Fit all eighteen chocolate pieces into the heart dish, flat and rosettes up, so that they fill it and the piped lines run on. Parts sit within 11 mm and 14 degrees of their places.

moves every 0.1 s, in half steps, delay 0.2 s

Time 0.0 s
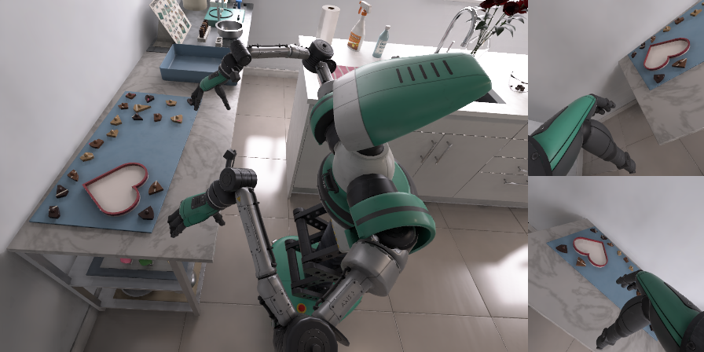C549 R463646459499600500400499492096t515488623i521606624m504606625r487607622l472604602e560614503 L468657341500600500600500508096t515512623i521394624m504394625r487393622l472396602e528638271

hold
B501499498
B505498492
B510495484
B515492475
B519489467
R497502504 L497500504 B524487458
B528485451
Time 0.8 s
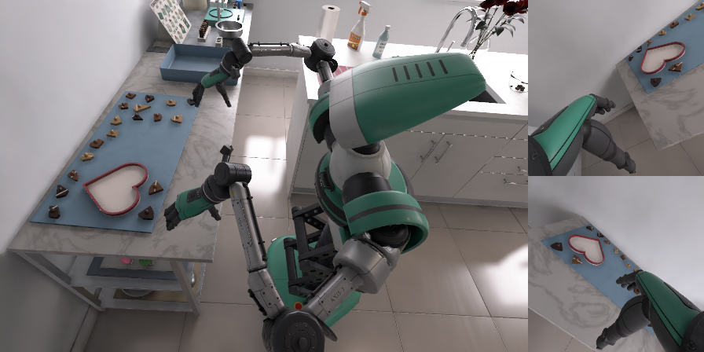C549 R463646469499600500400499499096t515488623i521606624m504606625r487607622l472604602e562614507 L461657352500600500600500502096t515512623i521394624m504394625r487393622l472396602e516638278

B531482444
B535480439
B538478433
B540477429
B542475425
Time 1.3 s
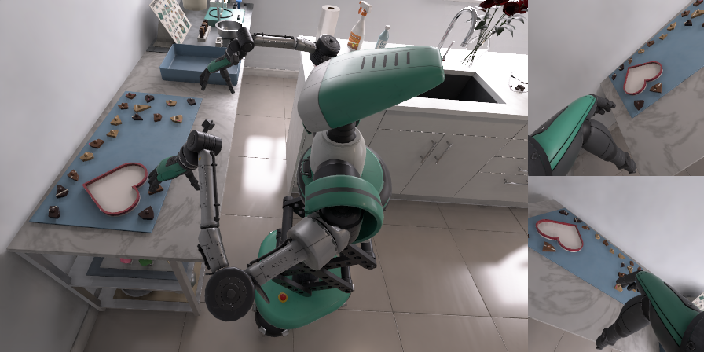C549 R467646501499600500402499518096t515488623i521606624m504606625r487607622l472604602e572614518 L441657386500600500598500482096t515512623i521394624m504394625r487393622l472396602e481638303

B544474423
B544473421
B544473421
B544474422
B544475424
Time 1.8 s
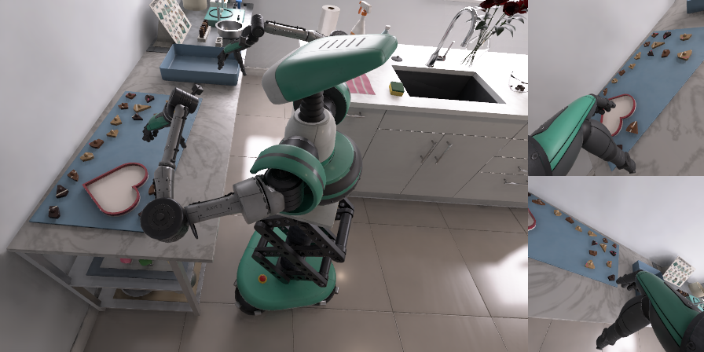C549 R482646542499600500410499544096t515488623i521606624m504606625r487607622l472604602e588614530 L427657438501600500590499457096t515512623i521394624m504394625r487393622l472396602e443638347

B542475426
B540476429
B537478434
B534481439
B531483445
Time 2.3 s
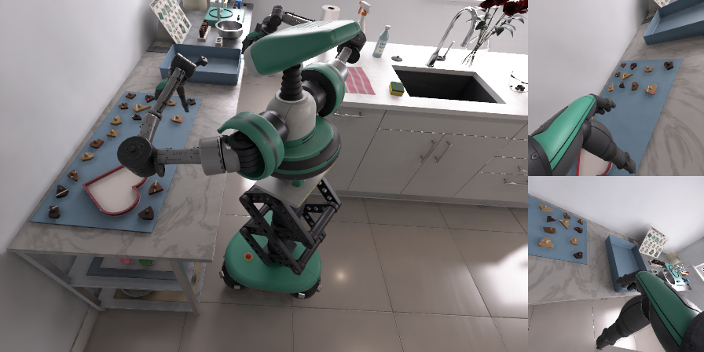C549 R505646576499600500424499565096t515488623i521606624m504606625r487607622l472604602e605614537 L426657488500600500576499435096t515512623i521394624m504394625r487393622l472396602e419638396

B528485452
B524487460
B519490468
B514492476
B509495485
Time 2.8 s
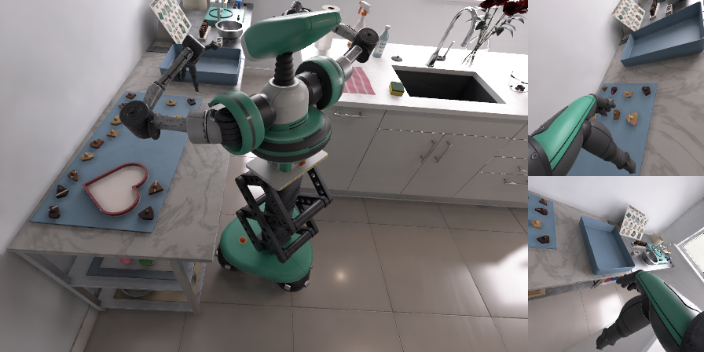C549 R523646592499600500435499576096t515488623i521606624m504606625r487607622l472604602e617614539 L431657518500600499566499425096t515512623i521394624m504394625r487393622l472396602e410638430

B504498493
hold
hold
hold
hold
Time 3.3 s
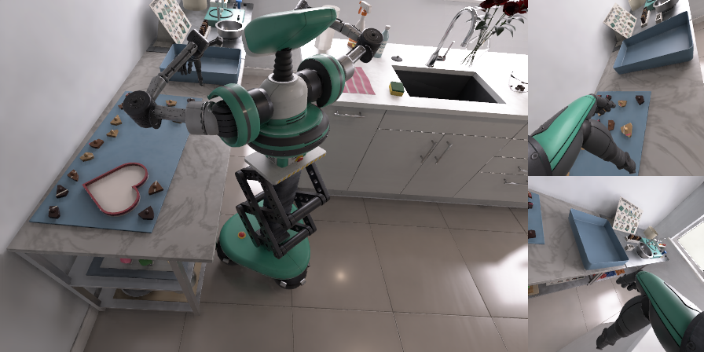C549 R528646595499600501438499578096t515488623i521606624m504606625r487607622l472604602e619614540 L434657525500600500563500422096t515512623i521394624m504394625r487393622l472396602e409638436

hold
hold
Li501500500r500508501l500501501
Li502500500m501500500r500538496l502520507
Li502500500m502500500r502563471l505552498
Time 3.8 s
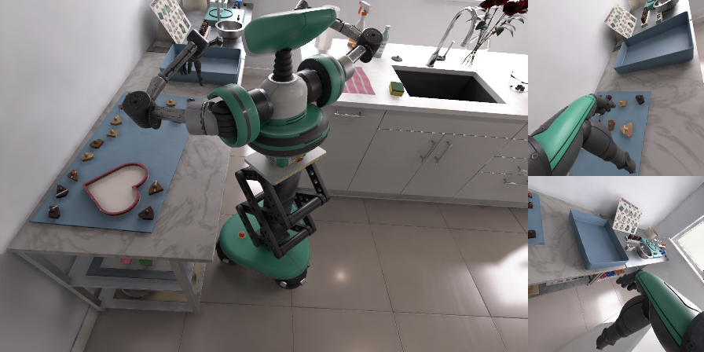C549 R528646595499600501438499578096t515488623i521606624m504606625r487607622l472604602e619614540 L434657525500600500563500422096t515512623i521394624m504394625r487393622l472396602e409638436

Lr502554450l507562471
Lr502526452l505541452
Lr501504473
Ll500500485
Ll501500498
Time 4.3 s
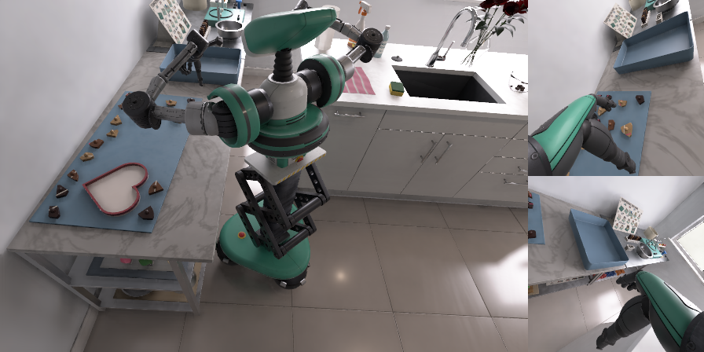C549 R528646595499600501438499578096t515488623i521606624m504606625r487607622l472604602e619614540 L434657525500600500563500422096t515512623i523394624m506394625r489460572l479462569e410638436

Lr500500498l501500498e503514506
Ll500499497e510542515
L500500500r500500499e517564524
Ll500500499e524572529
Le530574534
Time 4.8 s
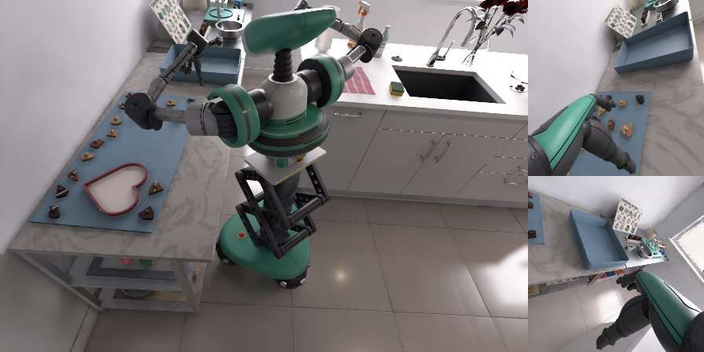C549 R528646595499600501438499578096t515488623i521606624m504606625r487607622l472604602e619614540 L434657525500600500563500422096t515512623i523394624m506394625r490460566l479461560e411645438

Le536572535
Le539570537
Le540560533
hold
hold
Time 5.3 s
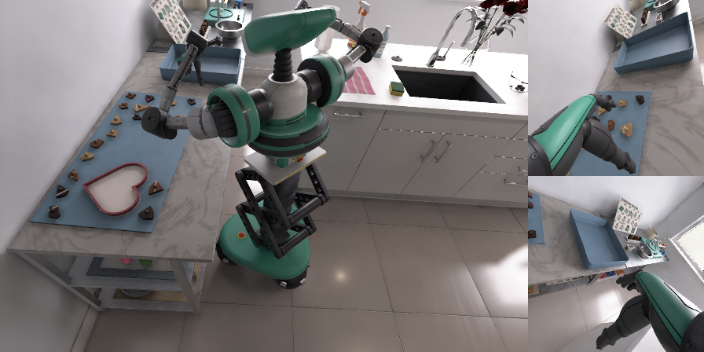C549 R528646595499600501438499578096t515488623i521606624m504606625r487607622l472604602e619614540 L434657525501600500563499422096t515512623i523394624m506394625r490460566l479461560e420663447

hold
L494506483500502500500t500498501i501505501m500502500e491500477
L489516462502504500500t500493501i501511501m500508500e477496445
L479532429502510500500t500489501i500514501m500512500e469500397
L472544404500516500500t500488501i500512500m500512500e474510361
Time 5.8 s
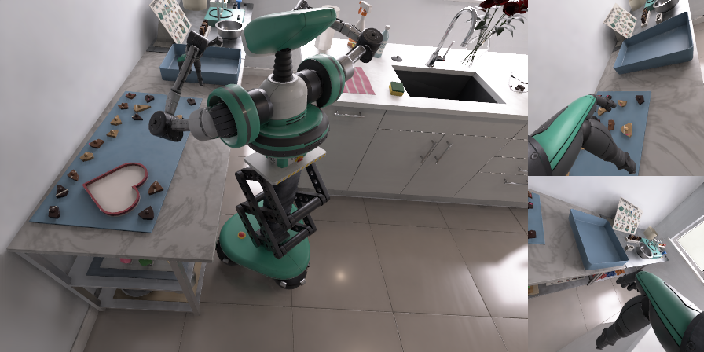C549 R528646596499600501438499578096t515488623i521606624m504606625r487607622l472604602e619614540 L433658522500600500562500421096t515510624i524400625m506397625r490460566l479461560e419663443

L468552387500520500500t500488500i500511500m500512500
L468552387500520500500t500488500i500511500m500512500
L474544404498520500500t500488500i500512500m500512500
L480534423498518500500t500488500i500512500m500512500
L482530435498516500500t500489500i500512500m500512500e531474387
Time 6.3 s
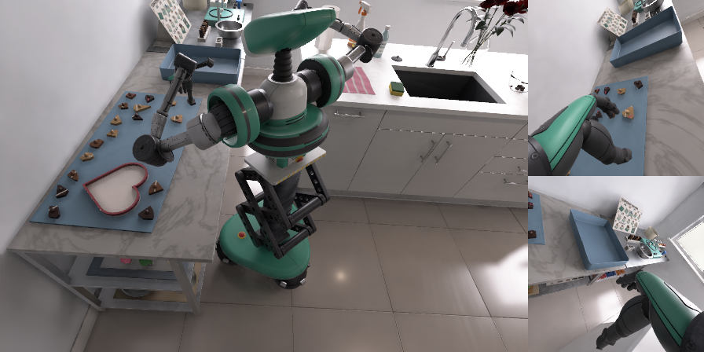C549 R528646595499600501438499578096t515488623i521606624m504606625r487607622l472604602e619614540 L426670496499600501549501413057t515491624i524420626m506417625r490460566l479461560e418663403

L482530435498516500500t500490500i500506500m500512500e554524414
L479534429498518498500t500491500i500506500m500505500e581574438
L476538422498520498500t500497500m500505500e596586446
L473544410498524500500t500496500e610576446
L471550397498530502500t500497499i500502499m500502499
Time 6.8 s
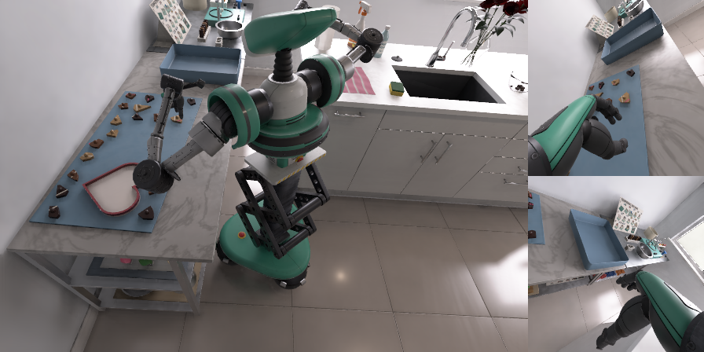C549 R528646595499600500438499578096t515488623i521606624m504606625r487607622l472604602e619614540 L422678479500600501534501406030t515476625i524432626m506430625r490460566l479461560e433671382

L468554387498536500500t501489497i499505498m500505498r500500498l500500498
L469554383498540500500t500498500i500501500m500501500r500501500l500500499
L469556383498542500500t500494499i500503500m500503500r500500499l500500499
L469556385498544500500t500490498i499504499m500505499r500500497l501500497
L468556387498546500500t499503501i500497501m500498501r500499501l501500501
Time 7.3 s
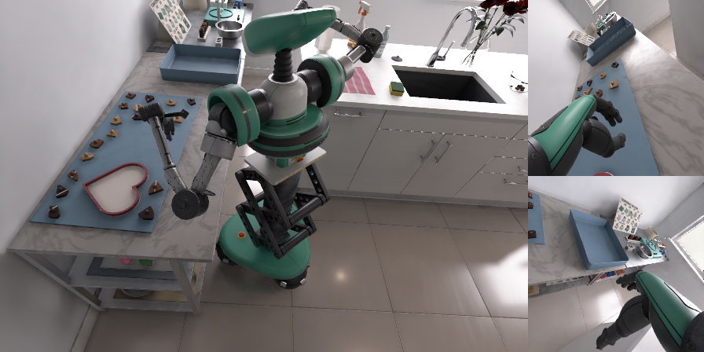C549 R528646595499600501438499578096t515488623i521606624m504606625r487607622l472604602e619614540 L415690452499600501504501400020t516470624i524436625m506435625r490460565l478461559e461681371

L469556385498548498500i500495501r500500502
L470554391498548498500i501495501r500500502l500500502
L473548400498548498500r500500501e492462471
L480538423498538500500e486452466
L487526448498526500500e486452468
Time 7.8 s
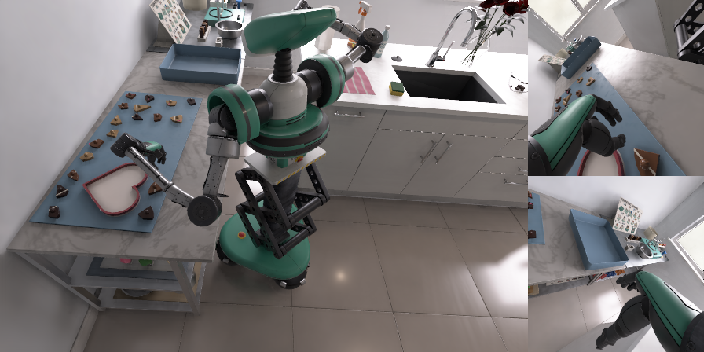C549 R528646595499600501438499578096t515488623i521606624m504606625r487607622l472604602e619614540 L407703424499600501464501407024t515473624i524433625m506433626r490460566l479461559e466677366

L494516471498514500500e490470481
hold
hold
hold
hold
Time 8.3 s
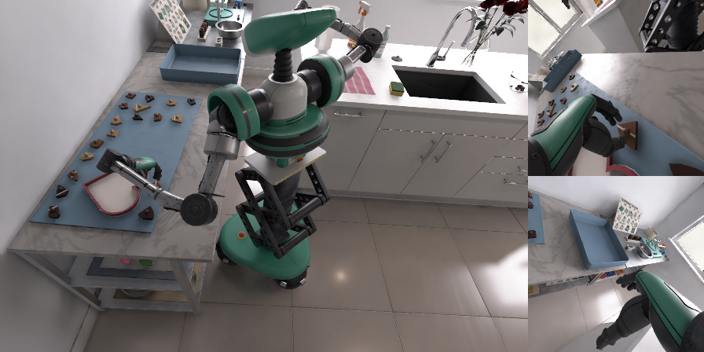C549 R528646595499600501438499578096t515488623i521606624m504606625r487607622l472604602e619614540 L406707417500600500453500412025t515473625i524433625m506433626r490460566l479461559e464670361

Le497486492
Le494466481
Le491450475
Le491446475
Le491450479
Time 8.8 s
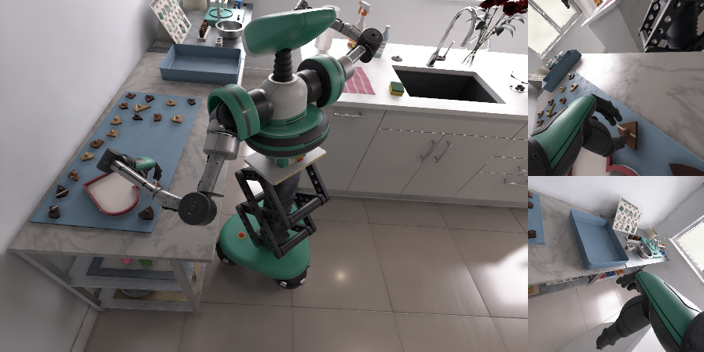C549 R528646595499600501438499578096t515488623i521606624m504606625r487607622l472604602e619614540 L406707417500600500453500412025t515473625i524433625m506433626r490460566l479461559e463665358

Le492464487
hold
hold
hold
L500518500t500497500i500504500m500504500e501516506
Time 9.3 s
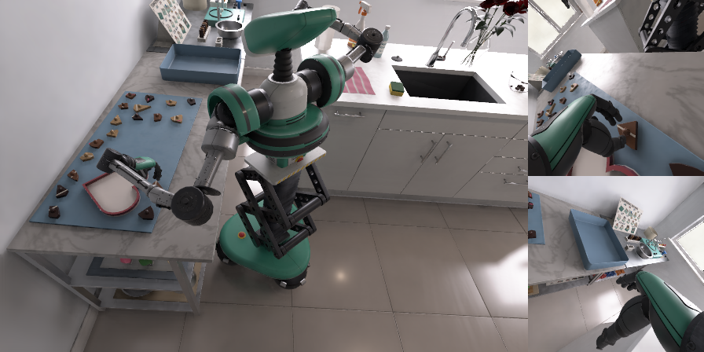C549 R528646595499600501438499578096t515488623i521606624m504606625r487607622l472604602e619614540 L406707417500600500453500412025t515473625i524433625m506433626r490460566l479461559e462657355

L498534502t501495499i500502500m500503499r500500499e502530512
L498538502t500497500m500503500r499500500e502528512
L500528502t500495500i500505500m500505500r499500500
L502518500r500500501
L502508500t500496500i500505500m500506500
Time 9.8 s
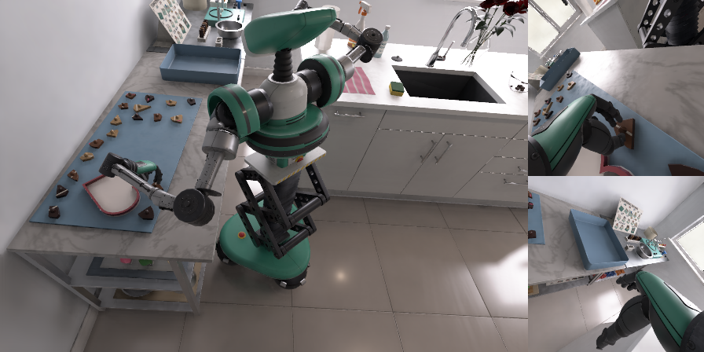C549 R528646595499600501438499578096t515488623i521606624m504606625r487607622l472604602e619614540 L405713417500600500453500412017t515469624i524436625m506437626r490460566l479461559e463662357

L500502500t500495500i500506500m500506500
Lt500500499m500506500
Lt500499499i500502499m500502499
Lt501493498i499502499m500502498r500500499
Lt501487497i499502499m500503498r500500497l500500498
Lt501487497i499504499m500504498l501500497
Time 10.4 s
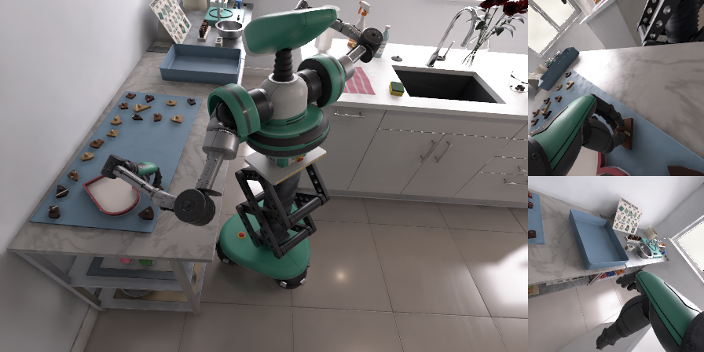C549 R528646595499600501438499578096t515488623i521606624m504606625r487607622l472604602e619614540 L406714417500600500453500412009t515467624i524443625m506443626r490460566l479461559e463662357

Li499505498m500505498r500500497
Lt501490497r500500497l501499497
Lr500500497
L500488500r500500497l500500498
L500466500r500500497l500500498
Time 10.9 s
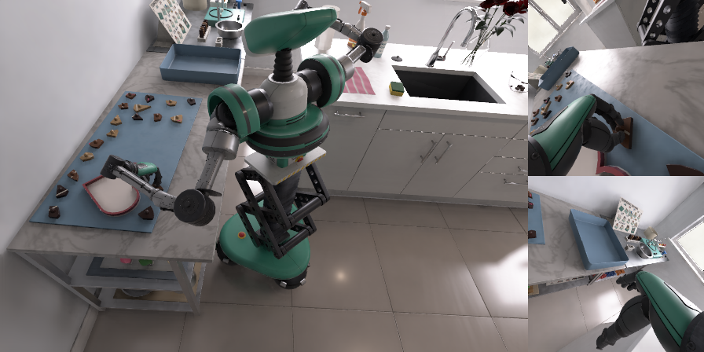C549 R528646595499600501438499578096t515488623i521606624m504606625r487607622l472604602e619614540 L405714417500600500453500412008t515465624i524442625m506443626r490460562l479460555e463662357

L498448500500492500500
L496446497500478500500r500499497l500499498
L491458493500454500500
L485470488500426498500e560538506
L482482484500404498500r500499499l500499499
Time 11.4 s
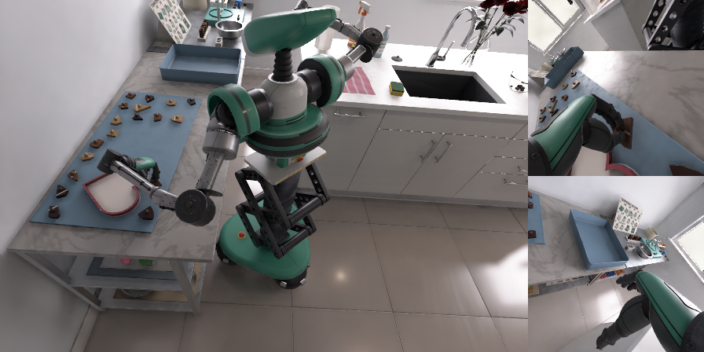C549 R528646595499600501438499578096t515488623i521606624m504606625r487607622l472604602e619614540 L404704417500600500467500406008t515465624i524442625m506443626r490459558l479459552e466662356

L482492484500396500500
L480496483500396502500
L480498483500396502500r499499499
L480498483500394500500
L480500485500394500500
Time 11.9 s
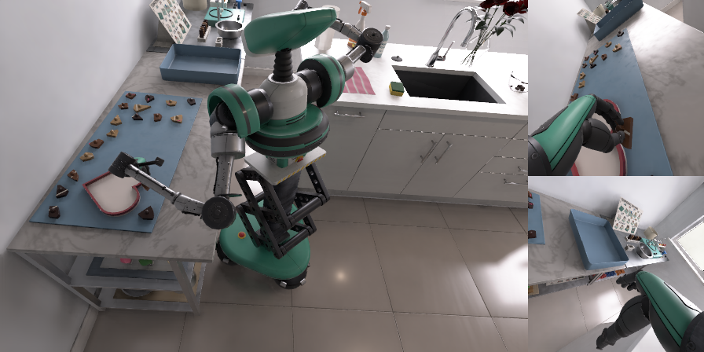C549 R528646595499600501438499578096t515488623i521606624m504606625r487607622l472604602e619614540 L400702413500600500550500414008t515465624i524442625m506443626r490458557l478458551e485670359

L480500485500396500500
L480500485498396502500
L480500485498396502500
L479500487498396500500
L480500485498396500500e438540530
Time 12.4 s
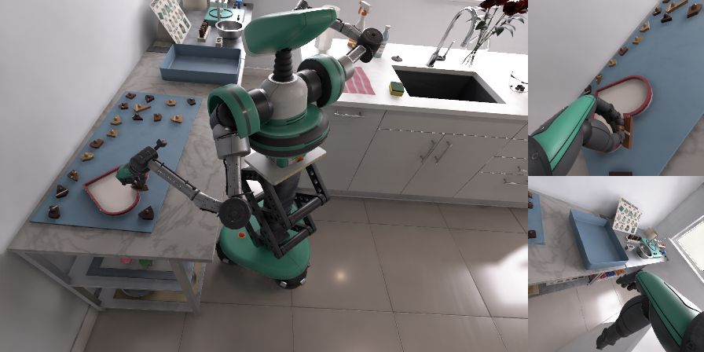C549 R528646595499600501438499578096t515488623i521606624m504606625r487607622l472604602e619614540 L395702408500600500599500487008t515465624i524442625m506443626r490458556l478458551e490677364

L478500485498394500500e419534530
L482500486498408500500e419528532
L485500490498430500500e432522529
L491500493498450498500e447514523
L493500495498456498500
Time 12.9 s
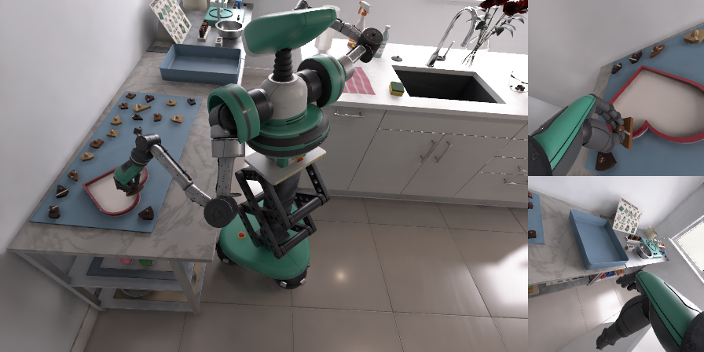C549 R528646595499600501438499578096t515488623i521606624m504606625r487607622l472604602e619614540 L390702405499600501578500562008t515465624i524442625m506443626r490458556l478458551e475685372

L491500493498458498500e446472485
L489500491498456500500e419392425
L489500489498452500500e399336406
L491502491498446498500e397340440
L493502495500450498500e418382479
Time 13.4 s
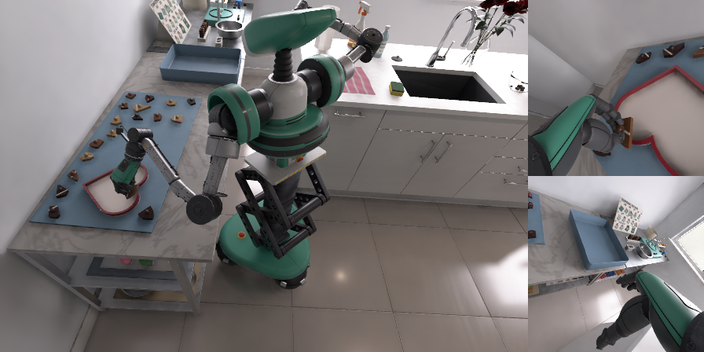C549 R528646595499600501438499578096t515488623i521606624m504606625r487607622l472604602e619614540 L388702403499600500548500587008t515465624i524442625m506443626r490458556l478458551e458669363

L492502497500462498500e444426499
L496500497500476500500e471464502
hold
L500498500
L500500500
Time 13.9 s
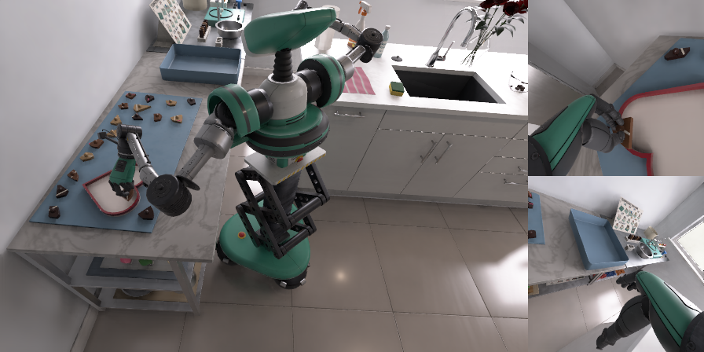C549 R528646595499600500438499578096t515488623i521606624m504606625r487607622l472604602e619614540 L387703402500600499522501598008t515465624i524442625m506443626r490458556l478458551e445652360

hold
L500504500
L500520502502500498500
L499536504502498498500
L499542504
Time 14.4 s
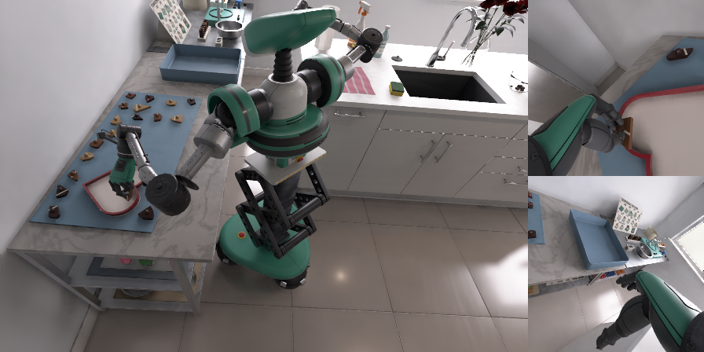C549 R528646595499600501438499578096t515488623i521606624m504606625r487607622l472604602e619614540 L387704402500600500522500598008t515465624i524442625m506443626r490458556l478458551e445652361

L500536502
L504520501
L506508501e500494498
L506504501
L502504498
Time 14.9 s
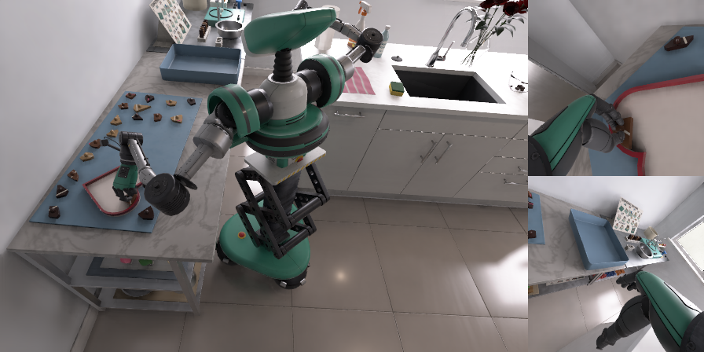C549 R528646595499600501438499578096t515488623i521606624m504606625r487607622l472604602e619614540 L387712403501600501521499598008t515465624i524442625m506443626r490458556l478458551e445652361

hold
hold
hold
L500500500t500493498i499504499m500503499r500499500
Lt500498500i500501500m500501500r500499500
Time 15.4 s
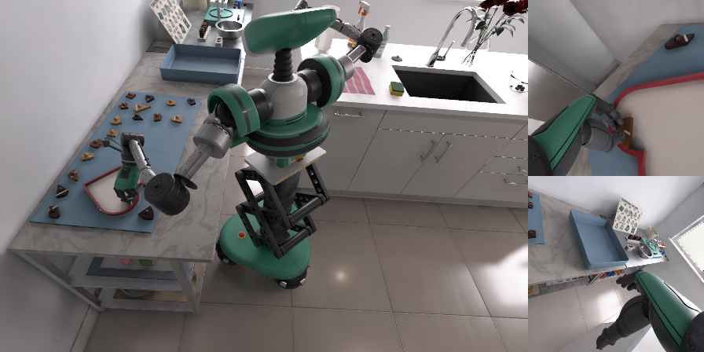C549 R528646595499600501438499578096t515488623i521606624m504606625r487607622l472604602e619614540 L387713402500600501521499598007t515465624i524442625m506443626r490458556l478458551e445652361

Lt500501500i500499500m500499500r500501500
Lt500501500i500498500m500498500r500501500
Lt500502500i500498500m500498500
Lt500502500i500497500m500497500
Lt500503500i500497500m500497500
Li500497500m500497500
Li500499500m500499500
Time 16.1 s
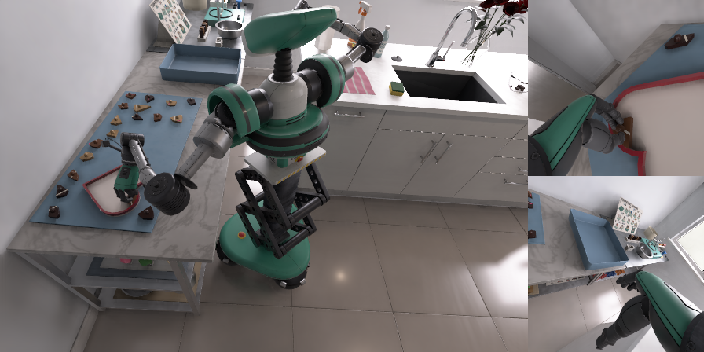C549 R528646595499600501438499578096t515488623i521606624m504606625r487607622l472604602e619614540 L387713402500600501521499598014t515468625i524438625m506439626r490458556l478458551e445652361

hold
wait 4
L500494500
L500472500
L509454493t500503500i500497500m500496500r500501502l500501501
L545456462500496500500i500496500m500495500r500501504l501503503e556504471
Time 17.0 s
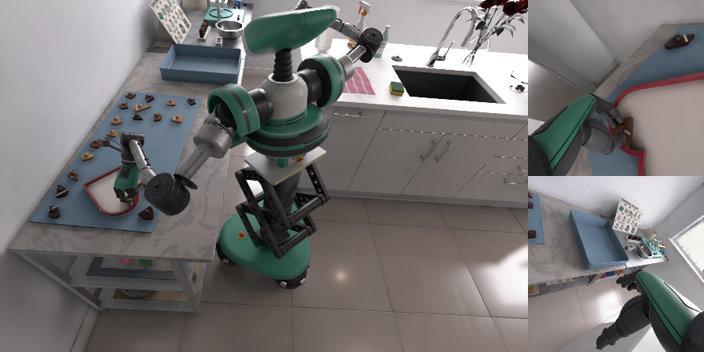C549 R528646595499600501438499578096t515488623i521606624m504606625r487607622l472604602e619614540 L387709402500600501521499598017t515470625i524437625m506438626r490459556l478458551e445652361

L581474432500492500500t500503500l501502505e601500451
L593500419498490500500r500500506l500501503
L579516432498492500500l500500502
L548516460r500500504l500500502e568510487
hold
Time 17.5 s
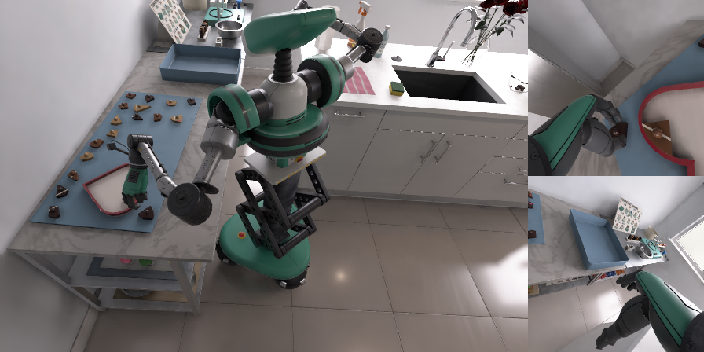C549 R528646595499600501438499578096t515488623i521606624m504606625r487607622l472604602e619614540 L405707388500600501515499599024t515473625i524433625m506433626r490460564l478461556e466653353

L502502500500500500500r500500502l501500502
Ll501500502
Lt500499500i499501500m500501500
L500510500t500497499m500502499
L500526500t501493498i499504499m500504498r500500498l500500499
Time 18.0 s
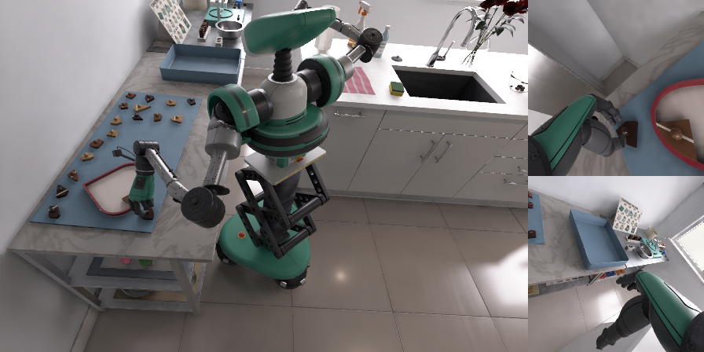C549 R528646595499600501438499578096t515488623i521606624m504606625r487607622l472604602e619614540 L406707387500600501515499599024t515473625i524434625m506434626r490460566l479461559e470654352

L498534500t500495500i500505500m500505500r500501500l500500501e499514506
L498530500t500498501r500500501l500500501
L500520500t499499501i500504500m500503501r500500501
L502512500t500497500i500505500m500505500
Lt500495500i500505500m500505500
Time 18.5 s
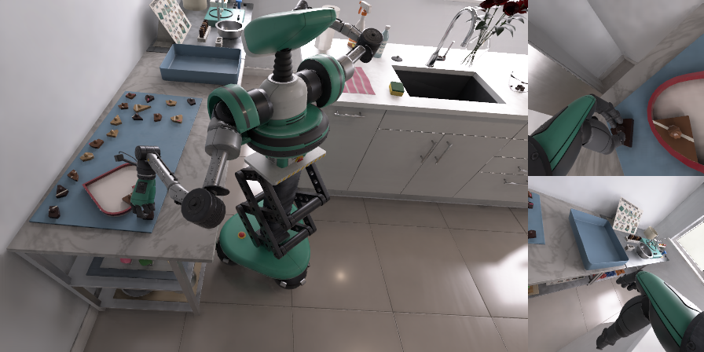C549 R528646595499600501438499578096t515488623i521606624m504606625r487607622l472604602e619614540 L406714387500600500515500599014t515468624i523439625m506439625r490460566l479461560e470656353

L500502500t500495500i500503500m500503500
Lt500496499i500501499m500501499r500500499
Lt501492497i499503498m500503498r500500497l500500498
Lt501490496i499504498m500505497l501500497
Lt501491497r500500497
Lt501491497i499505499m500506498r500500497l501499497
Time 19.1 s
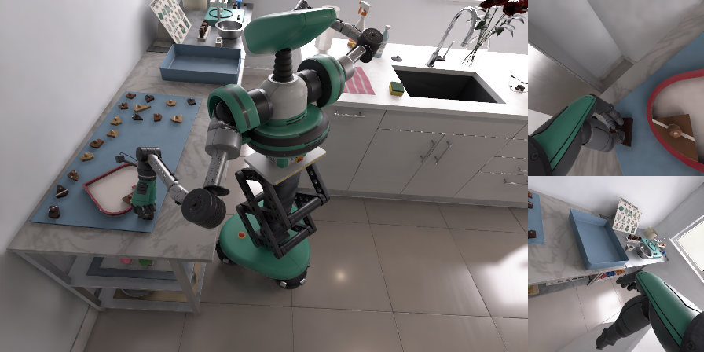C549 R528646595499600501438499578096t515488623i521606624m504606625r487607622l472604602e619614540 L406714387500600500515500599009t515465624i524442625m506441625r490460565l478461559e470656353

Lr500500497
Lr500500497l500500498
L500496500m499505498r500500497l500500498
L500474500
L498452500500504500500t500490497r500499497l500499498
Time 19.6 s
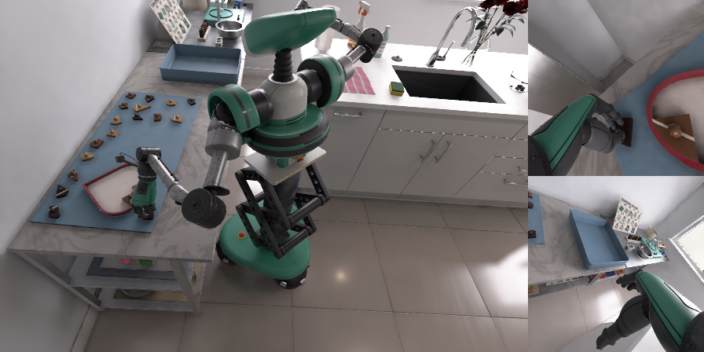C549 R528646595499600501438499578096t515488623i521606624m504606625r487607622l472604602e619614540 L406714387500600500515500599008t515465624i523443625m507442625r490460560l479460555e470656353

L492444503500514500500
L481452504500530500500e512498498
L465466508500556500500r500499499l500499499e528518504
L452478510500578500500e545536510
L446490513500590502500e554548517
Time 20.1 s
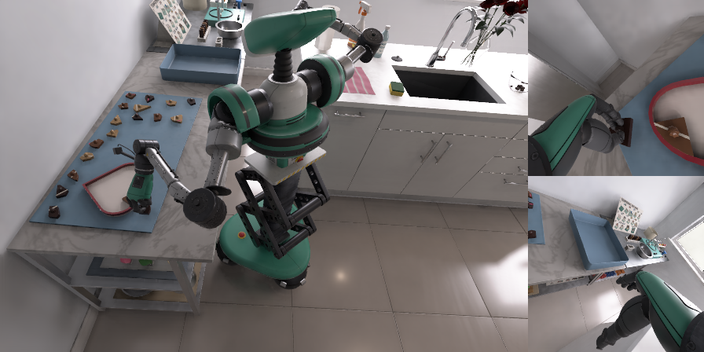C549 R528646595499600501438499578096t515488623i521606624m504606625r487607622l472604602e619614540 L402703388500600501535499594008t515465624i523442625m506442625r490459557l478459552e474656353

L444496513500592502500r499499499l500499499e553558525
L446502513500592502500e546560530
L446502513500590502500e531542522
L448504511501584504500e516526516
L455504508502572502500e501508504
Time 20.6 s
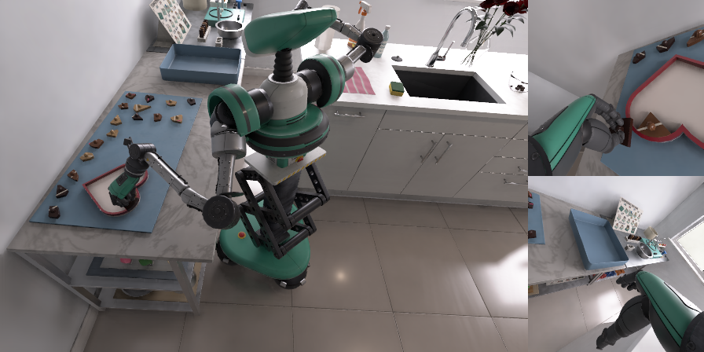C549 R528646595499600501438499578096t515488623i521606624m504606625r487607622l472604602e619614540 L390702391502600500587499549008t515465624i523442625m506442625r490458556l478458551e484669358

L469506506502552502500
L479506505502534502500
L492506503502516502500
hold
hold
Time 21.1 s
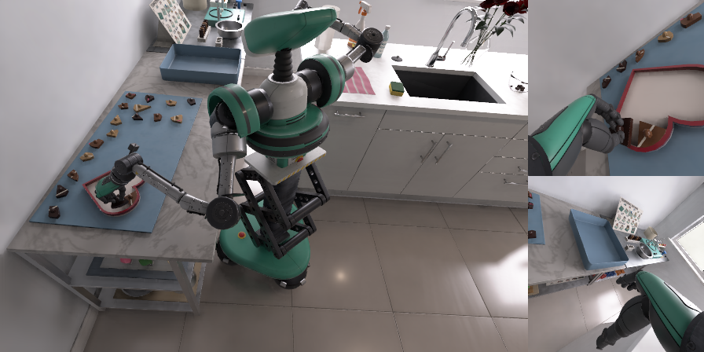C549 R528646595499600501438499578096t515488623i521606624m504606625r487607622l472604602e619614540 L382704392501600500600499502008t515465624i523442625m506442625r490458556l478458551e483669358

hold
L500502500
L500516502500498500500
L497530506500496500500
L497538504
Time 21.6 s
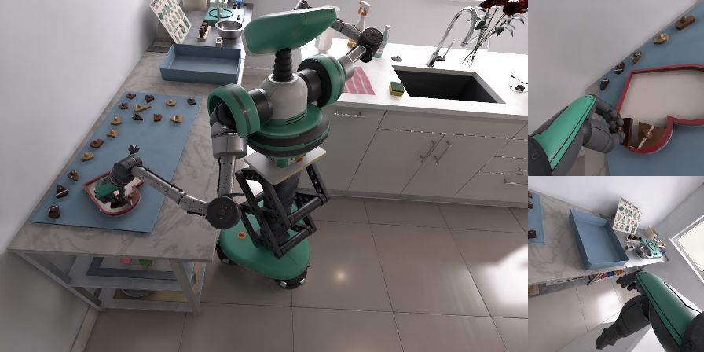C549 R528646595499600501438499578096t515488623i521606624m504606625r487607622l472604602e619614540 L381706393500600500600500503008t515465624i523442625m506442625r490458556l478458551e483669358

L500534502
L504524501
L504510501
L504504501
L502504500
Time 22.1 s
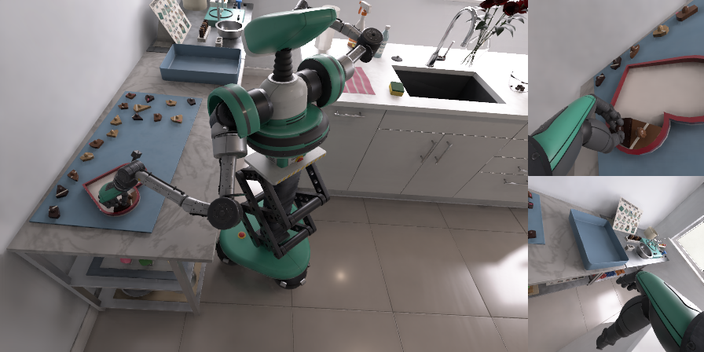C549 R528646595499600501438499578096t515488623i521606624m504606625r487607622l472604602e619614540 L382712393500600500600500504008t515465624i523442625m506442625r490458556l478458551e484671360

hold
hold
hold
Lt500495499i500503499m500503499
Lt501500500i500501500m500501500
Lt500501500i500499500m500499500
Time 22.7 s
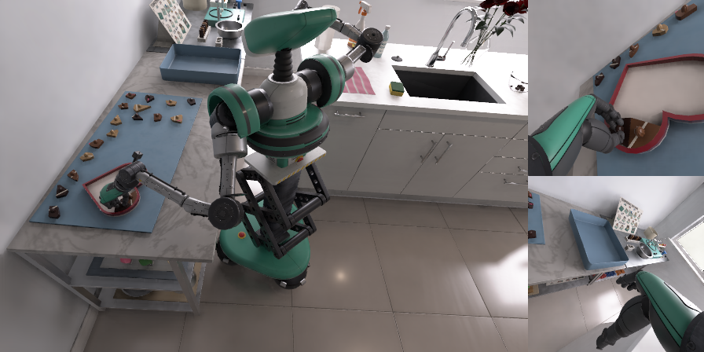C549 R528646595499600501438499578096t515488623i521606624m504606625r487607622l472604602e619614540 L382713393500600500600500504008t515465624i523442625m506442625r490458556l478458551e485671360

Lt500501500i500498500m500498500
Lt500502500i500497500m500497500
Li500497500m500497500
hold
Li500498500r500500503l501502503
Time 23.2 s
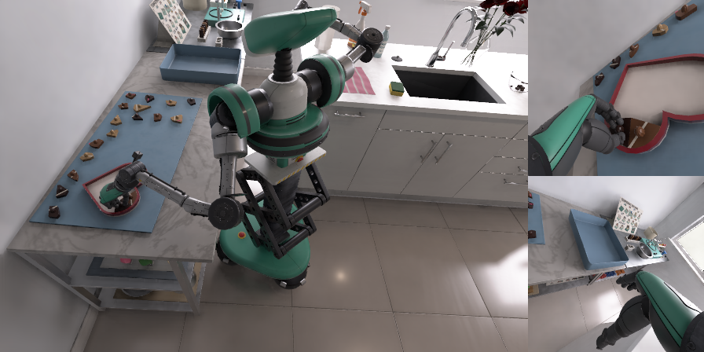C549 R528646595499600501438499578096t515488623i521606624m504606625r487607622l472604602e619614540 L382712393500600500600500504014t515468624i524439626m506438626r490458556l478458551e485671360

Lr500501504l501503504
Lr500502507l500501504
Ll500501502
Lr500500504l500500502
L500486500r500500502
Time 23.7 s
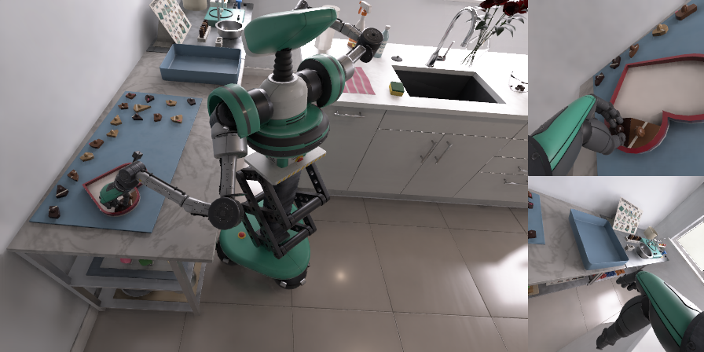C549 R528646595499600501438499578096t515488623i521606624m504606625r487607622l472604602e619614540 L382712393500600500600500504016t515469624i524438626m506437626r490460561l478460555e485671360

L500464500r500500502l501500502
L505450509t500504500i500496500m500496500r500500502
L515454524l500500502
L531464553500502500500t500504500l500500502e497494496
L547476585500504500500e494498499
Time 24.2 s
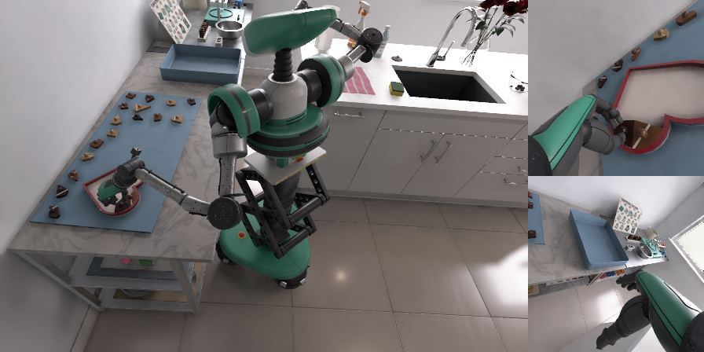C549 R528646595499600501438499578096t515488623i521606624m504606625r487607622l472604602e619614540 L383705395500600500600500504022t515471624i524435625m506435626r490460566l478460558e484670359

L556484612500506498500e480504501
L550488624500506500500e459510507
L538492628500506500500e428510513
L523494632e394510521
L522494638502506498500e375504534
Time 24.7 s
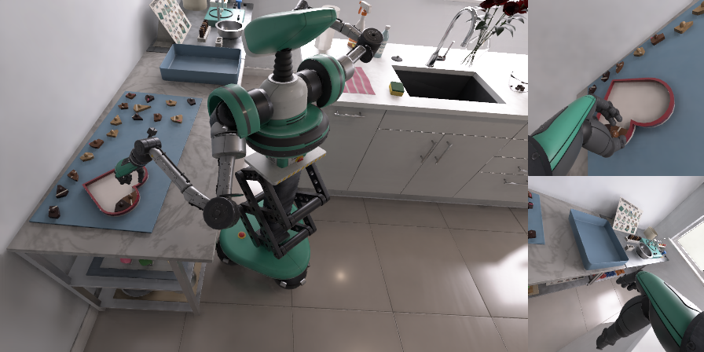C549 R528646595499600501438499578096t515488623i521606624m504606625r487607622l472604602e619614540 L394701418499600500600501500024t515473624i524434626m506433626r490460566l478460559e476671360

L530496641500506498500e361496546
L545496637500506498500e364486557
L558498627500506498500
L556500614502506498500e383470576
L537502600e399468580
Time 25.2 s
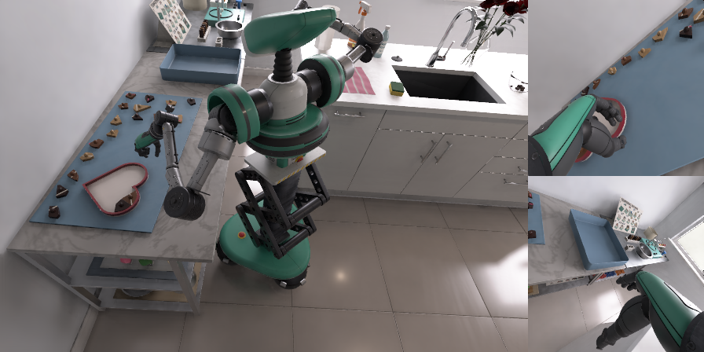C549 R528646595499600501438499578096t515488623i521606624m504606625r487607622l472604602e619614540 L401700453500600499600500496025t515473624i524434626m506433626r490460566l478460559e443670372

L519504589502504498500
L511504598
L511504620502506498500
L506504636502508498500
L504506640502508500500
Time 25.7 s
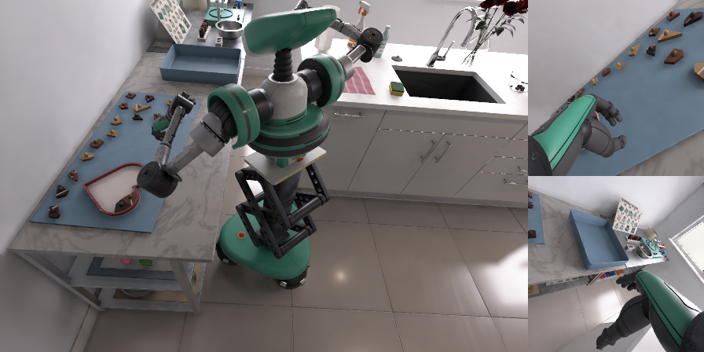C549 R528646595499600501438499578096t515488623i521606624m504606625r487607622l472604602e619614540 L408701481500600500600500493025t515473624i524434626m506433626r490460566l478460559e427673397

L498508639502506500500
L492510638502506500500
L489512632502506500500
L486512619502506500500
L488516595
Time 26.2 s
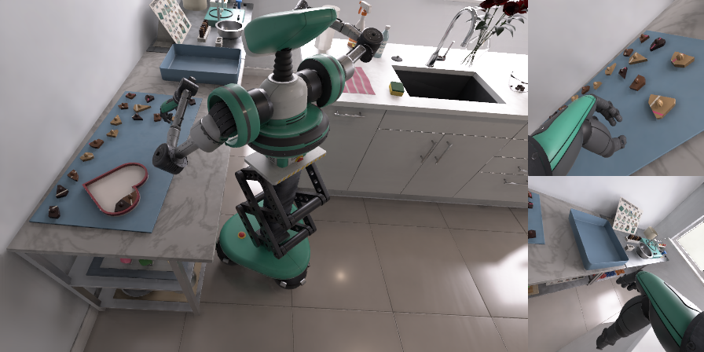C549 R528646595499600501438499578096t515488623i521606624m504606625r487607622l472604602e619614540 L407703512500600499599500488025t515473624i524434626m506433626r490460566l478460559e428680431

L489520565502504500500
L493518535
L496510514
hold
hold
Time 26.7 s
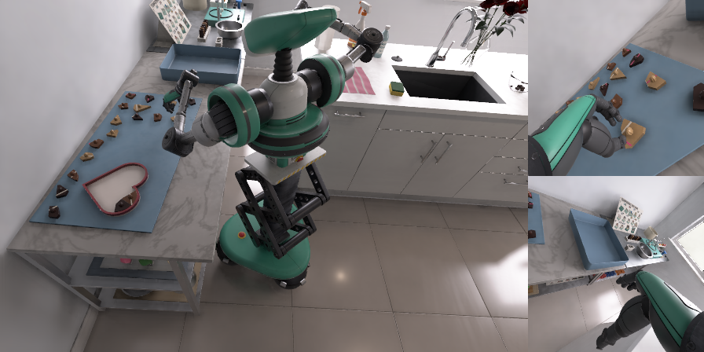C549 R528646595499600501438499578096t515488623i521606624m504606625r487607622l472604602e619614540 L404707530500600499599500485025t515473624i524434626m506433626r490460566l478460559e430679444

hold
L502520500t500496500i500503500m500503500e499502494
L502538500t500495499m500502499
L502542500t500497500m500502500
L500530500t500496500i500506500m500505500
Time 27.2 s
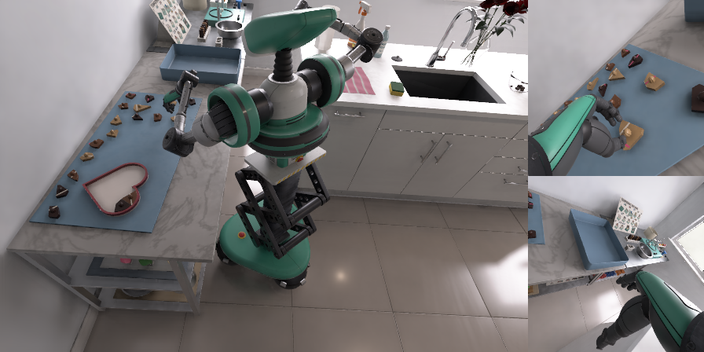C549 R528646595499600501438499578096t515488623i521606624m504606625r487607622l472604602e619614540 L404709530500600500599500485021t515472624i524435626m506435626r490460566l478460559e430680443

L500516500
L500510500t500496500i500506500m500505500
Lt500496500i500506500m500505500
Lt500501500i500506500m500505500
Lt500499499i500502499m500501499
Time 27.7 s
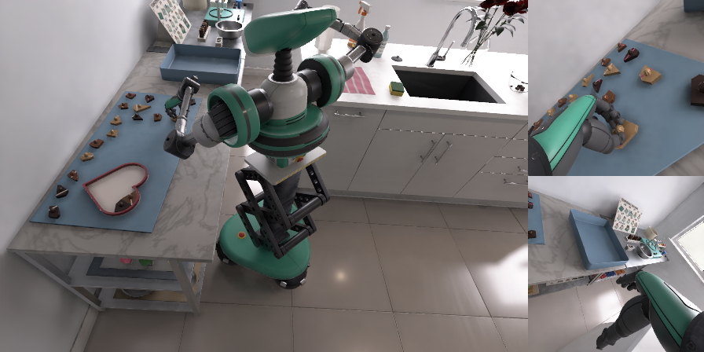C549 R528646595499600501438499578096t515488623i521606624m504606625r487607622l472604602e619614540 L404715530500600500599500485010t515467625i524442626m506441626r490460566l478460559e431681442

Lt501494498i499502498m500502498r500500499l501500499
Lt501488497i499503498m500503498r500500497l501500497
Lt501488497m500504498
Lt501490497i499504499r500500497
Li499505498m500505498r500500497l501500498
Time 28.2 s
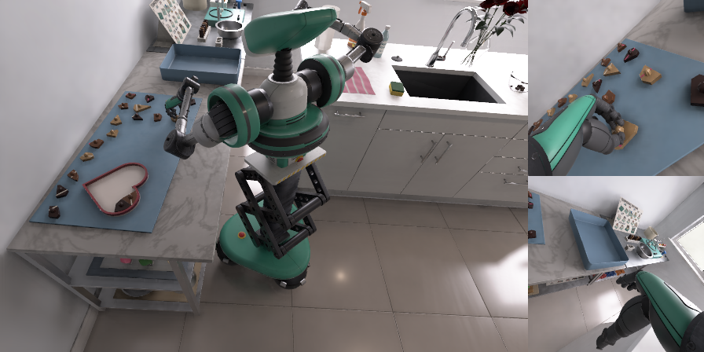C549 R528646595499600501438499578096t515488623i521606624m504606625r487607622l472604602e619614540 L404715530500600500599500485008t515466624i524444625m506442625r490460564l479460557e431681442

Ll501499498
L500488498r500500497l500499498
L500464498
L493430491502506500500r500499497l500500498
L483400478500518500500
L465398447500538498500r500499498l500499498
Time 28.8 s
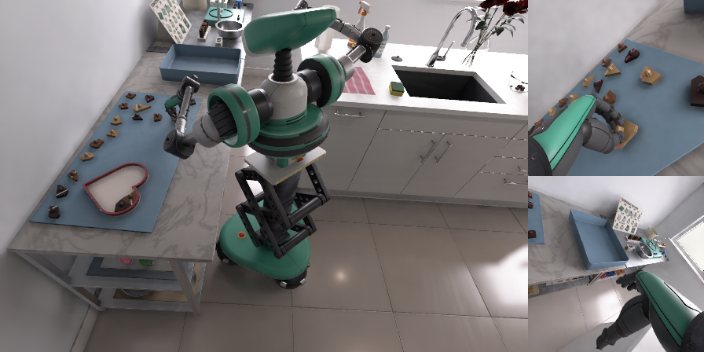C549 R528646595499600501438499578096t515488623i521606624m504606625r487607622l472604602e619614540 L404709530500600500599500484007t515466624i524444625m506442625r490460559l479459554e430680442

L447420414500562498500e443462382
L436452389500578500500r500499498l500499499e447454336
L435468379500586500500
L442480375500590500500
L446486374500590500500
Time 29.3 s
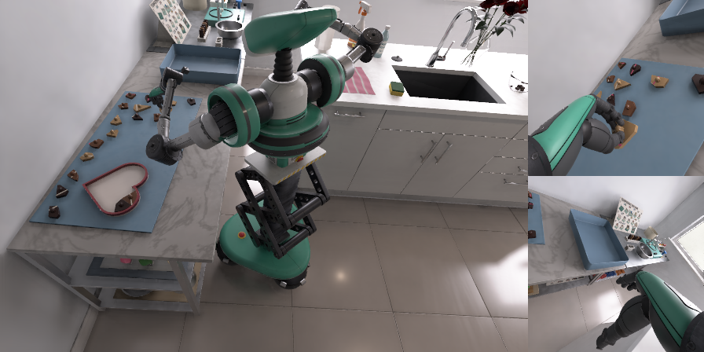C549 R528646595499600501438499578096t515488623i521606624m504606625r487607622l472604602e619614540 L392691509500600500577500437007t515465624i524444625m506442625r490458556l478458551e419669412

L454490377500586498500e508394360
L458492386502580498500e519422402
L464496390502578498500e526474439
L467502383502582500500e529518465
L470508371500588498500
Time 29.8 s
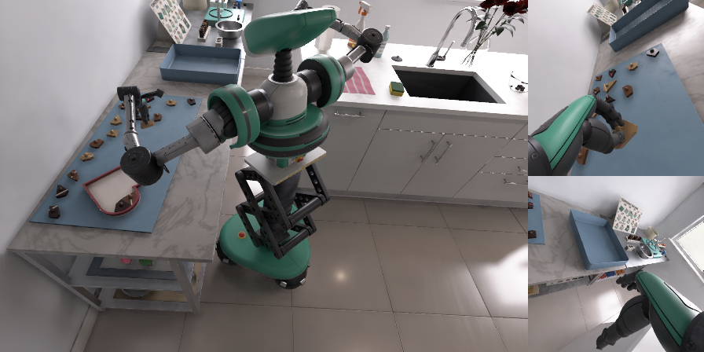C549 R528646595499600501438499578096t515488623i521606624m504606625r487607622l472604602e619614540 L381688479500600500516500401007t515465624i524444625m506442625r490458556l478458551e422651382

L475510366500590498500
L481514364498590498500
L490518364498590500500
L494520364498590500500e493470495
L500524363498590498500e492448487
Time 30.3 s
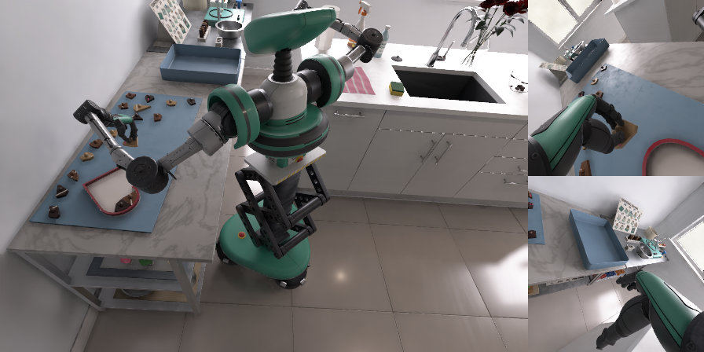C549 R528646595499600501438499578096t515488623i521606624m504606625r487607622l472604602e619614540 L376691447499600501443500418007t515465624i524444625m506442625r490458556l478458551e425654380

L504528363496586497500e494444483
L508530374496580497500e502460482
L512534391498568500500e507472481
L510542421498550500500e508482485
L509544449496532499500
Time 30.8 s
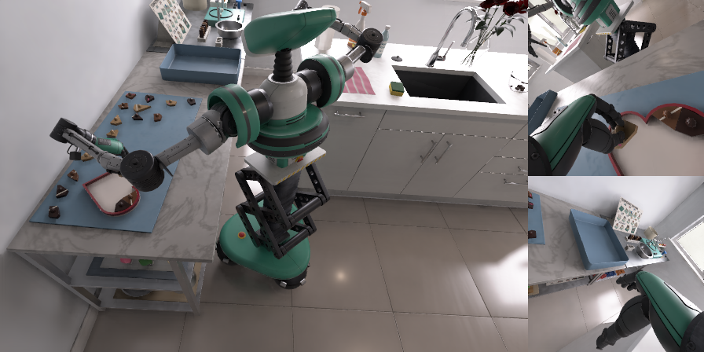C549 R528646595499600501438499578096t515488623i521606624m504606625r487607622l472604602e619614540 L377697418500600501405500469007t515465624i524444625m506442625r490458556l478458551e426645375

L503532474
L501514490498504500500
hold
hold
L502502500
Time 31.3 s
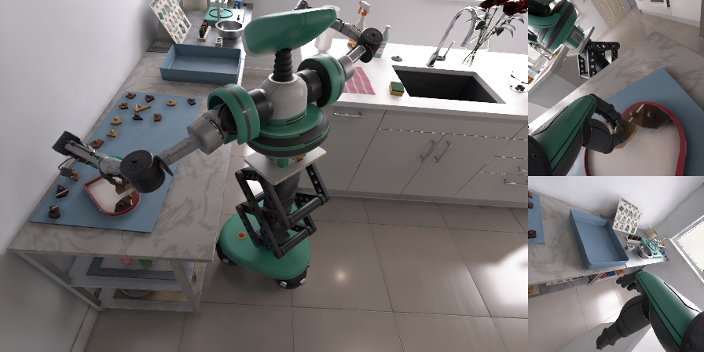C549 R528646595499600501438499578096t515488623i521606624m504606625r487607622l472604602e619614540 L379704409500600501401500488007t515465624i524444625m506442625r490458556l478458551e426645374

L500516500
L500530500498498500500
L500536498
L500534500
L504522501
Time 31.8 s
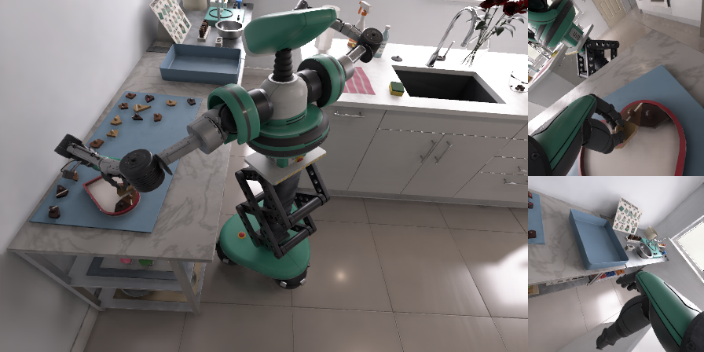C549 R528646595499600501438499578096t515488623i521606624m504606625r487607622l472604602e619614540 L379710409500600499401500487007t515465624i524444625m506442625r490458556l478458551e426644375

L506510501502498500500
L506504499
L504504499i499503499r499499500
hold
hold
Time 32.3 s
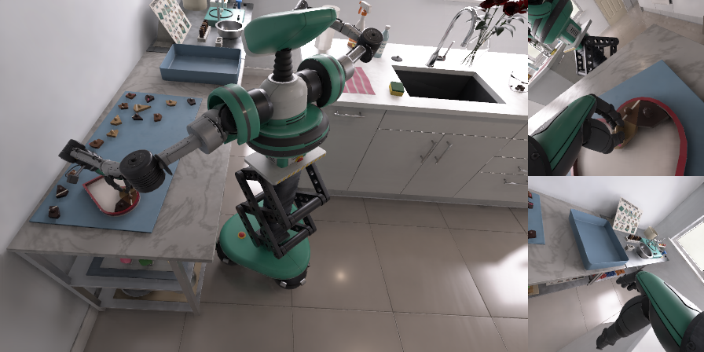C549 R528646595499600501438499578096t515488623i521606624m504606625r487607622l472604602e619614540 L380712409500600500401500487007t515466624i524445625m506442625r490458556l478458551e426645375

hold
Lt501495499i499502500m500503499
Lt501500500i501500500m500501500
Lt500501500i500499500m500499500
Lt500501500i500498500m500498500
L500500500t500502500i500497500m500497500
Lt500502500i500497500m500497500
Lt500502500
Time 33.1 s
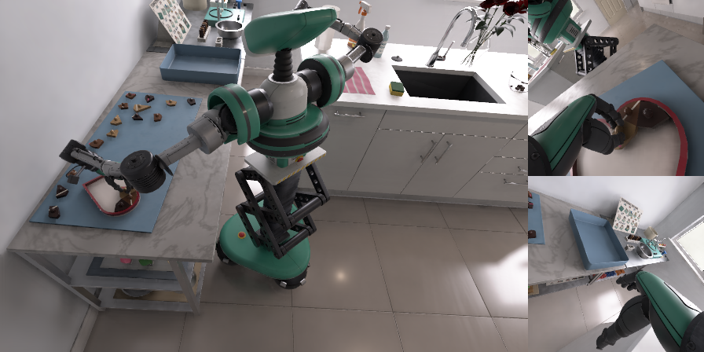C549 R528646595499600501438499578096t515488623i521606624m504606625r487607622l472604602e619614540 L380712409500600500401500486011t515468624i524443625m506440625r489457556l478458551e426645375

hold
Lt500502500
hold
Lt501502500
hold
L500488500
L500464500
L500444498t500503500i500493500m500495500r500502502l500501501
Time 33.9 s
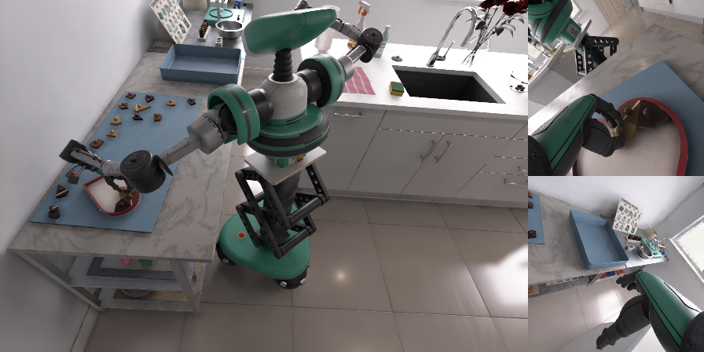C549 R528646595499600501438499578096t515488623i521606624m504606625r487607622l472604602e619614540 L380711409500600500401500486016t515471624i524441625m506438625r489457556l478458551e426645375

L500434498t500502500r500501504l501503503e503490492
L500432498r501503505l501502505e499480494
L500432498r500501506l500501503e497466494
L498436498l500500502e497458494
L500442500r500499503l500500502e495450495
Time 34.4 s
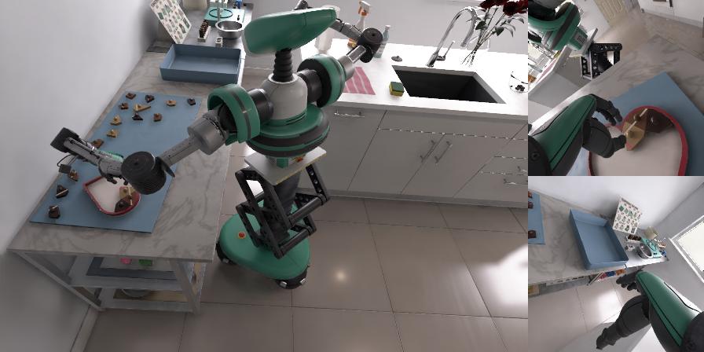C549 R528646595499600501438499578096t515488623i521606624m504606625r487607622l472604602e619614540 L380695409500600501401500486024t515473624i524434625m506433625r490460563l478461556e428643372

L500454502r500500502e496458497
L502472502r500500502l501500502e496474497
L500490500
Ll501500502
hold
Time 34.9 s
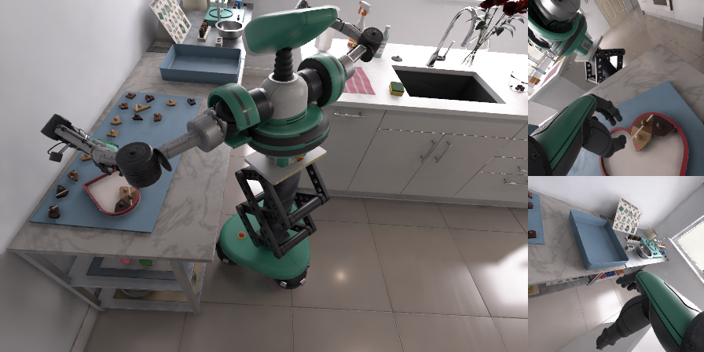C549 R528646595499600500438499578096t515488623i521606624m504606625r487607622l472604602e619614540 L380687409500600500401500487024t515473624i524434625m506433625r490460566l479461558e427635372

Ll500500501
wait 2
L500500500498498502500
L500500502496496501500
L501500504494492503500
L501500506489488505500
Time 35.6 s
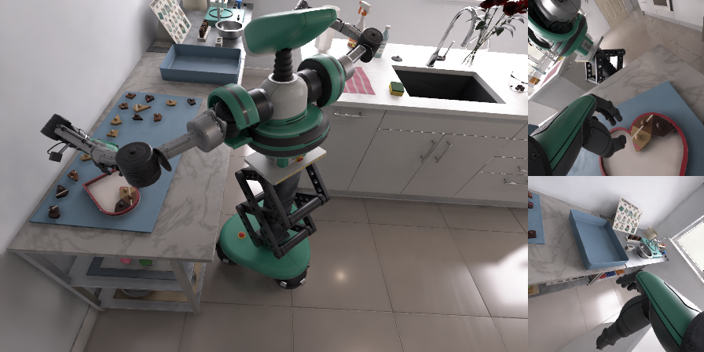C549 R528646595499600501438499578096t515488623i521606624m504606625r487607622l472604602e619614540 L380687409500600500401500486024t515473624i524434625m506433625r490460566l479461560e427635372

L501500508485482508500
L500500512482476512500e502512500
L502500516480470514500e504514497
L501498520478466515500e502516500
L503496525476462517500e502508498
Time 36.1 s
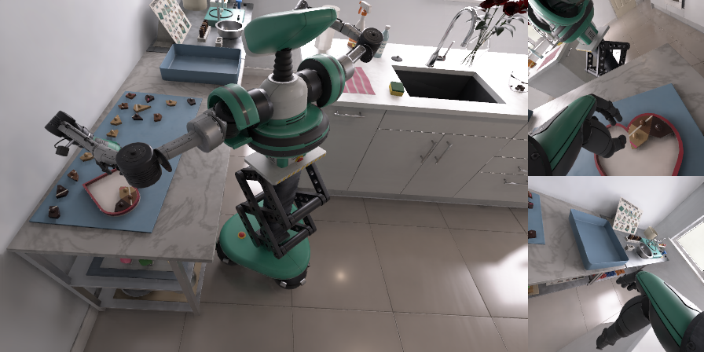C549 R528646595499600501438499578096t515488623i521606624m504606625r487607622l472604602e619614540 L380687411494599487404491472024t515473624i524434625m506433625r490460566l479461560e428636371

L504496531477456521500e502514500
L505494537479450523500e502516500
L506492543481446524500e502520502
L508490549485442524500e502520502
L509488556490438527500e502520502
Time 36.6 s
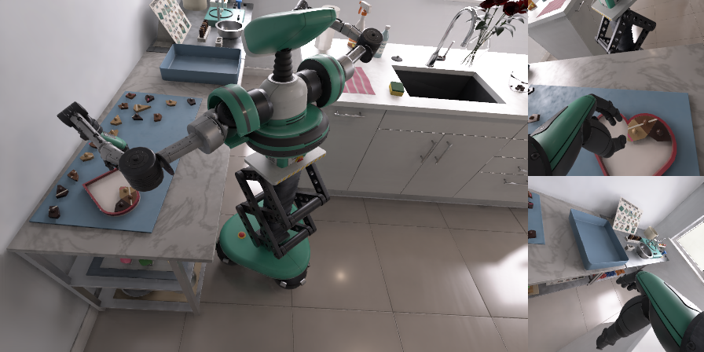C549 R528646595499600501438499578096t515488623i521606624m504606625r487607622l472604602e619614540 L380686419488592462428465440024t515473624i524434625m506433625r490460566l479461560e428640371

L510486560494436528500e502520502
L514482566501436526500e499520506
L515478571507436525500e499524508
L516474575513436524500e499522508
L516472577517436522500e497520510
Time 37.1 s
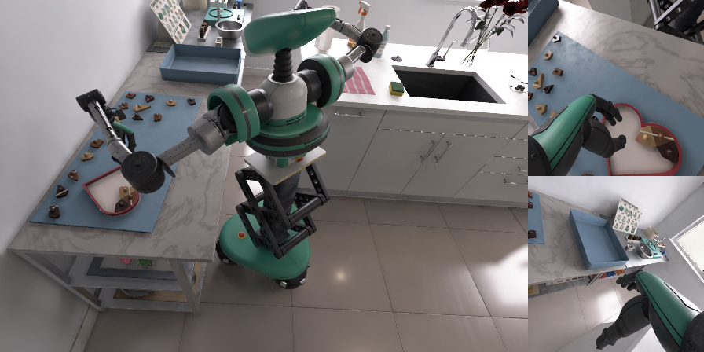C549 R528646595499600501438499578096t515488623i521606624m504606625r487607622l472604602e619614540 L383682434492587452478451415024t515473624i524434625m506433625r490460566l479461560e428645373

L518468577524440519500e497518510
L520466577528444516500e496520512
L521464573531448512500e496520514
L521462569531454510500e494516513
L522462563531458508500e494514513
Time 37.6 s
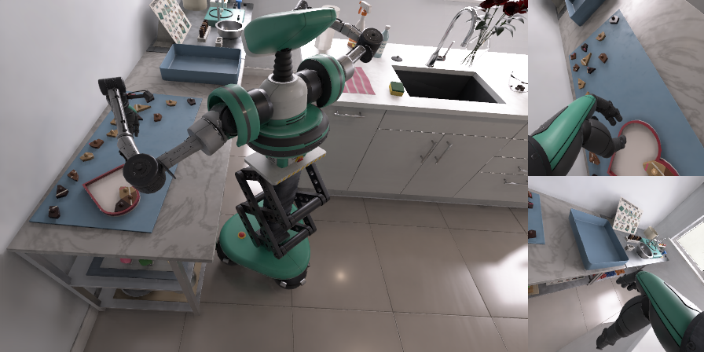C549 R528646595499600501438499578096t515488623i521606624m504606625r487607622l472604602e619614540 L387674454498595467530469410024t515473624i524434625m506433625r490460566l479461560e426649376

L521462559529464506500e494514513
L520464551530470502500e496512512
L519468543526476501500e497510510
L516474532522482501500e497508508
L511478526516486500500e497506506
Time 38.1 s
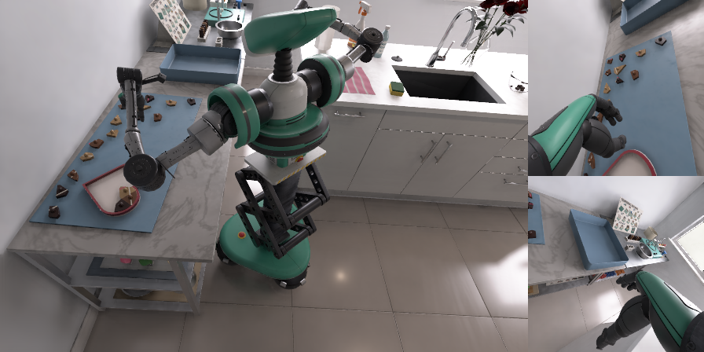C549 R528646595499600501438499578096t515488623i521606624m504606625r487607622l472604602e619614540 L392665469500600491557493418024t515473624i524434625m506433625r490460566l479461560e425651379

L508488515510492499500
L505492509506496501500
hold
hold
hold
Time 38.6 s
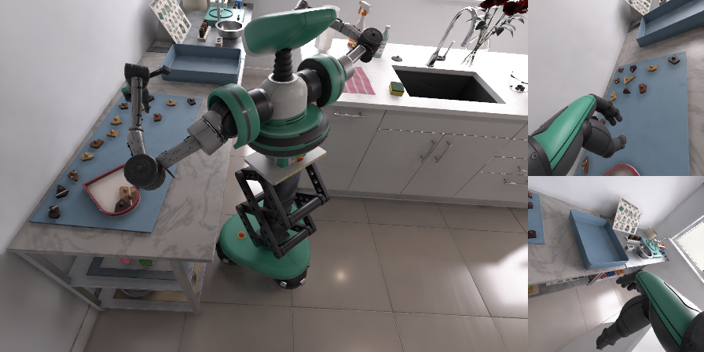C549 R528646595499600501438499578096t515488623i521606624m504606625r487607622l472604602e619614540 L394662473500600500563500422024t515473624i524434625m506433625r490460566l479461560e424652380

L492508483500498500500
L483516461500492500500
L465534429500484498500
L450548405500476500500
L435560393498468500500
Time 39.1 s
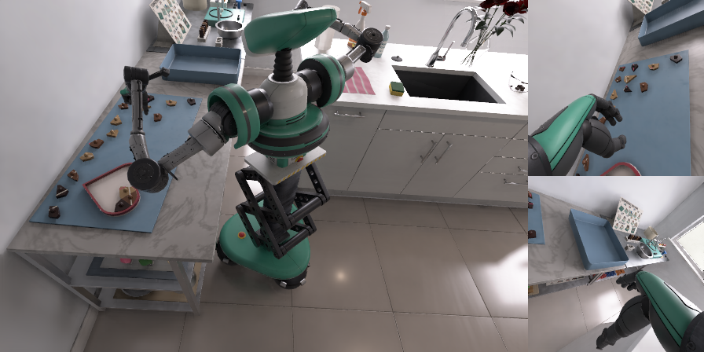C549 R528646595499600501438499578096t515488623i521606624m504606625r487607622l472604602e619614540 L391665466500600501567501426024t515473624i524434625m506433625r490460566l479461560e429661378

L427560396498464500500
L416562404498458500500
L408564413498452500500
L399564426498444502500e509504495
L393564438498440502500e488492502
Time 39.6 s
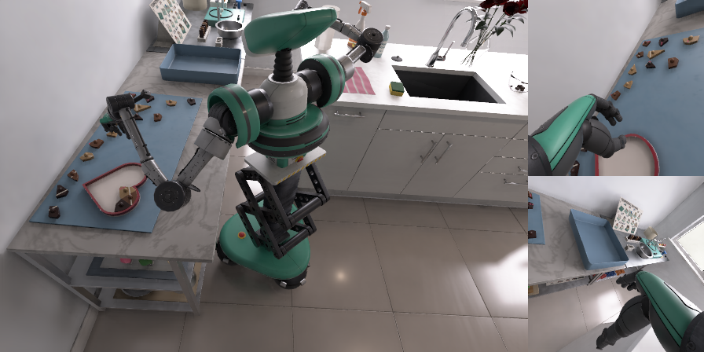C549 R528646595499600501438499578096t515488623i521606624m504606625r487607622l472604602e619614540 L372681441501600501587500451024t515473624i524434625m506433625r490460566l479461560e444674375

L385564451498436502500
L380564464498432502500
L374562479500428502500
L374558490500426502500
L387548497497432504500
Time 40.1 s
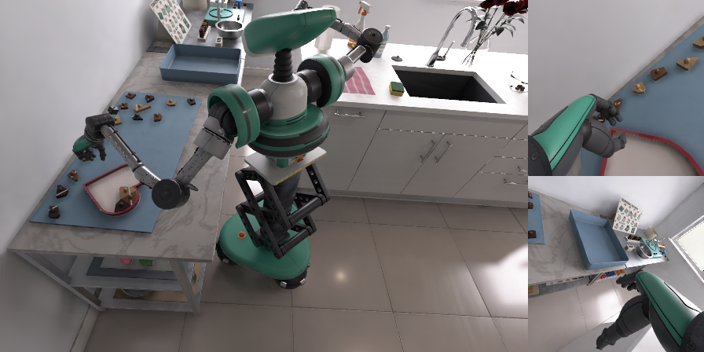C549 R528646595499600501438499578096t515488623i521606624m504606625r487607622l472604602e619614540 L344697429502600501600498505024t515473624i524434625m506433625r490460566l479461560e434671381

L401538501497440504500e434472588
L423526506499454504500
L445516505499468504500
L469508504499482504500
L486502500
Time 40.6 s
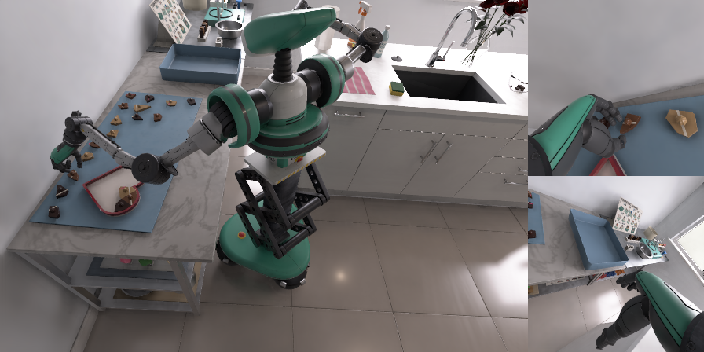C549 R528646595499600501438499578096t515488623i521606624m504606625r487607622l472604602e619614540 L322707429502600501587498549024t515473624i524434625m506433625r490460566l479461560e419665401

hold
L498498500500498502500
L498498500
hold
L500504500t500498500i499503500m500504500
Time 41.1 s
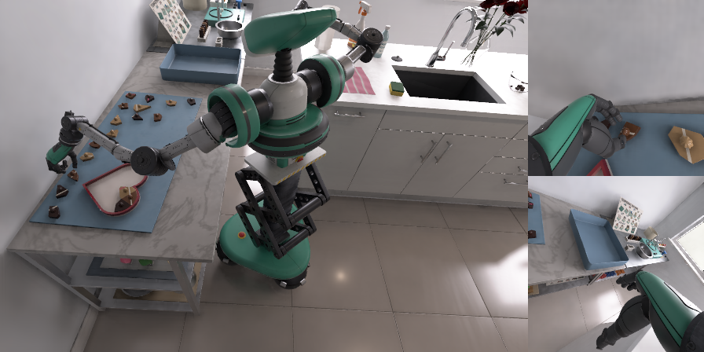C549 R528646595499600501438499578096t515488623i521606624m504606625r487607622l472604602e619614540 L320707429500600500585500552024t515473624i524434625m506433625r490460566l479461560e418665403

L500516500i499501500m500502500
L500530500t500494499i499503499m500503499r500500498l500500498
L500532500t500497500i500504500m500504500r501500500l501500500
L500526500t500497500m500505500r500500501
L502516500r500500501l500500501
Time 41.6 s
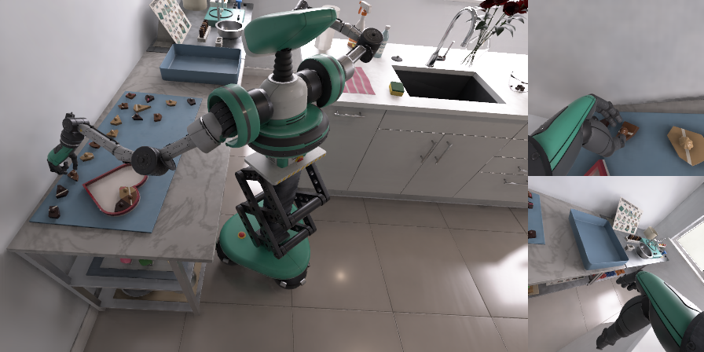C549 R528646595499600501438499578096t515488623i521606624m504606625r487607622l472604602e619614540 L320711429500600500585500552018t515469624i523436625m506436625r490460565l478461559e419666404

L502510500t500498501i500504500m500505500
Lt499497501i500505500m500505500
Lt499496500m500499500
Lt500501500i500505500m500499500
L500502500t500496499i500501500m500502499
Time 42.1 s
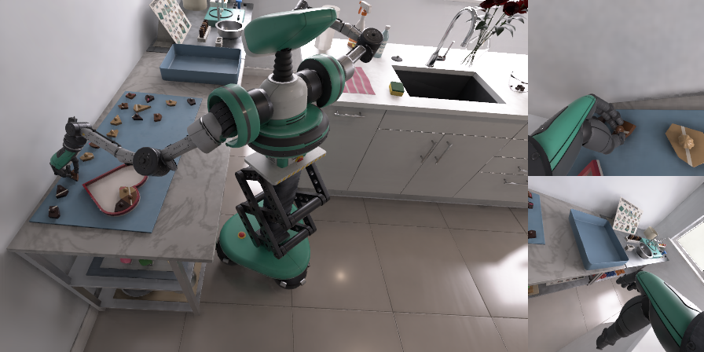C549 R528646595499600501438499578096t515488623i521606624m504606625r487607622l472604602e619614540 L320714429500600500585500552010t515467625i524442626m506442626r490460566l478461560e419667404

Lt500492498i499502499m500506498r500500499l501500499
Lt501487496i499503498m500507497r500500497l501500497
Li499504498
Lr500500497l501500497
Lm499506498r500500497l501500497
L500486500r500500497
L500462500
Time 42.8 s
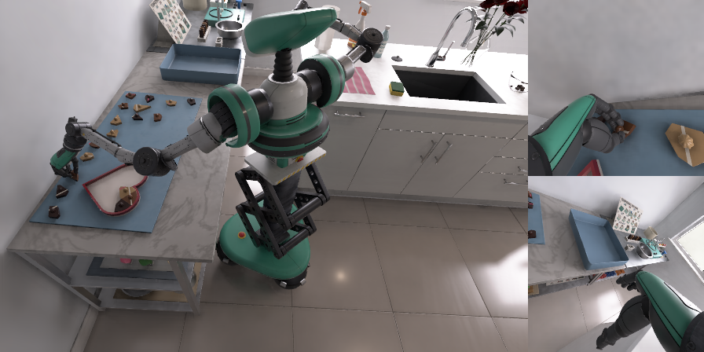C549 R528646595499600501438499578096t515488623i521606624m504606625r487607622l472604602e619614540 L320714429500600500585500552007t516466624i523444625m506442625r490460562l479461556e419667404

L503426494500510500500t500490497r500500497l500500498
L510394487500524500500
L518396472500548500500
L523424461500574498500r500499498l500499499
L528454453500592498500
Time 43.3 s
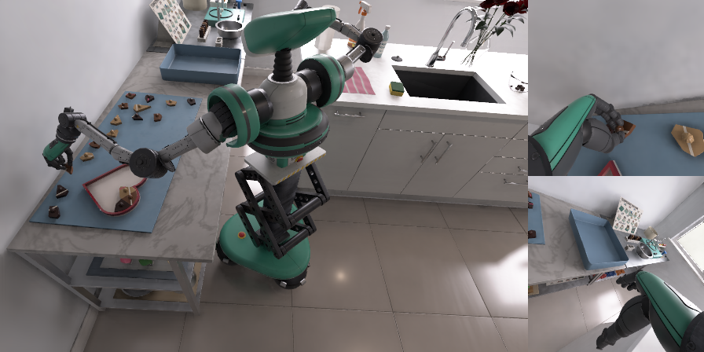C549 R528646595499600501438499578096t515488623i521606624m504606625r487607622l472604602e619614540 L322696427500600500592500538007t515465624i524443625m506442626r491460558l479461553e420662395

L533468448500602500500
L538478444500606500500r499499499l500499499
L542488443502608500500
L548496444502608500500
L552504444502608500500r500498499l500499499
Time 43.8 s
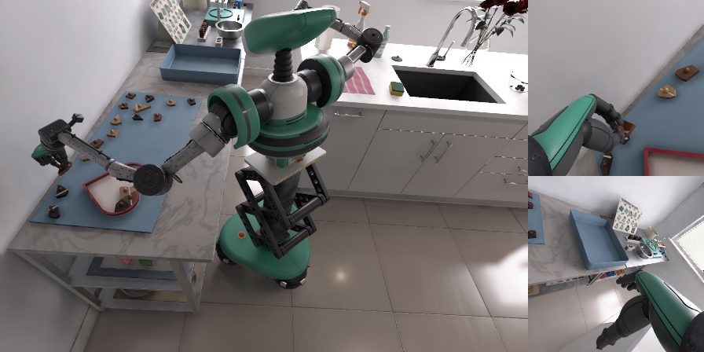C549 R528646595499600500438499578096t515488623i521606624m504606625r487607622l472604602e619614540 L332688413500600500585500447007t515465624i524443625m506442626r490459557l478459551e429662379

L558510443500608500500
L566512444502608498500
L578518444502608498500
L590522443500608498500
L598528444500600498500e513486477
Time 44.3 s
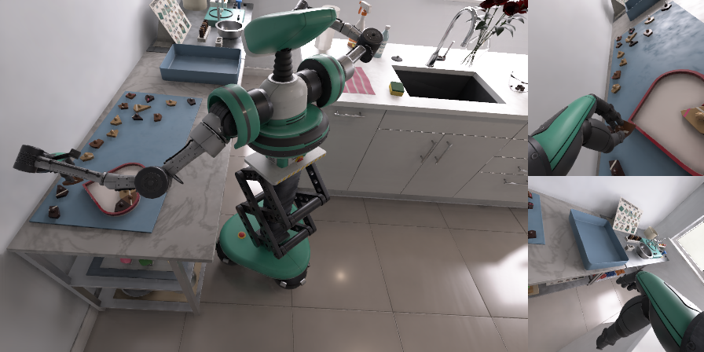C549 R528646595499600501438499578096t515488623i521606624m504606625r487607622l472604602e619614540 L347691401499600500518500402007t515465624i524443625m506442626r490457556l478458551e429659378

L599532448500586498500e529490461
L588540459500566498500e538490455
L566550474500542498500e533492462
L540548485501522496500e521492477
L519530492e509494489
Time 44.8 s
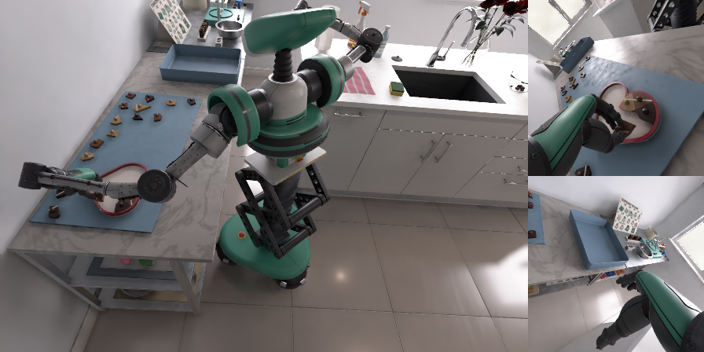C549 R528646595499600501438499578096t515488623i521606624m504606625r487607622l472604602e619614540 L369701391499600500452500412007t515465624i524443625m506442626r490457556l478458550e436657370

hold
hold
hold
L498516500500502500500
L496534501500504500500
L498542502
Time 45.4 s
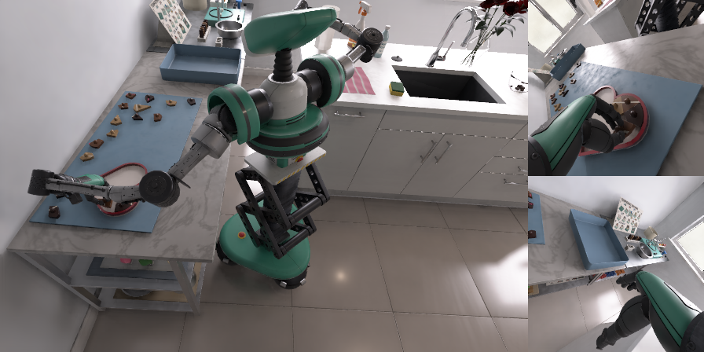C549 R528646595499600501438499578096t515488623i521606624m504606625r487607622l472604602e619614540 L370704390500600500450500413007t515465624i524443625m506442626r490457556l478458550e437656369

L500534500
L503522496
L501510494
L501504494
L500504498
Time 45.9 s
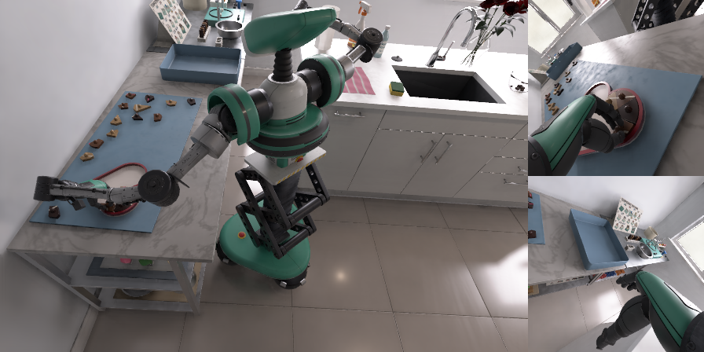C549 R528646595499600501438499578096t515488623i521606624m504606625r487607622l472604602e619614540 L370712390500600500449500414007t515465624i524443625m506442626r490457556l478458550e436657370

hold
hold
Lt499491497i499505498m500507497
hold
hold
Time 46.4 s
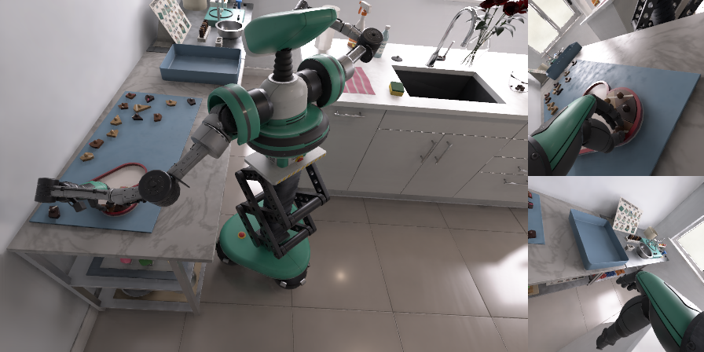C549 R528646595499600501438499578096t515488623i521606624m504606625r487607622l472604602e619614540 L370712390500600500449500414007t515465624i524443625m506442626r490457556l478458550e436658370

Lt500495499i500502500m500503499
Lt500499500i500499500m500499500
Lt500501500i500499500
Lt500502500i500498500m500498500
Lt500502500i500498500m500498500
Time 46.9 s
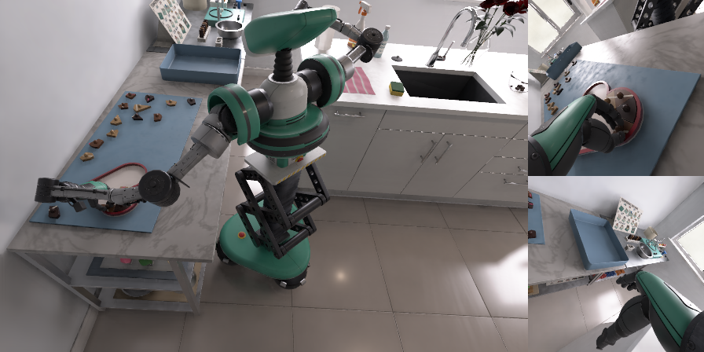C549 R528646595499600501438499578096t515488623i521606624m504606625r487607622l472604602e619614540 L370712390500600500449500414010t516466624i524442625m506441626r490457556l478458550e436658370

Lt500503500i500497500m500497500
Lt500503500
Lt500503500i500499500
Lt500503500
hold
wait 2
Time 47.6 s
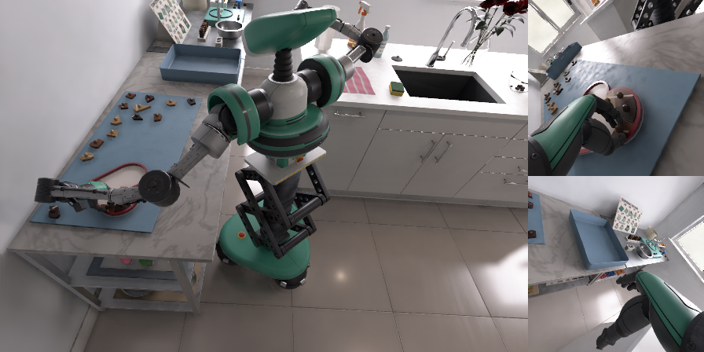C549 R528646595499600501438499578096t515488623i521606624m504606625r487607622l472604602e619614540 L370712390500600500449500414017t515471624i524439625m506438626r490457556l478458550e436658370

L500488500t500499500
L500464500
L494448501500490500500t500502500i500495500m500495500r500500503l500501503
L483450504498476500500r500501504
L465466508498450500500i500495500r500502507l501502506
L440478512500418500500l500501503e508508497
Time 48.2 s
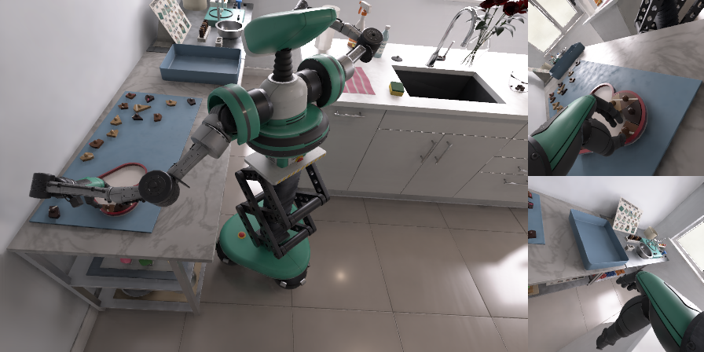C549 R528646595499600501438499578096t515488623i521606624m504606625r487607622l472604602e619614540 L369704390500600500455500411022t515472624i524435625m506434626r490458558l478459553e436657369

L422490512500396500500r500499503e513512496
L410496508500386500500r500500502l500500502e512516498
L399502501500386502500r500500502e504512503
L386506491500386502500e491500509
L381510483500396502500r500501501l500500502e474482517
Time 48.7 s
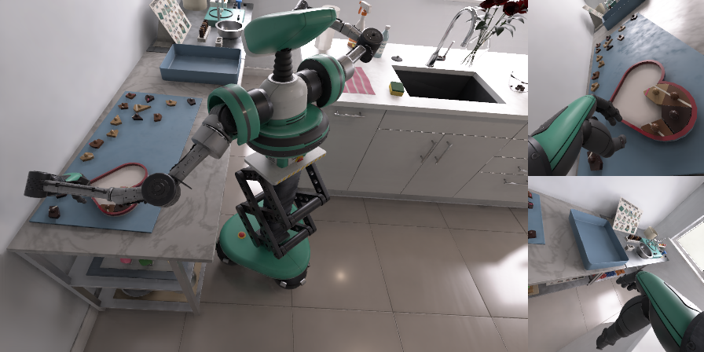C549 R528646595499600501438499578096t515488623i521606624m504606625r487607622l472604602e619614540 L350702392501600500537499407024t515473624i524433625m506433626r490459564l478460557e437659369

L384516475500412502500r500501501
L405520471497436504500
L433524475497460504500l501501501
L462520483497480504500
hold
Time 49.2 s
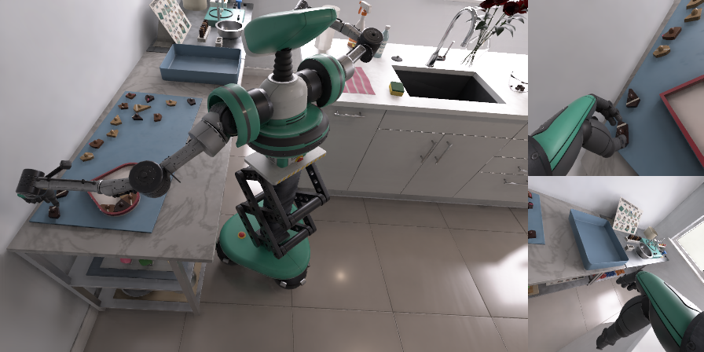C549 R528646595499600501438499578096t515488623i521606624m504606625r487607622l472604602e619614540 L324706385501600500587499451024t515473624i524433625m506433626r490460566l478461560e427652376

hold
L500500498
hold
L500504500t500498500i500502500m500503500
L500518500i500501500m500502499
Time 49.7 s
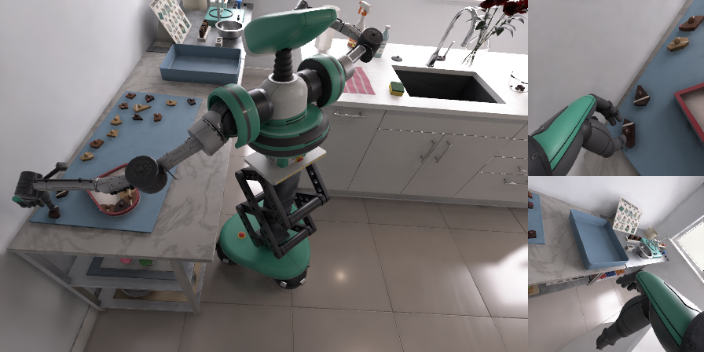C549 R528646595499600501438499578096t515488623i521606624m504606625r487607622l472604602e619614540 L323707384500600500588500453024t515473624i524433625m506433626r490460566l479461560e426652377

L500532500t500494499i499503500m500504499r500500498l500499498
L498534500t500497500i500504500m500505500r500500501l500499500
L500528500t500497500i500504500r500500501
L500516500i500505500m500504500l500500501
L500510500t500498501i500505500m500505500
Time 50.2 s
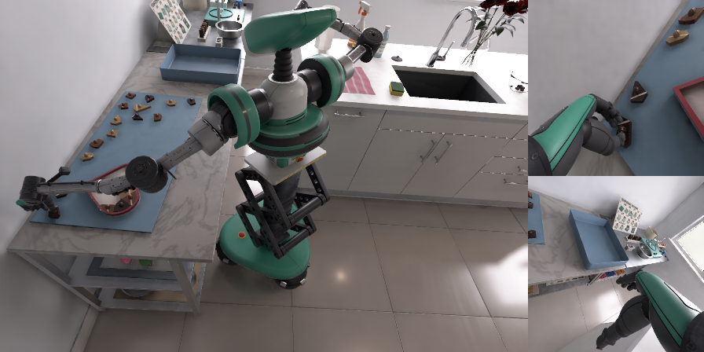C549 R528646595499600501438499578096t515488623i521606624m504606625r487607622l472604602e619614540 L323713384500600500588500453015t515468624i524438625m506439625r490460566l479460559e425654379

Lt499497500i500505500m500505500
Lt499501500i500505500m500505500
Lt500499500i500502500m500501500
Lt500494498i500502499m500502498r500500499l500500499
Lt501489497i499502499m500503498r500500497l500500497
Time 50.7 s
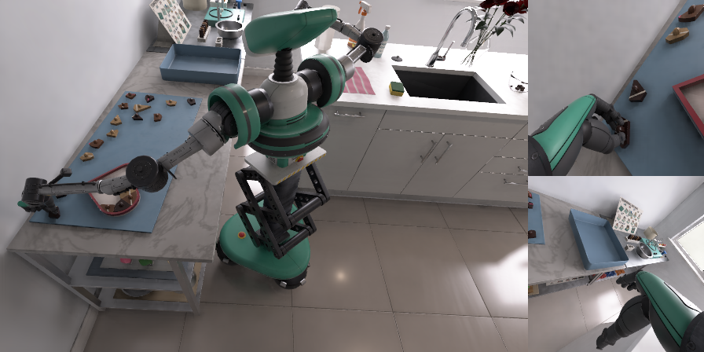C549 R528646595499600501438499578096t515488623i521606624m504606625r487607622l472604602e619614540 L323714385500600500588500453010t515468625i524443626m506443626r490460566l479460560e425654380

Lt501488497i499503499m500504498l501500497
Li499504498r500500497
Lm500505498r500500497l501499498
Lr500500497l500500498
L500490500r500500497l500500498
L500466498r500500497l500500498
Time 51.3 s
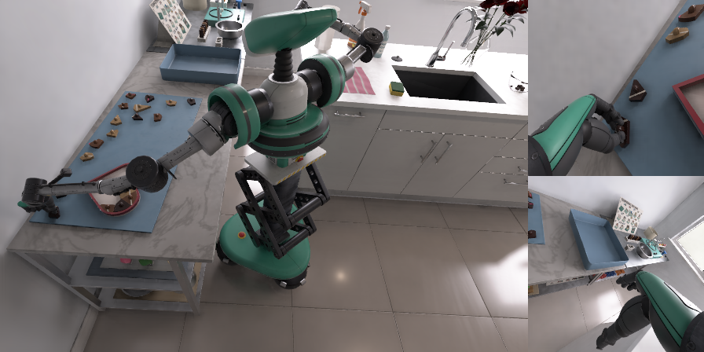C549 R528646595499600501438499578096t515488623i521606624m504606625r487607622l472604602e619614540 L323714384500600500588500453008t516466624i524443625m506443625r490460561l479460555e425654380

L508448499502498500500
L527440497502492500500r500499497l500499498
L553452499500482500500
L575464498498470500500
L593478500500460498500r499499499l500499498
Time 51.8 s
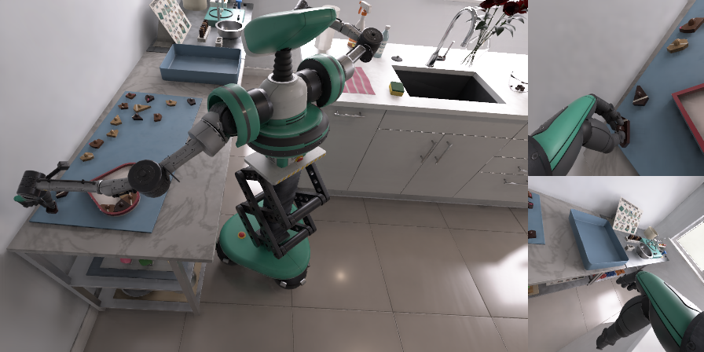C549 R528646595499600501438499578096t515488623i521606624m504606625r487607622l472604602e619614540 L330703385500600500592500460008t516466624i524443625m506443625r491459557l479459552e432654371

L604488507500446498500e603548453
L612496521500430498500
L612502535500416498500r500498499
L607502544500410500500
L591506546500412500500
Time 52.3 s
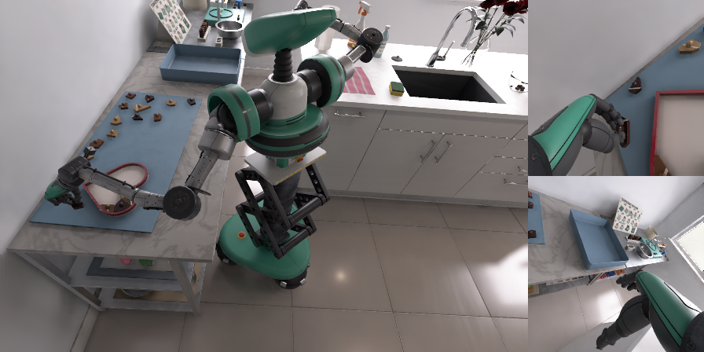C549 R528646595499600501438499578096t515488623i521606624m504606625r487607622l472604602e619614540 L356701389500600500599500515008t516466624i524443625m506443625r490458556l478458551e457665360

L573508544500422498500
L550514535500442498500e482510514
L531516524500462498500
L515512512500482498500
hold
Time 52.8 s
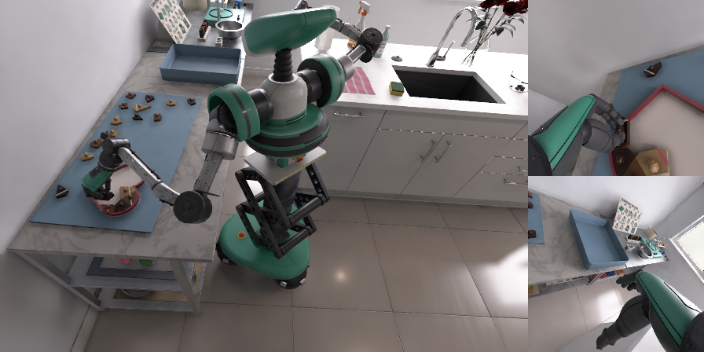C549 R528646595499600501438499578096t515488623i521606624m504606625r487607622l472604602e619614540 L370703398499600500578501562008t516466624i524443625m506443625r490457556l478458551e459669363

L502500502500500498500
hold
L500500502500500498500
hold
L500500500
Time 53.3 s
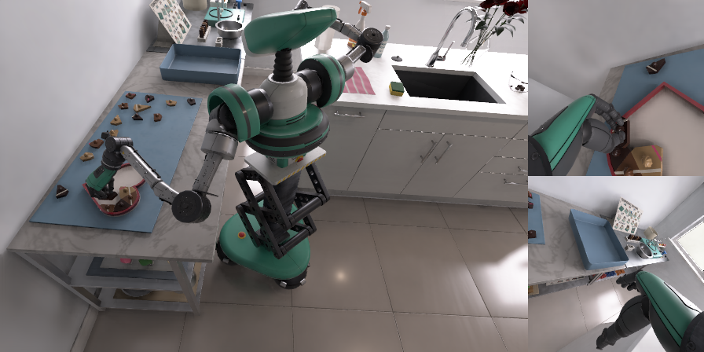C549 R528646595499600501438499578096t515488623i521606624m504606625r487607622l472604602e619614540 L370703398500600500578500563008t516466624i524443625m506443625r490457556l478458551e458670363

L502510500500502500500
L502528500500504500500
L502540500500506500500
L500540500
L500530498500500500500
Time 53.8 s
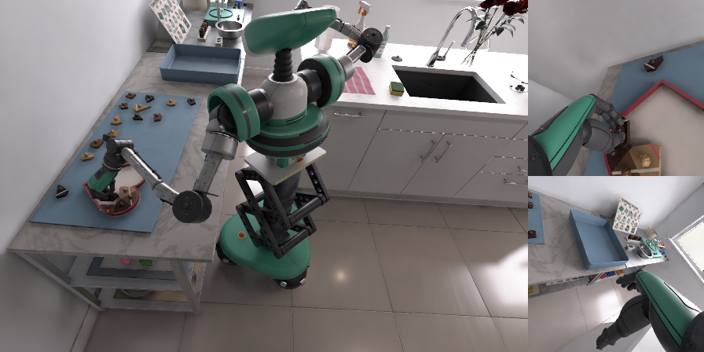C549 R528646595499600501438499578096t515488623i521606624m504606625r487607622l472604602e619614540 L371708398500600500579500561008t516466624i524443625m506443625r490457556l478458551e460671363

L503516494
L505506495500498500500
L504502497
L502502498
hold
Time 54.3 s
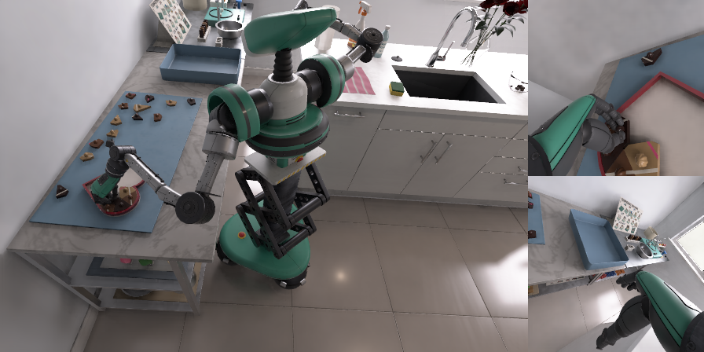C549 R528646595499600501438499578096t515488623i521606624m504606625r487607622l472604602e619614540 L371712397500600500579500561008t516466624i524443625m506443625r490457556l478458551e461672363

hold
Lt500493498i499503499m500504498
Lt500498500i500501500m500501500
Lt500501500i500499500m500499500
Lt500501500i500499500m500498500
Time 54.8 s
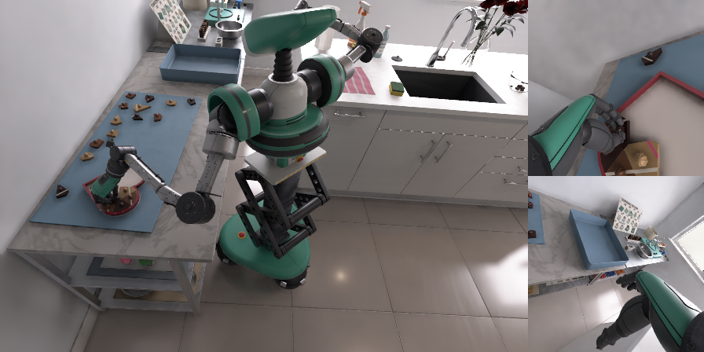C549 R528646595499600501438499578096t515488623i521606624m504606625r487607622l472604602e619614540 L371712397500600500579500561009t516467625i524442625m506443625r490457556l478458551e461672363

Lt500502500i500498500m500497500
Lt500502500i500497500m500497500
Lt500502500m500496501
Lt500502500m500496501
hold
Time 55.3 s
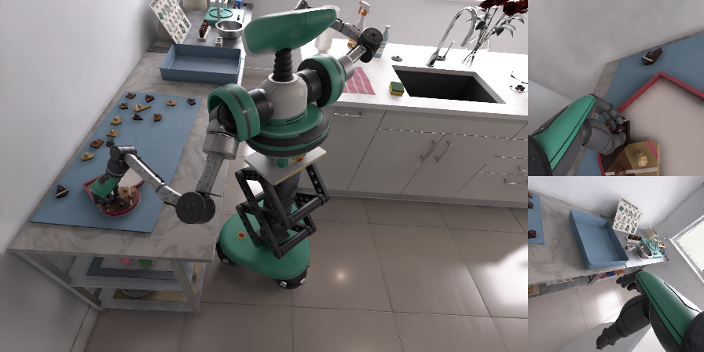C549 R528646595499600501438499578096t515488623i521606624m504606625r487607622l472604602e619614540 L371712397500600500579500561014t516469625i524439625m506441625r490457556l478458551e461672363

Lt500500499m500496501
Lt500499500
hold
L500496500m499497501
L500476500e495492495
L502456500t500502500i500498500m499494501e493488495
L513452512502504500500t499504500i500496500m500493500r500501502l500501501e497490496
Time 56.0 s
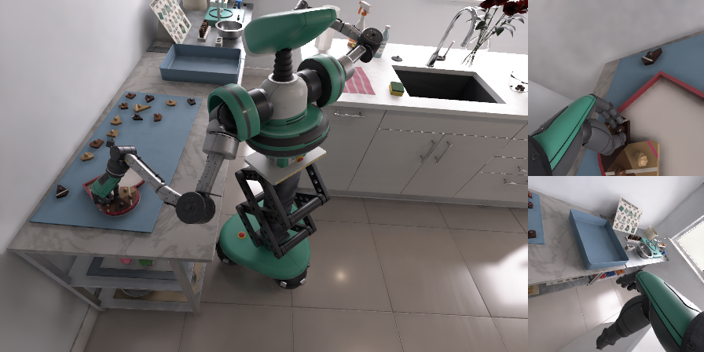C549 R528646595499600501438499578096t515488623i521606624m504606625r487607622l472604602e619614540 L371712397500600500579500561015t516469625i524438625m506439625r490457556l478458551e461671363

L528460530500510500500i500496500m501496500r500502506l501502505
L555474560500520500500i500497500m501499500r500502505l500502504
L575480586500528500500r500503505l501501506
L586488602500534500500r500502503e509496495
L583490608500536500500r500501503l501500504e492490497
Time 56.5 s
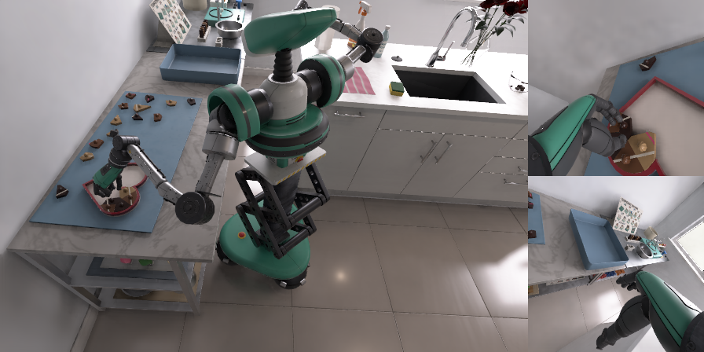C549 R528646595499600501438499578096t515488623i521606624m504606625r487607622l472604602e619614540 L379703406500600500584500554024t515473625i524434625m506432626r490459561l478460555e463670362

L572492612500536498500l500500502e467488504
L559492621502538498500r500499502e441488517
L548494629502540498500e416484529
L545496635500540498500e394476543
L549496637500540498500e382464555
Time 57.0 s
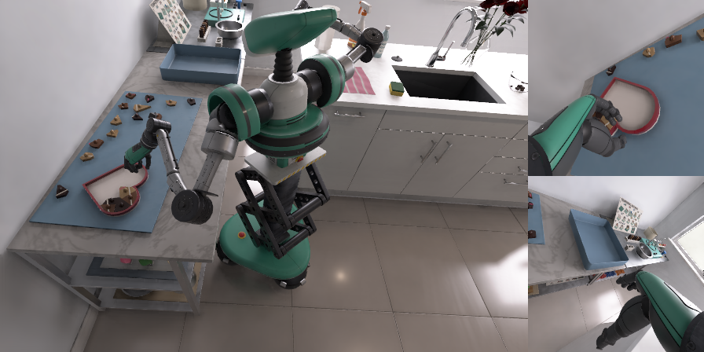C549 R528646595499600501438499578096t515488623i521606624m504606625r487607622l472604602e619614540 L397700434499600500597501525024t515473625i524434625m506433626r490460565l479461559e453667364

L556498630502540498500r500500501e385450566
L552498612502538498500e401442566
L545500591502532500500e437482562
L535500587502530500500e471538567
L527502604502534498500e487578585
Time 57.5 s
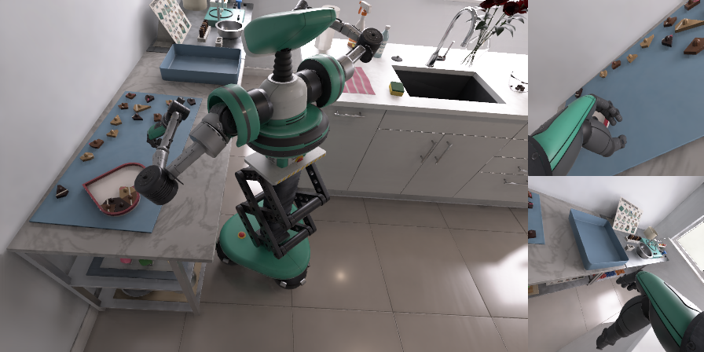C549 R528646595499600501438499578096t515488623i521606624m504606625r487607622l472604602e619614540 L408700465500600499600500493024t515473625i524434625m507433626r490460566l479461559e427657379

L516500623502540498500
L506502636502542498500
L498502641502542500500
L490504640502542500500
L482504637502542500500
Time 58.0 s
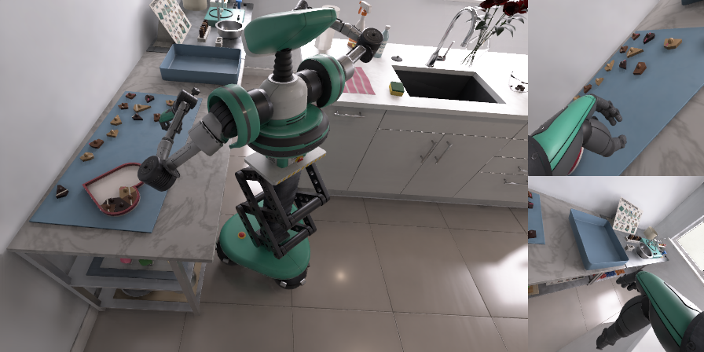C549 R528646595499600501438499578096t515488623i521606624m504606625r487607622l472604602e619614540 L413701496500600499591499459024t515473625i524434625m506433626r490460566l479461559e424675404

L473506634502540500500e505516601
L464506635504538501500
L458508634504538501500
L453508631504538503500
L445508626502538502500
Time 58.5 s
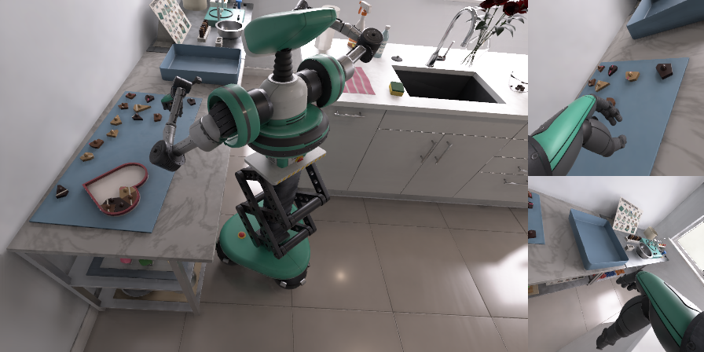C549 R528646595499600501438499578096t515488623i521606624m504606625r487607622l472604602e619614540 L406702526501600499575499433024t515473625i524434625m506433626r490460566l479461559e425677431

L442510622502536502500
L441510611504532503500
L447512596504526503500
L459514569504518501500
L474514543504510501500
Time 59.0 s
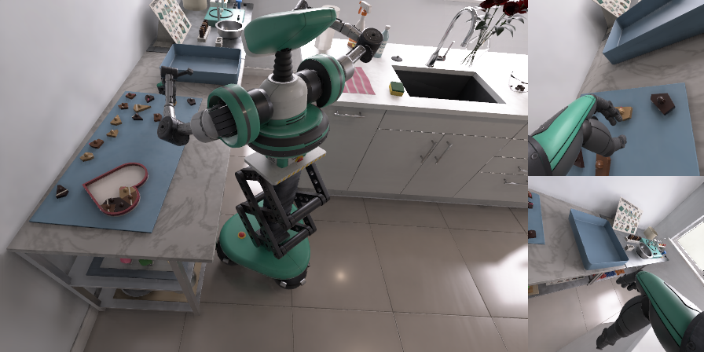C549 R528646595499600501438499578096t515488623i521606624m504606625r487607622l472604602e619614540 L391706558501600498549498413024t515473625i524434625m506433626r490460566l479461559e428667457

L486510516504504503500
hold
L496500499
hold
L500500500500500500500
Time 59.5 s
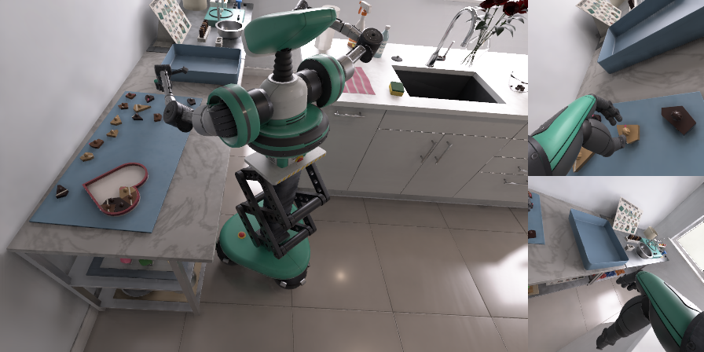C549 R528646595499600501438499578096t515488623i521606624m504606625r487607622l472604602e619614540 L388708563500600500545500411024t515473625i524434625m506433626r490460566l479461559e430663463

Lt500499500m500502500
L500510500t500498499m500502499
L500528500t500494499i499502500m500503499r500500499l500500499
L502538500t500497500i500502500m500503500r500499500l500501500
L500534500t500497500i500504500m500504500
L500522500t500498500i500504500m500505500
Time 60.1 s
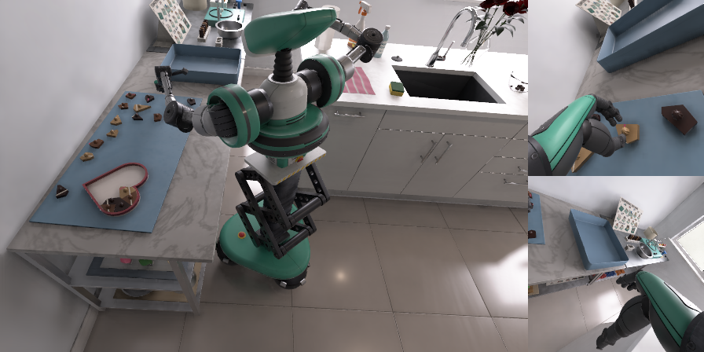C549 R528646595499600501438499578096t515488623i521606624m504606625r487607622l472604602e619614540 L388712563500600500545500411018t515469624i524435625m506436625r490460566l478461559e431664464

L500512500t500497500i500505500m500505500
Li500505500m500505500
Lt500497500i500499500m500505500
Lt500499499i500501499m500501499
Lt500494498i499502499m500503498r500500498l501499499
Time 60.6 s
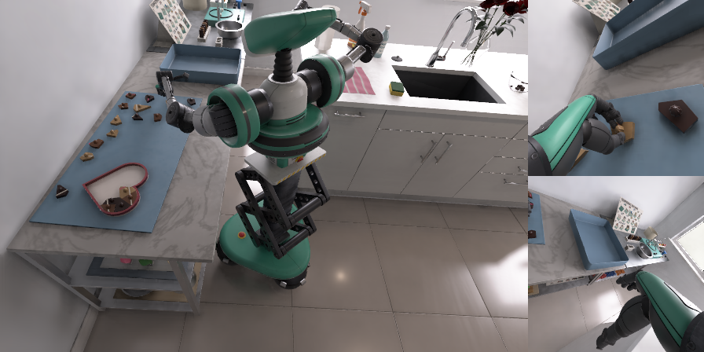C549 R528646595499600501438499578096t515488623i521606624m504606625r487607622l472604602e619614540 L388715563500600500545500411011t515467624i524441625m507441626r490459566l478461559e432664464

Lt500490497i499505499m499504498r500500497l501499497
hold
Lt501492498r500500497l501500497
Lt501492498i500503499m500505498r500500497
Ll500500498
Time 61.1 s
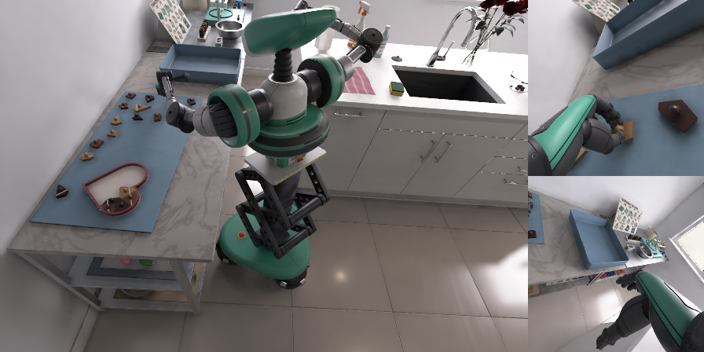C549 R528646595499600501438499578096t515488623i521606624m504606625r487607622l472604602e619614540 L388715563500600500545500411008t515466624i523442625m506441625r490459563l479460556e432664464

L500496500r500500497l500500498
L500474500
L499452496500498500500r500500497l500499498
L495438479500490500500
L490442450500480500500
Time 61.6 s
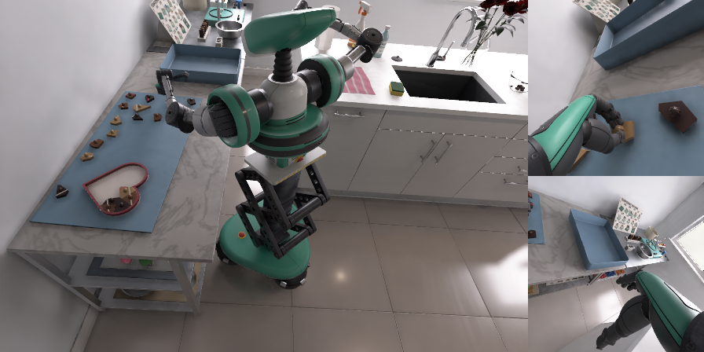C549 R528646595499600501438499578096t515488623i521606624m504606625r487607622l472604602e619614540 L388709563500600500546500411008t516465624i524442625m506442625r491459558l479460553e430664463

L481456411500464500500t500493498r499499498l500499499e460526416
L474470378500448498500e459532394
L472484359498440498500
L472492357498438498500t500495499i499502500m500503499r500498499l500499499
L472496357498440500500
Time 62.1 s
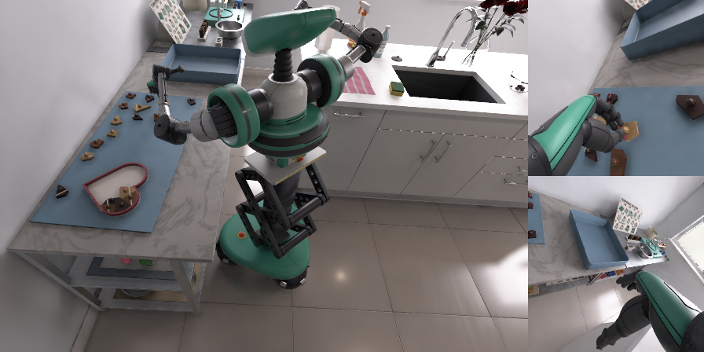C549 R528646595499600501438499578096t515488623i521606624m504606625r487607622l472604602e619614540 L383700537500600501576501435000t516459622i523445624m506446623r490459557l478459551e423670442

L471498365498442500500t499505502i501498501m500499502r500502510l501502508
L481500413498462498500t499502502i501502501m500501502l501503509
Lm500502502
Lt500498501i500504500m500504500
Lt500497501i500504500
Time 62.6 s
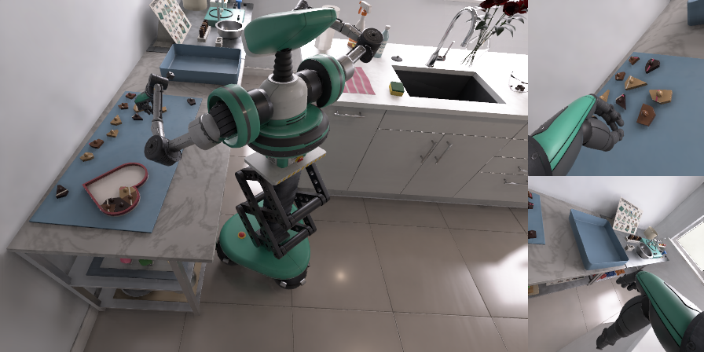C549 R528646595499600501438499578096t515488623i521606624m504606625r487607622l472604602e619614540 L379700515500600501593500462000t515460624i524446625m506448626r490460566l479461560e421673425

L501498506500502500500t500505500i500494500m500493500
L501498522500510500500t500511500i500488500m500487500
L499502552498520500500t500513500i500486500m500485500
L500512591498536502500t500510500
L501522617500546502500
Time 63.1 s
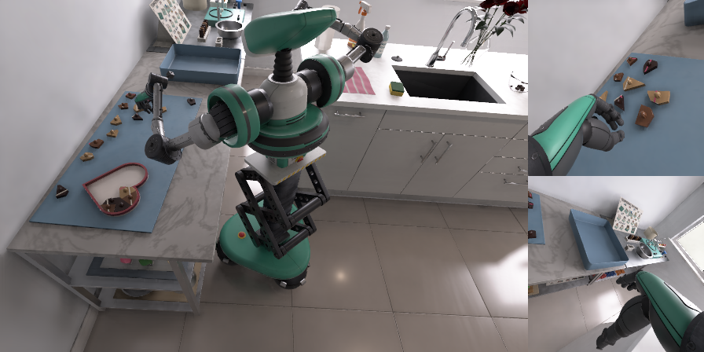C549 R528646595499600501438499578096t515488623i521606624m504606625r487607622l472604602e619614540 L379700520500600500590500456015t515468625i524438625m506438625r490460566l479461560e421673429

L503530619502548500500
L501532601502542500500
L501526571502530502500
L501516540502518502500
L502508516
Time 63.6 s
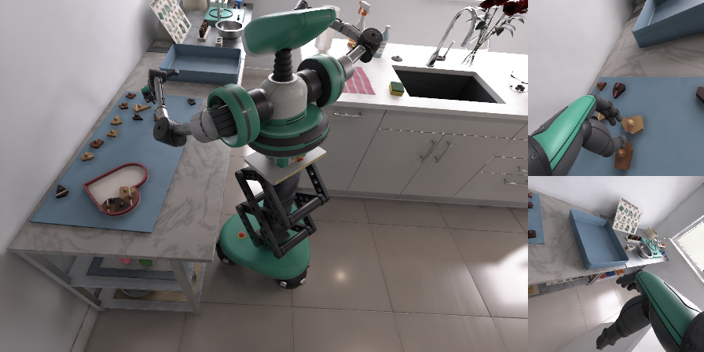C549 R528646595499600501438499578096t515488623i521606624m504606625r487607622l472604602e619614540 L379707545500600499569499428025t515473624i524434626m506433625r490460566l479461560e424669449

L499502504
hold
hold
L500518500t500497500i500502500m500502500
L500534500m500501500
L502538500t500493498i499504499m500503499r500499498l500500499
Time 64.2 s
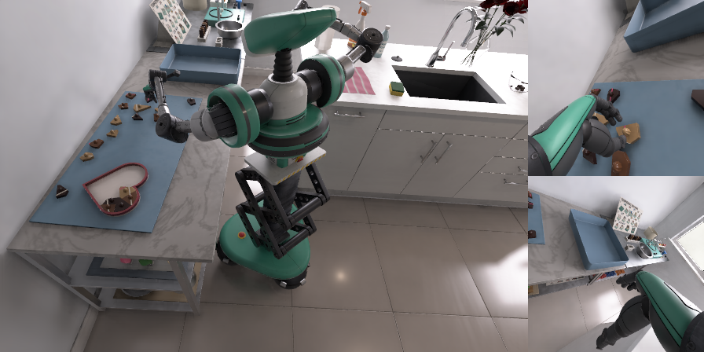C549 R528646595499600501438499578096t515488623i521606624m504606625r487607622l472604602e619614540 L379709548500600500567500426024t515473625i524434626m506433625r490460566l479461560e425668450

L502528500t500496500i500505500m500504500r500499500l501500500
L502518500t500496500i500505500m500505500l501500500
L500510500r500500501l500500501
Lt500496500i500501500m500505500
Lt500501500m500505500
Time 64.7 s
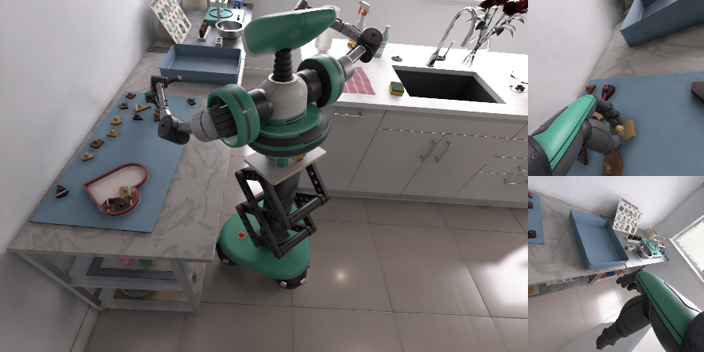C549 R528646595499600501438499578096t515488623i521606624m504606625r487607622l472604602e619614540 L379715548500600500567500426014t515468624i524439626m506438625r490459566l479461560e426670451

Lm500505500
Lt500496499i500503499m500501499l500500499
Lt501490497i499505498m500501498r500500498l500500498
Lt501487496i499505498m500502498r500500497l501500497
Lt501489497m500504498r500500497
Lt501491498r500500497l501499497
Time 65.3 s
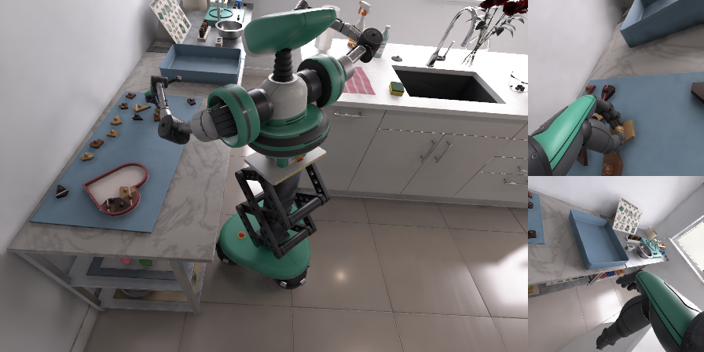C549 R528646595499600501438499578096t515488623i521606624m504606625r487607622l472604602e619614540 L379715548500600500567500426008t515466624i523443624m506441625r490460565l479461558e426670451

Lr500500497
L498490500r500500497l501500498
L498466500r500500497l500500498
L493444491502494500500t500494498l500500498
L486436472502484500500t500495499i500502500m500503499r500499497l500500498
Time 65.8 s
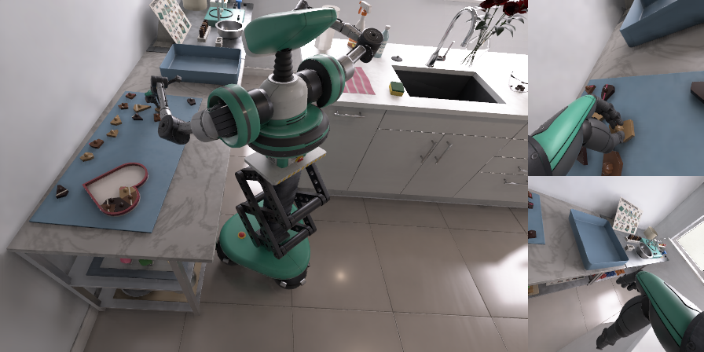C549 R528646595499600501438499578096t515488623i521606624m504606625r487607622l472604602e619614540 L379714548500600499567500426008t515465624i523443624m506441625r490460561l479460555e426670451

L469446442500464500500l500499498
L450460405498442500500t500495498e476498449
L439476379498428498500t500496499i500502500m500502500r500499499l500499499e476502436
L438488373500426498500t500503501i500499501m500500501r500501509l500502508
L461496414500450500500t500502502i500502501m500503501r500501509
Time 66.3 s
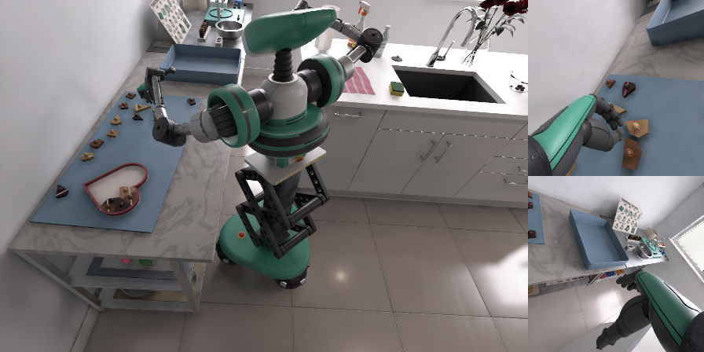C549 R528646595499600501438499578096t515488623i521606624m504606625r487607622l472604602e619614540 L372701534499600500586501448000t515459622i523445624m506444624r490459557l479459552e421669440

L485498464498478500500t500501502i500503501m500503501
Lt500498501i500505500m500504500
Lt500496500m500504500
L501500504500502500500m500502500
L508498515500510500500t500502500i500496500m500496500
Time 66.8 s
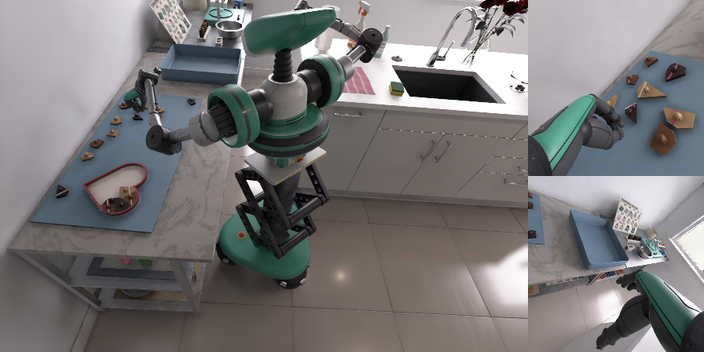C549 R528646595499600501438499578096t515488623i521606624m504606625r487607622l472604602e619614540 L366700520500600500597500475000t515460624i524448626m506448625r490460566l478461560e420670435

L517502537500522500500t500510500i501489500m500489500
L531510569500538500500t500514500i500483501m500486500
L542520592500550500500i500488500m500489500
L544528596500552502500
L538532582500546502500
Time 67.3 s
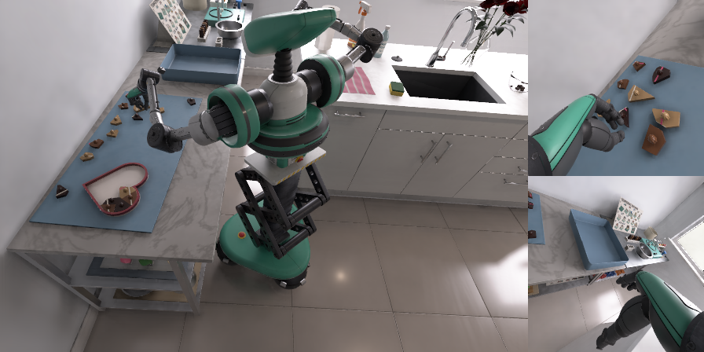C549 R528646595499600501438499578096t515488623i521606624m504606625r487607622l472604602e619614540 L371702532500600500588499453021t515471625i524434626m506435625r490460566l478461560e422669442

L527528558502534500500
L516518534502520500500
L508508515
hold
hold
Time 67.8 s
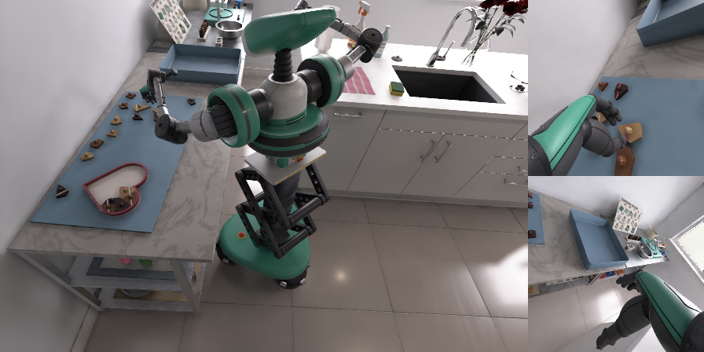C549 R528646595499600501438499578096t515488623i521606624m504606625r487607622l472604602e619614540 L377708545500600499573500432025t515473625i524433625m506433625r490460566l478461560e425669450

hold
L498518498t500498500i500501500m500501500
L500534498t500494500i500505500m500505500
L500540498
L500528500t500495500i500505500m500505500
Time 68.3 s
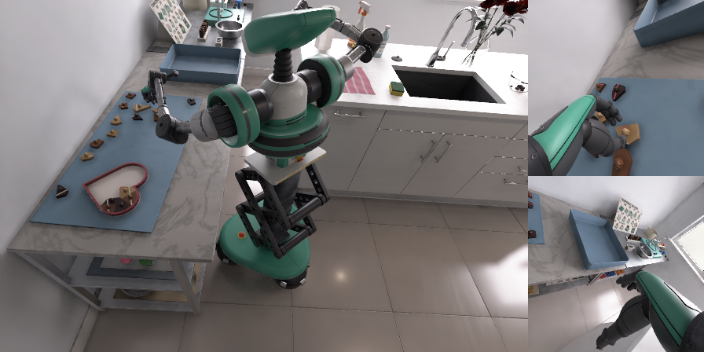C549 R528646595499600501438499578096t515488623i521606624m504606625r487607622l472604602e619614540 L377712545500600500573500432019t515470625i524436626m507436625r490460566l478461560e425670450

L500516500t500495500i500505500m500505500
L502508500t499500500i500505500m500505500
Lt500501500i500506500m500505500
Li500506500m500500499
Lt500497499i500501499m500502499
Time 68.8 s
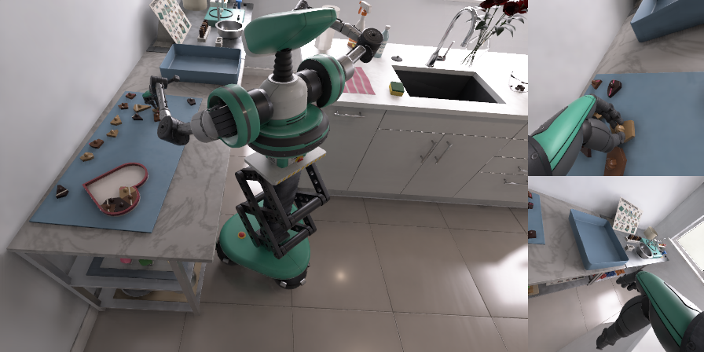C549 R528646595499600501438499578096t515488623i521606624m504606625r487607622l472604602e619614540 L377715545500600500574500432010t515467625i524442626m507441626r490460566l478461560e426671450

Lt500491498i499501499m500503499r500500499l501499499
Lt501487496i499503498m499506498r500500497l501500497
Ll501500497
Lt501490497i499505498r500500497l501500497
Lr500500497l501500497
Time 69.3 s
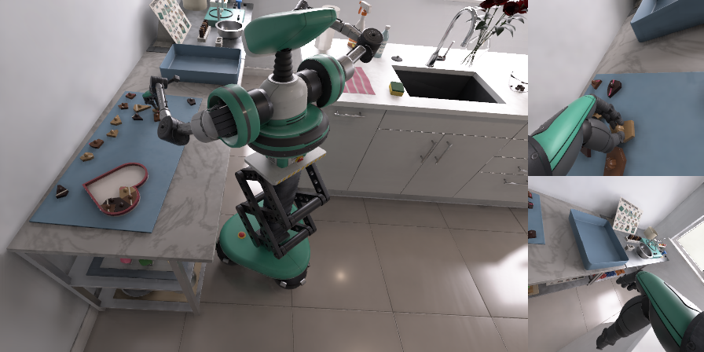C549 R528646595499600501438499578096t515488623i521606624m504606625r487607622l472604602e619614540 L377715545500600500574500432007t515465624i524443625m506442625r490460564l479461558e426671450

Lr500500497
L500484500
L500452498r500500497l500500498
L493430491500494500500t501492498i499503499l500500498
L485436474500484500500t501493498m500504498l500499498
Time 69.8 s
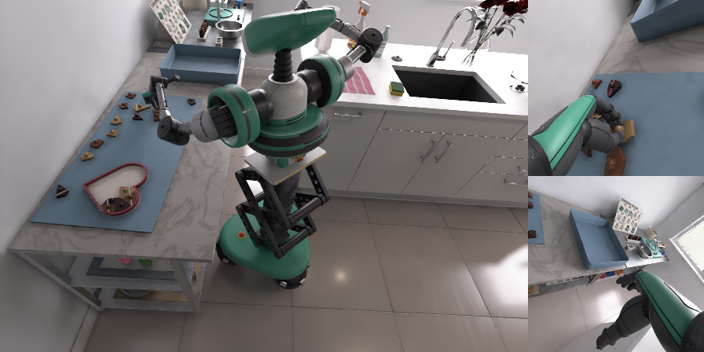C549 R528646595499600501438499578096t515488623i521606624m504606625r487607622l472604602e619614540 L377711545500600500574500432007t515465624i524444625m506442625r491460560l480461554e425670449

L469456442500466500500r499499499e480492467
L454472407500444498500e478500449
L441484381500430498500t500491498m500505498r500499499l500499499
L440490371500426500500t500490497i499504499r500499499
L445494368498426500500l500499499
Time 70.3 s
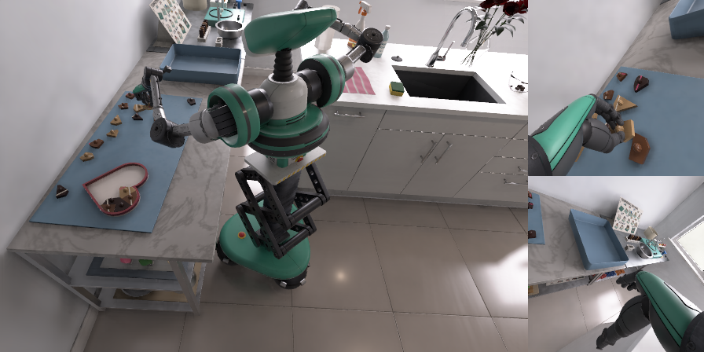C549 R528646595499600501438499578096t515488623i521606624m504606625r487607622l472604602e619614540 L367701525500600501595500467007t515465624i524443625m506442625r490459558l479460552e421669440

L449496364498428500500r500499499
L455498363498432498500i499505498m500506498l500499499
L460500362498434500500r500499499e492498438
L466500360498438500500
L470502359498440498500
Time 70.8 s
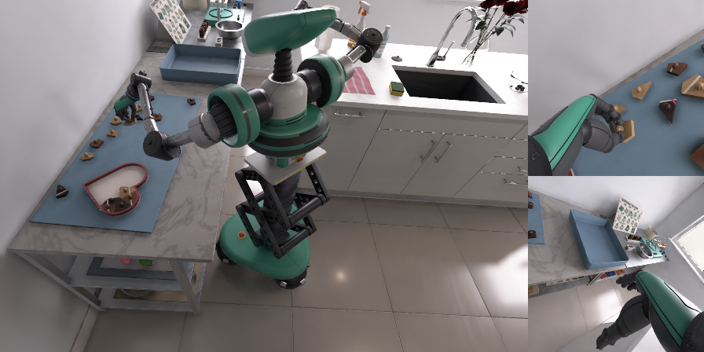C549 R528646595499600501438499578096t515488623i521606624m504606625r487607622l472604602e619614540 L356700491499600501597500526007t515465624i524444625m506442626r490458556l478458551e419671425

L476502358498444498500
L482504359498446498500
L488504357498450500500
L495504356498452498500e511486419
L499504355498456498500
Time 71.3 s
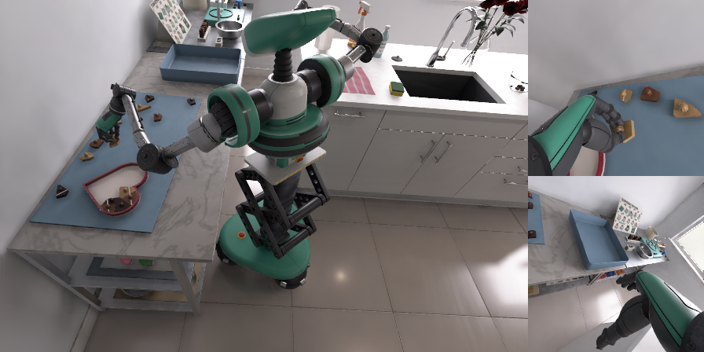C549 R528646595499600500438499578096t515488623i521606624m504606625r487607622l472604602e619614540 L352700460499600501577500563007t515465624i524444625m506442626r490458556l478458551e420670407

L505506353498460498500
L511508354498464500500
L515506357498466500500
L518506363498470498500
L522508374498476498500
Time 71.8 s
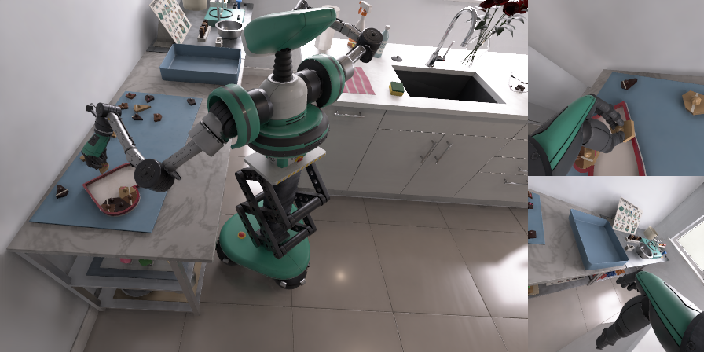C549 R528646595499600501438499578096t515488623i521606624m504606625r487607622l472604602e619614540 L354701424499600501553500585007t515465624i524444625m506442626r490458556l478458551e427666386

L521510398498482498500
L515512429498488500500
L507510461498492500500
L504508482
L501502494t500493498i500502499m500504498r499499500
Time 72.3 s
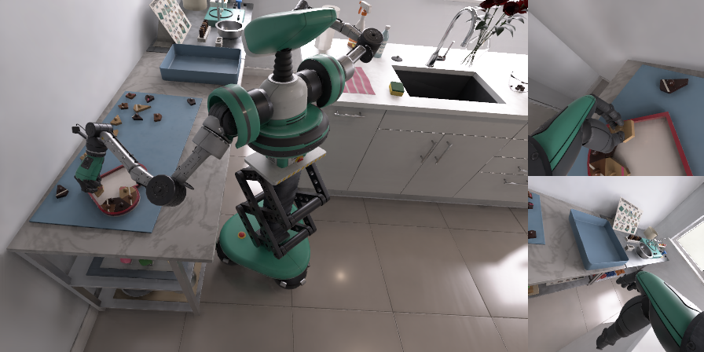C549 R528646595499600501438499578096t515488623i521606624m504606625r487607622l472604602e619614540 L359703402500600501540499592007t515465624i524444625m506442626r490458556l478458551e438670376

Ll500500501
Lr500500501
L500502500m500505498
L500518500498502500500
L502534498
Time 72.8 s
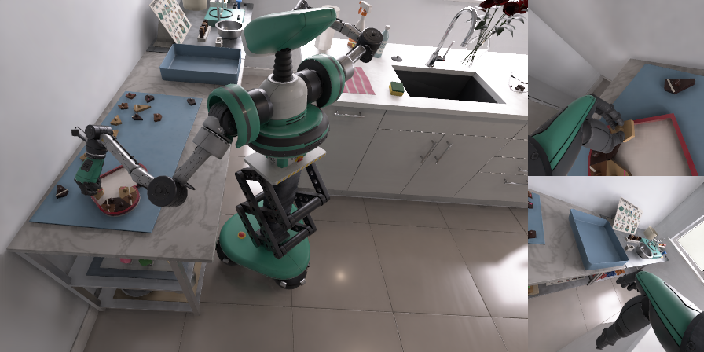C549 R528646595499600501438499578096t515488623i521606624m504606625r487607622l472604602e619614540 L359704402500600500539500592008t515465624i524443625m506442626r490457557l478458552e438670376

L502540498
L500534500
L500522498
L501510494
L501504494
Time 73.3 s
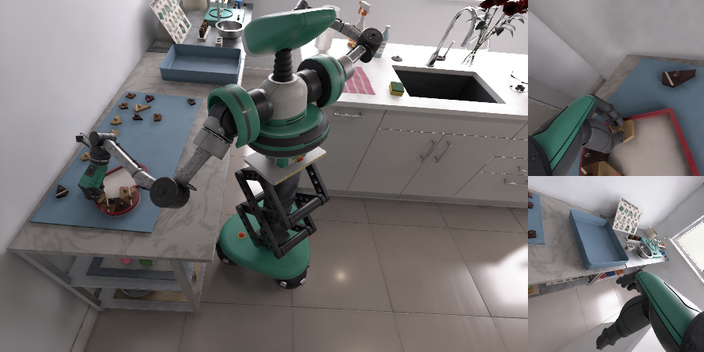C549 R528646595499600501438499578096t515488623i521606624m504606625r487607622l472604602e619614540 L359712402500600499540500592008t515465624i524443625m506442626r490458557l478458552e439672377

L500504498
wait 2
Lt500495498m500504498
Lt500498500i500501500m500501500
Lt500501500i500499500m500499500
Lt500501500i500498500m500498500
Lt500502500i500498500m500498500
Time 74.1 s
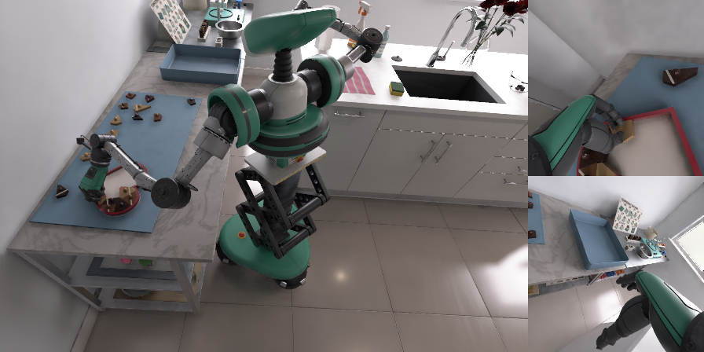C549 R528646595499600501438499578096t515488623i521606624m504606625r487607622l472604602e619614540 L359712401500600499540501592010t515466624i524442625m506440626r490458557l478458552e440672376

Lt500503500i500497500m500497500
Lm500497500
Lt500503500
Lt500503500
Lt500503500
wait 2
L500496500
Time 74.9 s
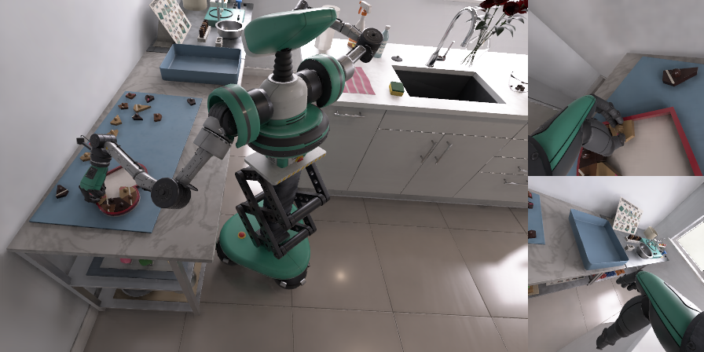C549 R528646595499600501438499578096t515488623i521606624m504606625r487607622l472604602e619614540 L359712401500600499540501592017t515471624i524439625m506437625r490458557l478458552e440672376

L500476500e495488493
L498454500t500503500i500496500m500496500r500501502l500501501
L484448502500502500500i500495500r500501505l500502504
L463458507502506500500t500502500r500501504l500501503
L427474515500514500500l501501504
L400488521500518498500i499499500r500500502l500500503
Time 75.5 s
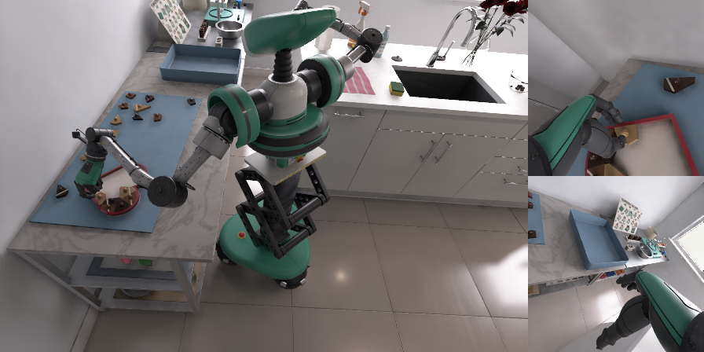C549 R528646595499600501438499578096t515488623i521606624m504606625r487607622l472604602e619614540 L356704402500600500542500591024t515473624i524435625m506433625r490459561l478460555e436669377

L386498523500520500500l500500502
L388504522502520502500r500500502l500500502e438452555
L395508519502520502500r500500502e447470566
L401510517502518502500
L423518516500514502500r500500502
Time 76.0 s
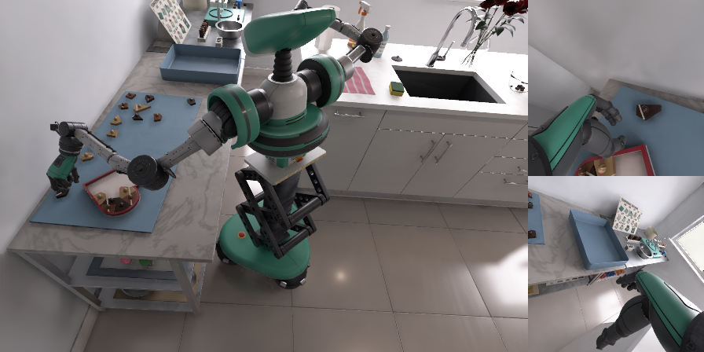C549 R528646595499600501438499578096t515488623i521606624m504606625r487607622l472604602e619614540 L327703406502600500557499582025t515474624i523434625m506433625r490459564l478460558e421658389

L448522513499510504500r500501501l501501501
L475518509499506504500r500501501
hold
hold
L500500500
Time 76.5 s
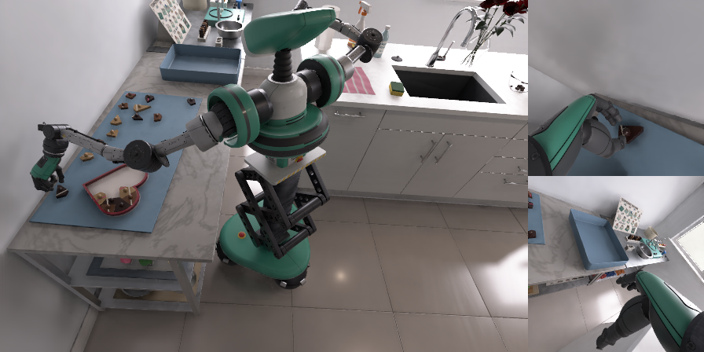C549 R528646595499600501438499578096t515488623i521606624m504606625r487607622l472604602e619614540 L318707408501600500562499579025t515474624i523434625m506433625r490460566l479461559e416658402

hold
L500508500t500496500i500503500m500504500
L500524500t501497500i500501500m500502500
L500536500t500500501
L500534498t500496500i500504500m500505500
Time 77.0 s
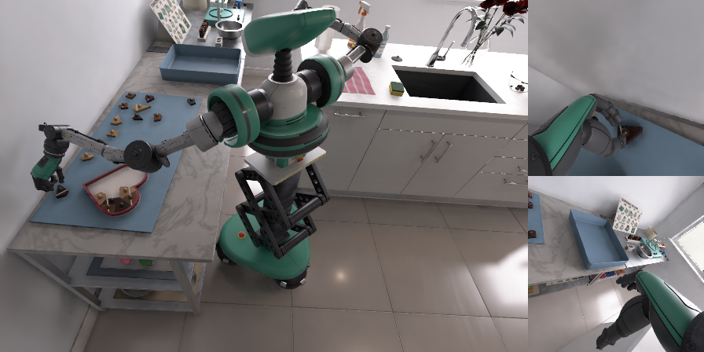C549 R528646595499600501438499578096t515488623i521606624m504606625r487607622l472604602e619614540 L318710408500600500562500579020t515471624i523435625m506435625r490460566l479461559e416659402

L500524500t500496500
L502514500t500494500i500504500m500505500
L500506500t500496500i500505500m500506500
L500504500t500501500m500503500
Li500505500m500500499
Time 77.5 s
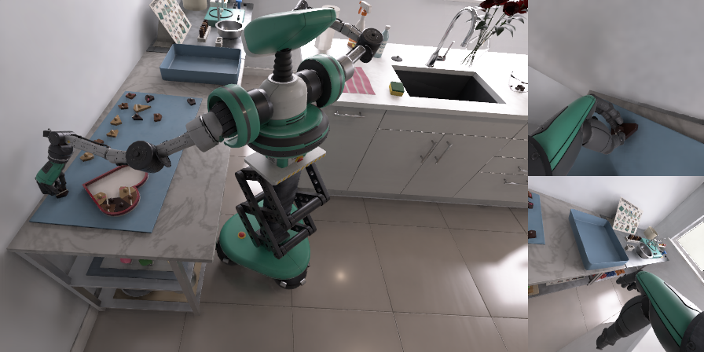C549 R528646595499600501438499578096t515488623i521606624m504606625r487607622l472604602e619614540 L318714408500600500562500579012t515467625i523440625m507441626r490460566l479461559e416660403

Li500505500m500499499
Li500505500m500499500
Lt500499500i500505500
Lt500495499i500501499m500501500
Lt501490497i499502498m500503498r500500498l500499498
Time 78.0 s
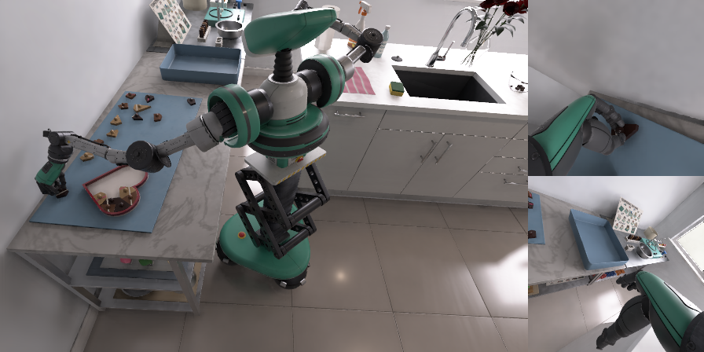C549 R528646595499600501438499578096t515488623i521606624m504606625r487607622l472604602e619614540 L318714408500600500562500579011t515469625i524446626m507441625r490460566l479461559e416660403

Lt501488497i499504498m499504498r500500497l501500497
L502502500i499505498l501500497
L502484500r500500497l501500497
L502460500m500504499r500500497
L506442501500512500500l500500498
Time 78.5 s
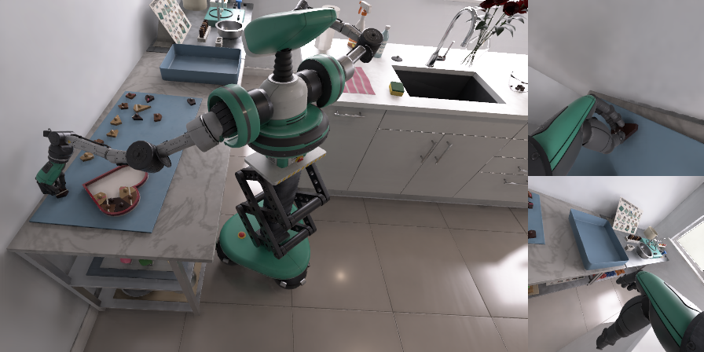C549 R528646595499600501438499578096t515488623i521606624m504606625r487607622l472604602e619614540 L318713408500600500562500579007t515466624i524445625m506441625r490460562l479461556e416660403

L516442502500526500500r500500497l500500498
L526458505500544500500
L533474512500558498500i498505498r500499497l500499498e533482414
L534484517500566498500e542506429
L540488517502574498500e552532440
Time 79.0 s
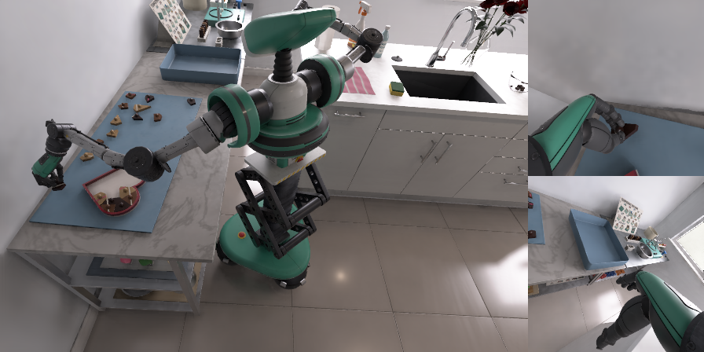C549 R528646595499600501438499578096t515488623i521606624m504606625r487607622l472604602e619614540 L323702409500600499580500559007t515466624i524446625m506442625r491460559l479460553e421656388

L549494514502584500500r499499499l500499499e562544445
L559498510502594500500
L569498509500600500500
L578500506500604500500r500499499l500499499
L588502503502606500500
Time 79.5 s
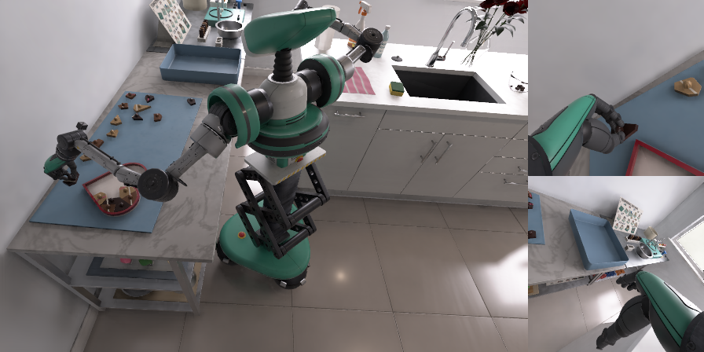C549 R528646595499600501438499578096t515488623i521606624m504606625r487607622l472604602e619614540 L337701414500600499598500480007t515466624i523445625m506442625r490458557l478459551e436665375

L595506498502600498500
L600508493502588498500
L588508489502570498500
L566512488502546498500
L539512493501524496500
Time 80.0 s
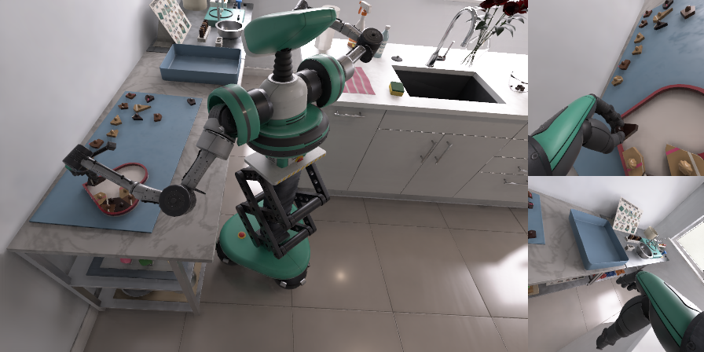C549 R528646595499600501438499578096t515488623i521606624m504606625r487607622l472604602e619614540 L360702413498600500559501419007t515466624i523445625m506442625r490458556l478458551e449671368

L516508498501510496500
hold
hold
hold
L506506501500496500500
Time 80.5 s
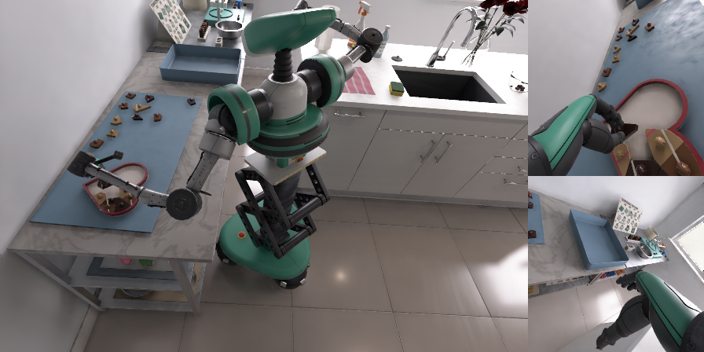C549 R528646595499600501438499578096t515488623i521606624m504606625r487607622l472604602e619614540 L363703412500600500553500415007t515466624i523445625m506442625r490458556l478458551e452672368

L508512501500492500500
L506522501
L502526500
L500532500
L500532500
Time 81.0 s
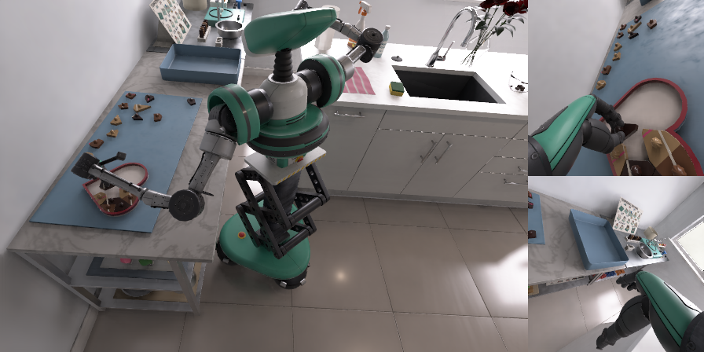C549 R528646595499600501438499578096t515488623i521606624m504606625r487607622l472604602e619614540 L364707412500600500556500417007t515466624i523445625m506442625r490458556l478458551e454674368

L502522498
L502512498
L500504498
L500504500
L500502500
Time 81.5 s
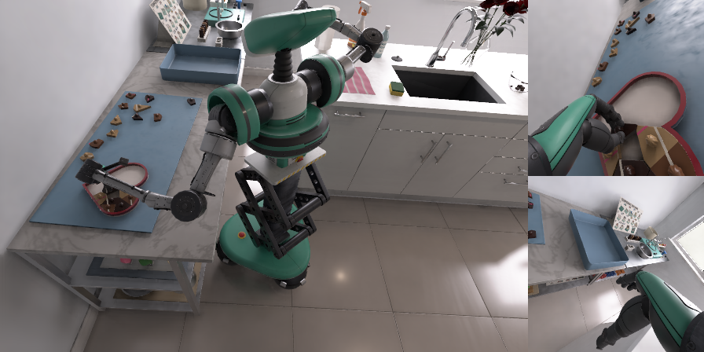C549 R528646595499600501438499578096t515488623i521606624m504606625r487607622l472604602e619614540 L364712412500600500556500417007t515466624i523445625m506442625r490458556l478458551e455675369

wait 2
Lt500496499i500503499m500502499
Lt500501500i500501500m500501500
Li500499500m500499500
Lt500501500i499498500m500498500
Lt500502500i500497500m500497500
Lt500503500i500497500m500497500
Lt500502500i500497500
Lt501500500i500497500
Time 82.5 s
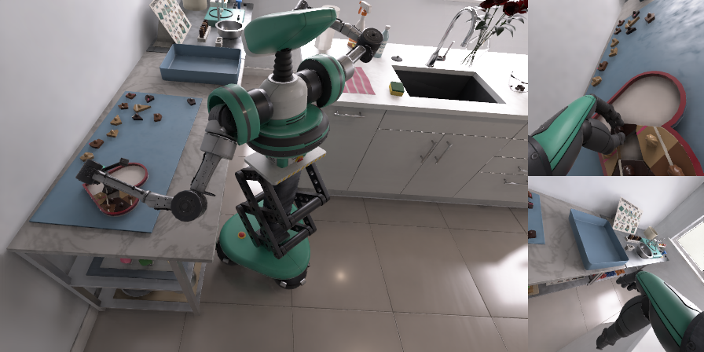C549 R528646595499600501438499578096t515488623i521606624m504606625r487607622l472604602e619614540 L364713412500600500556500417013t515469624i523443625m506439625r490458556l478458551e455675369

Lt500499500
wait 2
Li500501500
L500486500
L500464500
L499436494t500505500i500492500m500495500r500502502l500501501
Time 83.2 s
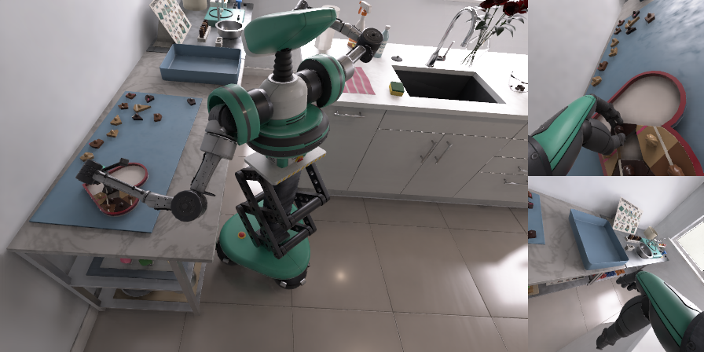C549 R528646595499600501438499578096t515488623i521606624m504606625r487607622l472604602e619614540 L364711412500600500556500417015t515469624i523441625m506438625r490458556l478458551e455675368

L501414480t500509500i500488500m500491500r500502506l501502505
L497398459i500489500l500502504
L495396433m500495500l501502504
L493398416r500500502l500501504
L494402408r500500502l501500504e478458485
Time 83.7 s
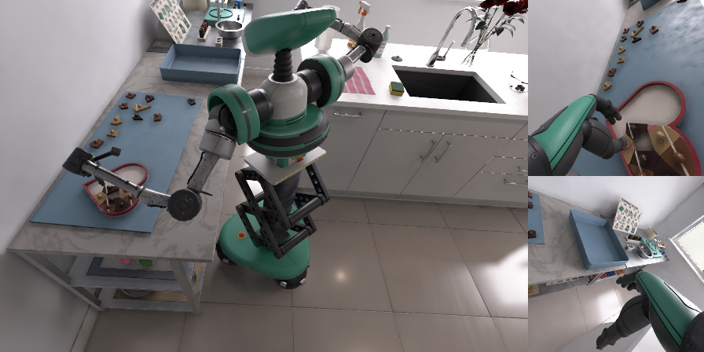C549 R528646595499600501438499578096t515488623i521606624m504606625r487607622l472604602e619614540 L364688402499600500556501417034t515478624i523429625m506429625r490460562l479461556e452670366

L494424408r500500502
L492460408r500500502
L493490412r500500502l500500501
L492500418r500500502
L494500435
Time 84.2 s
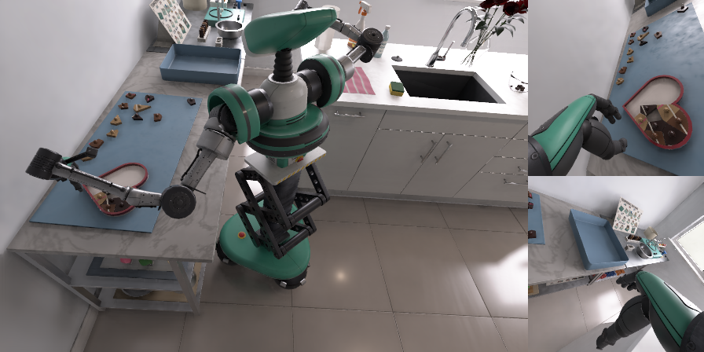C549 R528646595499600501438499578096t515488623i521606624m504606625r487607622l472604602e619614540 L362676380500600501556501417035t515478624i523428625m506428625r490460565l479461559e448663364

L496500457
L499500476
hold
L500500498
hold
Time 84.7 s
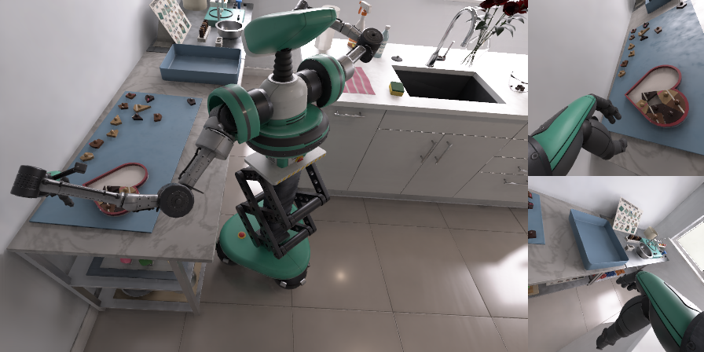C549 R528646595499600501438499578096t515488623i521606624m504606625r487607622l472604602e619614540 L362676372500600501556501417035t515478624i523428625m506428625r490460566l479461560e447661363

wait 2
B500500503
B500499508
B500499515
B500498521
B500498528
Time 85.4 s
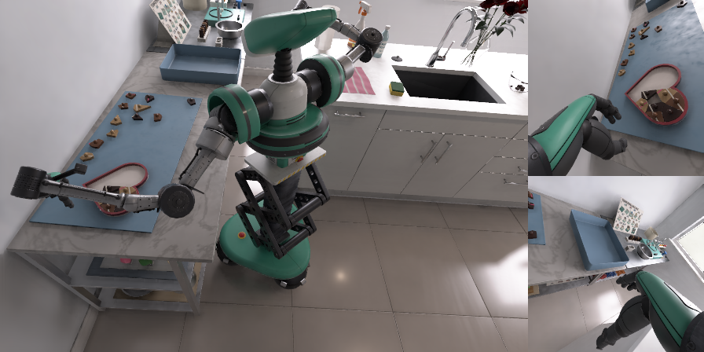C549 R525646595499600501436499577096t515488623i521606624m504606625r487607622l472604602e617614542 L363676369500600500557500418035t515478624i523428625m506428625r490460566l479461560e449661362

B499496535
B499496541
B500496546
B500496552
B500495558
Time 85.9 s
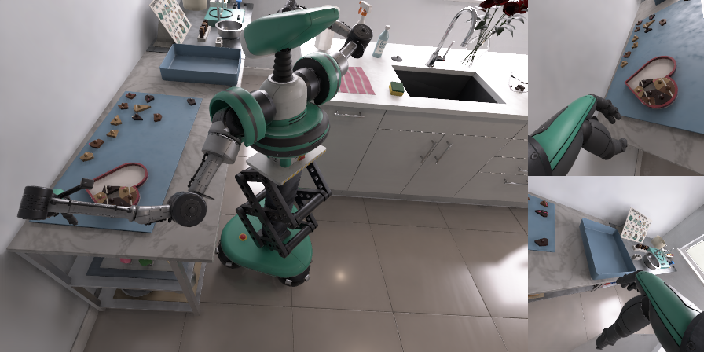C549 R508646594499600500427499568096t515488623i521606624m504606625r487607622l472604602e606614552 L376676349500600500567500426035t515478624i523428625m506428625r490460566l479461560e462661353

B499494563
B500494567
B499493572
B500493576
B499492579
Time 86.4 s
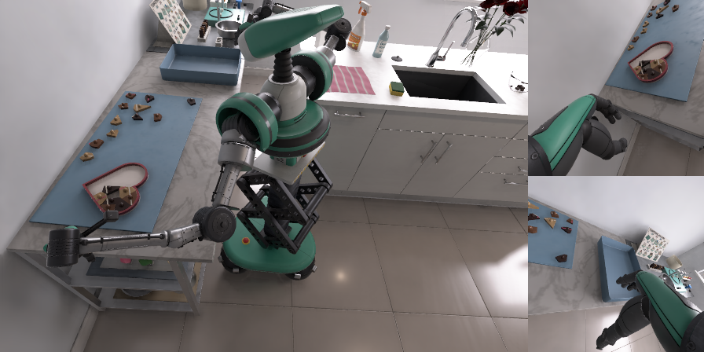C549 R481646588499600500415499553096t515488623i521606624m504606625r487607622l472604602e583614568 L400676322500600500580500441035t515478624i523428625m506428625r490460566l479461560e486661341

B500492582
B499492586
B500492588
B500492590
B500492591
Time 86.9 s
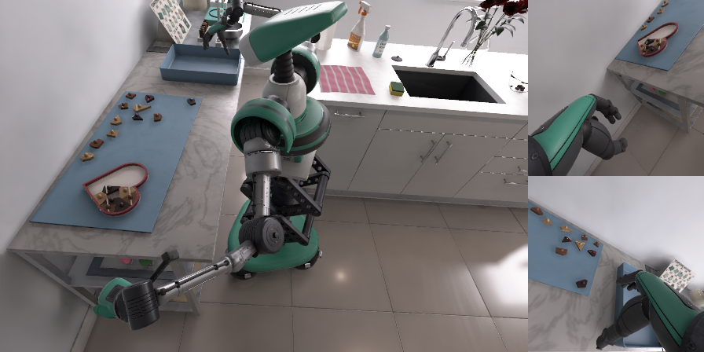C549 R443646568499600500403499523096t515488623i521606624m504606625r487607622l472604602e549614580 L448676290500600500595500469035t515478624i523428625m506428625r490460566l479461560e521661335

B499492593
B499491593
B500491593
B500492592
B500492591
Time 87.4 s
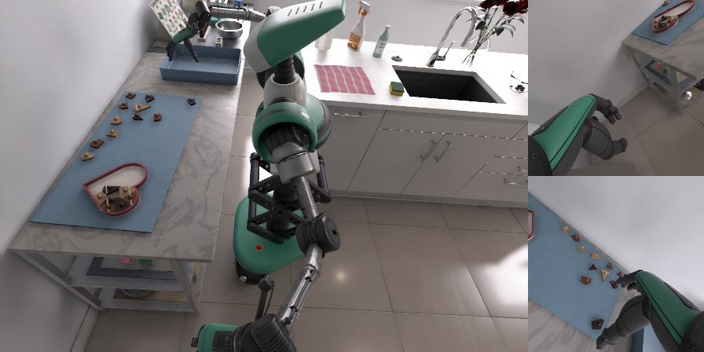C549 R412646536499600500400499491096t515488623i521606624m504606625r487607622l472604602e509614581 L506676274500600500600500500035t515478624i523428625m506428625r490460566l479461560e560661340

B500492590
B500492588
B499492586
B499492583
B499492580
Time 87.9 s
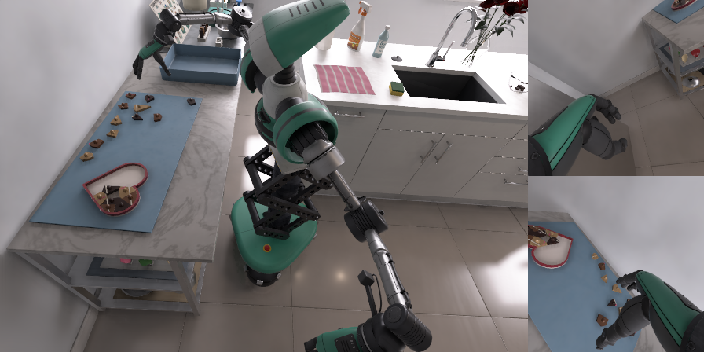C549 R393646497499600500408499461096t515488623i521606624m504606625r487607622l472604602e471614570 L563676277500600500595500531035t515478624i523428625m506428625r490460566l479461560e594661357

B500493577
B500494573
B500494568
B499494563
B499494558
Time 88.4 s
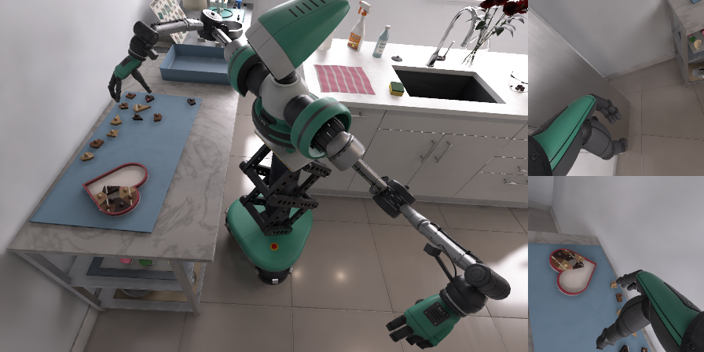C549 R387646461499600499421499438096t515488623i521606624m504606625r487607622l472604602e444614552 L608676293500600500584500555035t515478624i523428625m506428625r490460566l479461560e618661378

B500495553
B500496547
B500497541
B500497535
B500497529
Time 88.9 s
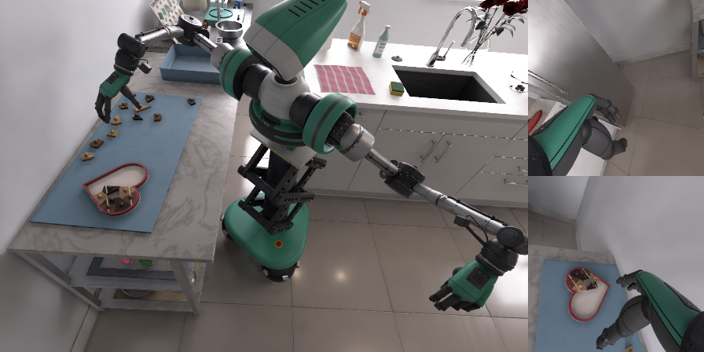C549 R388646439500600499433499426096t515488623i521606624m504606625r487607622l472604602e428614536 L634676309500600500573500568035t515478624i523428625m506428625r490460566l479461560e631661396

B499498523
B499499516
B500499510
hold
hold
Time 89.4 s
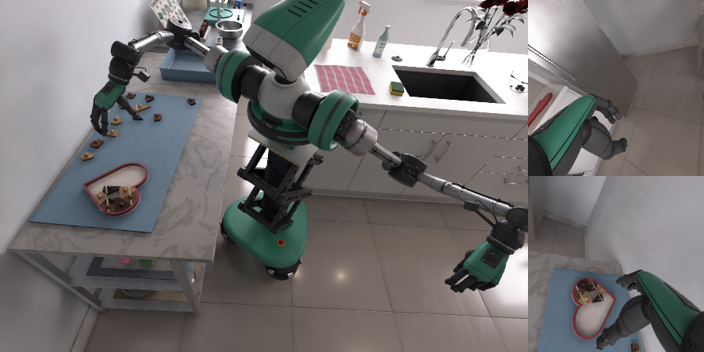C549 R391646427500600499439499421096t515488623i521606624m504606625r487607622l472604602e423614528 L647676319500600500567500574035t515478624i523428625m506428625r490460566l479461560e635661404

hold
hold
hold
R498500500
R492500501498504500500e496510497
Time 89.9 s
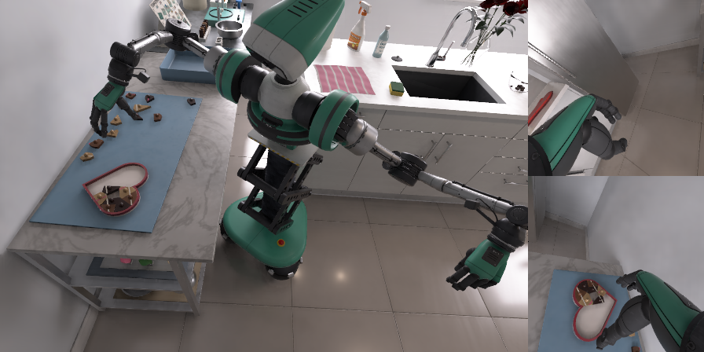C549 R391646426500600499439499420096t515488623i521606624m504606625r487607622l472604602e422614528 L647676319500600500567500574035t515478624i523428625m506428625r490460566l479461560e635661405

R479502505496512499500e492530499
R466504514494520499500e490552503
R448508526492530499500e490564503
R432512544490542499500
R414520570488554496500e502590512
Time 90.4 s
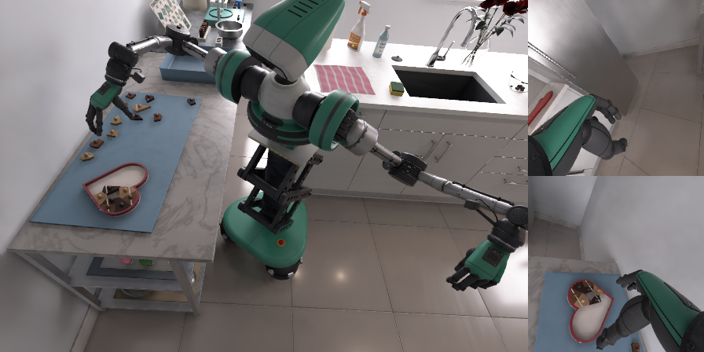C549 R382647430500600494427496432096t515488623i521606624m504606625r487607622l472604602e421623528 L647676319500600500567500574035t515478624i523428625m506428625r490460566l479461560e635661404

R402530604489568494500e514598516
R396548650491584493500e533600528
R402562693493596491500e548600534
R419576737498606488500e563592543
R449584770502614486500e577582546
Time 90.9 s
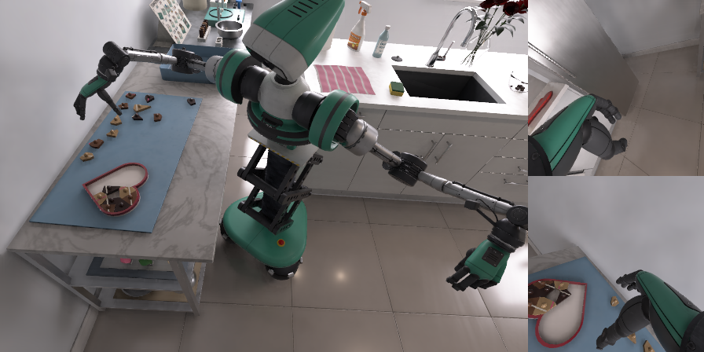C549 R358658464500599484400499493096t515488623i521606624m504606625r488607622l472604602e426648533 L647676319500600500567500574035t515478624i523428625m506428625r490460566l479461560e635661404

R489584789508616487500e587568548
R527572790511612489500e591550546
R559560772515604490500e589536544
R580540738517592490500e580522537
R584526692517576492500e567512529
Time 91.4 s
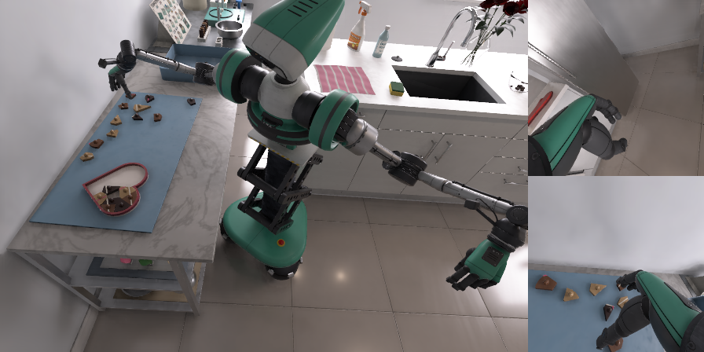C549 R360677533498600491436506577096t515488623i521606624m504606625r488607622l472604602e447664545 L647676319500600500567500574035t515478624i523428625m506428625r490460566l479461560e635661404

R571512638515556494500e550504521
R548506581513534496500
R522500535
hold
hold
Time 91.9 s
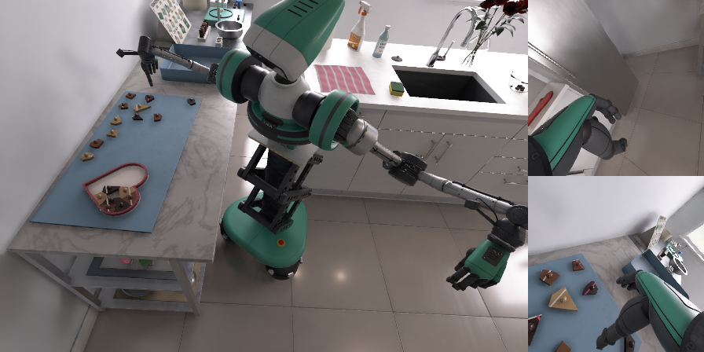C549 R373680559500600500467500594096t515488623i521606624m504606625r488607622l472604602e458666550 L647676319500600500567500574035t515478624i523428625m506428625r490460566l479461560e635661405

R498500498500500500500
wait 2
Ri501500500r500494501l500499501
Ri502500500m501500500r500467498l501482507
Ri502500500m502500500r501438474l505451500
Rr502445453l507438474
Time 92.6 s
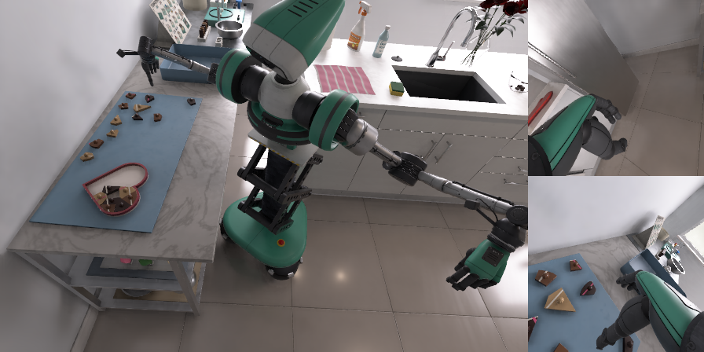C549 R373680559500600500467500594096t515488623i522605624m504606625r487596623l472600605e458666550 L647676319500600500567500574035t515478624i523428625m506428625r490460566l479461560e635661404

Rr500470450l505457454
Rr501493473
Rr501499489l501499482
Rr501500495l501500497
R498502502t500505501i501492501m500495500l500500496
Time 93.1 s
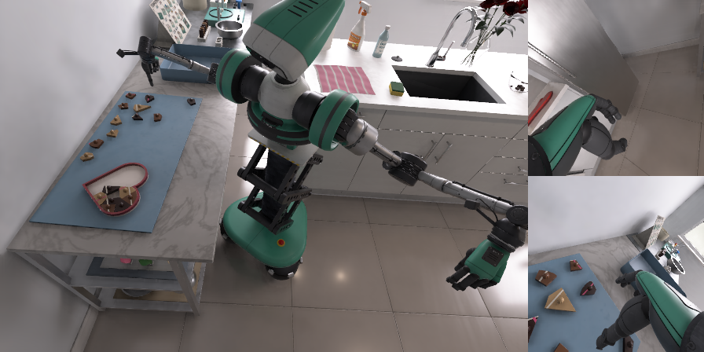C549 R373680559500600500467500594096t515488623i523606624m506606625r490540570l478539565e458666550 L647676319500600500567500574035t515478624i523428625m506428625r490460566l479461560e635661404

R496506503500502500500t500510501i501486501m500489500
R491512507500504500500t500511501i500486501m500488500
R487520510500506500500t500513500i500488500m500488500
R482528514500506500500t500512500i500489500m500488500
R480532516500508500500t500513500i500489500m500488500
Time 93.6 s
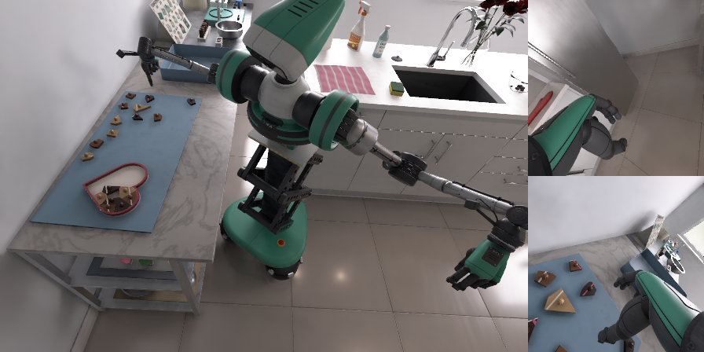C549 R372681560500600500468500595080t515498624i524591626m506595625r490540566l478539560e457666549 L647676319500600500567500574035t515478624i523428625m506428625r490460566l479461560e635661404

R480532516500508500500t500513500i500489500m500488500
R480530516500508502500t500512500i500488500m500488500
R480530514502508502500t500510500i500488500m500488500
R482530514502508500500t500509500i500494500m500489500
R482530516500508500500t500508500i500496500m500495500
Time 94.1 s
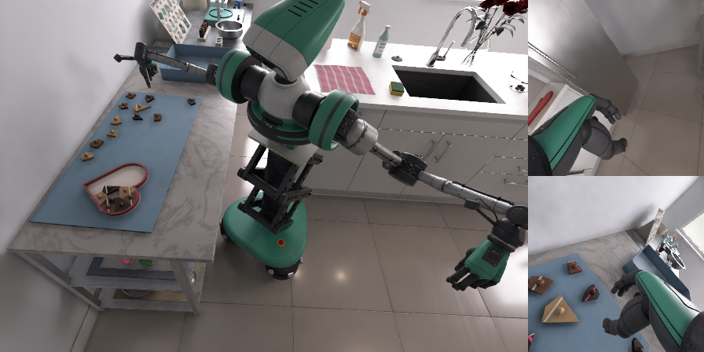C549 R367689563500600499475501597042t515518624i524573626m506576625r490540566l478539560e454666548 L647676319500600500567500574035t515478624i523428625m506428625r490460566l479461560e635661404

R480530516500508500500t500503500m500496500e486494496
R480530516500508500500t500499500m500499500e484492496
R480530516500508500500t500504499i500497499m500496499l501500499e486492496
R480532516500508502500t500501500i500500499m501499500l501500500e485498492
R480530514502506502500t500503499i500498499m500499499l500500499
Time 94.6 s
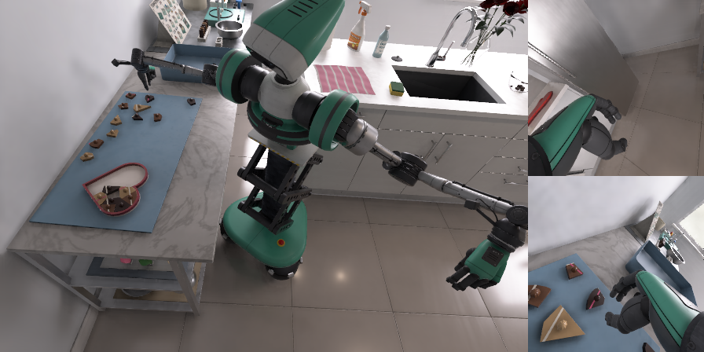C549 R362697567501600500482500598028t515524624i524567626m506567625r490540566l478539560e450665546 L647676319500600500567500574035t515478624i523428625m506428625r490460566l479461560e635661404

R482530514502506500500t500500501i500501500m500501500l500501500
R482526514500506500500l500501500
R486522512500506500500i500501501l501500500
R491514507500504502500l500499500
R496508503
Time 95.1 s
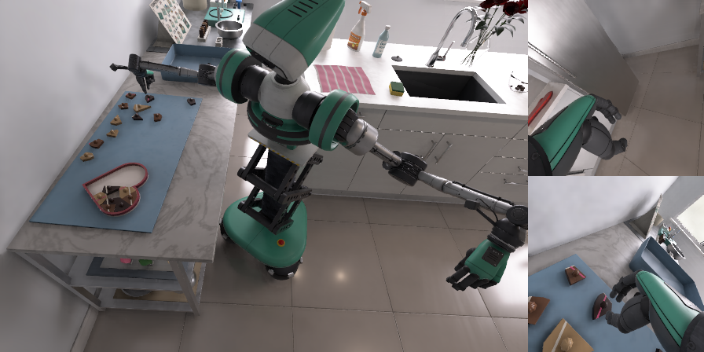C549 R357705570500600500487500599025t515527625i524566625m506566625r490540566l479540560e445664544 L647676319500600500567500574035t515478624i523428625m506428625r490460566l479461560e635661404

hold
hold
hold
R503510504
R507520509t500503500i500497500m500498501
R507526509t500505499m500499500
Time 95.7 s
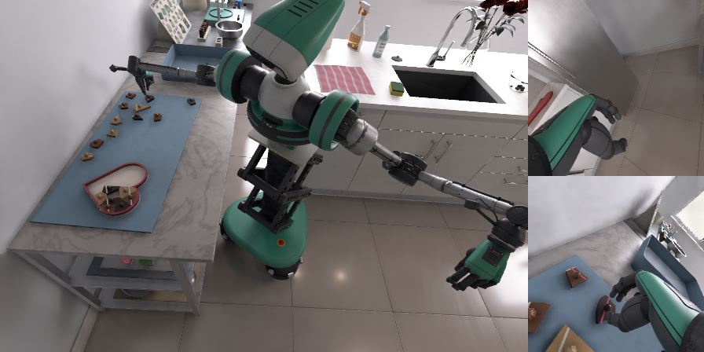C549 R356707571500600500488500599025t515527625i524566626m506566625r490540566l478539560e445665543 L647676319500600500567500574035t515478624i523428625m506428625r490460566l479461560e635661404

R503524504t500510498i499496499m500497499r500501498l501501498
R502524500t500505500i500495500m500496500r500500501l501500500
R500522498t500503500i500495500m500496500r500500501
R500516500t500502500i500496500m500496500l500500501
R500508500t500499500i500494500m500495500
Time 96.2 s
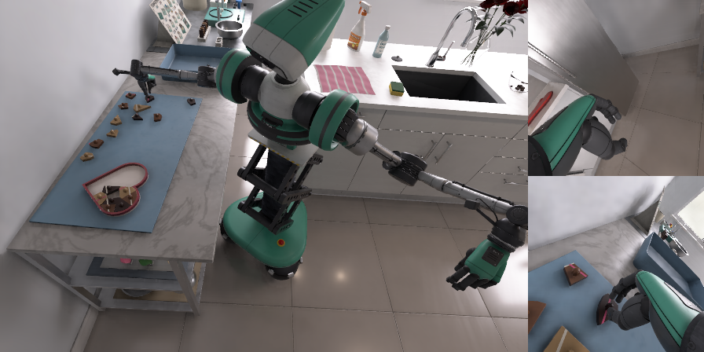C549 R357713572500600500489500599012t515535624i524561625m506563625r490540565l479539559e446667543 L647676319500600500567500574035t515478624i523428625m506428625r490460566l479461560e635661404

Ri500495500
R500504500t500501500i500499500m500501500
Rt500506499i499499499m500499499r500500499l500500499
R500502500t501511497i499498498m500498498r500500497l500500497
Rt501508498i499498499
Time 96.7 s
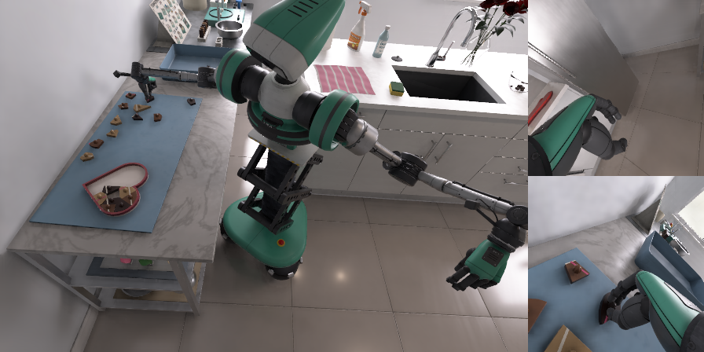C549 R357714572500600500488500599010t515533625i524557626m506560625r490540566l479539559e446667543 L647676319500600500567500574035t515478624i523428625m506428625r490460566l479461560e635661404

Rt501508498i500497499m500496499r500500497l501500497
Rt500507498r500500497l501501498
Ri499496499l501501498
Rr500500497l500500498
R500488500
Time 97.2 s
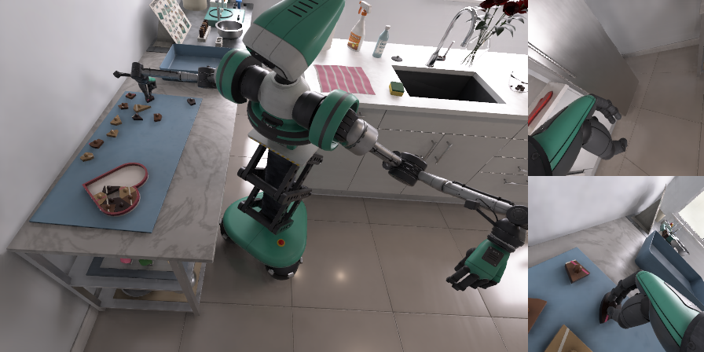C549 R357714572500600500488500599008t515535624i524557625m506560625r491540561l479540555e446667543 L647676319500600500567500574035t515478624i523428625m506428625r490460566l479461560e635661404

R500464500t501507498r499501498l500501498
R495446491
R485440476500496500500e485478504
R473450446500492498500r500501499e476476497
R457464412500486498500e463478487
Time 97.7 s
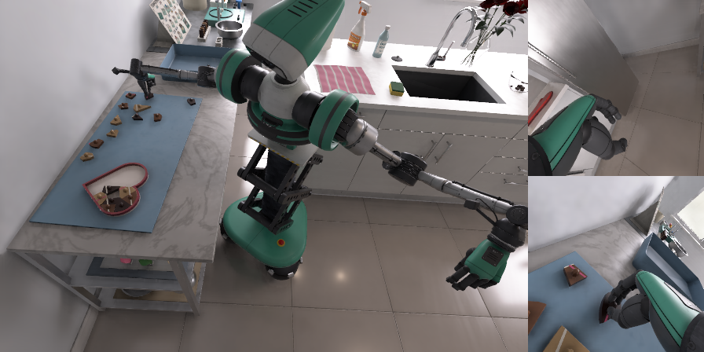C549 R357707571499600500488500599008t515535624i523557626m506560625r490541559l479541553e445665543 L647676319500600500567500574035t515478624i523428625m506428625r490460566l479461560e635661405

R448478386500480500500e458484478
R448488376500476500500e459486474
R454494375500472500500t500508498m500496498r500501499l500500499e461484475
R460498374498470500500t500509497i500496498e465482477
R466498371498466500500t500510497i499495498m500495498r500501498l500501499
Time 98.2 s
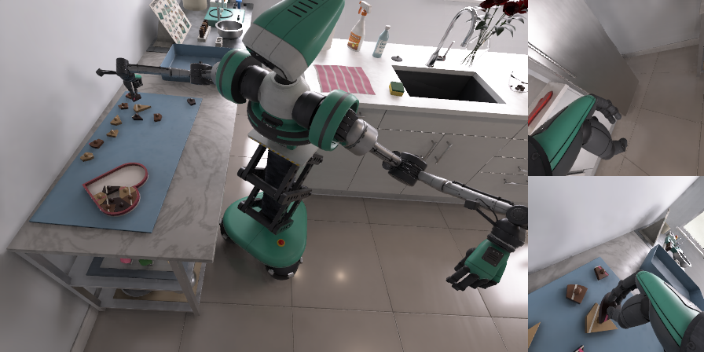C549 R346700547500600501473499596008t516535624i523557626m506560625r490541558l479541553e436660538 L647676319500600500567500574035t515478624i523428625m506428625r490460566l479461560e635661404

R475498370498464500500
R483498367498460500500
R489500367498456500500
R499500367498452500500e480480485
R507502366498450500500
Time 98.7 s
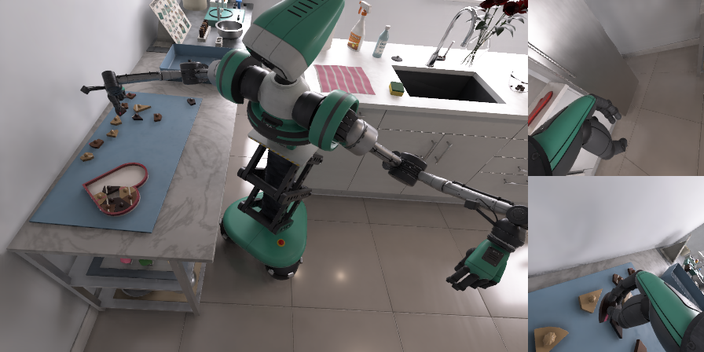C549 R339700514500600501445499584008t515536624i523557625m506560625r490543556l478542551e428656533 L647676319500600500567500574035t515478624i523428625m506428625r490460566l479461560e635661404

R517502367498448500500
R527502368496444499500
R537502370496440497500e491492493
R545502371498438498500
R552502376498436500500
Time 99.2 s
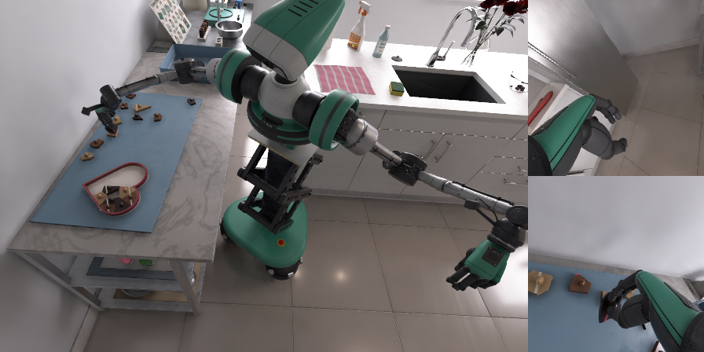C549 R345700478500600501412500547008t515536624i523557625m506560625r490543556l478542551e425652530 L647676319500600500567500574035t515478624i523428625m506428625r490460566l479461560e635661405

R560502377496436499500
R568504382496434497500
R574504385498432498500e495506489
R579504389498432500500e495508489
R584502394496432499500
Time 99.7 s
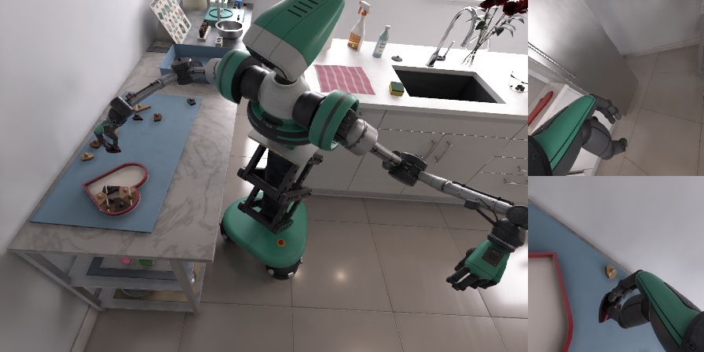C549 R360701449500600501400500494008t515536624i523557625m506560625r490543556l478542551e423652527 L647676319500600500567500574035t515478624i523428625m506428625r490460566l479461560e635661404

R585504402496434497500
R582502412496438499500
R568504430498450500500
R549506452498466500500
R528504473498480498500
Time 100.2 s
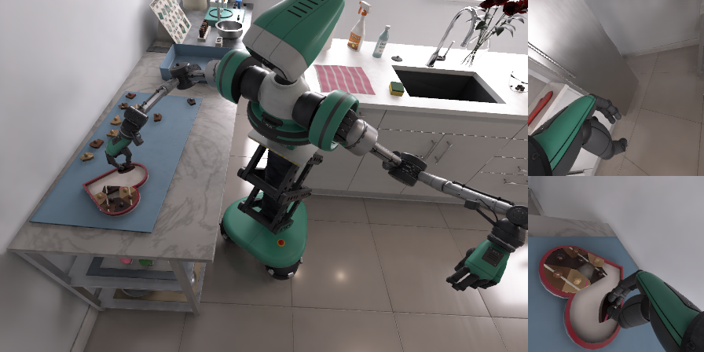C549 R380702427500600501417500444008t515536624i523557625m506560625r490543556l478542551e423657523 L647676319500600500567500574035t515478624i523428625m506428625r490460566l479461560e635661404

R511502489
R503500496498498500500
Ri500496499m500494497
hold
R498502500
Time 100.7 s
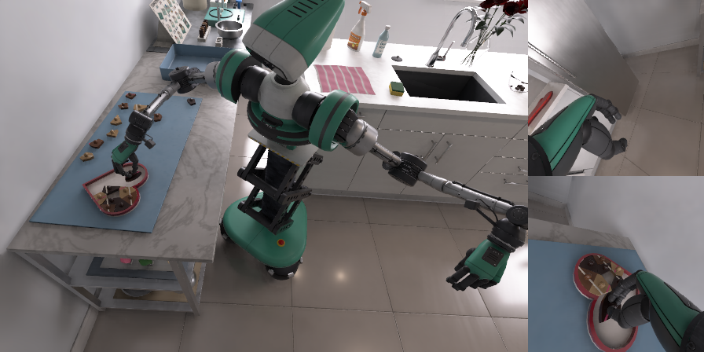C549 R384703423500600500422500437008t515536624i524557625m506560625r490543556l478542551e423659522 L647676319500600500567500574035t515478624i523428625m506428625r490460566l479461560e635661404

R498518500500494500500
R498534502500488500500
R500542502
R500536500
R502522498
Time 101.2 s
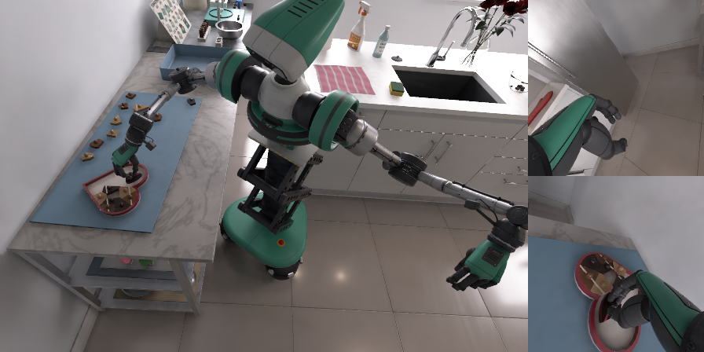C549 R383707423500600500425500434007t515536624i524556625m507560625r490543556l478542551e423660522 L647676319500600500567500574035t515478624i523428625m506428625r490460566l479461560e635661404

R504510497
R504504497
R502504498
hold
hold
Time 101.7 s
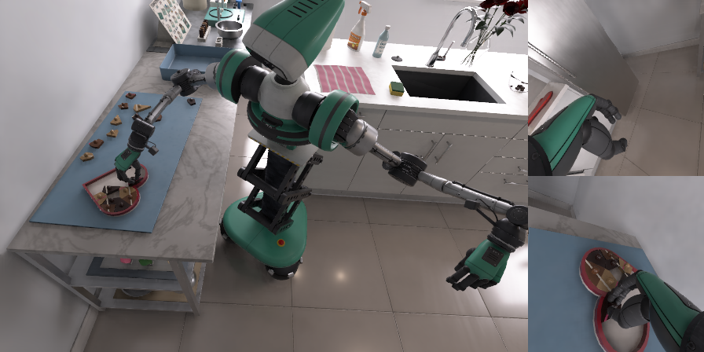C549 R384712423500600500425500433007t515535624i524556625m507559625r490543556l478542551e424662522 L647676319500600500567500574035t515478624i523428625m506428625r490460566l479461560e635661404

hold
Rt500505499i499499500m500497499
Rt501500500i500500501m500499500
Rt500499500i500501500m500501500
Rt500499500i500502500m500502500
Rt500498500i500502499m500502500
Rt500497500i500503500m500503500
Ri500503500
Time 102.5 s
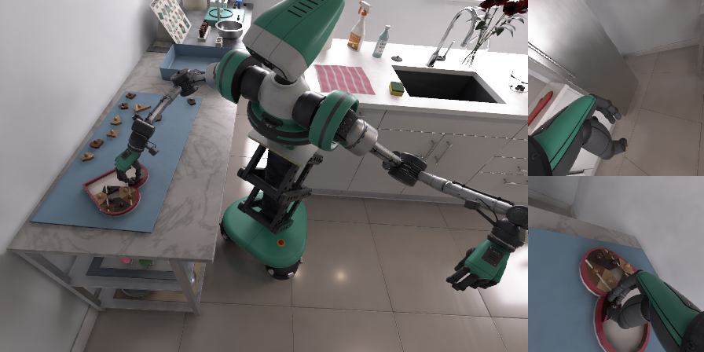C549 R384712423500600500425500433012t516533625i524559625m507562625r490543556l478542551e424662522 L647676319500600500567500574035t515478624i523428625m506428625r490460566l479461560e635661404

Ri500502500m500501500
Rt500498500m500499500
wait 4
Rt500500499
R500488500
R500464500t500501500
R489448505500508500500t500497501i500506500m500504500r500499502l500498502
R472452513500520500500r500498506l500499503
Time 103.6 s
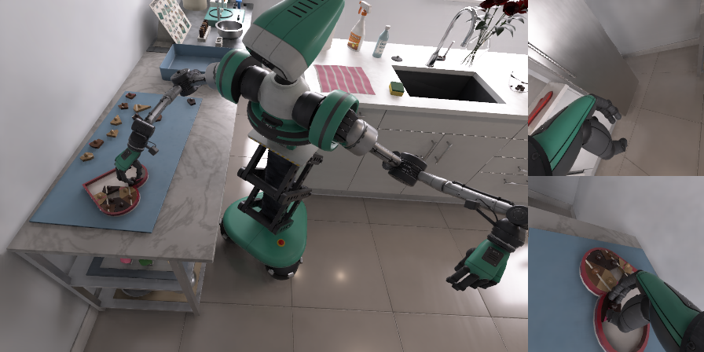C549 R384709423500600500425500433016t516530624i524561625m507562625r490543556l478542551e424661522 L647676319500600500567500574035t515478624i523428625m506428625r490460566l479461560e635661404

R442466529500540500500l501498506
R407478548500564500500
R384484568500582500500r500500502l500500503
R381490581502590500500r500500502l500500502e490512466
R385494590502590502500r500500502e488508466
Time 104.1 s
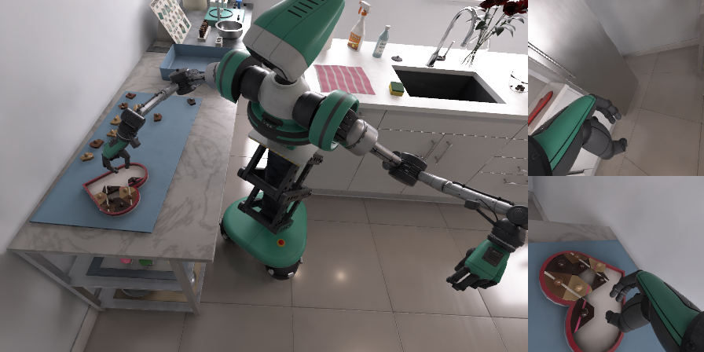C549 R367701431501600499405500469024t515527625i524567625m507566625r490541562l479540557e422661519 L647676319500600500567500574035t515478624i523428625m506428625r490460566l479461560e635661404

R393496597502588502500r500500502
R403500608502584502500r500500502l500500501
R414500616502580502500
R427502626502574502500
R439504631502570502500
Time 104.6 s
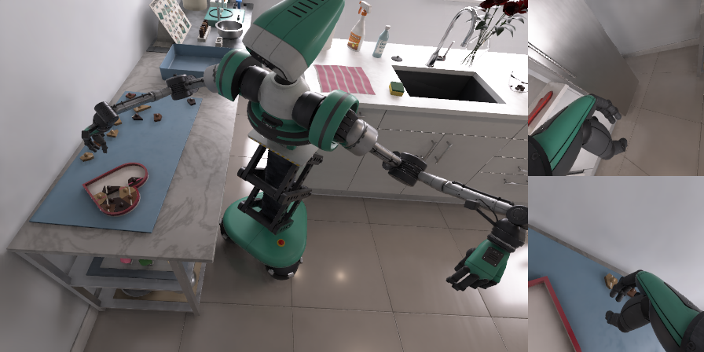C549 R341700456501600499409501541024t515527625i524567625m507566625r490540566l478540559e420662511 L647676319500600500567500574035t515478624i523428625m506428625r490460566l479461560e635661404

R452506637502564502500
R466508641504558501500
R479508645502550500500e502478529
R491510646502544500500e507476541
R502512639502538502500e512476548
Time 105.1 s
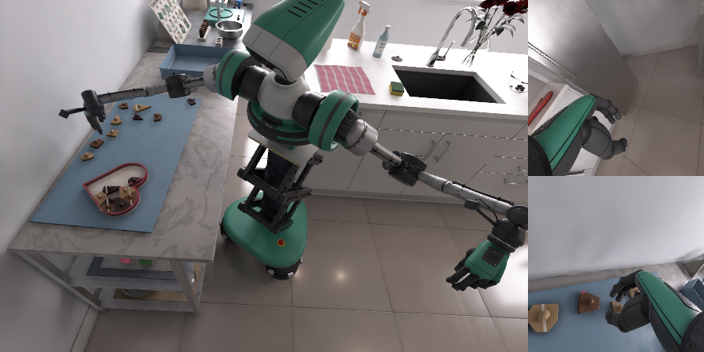C549 R330702493500600499445501584024t515527625i524567625m507566625r490540566l478540559e419659513 L647676319500600500567500574035t515478624i523428625m506428625r490460566l479461560e635661404

R510514626502530500500
R511514600502520500500
R509518570502512500500
R507516537502508500500
R502508514
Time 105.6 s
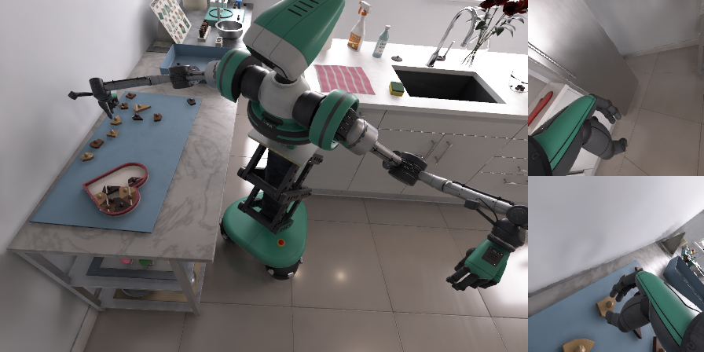C549 R331706519500600500463500593024t515527625i524567625m507566625r490540566l478540559e422655523 L647676319500600500567500574035t515478624i523428625m506428625r490460566l479461560e635661405

hold
hold
hold
R502518500t500503500i499497500m500497500
R502534502t500504499i499499500m500499500
R502540502t500509498i499497499m500497499r500500498l501500498
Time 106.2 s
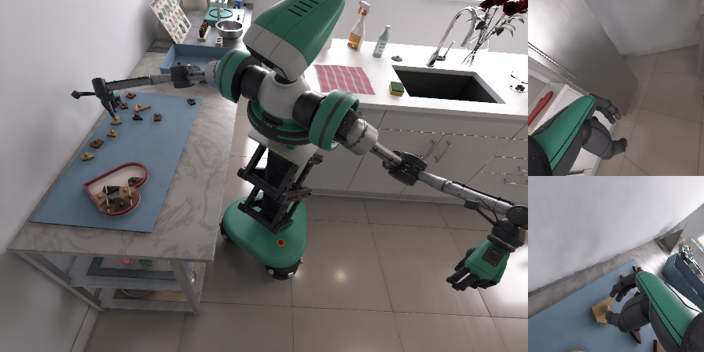C549 R331707520500600500464500593024t515527625i524567625m507566625r490540566l478540559e422655523 L647676319500600500567500574035t515478624i523428625m506428625r490460566l479461560e635661405

R498528500t500505500i500496500m500496500r500500501l501499500
R500518500r500500501
R500510500t500496501i500497501m500496501
R500504500i500495500m500495500
Ri500495500m500495500
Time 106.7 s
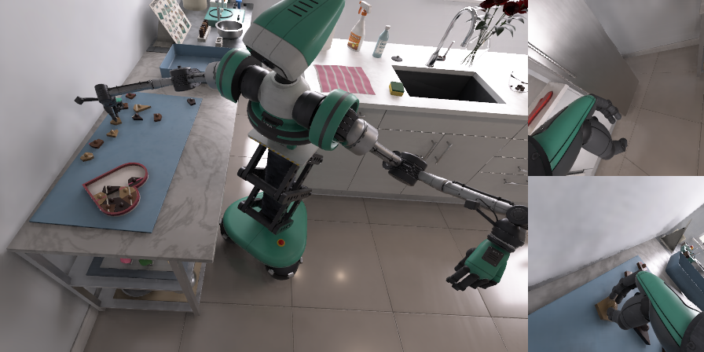C549 R332714520500600501464499593012t515534624i523562626m507561625r490540566l479539559e422658522 L647676319500600500567500574035t515478624i523428625m506428625r490460566l479461560e635661405

Ri500494499m500500499
Rt500502499i500498499m500498499
Rt500507498i499497498m499497498r500500498l500501499
Rt500510497i499496498m499495498r500500497l500500497
hold
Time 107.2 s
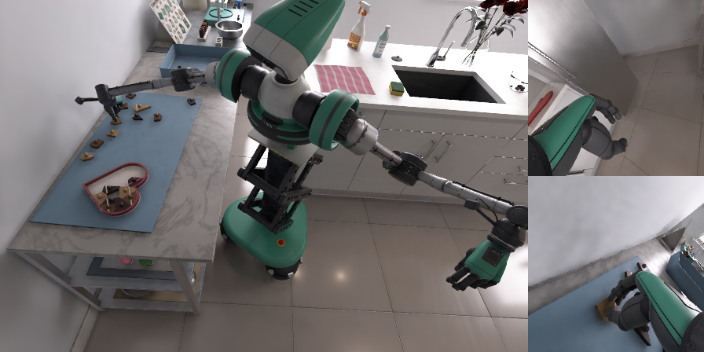C549 R331714520500600501464499593010t515534623i524558625m506558625r490540565l479539559e422658522 L647676319500600500567500574035t515478624i523428625m506428625r490460566l479461560e635661405

Rm500495498r500500497l501500497
Rt501507498r500500497
R500490498l501501498
R500466498r500500497l500500498
R497444490498498500500
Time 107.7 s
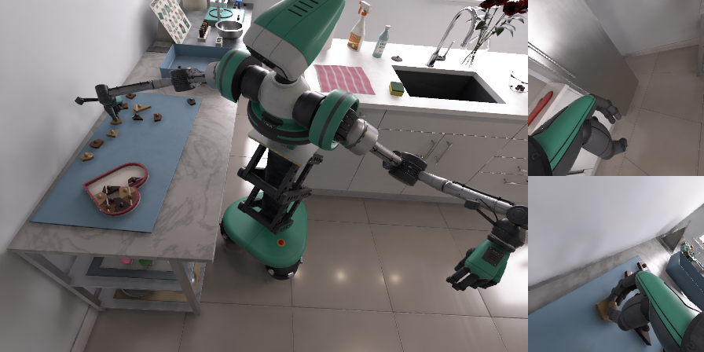C549 R332713520500600500464500593008t516534623i524558625m506557625r491540561l480540555e423658522 L647676319500600500567500574035t515478624i523428625m506428625r490460566l479461560e635661405

R495438473500494500500r499500497l500500498
R490448440500486500500
R484462403500476500500
R482476377500468500500t500507498r500501498l500501499
R485488365500466500500
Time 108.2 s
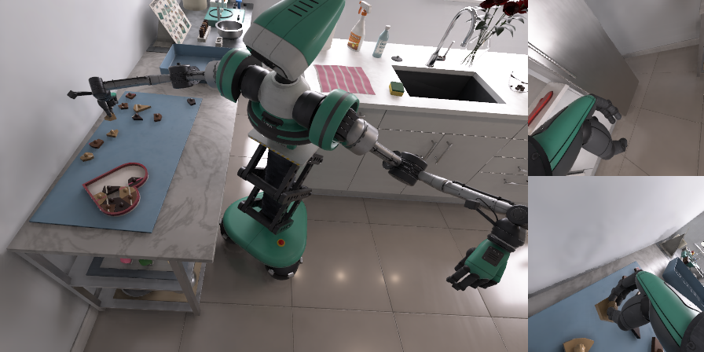C549 R329701506500600500453500588008t516534623i524558625m506557625r490540558l479540552e420655520 L647676319500600500567500574035t515478624i523428625m506428625r490460566l479461560e635661405

R491494366500466500500
R499498367498466500500
R505500366498466500500r500502499l500501499
R512502364498466500500
R518502365500464500500
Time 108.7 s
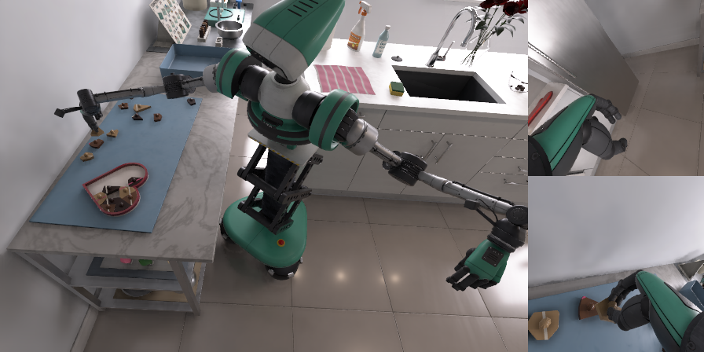C549 R329700472500600500429500571008t516534623i524558625m506557625r490542556l478541551e417660505 L647676319500600500567500574035t515478624i523428625m506428625r490460566l479461560e635661405

R525502368500464500500e496510453
R531502371500464500500
R537502374498466500500
R543504374498466500500
R549506375498466500500
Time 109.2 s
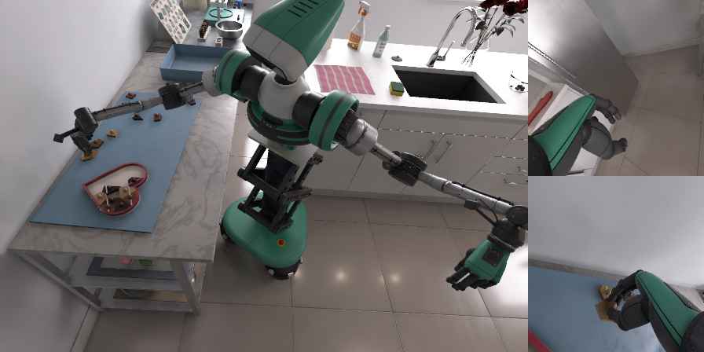C549 R336700442500600501413500549008t516534623i524558625m506557625r490543556l478541551e417663492 L647676319500600500567500574035t515478624i523428625m506428625r490460566l479461560e635661404

R552506382500468500500
R552506394500472500500
R543508417498478500500
R532510444498484500500
R518508470498490500500
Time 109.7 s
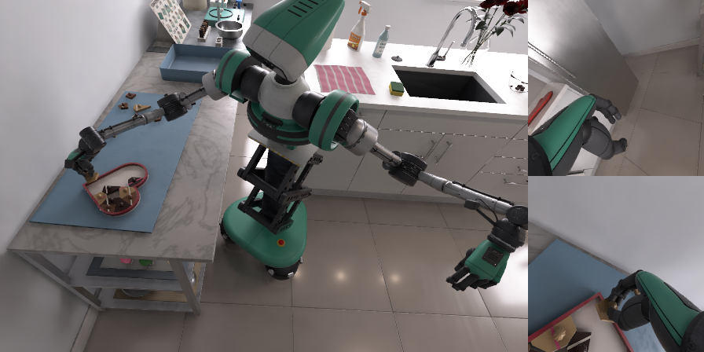C549 R348702415500600500403500525008t516534623i524558625m506557625r490543556l478541551e419667480 L647676319500600500567500574035t515478624i523428625m506428625r490460566l479461560e635661404

hold
hold
hold
R498518502500498500500
R496534503
R497536504
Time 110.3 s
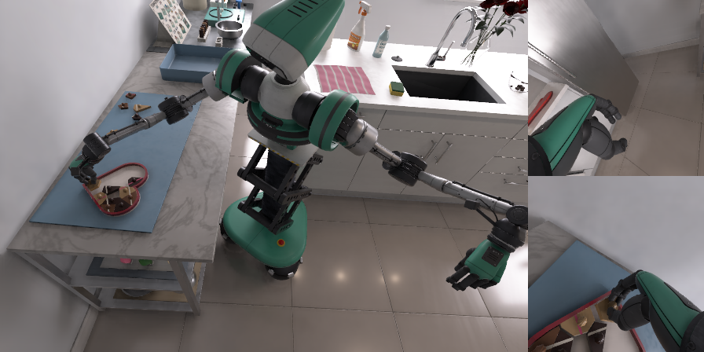C549 R351703411500600500402500520008t516534623i524558625m506557625r490543556l478541551e420668478 L647676319500600500567500574035t515478624i523428625m506428625r490460566l479461560e635661404

R498522502
R500516500
R500512500
Rt499508498
hold
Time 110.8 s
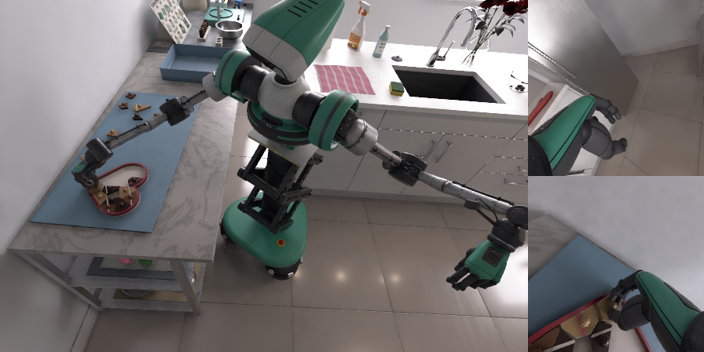C549 R350710411500600500402500520008t516534623i524558625m506557625r490543556l478541551e421670479 L647676319500600500567500574035t515478624i523428625m506428625r490460566l479461560e635661404

hold
R501502496
R501504494
R501508494
R498508498e498496500
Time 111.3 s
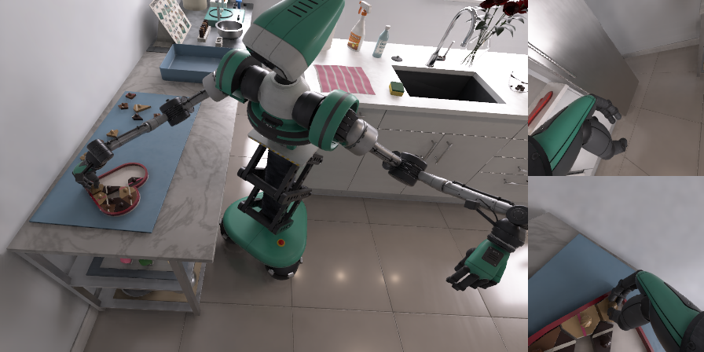C549 R350711410500600500402500520008t515534624i524558625m506557625r490543556l478541551e422670478 L647676319500600500567500574035t515478624i523428625m506428625r490460566l479461560e635661404

hold
hold
R500500500
hold
hold
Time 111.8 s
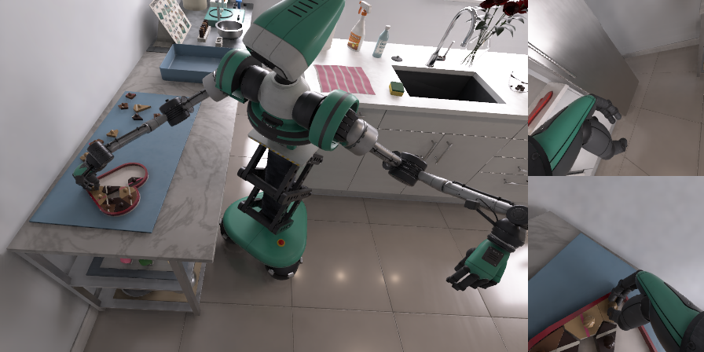C549 R350712410500600500402500520011t515532624i524558625m506558625r490543556l478541551e421669478 L647676319500600500567500574035t515478624i523428625m506428625r490460566l479461560e635661404

Rt500504499i500498499m500498499
Rt500499500i500499500m500499500
Ri500501500m500501500
Rt500498500i500502500m500502500
Ri500502500m500502500
hold
Rt500499500
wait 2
Rt500499500
R500488500
R500464500
R499430510t500496500i500506500m500506500r500499502l500499502
R500400528m500507500r500499504l500499503
R498400562502502500500i500506500r500497505l501498506
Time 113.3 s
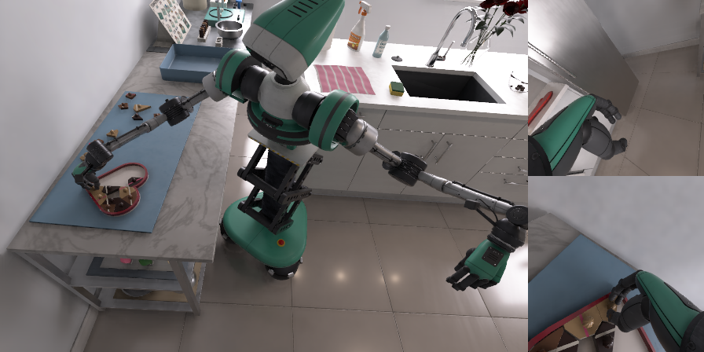C549 R350708410500600500402500520014t515531624i524560625m506560625r490543556l478541551e420668478 L647676319500600500567500574035t515478624i523428625m506428625r490460566l479461560e635661404

R493426600502506500500r500499506l500500504
R485458627500508498500l500500502
R478478636500508498500r500501503l500500502e497476613
R468492635500506498500r500500502
R459504630502506498500r500500502
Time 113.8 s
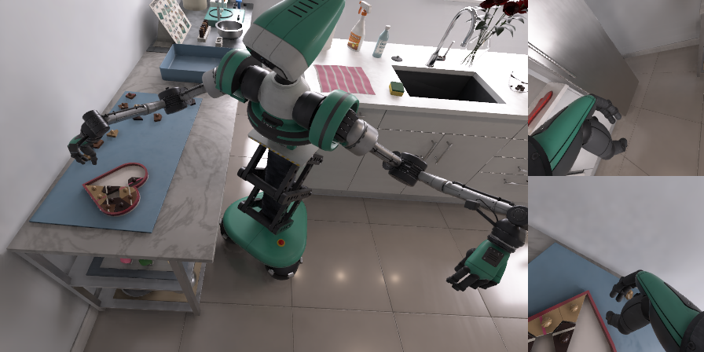C549 R348689431500600500403500523025t515527624i524567625m506567625r490541563l478540556e417663499 L647676319500600500567500574035t515478624i523428625m506428625r490460566l479461560e635661404

R449514625500508498500l500500502
R440524621500508500500
R433532612500508500500
R432542600502506500500l501499501
R444554577
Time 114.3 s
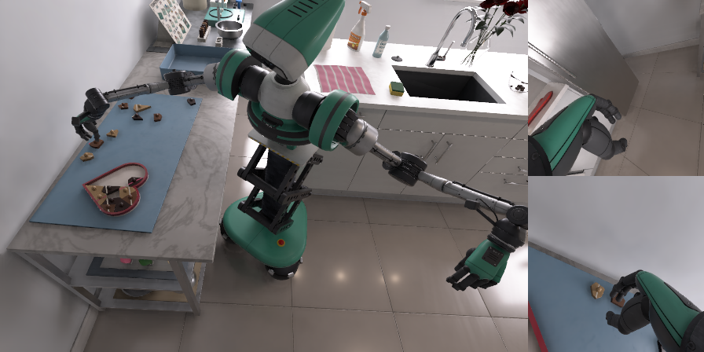C549 R335692463500600500404500529025t515527624i524567625m506567625r490541566l478540559e419656517 L647676319500600500567500574035t515478624i523428625m506428625r490460566l479461560e635661404

R459570551500504502500
R478564527
R493538509
hold
hold
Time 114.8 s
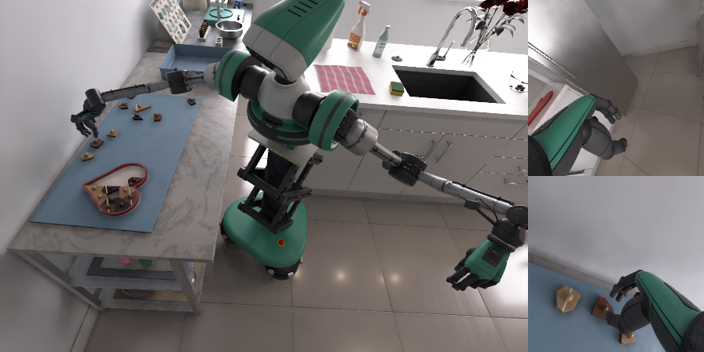C549 R324706477501600499405501532025t515527624i524567625m506567625r490541566l479539560e420659516 L647676319500600500567500574035t515478624i523428625m506428625r490460566l479461560e635661404

R500500498
R500504500t500501500i500499500m500498500
R498518500t500503500i500497500m500497500
R498532500502500500500i500496500m500495500
R500534500i500496500m500495500
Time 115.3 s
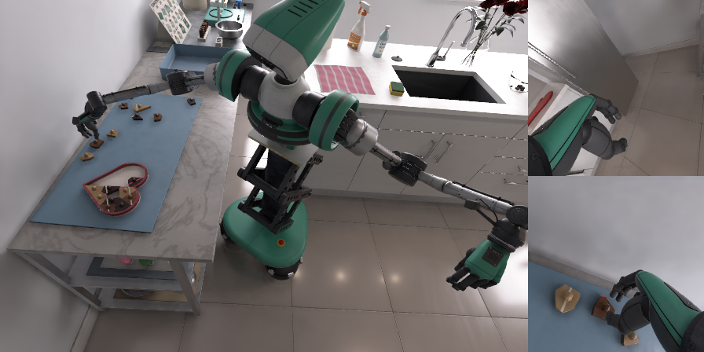C549 R324708477500600500405500532023t515528624i524566625m506565625r490541566l479539560e420659516 L647676319500600500567500574035t515478624i523428625m506428625r490460566l479461560e635661404

R500528502t500503500i500496500m500495500
R500518500i500496500m500495500
R500510500i500496500m500495500
Rt500503500i500496500m500495500
Rt500503501i500496501m500501500
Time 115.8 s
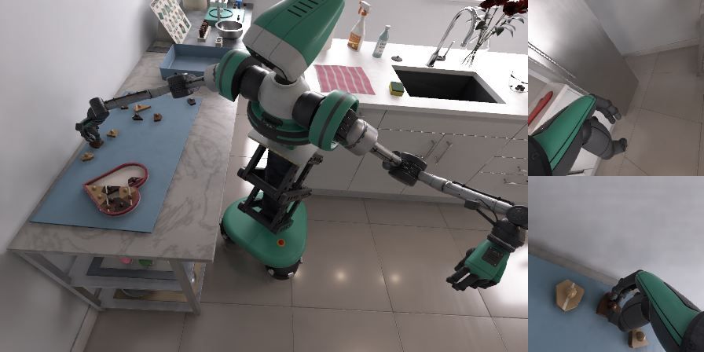C549 R324714477500600500405500532013t515531624i524560625m506558625r490541566l479539560e421662514 L647676319500600500567500574035t515478624i523428625m506428625r490460566l479461560e635661404

Rt500498500i500496500
Ri500494500m500501499
Rt501503499i499498499m500497499
Rt501509499i499497499m500495499r500500499l500501498
Rt501513497i498496497m500494498r500500497l501500497
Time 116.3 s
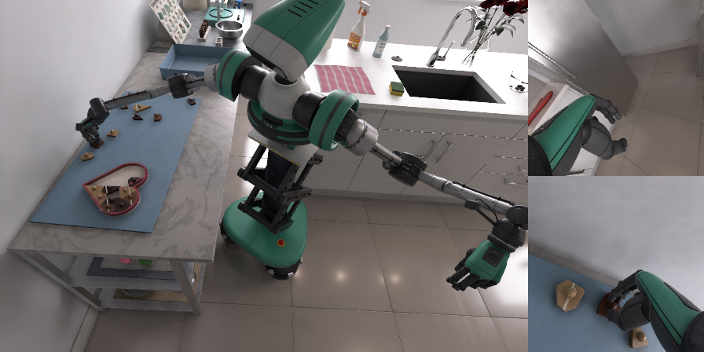C549 R324714477500600501405499532011t515530624i524555626m506558625r490541566l479539560e421662514 L647676319500600500567500574035t515478624i523428625m506428625r490460566l479461560e635661404

Ri499494498l501500497
Rr500500497l501500497
R500490500r500500497
R500468500l500500498
R503446492500494500500m499494498r500500497l500500498
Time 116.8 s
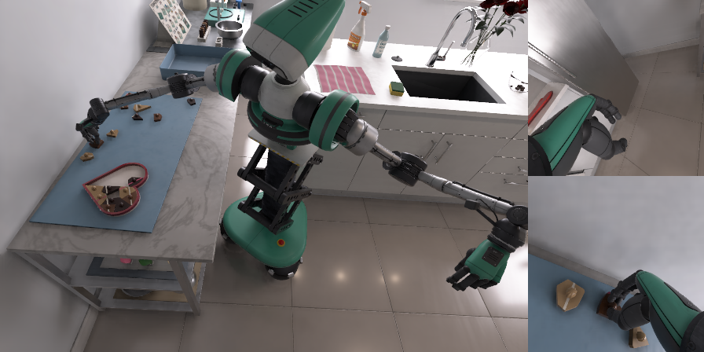C549 R324714477500600500405500532007t515533624i524554625m507557625r490540562l479539556e421662514 L647676319500600500567500574035t515478624i523428625m506428625r490460566l479461560e635661404

R508438473500482500500
R519446444500458500500r499501497l500501498e497474520
R534462410498430498500
R552478392500408498500
R565490387500398498500i498496498r500501498l500501498
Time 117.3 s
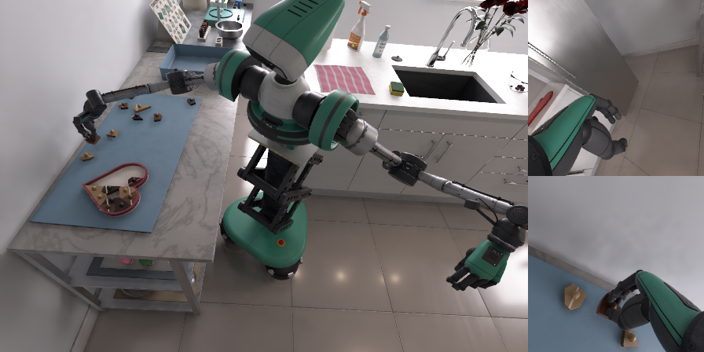C549 R326702470499600501401499513007t515533624i524554625m506557626r490541558l479540553e420656518 L647676319500600500567500574035t515478624i523428625m506428625r490460566l479461560e635661404

R574496397498396498500
R583498408498394498500
R593500421498394498500m500494497r500502499l500501500
R604502433498394498500
R612504446496394497500
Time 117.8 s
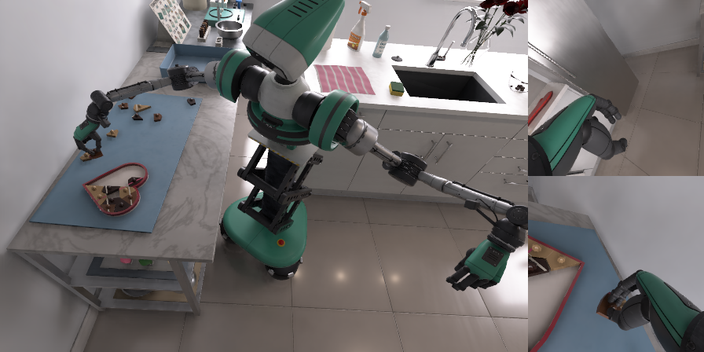C549 R347700443499600502433501426007t515533624i523555625m506557625r490542556l478541551e421656521 L647676319500600500567500574035t515478624i523428625m506428625r490460566l479461560e635661404

R621504457496394497500
R621506471499400496500
R615506483499412496500
R594508492499430496500
R567510499500452498500
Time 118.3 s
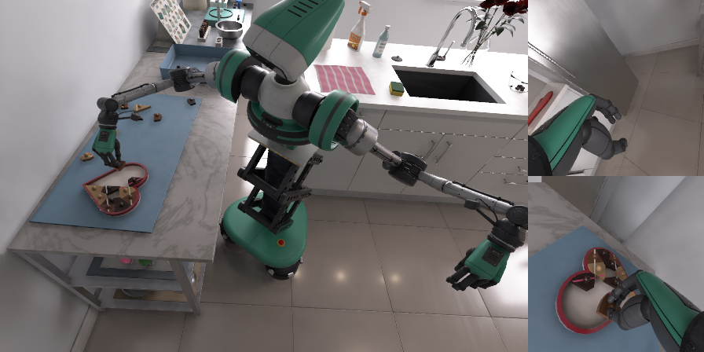C549 R376701433499600501512501401007t515533624i523555625m506556625r490543556l478542551e422659521 L647676319500600500567500574035t515478624i523428625m506428625r490460566l479461560e635661404

R536510501500474498500
R516506502t500510497i500496499
R504502501
hold
hold
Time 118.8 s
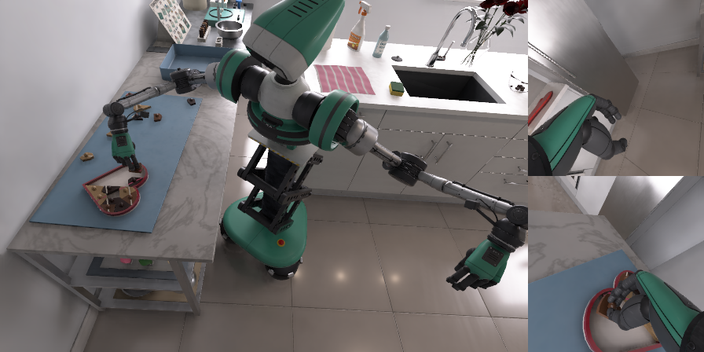C549 R385703433500600500534500406007t515533624i524555625m506557625r490543556l478542551e423660522 L647676319500600500567500574035t515478624i523428625m506428625r490460566l479461560e635661404

R500516500500494500500
R502534498500488500500
R502542498
R500536500
R502522498
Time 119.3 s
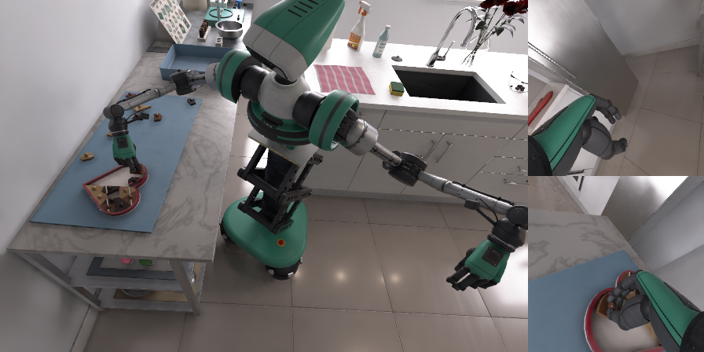C549 R385707433500600500539500408007t515533624i524554625m506557625r490543556l478542551e423663520 L647676319500600500567500574035t515478624i523428625m506428625r490460566l479461560e635661404

R507510495
R505504495
R502504498
hold
hold
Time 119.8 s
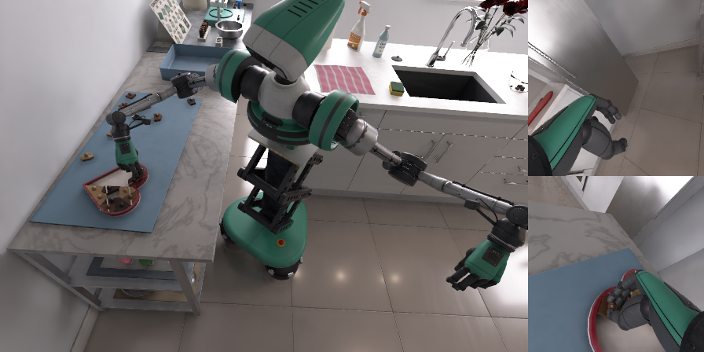C549 R386712432500600500539500408007t515533624i524554625m506556625r490543556l478542551e424664519 L647676319500600500567500574035t515478624i523428625m506428625r490460566l479461560e635661404

hold
Rt499505499i499499500m500497499
Rt501500500i500499500m500499500
Rt500499500i500501500m500501500
R500502500t500499500i500502500m500502500
Rt500499500i500503500m500503500
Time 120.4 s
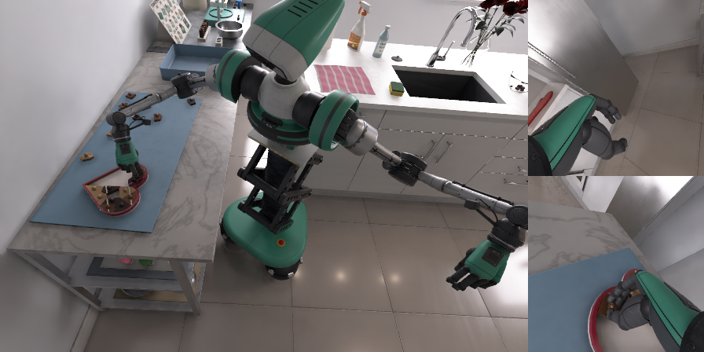C549 R386712432500600500539500408009t515531625i524554626m506557625r490543556l478542551e424664519 L647676319500600500567500574035t515478624i523428625m506428625r490460566l479461560e635661404

R500500500t500498500i500504500m500503500
Rt500497500i500504500m500503500
Rt500497499i500504500
Rt500499500
Ri501502500
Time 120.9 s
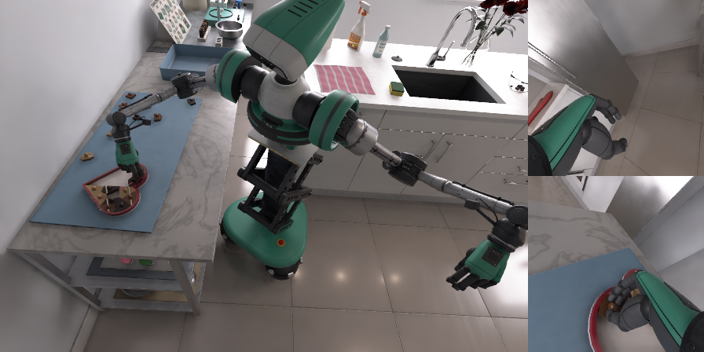C549 R386712432500600500539500408016t515529624i524558625m506561625r490543556l478542551e424664519 L647676319500600500567500574035t515478624i523428625m506428625r490460566l479461560e635661404

Rt500502500
Rt500503500i500499500
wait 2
R500488500i500499500
R500464500
R503450510500508500500t500496500i500508500m500505500r500499502l500499501
R510452530500522500500t500496500r500498506l501498505
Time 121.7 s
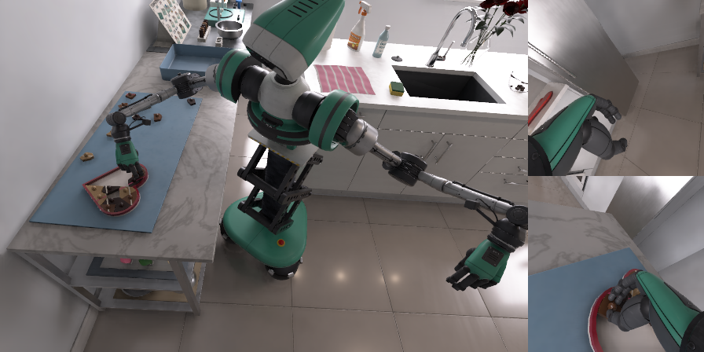C549 R386711432500600500539500408015t515531624i524559625m506561625r490543556l478542551e424663519 L647676319500600500567500574035t515478624i523428625m506428625r490460566l479461560e635661404

R518468545500536498500r500498504l500499503e529470570
R521480553500544500500m500502500r500497504l501499505e554512566
R519490557500550500500r500498504l501499504e574550554
R516494563500552500500l501499504
R515496569500558498500l500500502
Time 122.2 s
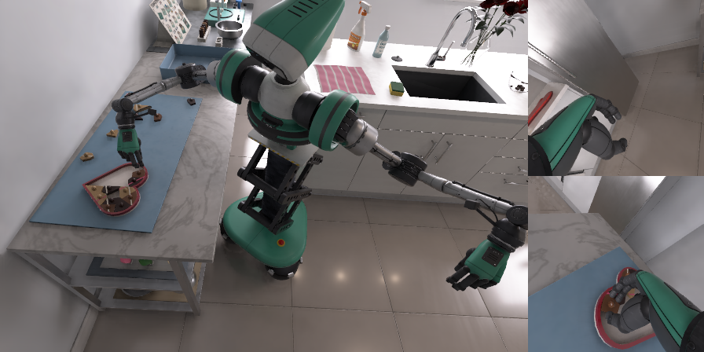C549 R389701443500600500510500400025t515527624i524567625m506567625r490540562l479540557e433662534 L647676319500600500567500574035t515478624i523428625m506428625r490460566l479461560e635661405

R516494591502578500500r500500502l500500501
R513494615502600500500
R507494630502612500500r500501501
R497498629502616500500r500501501
R484502623502616500500
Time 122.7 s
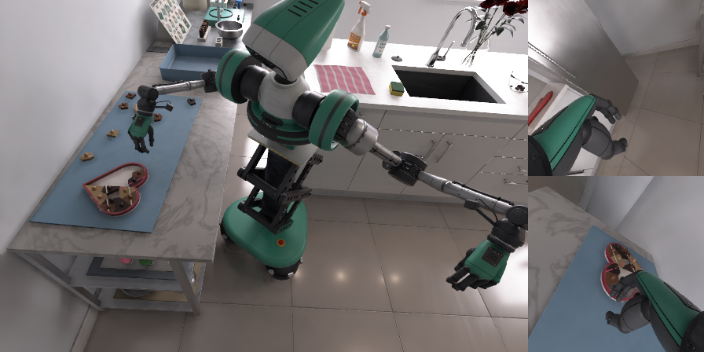C549 R392700464500600500449499414025t515527624i524567625m506567625r490539565l479539559e462674546 L647676319500600500567500574035t515478624i523428625m506428625r490460566l479461560e635661405

R471504617502616500500
R459506614502616500500
R451508611502618500500
R440510607500618500500
R428512604502616500500e426518464
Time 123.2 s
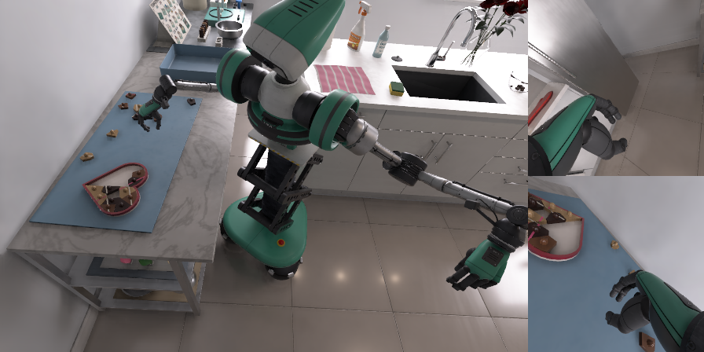C549 R385701497500600500400500506025t515527624i524567625m506567625r490540566l479539559e475681543 L647676319500600500567500574035t515478624i523428625m506428625r490460566l479461560e635661405

R414514602502616498500e400506463
R407514597502614498500e383494456
R406514587502606500500e381484450
R414516571504592501500e390474449
R435518550504566501500e419474459
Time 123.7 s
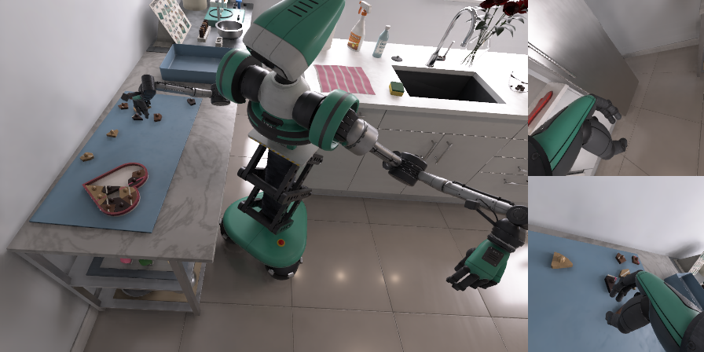C549 R364704522500600499449501586025t515527624i524567625m506567625r490540566l479539559e452683532 L647676319500600500567500574035t515478624i523428625m506428625r490460566l479461560e635661404

R458520529502542500500
R482514512
R496506503
hold
R500500498500500500500
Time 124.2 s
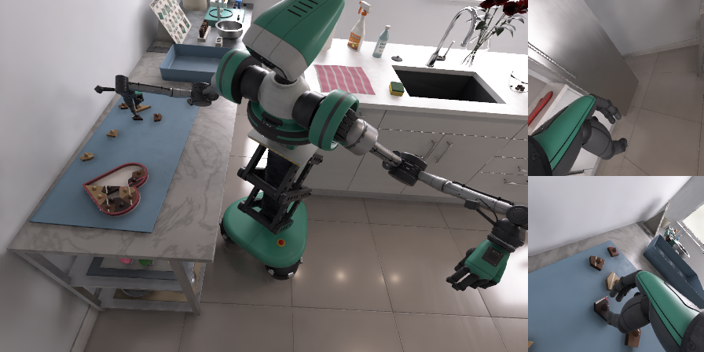C549 R354707529500600500480500598025t515527624i524567625m506567625r490540566l479539559e440679526 L647676319500600500567500574035t515478624i523428625m506428625r490460566l479461560e635661404

Rm500499500
R498512500t500501500
R498530500t500506499i499497500m500497499r500500499l500500499
R498538500t500503500m500497500r499500500l500500501
R500534500t500504500i500495500m500495500
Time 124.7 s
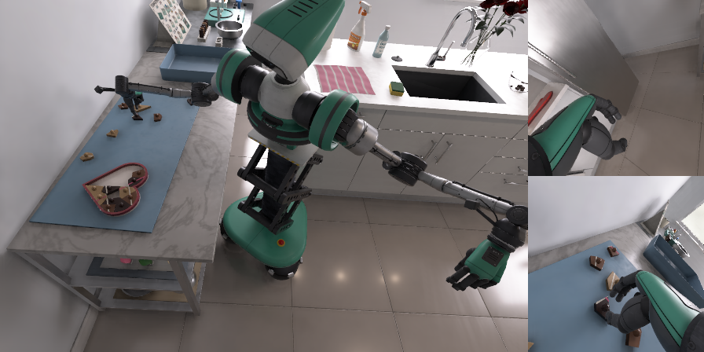C549 R354710529500600500480500598023t515528624i524567625m506566625r490540566l479539559e440679525 L647676319500600500567500574035t515478624i523428625m506428625r490460566l479461560e635661404

R500522500t500503500i500495500r500500501l500500501
R500512500i500495500m500495500
R500504500t500504500i500495500m500495500
R500504500i500495500m500495500
Rt500499500i500494500m500500499
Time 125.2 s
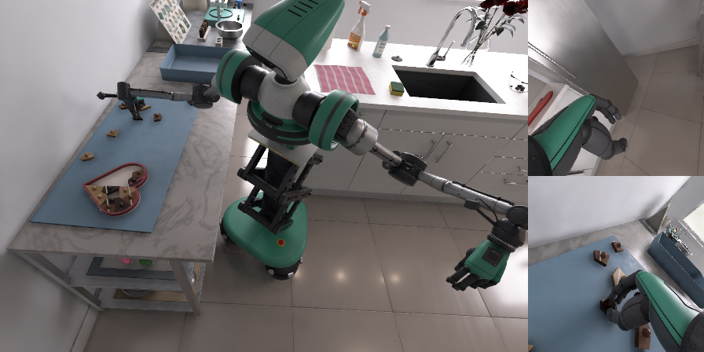C549 R354715529500600500481500598013t515533624i524560626m506560625r490540566l478539560e441681525 L647676319500600500567500574035t515478624i523428625m506428625r490460566l479461560e635661404

Ri500494500m500501500
Rt500504499i500498499m500498499r500500499
Rt500510498i499498499m500495499r500500498l501500498
Rt501512497i498496498m500494498r500500497l501500497
Ri498495498r500500497
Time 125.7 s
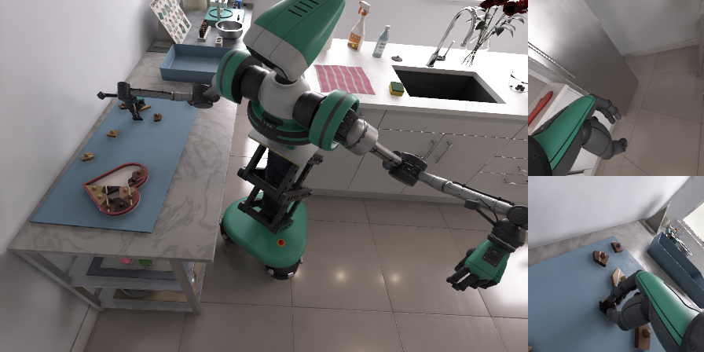C549 R354715529500600500481500598009t515533624i524556626m506558625r490540566l479539560e441681525 L647676319500600500567500574035t515478624i523428625m506428625r490460566l479461560e635661404

Ri499494497m499494497r500500497l501500497
R500498500i499495498r500500497
R500478500i499494498r500500497l500500498
R499454496500496500500i499495498m500494498r500500497l500500498
R496438481500484500500
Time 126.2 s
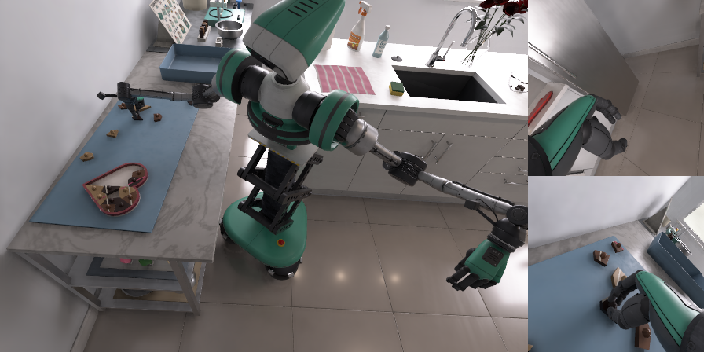C549 R354712529500600500480500598008t515534624i524556625m506558625r490540561l479539555e441680525 L647676319500600500567500574035t515478624i523428625m506428625r490460566l479461560e635661405

R493440463500464500500r500501497l500501498e498484518
R489456430500434498500e509490523
R484470405500408498500e517496524
R486486389500394498500t500510497i499496499r499501499l500501498e521500521
R490492390498392500500e520500519
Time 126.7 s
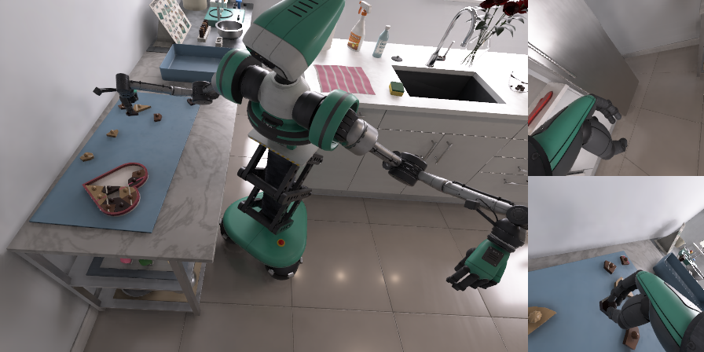C549 R352701517500600501442500582007t516534624i524556625m506557625r490541558l479540553e441678529 L647676319500600500567500574035t515478624i523428625m506428625r490460566l479461560e635661404

R494498390498392500500e516498518
R498500391498392500500r500501499l500501499e508494515
R502498391498390500500
R506498392496390499500
R510500394496392499500
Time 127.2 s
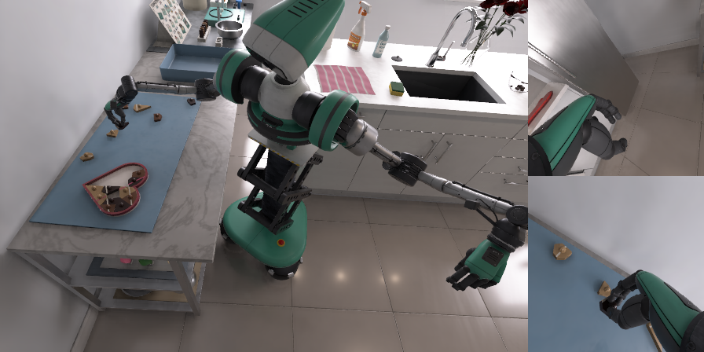C549 R351700486500600501400500492007t516534624i524556625m506557625r490542556l478542551e443676533 L647676319500600500567500574035t515478624i523428625m506428625r490460566l479461560e635661404

R512502395498392500500
R515502397498392500500
R519502398496392497500
R523502398496392497500
R527502399496392499500
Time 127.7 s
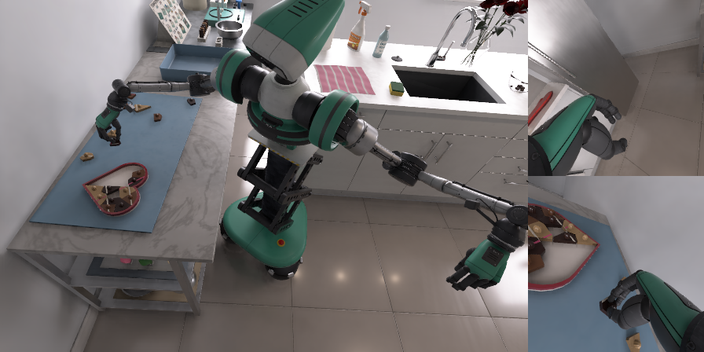C549 R355700463500600502440501420007t516534624i524556625m506558625r490542556l478542551e434669530 L647676319500600500567500574035t515478624i523428625m506428625r490460566l479461560e635661404

R531502401496394499500e440482418
R533502403498396498500e445496394
R537504402498396498500e450500372
R541504402498396500500
R542500407498402500500t499510497i499497499m500493497r500501500
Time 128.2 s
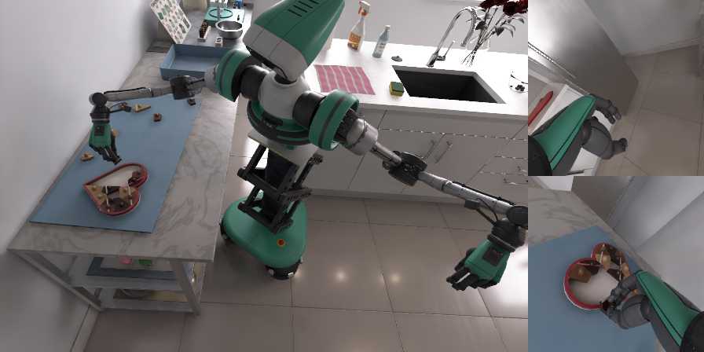C549 R364702436500600501535501407007t515534624i524556625m506558625r490542556l478542551e420664508 L647676319500600500567500574035t515478624i523428625m506428625r490460566l479461560e635661404

R541502419500412500500
R532504442500436500500
R521506464500460500500
R508506485500480500500
R503502494
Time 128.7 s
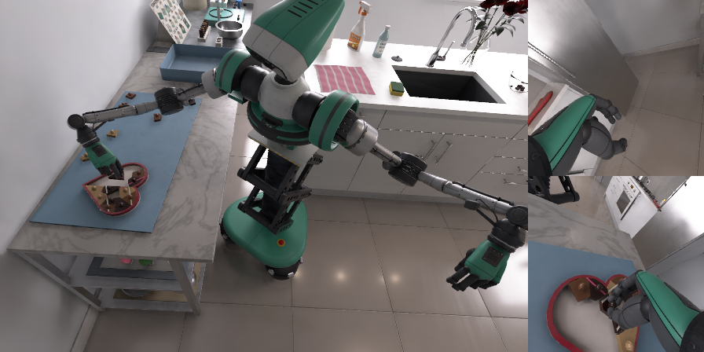C549 R372703420500600501580500440007t515534624i524556625m506558625r490543556l478542551e416660481 L647676319500600500567500574035t515478624i523428625m506428625r490460566l479461560e635661404

hold
hold
hold
R502518500500504500500
R502534500500506500500
R502542500
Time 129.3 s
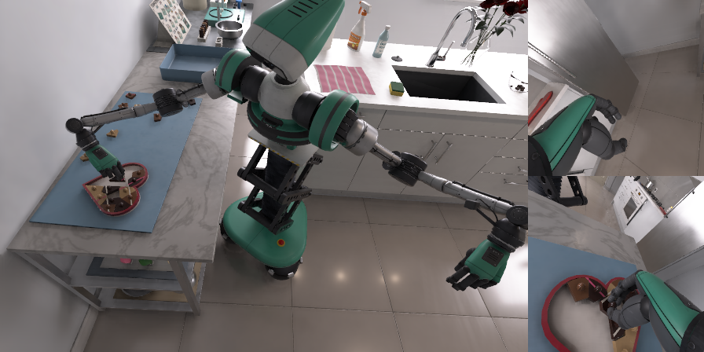C549 R373704419500600500582500443007t515534624i524556625m506558625r490543556l478542551e416660480 L647676319500600500567500574035t515478624i523428625m506428625r490460566l479461560e635661404

R502534500
R504522497
R507510495498498500500
R507504495
R504504499
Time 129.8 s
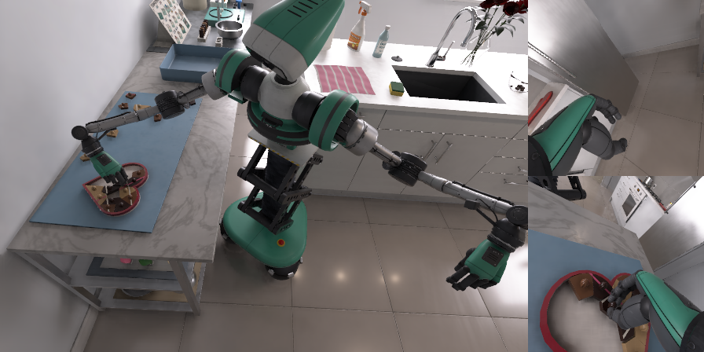C549 R374712419500600500581500441007t515534624i524556625m506557625r490543556l478542551e417663480 L647676319500600500567500574035t515478624i523428625m506428625r490460566l479461560e635661404

hold
R500502500
hold
hold
hold
Rt499505499i500499500m500496499
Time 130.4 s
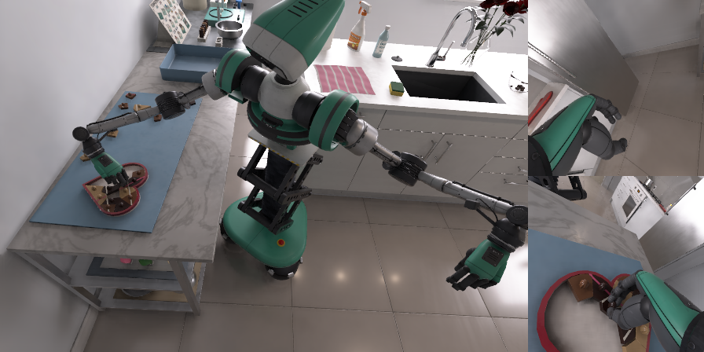C549 R374712419500600500581500442007t515534624i524556625m506557625r490543556l478542551e417663480 L647676319500600500567500574035t515478624i523428625m506428625r490460566l479461560e635661404

Rt500501500i500499500m500499500
Rt500499500i500501500m500501500
Rt500499500i500502500m500502500
Rt500498500i500503500m500503500
Rt500498500i500504500m500504500
Rt500497499i500504500m500504500
R500500500t500499499i500504500m500504500
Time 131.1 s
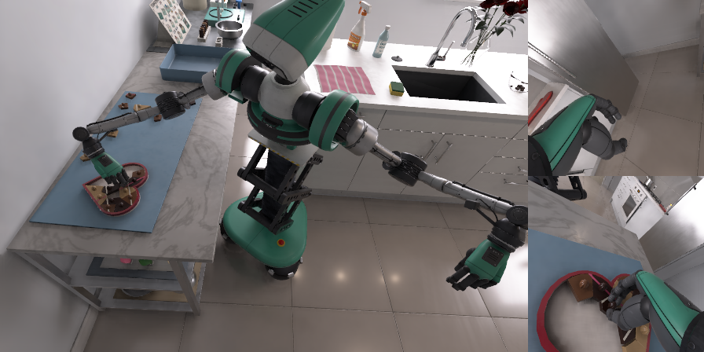C549 R374712419500600500581500442013t515531625i524558625m506560625r490543556l478542551e417663479 L647676319500600500567500574035t515478624i523428625m506428625r490460566l479461560e635661404

Rt500500499
Rt500501500
hold
Rm500501501
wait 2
R500488500i500499500m500500501
R500464500
R505450509500508500500t500496500i500505500m500504500r500498503l500498504
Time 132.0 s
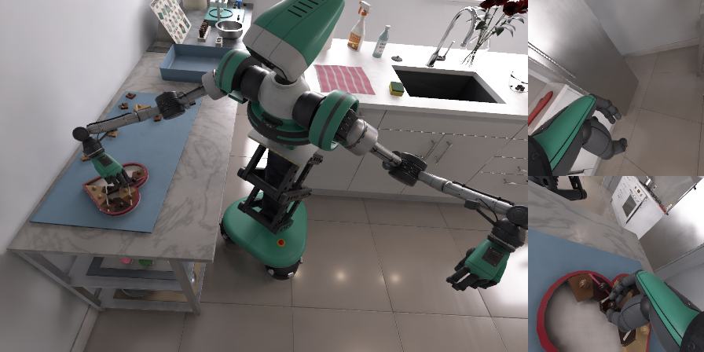C549 R374711419500600500581500442017t515530624i524562625m506563626r490543556l478542551e417663480 L647676319500600500567500574035t515478624i523428625m506428625r490460566l479461560e635661404

R513456524500522500500m500504499r500497504l500499503
R522472545500536500500m500503499r500499505l501498506e509520604
R528484560500548500500r500499503e517514631
R534490567500556498500l500500503
R536492567500558498500r500500502l500500502
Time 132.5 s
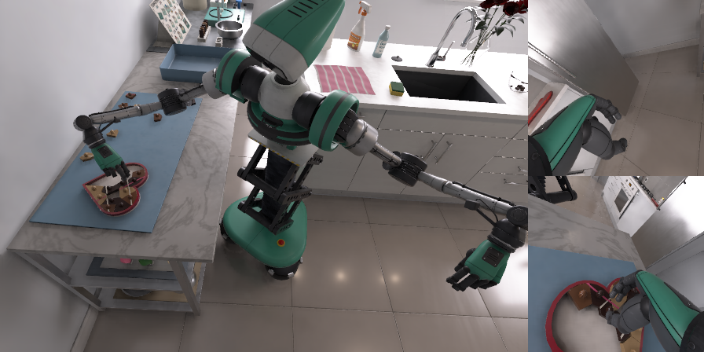C549 R378703426499600500566501425025t515527624i524566625m506567625r490541561l479540556e418665498 L647676319500600500567500574035t515478624i523428625m506428625r490460566l479461560e635661404

R534494565500558498500r500500502l500500502e549500619
R530494562498556500500r500500502l501499502e565528593
R528496564498558500500r500500502e580558565
R525496572500564498500r500500502e592564554
R524496592502580498500r500500502e614560557
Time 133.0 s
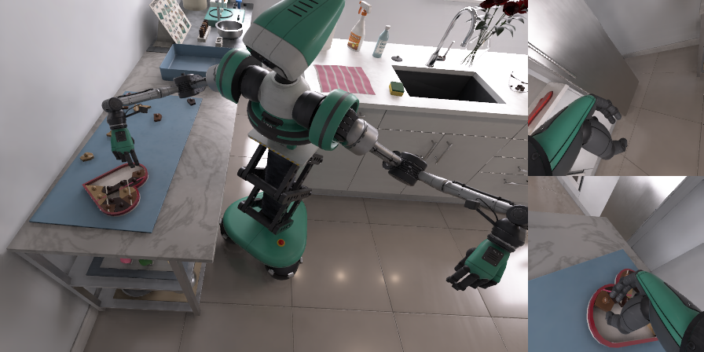C549 R385701441499600499527499404025t515526624i524567625m506567625r490540564l479539559e432670526 L647676319500600500567500574035t515478624i523428625m506428625r490460566l479461560e635661404

R524498612502598498500e634554558
R520498624502608500500e641546547
R514498623502610500500e634538527
R505500620502610498500
R497504617502610498500
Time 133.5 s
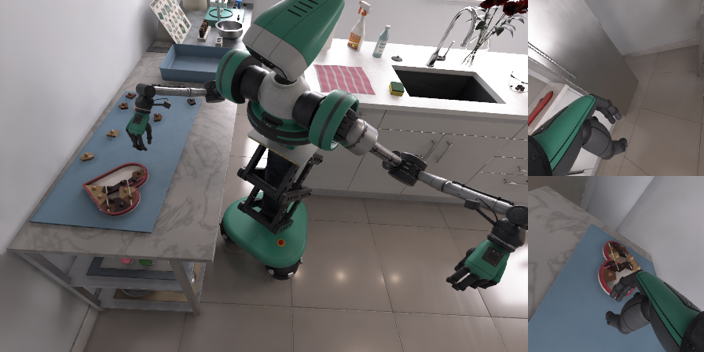C549 R390700470499600499443499418025t515526624i524567625m506567625r490540566l479539559e464683538 L647676319500600500567500574035t515478624i523428625m506428625r490460566l479461560e635661405

R487506615502610498500
R481506616502612498500
R471508615502612498500
R463510612502610498500
R456510609502610498500
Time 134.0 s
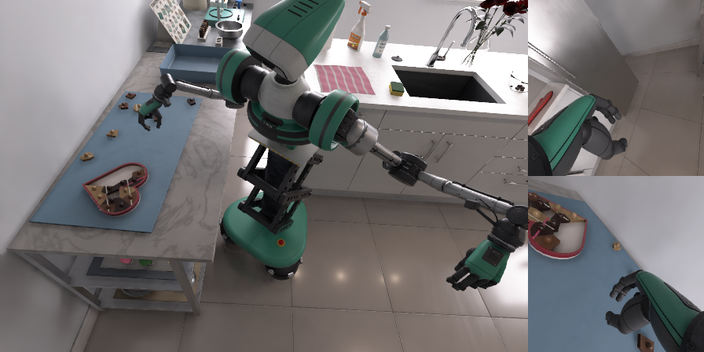C549 R387700496500600499400500490025t515526624i524567625m506567625r490540566l479539559e479689535 L647676319500600500567500574035t515478624i523428625m506428625r490460566l479461560e635661405

R448510608502612498500
R439512609502612498500e411502470
R429514608502612498500e395490470
R422514607502610498500e381474468
R416514600502608498500e372458463
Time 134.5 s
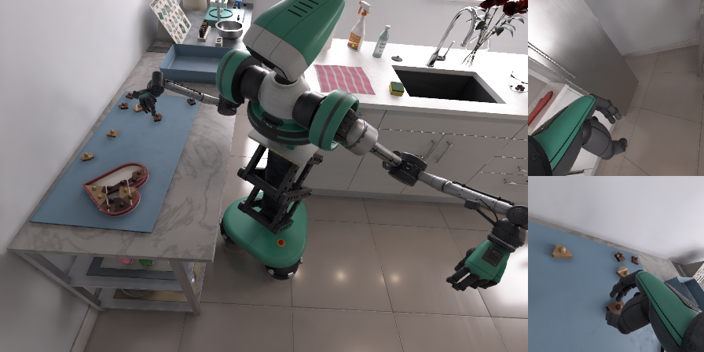C549 R373702527500600499442501582025t515526624i524567625m506567625r490540566l479539559e462691527 L647676319500600500567500574035t515478624i523428625m506428625r490460566l479461560e635661404

R420514590502598498500e374444463
R427514577504584501500e386434465
R446516556504562501500e413438473
R465516536502540500500
R484514516500520498500
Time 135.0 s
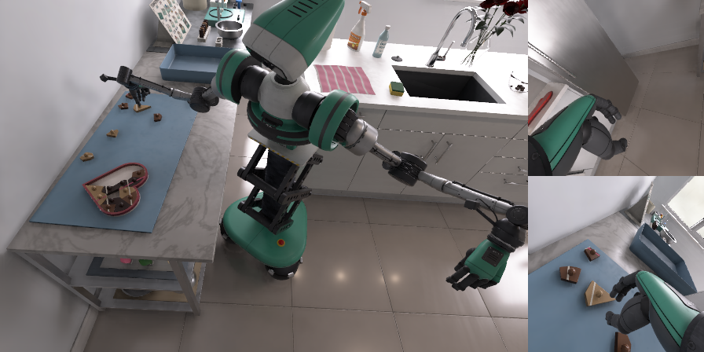C549 R355705546499600500512500599025t515526624i524567625m506567625r490540566l479539559e434677519 L647676319500600500567500574035t515478624i523428625m506428625r490460566l479461560e635661404

hold
hold
hold
hold
hold
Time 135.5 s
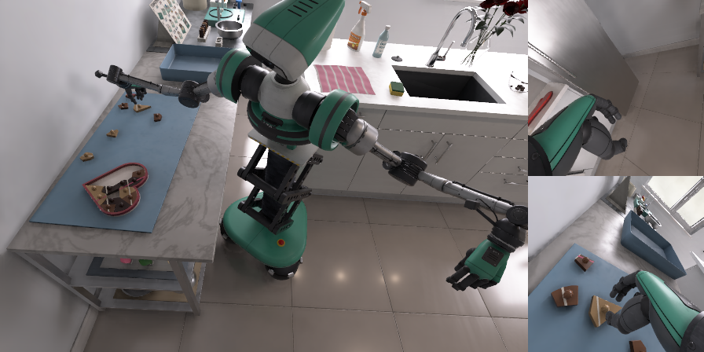C549 R352707549500600500524500597025t515526624i524567625m506567625r490540566l479539559e430674517 L647676319500600500567500574035t515478624i523428625m506428625r490460566l479461560e635661405

R500500498
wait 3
R500518500t500504500i500497500m500496500
R500536498i500499500m500498500r500500499
R502540498t500501500r499500500
R500528500t500503500i500496500m500495500r499500500
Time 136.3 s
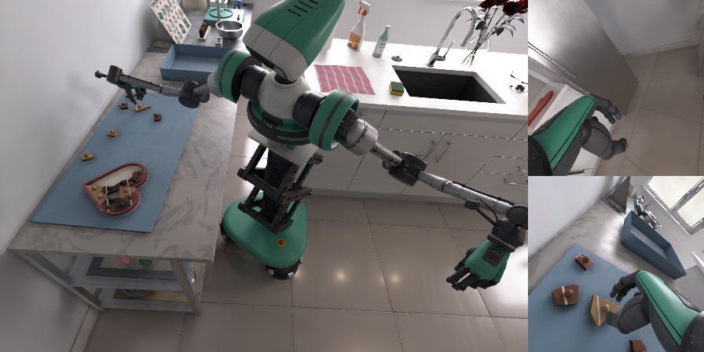C549 R352710549500600500524500597022t515528624i524565625m506565625r490540566l479539559e430675517 L647676319500600500567500574035t515478624i523428625m506428625r490460566l479461560e635661405

R500516502t500503500r500500501
R500510500m500495500
Rt500503500i500496500m500495500
Rt500503500i500496500m500495500
R500504500500500500500t500504500i500496500m500500499
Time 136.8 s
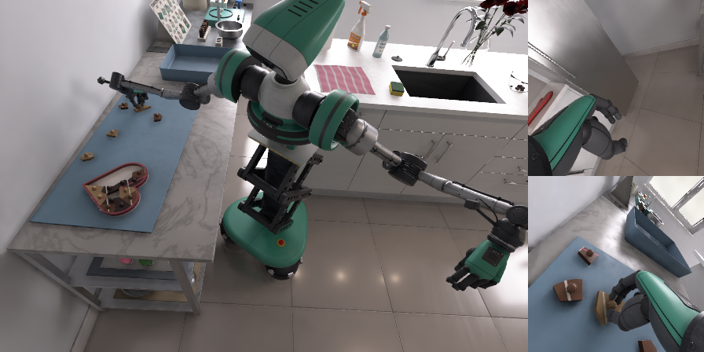C549 R352715549500600500524500597013t515532624i524561625m506559626r490540566l479539559e431676516 L647676319500600500567500574035t515478624i523428625m506428625r490460566l479461560e635661405

Rt499500500i499500500m500499499
R500504500t500504499i499499500m500497499r500500499
Rt501508497i499496498m500494498r500500497l500500498
Rt501509497i499495498m499494498l501500497
Rt501509497i499495498m499494497r500500497
Rm499494498r500500497l501501497
R500490500r500500497
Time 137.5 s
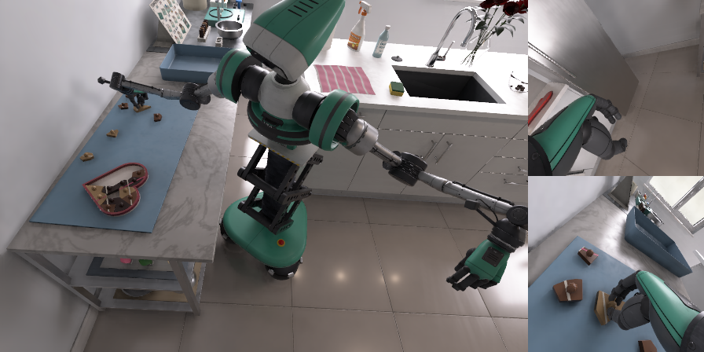C549 R352715549500600500524500597009t515534624i523558625m506557625r490540563l479539557e431676516 L647676319500600500567500574035t515478624i523428625m506428625r490460566l479461560e635661405

R500466500r500500497l500500498
R499444490500492500500r500500497l500500498
R500436470500480500500
R500446437500456500500t500509498r500501497l500501498
R499460399500428500500
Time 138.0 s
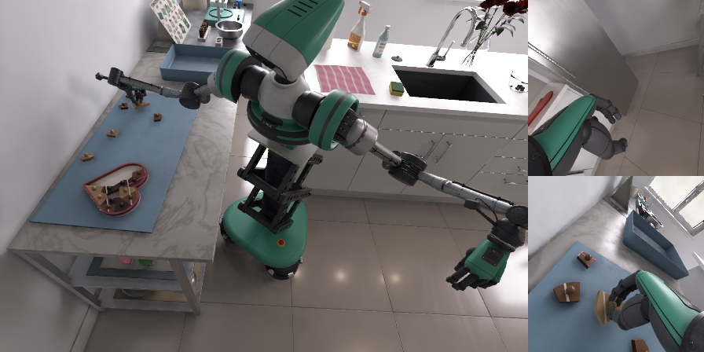C549 R352705545500600500515500599008t516534624i523558625m506557625r490540559l479540553e431676517 L647676319500600500567500574035t515478624i523428625m506428625r490460566l479461560e635661405

R500478373500410498500e547540512
R500488363500402498500i500496499r500501499l500501499e545532514
R500496363500400498500e539526513
R500498363498400498500e531518510
R500502363498400498500r499501499e523512509
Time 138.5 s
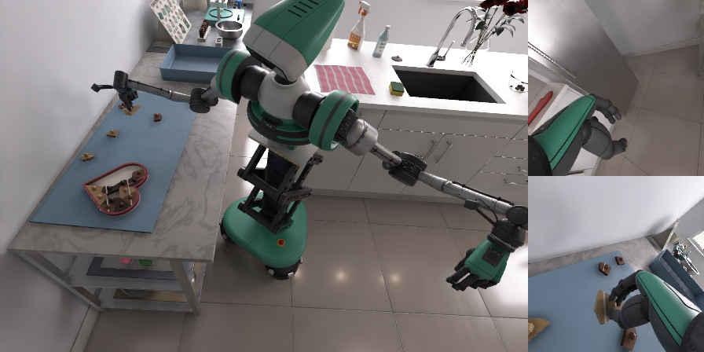C549 R352700514500600501441499580008t515534624i524558625m506557625r490541557l478541551e441684520 L647676319500600500567500574035t515478624i523428625m506428625r490460566l479461560e635661404

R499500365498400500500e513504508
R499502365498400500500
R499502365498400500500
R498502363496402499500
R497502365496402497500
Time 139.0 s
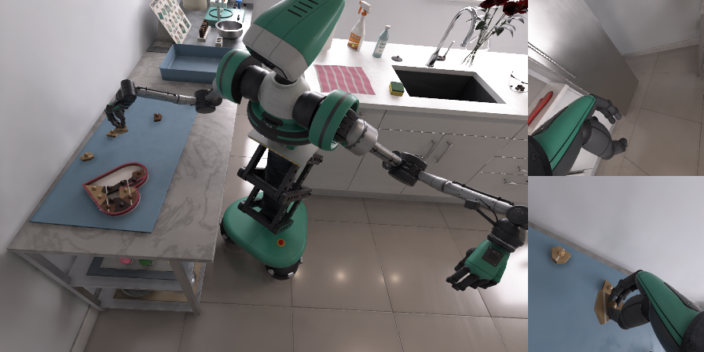C549 R352700484500600502401500516008t515534624i524558625m506557625r490542556l478541551e443684521 L647676319500600500567500574035t515478624i523428625m506428625r490460566l479461560e635661404

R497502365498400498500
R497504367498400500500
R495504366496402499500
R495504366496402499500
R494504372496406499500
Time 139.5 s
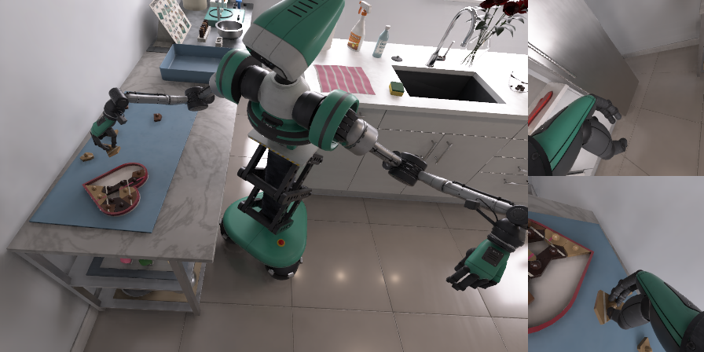C549 R353701446501600502429502429008t515534624i524558625m506557625r490542556l478541551e432678516 L647676319500600500567500574035t515478624i523428625m506428625r490460566l479461560e635661404

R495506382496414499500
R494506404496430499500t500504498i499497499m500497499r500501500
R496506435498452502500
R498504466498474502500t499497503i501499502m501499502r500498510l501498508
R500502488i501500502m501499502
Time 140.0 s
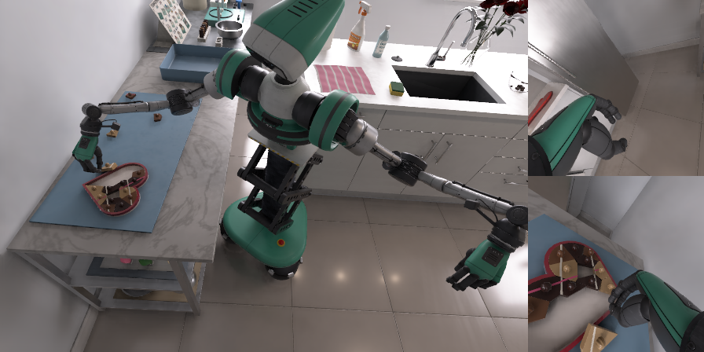C549 R352703423500600501480501402000t515542622i523554624m506551623r490543556l478541551e421670495 L647676319500600500567500574035t515478624i523428625m506428625r490460566l479461560e635661404

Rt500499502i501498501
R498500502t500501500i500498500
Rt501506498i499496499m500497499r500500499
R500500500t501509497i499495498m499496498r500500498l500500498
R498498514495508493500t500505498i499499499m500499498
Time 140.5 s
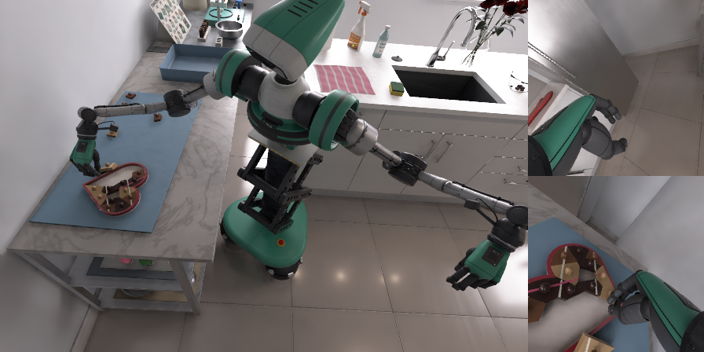C549 R352703421500600500484500401000t515541624i523551625m507550625r490540565l479539559e420670493 L647676319500600500567500574035t515478624i523428625m506428625r490460566l479461560e635661404

R492498533488518484500t500494500i501509501m500509500r501500500l500500499
R487498551482526480500t500485501i501514501m500516501r500500502l500500502
R487500555481530477500t500483501i500516500m500517501l500500502
R489498553483530478500
R489500551483528478500
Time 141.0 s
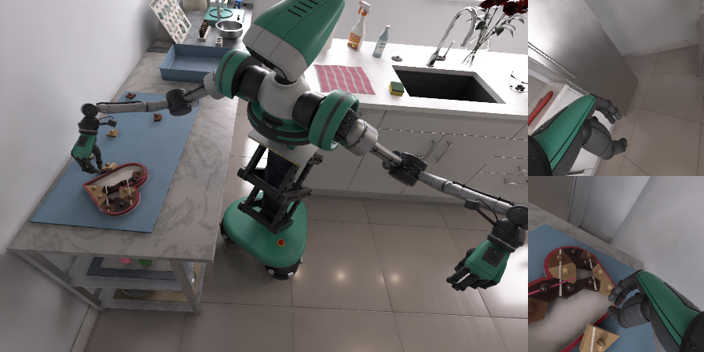C549 R351703429511599489469493405019t515530625i524563626m506564626r490540566l478539559e422671498 L647676319500600500567500574035t515478624i523428625m506428625r490460566l479461560e635661404

R489500551481528477500
R489500553481530477500
R489500553483530478500
R489500551483528478500
R496510534488520484500
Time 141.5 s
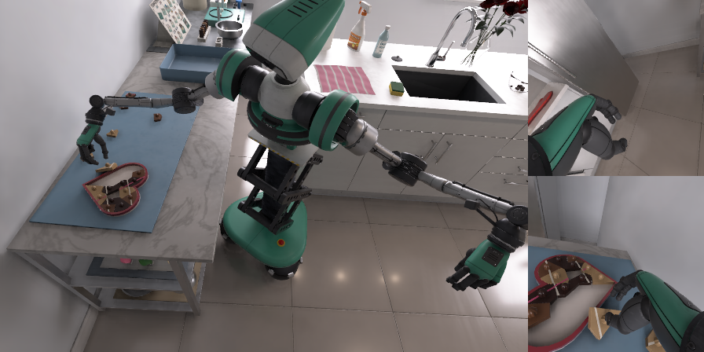C549 R348702443526591467442488420029t515525624i523569625m507569626r490540566l478539559e425674506 L647676319500600500567500574035t515478624i523428625m506428625r490460566l479461560e635661404

R503522508
R507524493498502498500
hold
hold
hold
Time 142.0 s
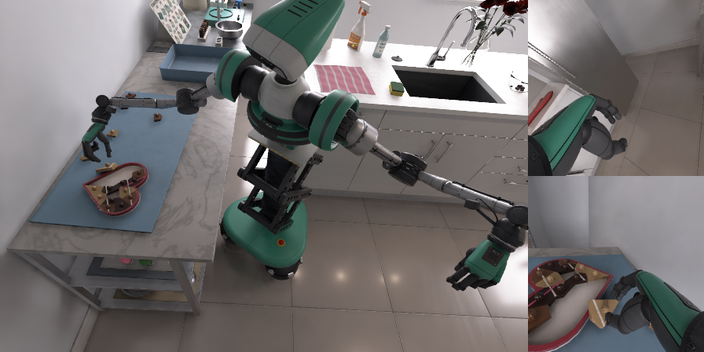C549 R349706444529587461436488424029t515525624i523569625m507569626r490540566l478539559e428677507 L647676319500600500567500574035t515478624i523428625m506428625r490460566l479461560e635661404

hold
hold
R500498500
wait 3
R506516497t500504500i500496500m500496500
R511530491t500505499i500498500m500497499r500500499
R514534488t500503500m500497500r501500500
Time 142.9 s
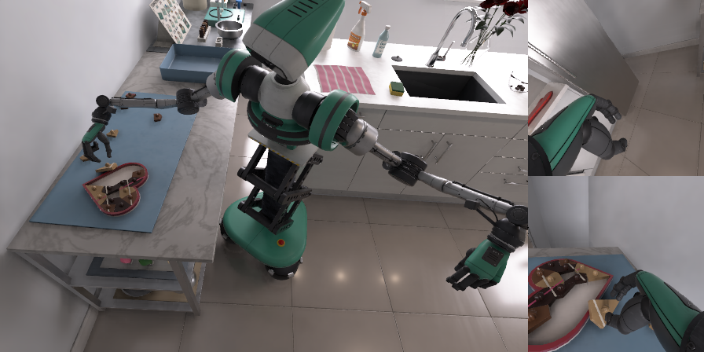C549 R349706444529588461436488424029t515525624i523569625m507569626r490540566l478539559e428677507 L647676319500600500567500574035t515478624i523428625m506428625r490460566l479461560e635661404

R509524489t500504500i500495500m500495500r501500500
R505514493r500500501
R503508496t500504500i500495500m500494500r499500500
Rt500504500i500495500m500494500
Rt500504500i500495500m500494500
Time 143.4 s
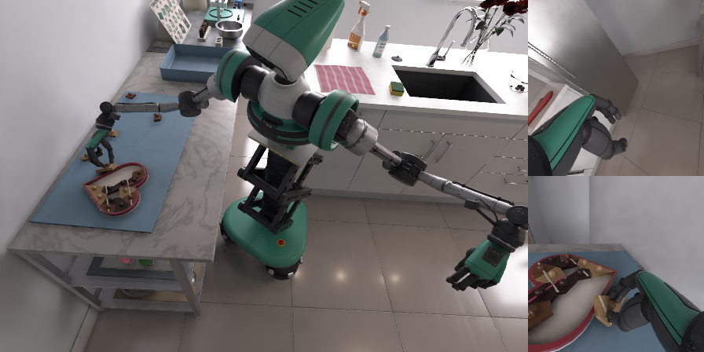C549 R351712442529588461436488424016t515531624i523562625m507562625r490540566l478539559e430679506 L647676319500600500567500574035t515478624i523428625m506428625r490460566l479461560e635661404

Rt499504500i500495500m500499500
Rt499500500i500494500
Rt500504498i500498499m500497498
Rt500509497i499497498m499493497r500500497l501500498
Rt501512497i499497498
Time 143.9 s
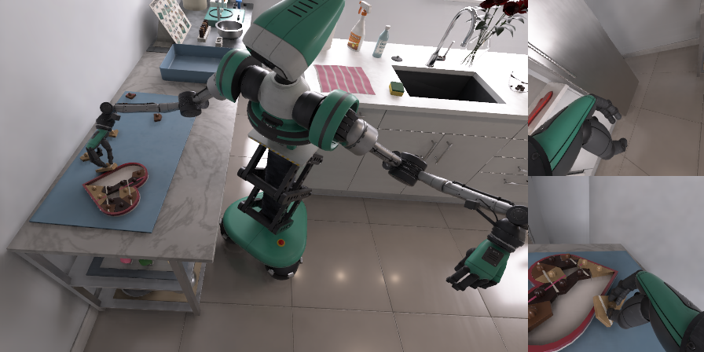C549 R351712442529588461436488424010t515533625i524557626m507559626r490540566l478539559e430679506 L647676319500600500567500574035t515478624i523428625m506428625r490460566l479461560e635661404

Rt501511497r500500497l501500497
R500502500t501510497r500500497
R500494500t501509497i499496498l501500498
R500478498i499495498r500500497l500500498
R501460494507500505500t500507498i499496499m500495498l500500498
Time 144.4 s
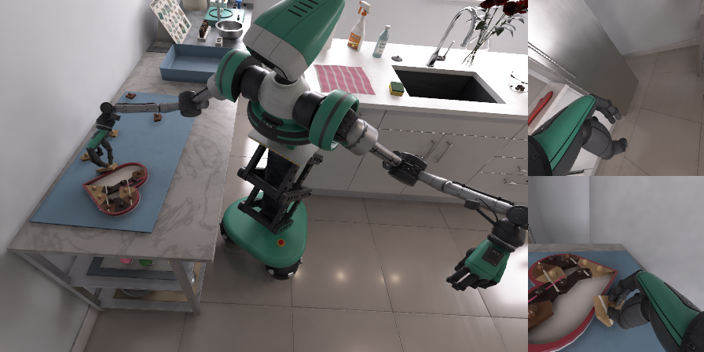C549 R351712442529588461436488424008t515535624i524558625m506558625r490540562l479540556e430679506 L647676319500600500567500574035t515478624i523428625m506428625r490460566l479461560e635661404

R502450486518500514500t500506498i499497499m500496498r500501497l500500498
R506456471527496522500m500496499l500501498
R506474450527492524500t500507498i499496499
R504490438527488522500t501508498r500501498l500501498
R505496432525486521500t500507498i499497499l500501499
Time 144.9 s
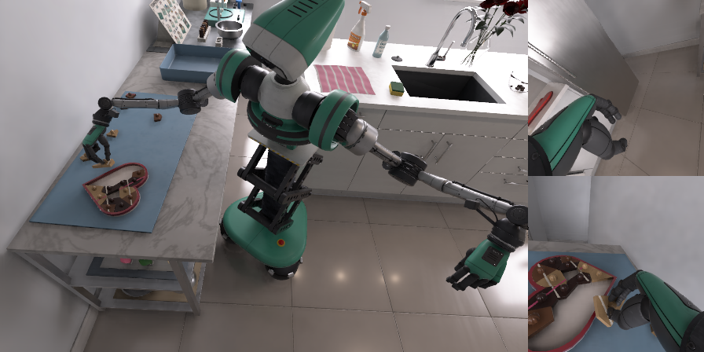C549 R352704439520595474438492422008t515534624i524557625m506557625r490541558l478540553e428676508 L647676319500600500567500574035t515478624i523428625m506428625r490460566l479461560e635661404

R505496434525484521500r500502499
R507496434525484523500t500508498i499496499m500496498
R505496448520488519500t501509498m500495498r500501499
R504496470t501510497i499495498l500500499
hold
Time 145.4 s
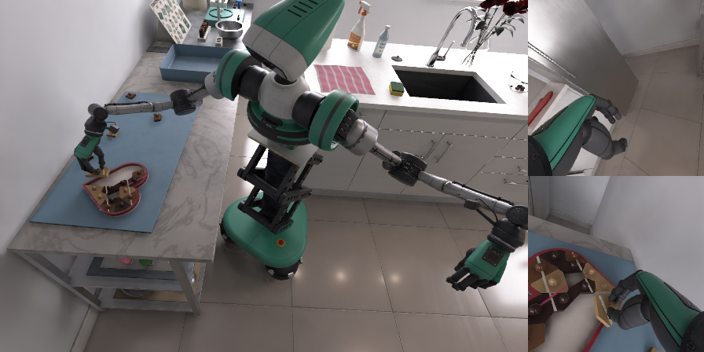C549 R352703422501600499450500413008t515534624i523557626m506557626r490543557l478541552e423673499 L647676319500600500567500574035t515478624i523428625m506428625r490460566l479461560e635661404

Rt500508497i500496498m500496498
Rt500506498i500497499
R500502502r500500501l501500501
R500520502
R497538504
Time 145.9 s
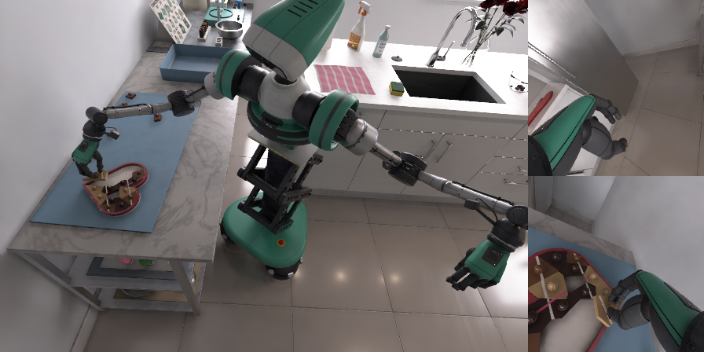C549 R352703421500600500451500413008t515534624i524557625m506557625r490542556l478541551e423673498 L647676319500600500567500574035t515478624i523428625m506428625r490460566l479461560e635661404

R497544504502502500500
R498536502
R498522498500500502500
R497512496
R497504496
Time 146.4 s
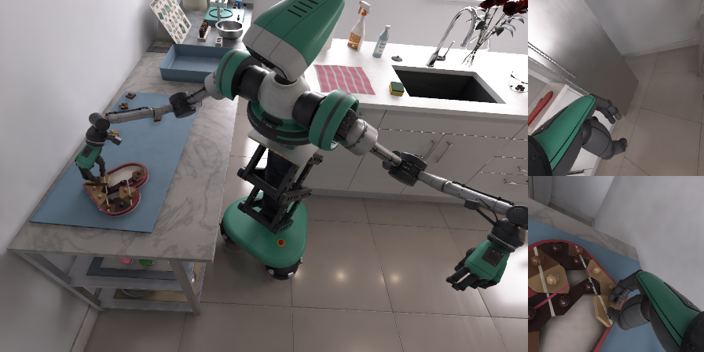C549 R352711422500600500450500414008t515534624i524557625m506557625r490542557l478541552e425675498 L647676319500600500567500574035t515478624i523428625m506428625r490460566l479461560e635661404

R498504498
hold
hold
Rt500505499m500497499
Rt500502500i500499500m500499500
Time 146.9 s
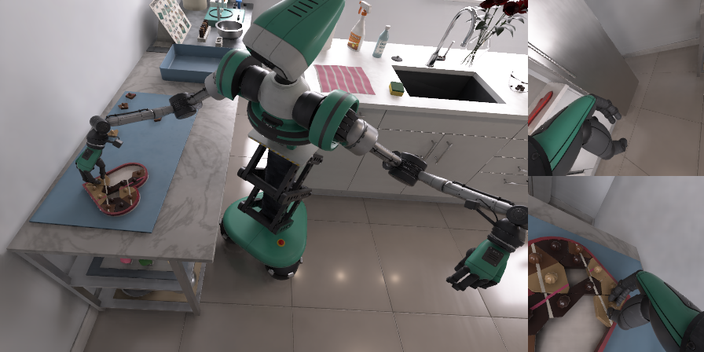C549 R351712421500600500450500413010t516533624i524558625m506558626r490542557l478541552e425675497 L647676319500600500567500574035t515478624i523428625m506428625r490460566l479461560e635661404

Rt500499500i500501500m500501500
Rt500499500i500501500m500501500
Rt500498500i500502500m500502500
Rt500497500i500503500m500503500
hold
R500500500t500497500
Rt500497500i500502500
Rm500501500
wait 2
R500496500i500499500
R500476500
R499454504t500497500i500504500m500505500r500499502l500499501
R495444520t500498500i500505500r500499504l500500503
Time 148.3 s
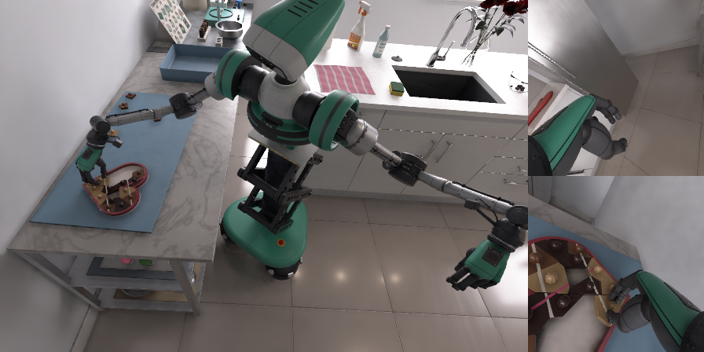C549 R352711421500600500450500413017t515529624i524561625m506562625r490542557l478541552e424675497 L647676319500600500567500574035t515478624i523428625m506428625r490460566l479461560e635661404

R492452543l500499503
R483466583i500502500
R475480616500498498500r500500502l501498503
R472490636l501498503
R472494640r500500502
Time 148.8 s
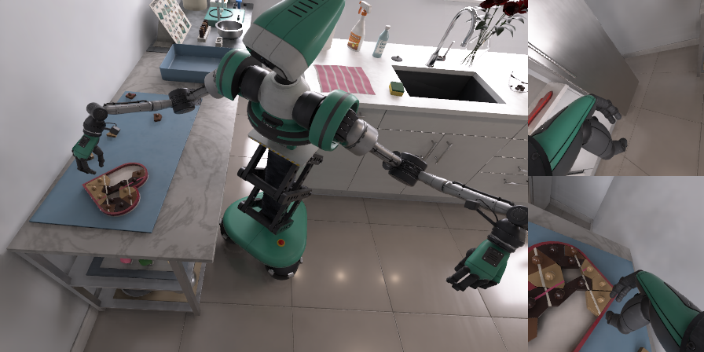C549 R349701432499600500450499413024t515527624i524566625m506566625r490541561l478540555e424671507 L647676319500600500567500574035t515478624i523428625m506428625r490460566l479461560e635661404

R472500640r500500502l500500502
R472502640
R472508638502498500500r500500502
R472510636l500500501
R473514628r500499501
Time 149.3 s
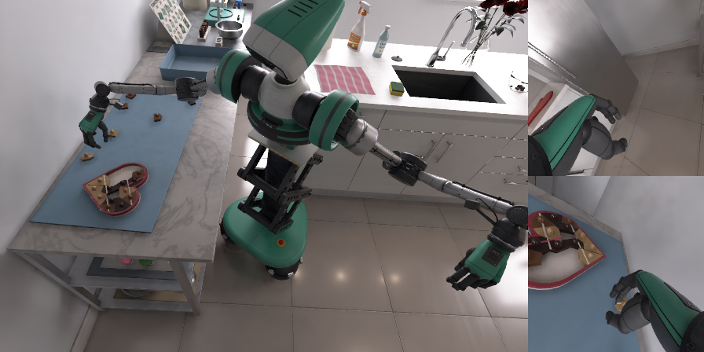C549 R341700467500600499451499413025t515527624i524566625m506566625r490541564l479539559e427667521 L647676319500600500567500574035t515478624i523428625m506428625r490460566l479461560e635661404

R477518612r500499501
R483524583
R489526553
R495518524
hold
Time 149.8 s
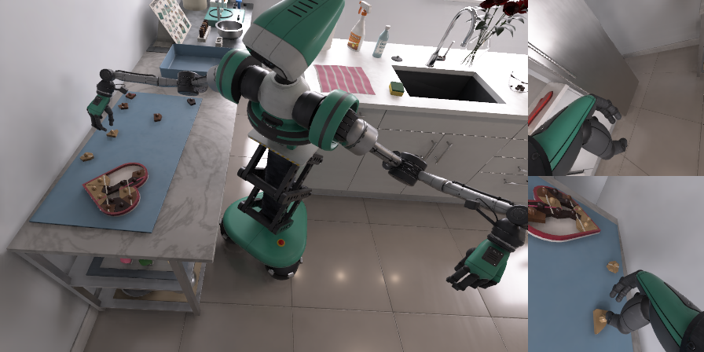C549 R336705494500600499452499412025t515527624i524566625m506566625r490540566l479539559e427664524 L647676319500600500567500574035t515478624i523428625m506428625r490460566l479461560e635661404

R500500500
R500500500
hold
R500510500t500503500i500497500m500497500
R504528501i499499500m500498499
R506540501500500498500t500501500i500499500m500498500
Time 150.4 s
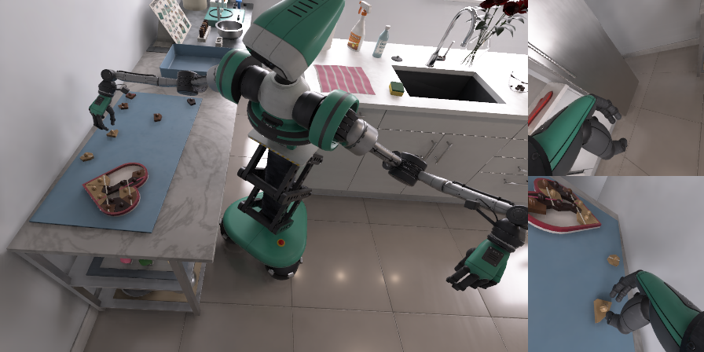C549 R335707496499600500452500412024t515527624i524566625m506566625r490540566l479539559e427664524 L647676319500600500567500574035t515478624i523428625m506428625r490460566l479461560e635661404

R504536501t500503500i500496500m500495500
R500522500m500496500
R500512500t500503500i500496500m500495500
R500506500t500503500i500496500m500495500
Rt499503500i500496500
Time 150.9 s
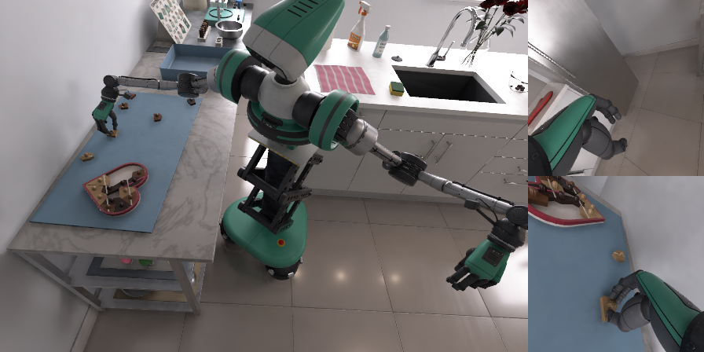C549 R336714496500600500452500412015t515531624i524561625m506561625r490540566l479539559e427666523 L647676319500600500567500574035t515478624i523428625m506428625r490460566l479461560e635661404

Rt499503500i500495500m500495500
Rt500499500i500495500m501500500
Rt500502499i499499499m500499499
Rt501508498i499498499m500497498r500500499l500501499
Rt501512497i499497499m499495498r500500497l501500497
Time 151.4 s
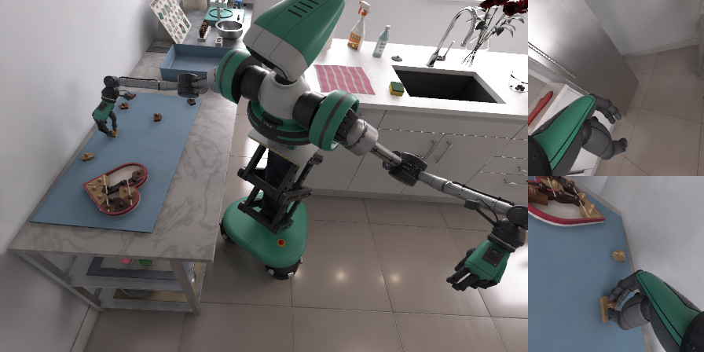C549 R336714496500600500452500412010t515532624i524558625m506557625r490540566l479539559e427666523 L647676319500600500567500574035t515478624i523428625m506428625r490460566l479461560e635661404

Rt501510497i499496499l501501497
Rt500510497i499495498m500495498r500500497
R500500502r500500497l501500498
R500480502l500500498
R502450498r499500497l500500498
R510406483500508500500
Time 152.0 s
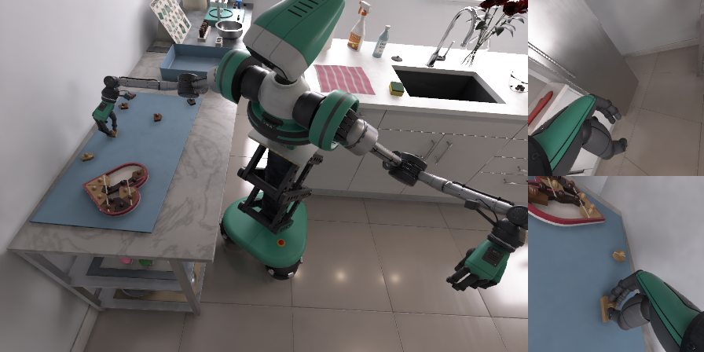C549 R336714496500600500452500412008t515534624i524557625m507557625r491540561l479539556e427666523 L647676319500600500567500574035t515478624i523428625m506428625r490460566l479461560e635661404

R525382465500520500500r500501497l500501498
R548396438500536500500
R567432416500550500500
R577466401500560500500r499501498l500501498
R580482397498562500500
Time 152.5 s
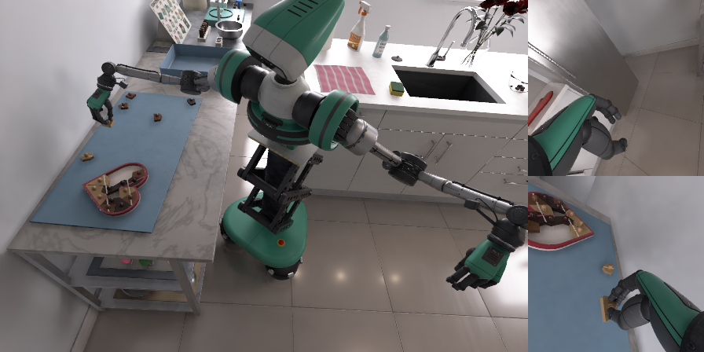C549 R344691486500600501433500426008t515534624i524557625m507557625r490541558l479541553e434669530 L647676319500600500567500574035t515478624i523428625m506428625r490460566l479461560e635661405

R582496396498562500500
R582504396498564500500i499496499r500502499
R580514395498564500500
R578520397498564500500e478514455
R573530405498558500500
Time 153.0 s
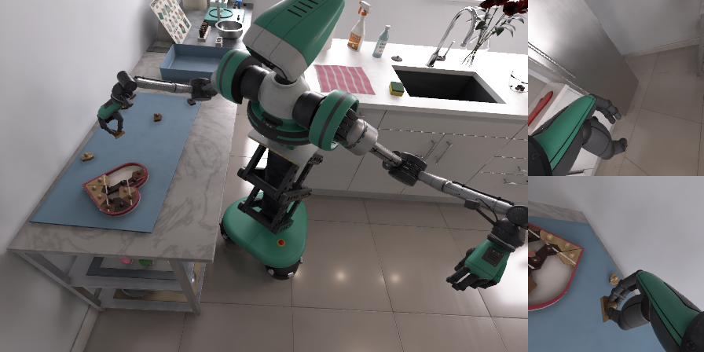C549 R365690460499600501404500472008t515534624i524558625m507557625r490543556l478542551e438676528 L647676319500600500567500574035t515478624i523428625m506428625r490460566l479461560e635661405

R565536416498552498500
R550550440500540498500
R533558460500526500500
R516544482500512500500
R505518493
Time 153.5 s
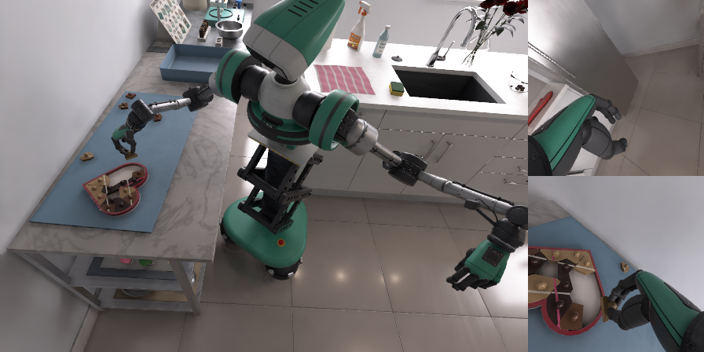C549 R380700442500600501401500511008t515534624i524558625m507557625r490543556l478541551e435681514 L647676319500600500567500574035t515478624i523428625m506428625r490460566l479461560e635661405

R500502500
hold
hold
R500520500500502498500
R500538502500504498500
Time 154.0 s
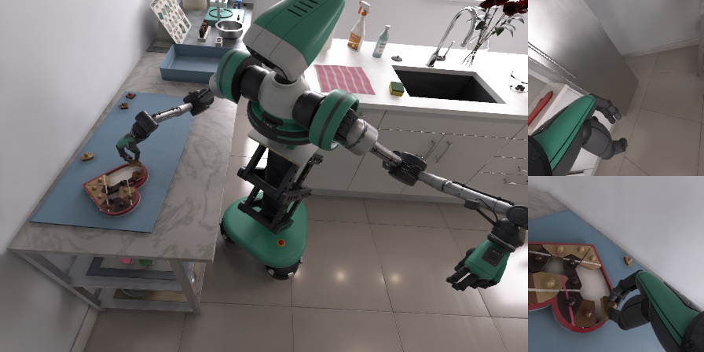C549 R380703441500600500401500513008t515534624i524558625m507557625r490543556l478541551e436682514 L647676319500600500567500574035t515478624i523428625m506428625r490460566l479461560e635661405

R500544502500504500500
R498534502
R502522500
R506510501
R506504501
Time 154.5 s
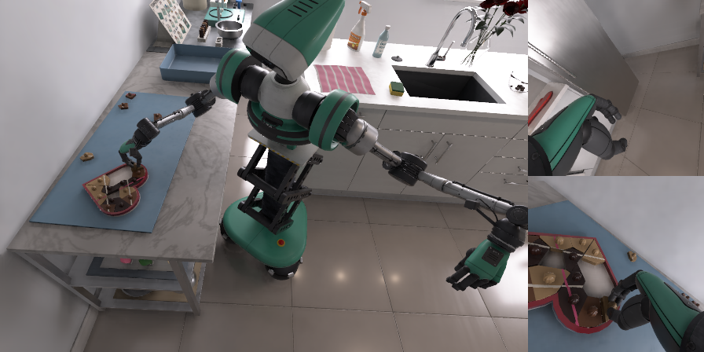C549 R380711441500600500401500515008t515534624i524558625m507557625r490543556l478541551e438684514 L647676319500600500567500574035t515478624i523428625m506428625r490460566l479461560e635661405

R502504500
R500504500
hold
hold
Rt500505499i500498499m500497499
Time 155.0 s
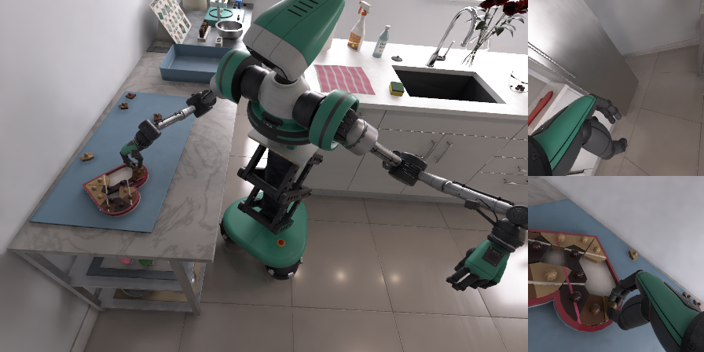C549 R381712441500600500401500515011t515532624i524558626m507557626r490543556l478541551e439684514 L647676319500600500567500574035t515478624i523428625m506428625r490460566l479461560e635661405

Rt499500500i500499500m500499500
Rt500499500i500501500m500501500
Rt500498500i500502500m500502500
Rt500498500i500503500m500503500
Rt500498500i500503500m500503500
Rt500498500
Rt500498500i500502500
Rt500498500
hold
Ri499501500
Rt500499500
R500488500
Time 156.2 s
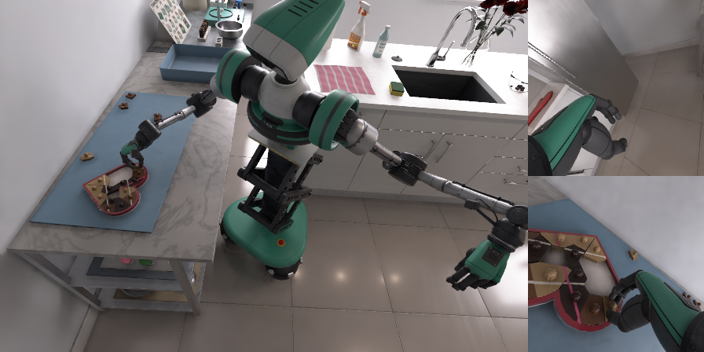C549 R381712441500600500401500515017t515530624i523562625m507560625r490543556l478541551e439684514 L647676319500600500567500574035t515478624i523428625m506428625r490460566l479461560e635661405

R500464500e486490498
R495448509500498500500t500496500i501505500m500507500r500498504l500500502e483484506
R488448529500492500500t500498500i501504500l500499503
R478462562500482498500m500505500r500498507l501498506
R467474599500470498500r500500504
R463484626500460500500r500500504l500500503
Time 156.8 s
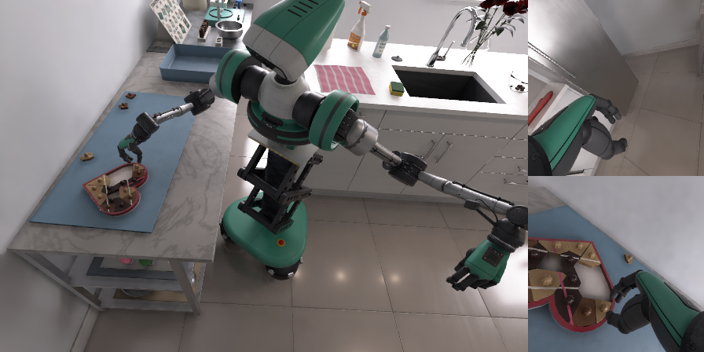C549 R379702447500600500400500509025t515527624i524566625m507567625r490541560l478540554e437681519 L647676319500600500567500574035t515478624i523428625m506428625r490460566l479461560e635661404

R468488639500456500500r500500502l500500502
R475492644500456500500r500500502l500500502
R481496645500458502500r500500502
R489500644500458502500
R499504645500456500500r500499501l501499501
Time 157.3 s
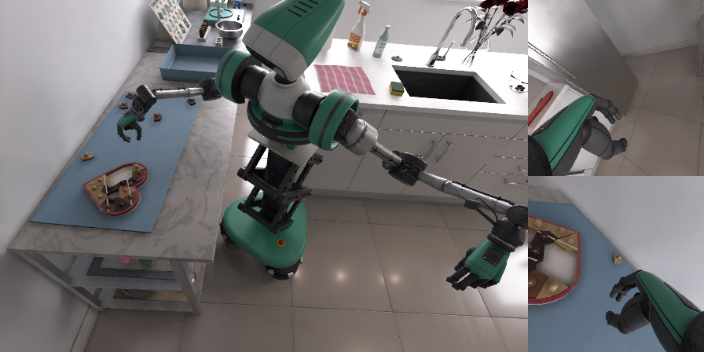C549 R372700477501600500403501477025t515527624i524566625m507567625r490541565l478540558e456678540 L647676319500600500567500574035t515478624i523428625m506428625r490460566l479461560e635661405

R509508644500456500500
R520512644500456500500
R527514635502458500500
R531514621502462500500
R526518596500470500500
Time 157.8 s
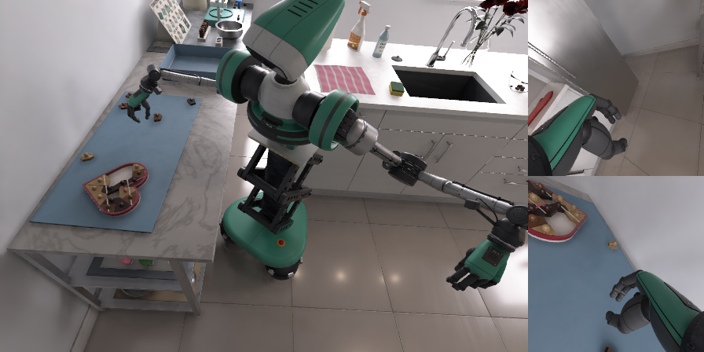C549 R373702513500600499418500443025t515527624i524566625m507567625r490540566l479539560e471675547 L647676319500600500567500574035t515478624i523428625m506428625r490460566l479461560e635661404

R519524567500480500500
R511522536502488498500
R506514515
hold
R500500500500500500500
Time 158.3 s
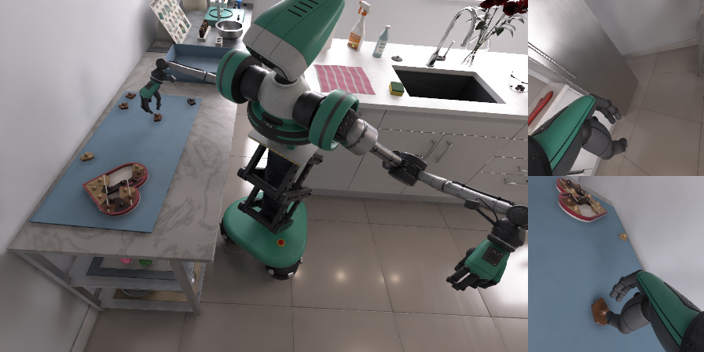C549 R378707532500600500431500428025t515527624i524566625m507567625r490540566l479539560e474674548 L647676319500600500567500574035t515478624i523428625m506428625r490460566l479461560e635661404

hold
R500502498t500502500i500498500m500497500
R502518500t500501500i500499500m500498500
R504534501t500506499i500497499m500496499r500500498l500501498
R504536503t500503500i500496500m500496500r500500501l500501500
R502526500t500503500m500495500r500500501
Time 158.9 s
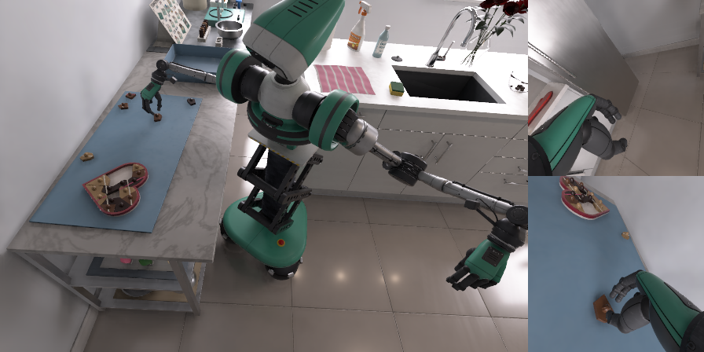C549 R378710532500600500431500427021t515529624i524565625m507564625r490540566l479539559e474675548 L647676319500600500567500574035t515478624i523428625m506428625r490460566l479461560e635661404

R500516500t500502501i500497501m500496501r500500501l500500501
R500510500t500502501i500496500m500495500
Rt500503501i500495500m500494500
Rt500499500i500494500m500494500
Ri500495500m500499499
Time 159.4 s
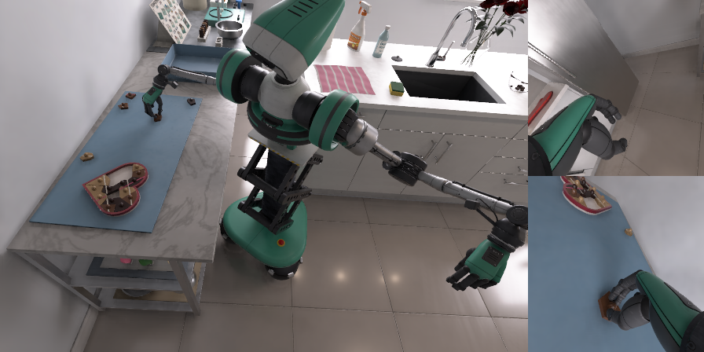C549 R379714532500600500431500427011t515532625i524559625m507558626r490540566l479539560e475677547 L647676319500600500567500574035t515478624i523428625m506428625r490460566l479461560e635661404

Ri500494500
Rt500506499i500499499m499497499
Rt500511498i499498499m499494499r500500498l500500499
Rt501514497i498496498m499493498r500500497l501500497
Rm500493497r500500497
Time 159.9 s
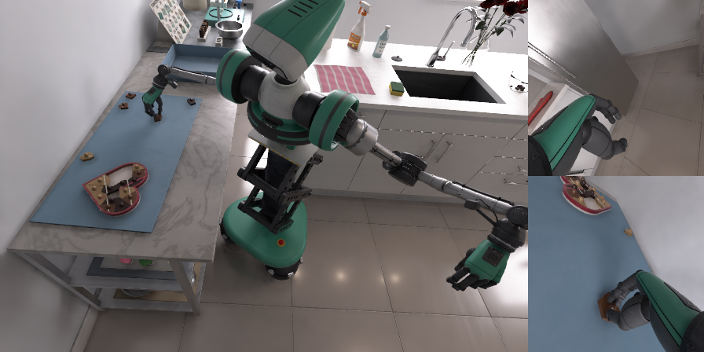C549 R379714532500600500431500427008t515532625i524556626m506556626r490540565l479539559e475677547 L647676319500600500567500574035t515478624i523428625m506428625r490460566l479461560e635661404

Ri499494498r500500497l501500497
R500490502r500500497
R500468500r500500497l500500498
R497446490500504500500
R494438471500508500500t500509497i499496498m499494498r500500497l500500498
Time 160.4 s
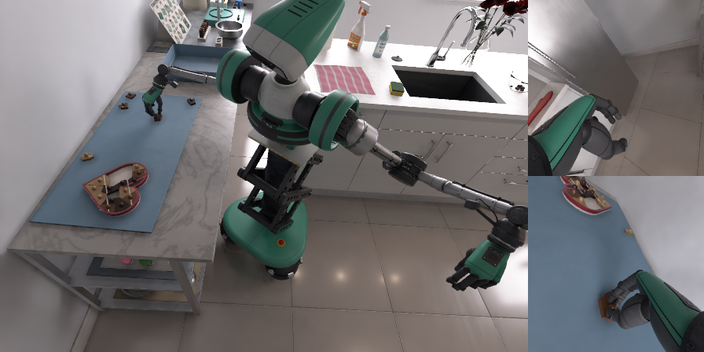C549 R379712532500600500431500428008t515533625i524555626m507556626r490540561l479539555e475676548 L647676319500600500567500574035t515478624i523428625m506428625r490460566l479461560e635661404

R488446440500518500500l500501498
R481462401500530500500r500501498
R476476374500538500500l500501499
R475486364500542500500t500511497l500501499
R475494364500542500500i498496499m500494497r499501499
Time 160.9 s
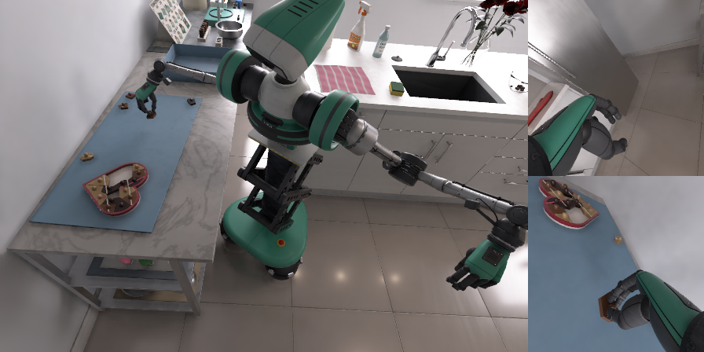C549 R375700514500600500419501442007t516533625i524555625m506555626r490540558l479540553e471676547 L647676319500600500567500574035t515478624i523428625m506428625r490460566l479461560e635661405

R477498366498542502500t500512497i498495499l500501499
R475500366498542502500r500501499
R475500366500542502500r500501499
R475500366500542500500i499495498l500500499
R475504366500542500500
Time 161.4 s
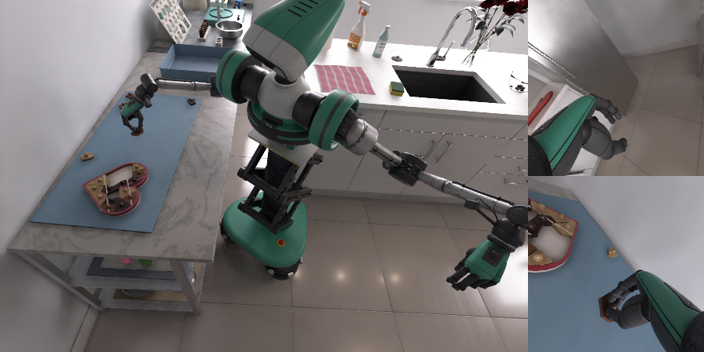C549 R369700477500600501402500478007t516533625i523555626m506556626r490542557l478542551e454677540 L647676319500600500567500574035t515478624i523428625m506428625r490460566l479461560e635661405

R477504370498542500500
R476506376500540502500
R477506384500538502500
R478508390500536502500
R483508401498530502500
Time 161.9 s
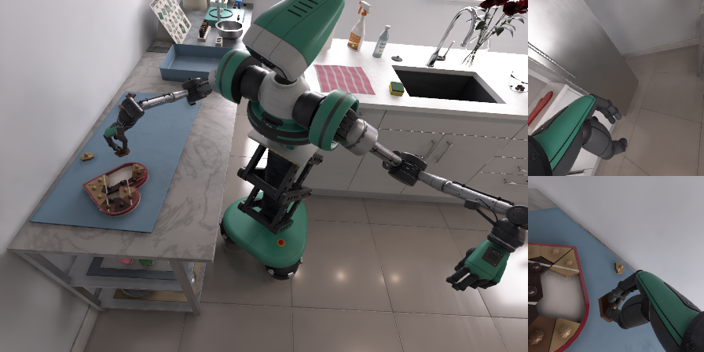C549 R363701446500600501401500513007t516533625i524555626m506556626r490542556l478542551e429672519 L647676319500600500567500574035t515478624i523428625m506428625r490460566l479461560e635661404

R490508424498522502500
R494508455498512500500t499511496r500501499
R498506482
Rt498508498i499496499m500495498
R500500500500500502500r500500501l501500501
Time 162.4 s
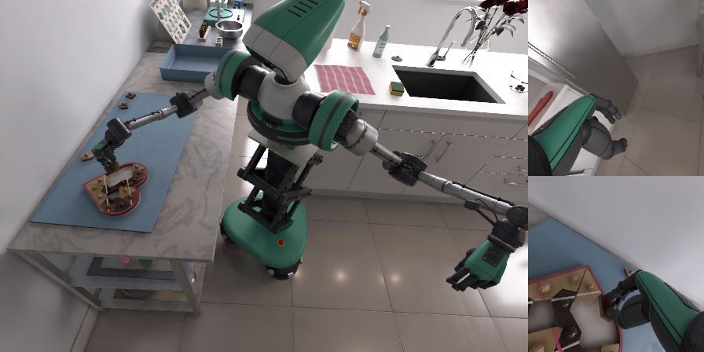C549 R361703432501600500404501527007t515533625i524555626m506556626r490543556l478542551e425676499 L647676319500600500567500574035t515478624i523428625m506428625r490460566l479461560e635661404

hold
hold
R500516500498494500500
R500534502498488500500
R501542504
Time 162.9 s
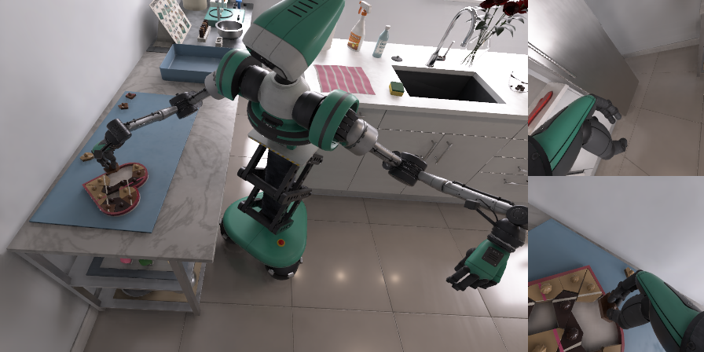C549 R361705432500600500403500524008t514532625i524555626m506556626r490543557l479542552e425676499 L647676319500600500567500574035t515478624i523428625m506428625r490460566l479461560e635661405

R500536502500496500500
R498522502
R494510501
R496504503t500509497
R498504502
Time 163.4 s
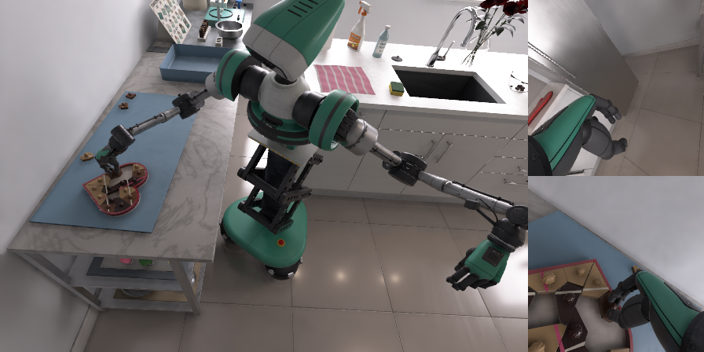C549 R360712432500600500402500521008t514532625i524555626m506556626r490543557l479542552e427678501 L647676319500600500567500574035t515478624i523428625m506428625r490460566l479461560e635661404

hold
Rt500511497i499497498
Rt500512497i499496498m500494497
Rt501513496r500500499
hold
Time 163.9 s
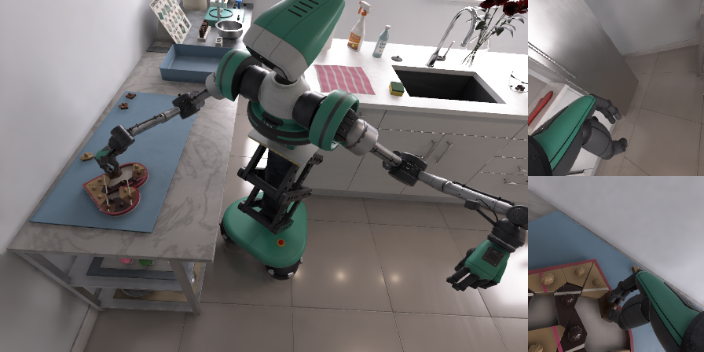C549 R360712432500600500402500521008t514532625i523554625m507555626r490543557l479542552e427678501 L647676319500600500567500574035t515478624i523428625m506428625r490460566l479461560e635661404

Rt500506498i500498499m499497499
Rt499500500i499500500m499500500r500500501
Rt500499500i500501500m500501500
Rt500498500i500502500m500502500
Rt500498500i500502500m500503500
Rt500497500i500503500m500503500
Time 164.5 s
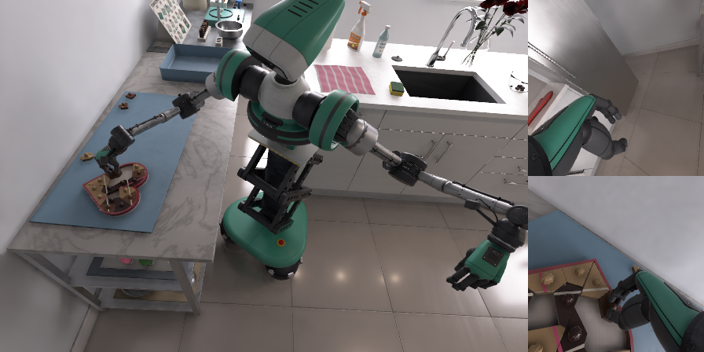C549 R360712432500600500402500521010t515531625i523556625m506556626r490543557l479542552e427678501 L647676319500600500567500574035t515478624i523428625m506428625r490460566l479461560e635661404

Rt500496500i500504500m500504500
Rt500495500r500500499
hold
hold
Rt499498500
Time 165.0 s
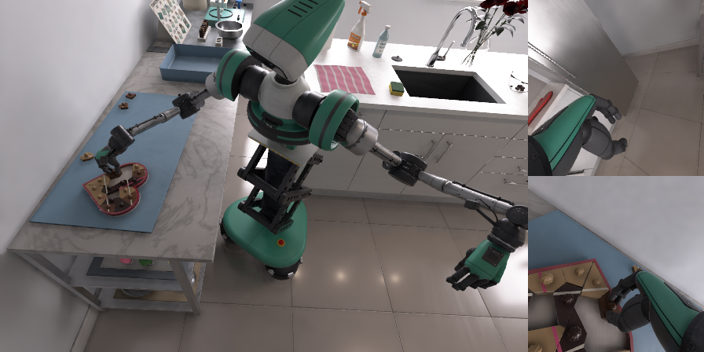C549 R360712433500600500402500521020t515526625i524560625m506561626r490543557l479542552e427678501 L647676319500600500567500574035t515478624i523428625m506428625r490460566l479461560e635661404

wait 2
Rt500502500
R500486500t500504500m501501500
R500464500
R497448510t501500500i500506500m500507500r500498503l500500502
R493452525m499506500r500498506l500500503
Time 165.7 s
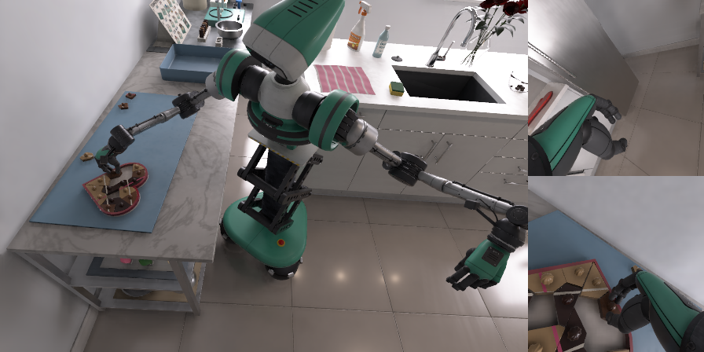C549 R360709432500600500402500521019t514527625i524561625m507562626r490542557l479542552e427677501 L647676319500600500567500574035t515478624i523428625m506428625r490460566l479461560e635661404

R487466557m499504500l500499504
R478478592r500500504l501498505
R473486617r500501503
R469490627t500501500r500500502l500498503
R470492625502502498500r500500502l500500502
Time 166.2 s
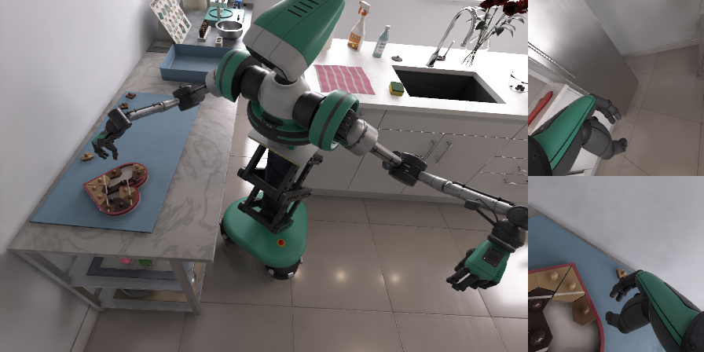C549 R355701452500600499402500521026t515526625i524567625m506567626r490541564l479540558e427672514 L647676319500600500567500574035t515478624i523428625m506428625r490460566l479461560e635661404

R470492623l500500501
R470496623
R470498625
R469500627
R469502627
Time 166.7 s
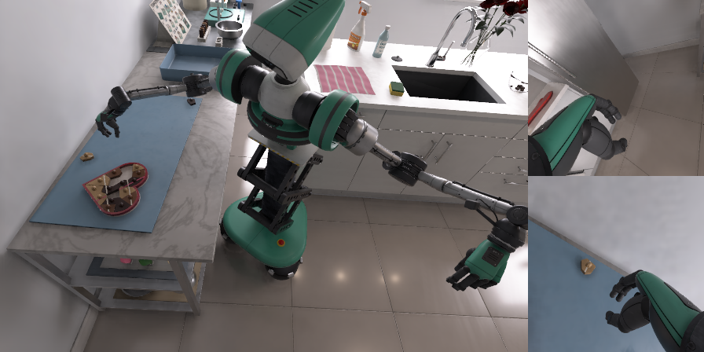C549 R347700484500600500402501522025t515527625i524567625m506567626r490541565l479539559e435670530 L647676319500600500567500574035t515478624i523428625m506428625r490460566l479461560e635661404

R470504625
R470506625500502502500
R470506625
R470508625502502500500e508488517
R468508625
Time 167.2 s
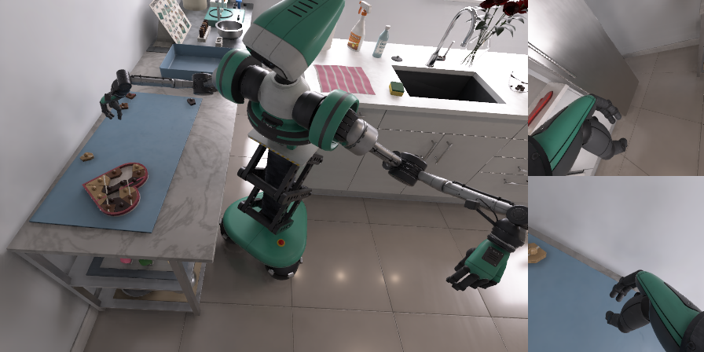C549 R340701512500600499403501523025t515527625i524567625m506567626r490541565l479539559e442671536 L647676319500600500567500574035t515478624i523428625m506428625r490460566l479461560e635661404

R468510625
R470512619
R474512610502502502500
R478514588
R486518561
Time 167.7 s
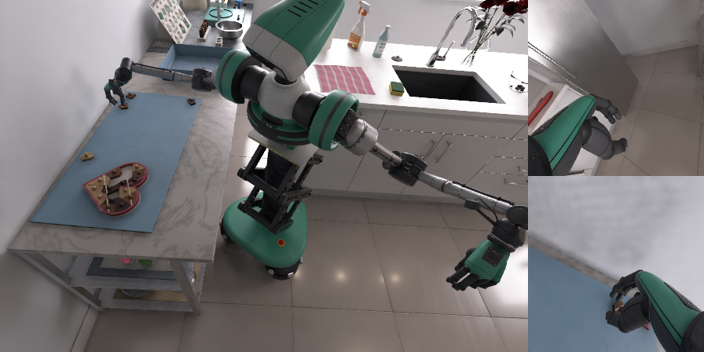C549 R332705545501600500403501523025t515527625i524567625m506567626r490541565l479539559e440666538 L647676319500600500567500574035t515478624i523428625m506428625r490460566l479461560e635661404

R492516533
hold
hold
hold
hold
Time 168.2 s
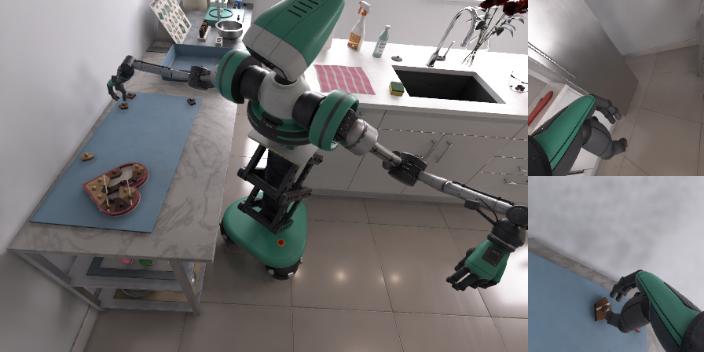C549 R330707551500600500403500524025t515527625i524567625m506567626r490541565l479539559e437665537 L647676319500600500567500574035t515478624i523428625m506428625r490460566l479461560e635661404

R500520500t500503500i500498500m500496500
R502536500t500504499i500499500m500498499
R502540500t500508498i500497499m500496498r500500498l500500498
R500528500t500504500i500496500m500495500r500499501l500500501
R502518502m500496501l500500501
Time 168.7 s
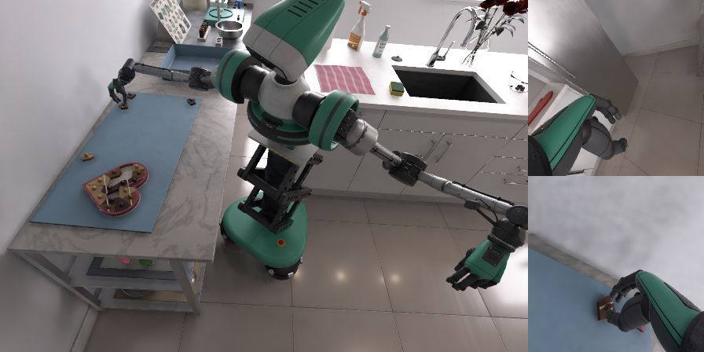C549 R330713551500600500403500524016t515533623i524564625m506563624r490541565l479539558e438666536 L647676319500600500567500574035t515478624i523428625m506428625r490460566l479461560e635661404

R502510502t500496501i500497501m500497501
R500506500i500496500m500495500
R500504500i500495500m500500499
Ri500494500
Ri500495500m500501500
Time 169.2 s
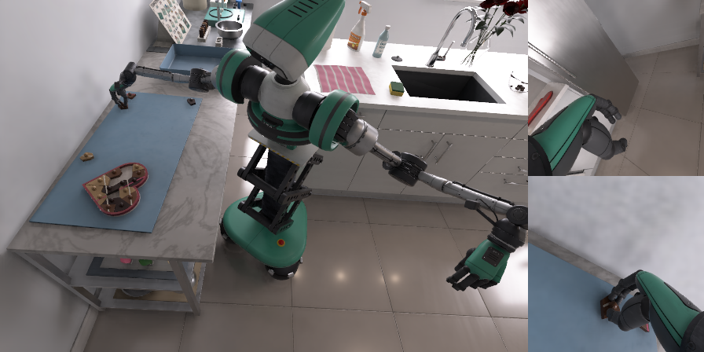C549 R330715551500600500403500524013t515531624i524558626m506560625r490540566l479539560e438667536 L647676319500600500567500574035t515478624i523428625m506428625r490460566l479461560e635661404

Ri500494499
Rt500503500i500498499
Rt500507498i499497498m500498498r500501498l500500498
Rt501511497i498495498m500496498r500500497
Rl501500497
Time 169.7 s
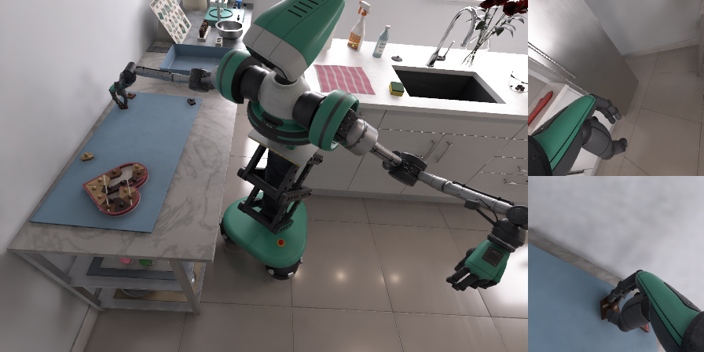C549 R330715551500600500403500524011t515532624i524555625m506560625r490540566l479539559e438667536 L647676319500600500567500574035t515478624i523428625m506428625r490460566l479461560e635661404

R500490500m500496499r500500497
R500466500r500500497l501501497
R503444490t500506499m500497499
R510436471500502500500t500504499i500497499m500498499r500500497l500500498e510490515
R522446438t500505499l500500498
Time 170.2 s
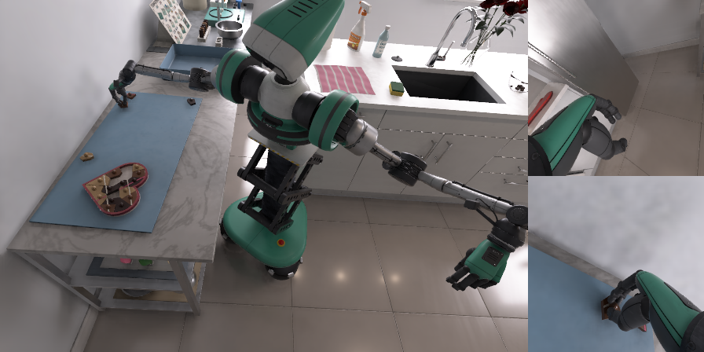C549 R330709550500600500403500524008t515534624i523554625m506559625r491540561l479540555e438666537 L647676319500600500567500574035t515478624i523428625m506428625r490460566l479461560e635661404

R533460401500504500500t501507498m500497499r499500497l500500498
R542478376498506498500i499496499r499501498l500501498
R546490367498508498500t501508498l500501498
R546496365498508498500t501508498i499495499m500495498r500501499
R546498365498506500500r500501499l500501499e501514490
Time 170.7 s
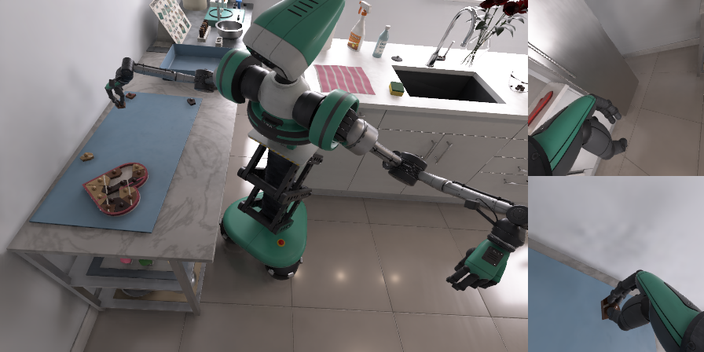C549 R339700527500600500404500528007t515534624i524553625m506559625r490540558l479541552e444670538 L647676319500600500567500574035t515478624i523428625m506428625r490460566l479461560e635661405

R546498365498506500500t501508498m500494498r500501499l500501499e491506489
R548500365500506498500
R546500365500506498500
R546502365498506498500t501509498r500501499
R546504365498508500500
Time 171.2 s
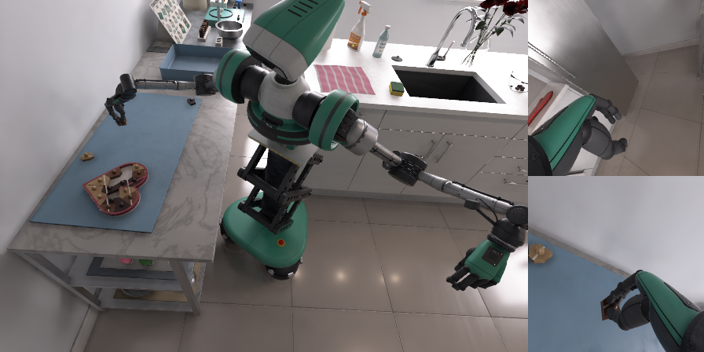C549 R351700494500600501406499534007t515534624i524552625m507559625r490542557l478542551e442672535 L647676319500600500567500574035t515478624i523428625m506428625r490460566l479461560e635661405

R548504367498508500500e453492456
R545504369498506500500
R545504369498506498500
R543506372498506498500
R540506382500506498500
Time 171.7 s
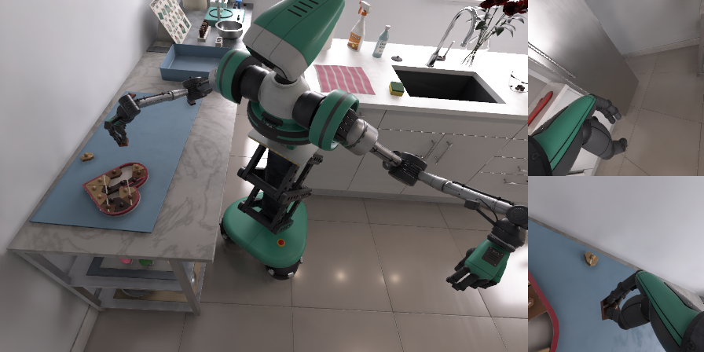C549 R364701457500600500409500541007t515534624i524552625m507559625r490542556l478542551e431672522 L647676319500600500567500574035t515478624i523428625m506428625r490460566l479461560e635661405

R532508407500504500500
R522508436
R513510465498502500500
Rr500501500
Rt501506498i499498499m499496498
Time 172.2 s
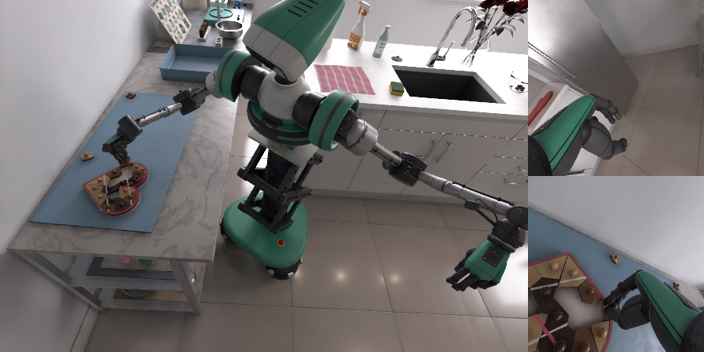C549 R370703440500600500410500544007t515534624i524552625m507559625r490542556l478542551e427677505 L647676319500600500567500574035t515478624i523428625m506428625r490460566l479461560e635661404

Rl500499501
Rr500500501
R500502500i499497499
R500516500
R500534500
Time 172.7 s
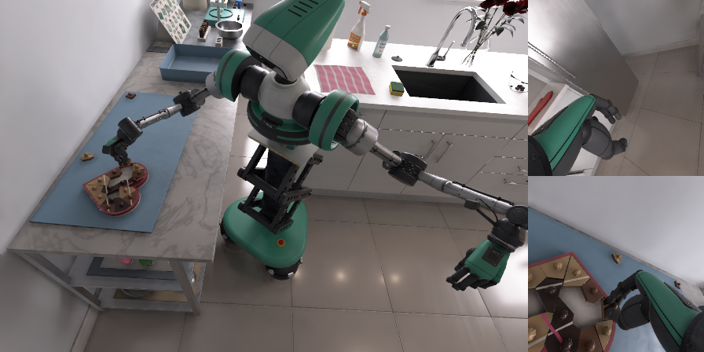C549 R370703440500600500410500543007t515534624i524553625m506559625r490543557l478541552e427677504 L647676319500600500567500574035t515478624i523428625m506428625r490460566l479461560e635661405

R500540500
R500536500
R498522502
R497512504500498500500
R497504504
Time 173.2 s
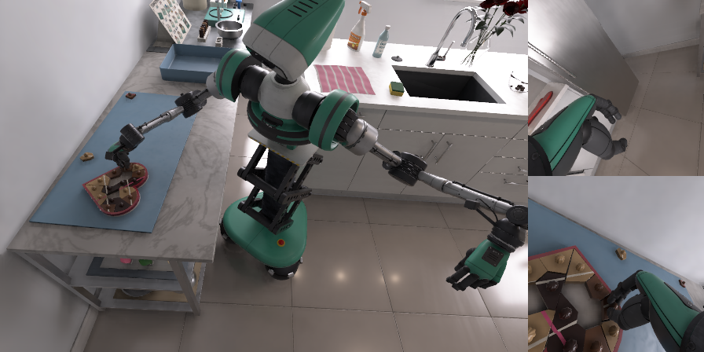C549 R370711440500600500410500543007t515534624i524553625m506559625r490543557l478541552e429679505 L647676319500600500567500574035t515478624i523428625m506428625r490460566l479461560e635661405

R500504502
hold
hold
hold
Rt500503499i500499499m500498499
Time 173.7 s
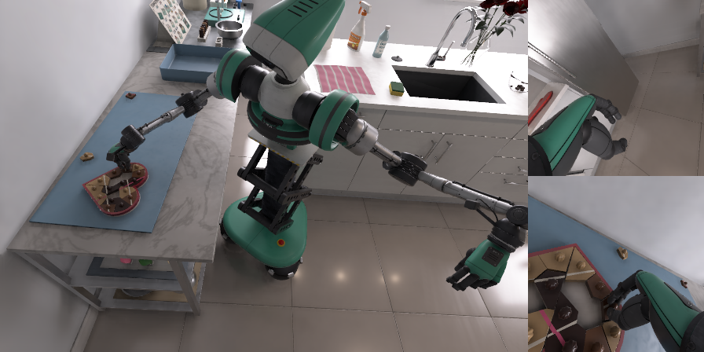C549 R370712440500600500410500543008t515532624i524553625m506559625r490543557l478541552e430679506 L647676319500600500567500574035t515478624i523428625m506428625r490460566l479461560e635661405

Rt499500500i500499500m500499500
Rt500499500i500501500m500501500
Rt500498500i500502500m500502500
Rt500498500i500503500m500503500
Rt500497500i500504500m500503500
Rt500497500
Rt500497500
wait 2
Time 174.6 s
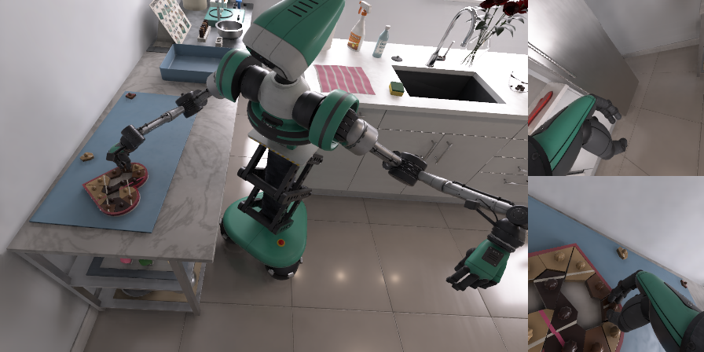C549 R370712440500600500410500543016t515529624i524557625m506562625r490543557l478541552e430679506 L647676319500600500567500574035t515478624i523428625m506428625r490460566l479461560e635661405

Rm500499500
Rt501499500
R500486500
R500464500
R499450510t500497500i500509500m500505500r500499502l500500502
R498452528500502500500t500499500i500510500r500498506l500500503
R500466561500506500500l500499503e499478550
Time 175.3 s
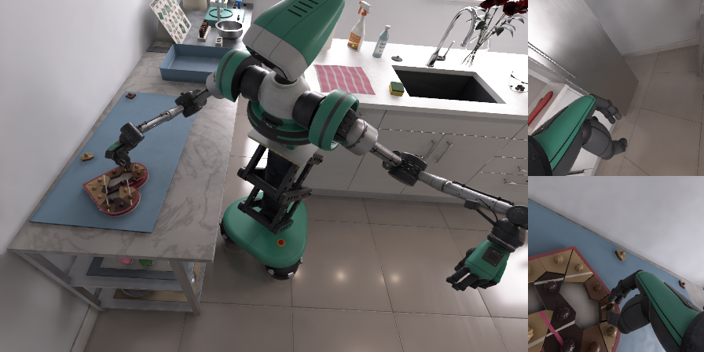C549 R370705441500600500410500543021t515526624i524561625m506564625r490542558l478541553e428678506 L647676319500600500567500574035t515478624i523428625m506428625r490460566l479461560e635661405

R501478599500510500500l501497504e514476580
R504486626500514500500r500500502l501498503
R509488634500516498500r500500502l501499504
R513490635500518498500r500500502l501500502
R519494634502518500500r500500502
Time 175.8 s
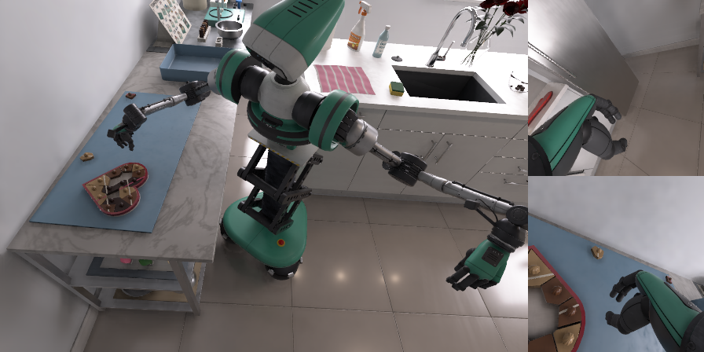C549 R371700468500600499414500552025t515526624i524567625m506567625r490541564l479539558e434673525 L647676319500600500567500574035t515478624i523428625m506428625r490460566l479461560e635661404

R523496632502520500500l500501501
R527498633502524500500
R531500633502526498500r500499501
R537502632502528498500e586512535
R544504629502530500500e587508529
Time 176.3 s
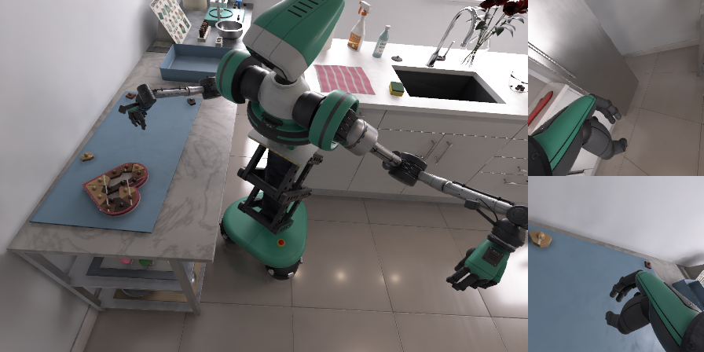C549 R376700498500600499424500565025t515526624i524567625m506567625r490541566l479539560e454677539 L647676319500600500567500574035t515478624i523428625m506428625r490460566l479461560e635661404

R548504627502530500500e588508524
R552508626502532498500e586508517
R556508624500534498500e583506511
R563510621500536500500e582502507
R567510620502536500500
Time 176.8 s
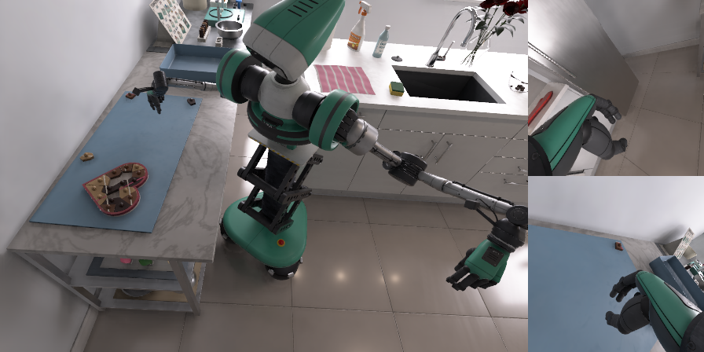C549 R387701530500600499444500583025t515526624i524567625m506567625r490540567l479539560e475679545 L647676319500600500567500574035t515478624i523428625m506428625r490460566l479461560e635661405

R572510616502538500500
R576512613500540498500
R577514605500540498500e564498492
R572514594502536498500e555494493
R559516574502528500500e543496492
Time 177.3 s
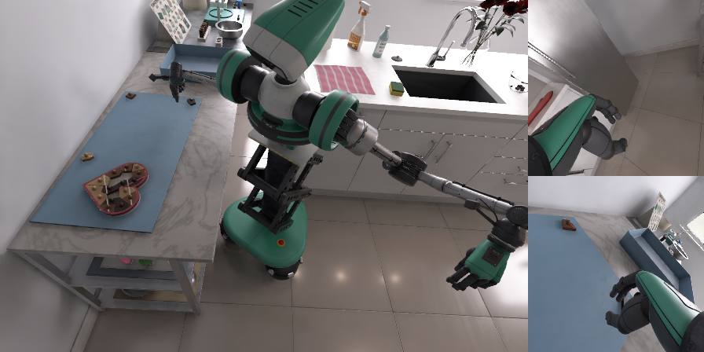C549 R407704561500600499477501597025t515526624i524567625m506567625r490540567l479539560e494680544 L647676319500600500567500574035t515478624i523428625m506428625r490460566l479461560e635661404

R540518552502520500500e530500490
R523518527500512500500
R509508511
hold
hold
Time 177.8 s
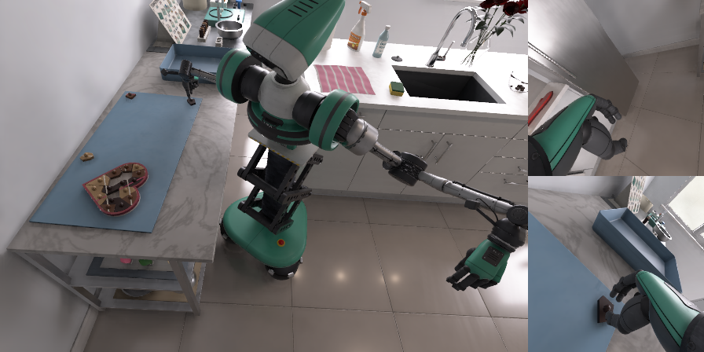C549 R415707570500600499489500599025t515526624i524567625m506567625r490540567l479539560e501680542 L647676319500600500567500574035t515478624i523428625m506428625r490460566l479461560e635661405

hold
R502518498t500504500i500496500m501497500
R504534499t500503500i500498500m500498500r500500499l500500499
R504538501t500501500l500499500
R500528500t500503500i500495500m500495500
R498516500
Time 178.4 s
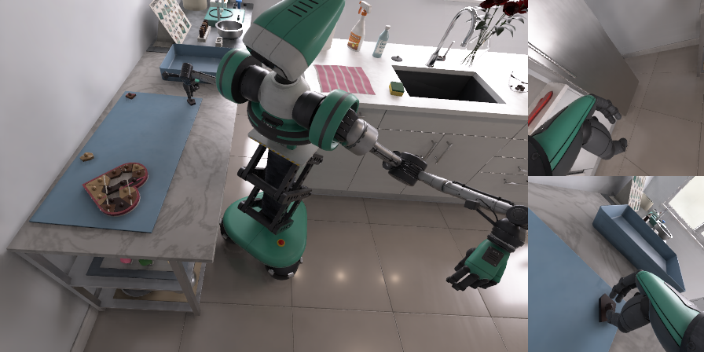C549 R415712570500600500489500599020t515529624i524565625m506565625r490540566l479539559e502681540 L647676319500600500567500574035t515478624i523428625m506428625r490460566l479461560e635661405

R500510500i500495500m500495500
Rt499503500i500495500m500495500
Rt499503500i500495500m500495500
Rt499503500i500495500m500499500
Rt500499500i500494500m500501500
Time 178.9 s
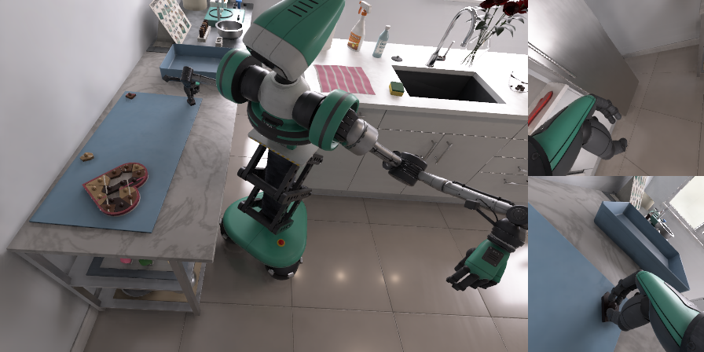C549 R415715570500600500489500599010t515532624i524557626m506558626r490540566l478539560e502681540 L647676319500600500567500574035t515478624i523428625m506428625r490460566l479461560e635661405

Rt500501500i500497500m500499500
Rt500505499i499498499m500496499l500501499
Rt501511497i498498498m500494498r500500498l501501498
Rt501512497i498496498r500500497l501501497
Ri499495498m500494498r500500497
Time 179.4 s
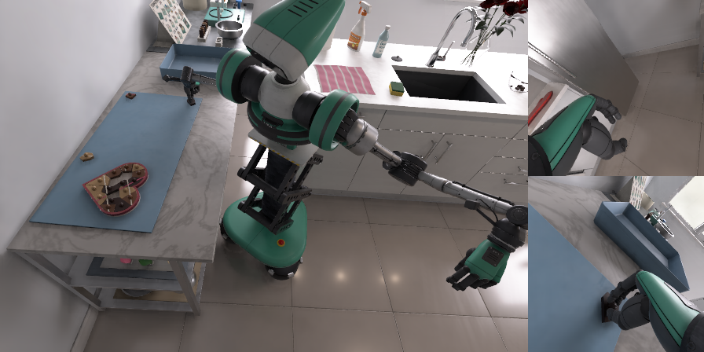C549 R415714570500600500489500599008t515533624i524555626m506558626r490540565l479539559e502681540 L647676319500600500567500574035t515478624i523428625m506428625r490460566l479461560e635661405

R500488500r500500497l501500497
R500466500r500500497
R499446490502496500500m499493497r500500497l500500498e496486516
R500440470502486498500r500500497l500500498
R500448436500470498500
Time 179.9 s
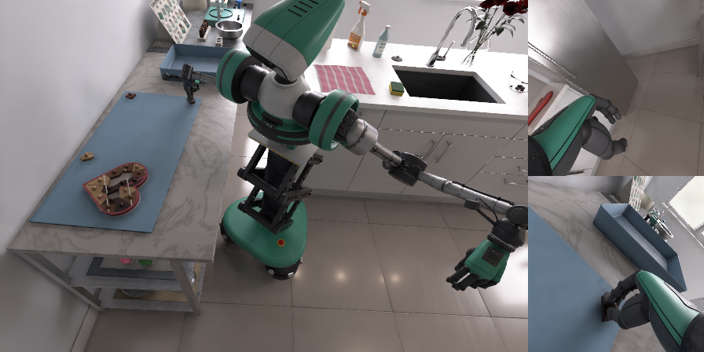C549 R415709570500600500488500599007t515534624i524554625m507558626r491540560l479540555e502680541 L647676319500600500567500574035t515478624i523428625m506428625r490460566l479461560e635661405

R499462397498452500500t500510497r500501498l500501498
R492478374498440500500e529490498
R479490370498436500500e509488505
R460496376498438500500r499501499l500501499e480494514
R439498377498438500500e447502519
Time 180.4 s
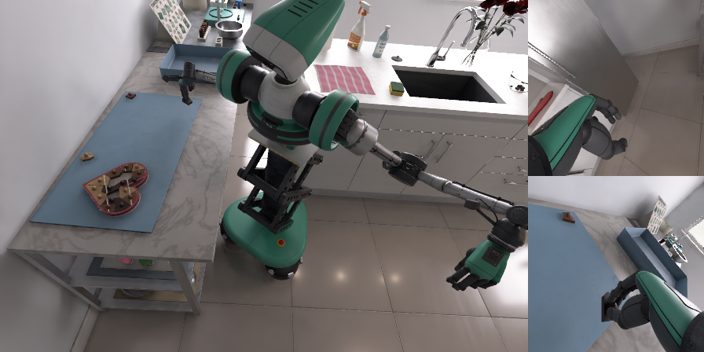C549 R413700542500600501446500584007t515534624i524554625m506558626r491541558l479541552e506677542 L647676319500600500567500574035t515478624i523428625m506428625r490460566l479461560e635661404

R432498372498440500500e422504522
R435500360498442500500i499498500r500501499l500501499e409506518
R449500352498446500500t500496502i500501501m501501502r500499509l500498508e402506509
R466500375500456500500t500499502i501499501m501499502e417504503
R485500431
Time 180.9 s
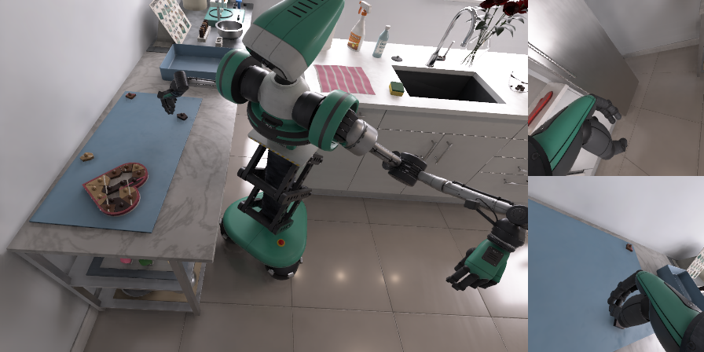C549 R399700509501600501412500548000t515539623i523551625m506552625r490540561l478540555e487678546 L647676319500600500567500574035t515478624i523428625m506428625r490460566l479461560e635661404

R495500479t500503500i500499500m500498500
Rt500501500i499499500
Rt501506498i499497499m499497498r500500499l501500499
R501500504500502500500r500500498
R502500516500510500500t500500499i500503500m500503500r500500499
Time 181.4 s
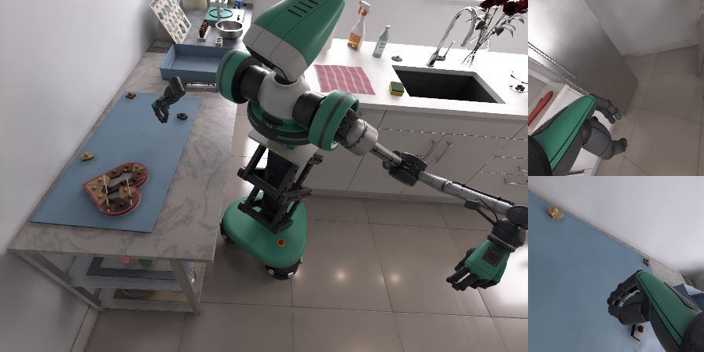C549 R398700503500600501410500543000t515540624i523550626m507551625r490540566l478539560e481678546 L647676319500600500567500574035t515478624i523428625m506428625r490460566l479461560e635661404

R505500537498520500500t500491501i502514502m500512501r500500501
R516504565498536502500t500486501i501512500m500516501l500500501
R529510586500550502500i500513500
R538516596502556500500t500493500e554504491
R540520594502556498500e550502490
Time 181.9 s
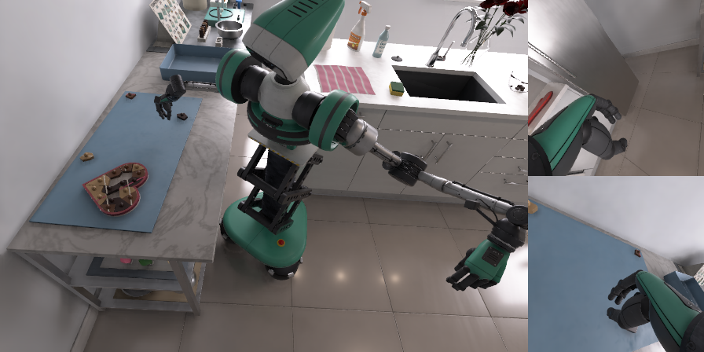C549 R402701517500600500425500566022t515528625i524564626m506566626r490540566l479539560e488680545 L647676319500600500567500574035t515478624i523428625m506428625r490460566l479461560e635661404

R535524587500552500500e541492497
R529524574500544500500e531482508
R519520555502532500500e517484510
R512512534502520500500e508494501
Re502500498
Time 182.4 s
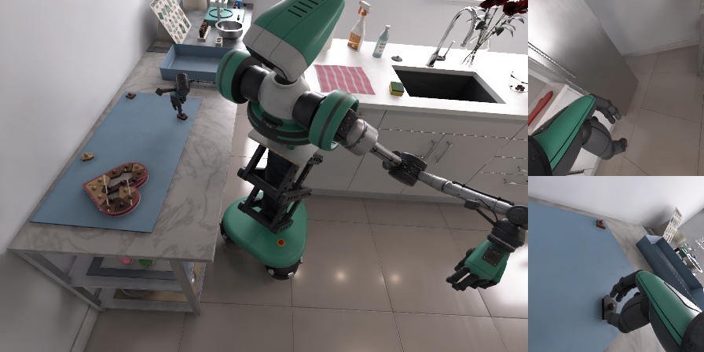C549 R408706535500600500453500588025t515527624i524567626m506567626r490540566l479539560e498678545 L647676319500600500567500574035t515478624i523428625m506428625r490460566l479461560e635661404

hold
hold
hold
R500518502t500502500i500497500m500498500
R500534502t500504499i500497499m500498499
R500538502t500509498i499495498m500496498r500500498l500500498
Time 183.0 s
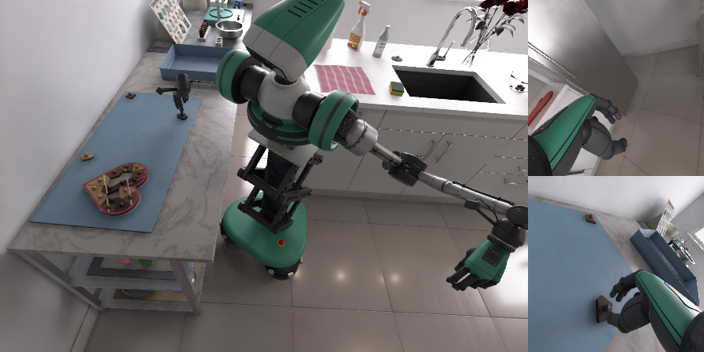C549 R409708537500600500456500590024t515527625i524567626m506566626r490540566l479539560e499678544 L647676319500600500567500574035t515478624i523428625m506428625r490460566l479461560e635661404

R500528500t500505500i500494500m500495500r500500501l500499500
R500516500t500502501i500497501r500500501
R500510500t500495501i500497501m500497501r500500501l500500501
Rt500496500i500494500m500495500
Rm500495500
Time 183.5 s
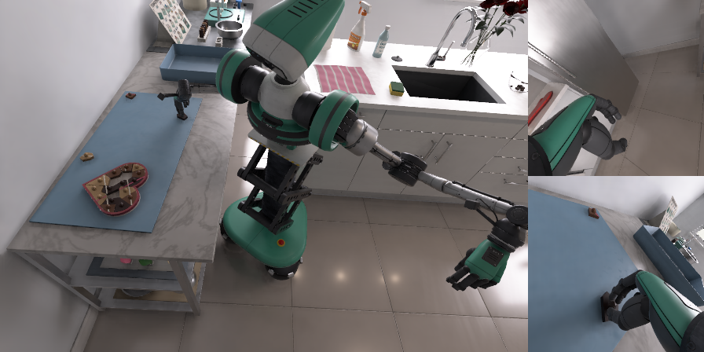C549 R409714537500600500456500590013t515533624i524560626m506561625r490540566l479539559e500679543 L647676319500600500567500574035t515478624i523428625m506428625r490460566l479461560e635661404

Ri500493499m500494499
Rt500501500m500499499
Rt500506499i499498499m500498499r500500499l501500499
Rt501510498i499497498m500497498r500500497l501500497
Rt501510497i499496498m500495498
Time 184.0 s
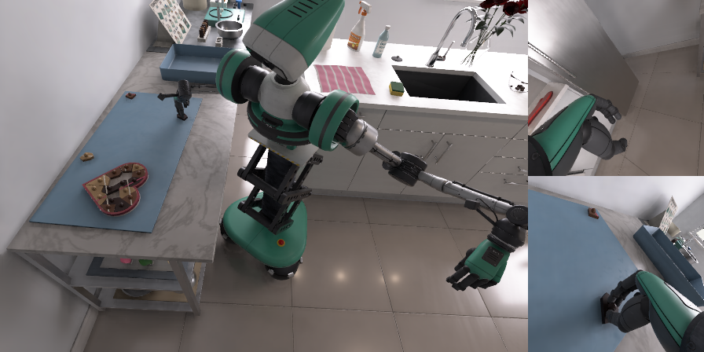C549 R409714537499600500456499590010t515531624i524555625m506557625r490540566l479539559e500679543 L647676319500600500567500574035t515478624i523428625m506428625r490460566l479461560e635661404

Rt501509498i499494498m500494498r500500497l501500497
Rr500500497l501500498
R500488500l501500498
R500466500r500500497l500500498e489494507
R499446490500498500500e482492512
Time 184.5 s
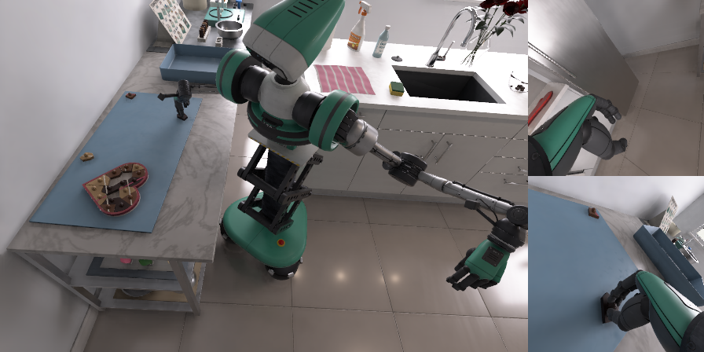C549 R409714537500600500456500590008t515532624i524553625m507556625r490540561l479539555e500679543 L647676319500600500567500574035t515478624i523428625m506428625r490460566l479461560e635661404

R500440472500492498500i499496499r500501497l500500498e476492515
R489448442500482498500
R472460408500470500500
R459478380500462500500r500501498l500501499e412508507
R459488366500458500500e399504503
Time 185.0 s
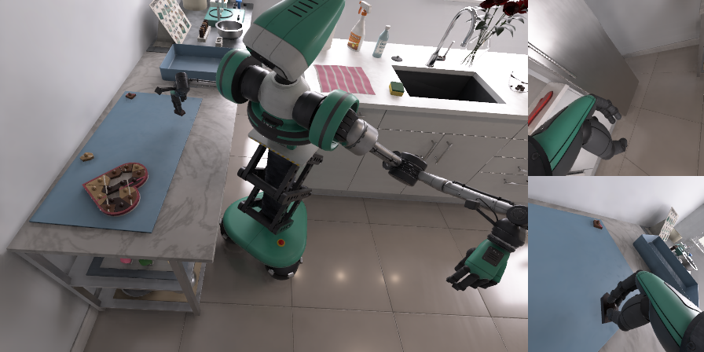C549 R406701523500600500443500582008t515532624i524553625m507556625r490541558l479539553e492678546 L647676319500600500567500574035t515478624i523428625m506428625r490460566l479461560e635661404

R467494363498458498500e398502495
R480496362498458500500r499501499l500501499e403502485
R489498367498458500500e410500480
R494500374498458500500e414498479
R486500377498458500500e411494470
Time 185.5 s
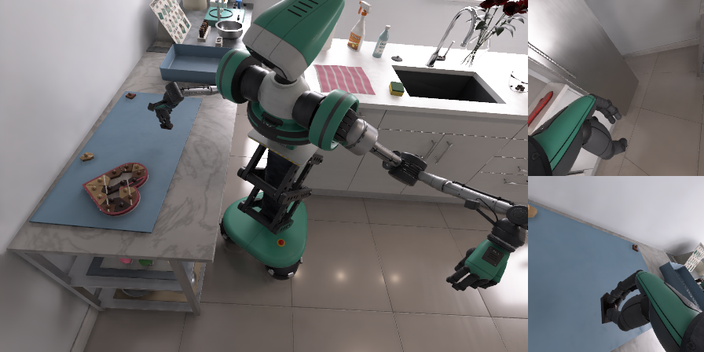C549 R400700492500600501420499559008t515532624i524553625m507556625r490542556l478541551e467679544 L647676319500600500567500574035t515478624i523428625m506428625r490460566l479461560e635661404

R470502377498456500500e404488461
R454502377498456500500e401484453
R443504382498456498500e404480447
R437504383498458498500e413478442
R430504384496458499500e423478438
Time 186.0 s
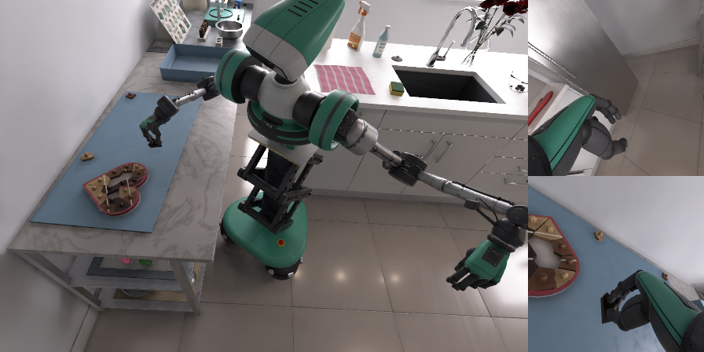C549 R391700459501600502403500523008t515532624i524553625m507556625r490542556l478541551e443675533 L647676319500600500567500574035t515478624i523428625m506428625r490460566l479461560e635661404

R426504387496458501500
R421506391496458499500
R421506397496460499500
R423506407496462501500
R439508426496470501500
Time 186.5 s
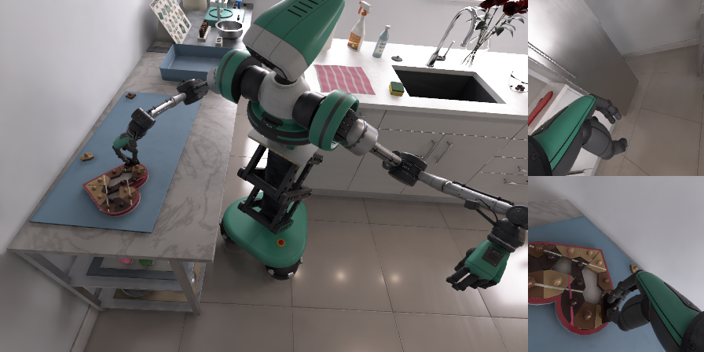C549 R373701432501600502401501488008t515532624i524553625m507556625r490542556l478541551e427672515 L647676319500600500567500574035t515478624i523428625m506428625r490460566l479461560e635661404

R456508450496480501500
R476508471498488502500
hold
hold
R500500500
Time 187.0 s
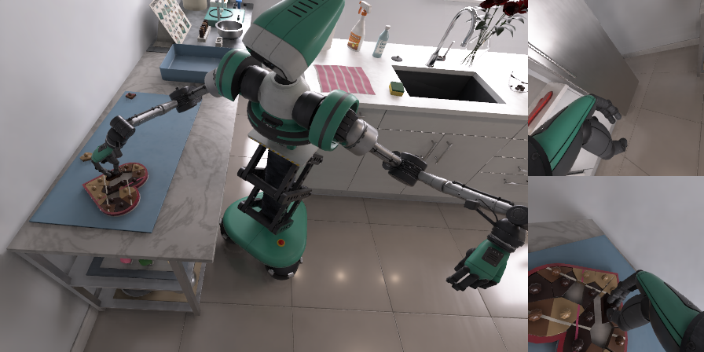C549 R365703422500600501403501475008t515532624i524553625m507556625r490542556l478541551e424673505 L647676319500600500567500574035t515478624i523428625m506428625r490460566l479461560e635661404

hold
R500502500
R500516498498496500500
R498532498498494500500
R498540500500494500500
R498536500
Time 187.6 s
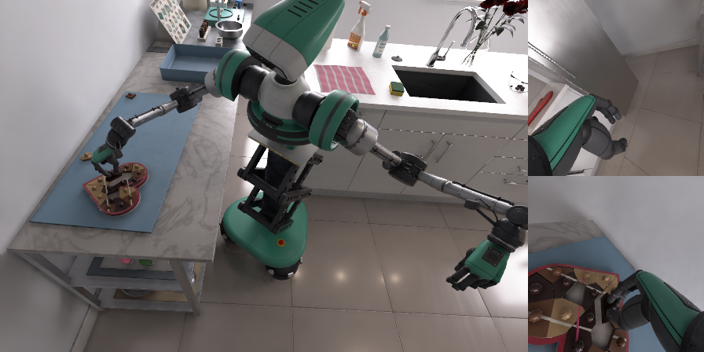C549 R365705422500600500404500473008t515532624i524553625m507556625r490542556l478541551e425673505 L647676319500600500567500574035t515478624i523428625m506428625r490460566l479461560e635661404

R498524498
R499510496
R498504498
R498504498
hold
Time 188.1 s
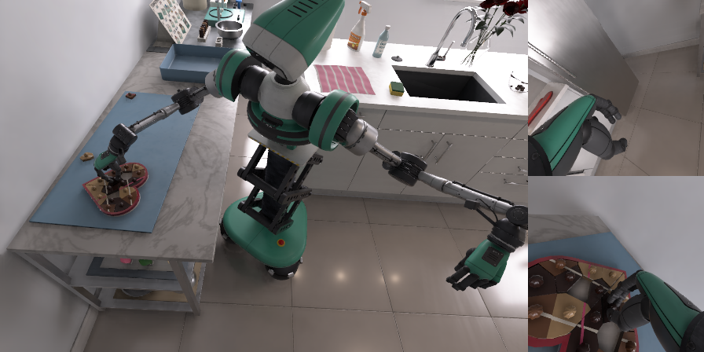C549 R364711422500600500404500472008t515532624i524553625m507556625r490542556l478541551e426675505 L647676319500600500567500574035t515478624i523428625m506428625r490460566l479461560e635661404

R500500500
hold
Rt500509497i499497498m499495497r500501499l500501500
hold
Rt500505499i500499500m500498499
Rt500500501i500500501m501500500r500499500l500499500
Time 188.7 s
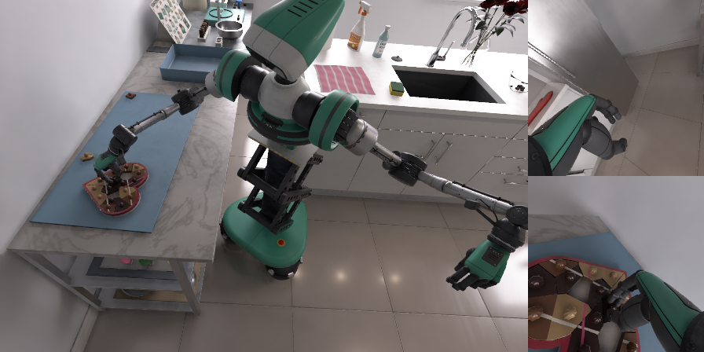C549 R364712422500600500404500472008t515532624i524553625m506556625r490543556l478542551e426675505 L647676319500600500567500574035t515478624i523428625m506428625r490460566l479461560e635661404

Rt500499500i500501500m501501500
Rt500498500i500502500m500501500
Rt500498500i500502500m500502500
Rt500497500i500503500m500503500
Rt500496500i500504500m500503500
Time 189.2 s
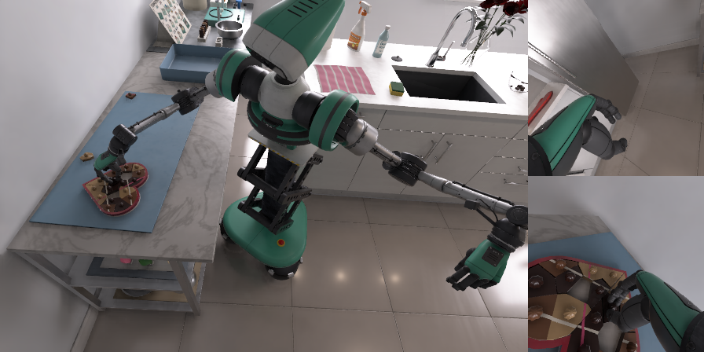C549 R364712422500600500404500472012t515530624i524555625m507558625r490542556l478541551e426675505 L647676319500600500567500574035t515478624i523428625m506428625r490460566l479461560e635661404

Rt500496500
hold
Rt500498500i500501500
Ri500499500
hold
Rt501500500
Rt500501500
R500488500
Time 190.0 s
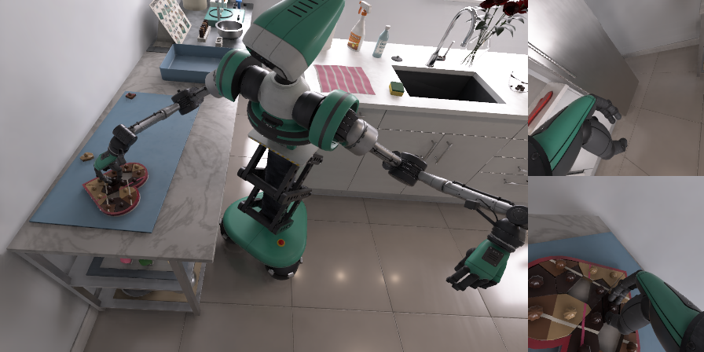C549 R364712422500600500404500472019t515525624i524558625m507561625r490542556l478541551e426675505 L647676319500600500567500574035t515478624i523428625m506428625r490460566l479461560e635661404

R500464500t500501500i500501500
R497448510t500497500i500509500m500506500r500499502l501500501
R494450528t500499500r500499506l501498505
R482464558500498500500t500501500r500499505l501499504
R466478592500496500500
R445488610500494500500r500500505l500500502
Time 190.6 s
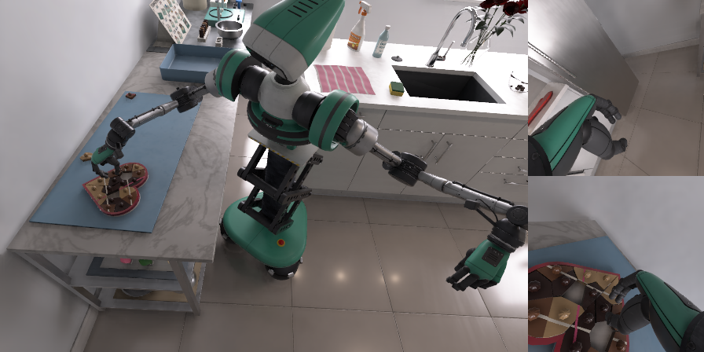C549 R363702427500600500404500471026t515525624i524566625m507566625r490540561l478539555e424671509 L647676319500600500567500574035t515478624i523428625m506428625r490460566l479461560e635661404

R427496610500494498500
R409502595500494498500
R391506577500494500500l501500502
R384510555r500500501
R388514538500496502500
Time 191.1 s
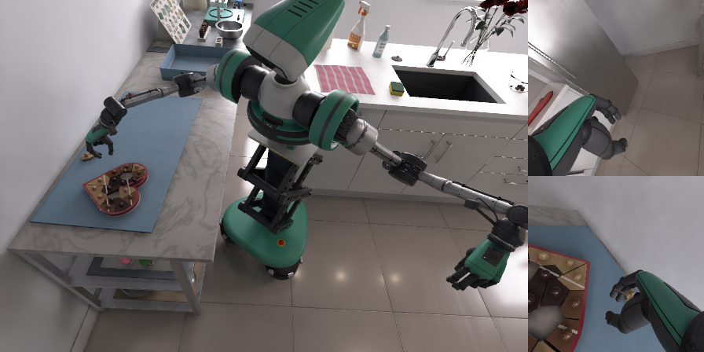C549 R346702450501600500406501467025t515527624i524567625m507567625r490540565l478539557e424663521 L647676319500600500567500574035t515478624i523428625m506428625r490460566l479461560e635661404

R409520520l500500502
R436524508
R466522500
R486512498
hold
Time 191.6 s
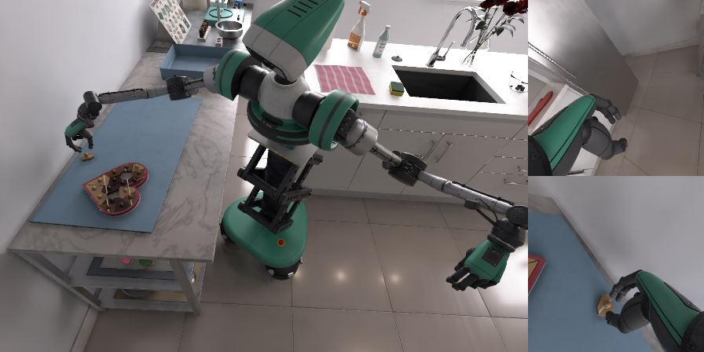C549 R323707456501600499407500464025t515527624i524567625m507567625r490540566l478539560e419663508 L647676319500600500567500574035t515478624i523428625m506428625r490460566l479461560e635661404

hold
R500500498
hold
Re504512488
R500498498e507528475
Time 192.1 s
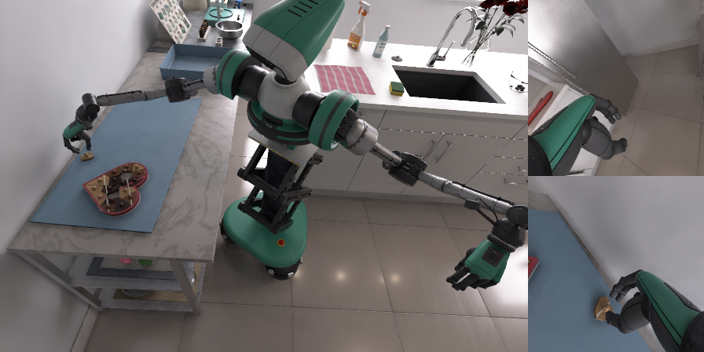C549 R322707456500600500407500464025t515527624i524567625m507567625r490540566l478539560e419663507 L647676319500600500567500574035t515478624i523428625m506428625r490460566l479461560e635661404

Re511536463
Re511536459
R498498502e512532455
Re512530451
Re511526449
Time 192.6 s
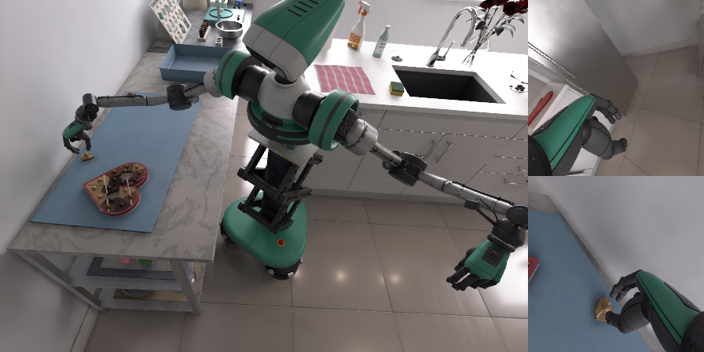C549 R322707456500600499407500464025t515527624i524567625m507567625r490540566l478539560e422671499 L647676319500600500567500574035t515478624i523428625m506428625r490460566l479461560e635661405

hold
Re504508482
hold
hold
hold
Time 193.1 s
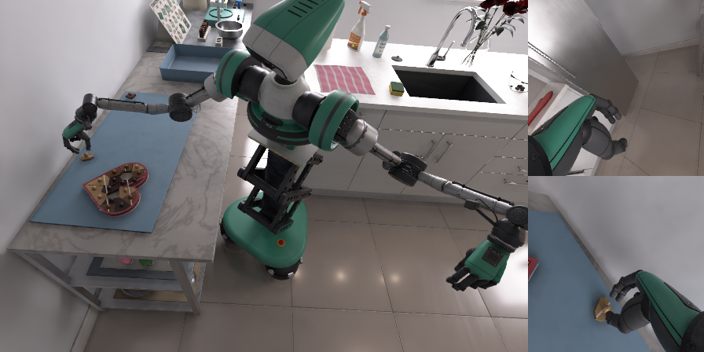C549 R322707456500600499407500464025t515527624i524567625m507567625r490540566l478539560e423674491 L647676319500600500567500574035t515478624i523428625m506428625r490460566l479461560e635661404

R502520500t500501500i500499500m500499500
R502538500502500500500t500505499i499498499m499497499r500500499l500500499
R502542500t500502500i500498500m500497500r500500499l501500500
R500528500t500504500i500496500m500495500r500499500
R500516500r500500501
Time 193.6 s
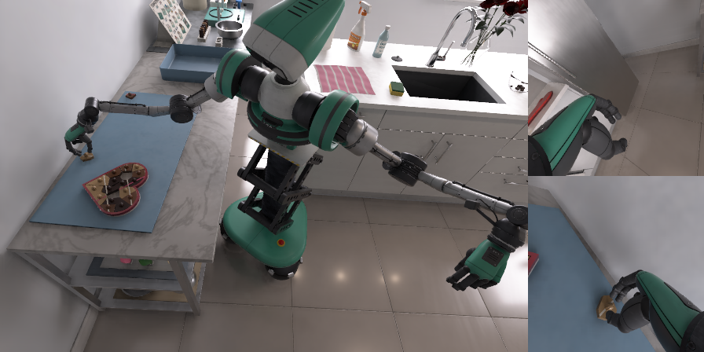C549 R323713456500600500407500464020t515530624i524565625m506564625r490540566l479539559e424676491 L647676319500600500567500574035t515478624i523428625m506428625r490460566l479461560e635661404

R500510500t500503500i500496500m500495500
Rt500504500i500496500m500495500
Ri500496500m500495500
Rt499505500i500496500m500499500
Rt499505500i500495500
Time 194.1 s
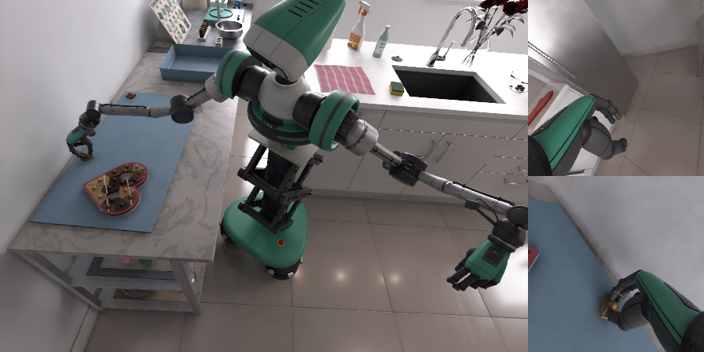C549 R323714456500600500407500464011t515532625i524559625m507558626r490540567l479539560e424676491 L647676319500600500567500574035t515478624i523428625m506428625r490460566l479461560e635661404

Rt500506499i500499500
Rt500503499i499499499m500497499
Rt500507498i499497499m499495498r500500498l500500499
Rt501511497i499494498m499493497r500500497l500500497
Ri499494498r500500497
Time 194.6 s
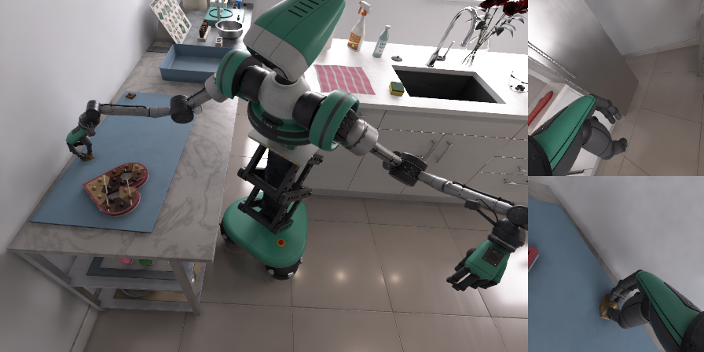C549 R323714456500600500407500464010t515533625i524558625m506558626r490540566l479539560e424676491 L647676319500600500567500574035t515478624i523428625m506428625r490460566l479461560e635661404

R500494500r500500497l501500497
R500472500t501511497r500500497
R506448497500508502500r500500497l501500498
R522432489500522502500r500500497l500500498
R550440472500544500500
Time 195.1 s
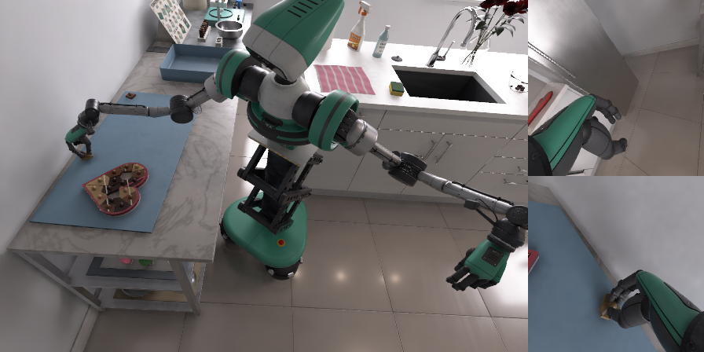C549 R324708456500600500405500467008t515534625i524557625m506557625r490540561l479540555e424676492 L647676319500600500567500574035t515478624i523428625m506428625r490460566l479461560e635661404

R583458452500572498500r500501497l500500498
R607478439498588500500
R615490436500590500500r500501498l500501498
R617498439500582500500
R615502436500572498500
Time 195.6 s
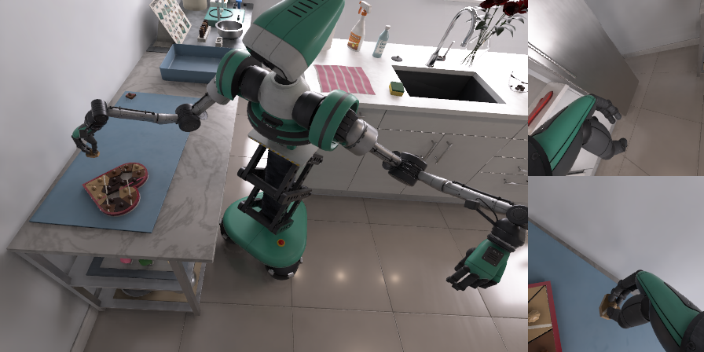C549 R346700444499600500405500530008t515535625i524557625m506557625r490541558l479540552e433685484 L647676319500600500567500574035t515478624i523428625m506428625r490460566l479461560e635661404

R611506440500558498500r499501499l500501499
R602506445500546498500
R582510456500534498500e541512451
R558514469502520498500r500502499
R533512482502510498500
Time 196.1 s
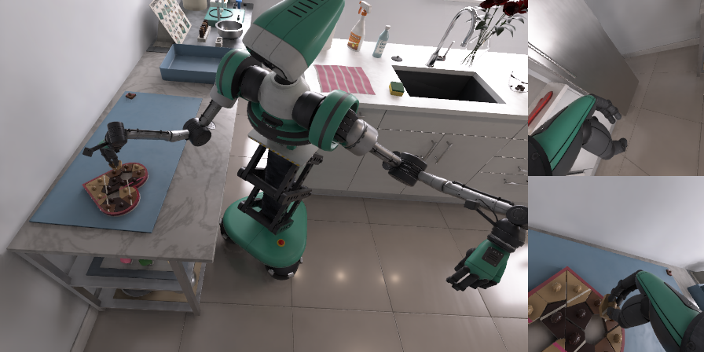C549 R369701433499600499424500565008t515535625i524557625m506557625r490542557l478541551e444691470 L647676319500600500567500574035t515478624i523428625m506428625r490460566l479461560e635661404

R513508492
hold
R500500500
hold
R500502500
R502518500500494500500
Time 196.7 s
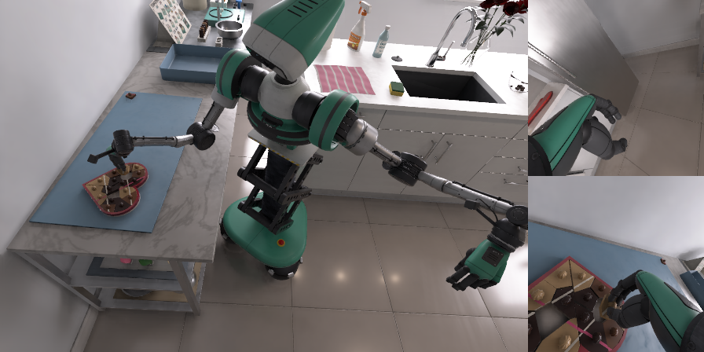C549 R374703430500600500427500569008t515535625i524557625m506557625r490543556l478541551e447691468 L647676319500600500567500574035t515478624i523428625m506428625r490460566l479461560e635661404

R502536500500490500500
R502542500
R500536500498496500500
R502524500
R502512502
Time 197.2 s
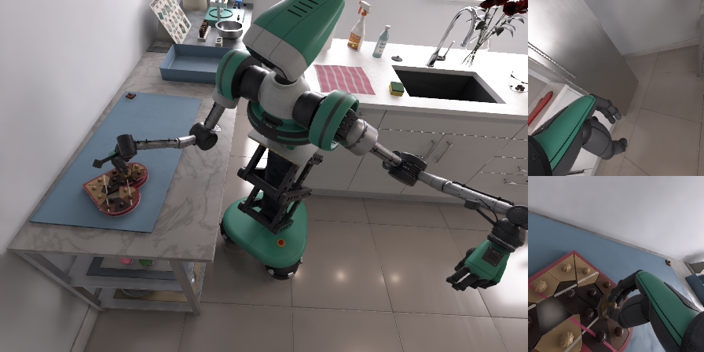C549 R374711430500600500424500565008t515535625i524557625m506557625r490543556l478541551e450694470 L647676319500600500567500574035t515478624i523428625m506428625r490460566l479461560e635661404

R502504502
R500504500
hold
Rt500510496
hold
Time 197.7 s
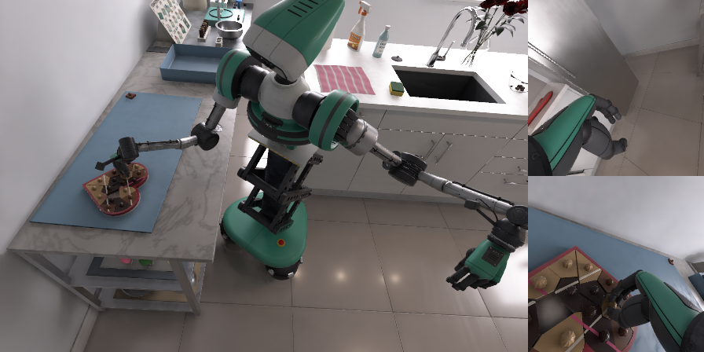C549 R374712430500600500424500565007t515535625i524557625m506557625r490543556l478541551e450694471 L647676319500600500567500574035t515478624i523428625m506428625r490460566l479461560e635661404

hold
Rt500505499i499497499m500497499
Rt500500501i500501500m500500501
Rt500499500m500501500
Rt500499500i500502500m500502500
Rt500498500i500502500m500503500
Rt500497500i500503500m500503500
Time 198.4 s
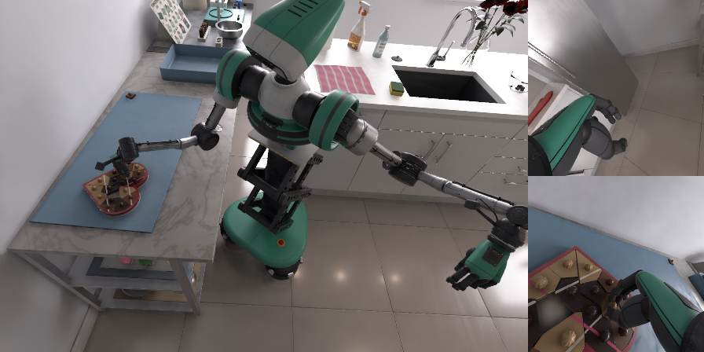C549 R374712430500600500424500565012t515533624i524560625m506560626r490543556l478541551e450694471 L647676319500600500567500574035t515478624i523428625m506428625r490460566l479461560e635661404

Rt500496500m500503500
Rt500496500
hold
hold
Rt500498500
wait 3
R500488502t501500501
R500464502
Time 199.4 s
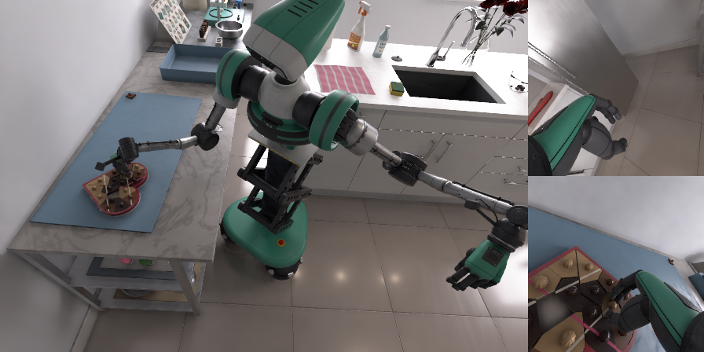C549 R374713430500600500424500565019t515528624i524562625m506562626r490543556l478541551e450694471 L647676319500600500567500574035t515478624i523428625m506428625r490460566l479461560e635661404

R487450478500494500500t500498500i500505500m500505500r500498504l500499502
R466456437500480500500r500499503l500498505
R451478409502472500500t499499499r500498507l500499504
R449498409502472500500r500500504
R464508433500480500500r500500504l501500502
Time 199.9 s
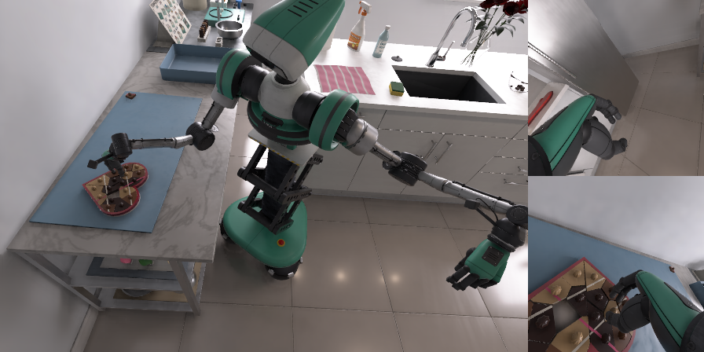C549 R369704420500600500417500556025t515526624i524566625m506567626r490541560l478540555e444688464 L647676319500600500567500574035t515478624i523428625m506428625r490460566l479461560e635661405

R482506467r500500502
R495502491498496502500r500500502l500500502
Rl500500502
Rr500500502
R500502500t500502500i500497500m501497499r500499502l501499502
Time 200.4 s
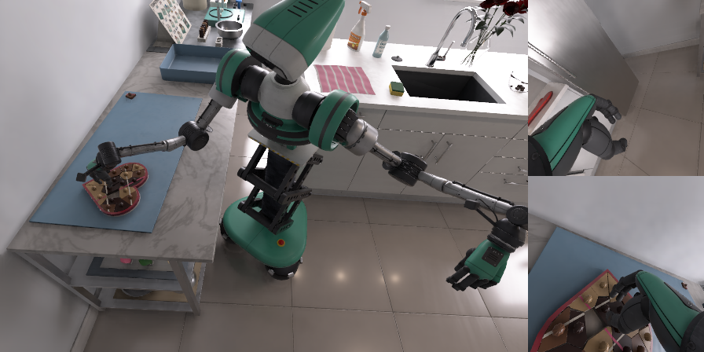C549 R364705411500600500412500548025t515527624i524566625m506567626r490541565l478540558e442684459 L647676319500600500567500574035t515478624i523428625m506428625r490460566l479461560e635661404

R502518500i499499500m500498499r500499501
R502536500t501506499i499497499m500496499r500500498l500500499
R502540500t500503500i500496500m500496500r500499500l500501500
R500528500t500503500l500500501
R500516500i500497501m500496501r500500501l500500501
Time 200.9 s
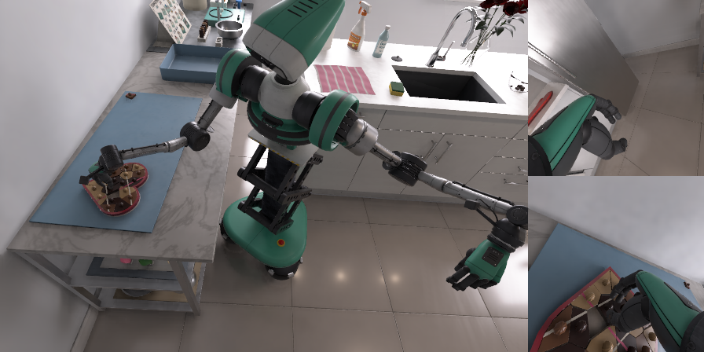C549 R364711411500600500412500548016t515531624i524562625m506562625r490540565l479540559e443685460 L647676319500600500567500574035t515478624i523428625m506428625r490460566l479461560e635661404

R500510502t500502500i500495500m500496500
Rt500503500i500495500m500495500
Ri500494500m500495500
Rt500498500i500494500m500499500
Rt500501500i500498499m500499499
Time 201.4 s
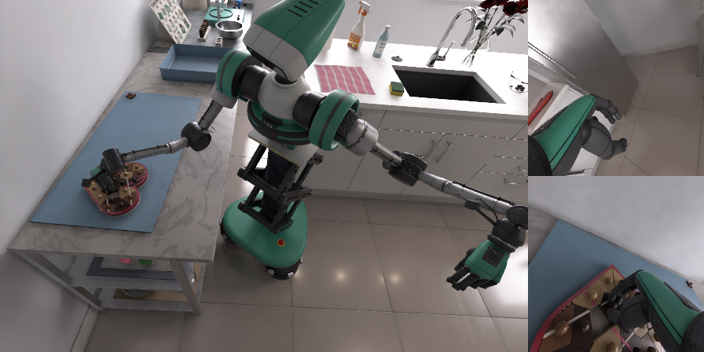C549 R364712411499600500412499548010t515532624i524557626m506558626r490540566l478539560e444686460 L647676319500600500567500574035t515478624i523428625m506428625r490460566l479461560e635661404

Rt500506498i499498498m500497498r500500499l501500499
Rt501511497i499497498m500495498r500500497l501500497
Rt501511497i499495498
Rr500500497l501500497
Rr500500497l501500498
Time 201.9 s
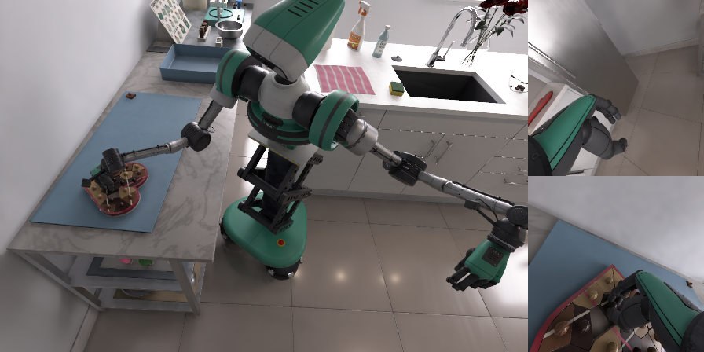C549 R364713411499600500412499548008t515533624i524556625m507557625r490540564l479539557e444686460 L647676319500600500567500574035t515478624i523428625m506428625r490460566l479461560e635661404

Rl500500498
R498502500r500500497l500500498
R496502501
Rr500501497l500501498
R496502501
hold
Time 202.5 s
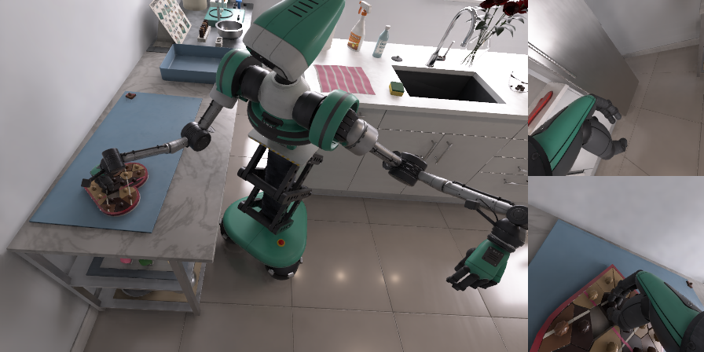C549 R364713411500600500412500548008t515533624i524556625m507557625r490540559l479540553e443685460 L647676319500600500567500574035t515478624i523428625m506428625r490460566l479461560e635661404

Rr499501498l500501498
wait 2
R498502502r500502499
R497500504
hold
R497500504
R499500504
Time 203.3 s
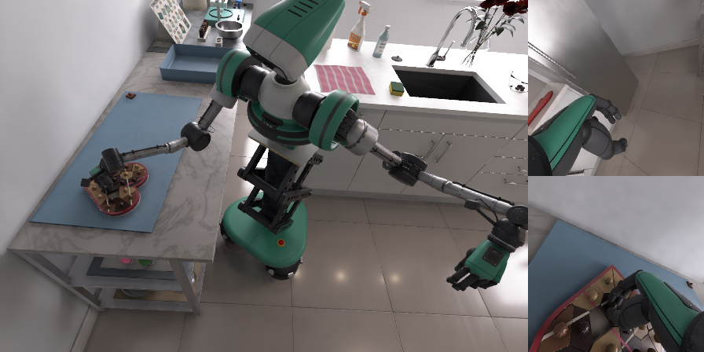C549 R363713412500600500412500548008t516533624i524556625m507557625r490543556l478541551e443685460 L647676319500600500567500574035t515478624i523428625m506428625r490460566l479461560e635661404

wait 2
R500500500
hold
Rt500505499i499498500m500498499
Rt501500500i500499500m500499500
Rt500499500i500501500m500501500
Rt500498500i500502500m500502500
Rt500498500i500503500m500503500
Rt500498500
Rt500499500i500503500m500502500
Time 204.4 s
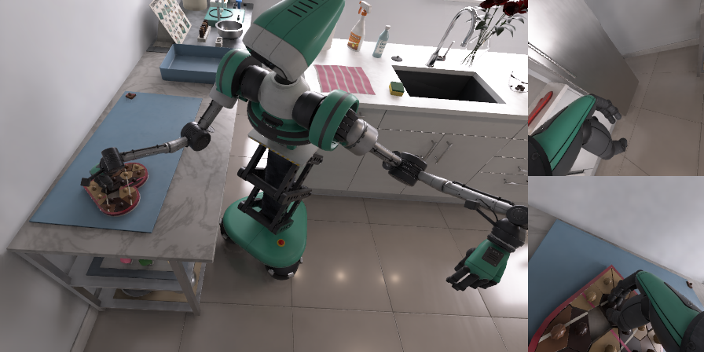C549 R363713412500600500412500548014t516530624i524559625m507560625r490543556l478541551e443686461 L647676319500600500567500574035t515478624i523428625m506428625r490460566l479461560e635661404

Rt500501500
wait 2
Rt500501500
hold
R500488500i500499500
R500464500t500501499
R495450509t500496500i500506500m500506500r500498502l500499501
R485454524500502500500t499496500r500499504l500499503
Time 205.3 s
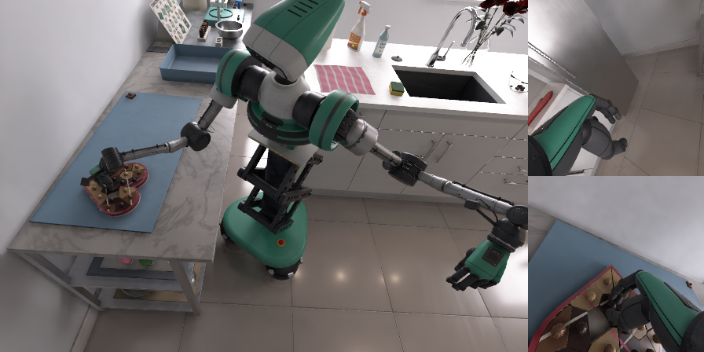C549 R363710412500600500412500548014t516531624i524560625m507561625r490543556l478541551e443685460 L647676319500600500567500574035t515478624i523428625m506428625r490460566l479461560e635661404

R469466554500504500500r500497504l501497504
R448476586500506500500t499498500r500499506l501499505
R437484613500508500500r500499503e468500558
R436488623500508500500r500500502l500500502
R441492625500508500500r500500502l500500502
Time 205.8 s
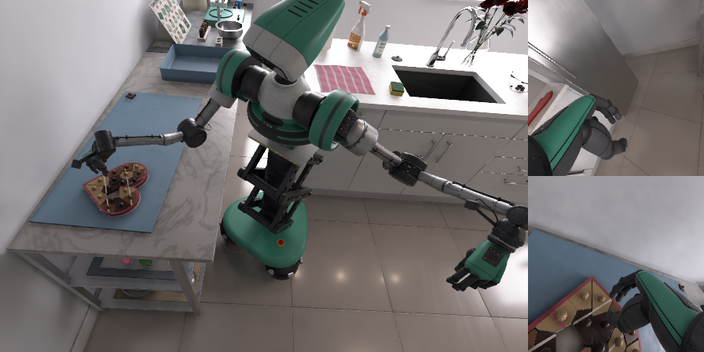C549 R354702428500600500414500551024t515527624i524566625m507567625r490540562l479539557e437684467 L647676319500600500567500574035t515478624i523428625m506428625r490460566l479461560e635661404

R446492624500508500500
R449494627500508500500r500500502l500500502
R451494627500508500500r500500502
R455496629502508500500
R461498630502508500500
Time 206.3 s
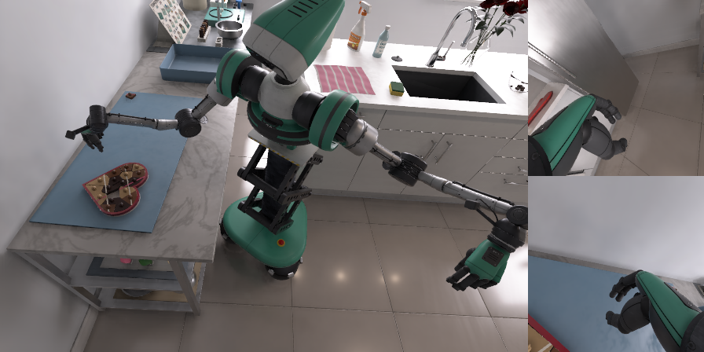C549 R340700459500600499418501557024t515527624i524566625m507567625r490540565l478539559e432683481 L647676319500600500567500574035t515478624i523428625m506428625r490460566l479461560e635661404

R465498631502508500500
R469500633500510500500
R473500634500508502500
R478502636500508502500
R482502635502508500500
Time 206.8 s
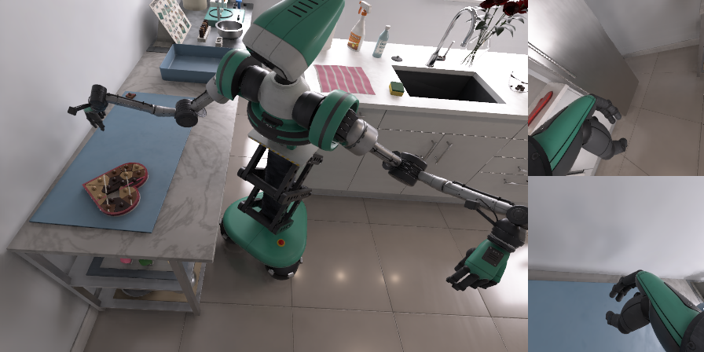C549 R331700492500600499422501563025t515527624i524566625m507567625r490540566l478539559e429680495 L647676319500600500567500574035t515478624i523428625m506428625r490460566l479461560e635661404

R486504635502510500500
R490504636502510500500
R496506637502508500500
R500506637502508500500
R505508636502508502500
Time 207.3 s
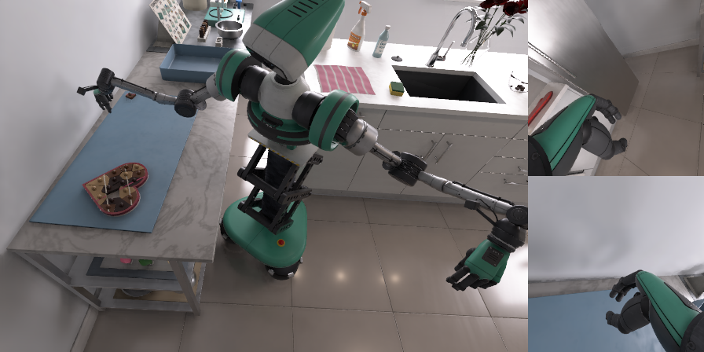C549 R327702529501600500427501568025t515527624i524566625m507567625r490540566l478539559e427676507 L647676319500600500567500574035t515478624i523428625m506428625r490460566l479461560e635661404

R508508636500508502500
R512510637502508500500
R515510631502508500500
R517512619502508500500
R516514595502506500500
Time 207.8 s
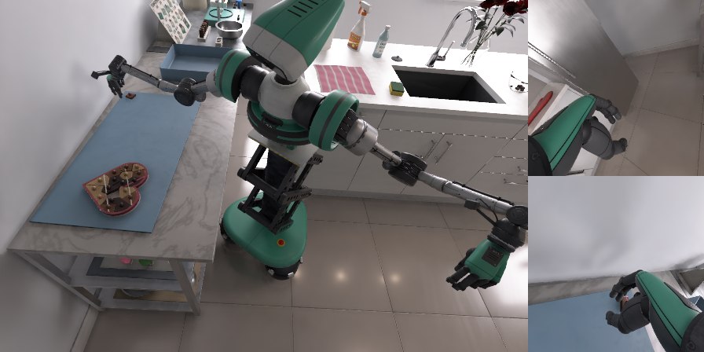C549 R329704563500600499432501573025t515527624i524566625m507567625r490540566l478539559e426668519 L647676319500600500567500574035t515478624i523428625m506428625r490460566l479461560e635661404

R512518564502504500500
R508516535502504500500
hold
hold
R500500500
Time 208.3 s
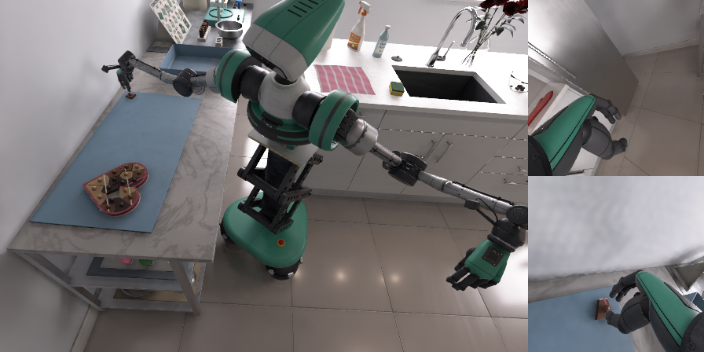C549 R331707575500600499434500575025t515527624i524566625m507567625r490540566l478539559e426663524 L647676319500600500567500574035t515478624i523428625m506428625r490460566l479461560e635661404

hold
R500504500t500502500i499497500m500497500
R500520500i499499500m500498500
R502538498t501506499i499497499m500497499r500500498l501500498
R502540498t500503500i500496500m500496500r500500501l501500500
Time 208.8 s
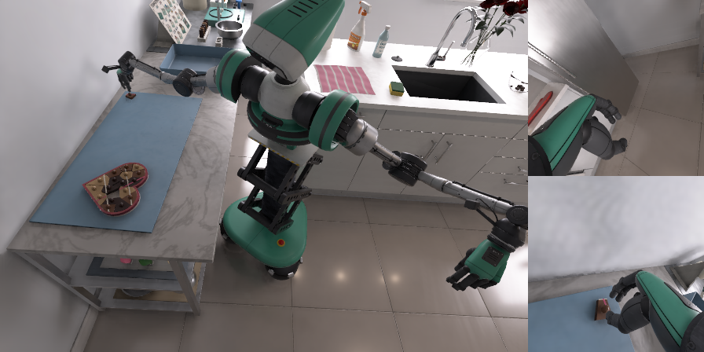C549 R331710575500600500434500575021t515529624i523565625m507565625r490540566l478539559e426663523 L647676319500600500567500574035t515478624i523428625m506428625r490460566l479461560e635661404

R502530500t500503500m500495500r500500501
R500516500i500497501r500500501
R500510500t500503501i500495500m500495500
Ri500494500m500495500
Rt500504500i500494500m500495500
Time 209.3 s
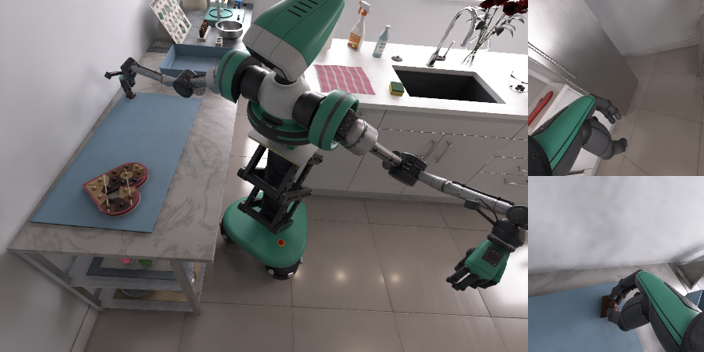C549 R331715575500600500434500575012t515532624i523560626m507559625r490540566l479539559e426664523 L647676319500600500567500574035t515478624i523428625m506428625r490460566l479461560e635661404

Rt500502499i500498499m500498499
Rt500507498i499497498m499497498r500500499l500500499
Rt501511496i499496498m499495497r500500497l500500498
Rt501512496l501500497
Rt501511497r500500497
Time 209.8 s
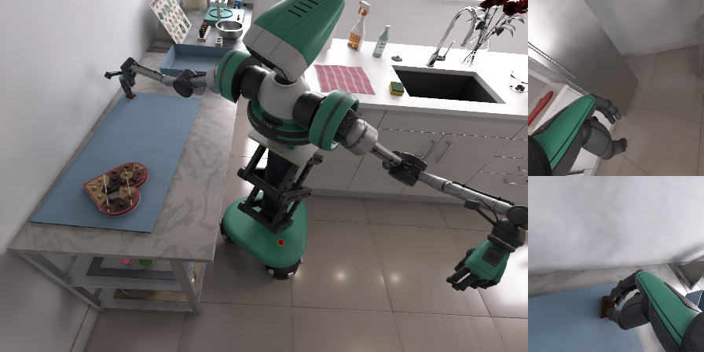C549 R331715575500600500434500575008t515534624i524557625m506558625r490540564l479539558e426663523 L647676319500600500567500574035t515478624i523428625m506428625r490460566l479461560e635661404

Ri499495498r500500497l501501497
Rr500500497
R500490500t501510497r500500497l500500498
R500468500r500500497l500500498
R497434490500498500500
R496404469500496500500
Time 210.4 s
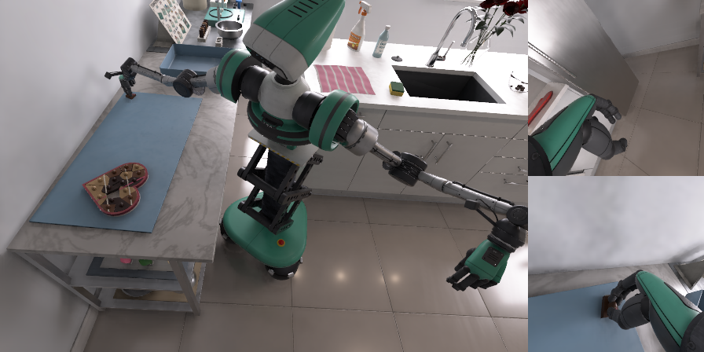C549 R331714575500600500434500575008t515534624i524556625m506558625r490540560l479540554e426664523 L647676319500600500567500574035t515478624i523428625m506428625r490460566l479461560e635661404

R492402434500494500500m500494498r500501498l500501499
R488422394500488500500e501522480
R485450365500486498500
R487470355498484498500r499501499l500501499
R491480356498484500500
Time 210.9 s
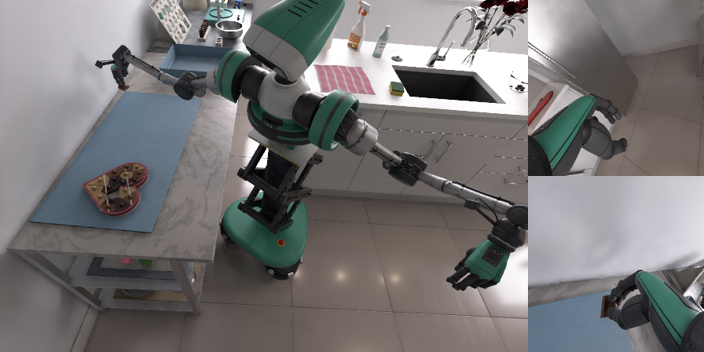C549 R329693556500600501429499571008t515534624i524556625m506557626r491541557l479541552e427668519 L647676319500600500567500574035t515478624i523428625m506428625r490460566l479461560e635661404

R495484356498484500500
R501488355498484500500r500502499
R505492353498484500500
R509494354498482500500
R513496356498482498500
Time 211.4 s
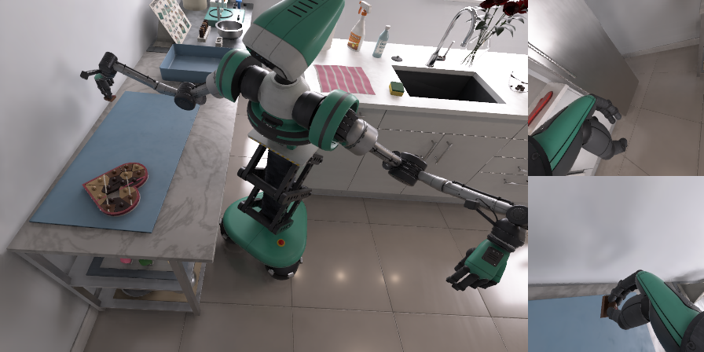C549 R329689520499600501420499561008t515534624i524556625m506557626r490543556l478542551e427675509 L647676319500600500567500574035t515478624i523428625m506428625r490460566l479461560e635661404

R517500357498484498500
R523502356498484500500
R529504357498484500500e506516456
R532506359498482500500
R536508362498482498500
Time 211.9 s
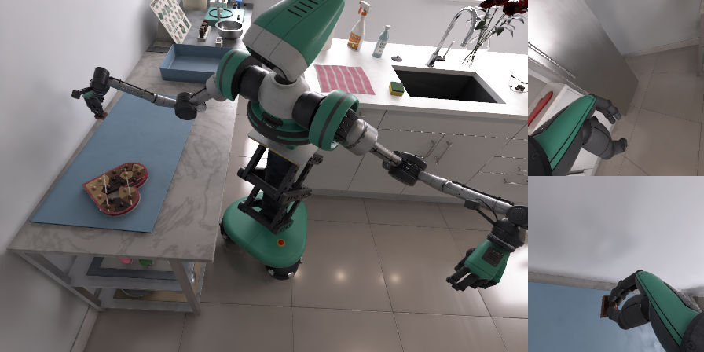C549 R333689488499600501413499550008t515534624i524556625m506557626r490543556l478541551e428680498 L647676319500600500567500574035t515478624i523428625m506428625r490460566l479461560e635661404

R540510364498484498500
R546510365498484500500
R550514367498484500500
R556516368498484500500
R557516370498484500500
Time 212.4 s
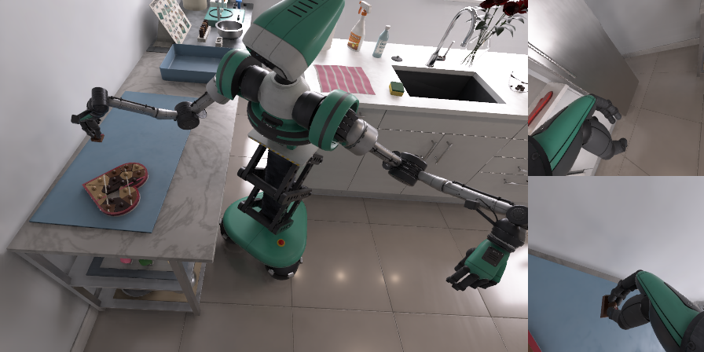C549 R345691451500600501407500536008t515534624i524556625m506557626r490543556l478541551e431683485 L647676319500600500567500574035t515478624i523428625m506428625r490460566l479461560e635661404

R563520371500484500500
R565520373500484500500
R566524382500486498500e522506452
R562524393498486498500
R553530418498488500500
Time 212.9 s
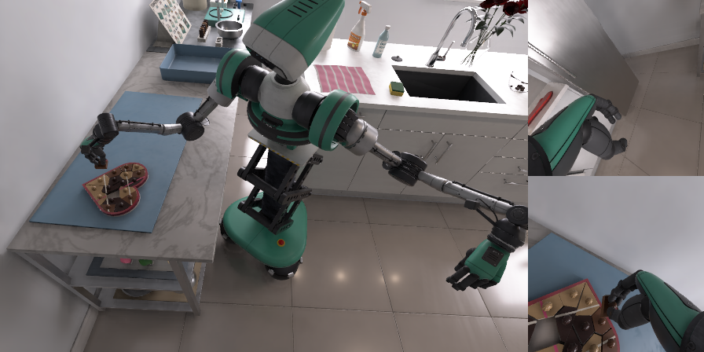C549 R361696419500600501403499523008t515534624i524556625m506557626r490543556l478541551e437685471 L647676319500600500567500574035t515478624i523428625m506428625r490460566l479461560e635661404

R538536442498492500500
R520534470
R508518489
hold
hold
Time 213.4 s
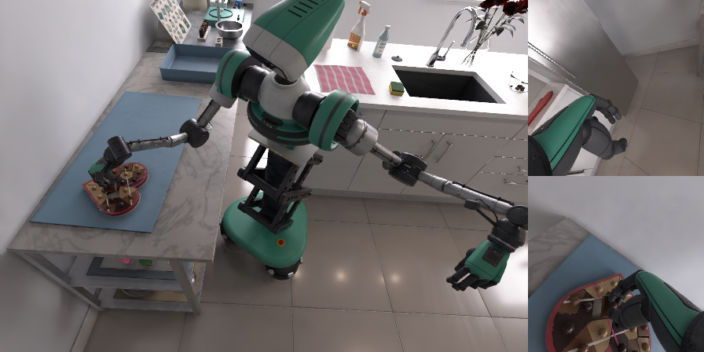C549 R370703406500600500402500518008t515534624i524556625m506557626r490543556l478541551e441687466 L647676319500600500567500574035t515478624i523428625m506428625r490460566l479461560e635661404

hold
hold
R500518500500496500500
R498534500500494500500
R498542500
R498534500
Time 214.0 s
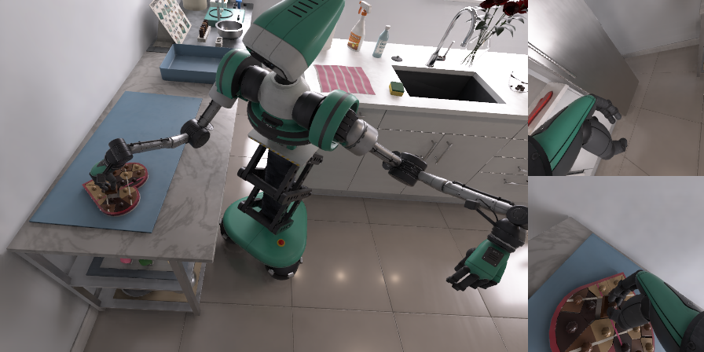C549 R370707406500600500401500515008t515534624i524556625m506557626r490543556l478541551e442688467 L647676319500600500567500574035t515478624i523428625m506428625r490460566l479461560e635661404

R500522500t500510497i499496499m500494496
R502512500
R500504500
R500504500
hold
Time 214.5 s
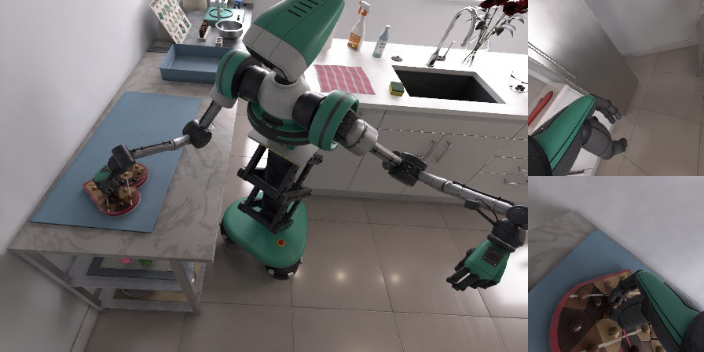C549 R370712406500600500401500515008t515534624i524556625m507558625r490543556l478541551e443689468 L647676319500600500567500574035t515478624i523428625m506428625r490460566l479461560e635661404

R500502500
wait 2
Rt500505499i499498499m500497499
Rt500499500i500499500m500499500
Ri500501500m500501500
Rt500498500i500502500m500502500
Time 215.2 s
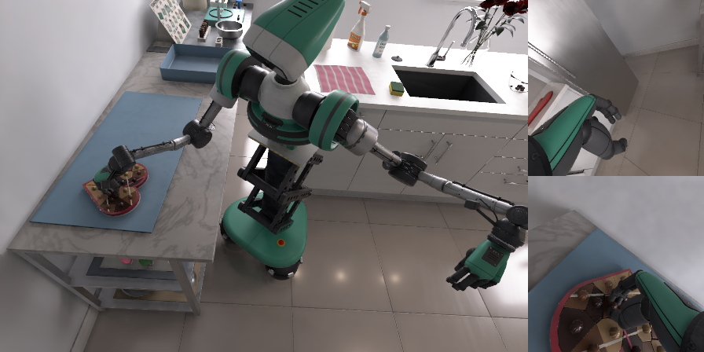C549 R370712406500600500401500515010t515533624i524557626m507558625r490543556l478541551e443689468 L647676319500600500567500574035t515478624i523428625m506428625r490460566l479461560e635661404

Rt500498500i500503500m500503500
Rt500497500i500503500m500503500
Rt500497500i500503500
Rt500497500
R500500500t500497500i500502500
hold
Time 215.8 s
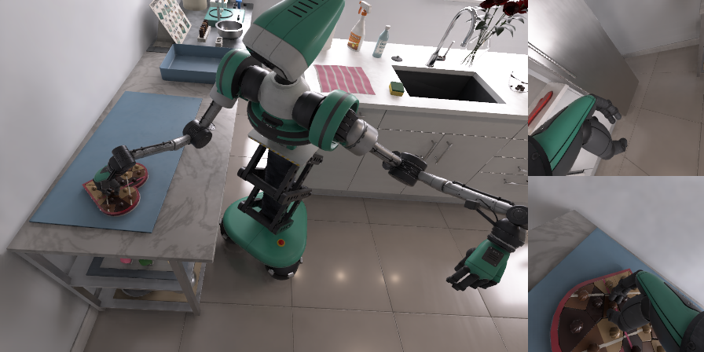C549 R370712406500600500401500515017t515530624i524561625m507562625r490543556l478541551e443689468 L647676319500600500567500574035t515478624i523428625m506428625r490460566l479461560e635661404

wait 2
R500488500
R500464500
R499418508500498500500t500494500i500508500m500507500r500499502l500499503
R501366522500496500500t500493500i500510500m500510500r500498506
R503340551500490500500r500499504l501497504e457468508
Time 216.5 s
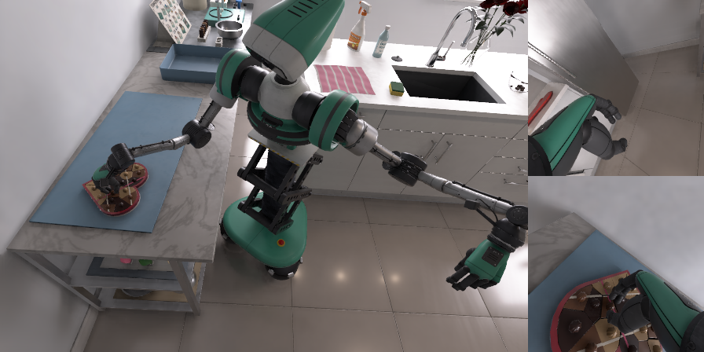C549 R370702407500600500401500514025t515526624i524566625m507566625r490542557l478541553e442688467 L647676319500600500567500574035t515478624i523428625m506428625r490460566l479461560e635661404

R506348581500482500500r500497504l501499504e456472531
R506382592502480500500r500498504l500499504e462482541
R507420573502482498500
R505448555502484498500l500500502
R502458545500484498500r500501502l501500502
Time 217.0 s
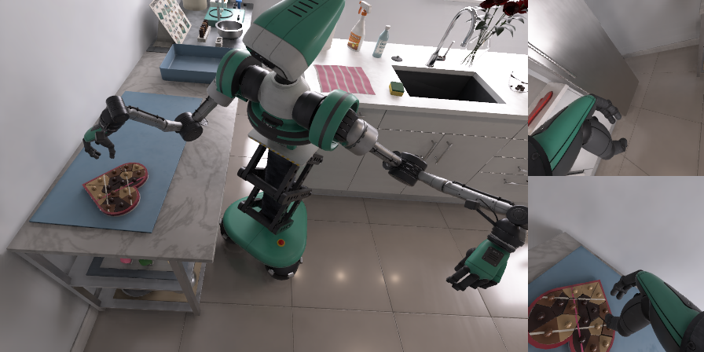C549 R371673423499600500400499502035t515522624i524572625m507572625r490539564l478539558e433683473 L647676319500600500567500574035t515478624i523428625m506428625r490460566l479461560e635661404

R500456546500486500500e519506462
R504470565500478500500e539518449
R509492588502468498500e536526489
R508510608502458500500e519528543
R507516614502452500500e505526585
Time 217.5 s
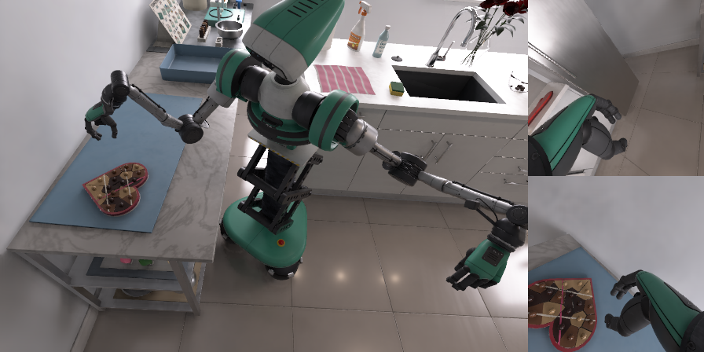C549 R372665438500600500401500483035t515522624i524572625m507572625r490540566l479539560e437685470 L647676319500600500567500574035t515478624i523428625m506428625r490460566l479461560e635661404

R506522606502450498500e504522589
R506524594502452498500e507514571
R505534571500460498500
R504542549500472500500
R503536525500486500500
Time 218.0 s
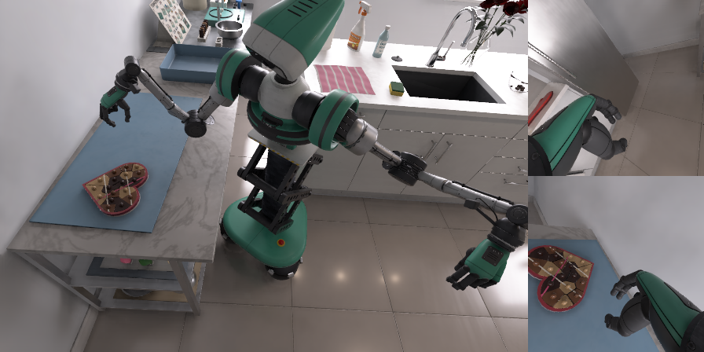C549 R373671463500600500416500446035t515522624i524572625m507572625r490540566l479539560e439690488 L647676319500600500567500574035t515478624i523428625m506428625r490460566l479461560e635661404

hold
hold
R500500500
hold
hold
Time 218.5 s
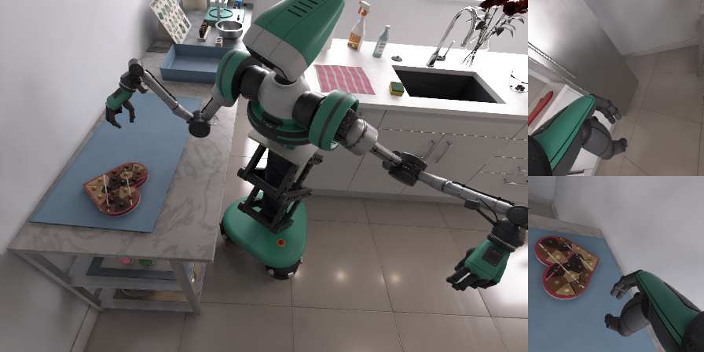C549 R373676466499600500419500441035t515522624i524572625m507572625r490540566l479539560e442692489 L647676319500600500567500574035t515478624i523428625m506428625r490460566l479461560e635661404

hold
hold
hold
hold
hold
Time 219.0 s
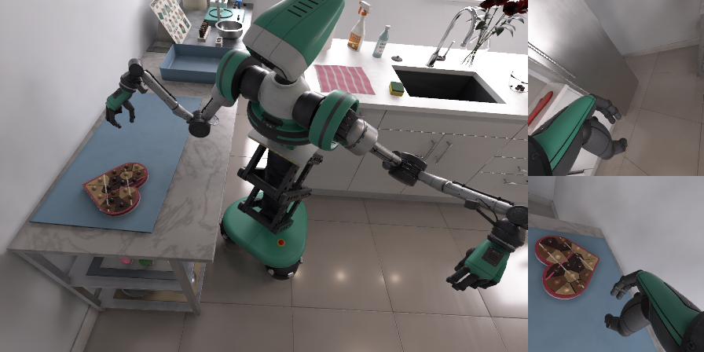C549 R373676466500600500419500441035t515522624i524572625m507572625r490540566l479539560e442693490 L647676319500600500567500574035t515478624i523428625m506428625r490460566l479461560e635661404

done
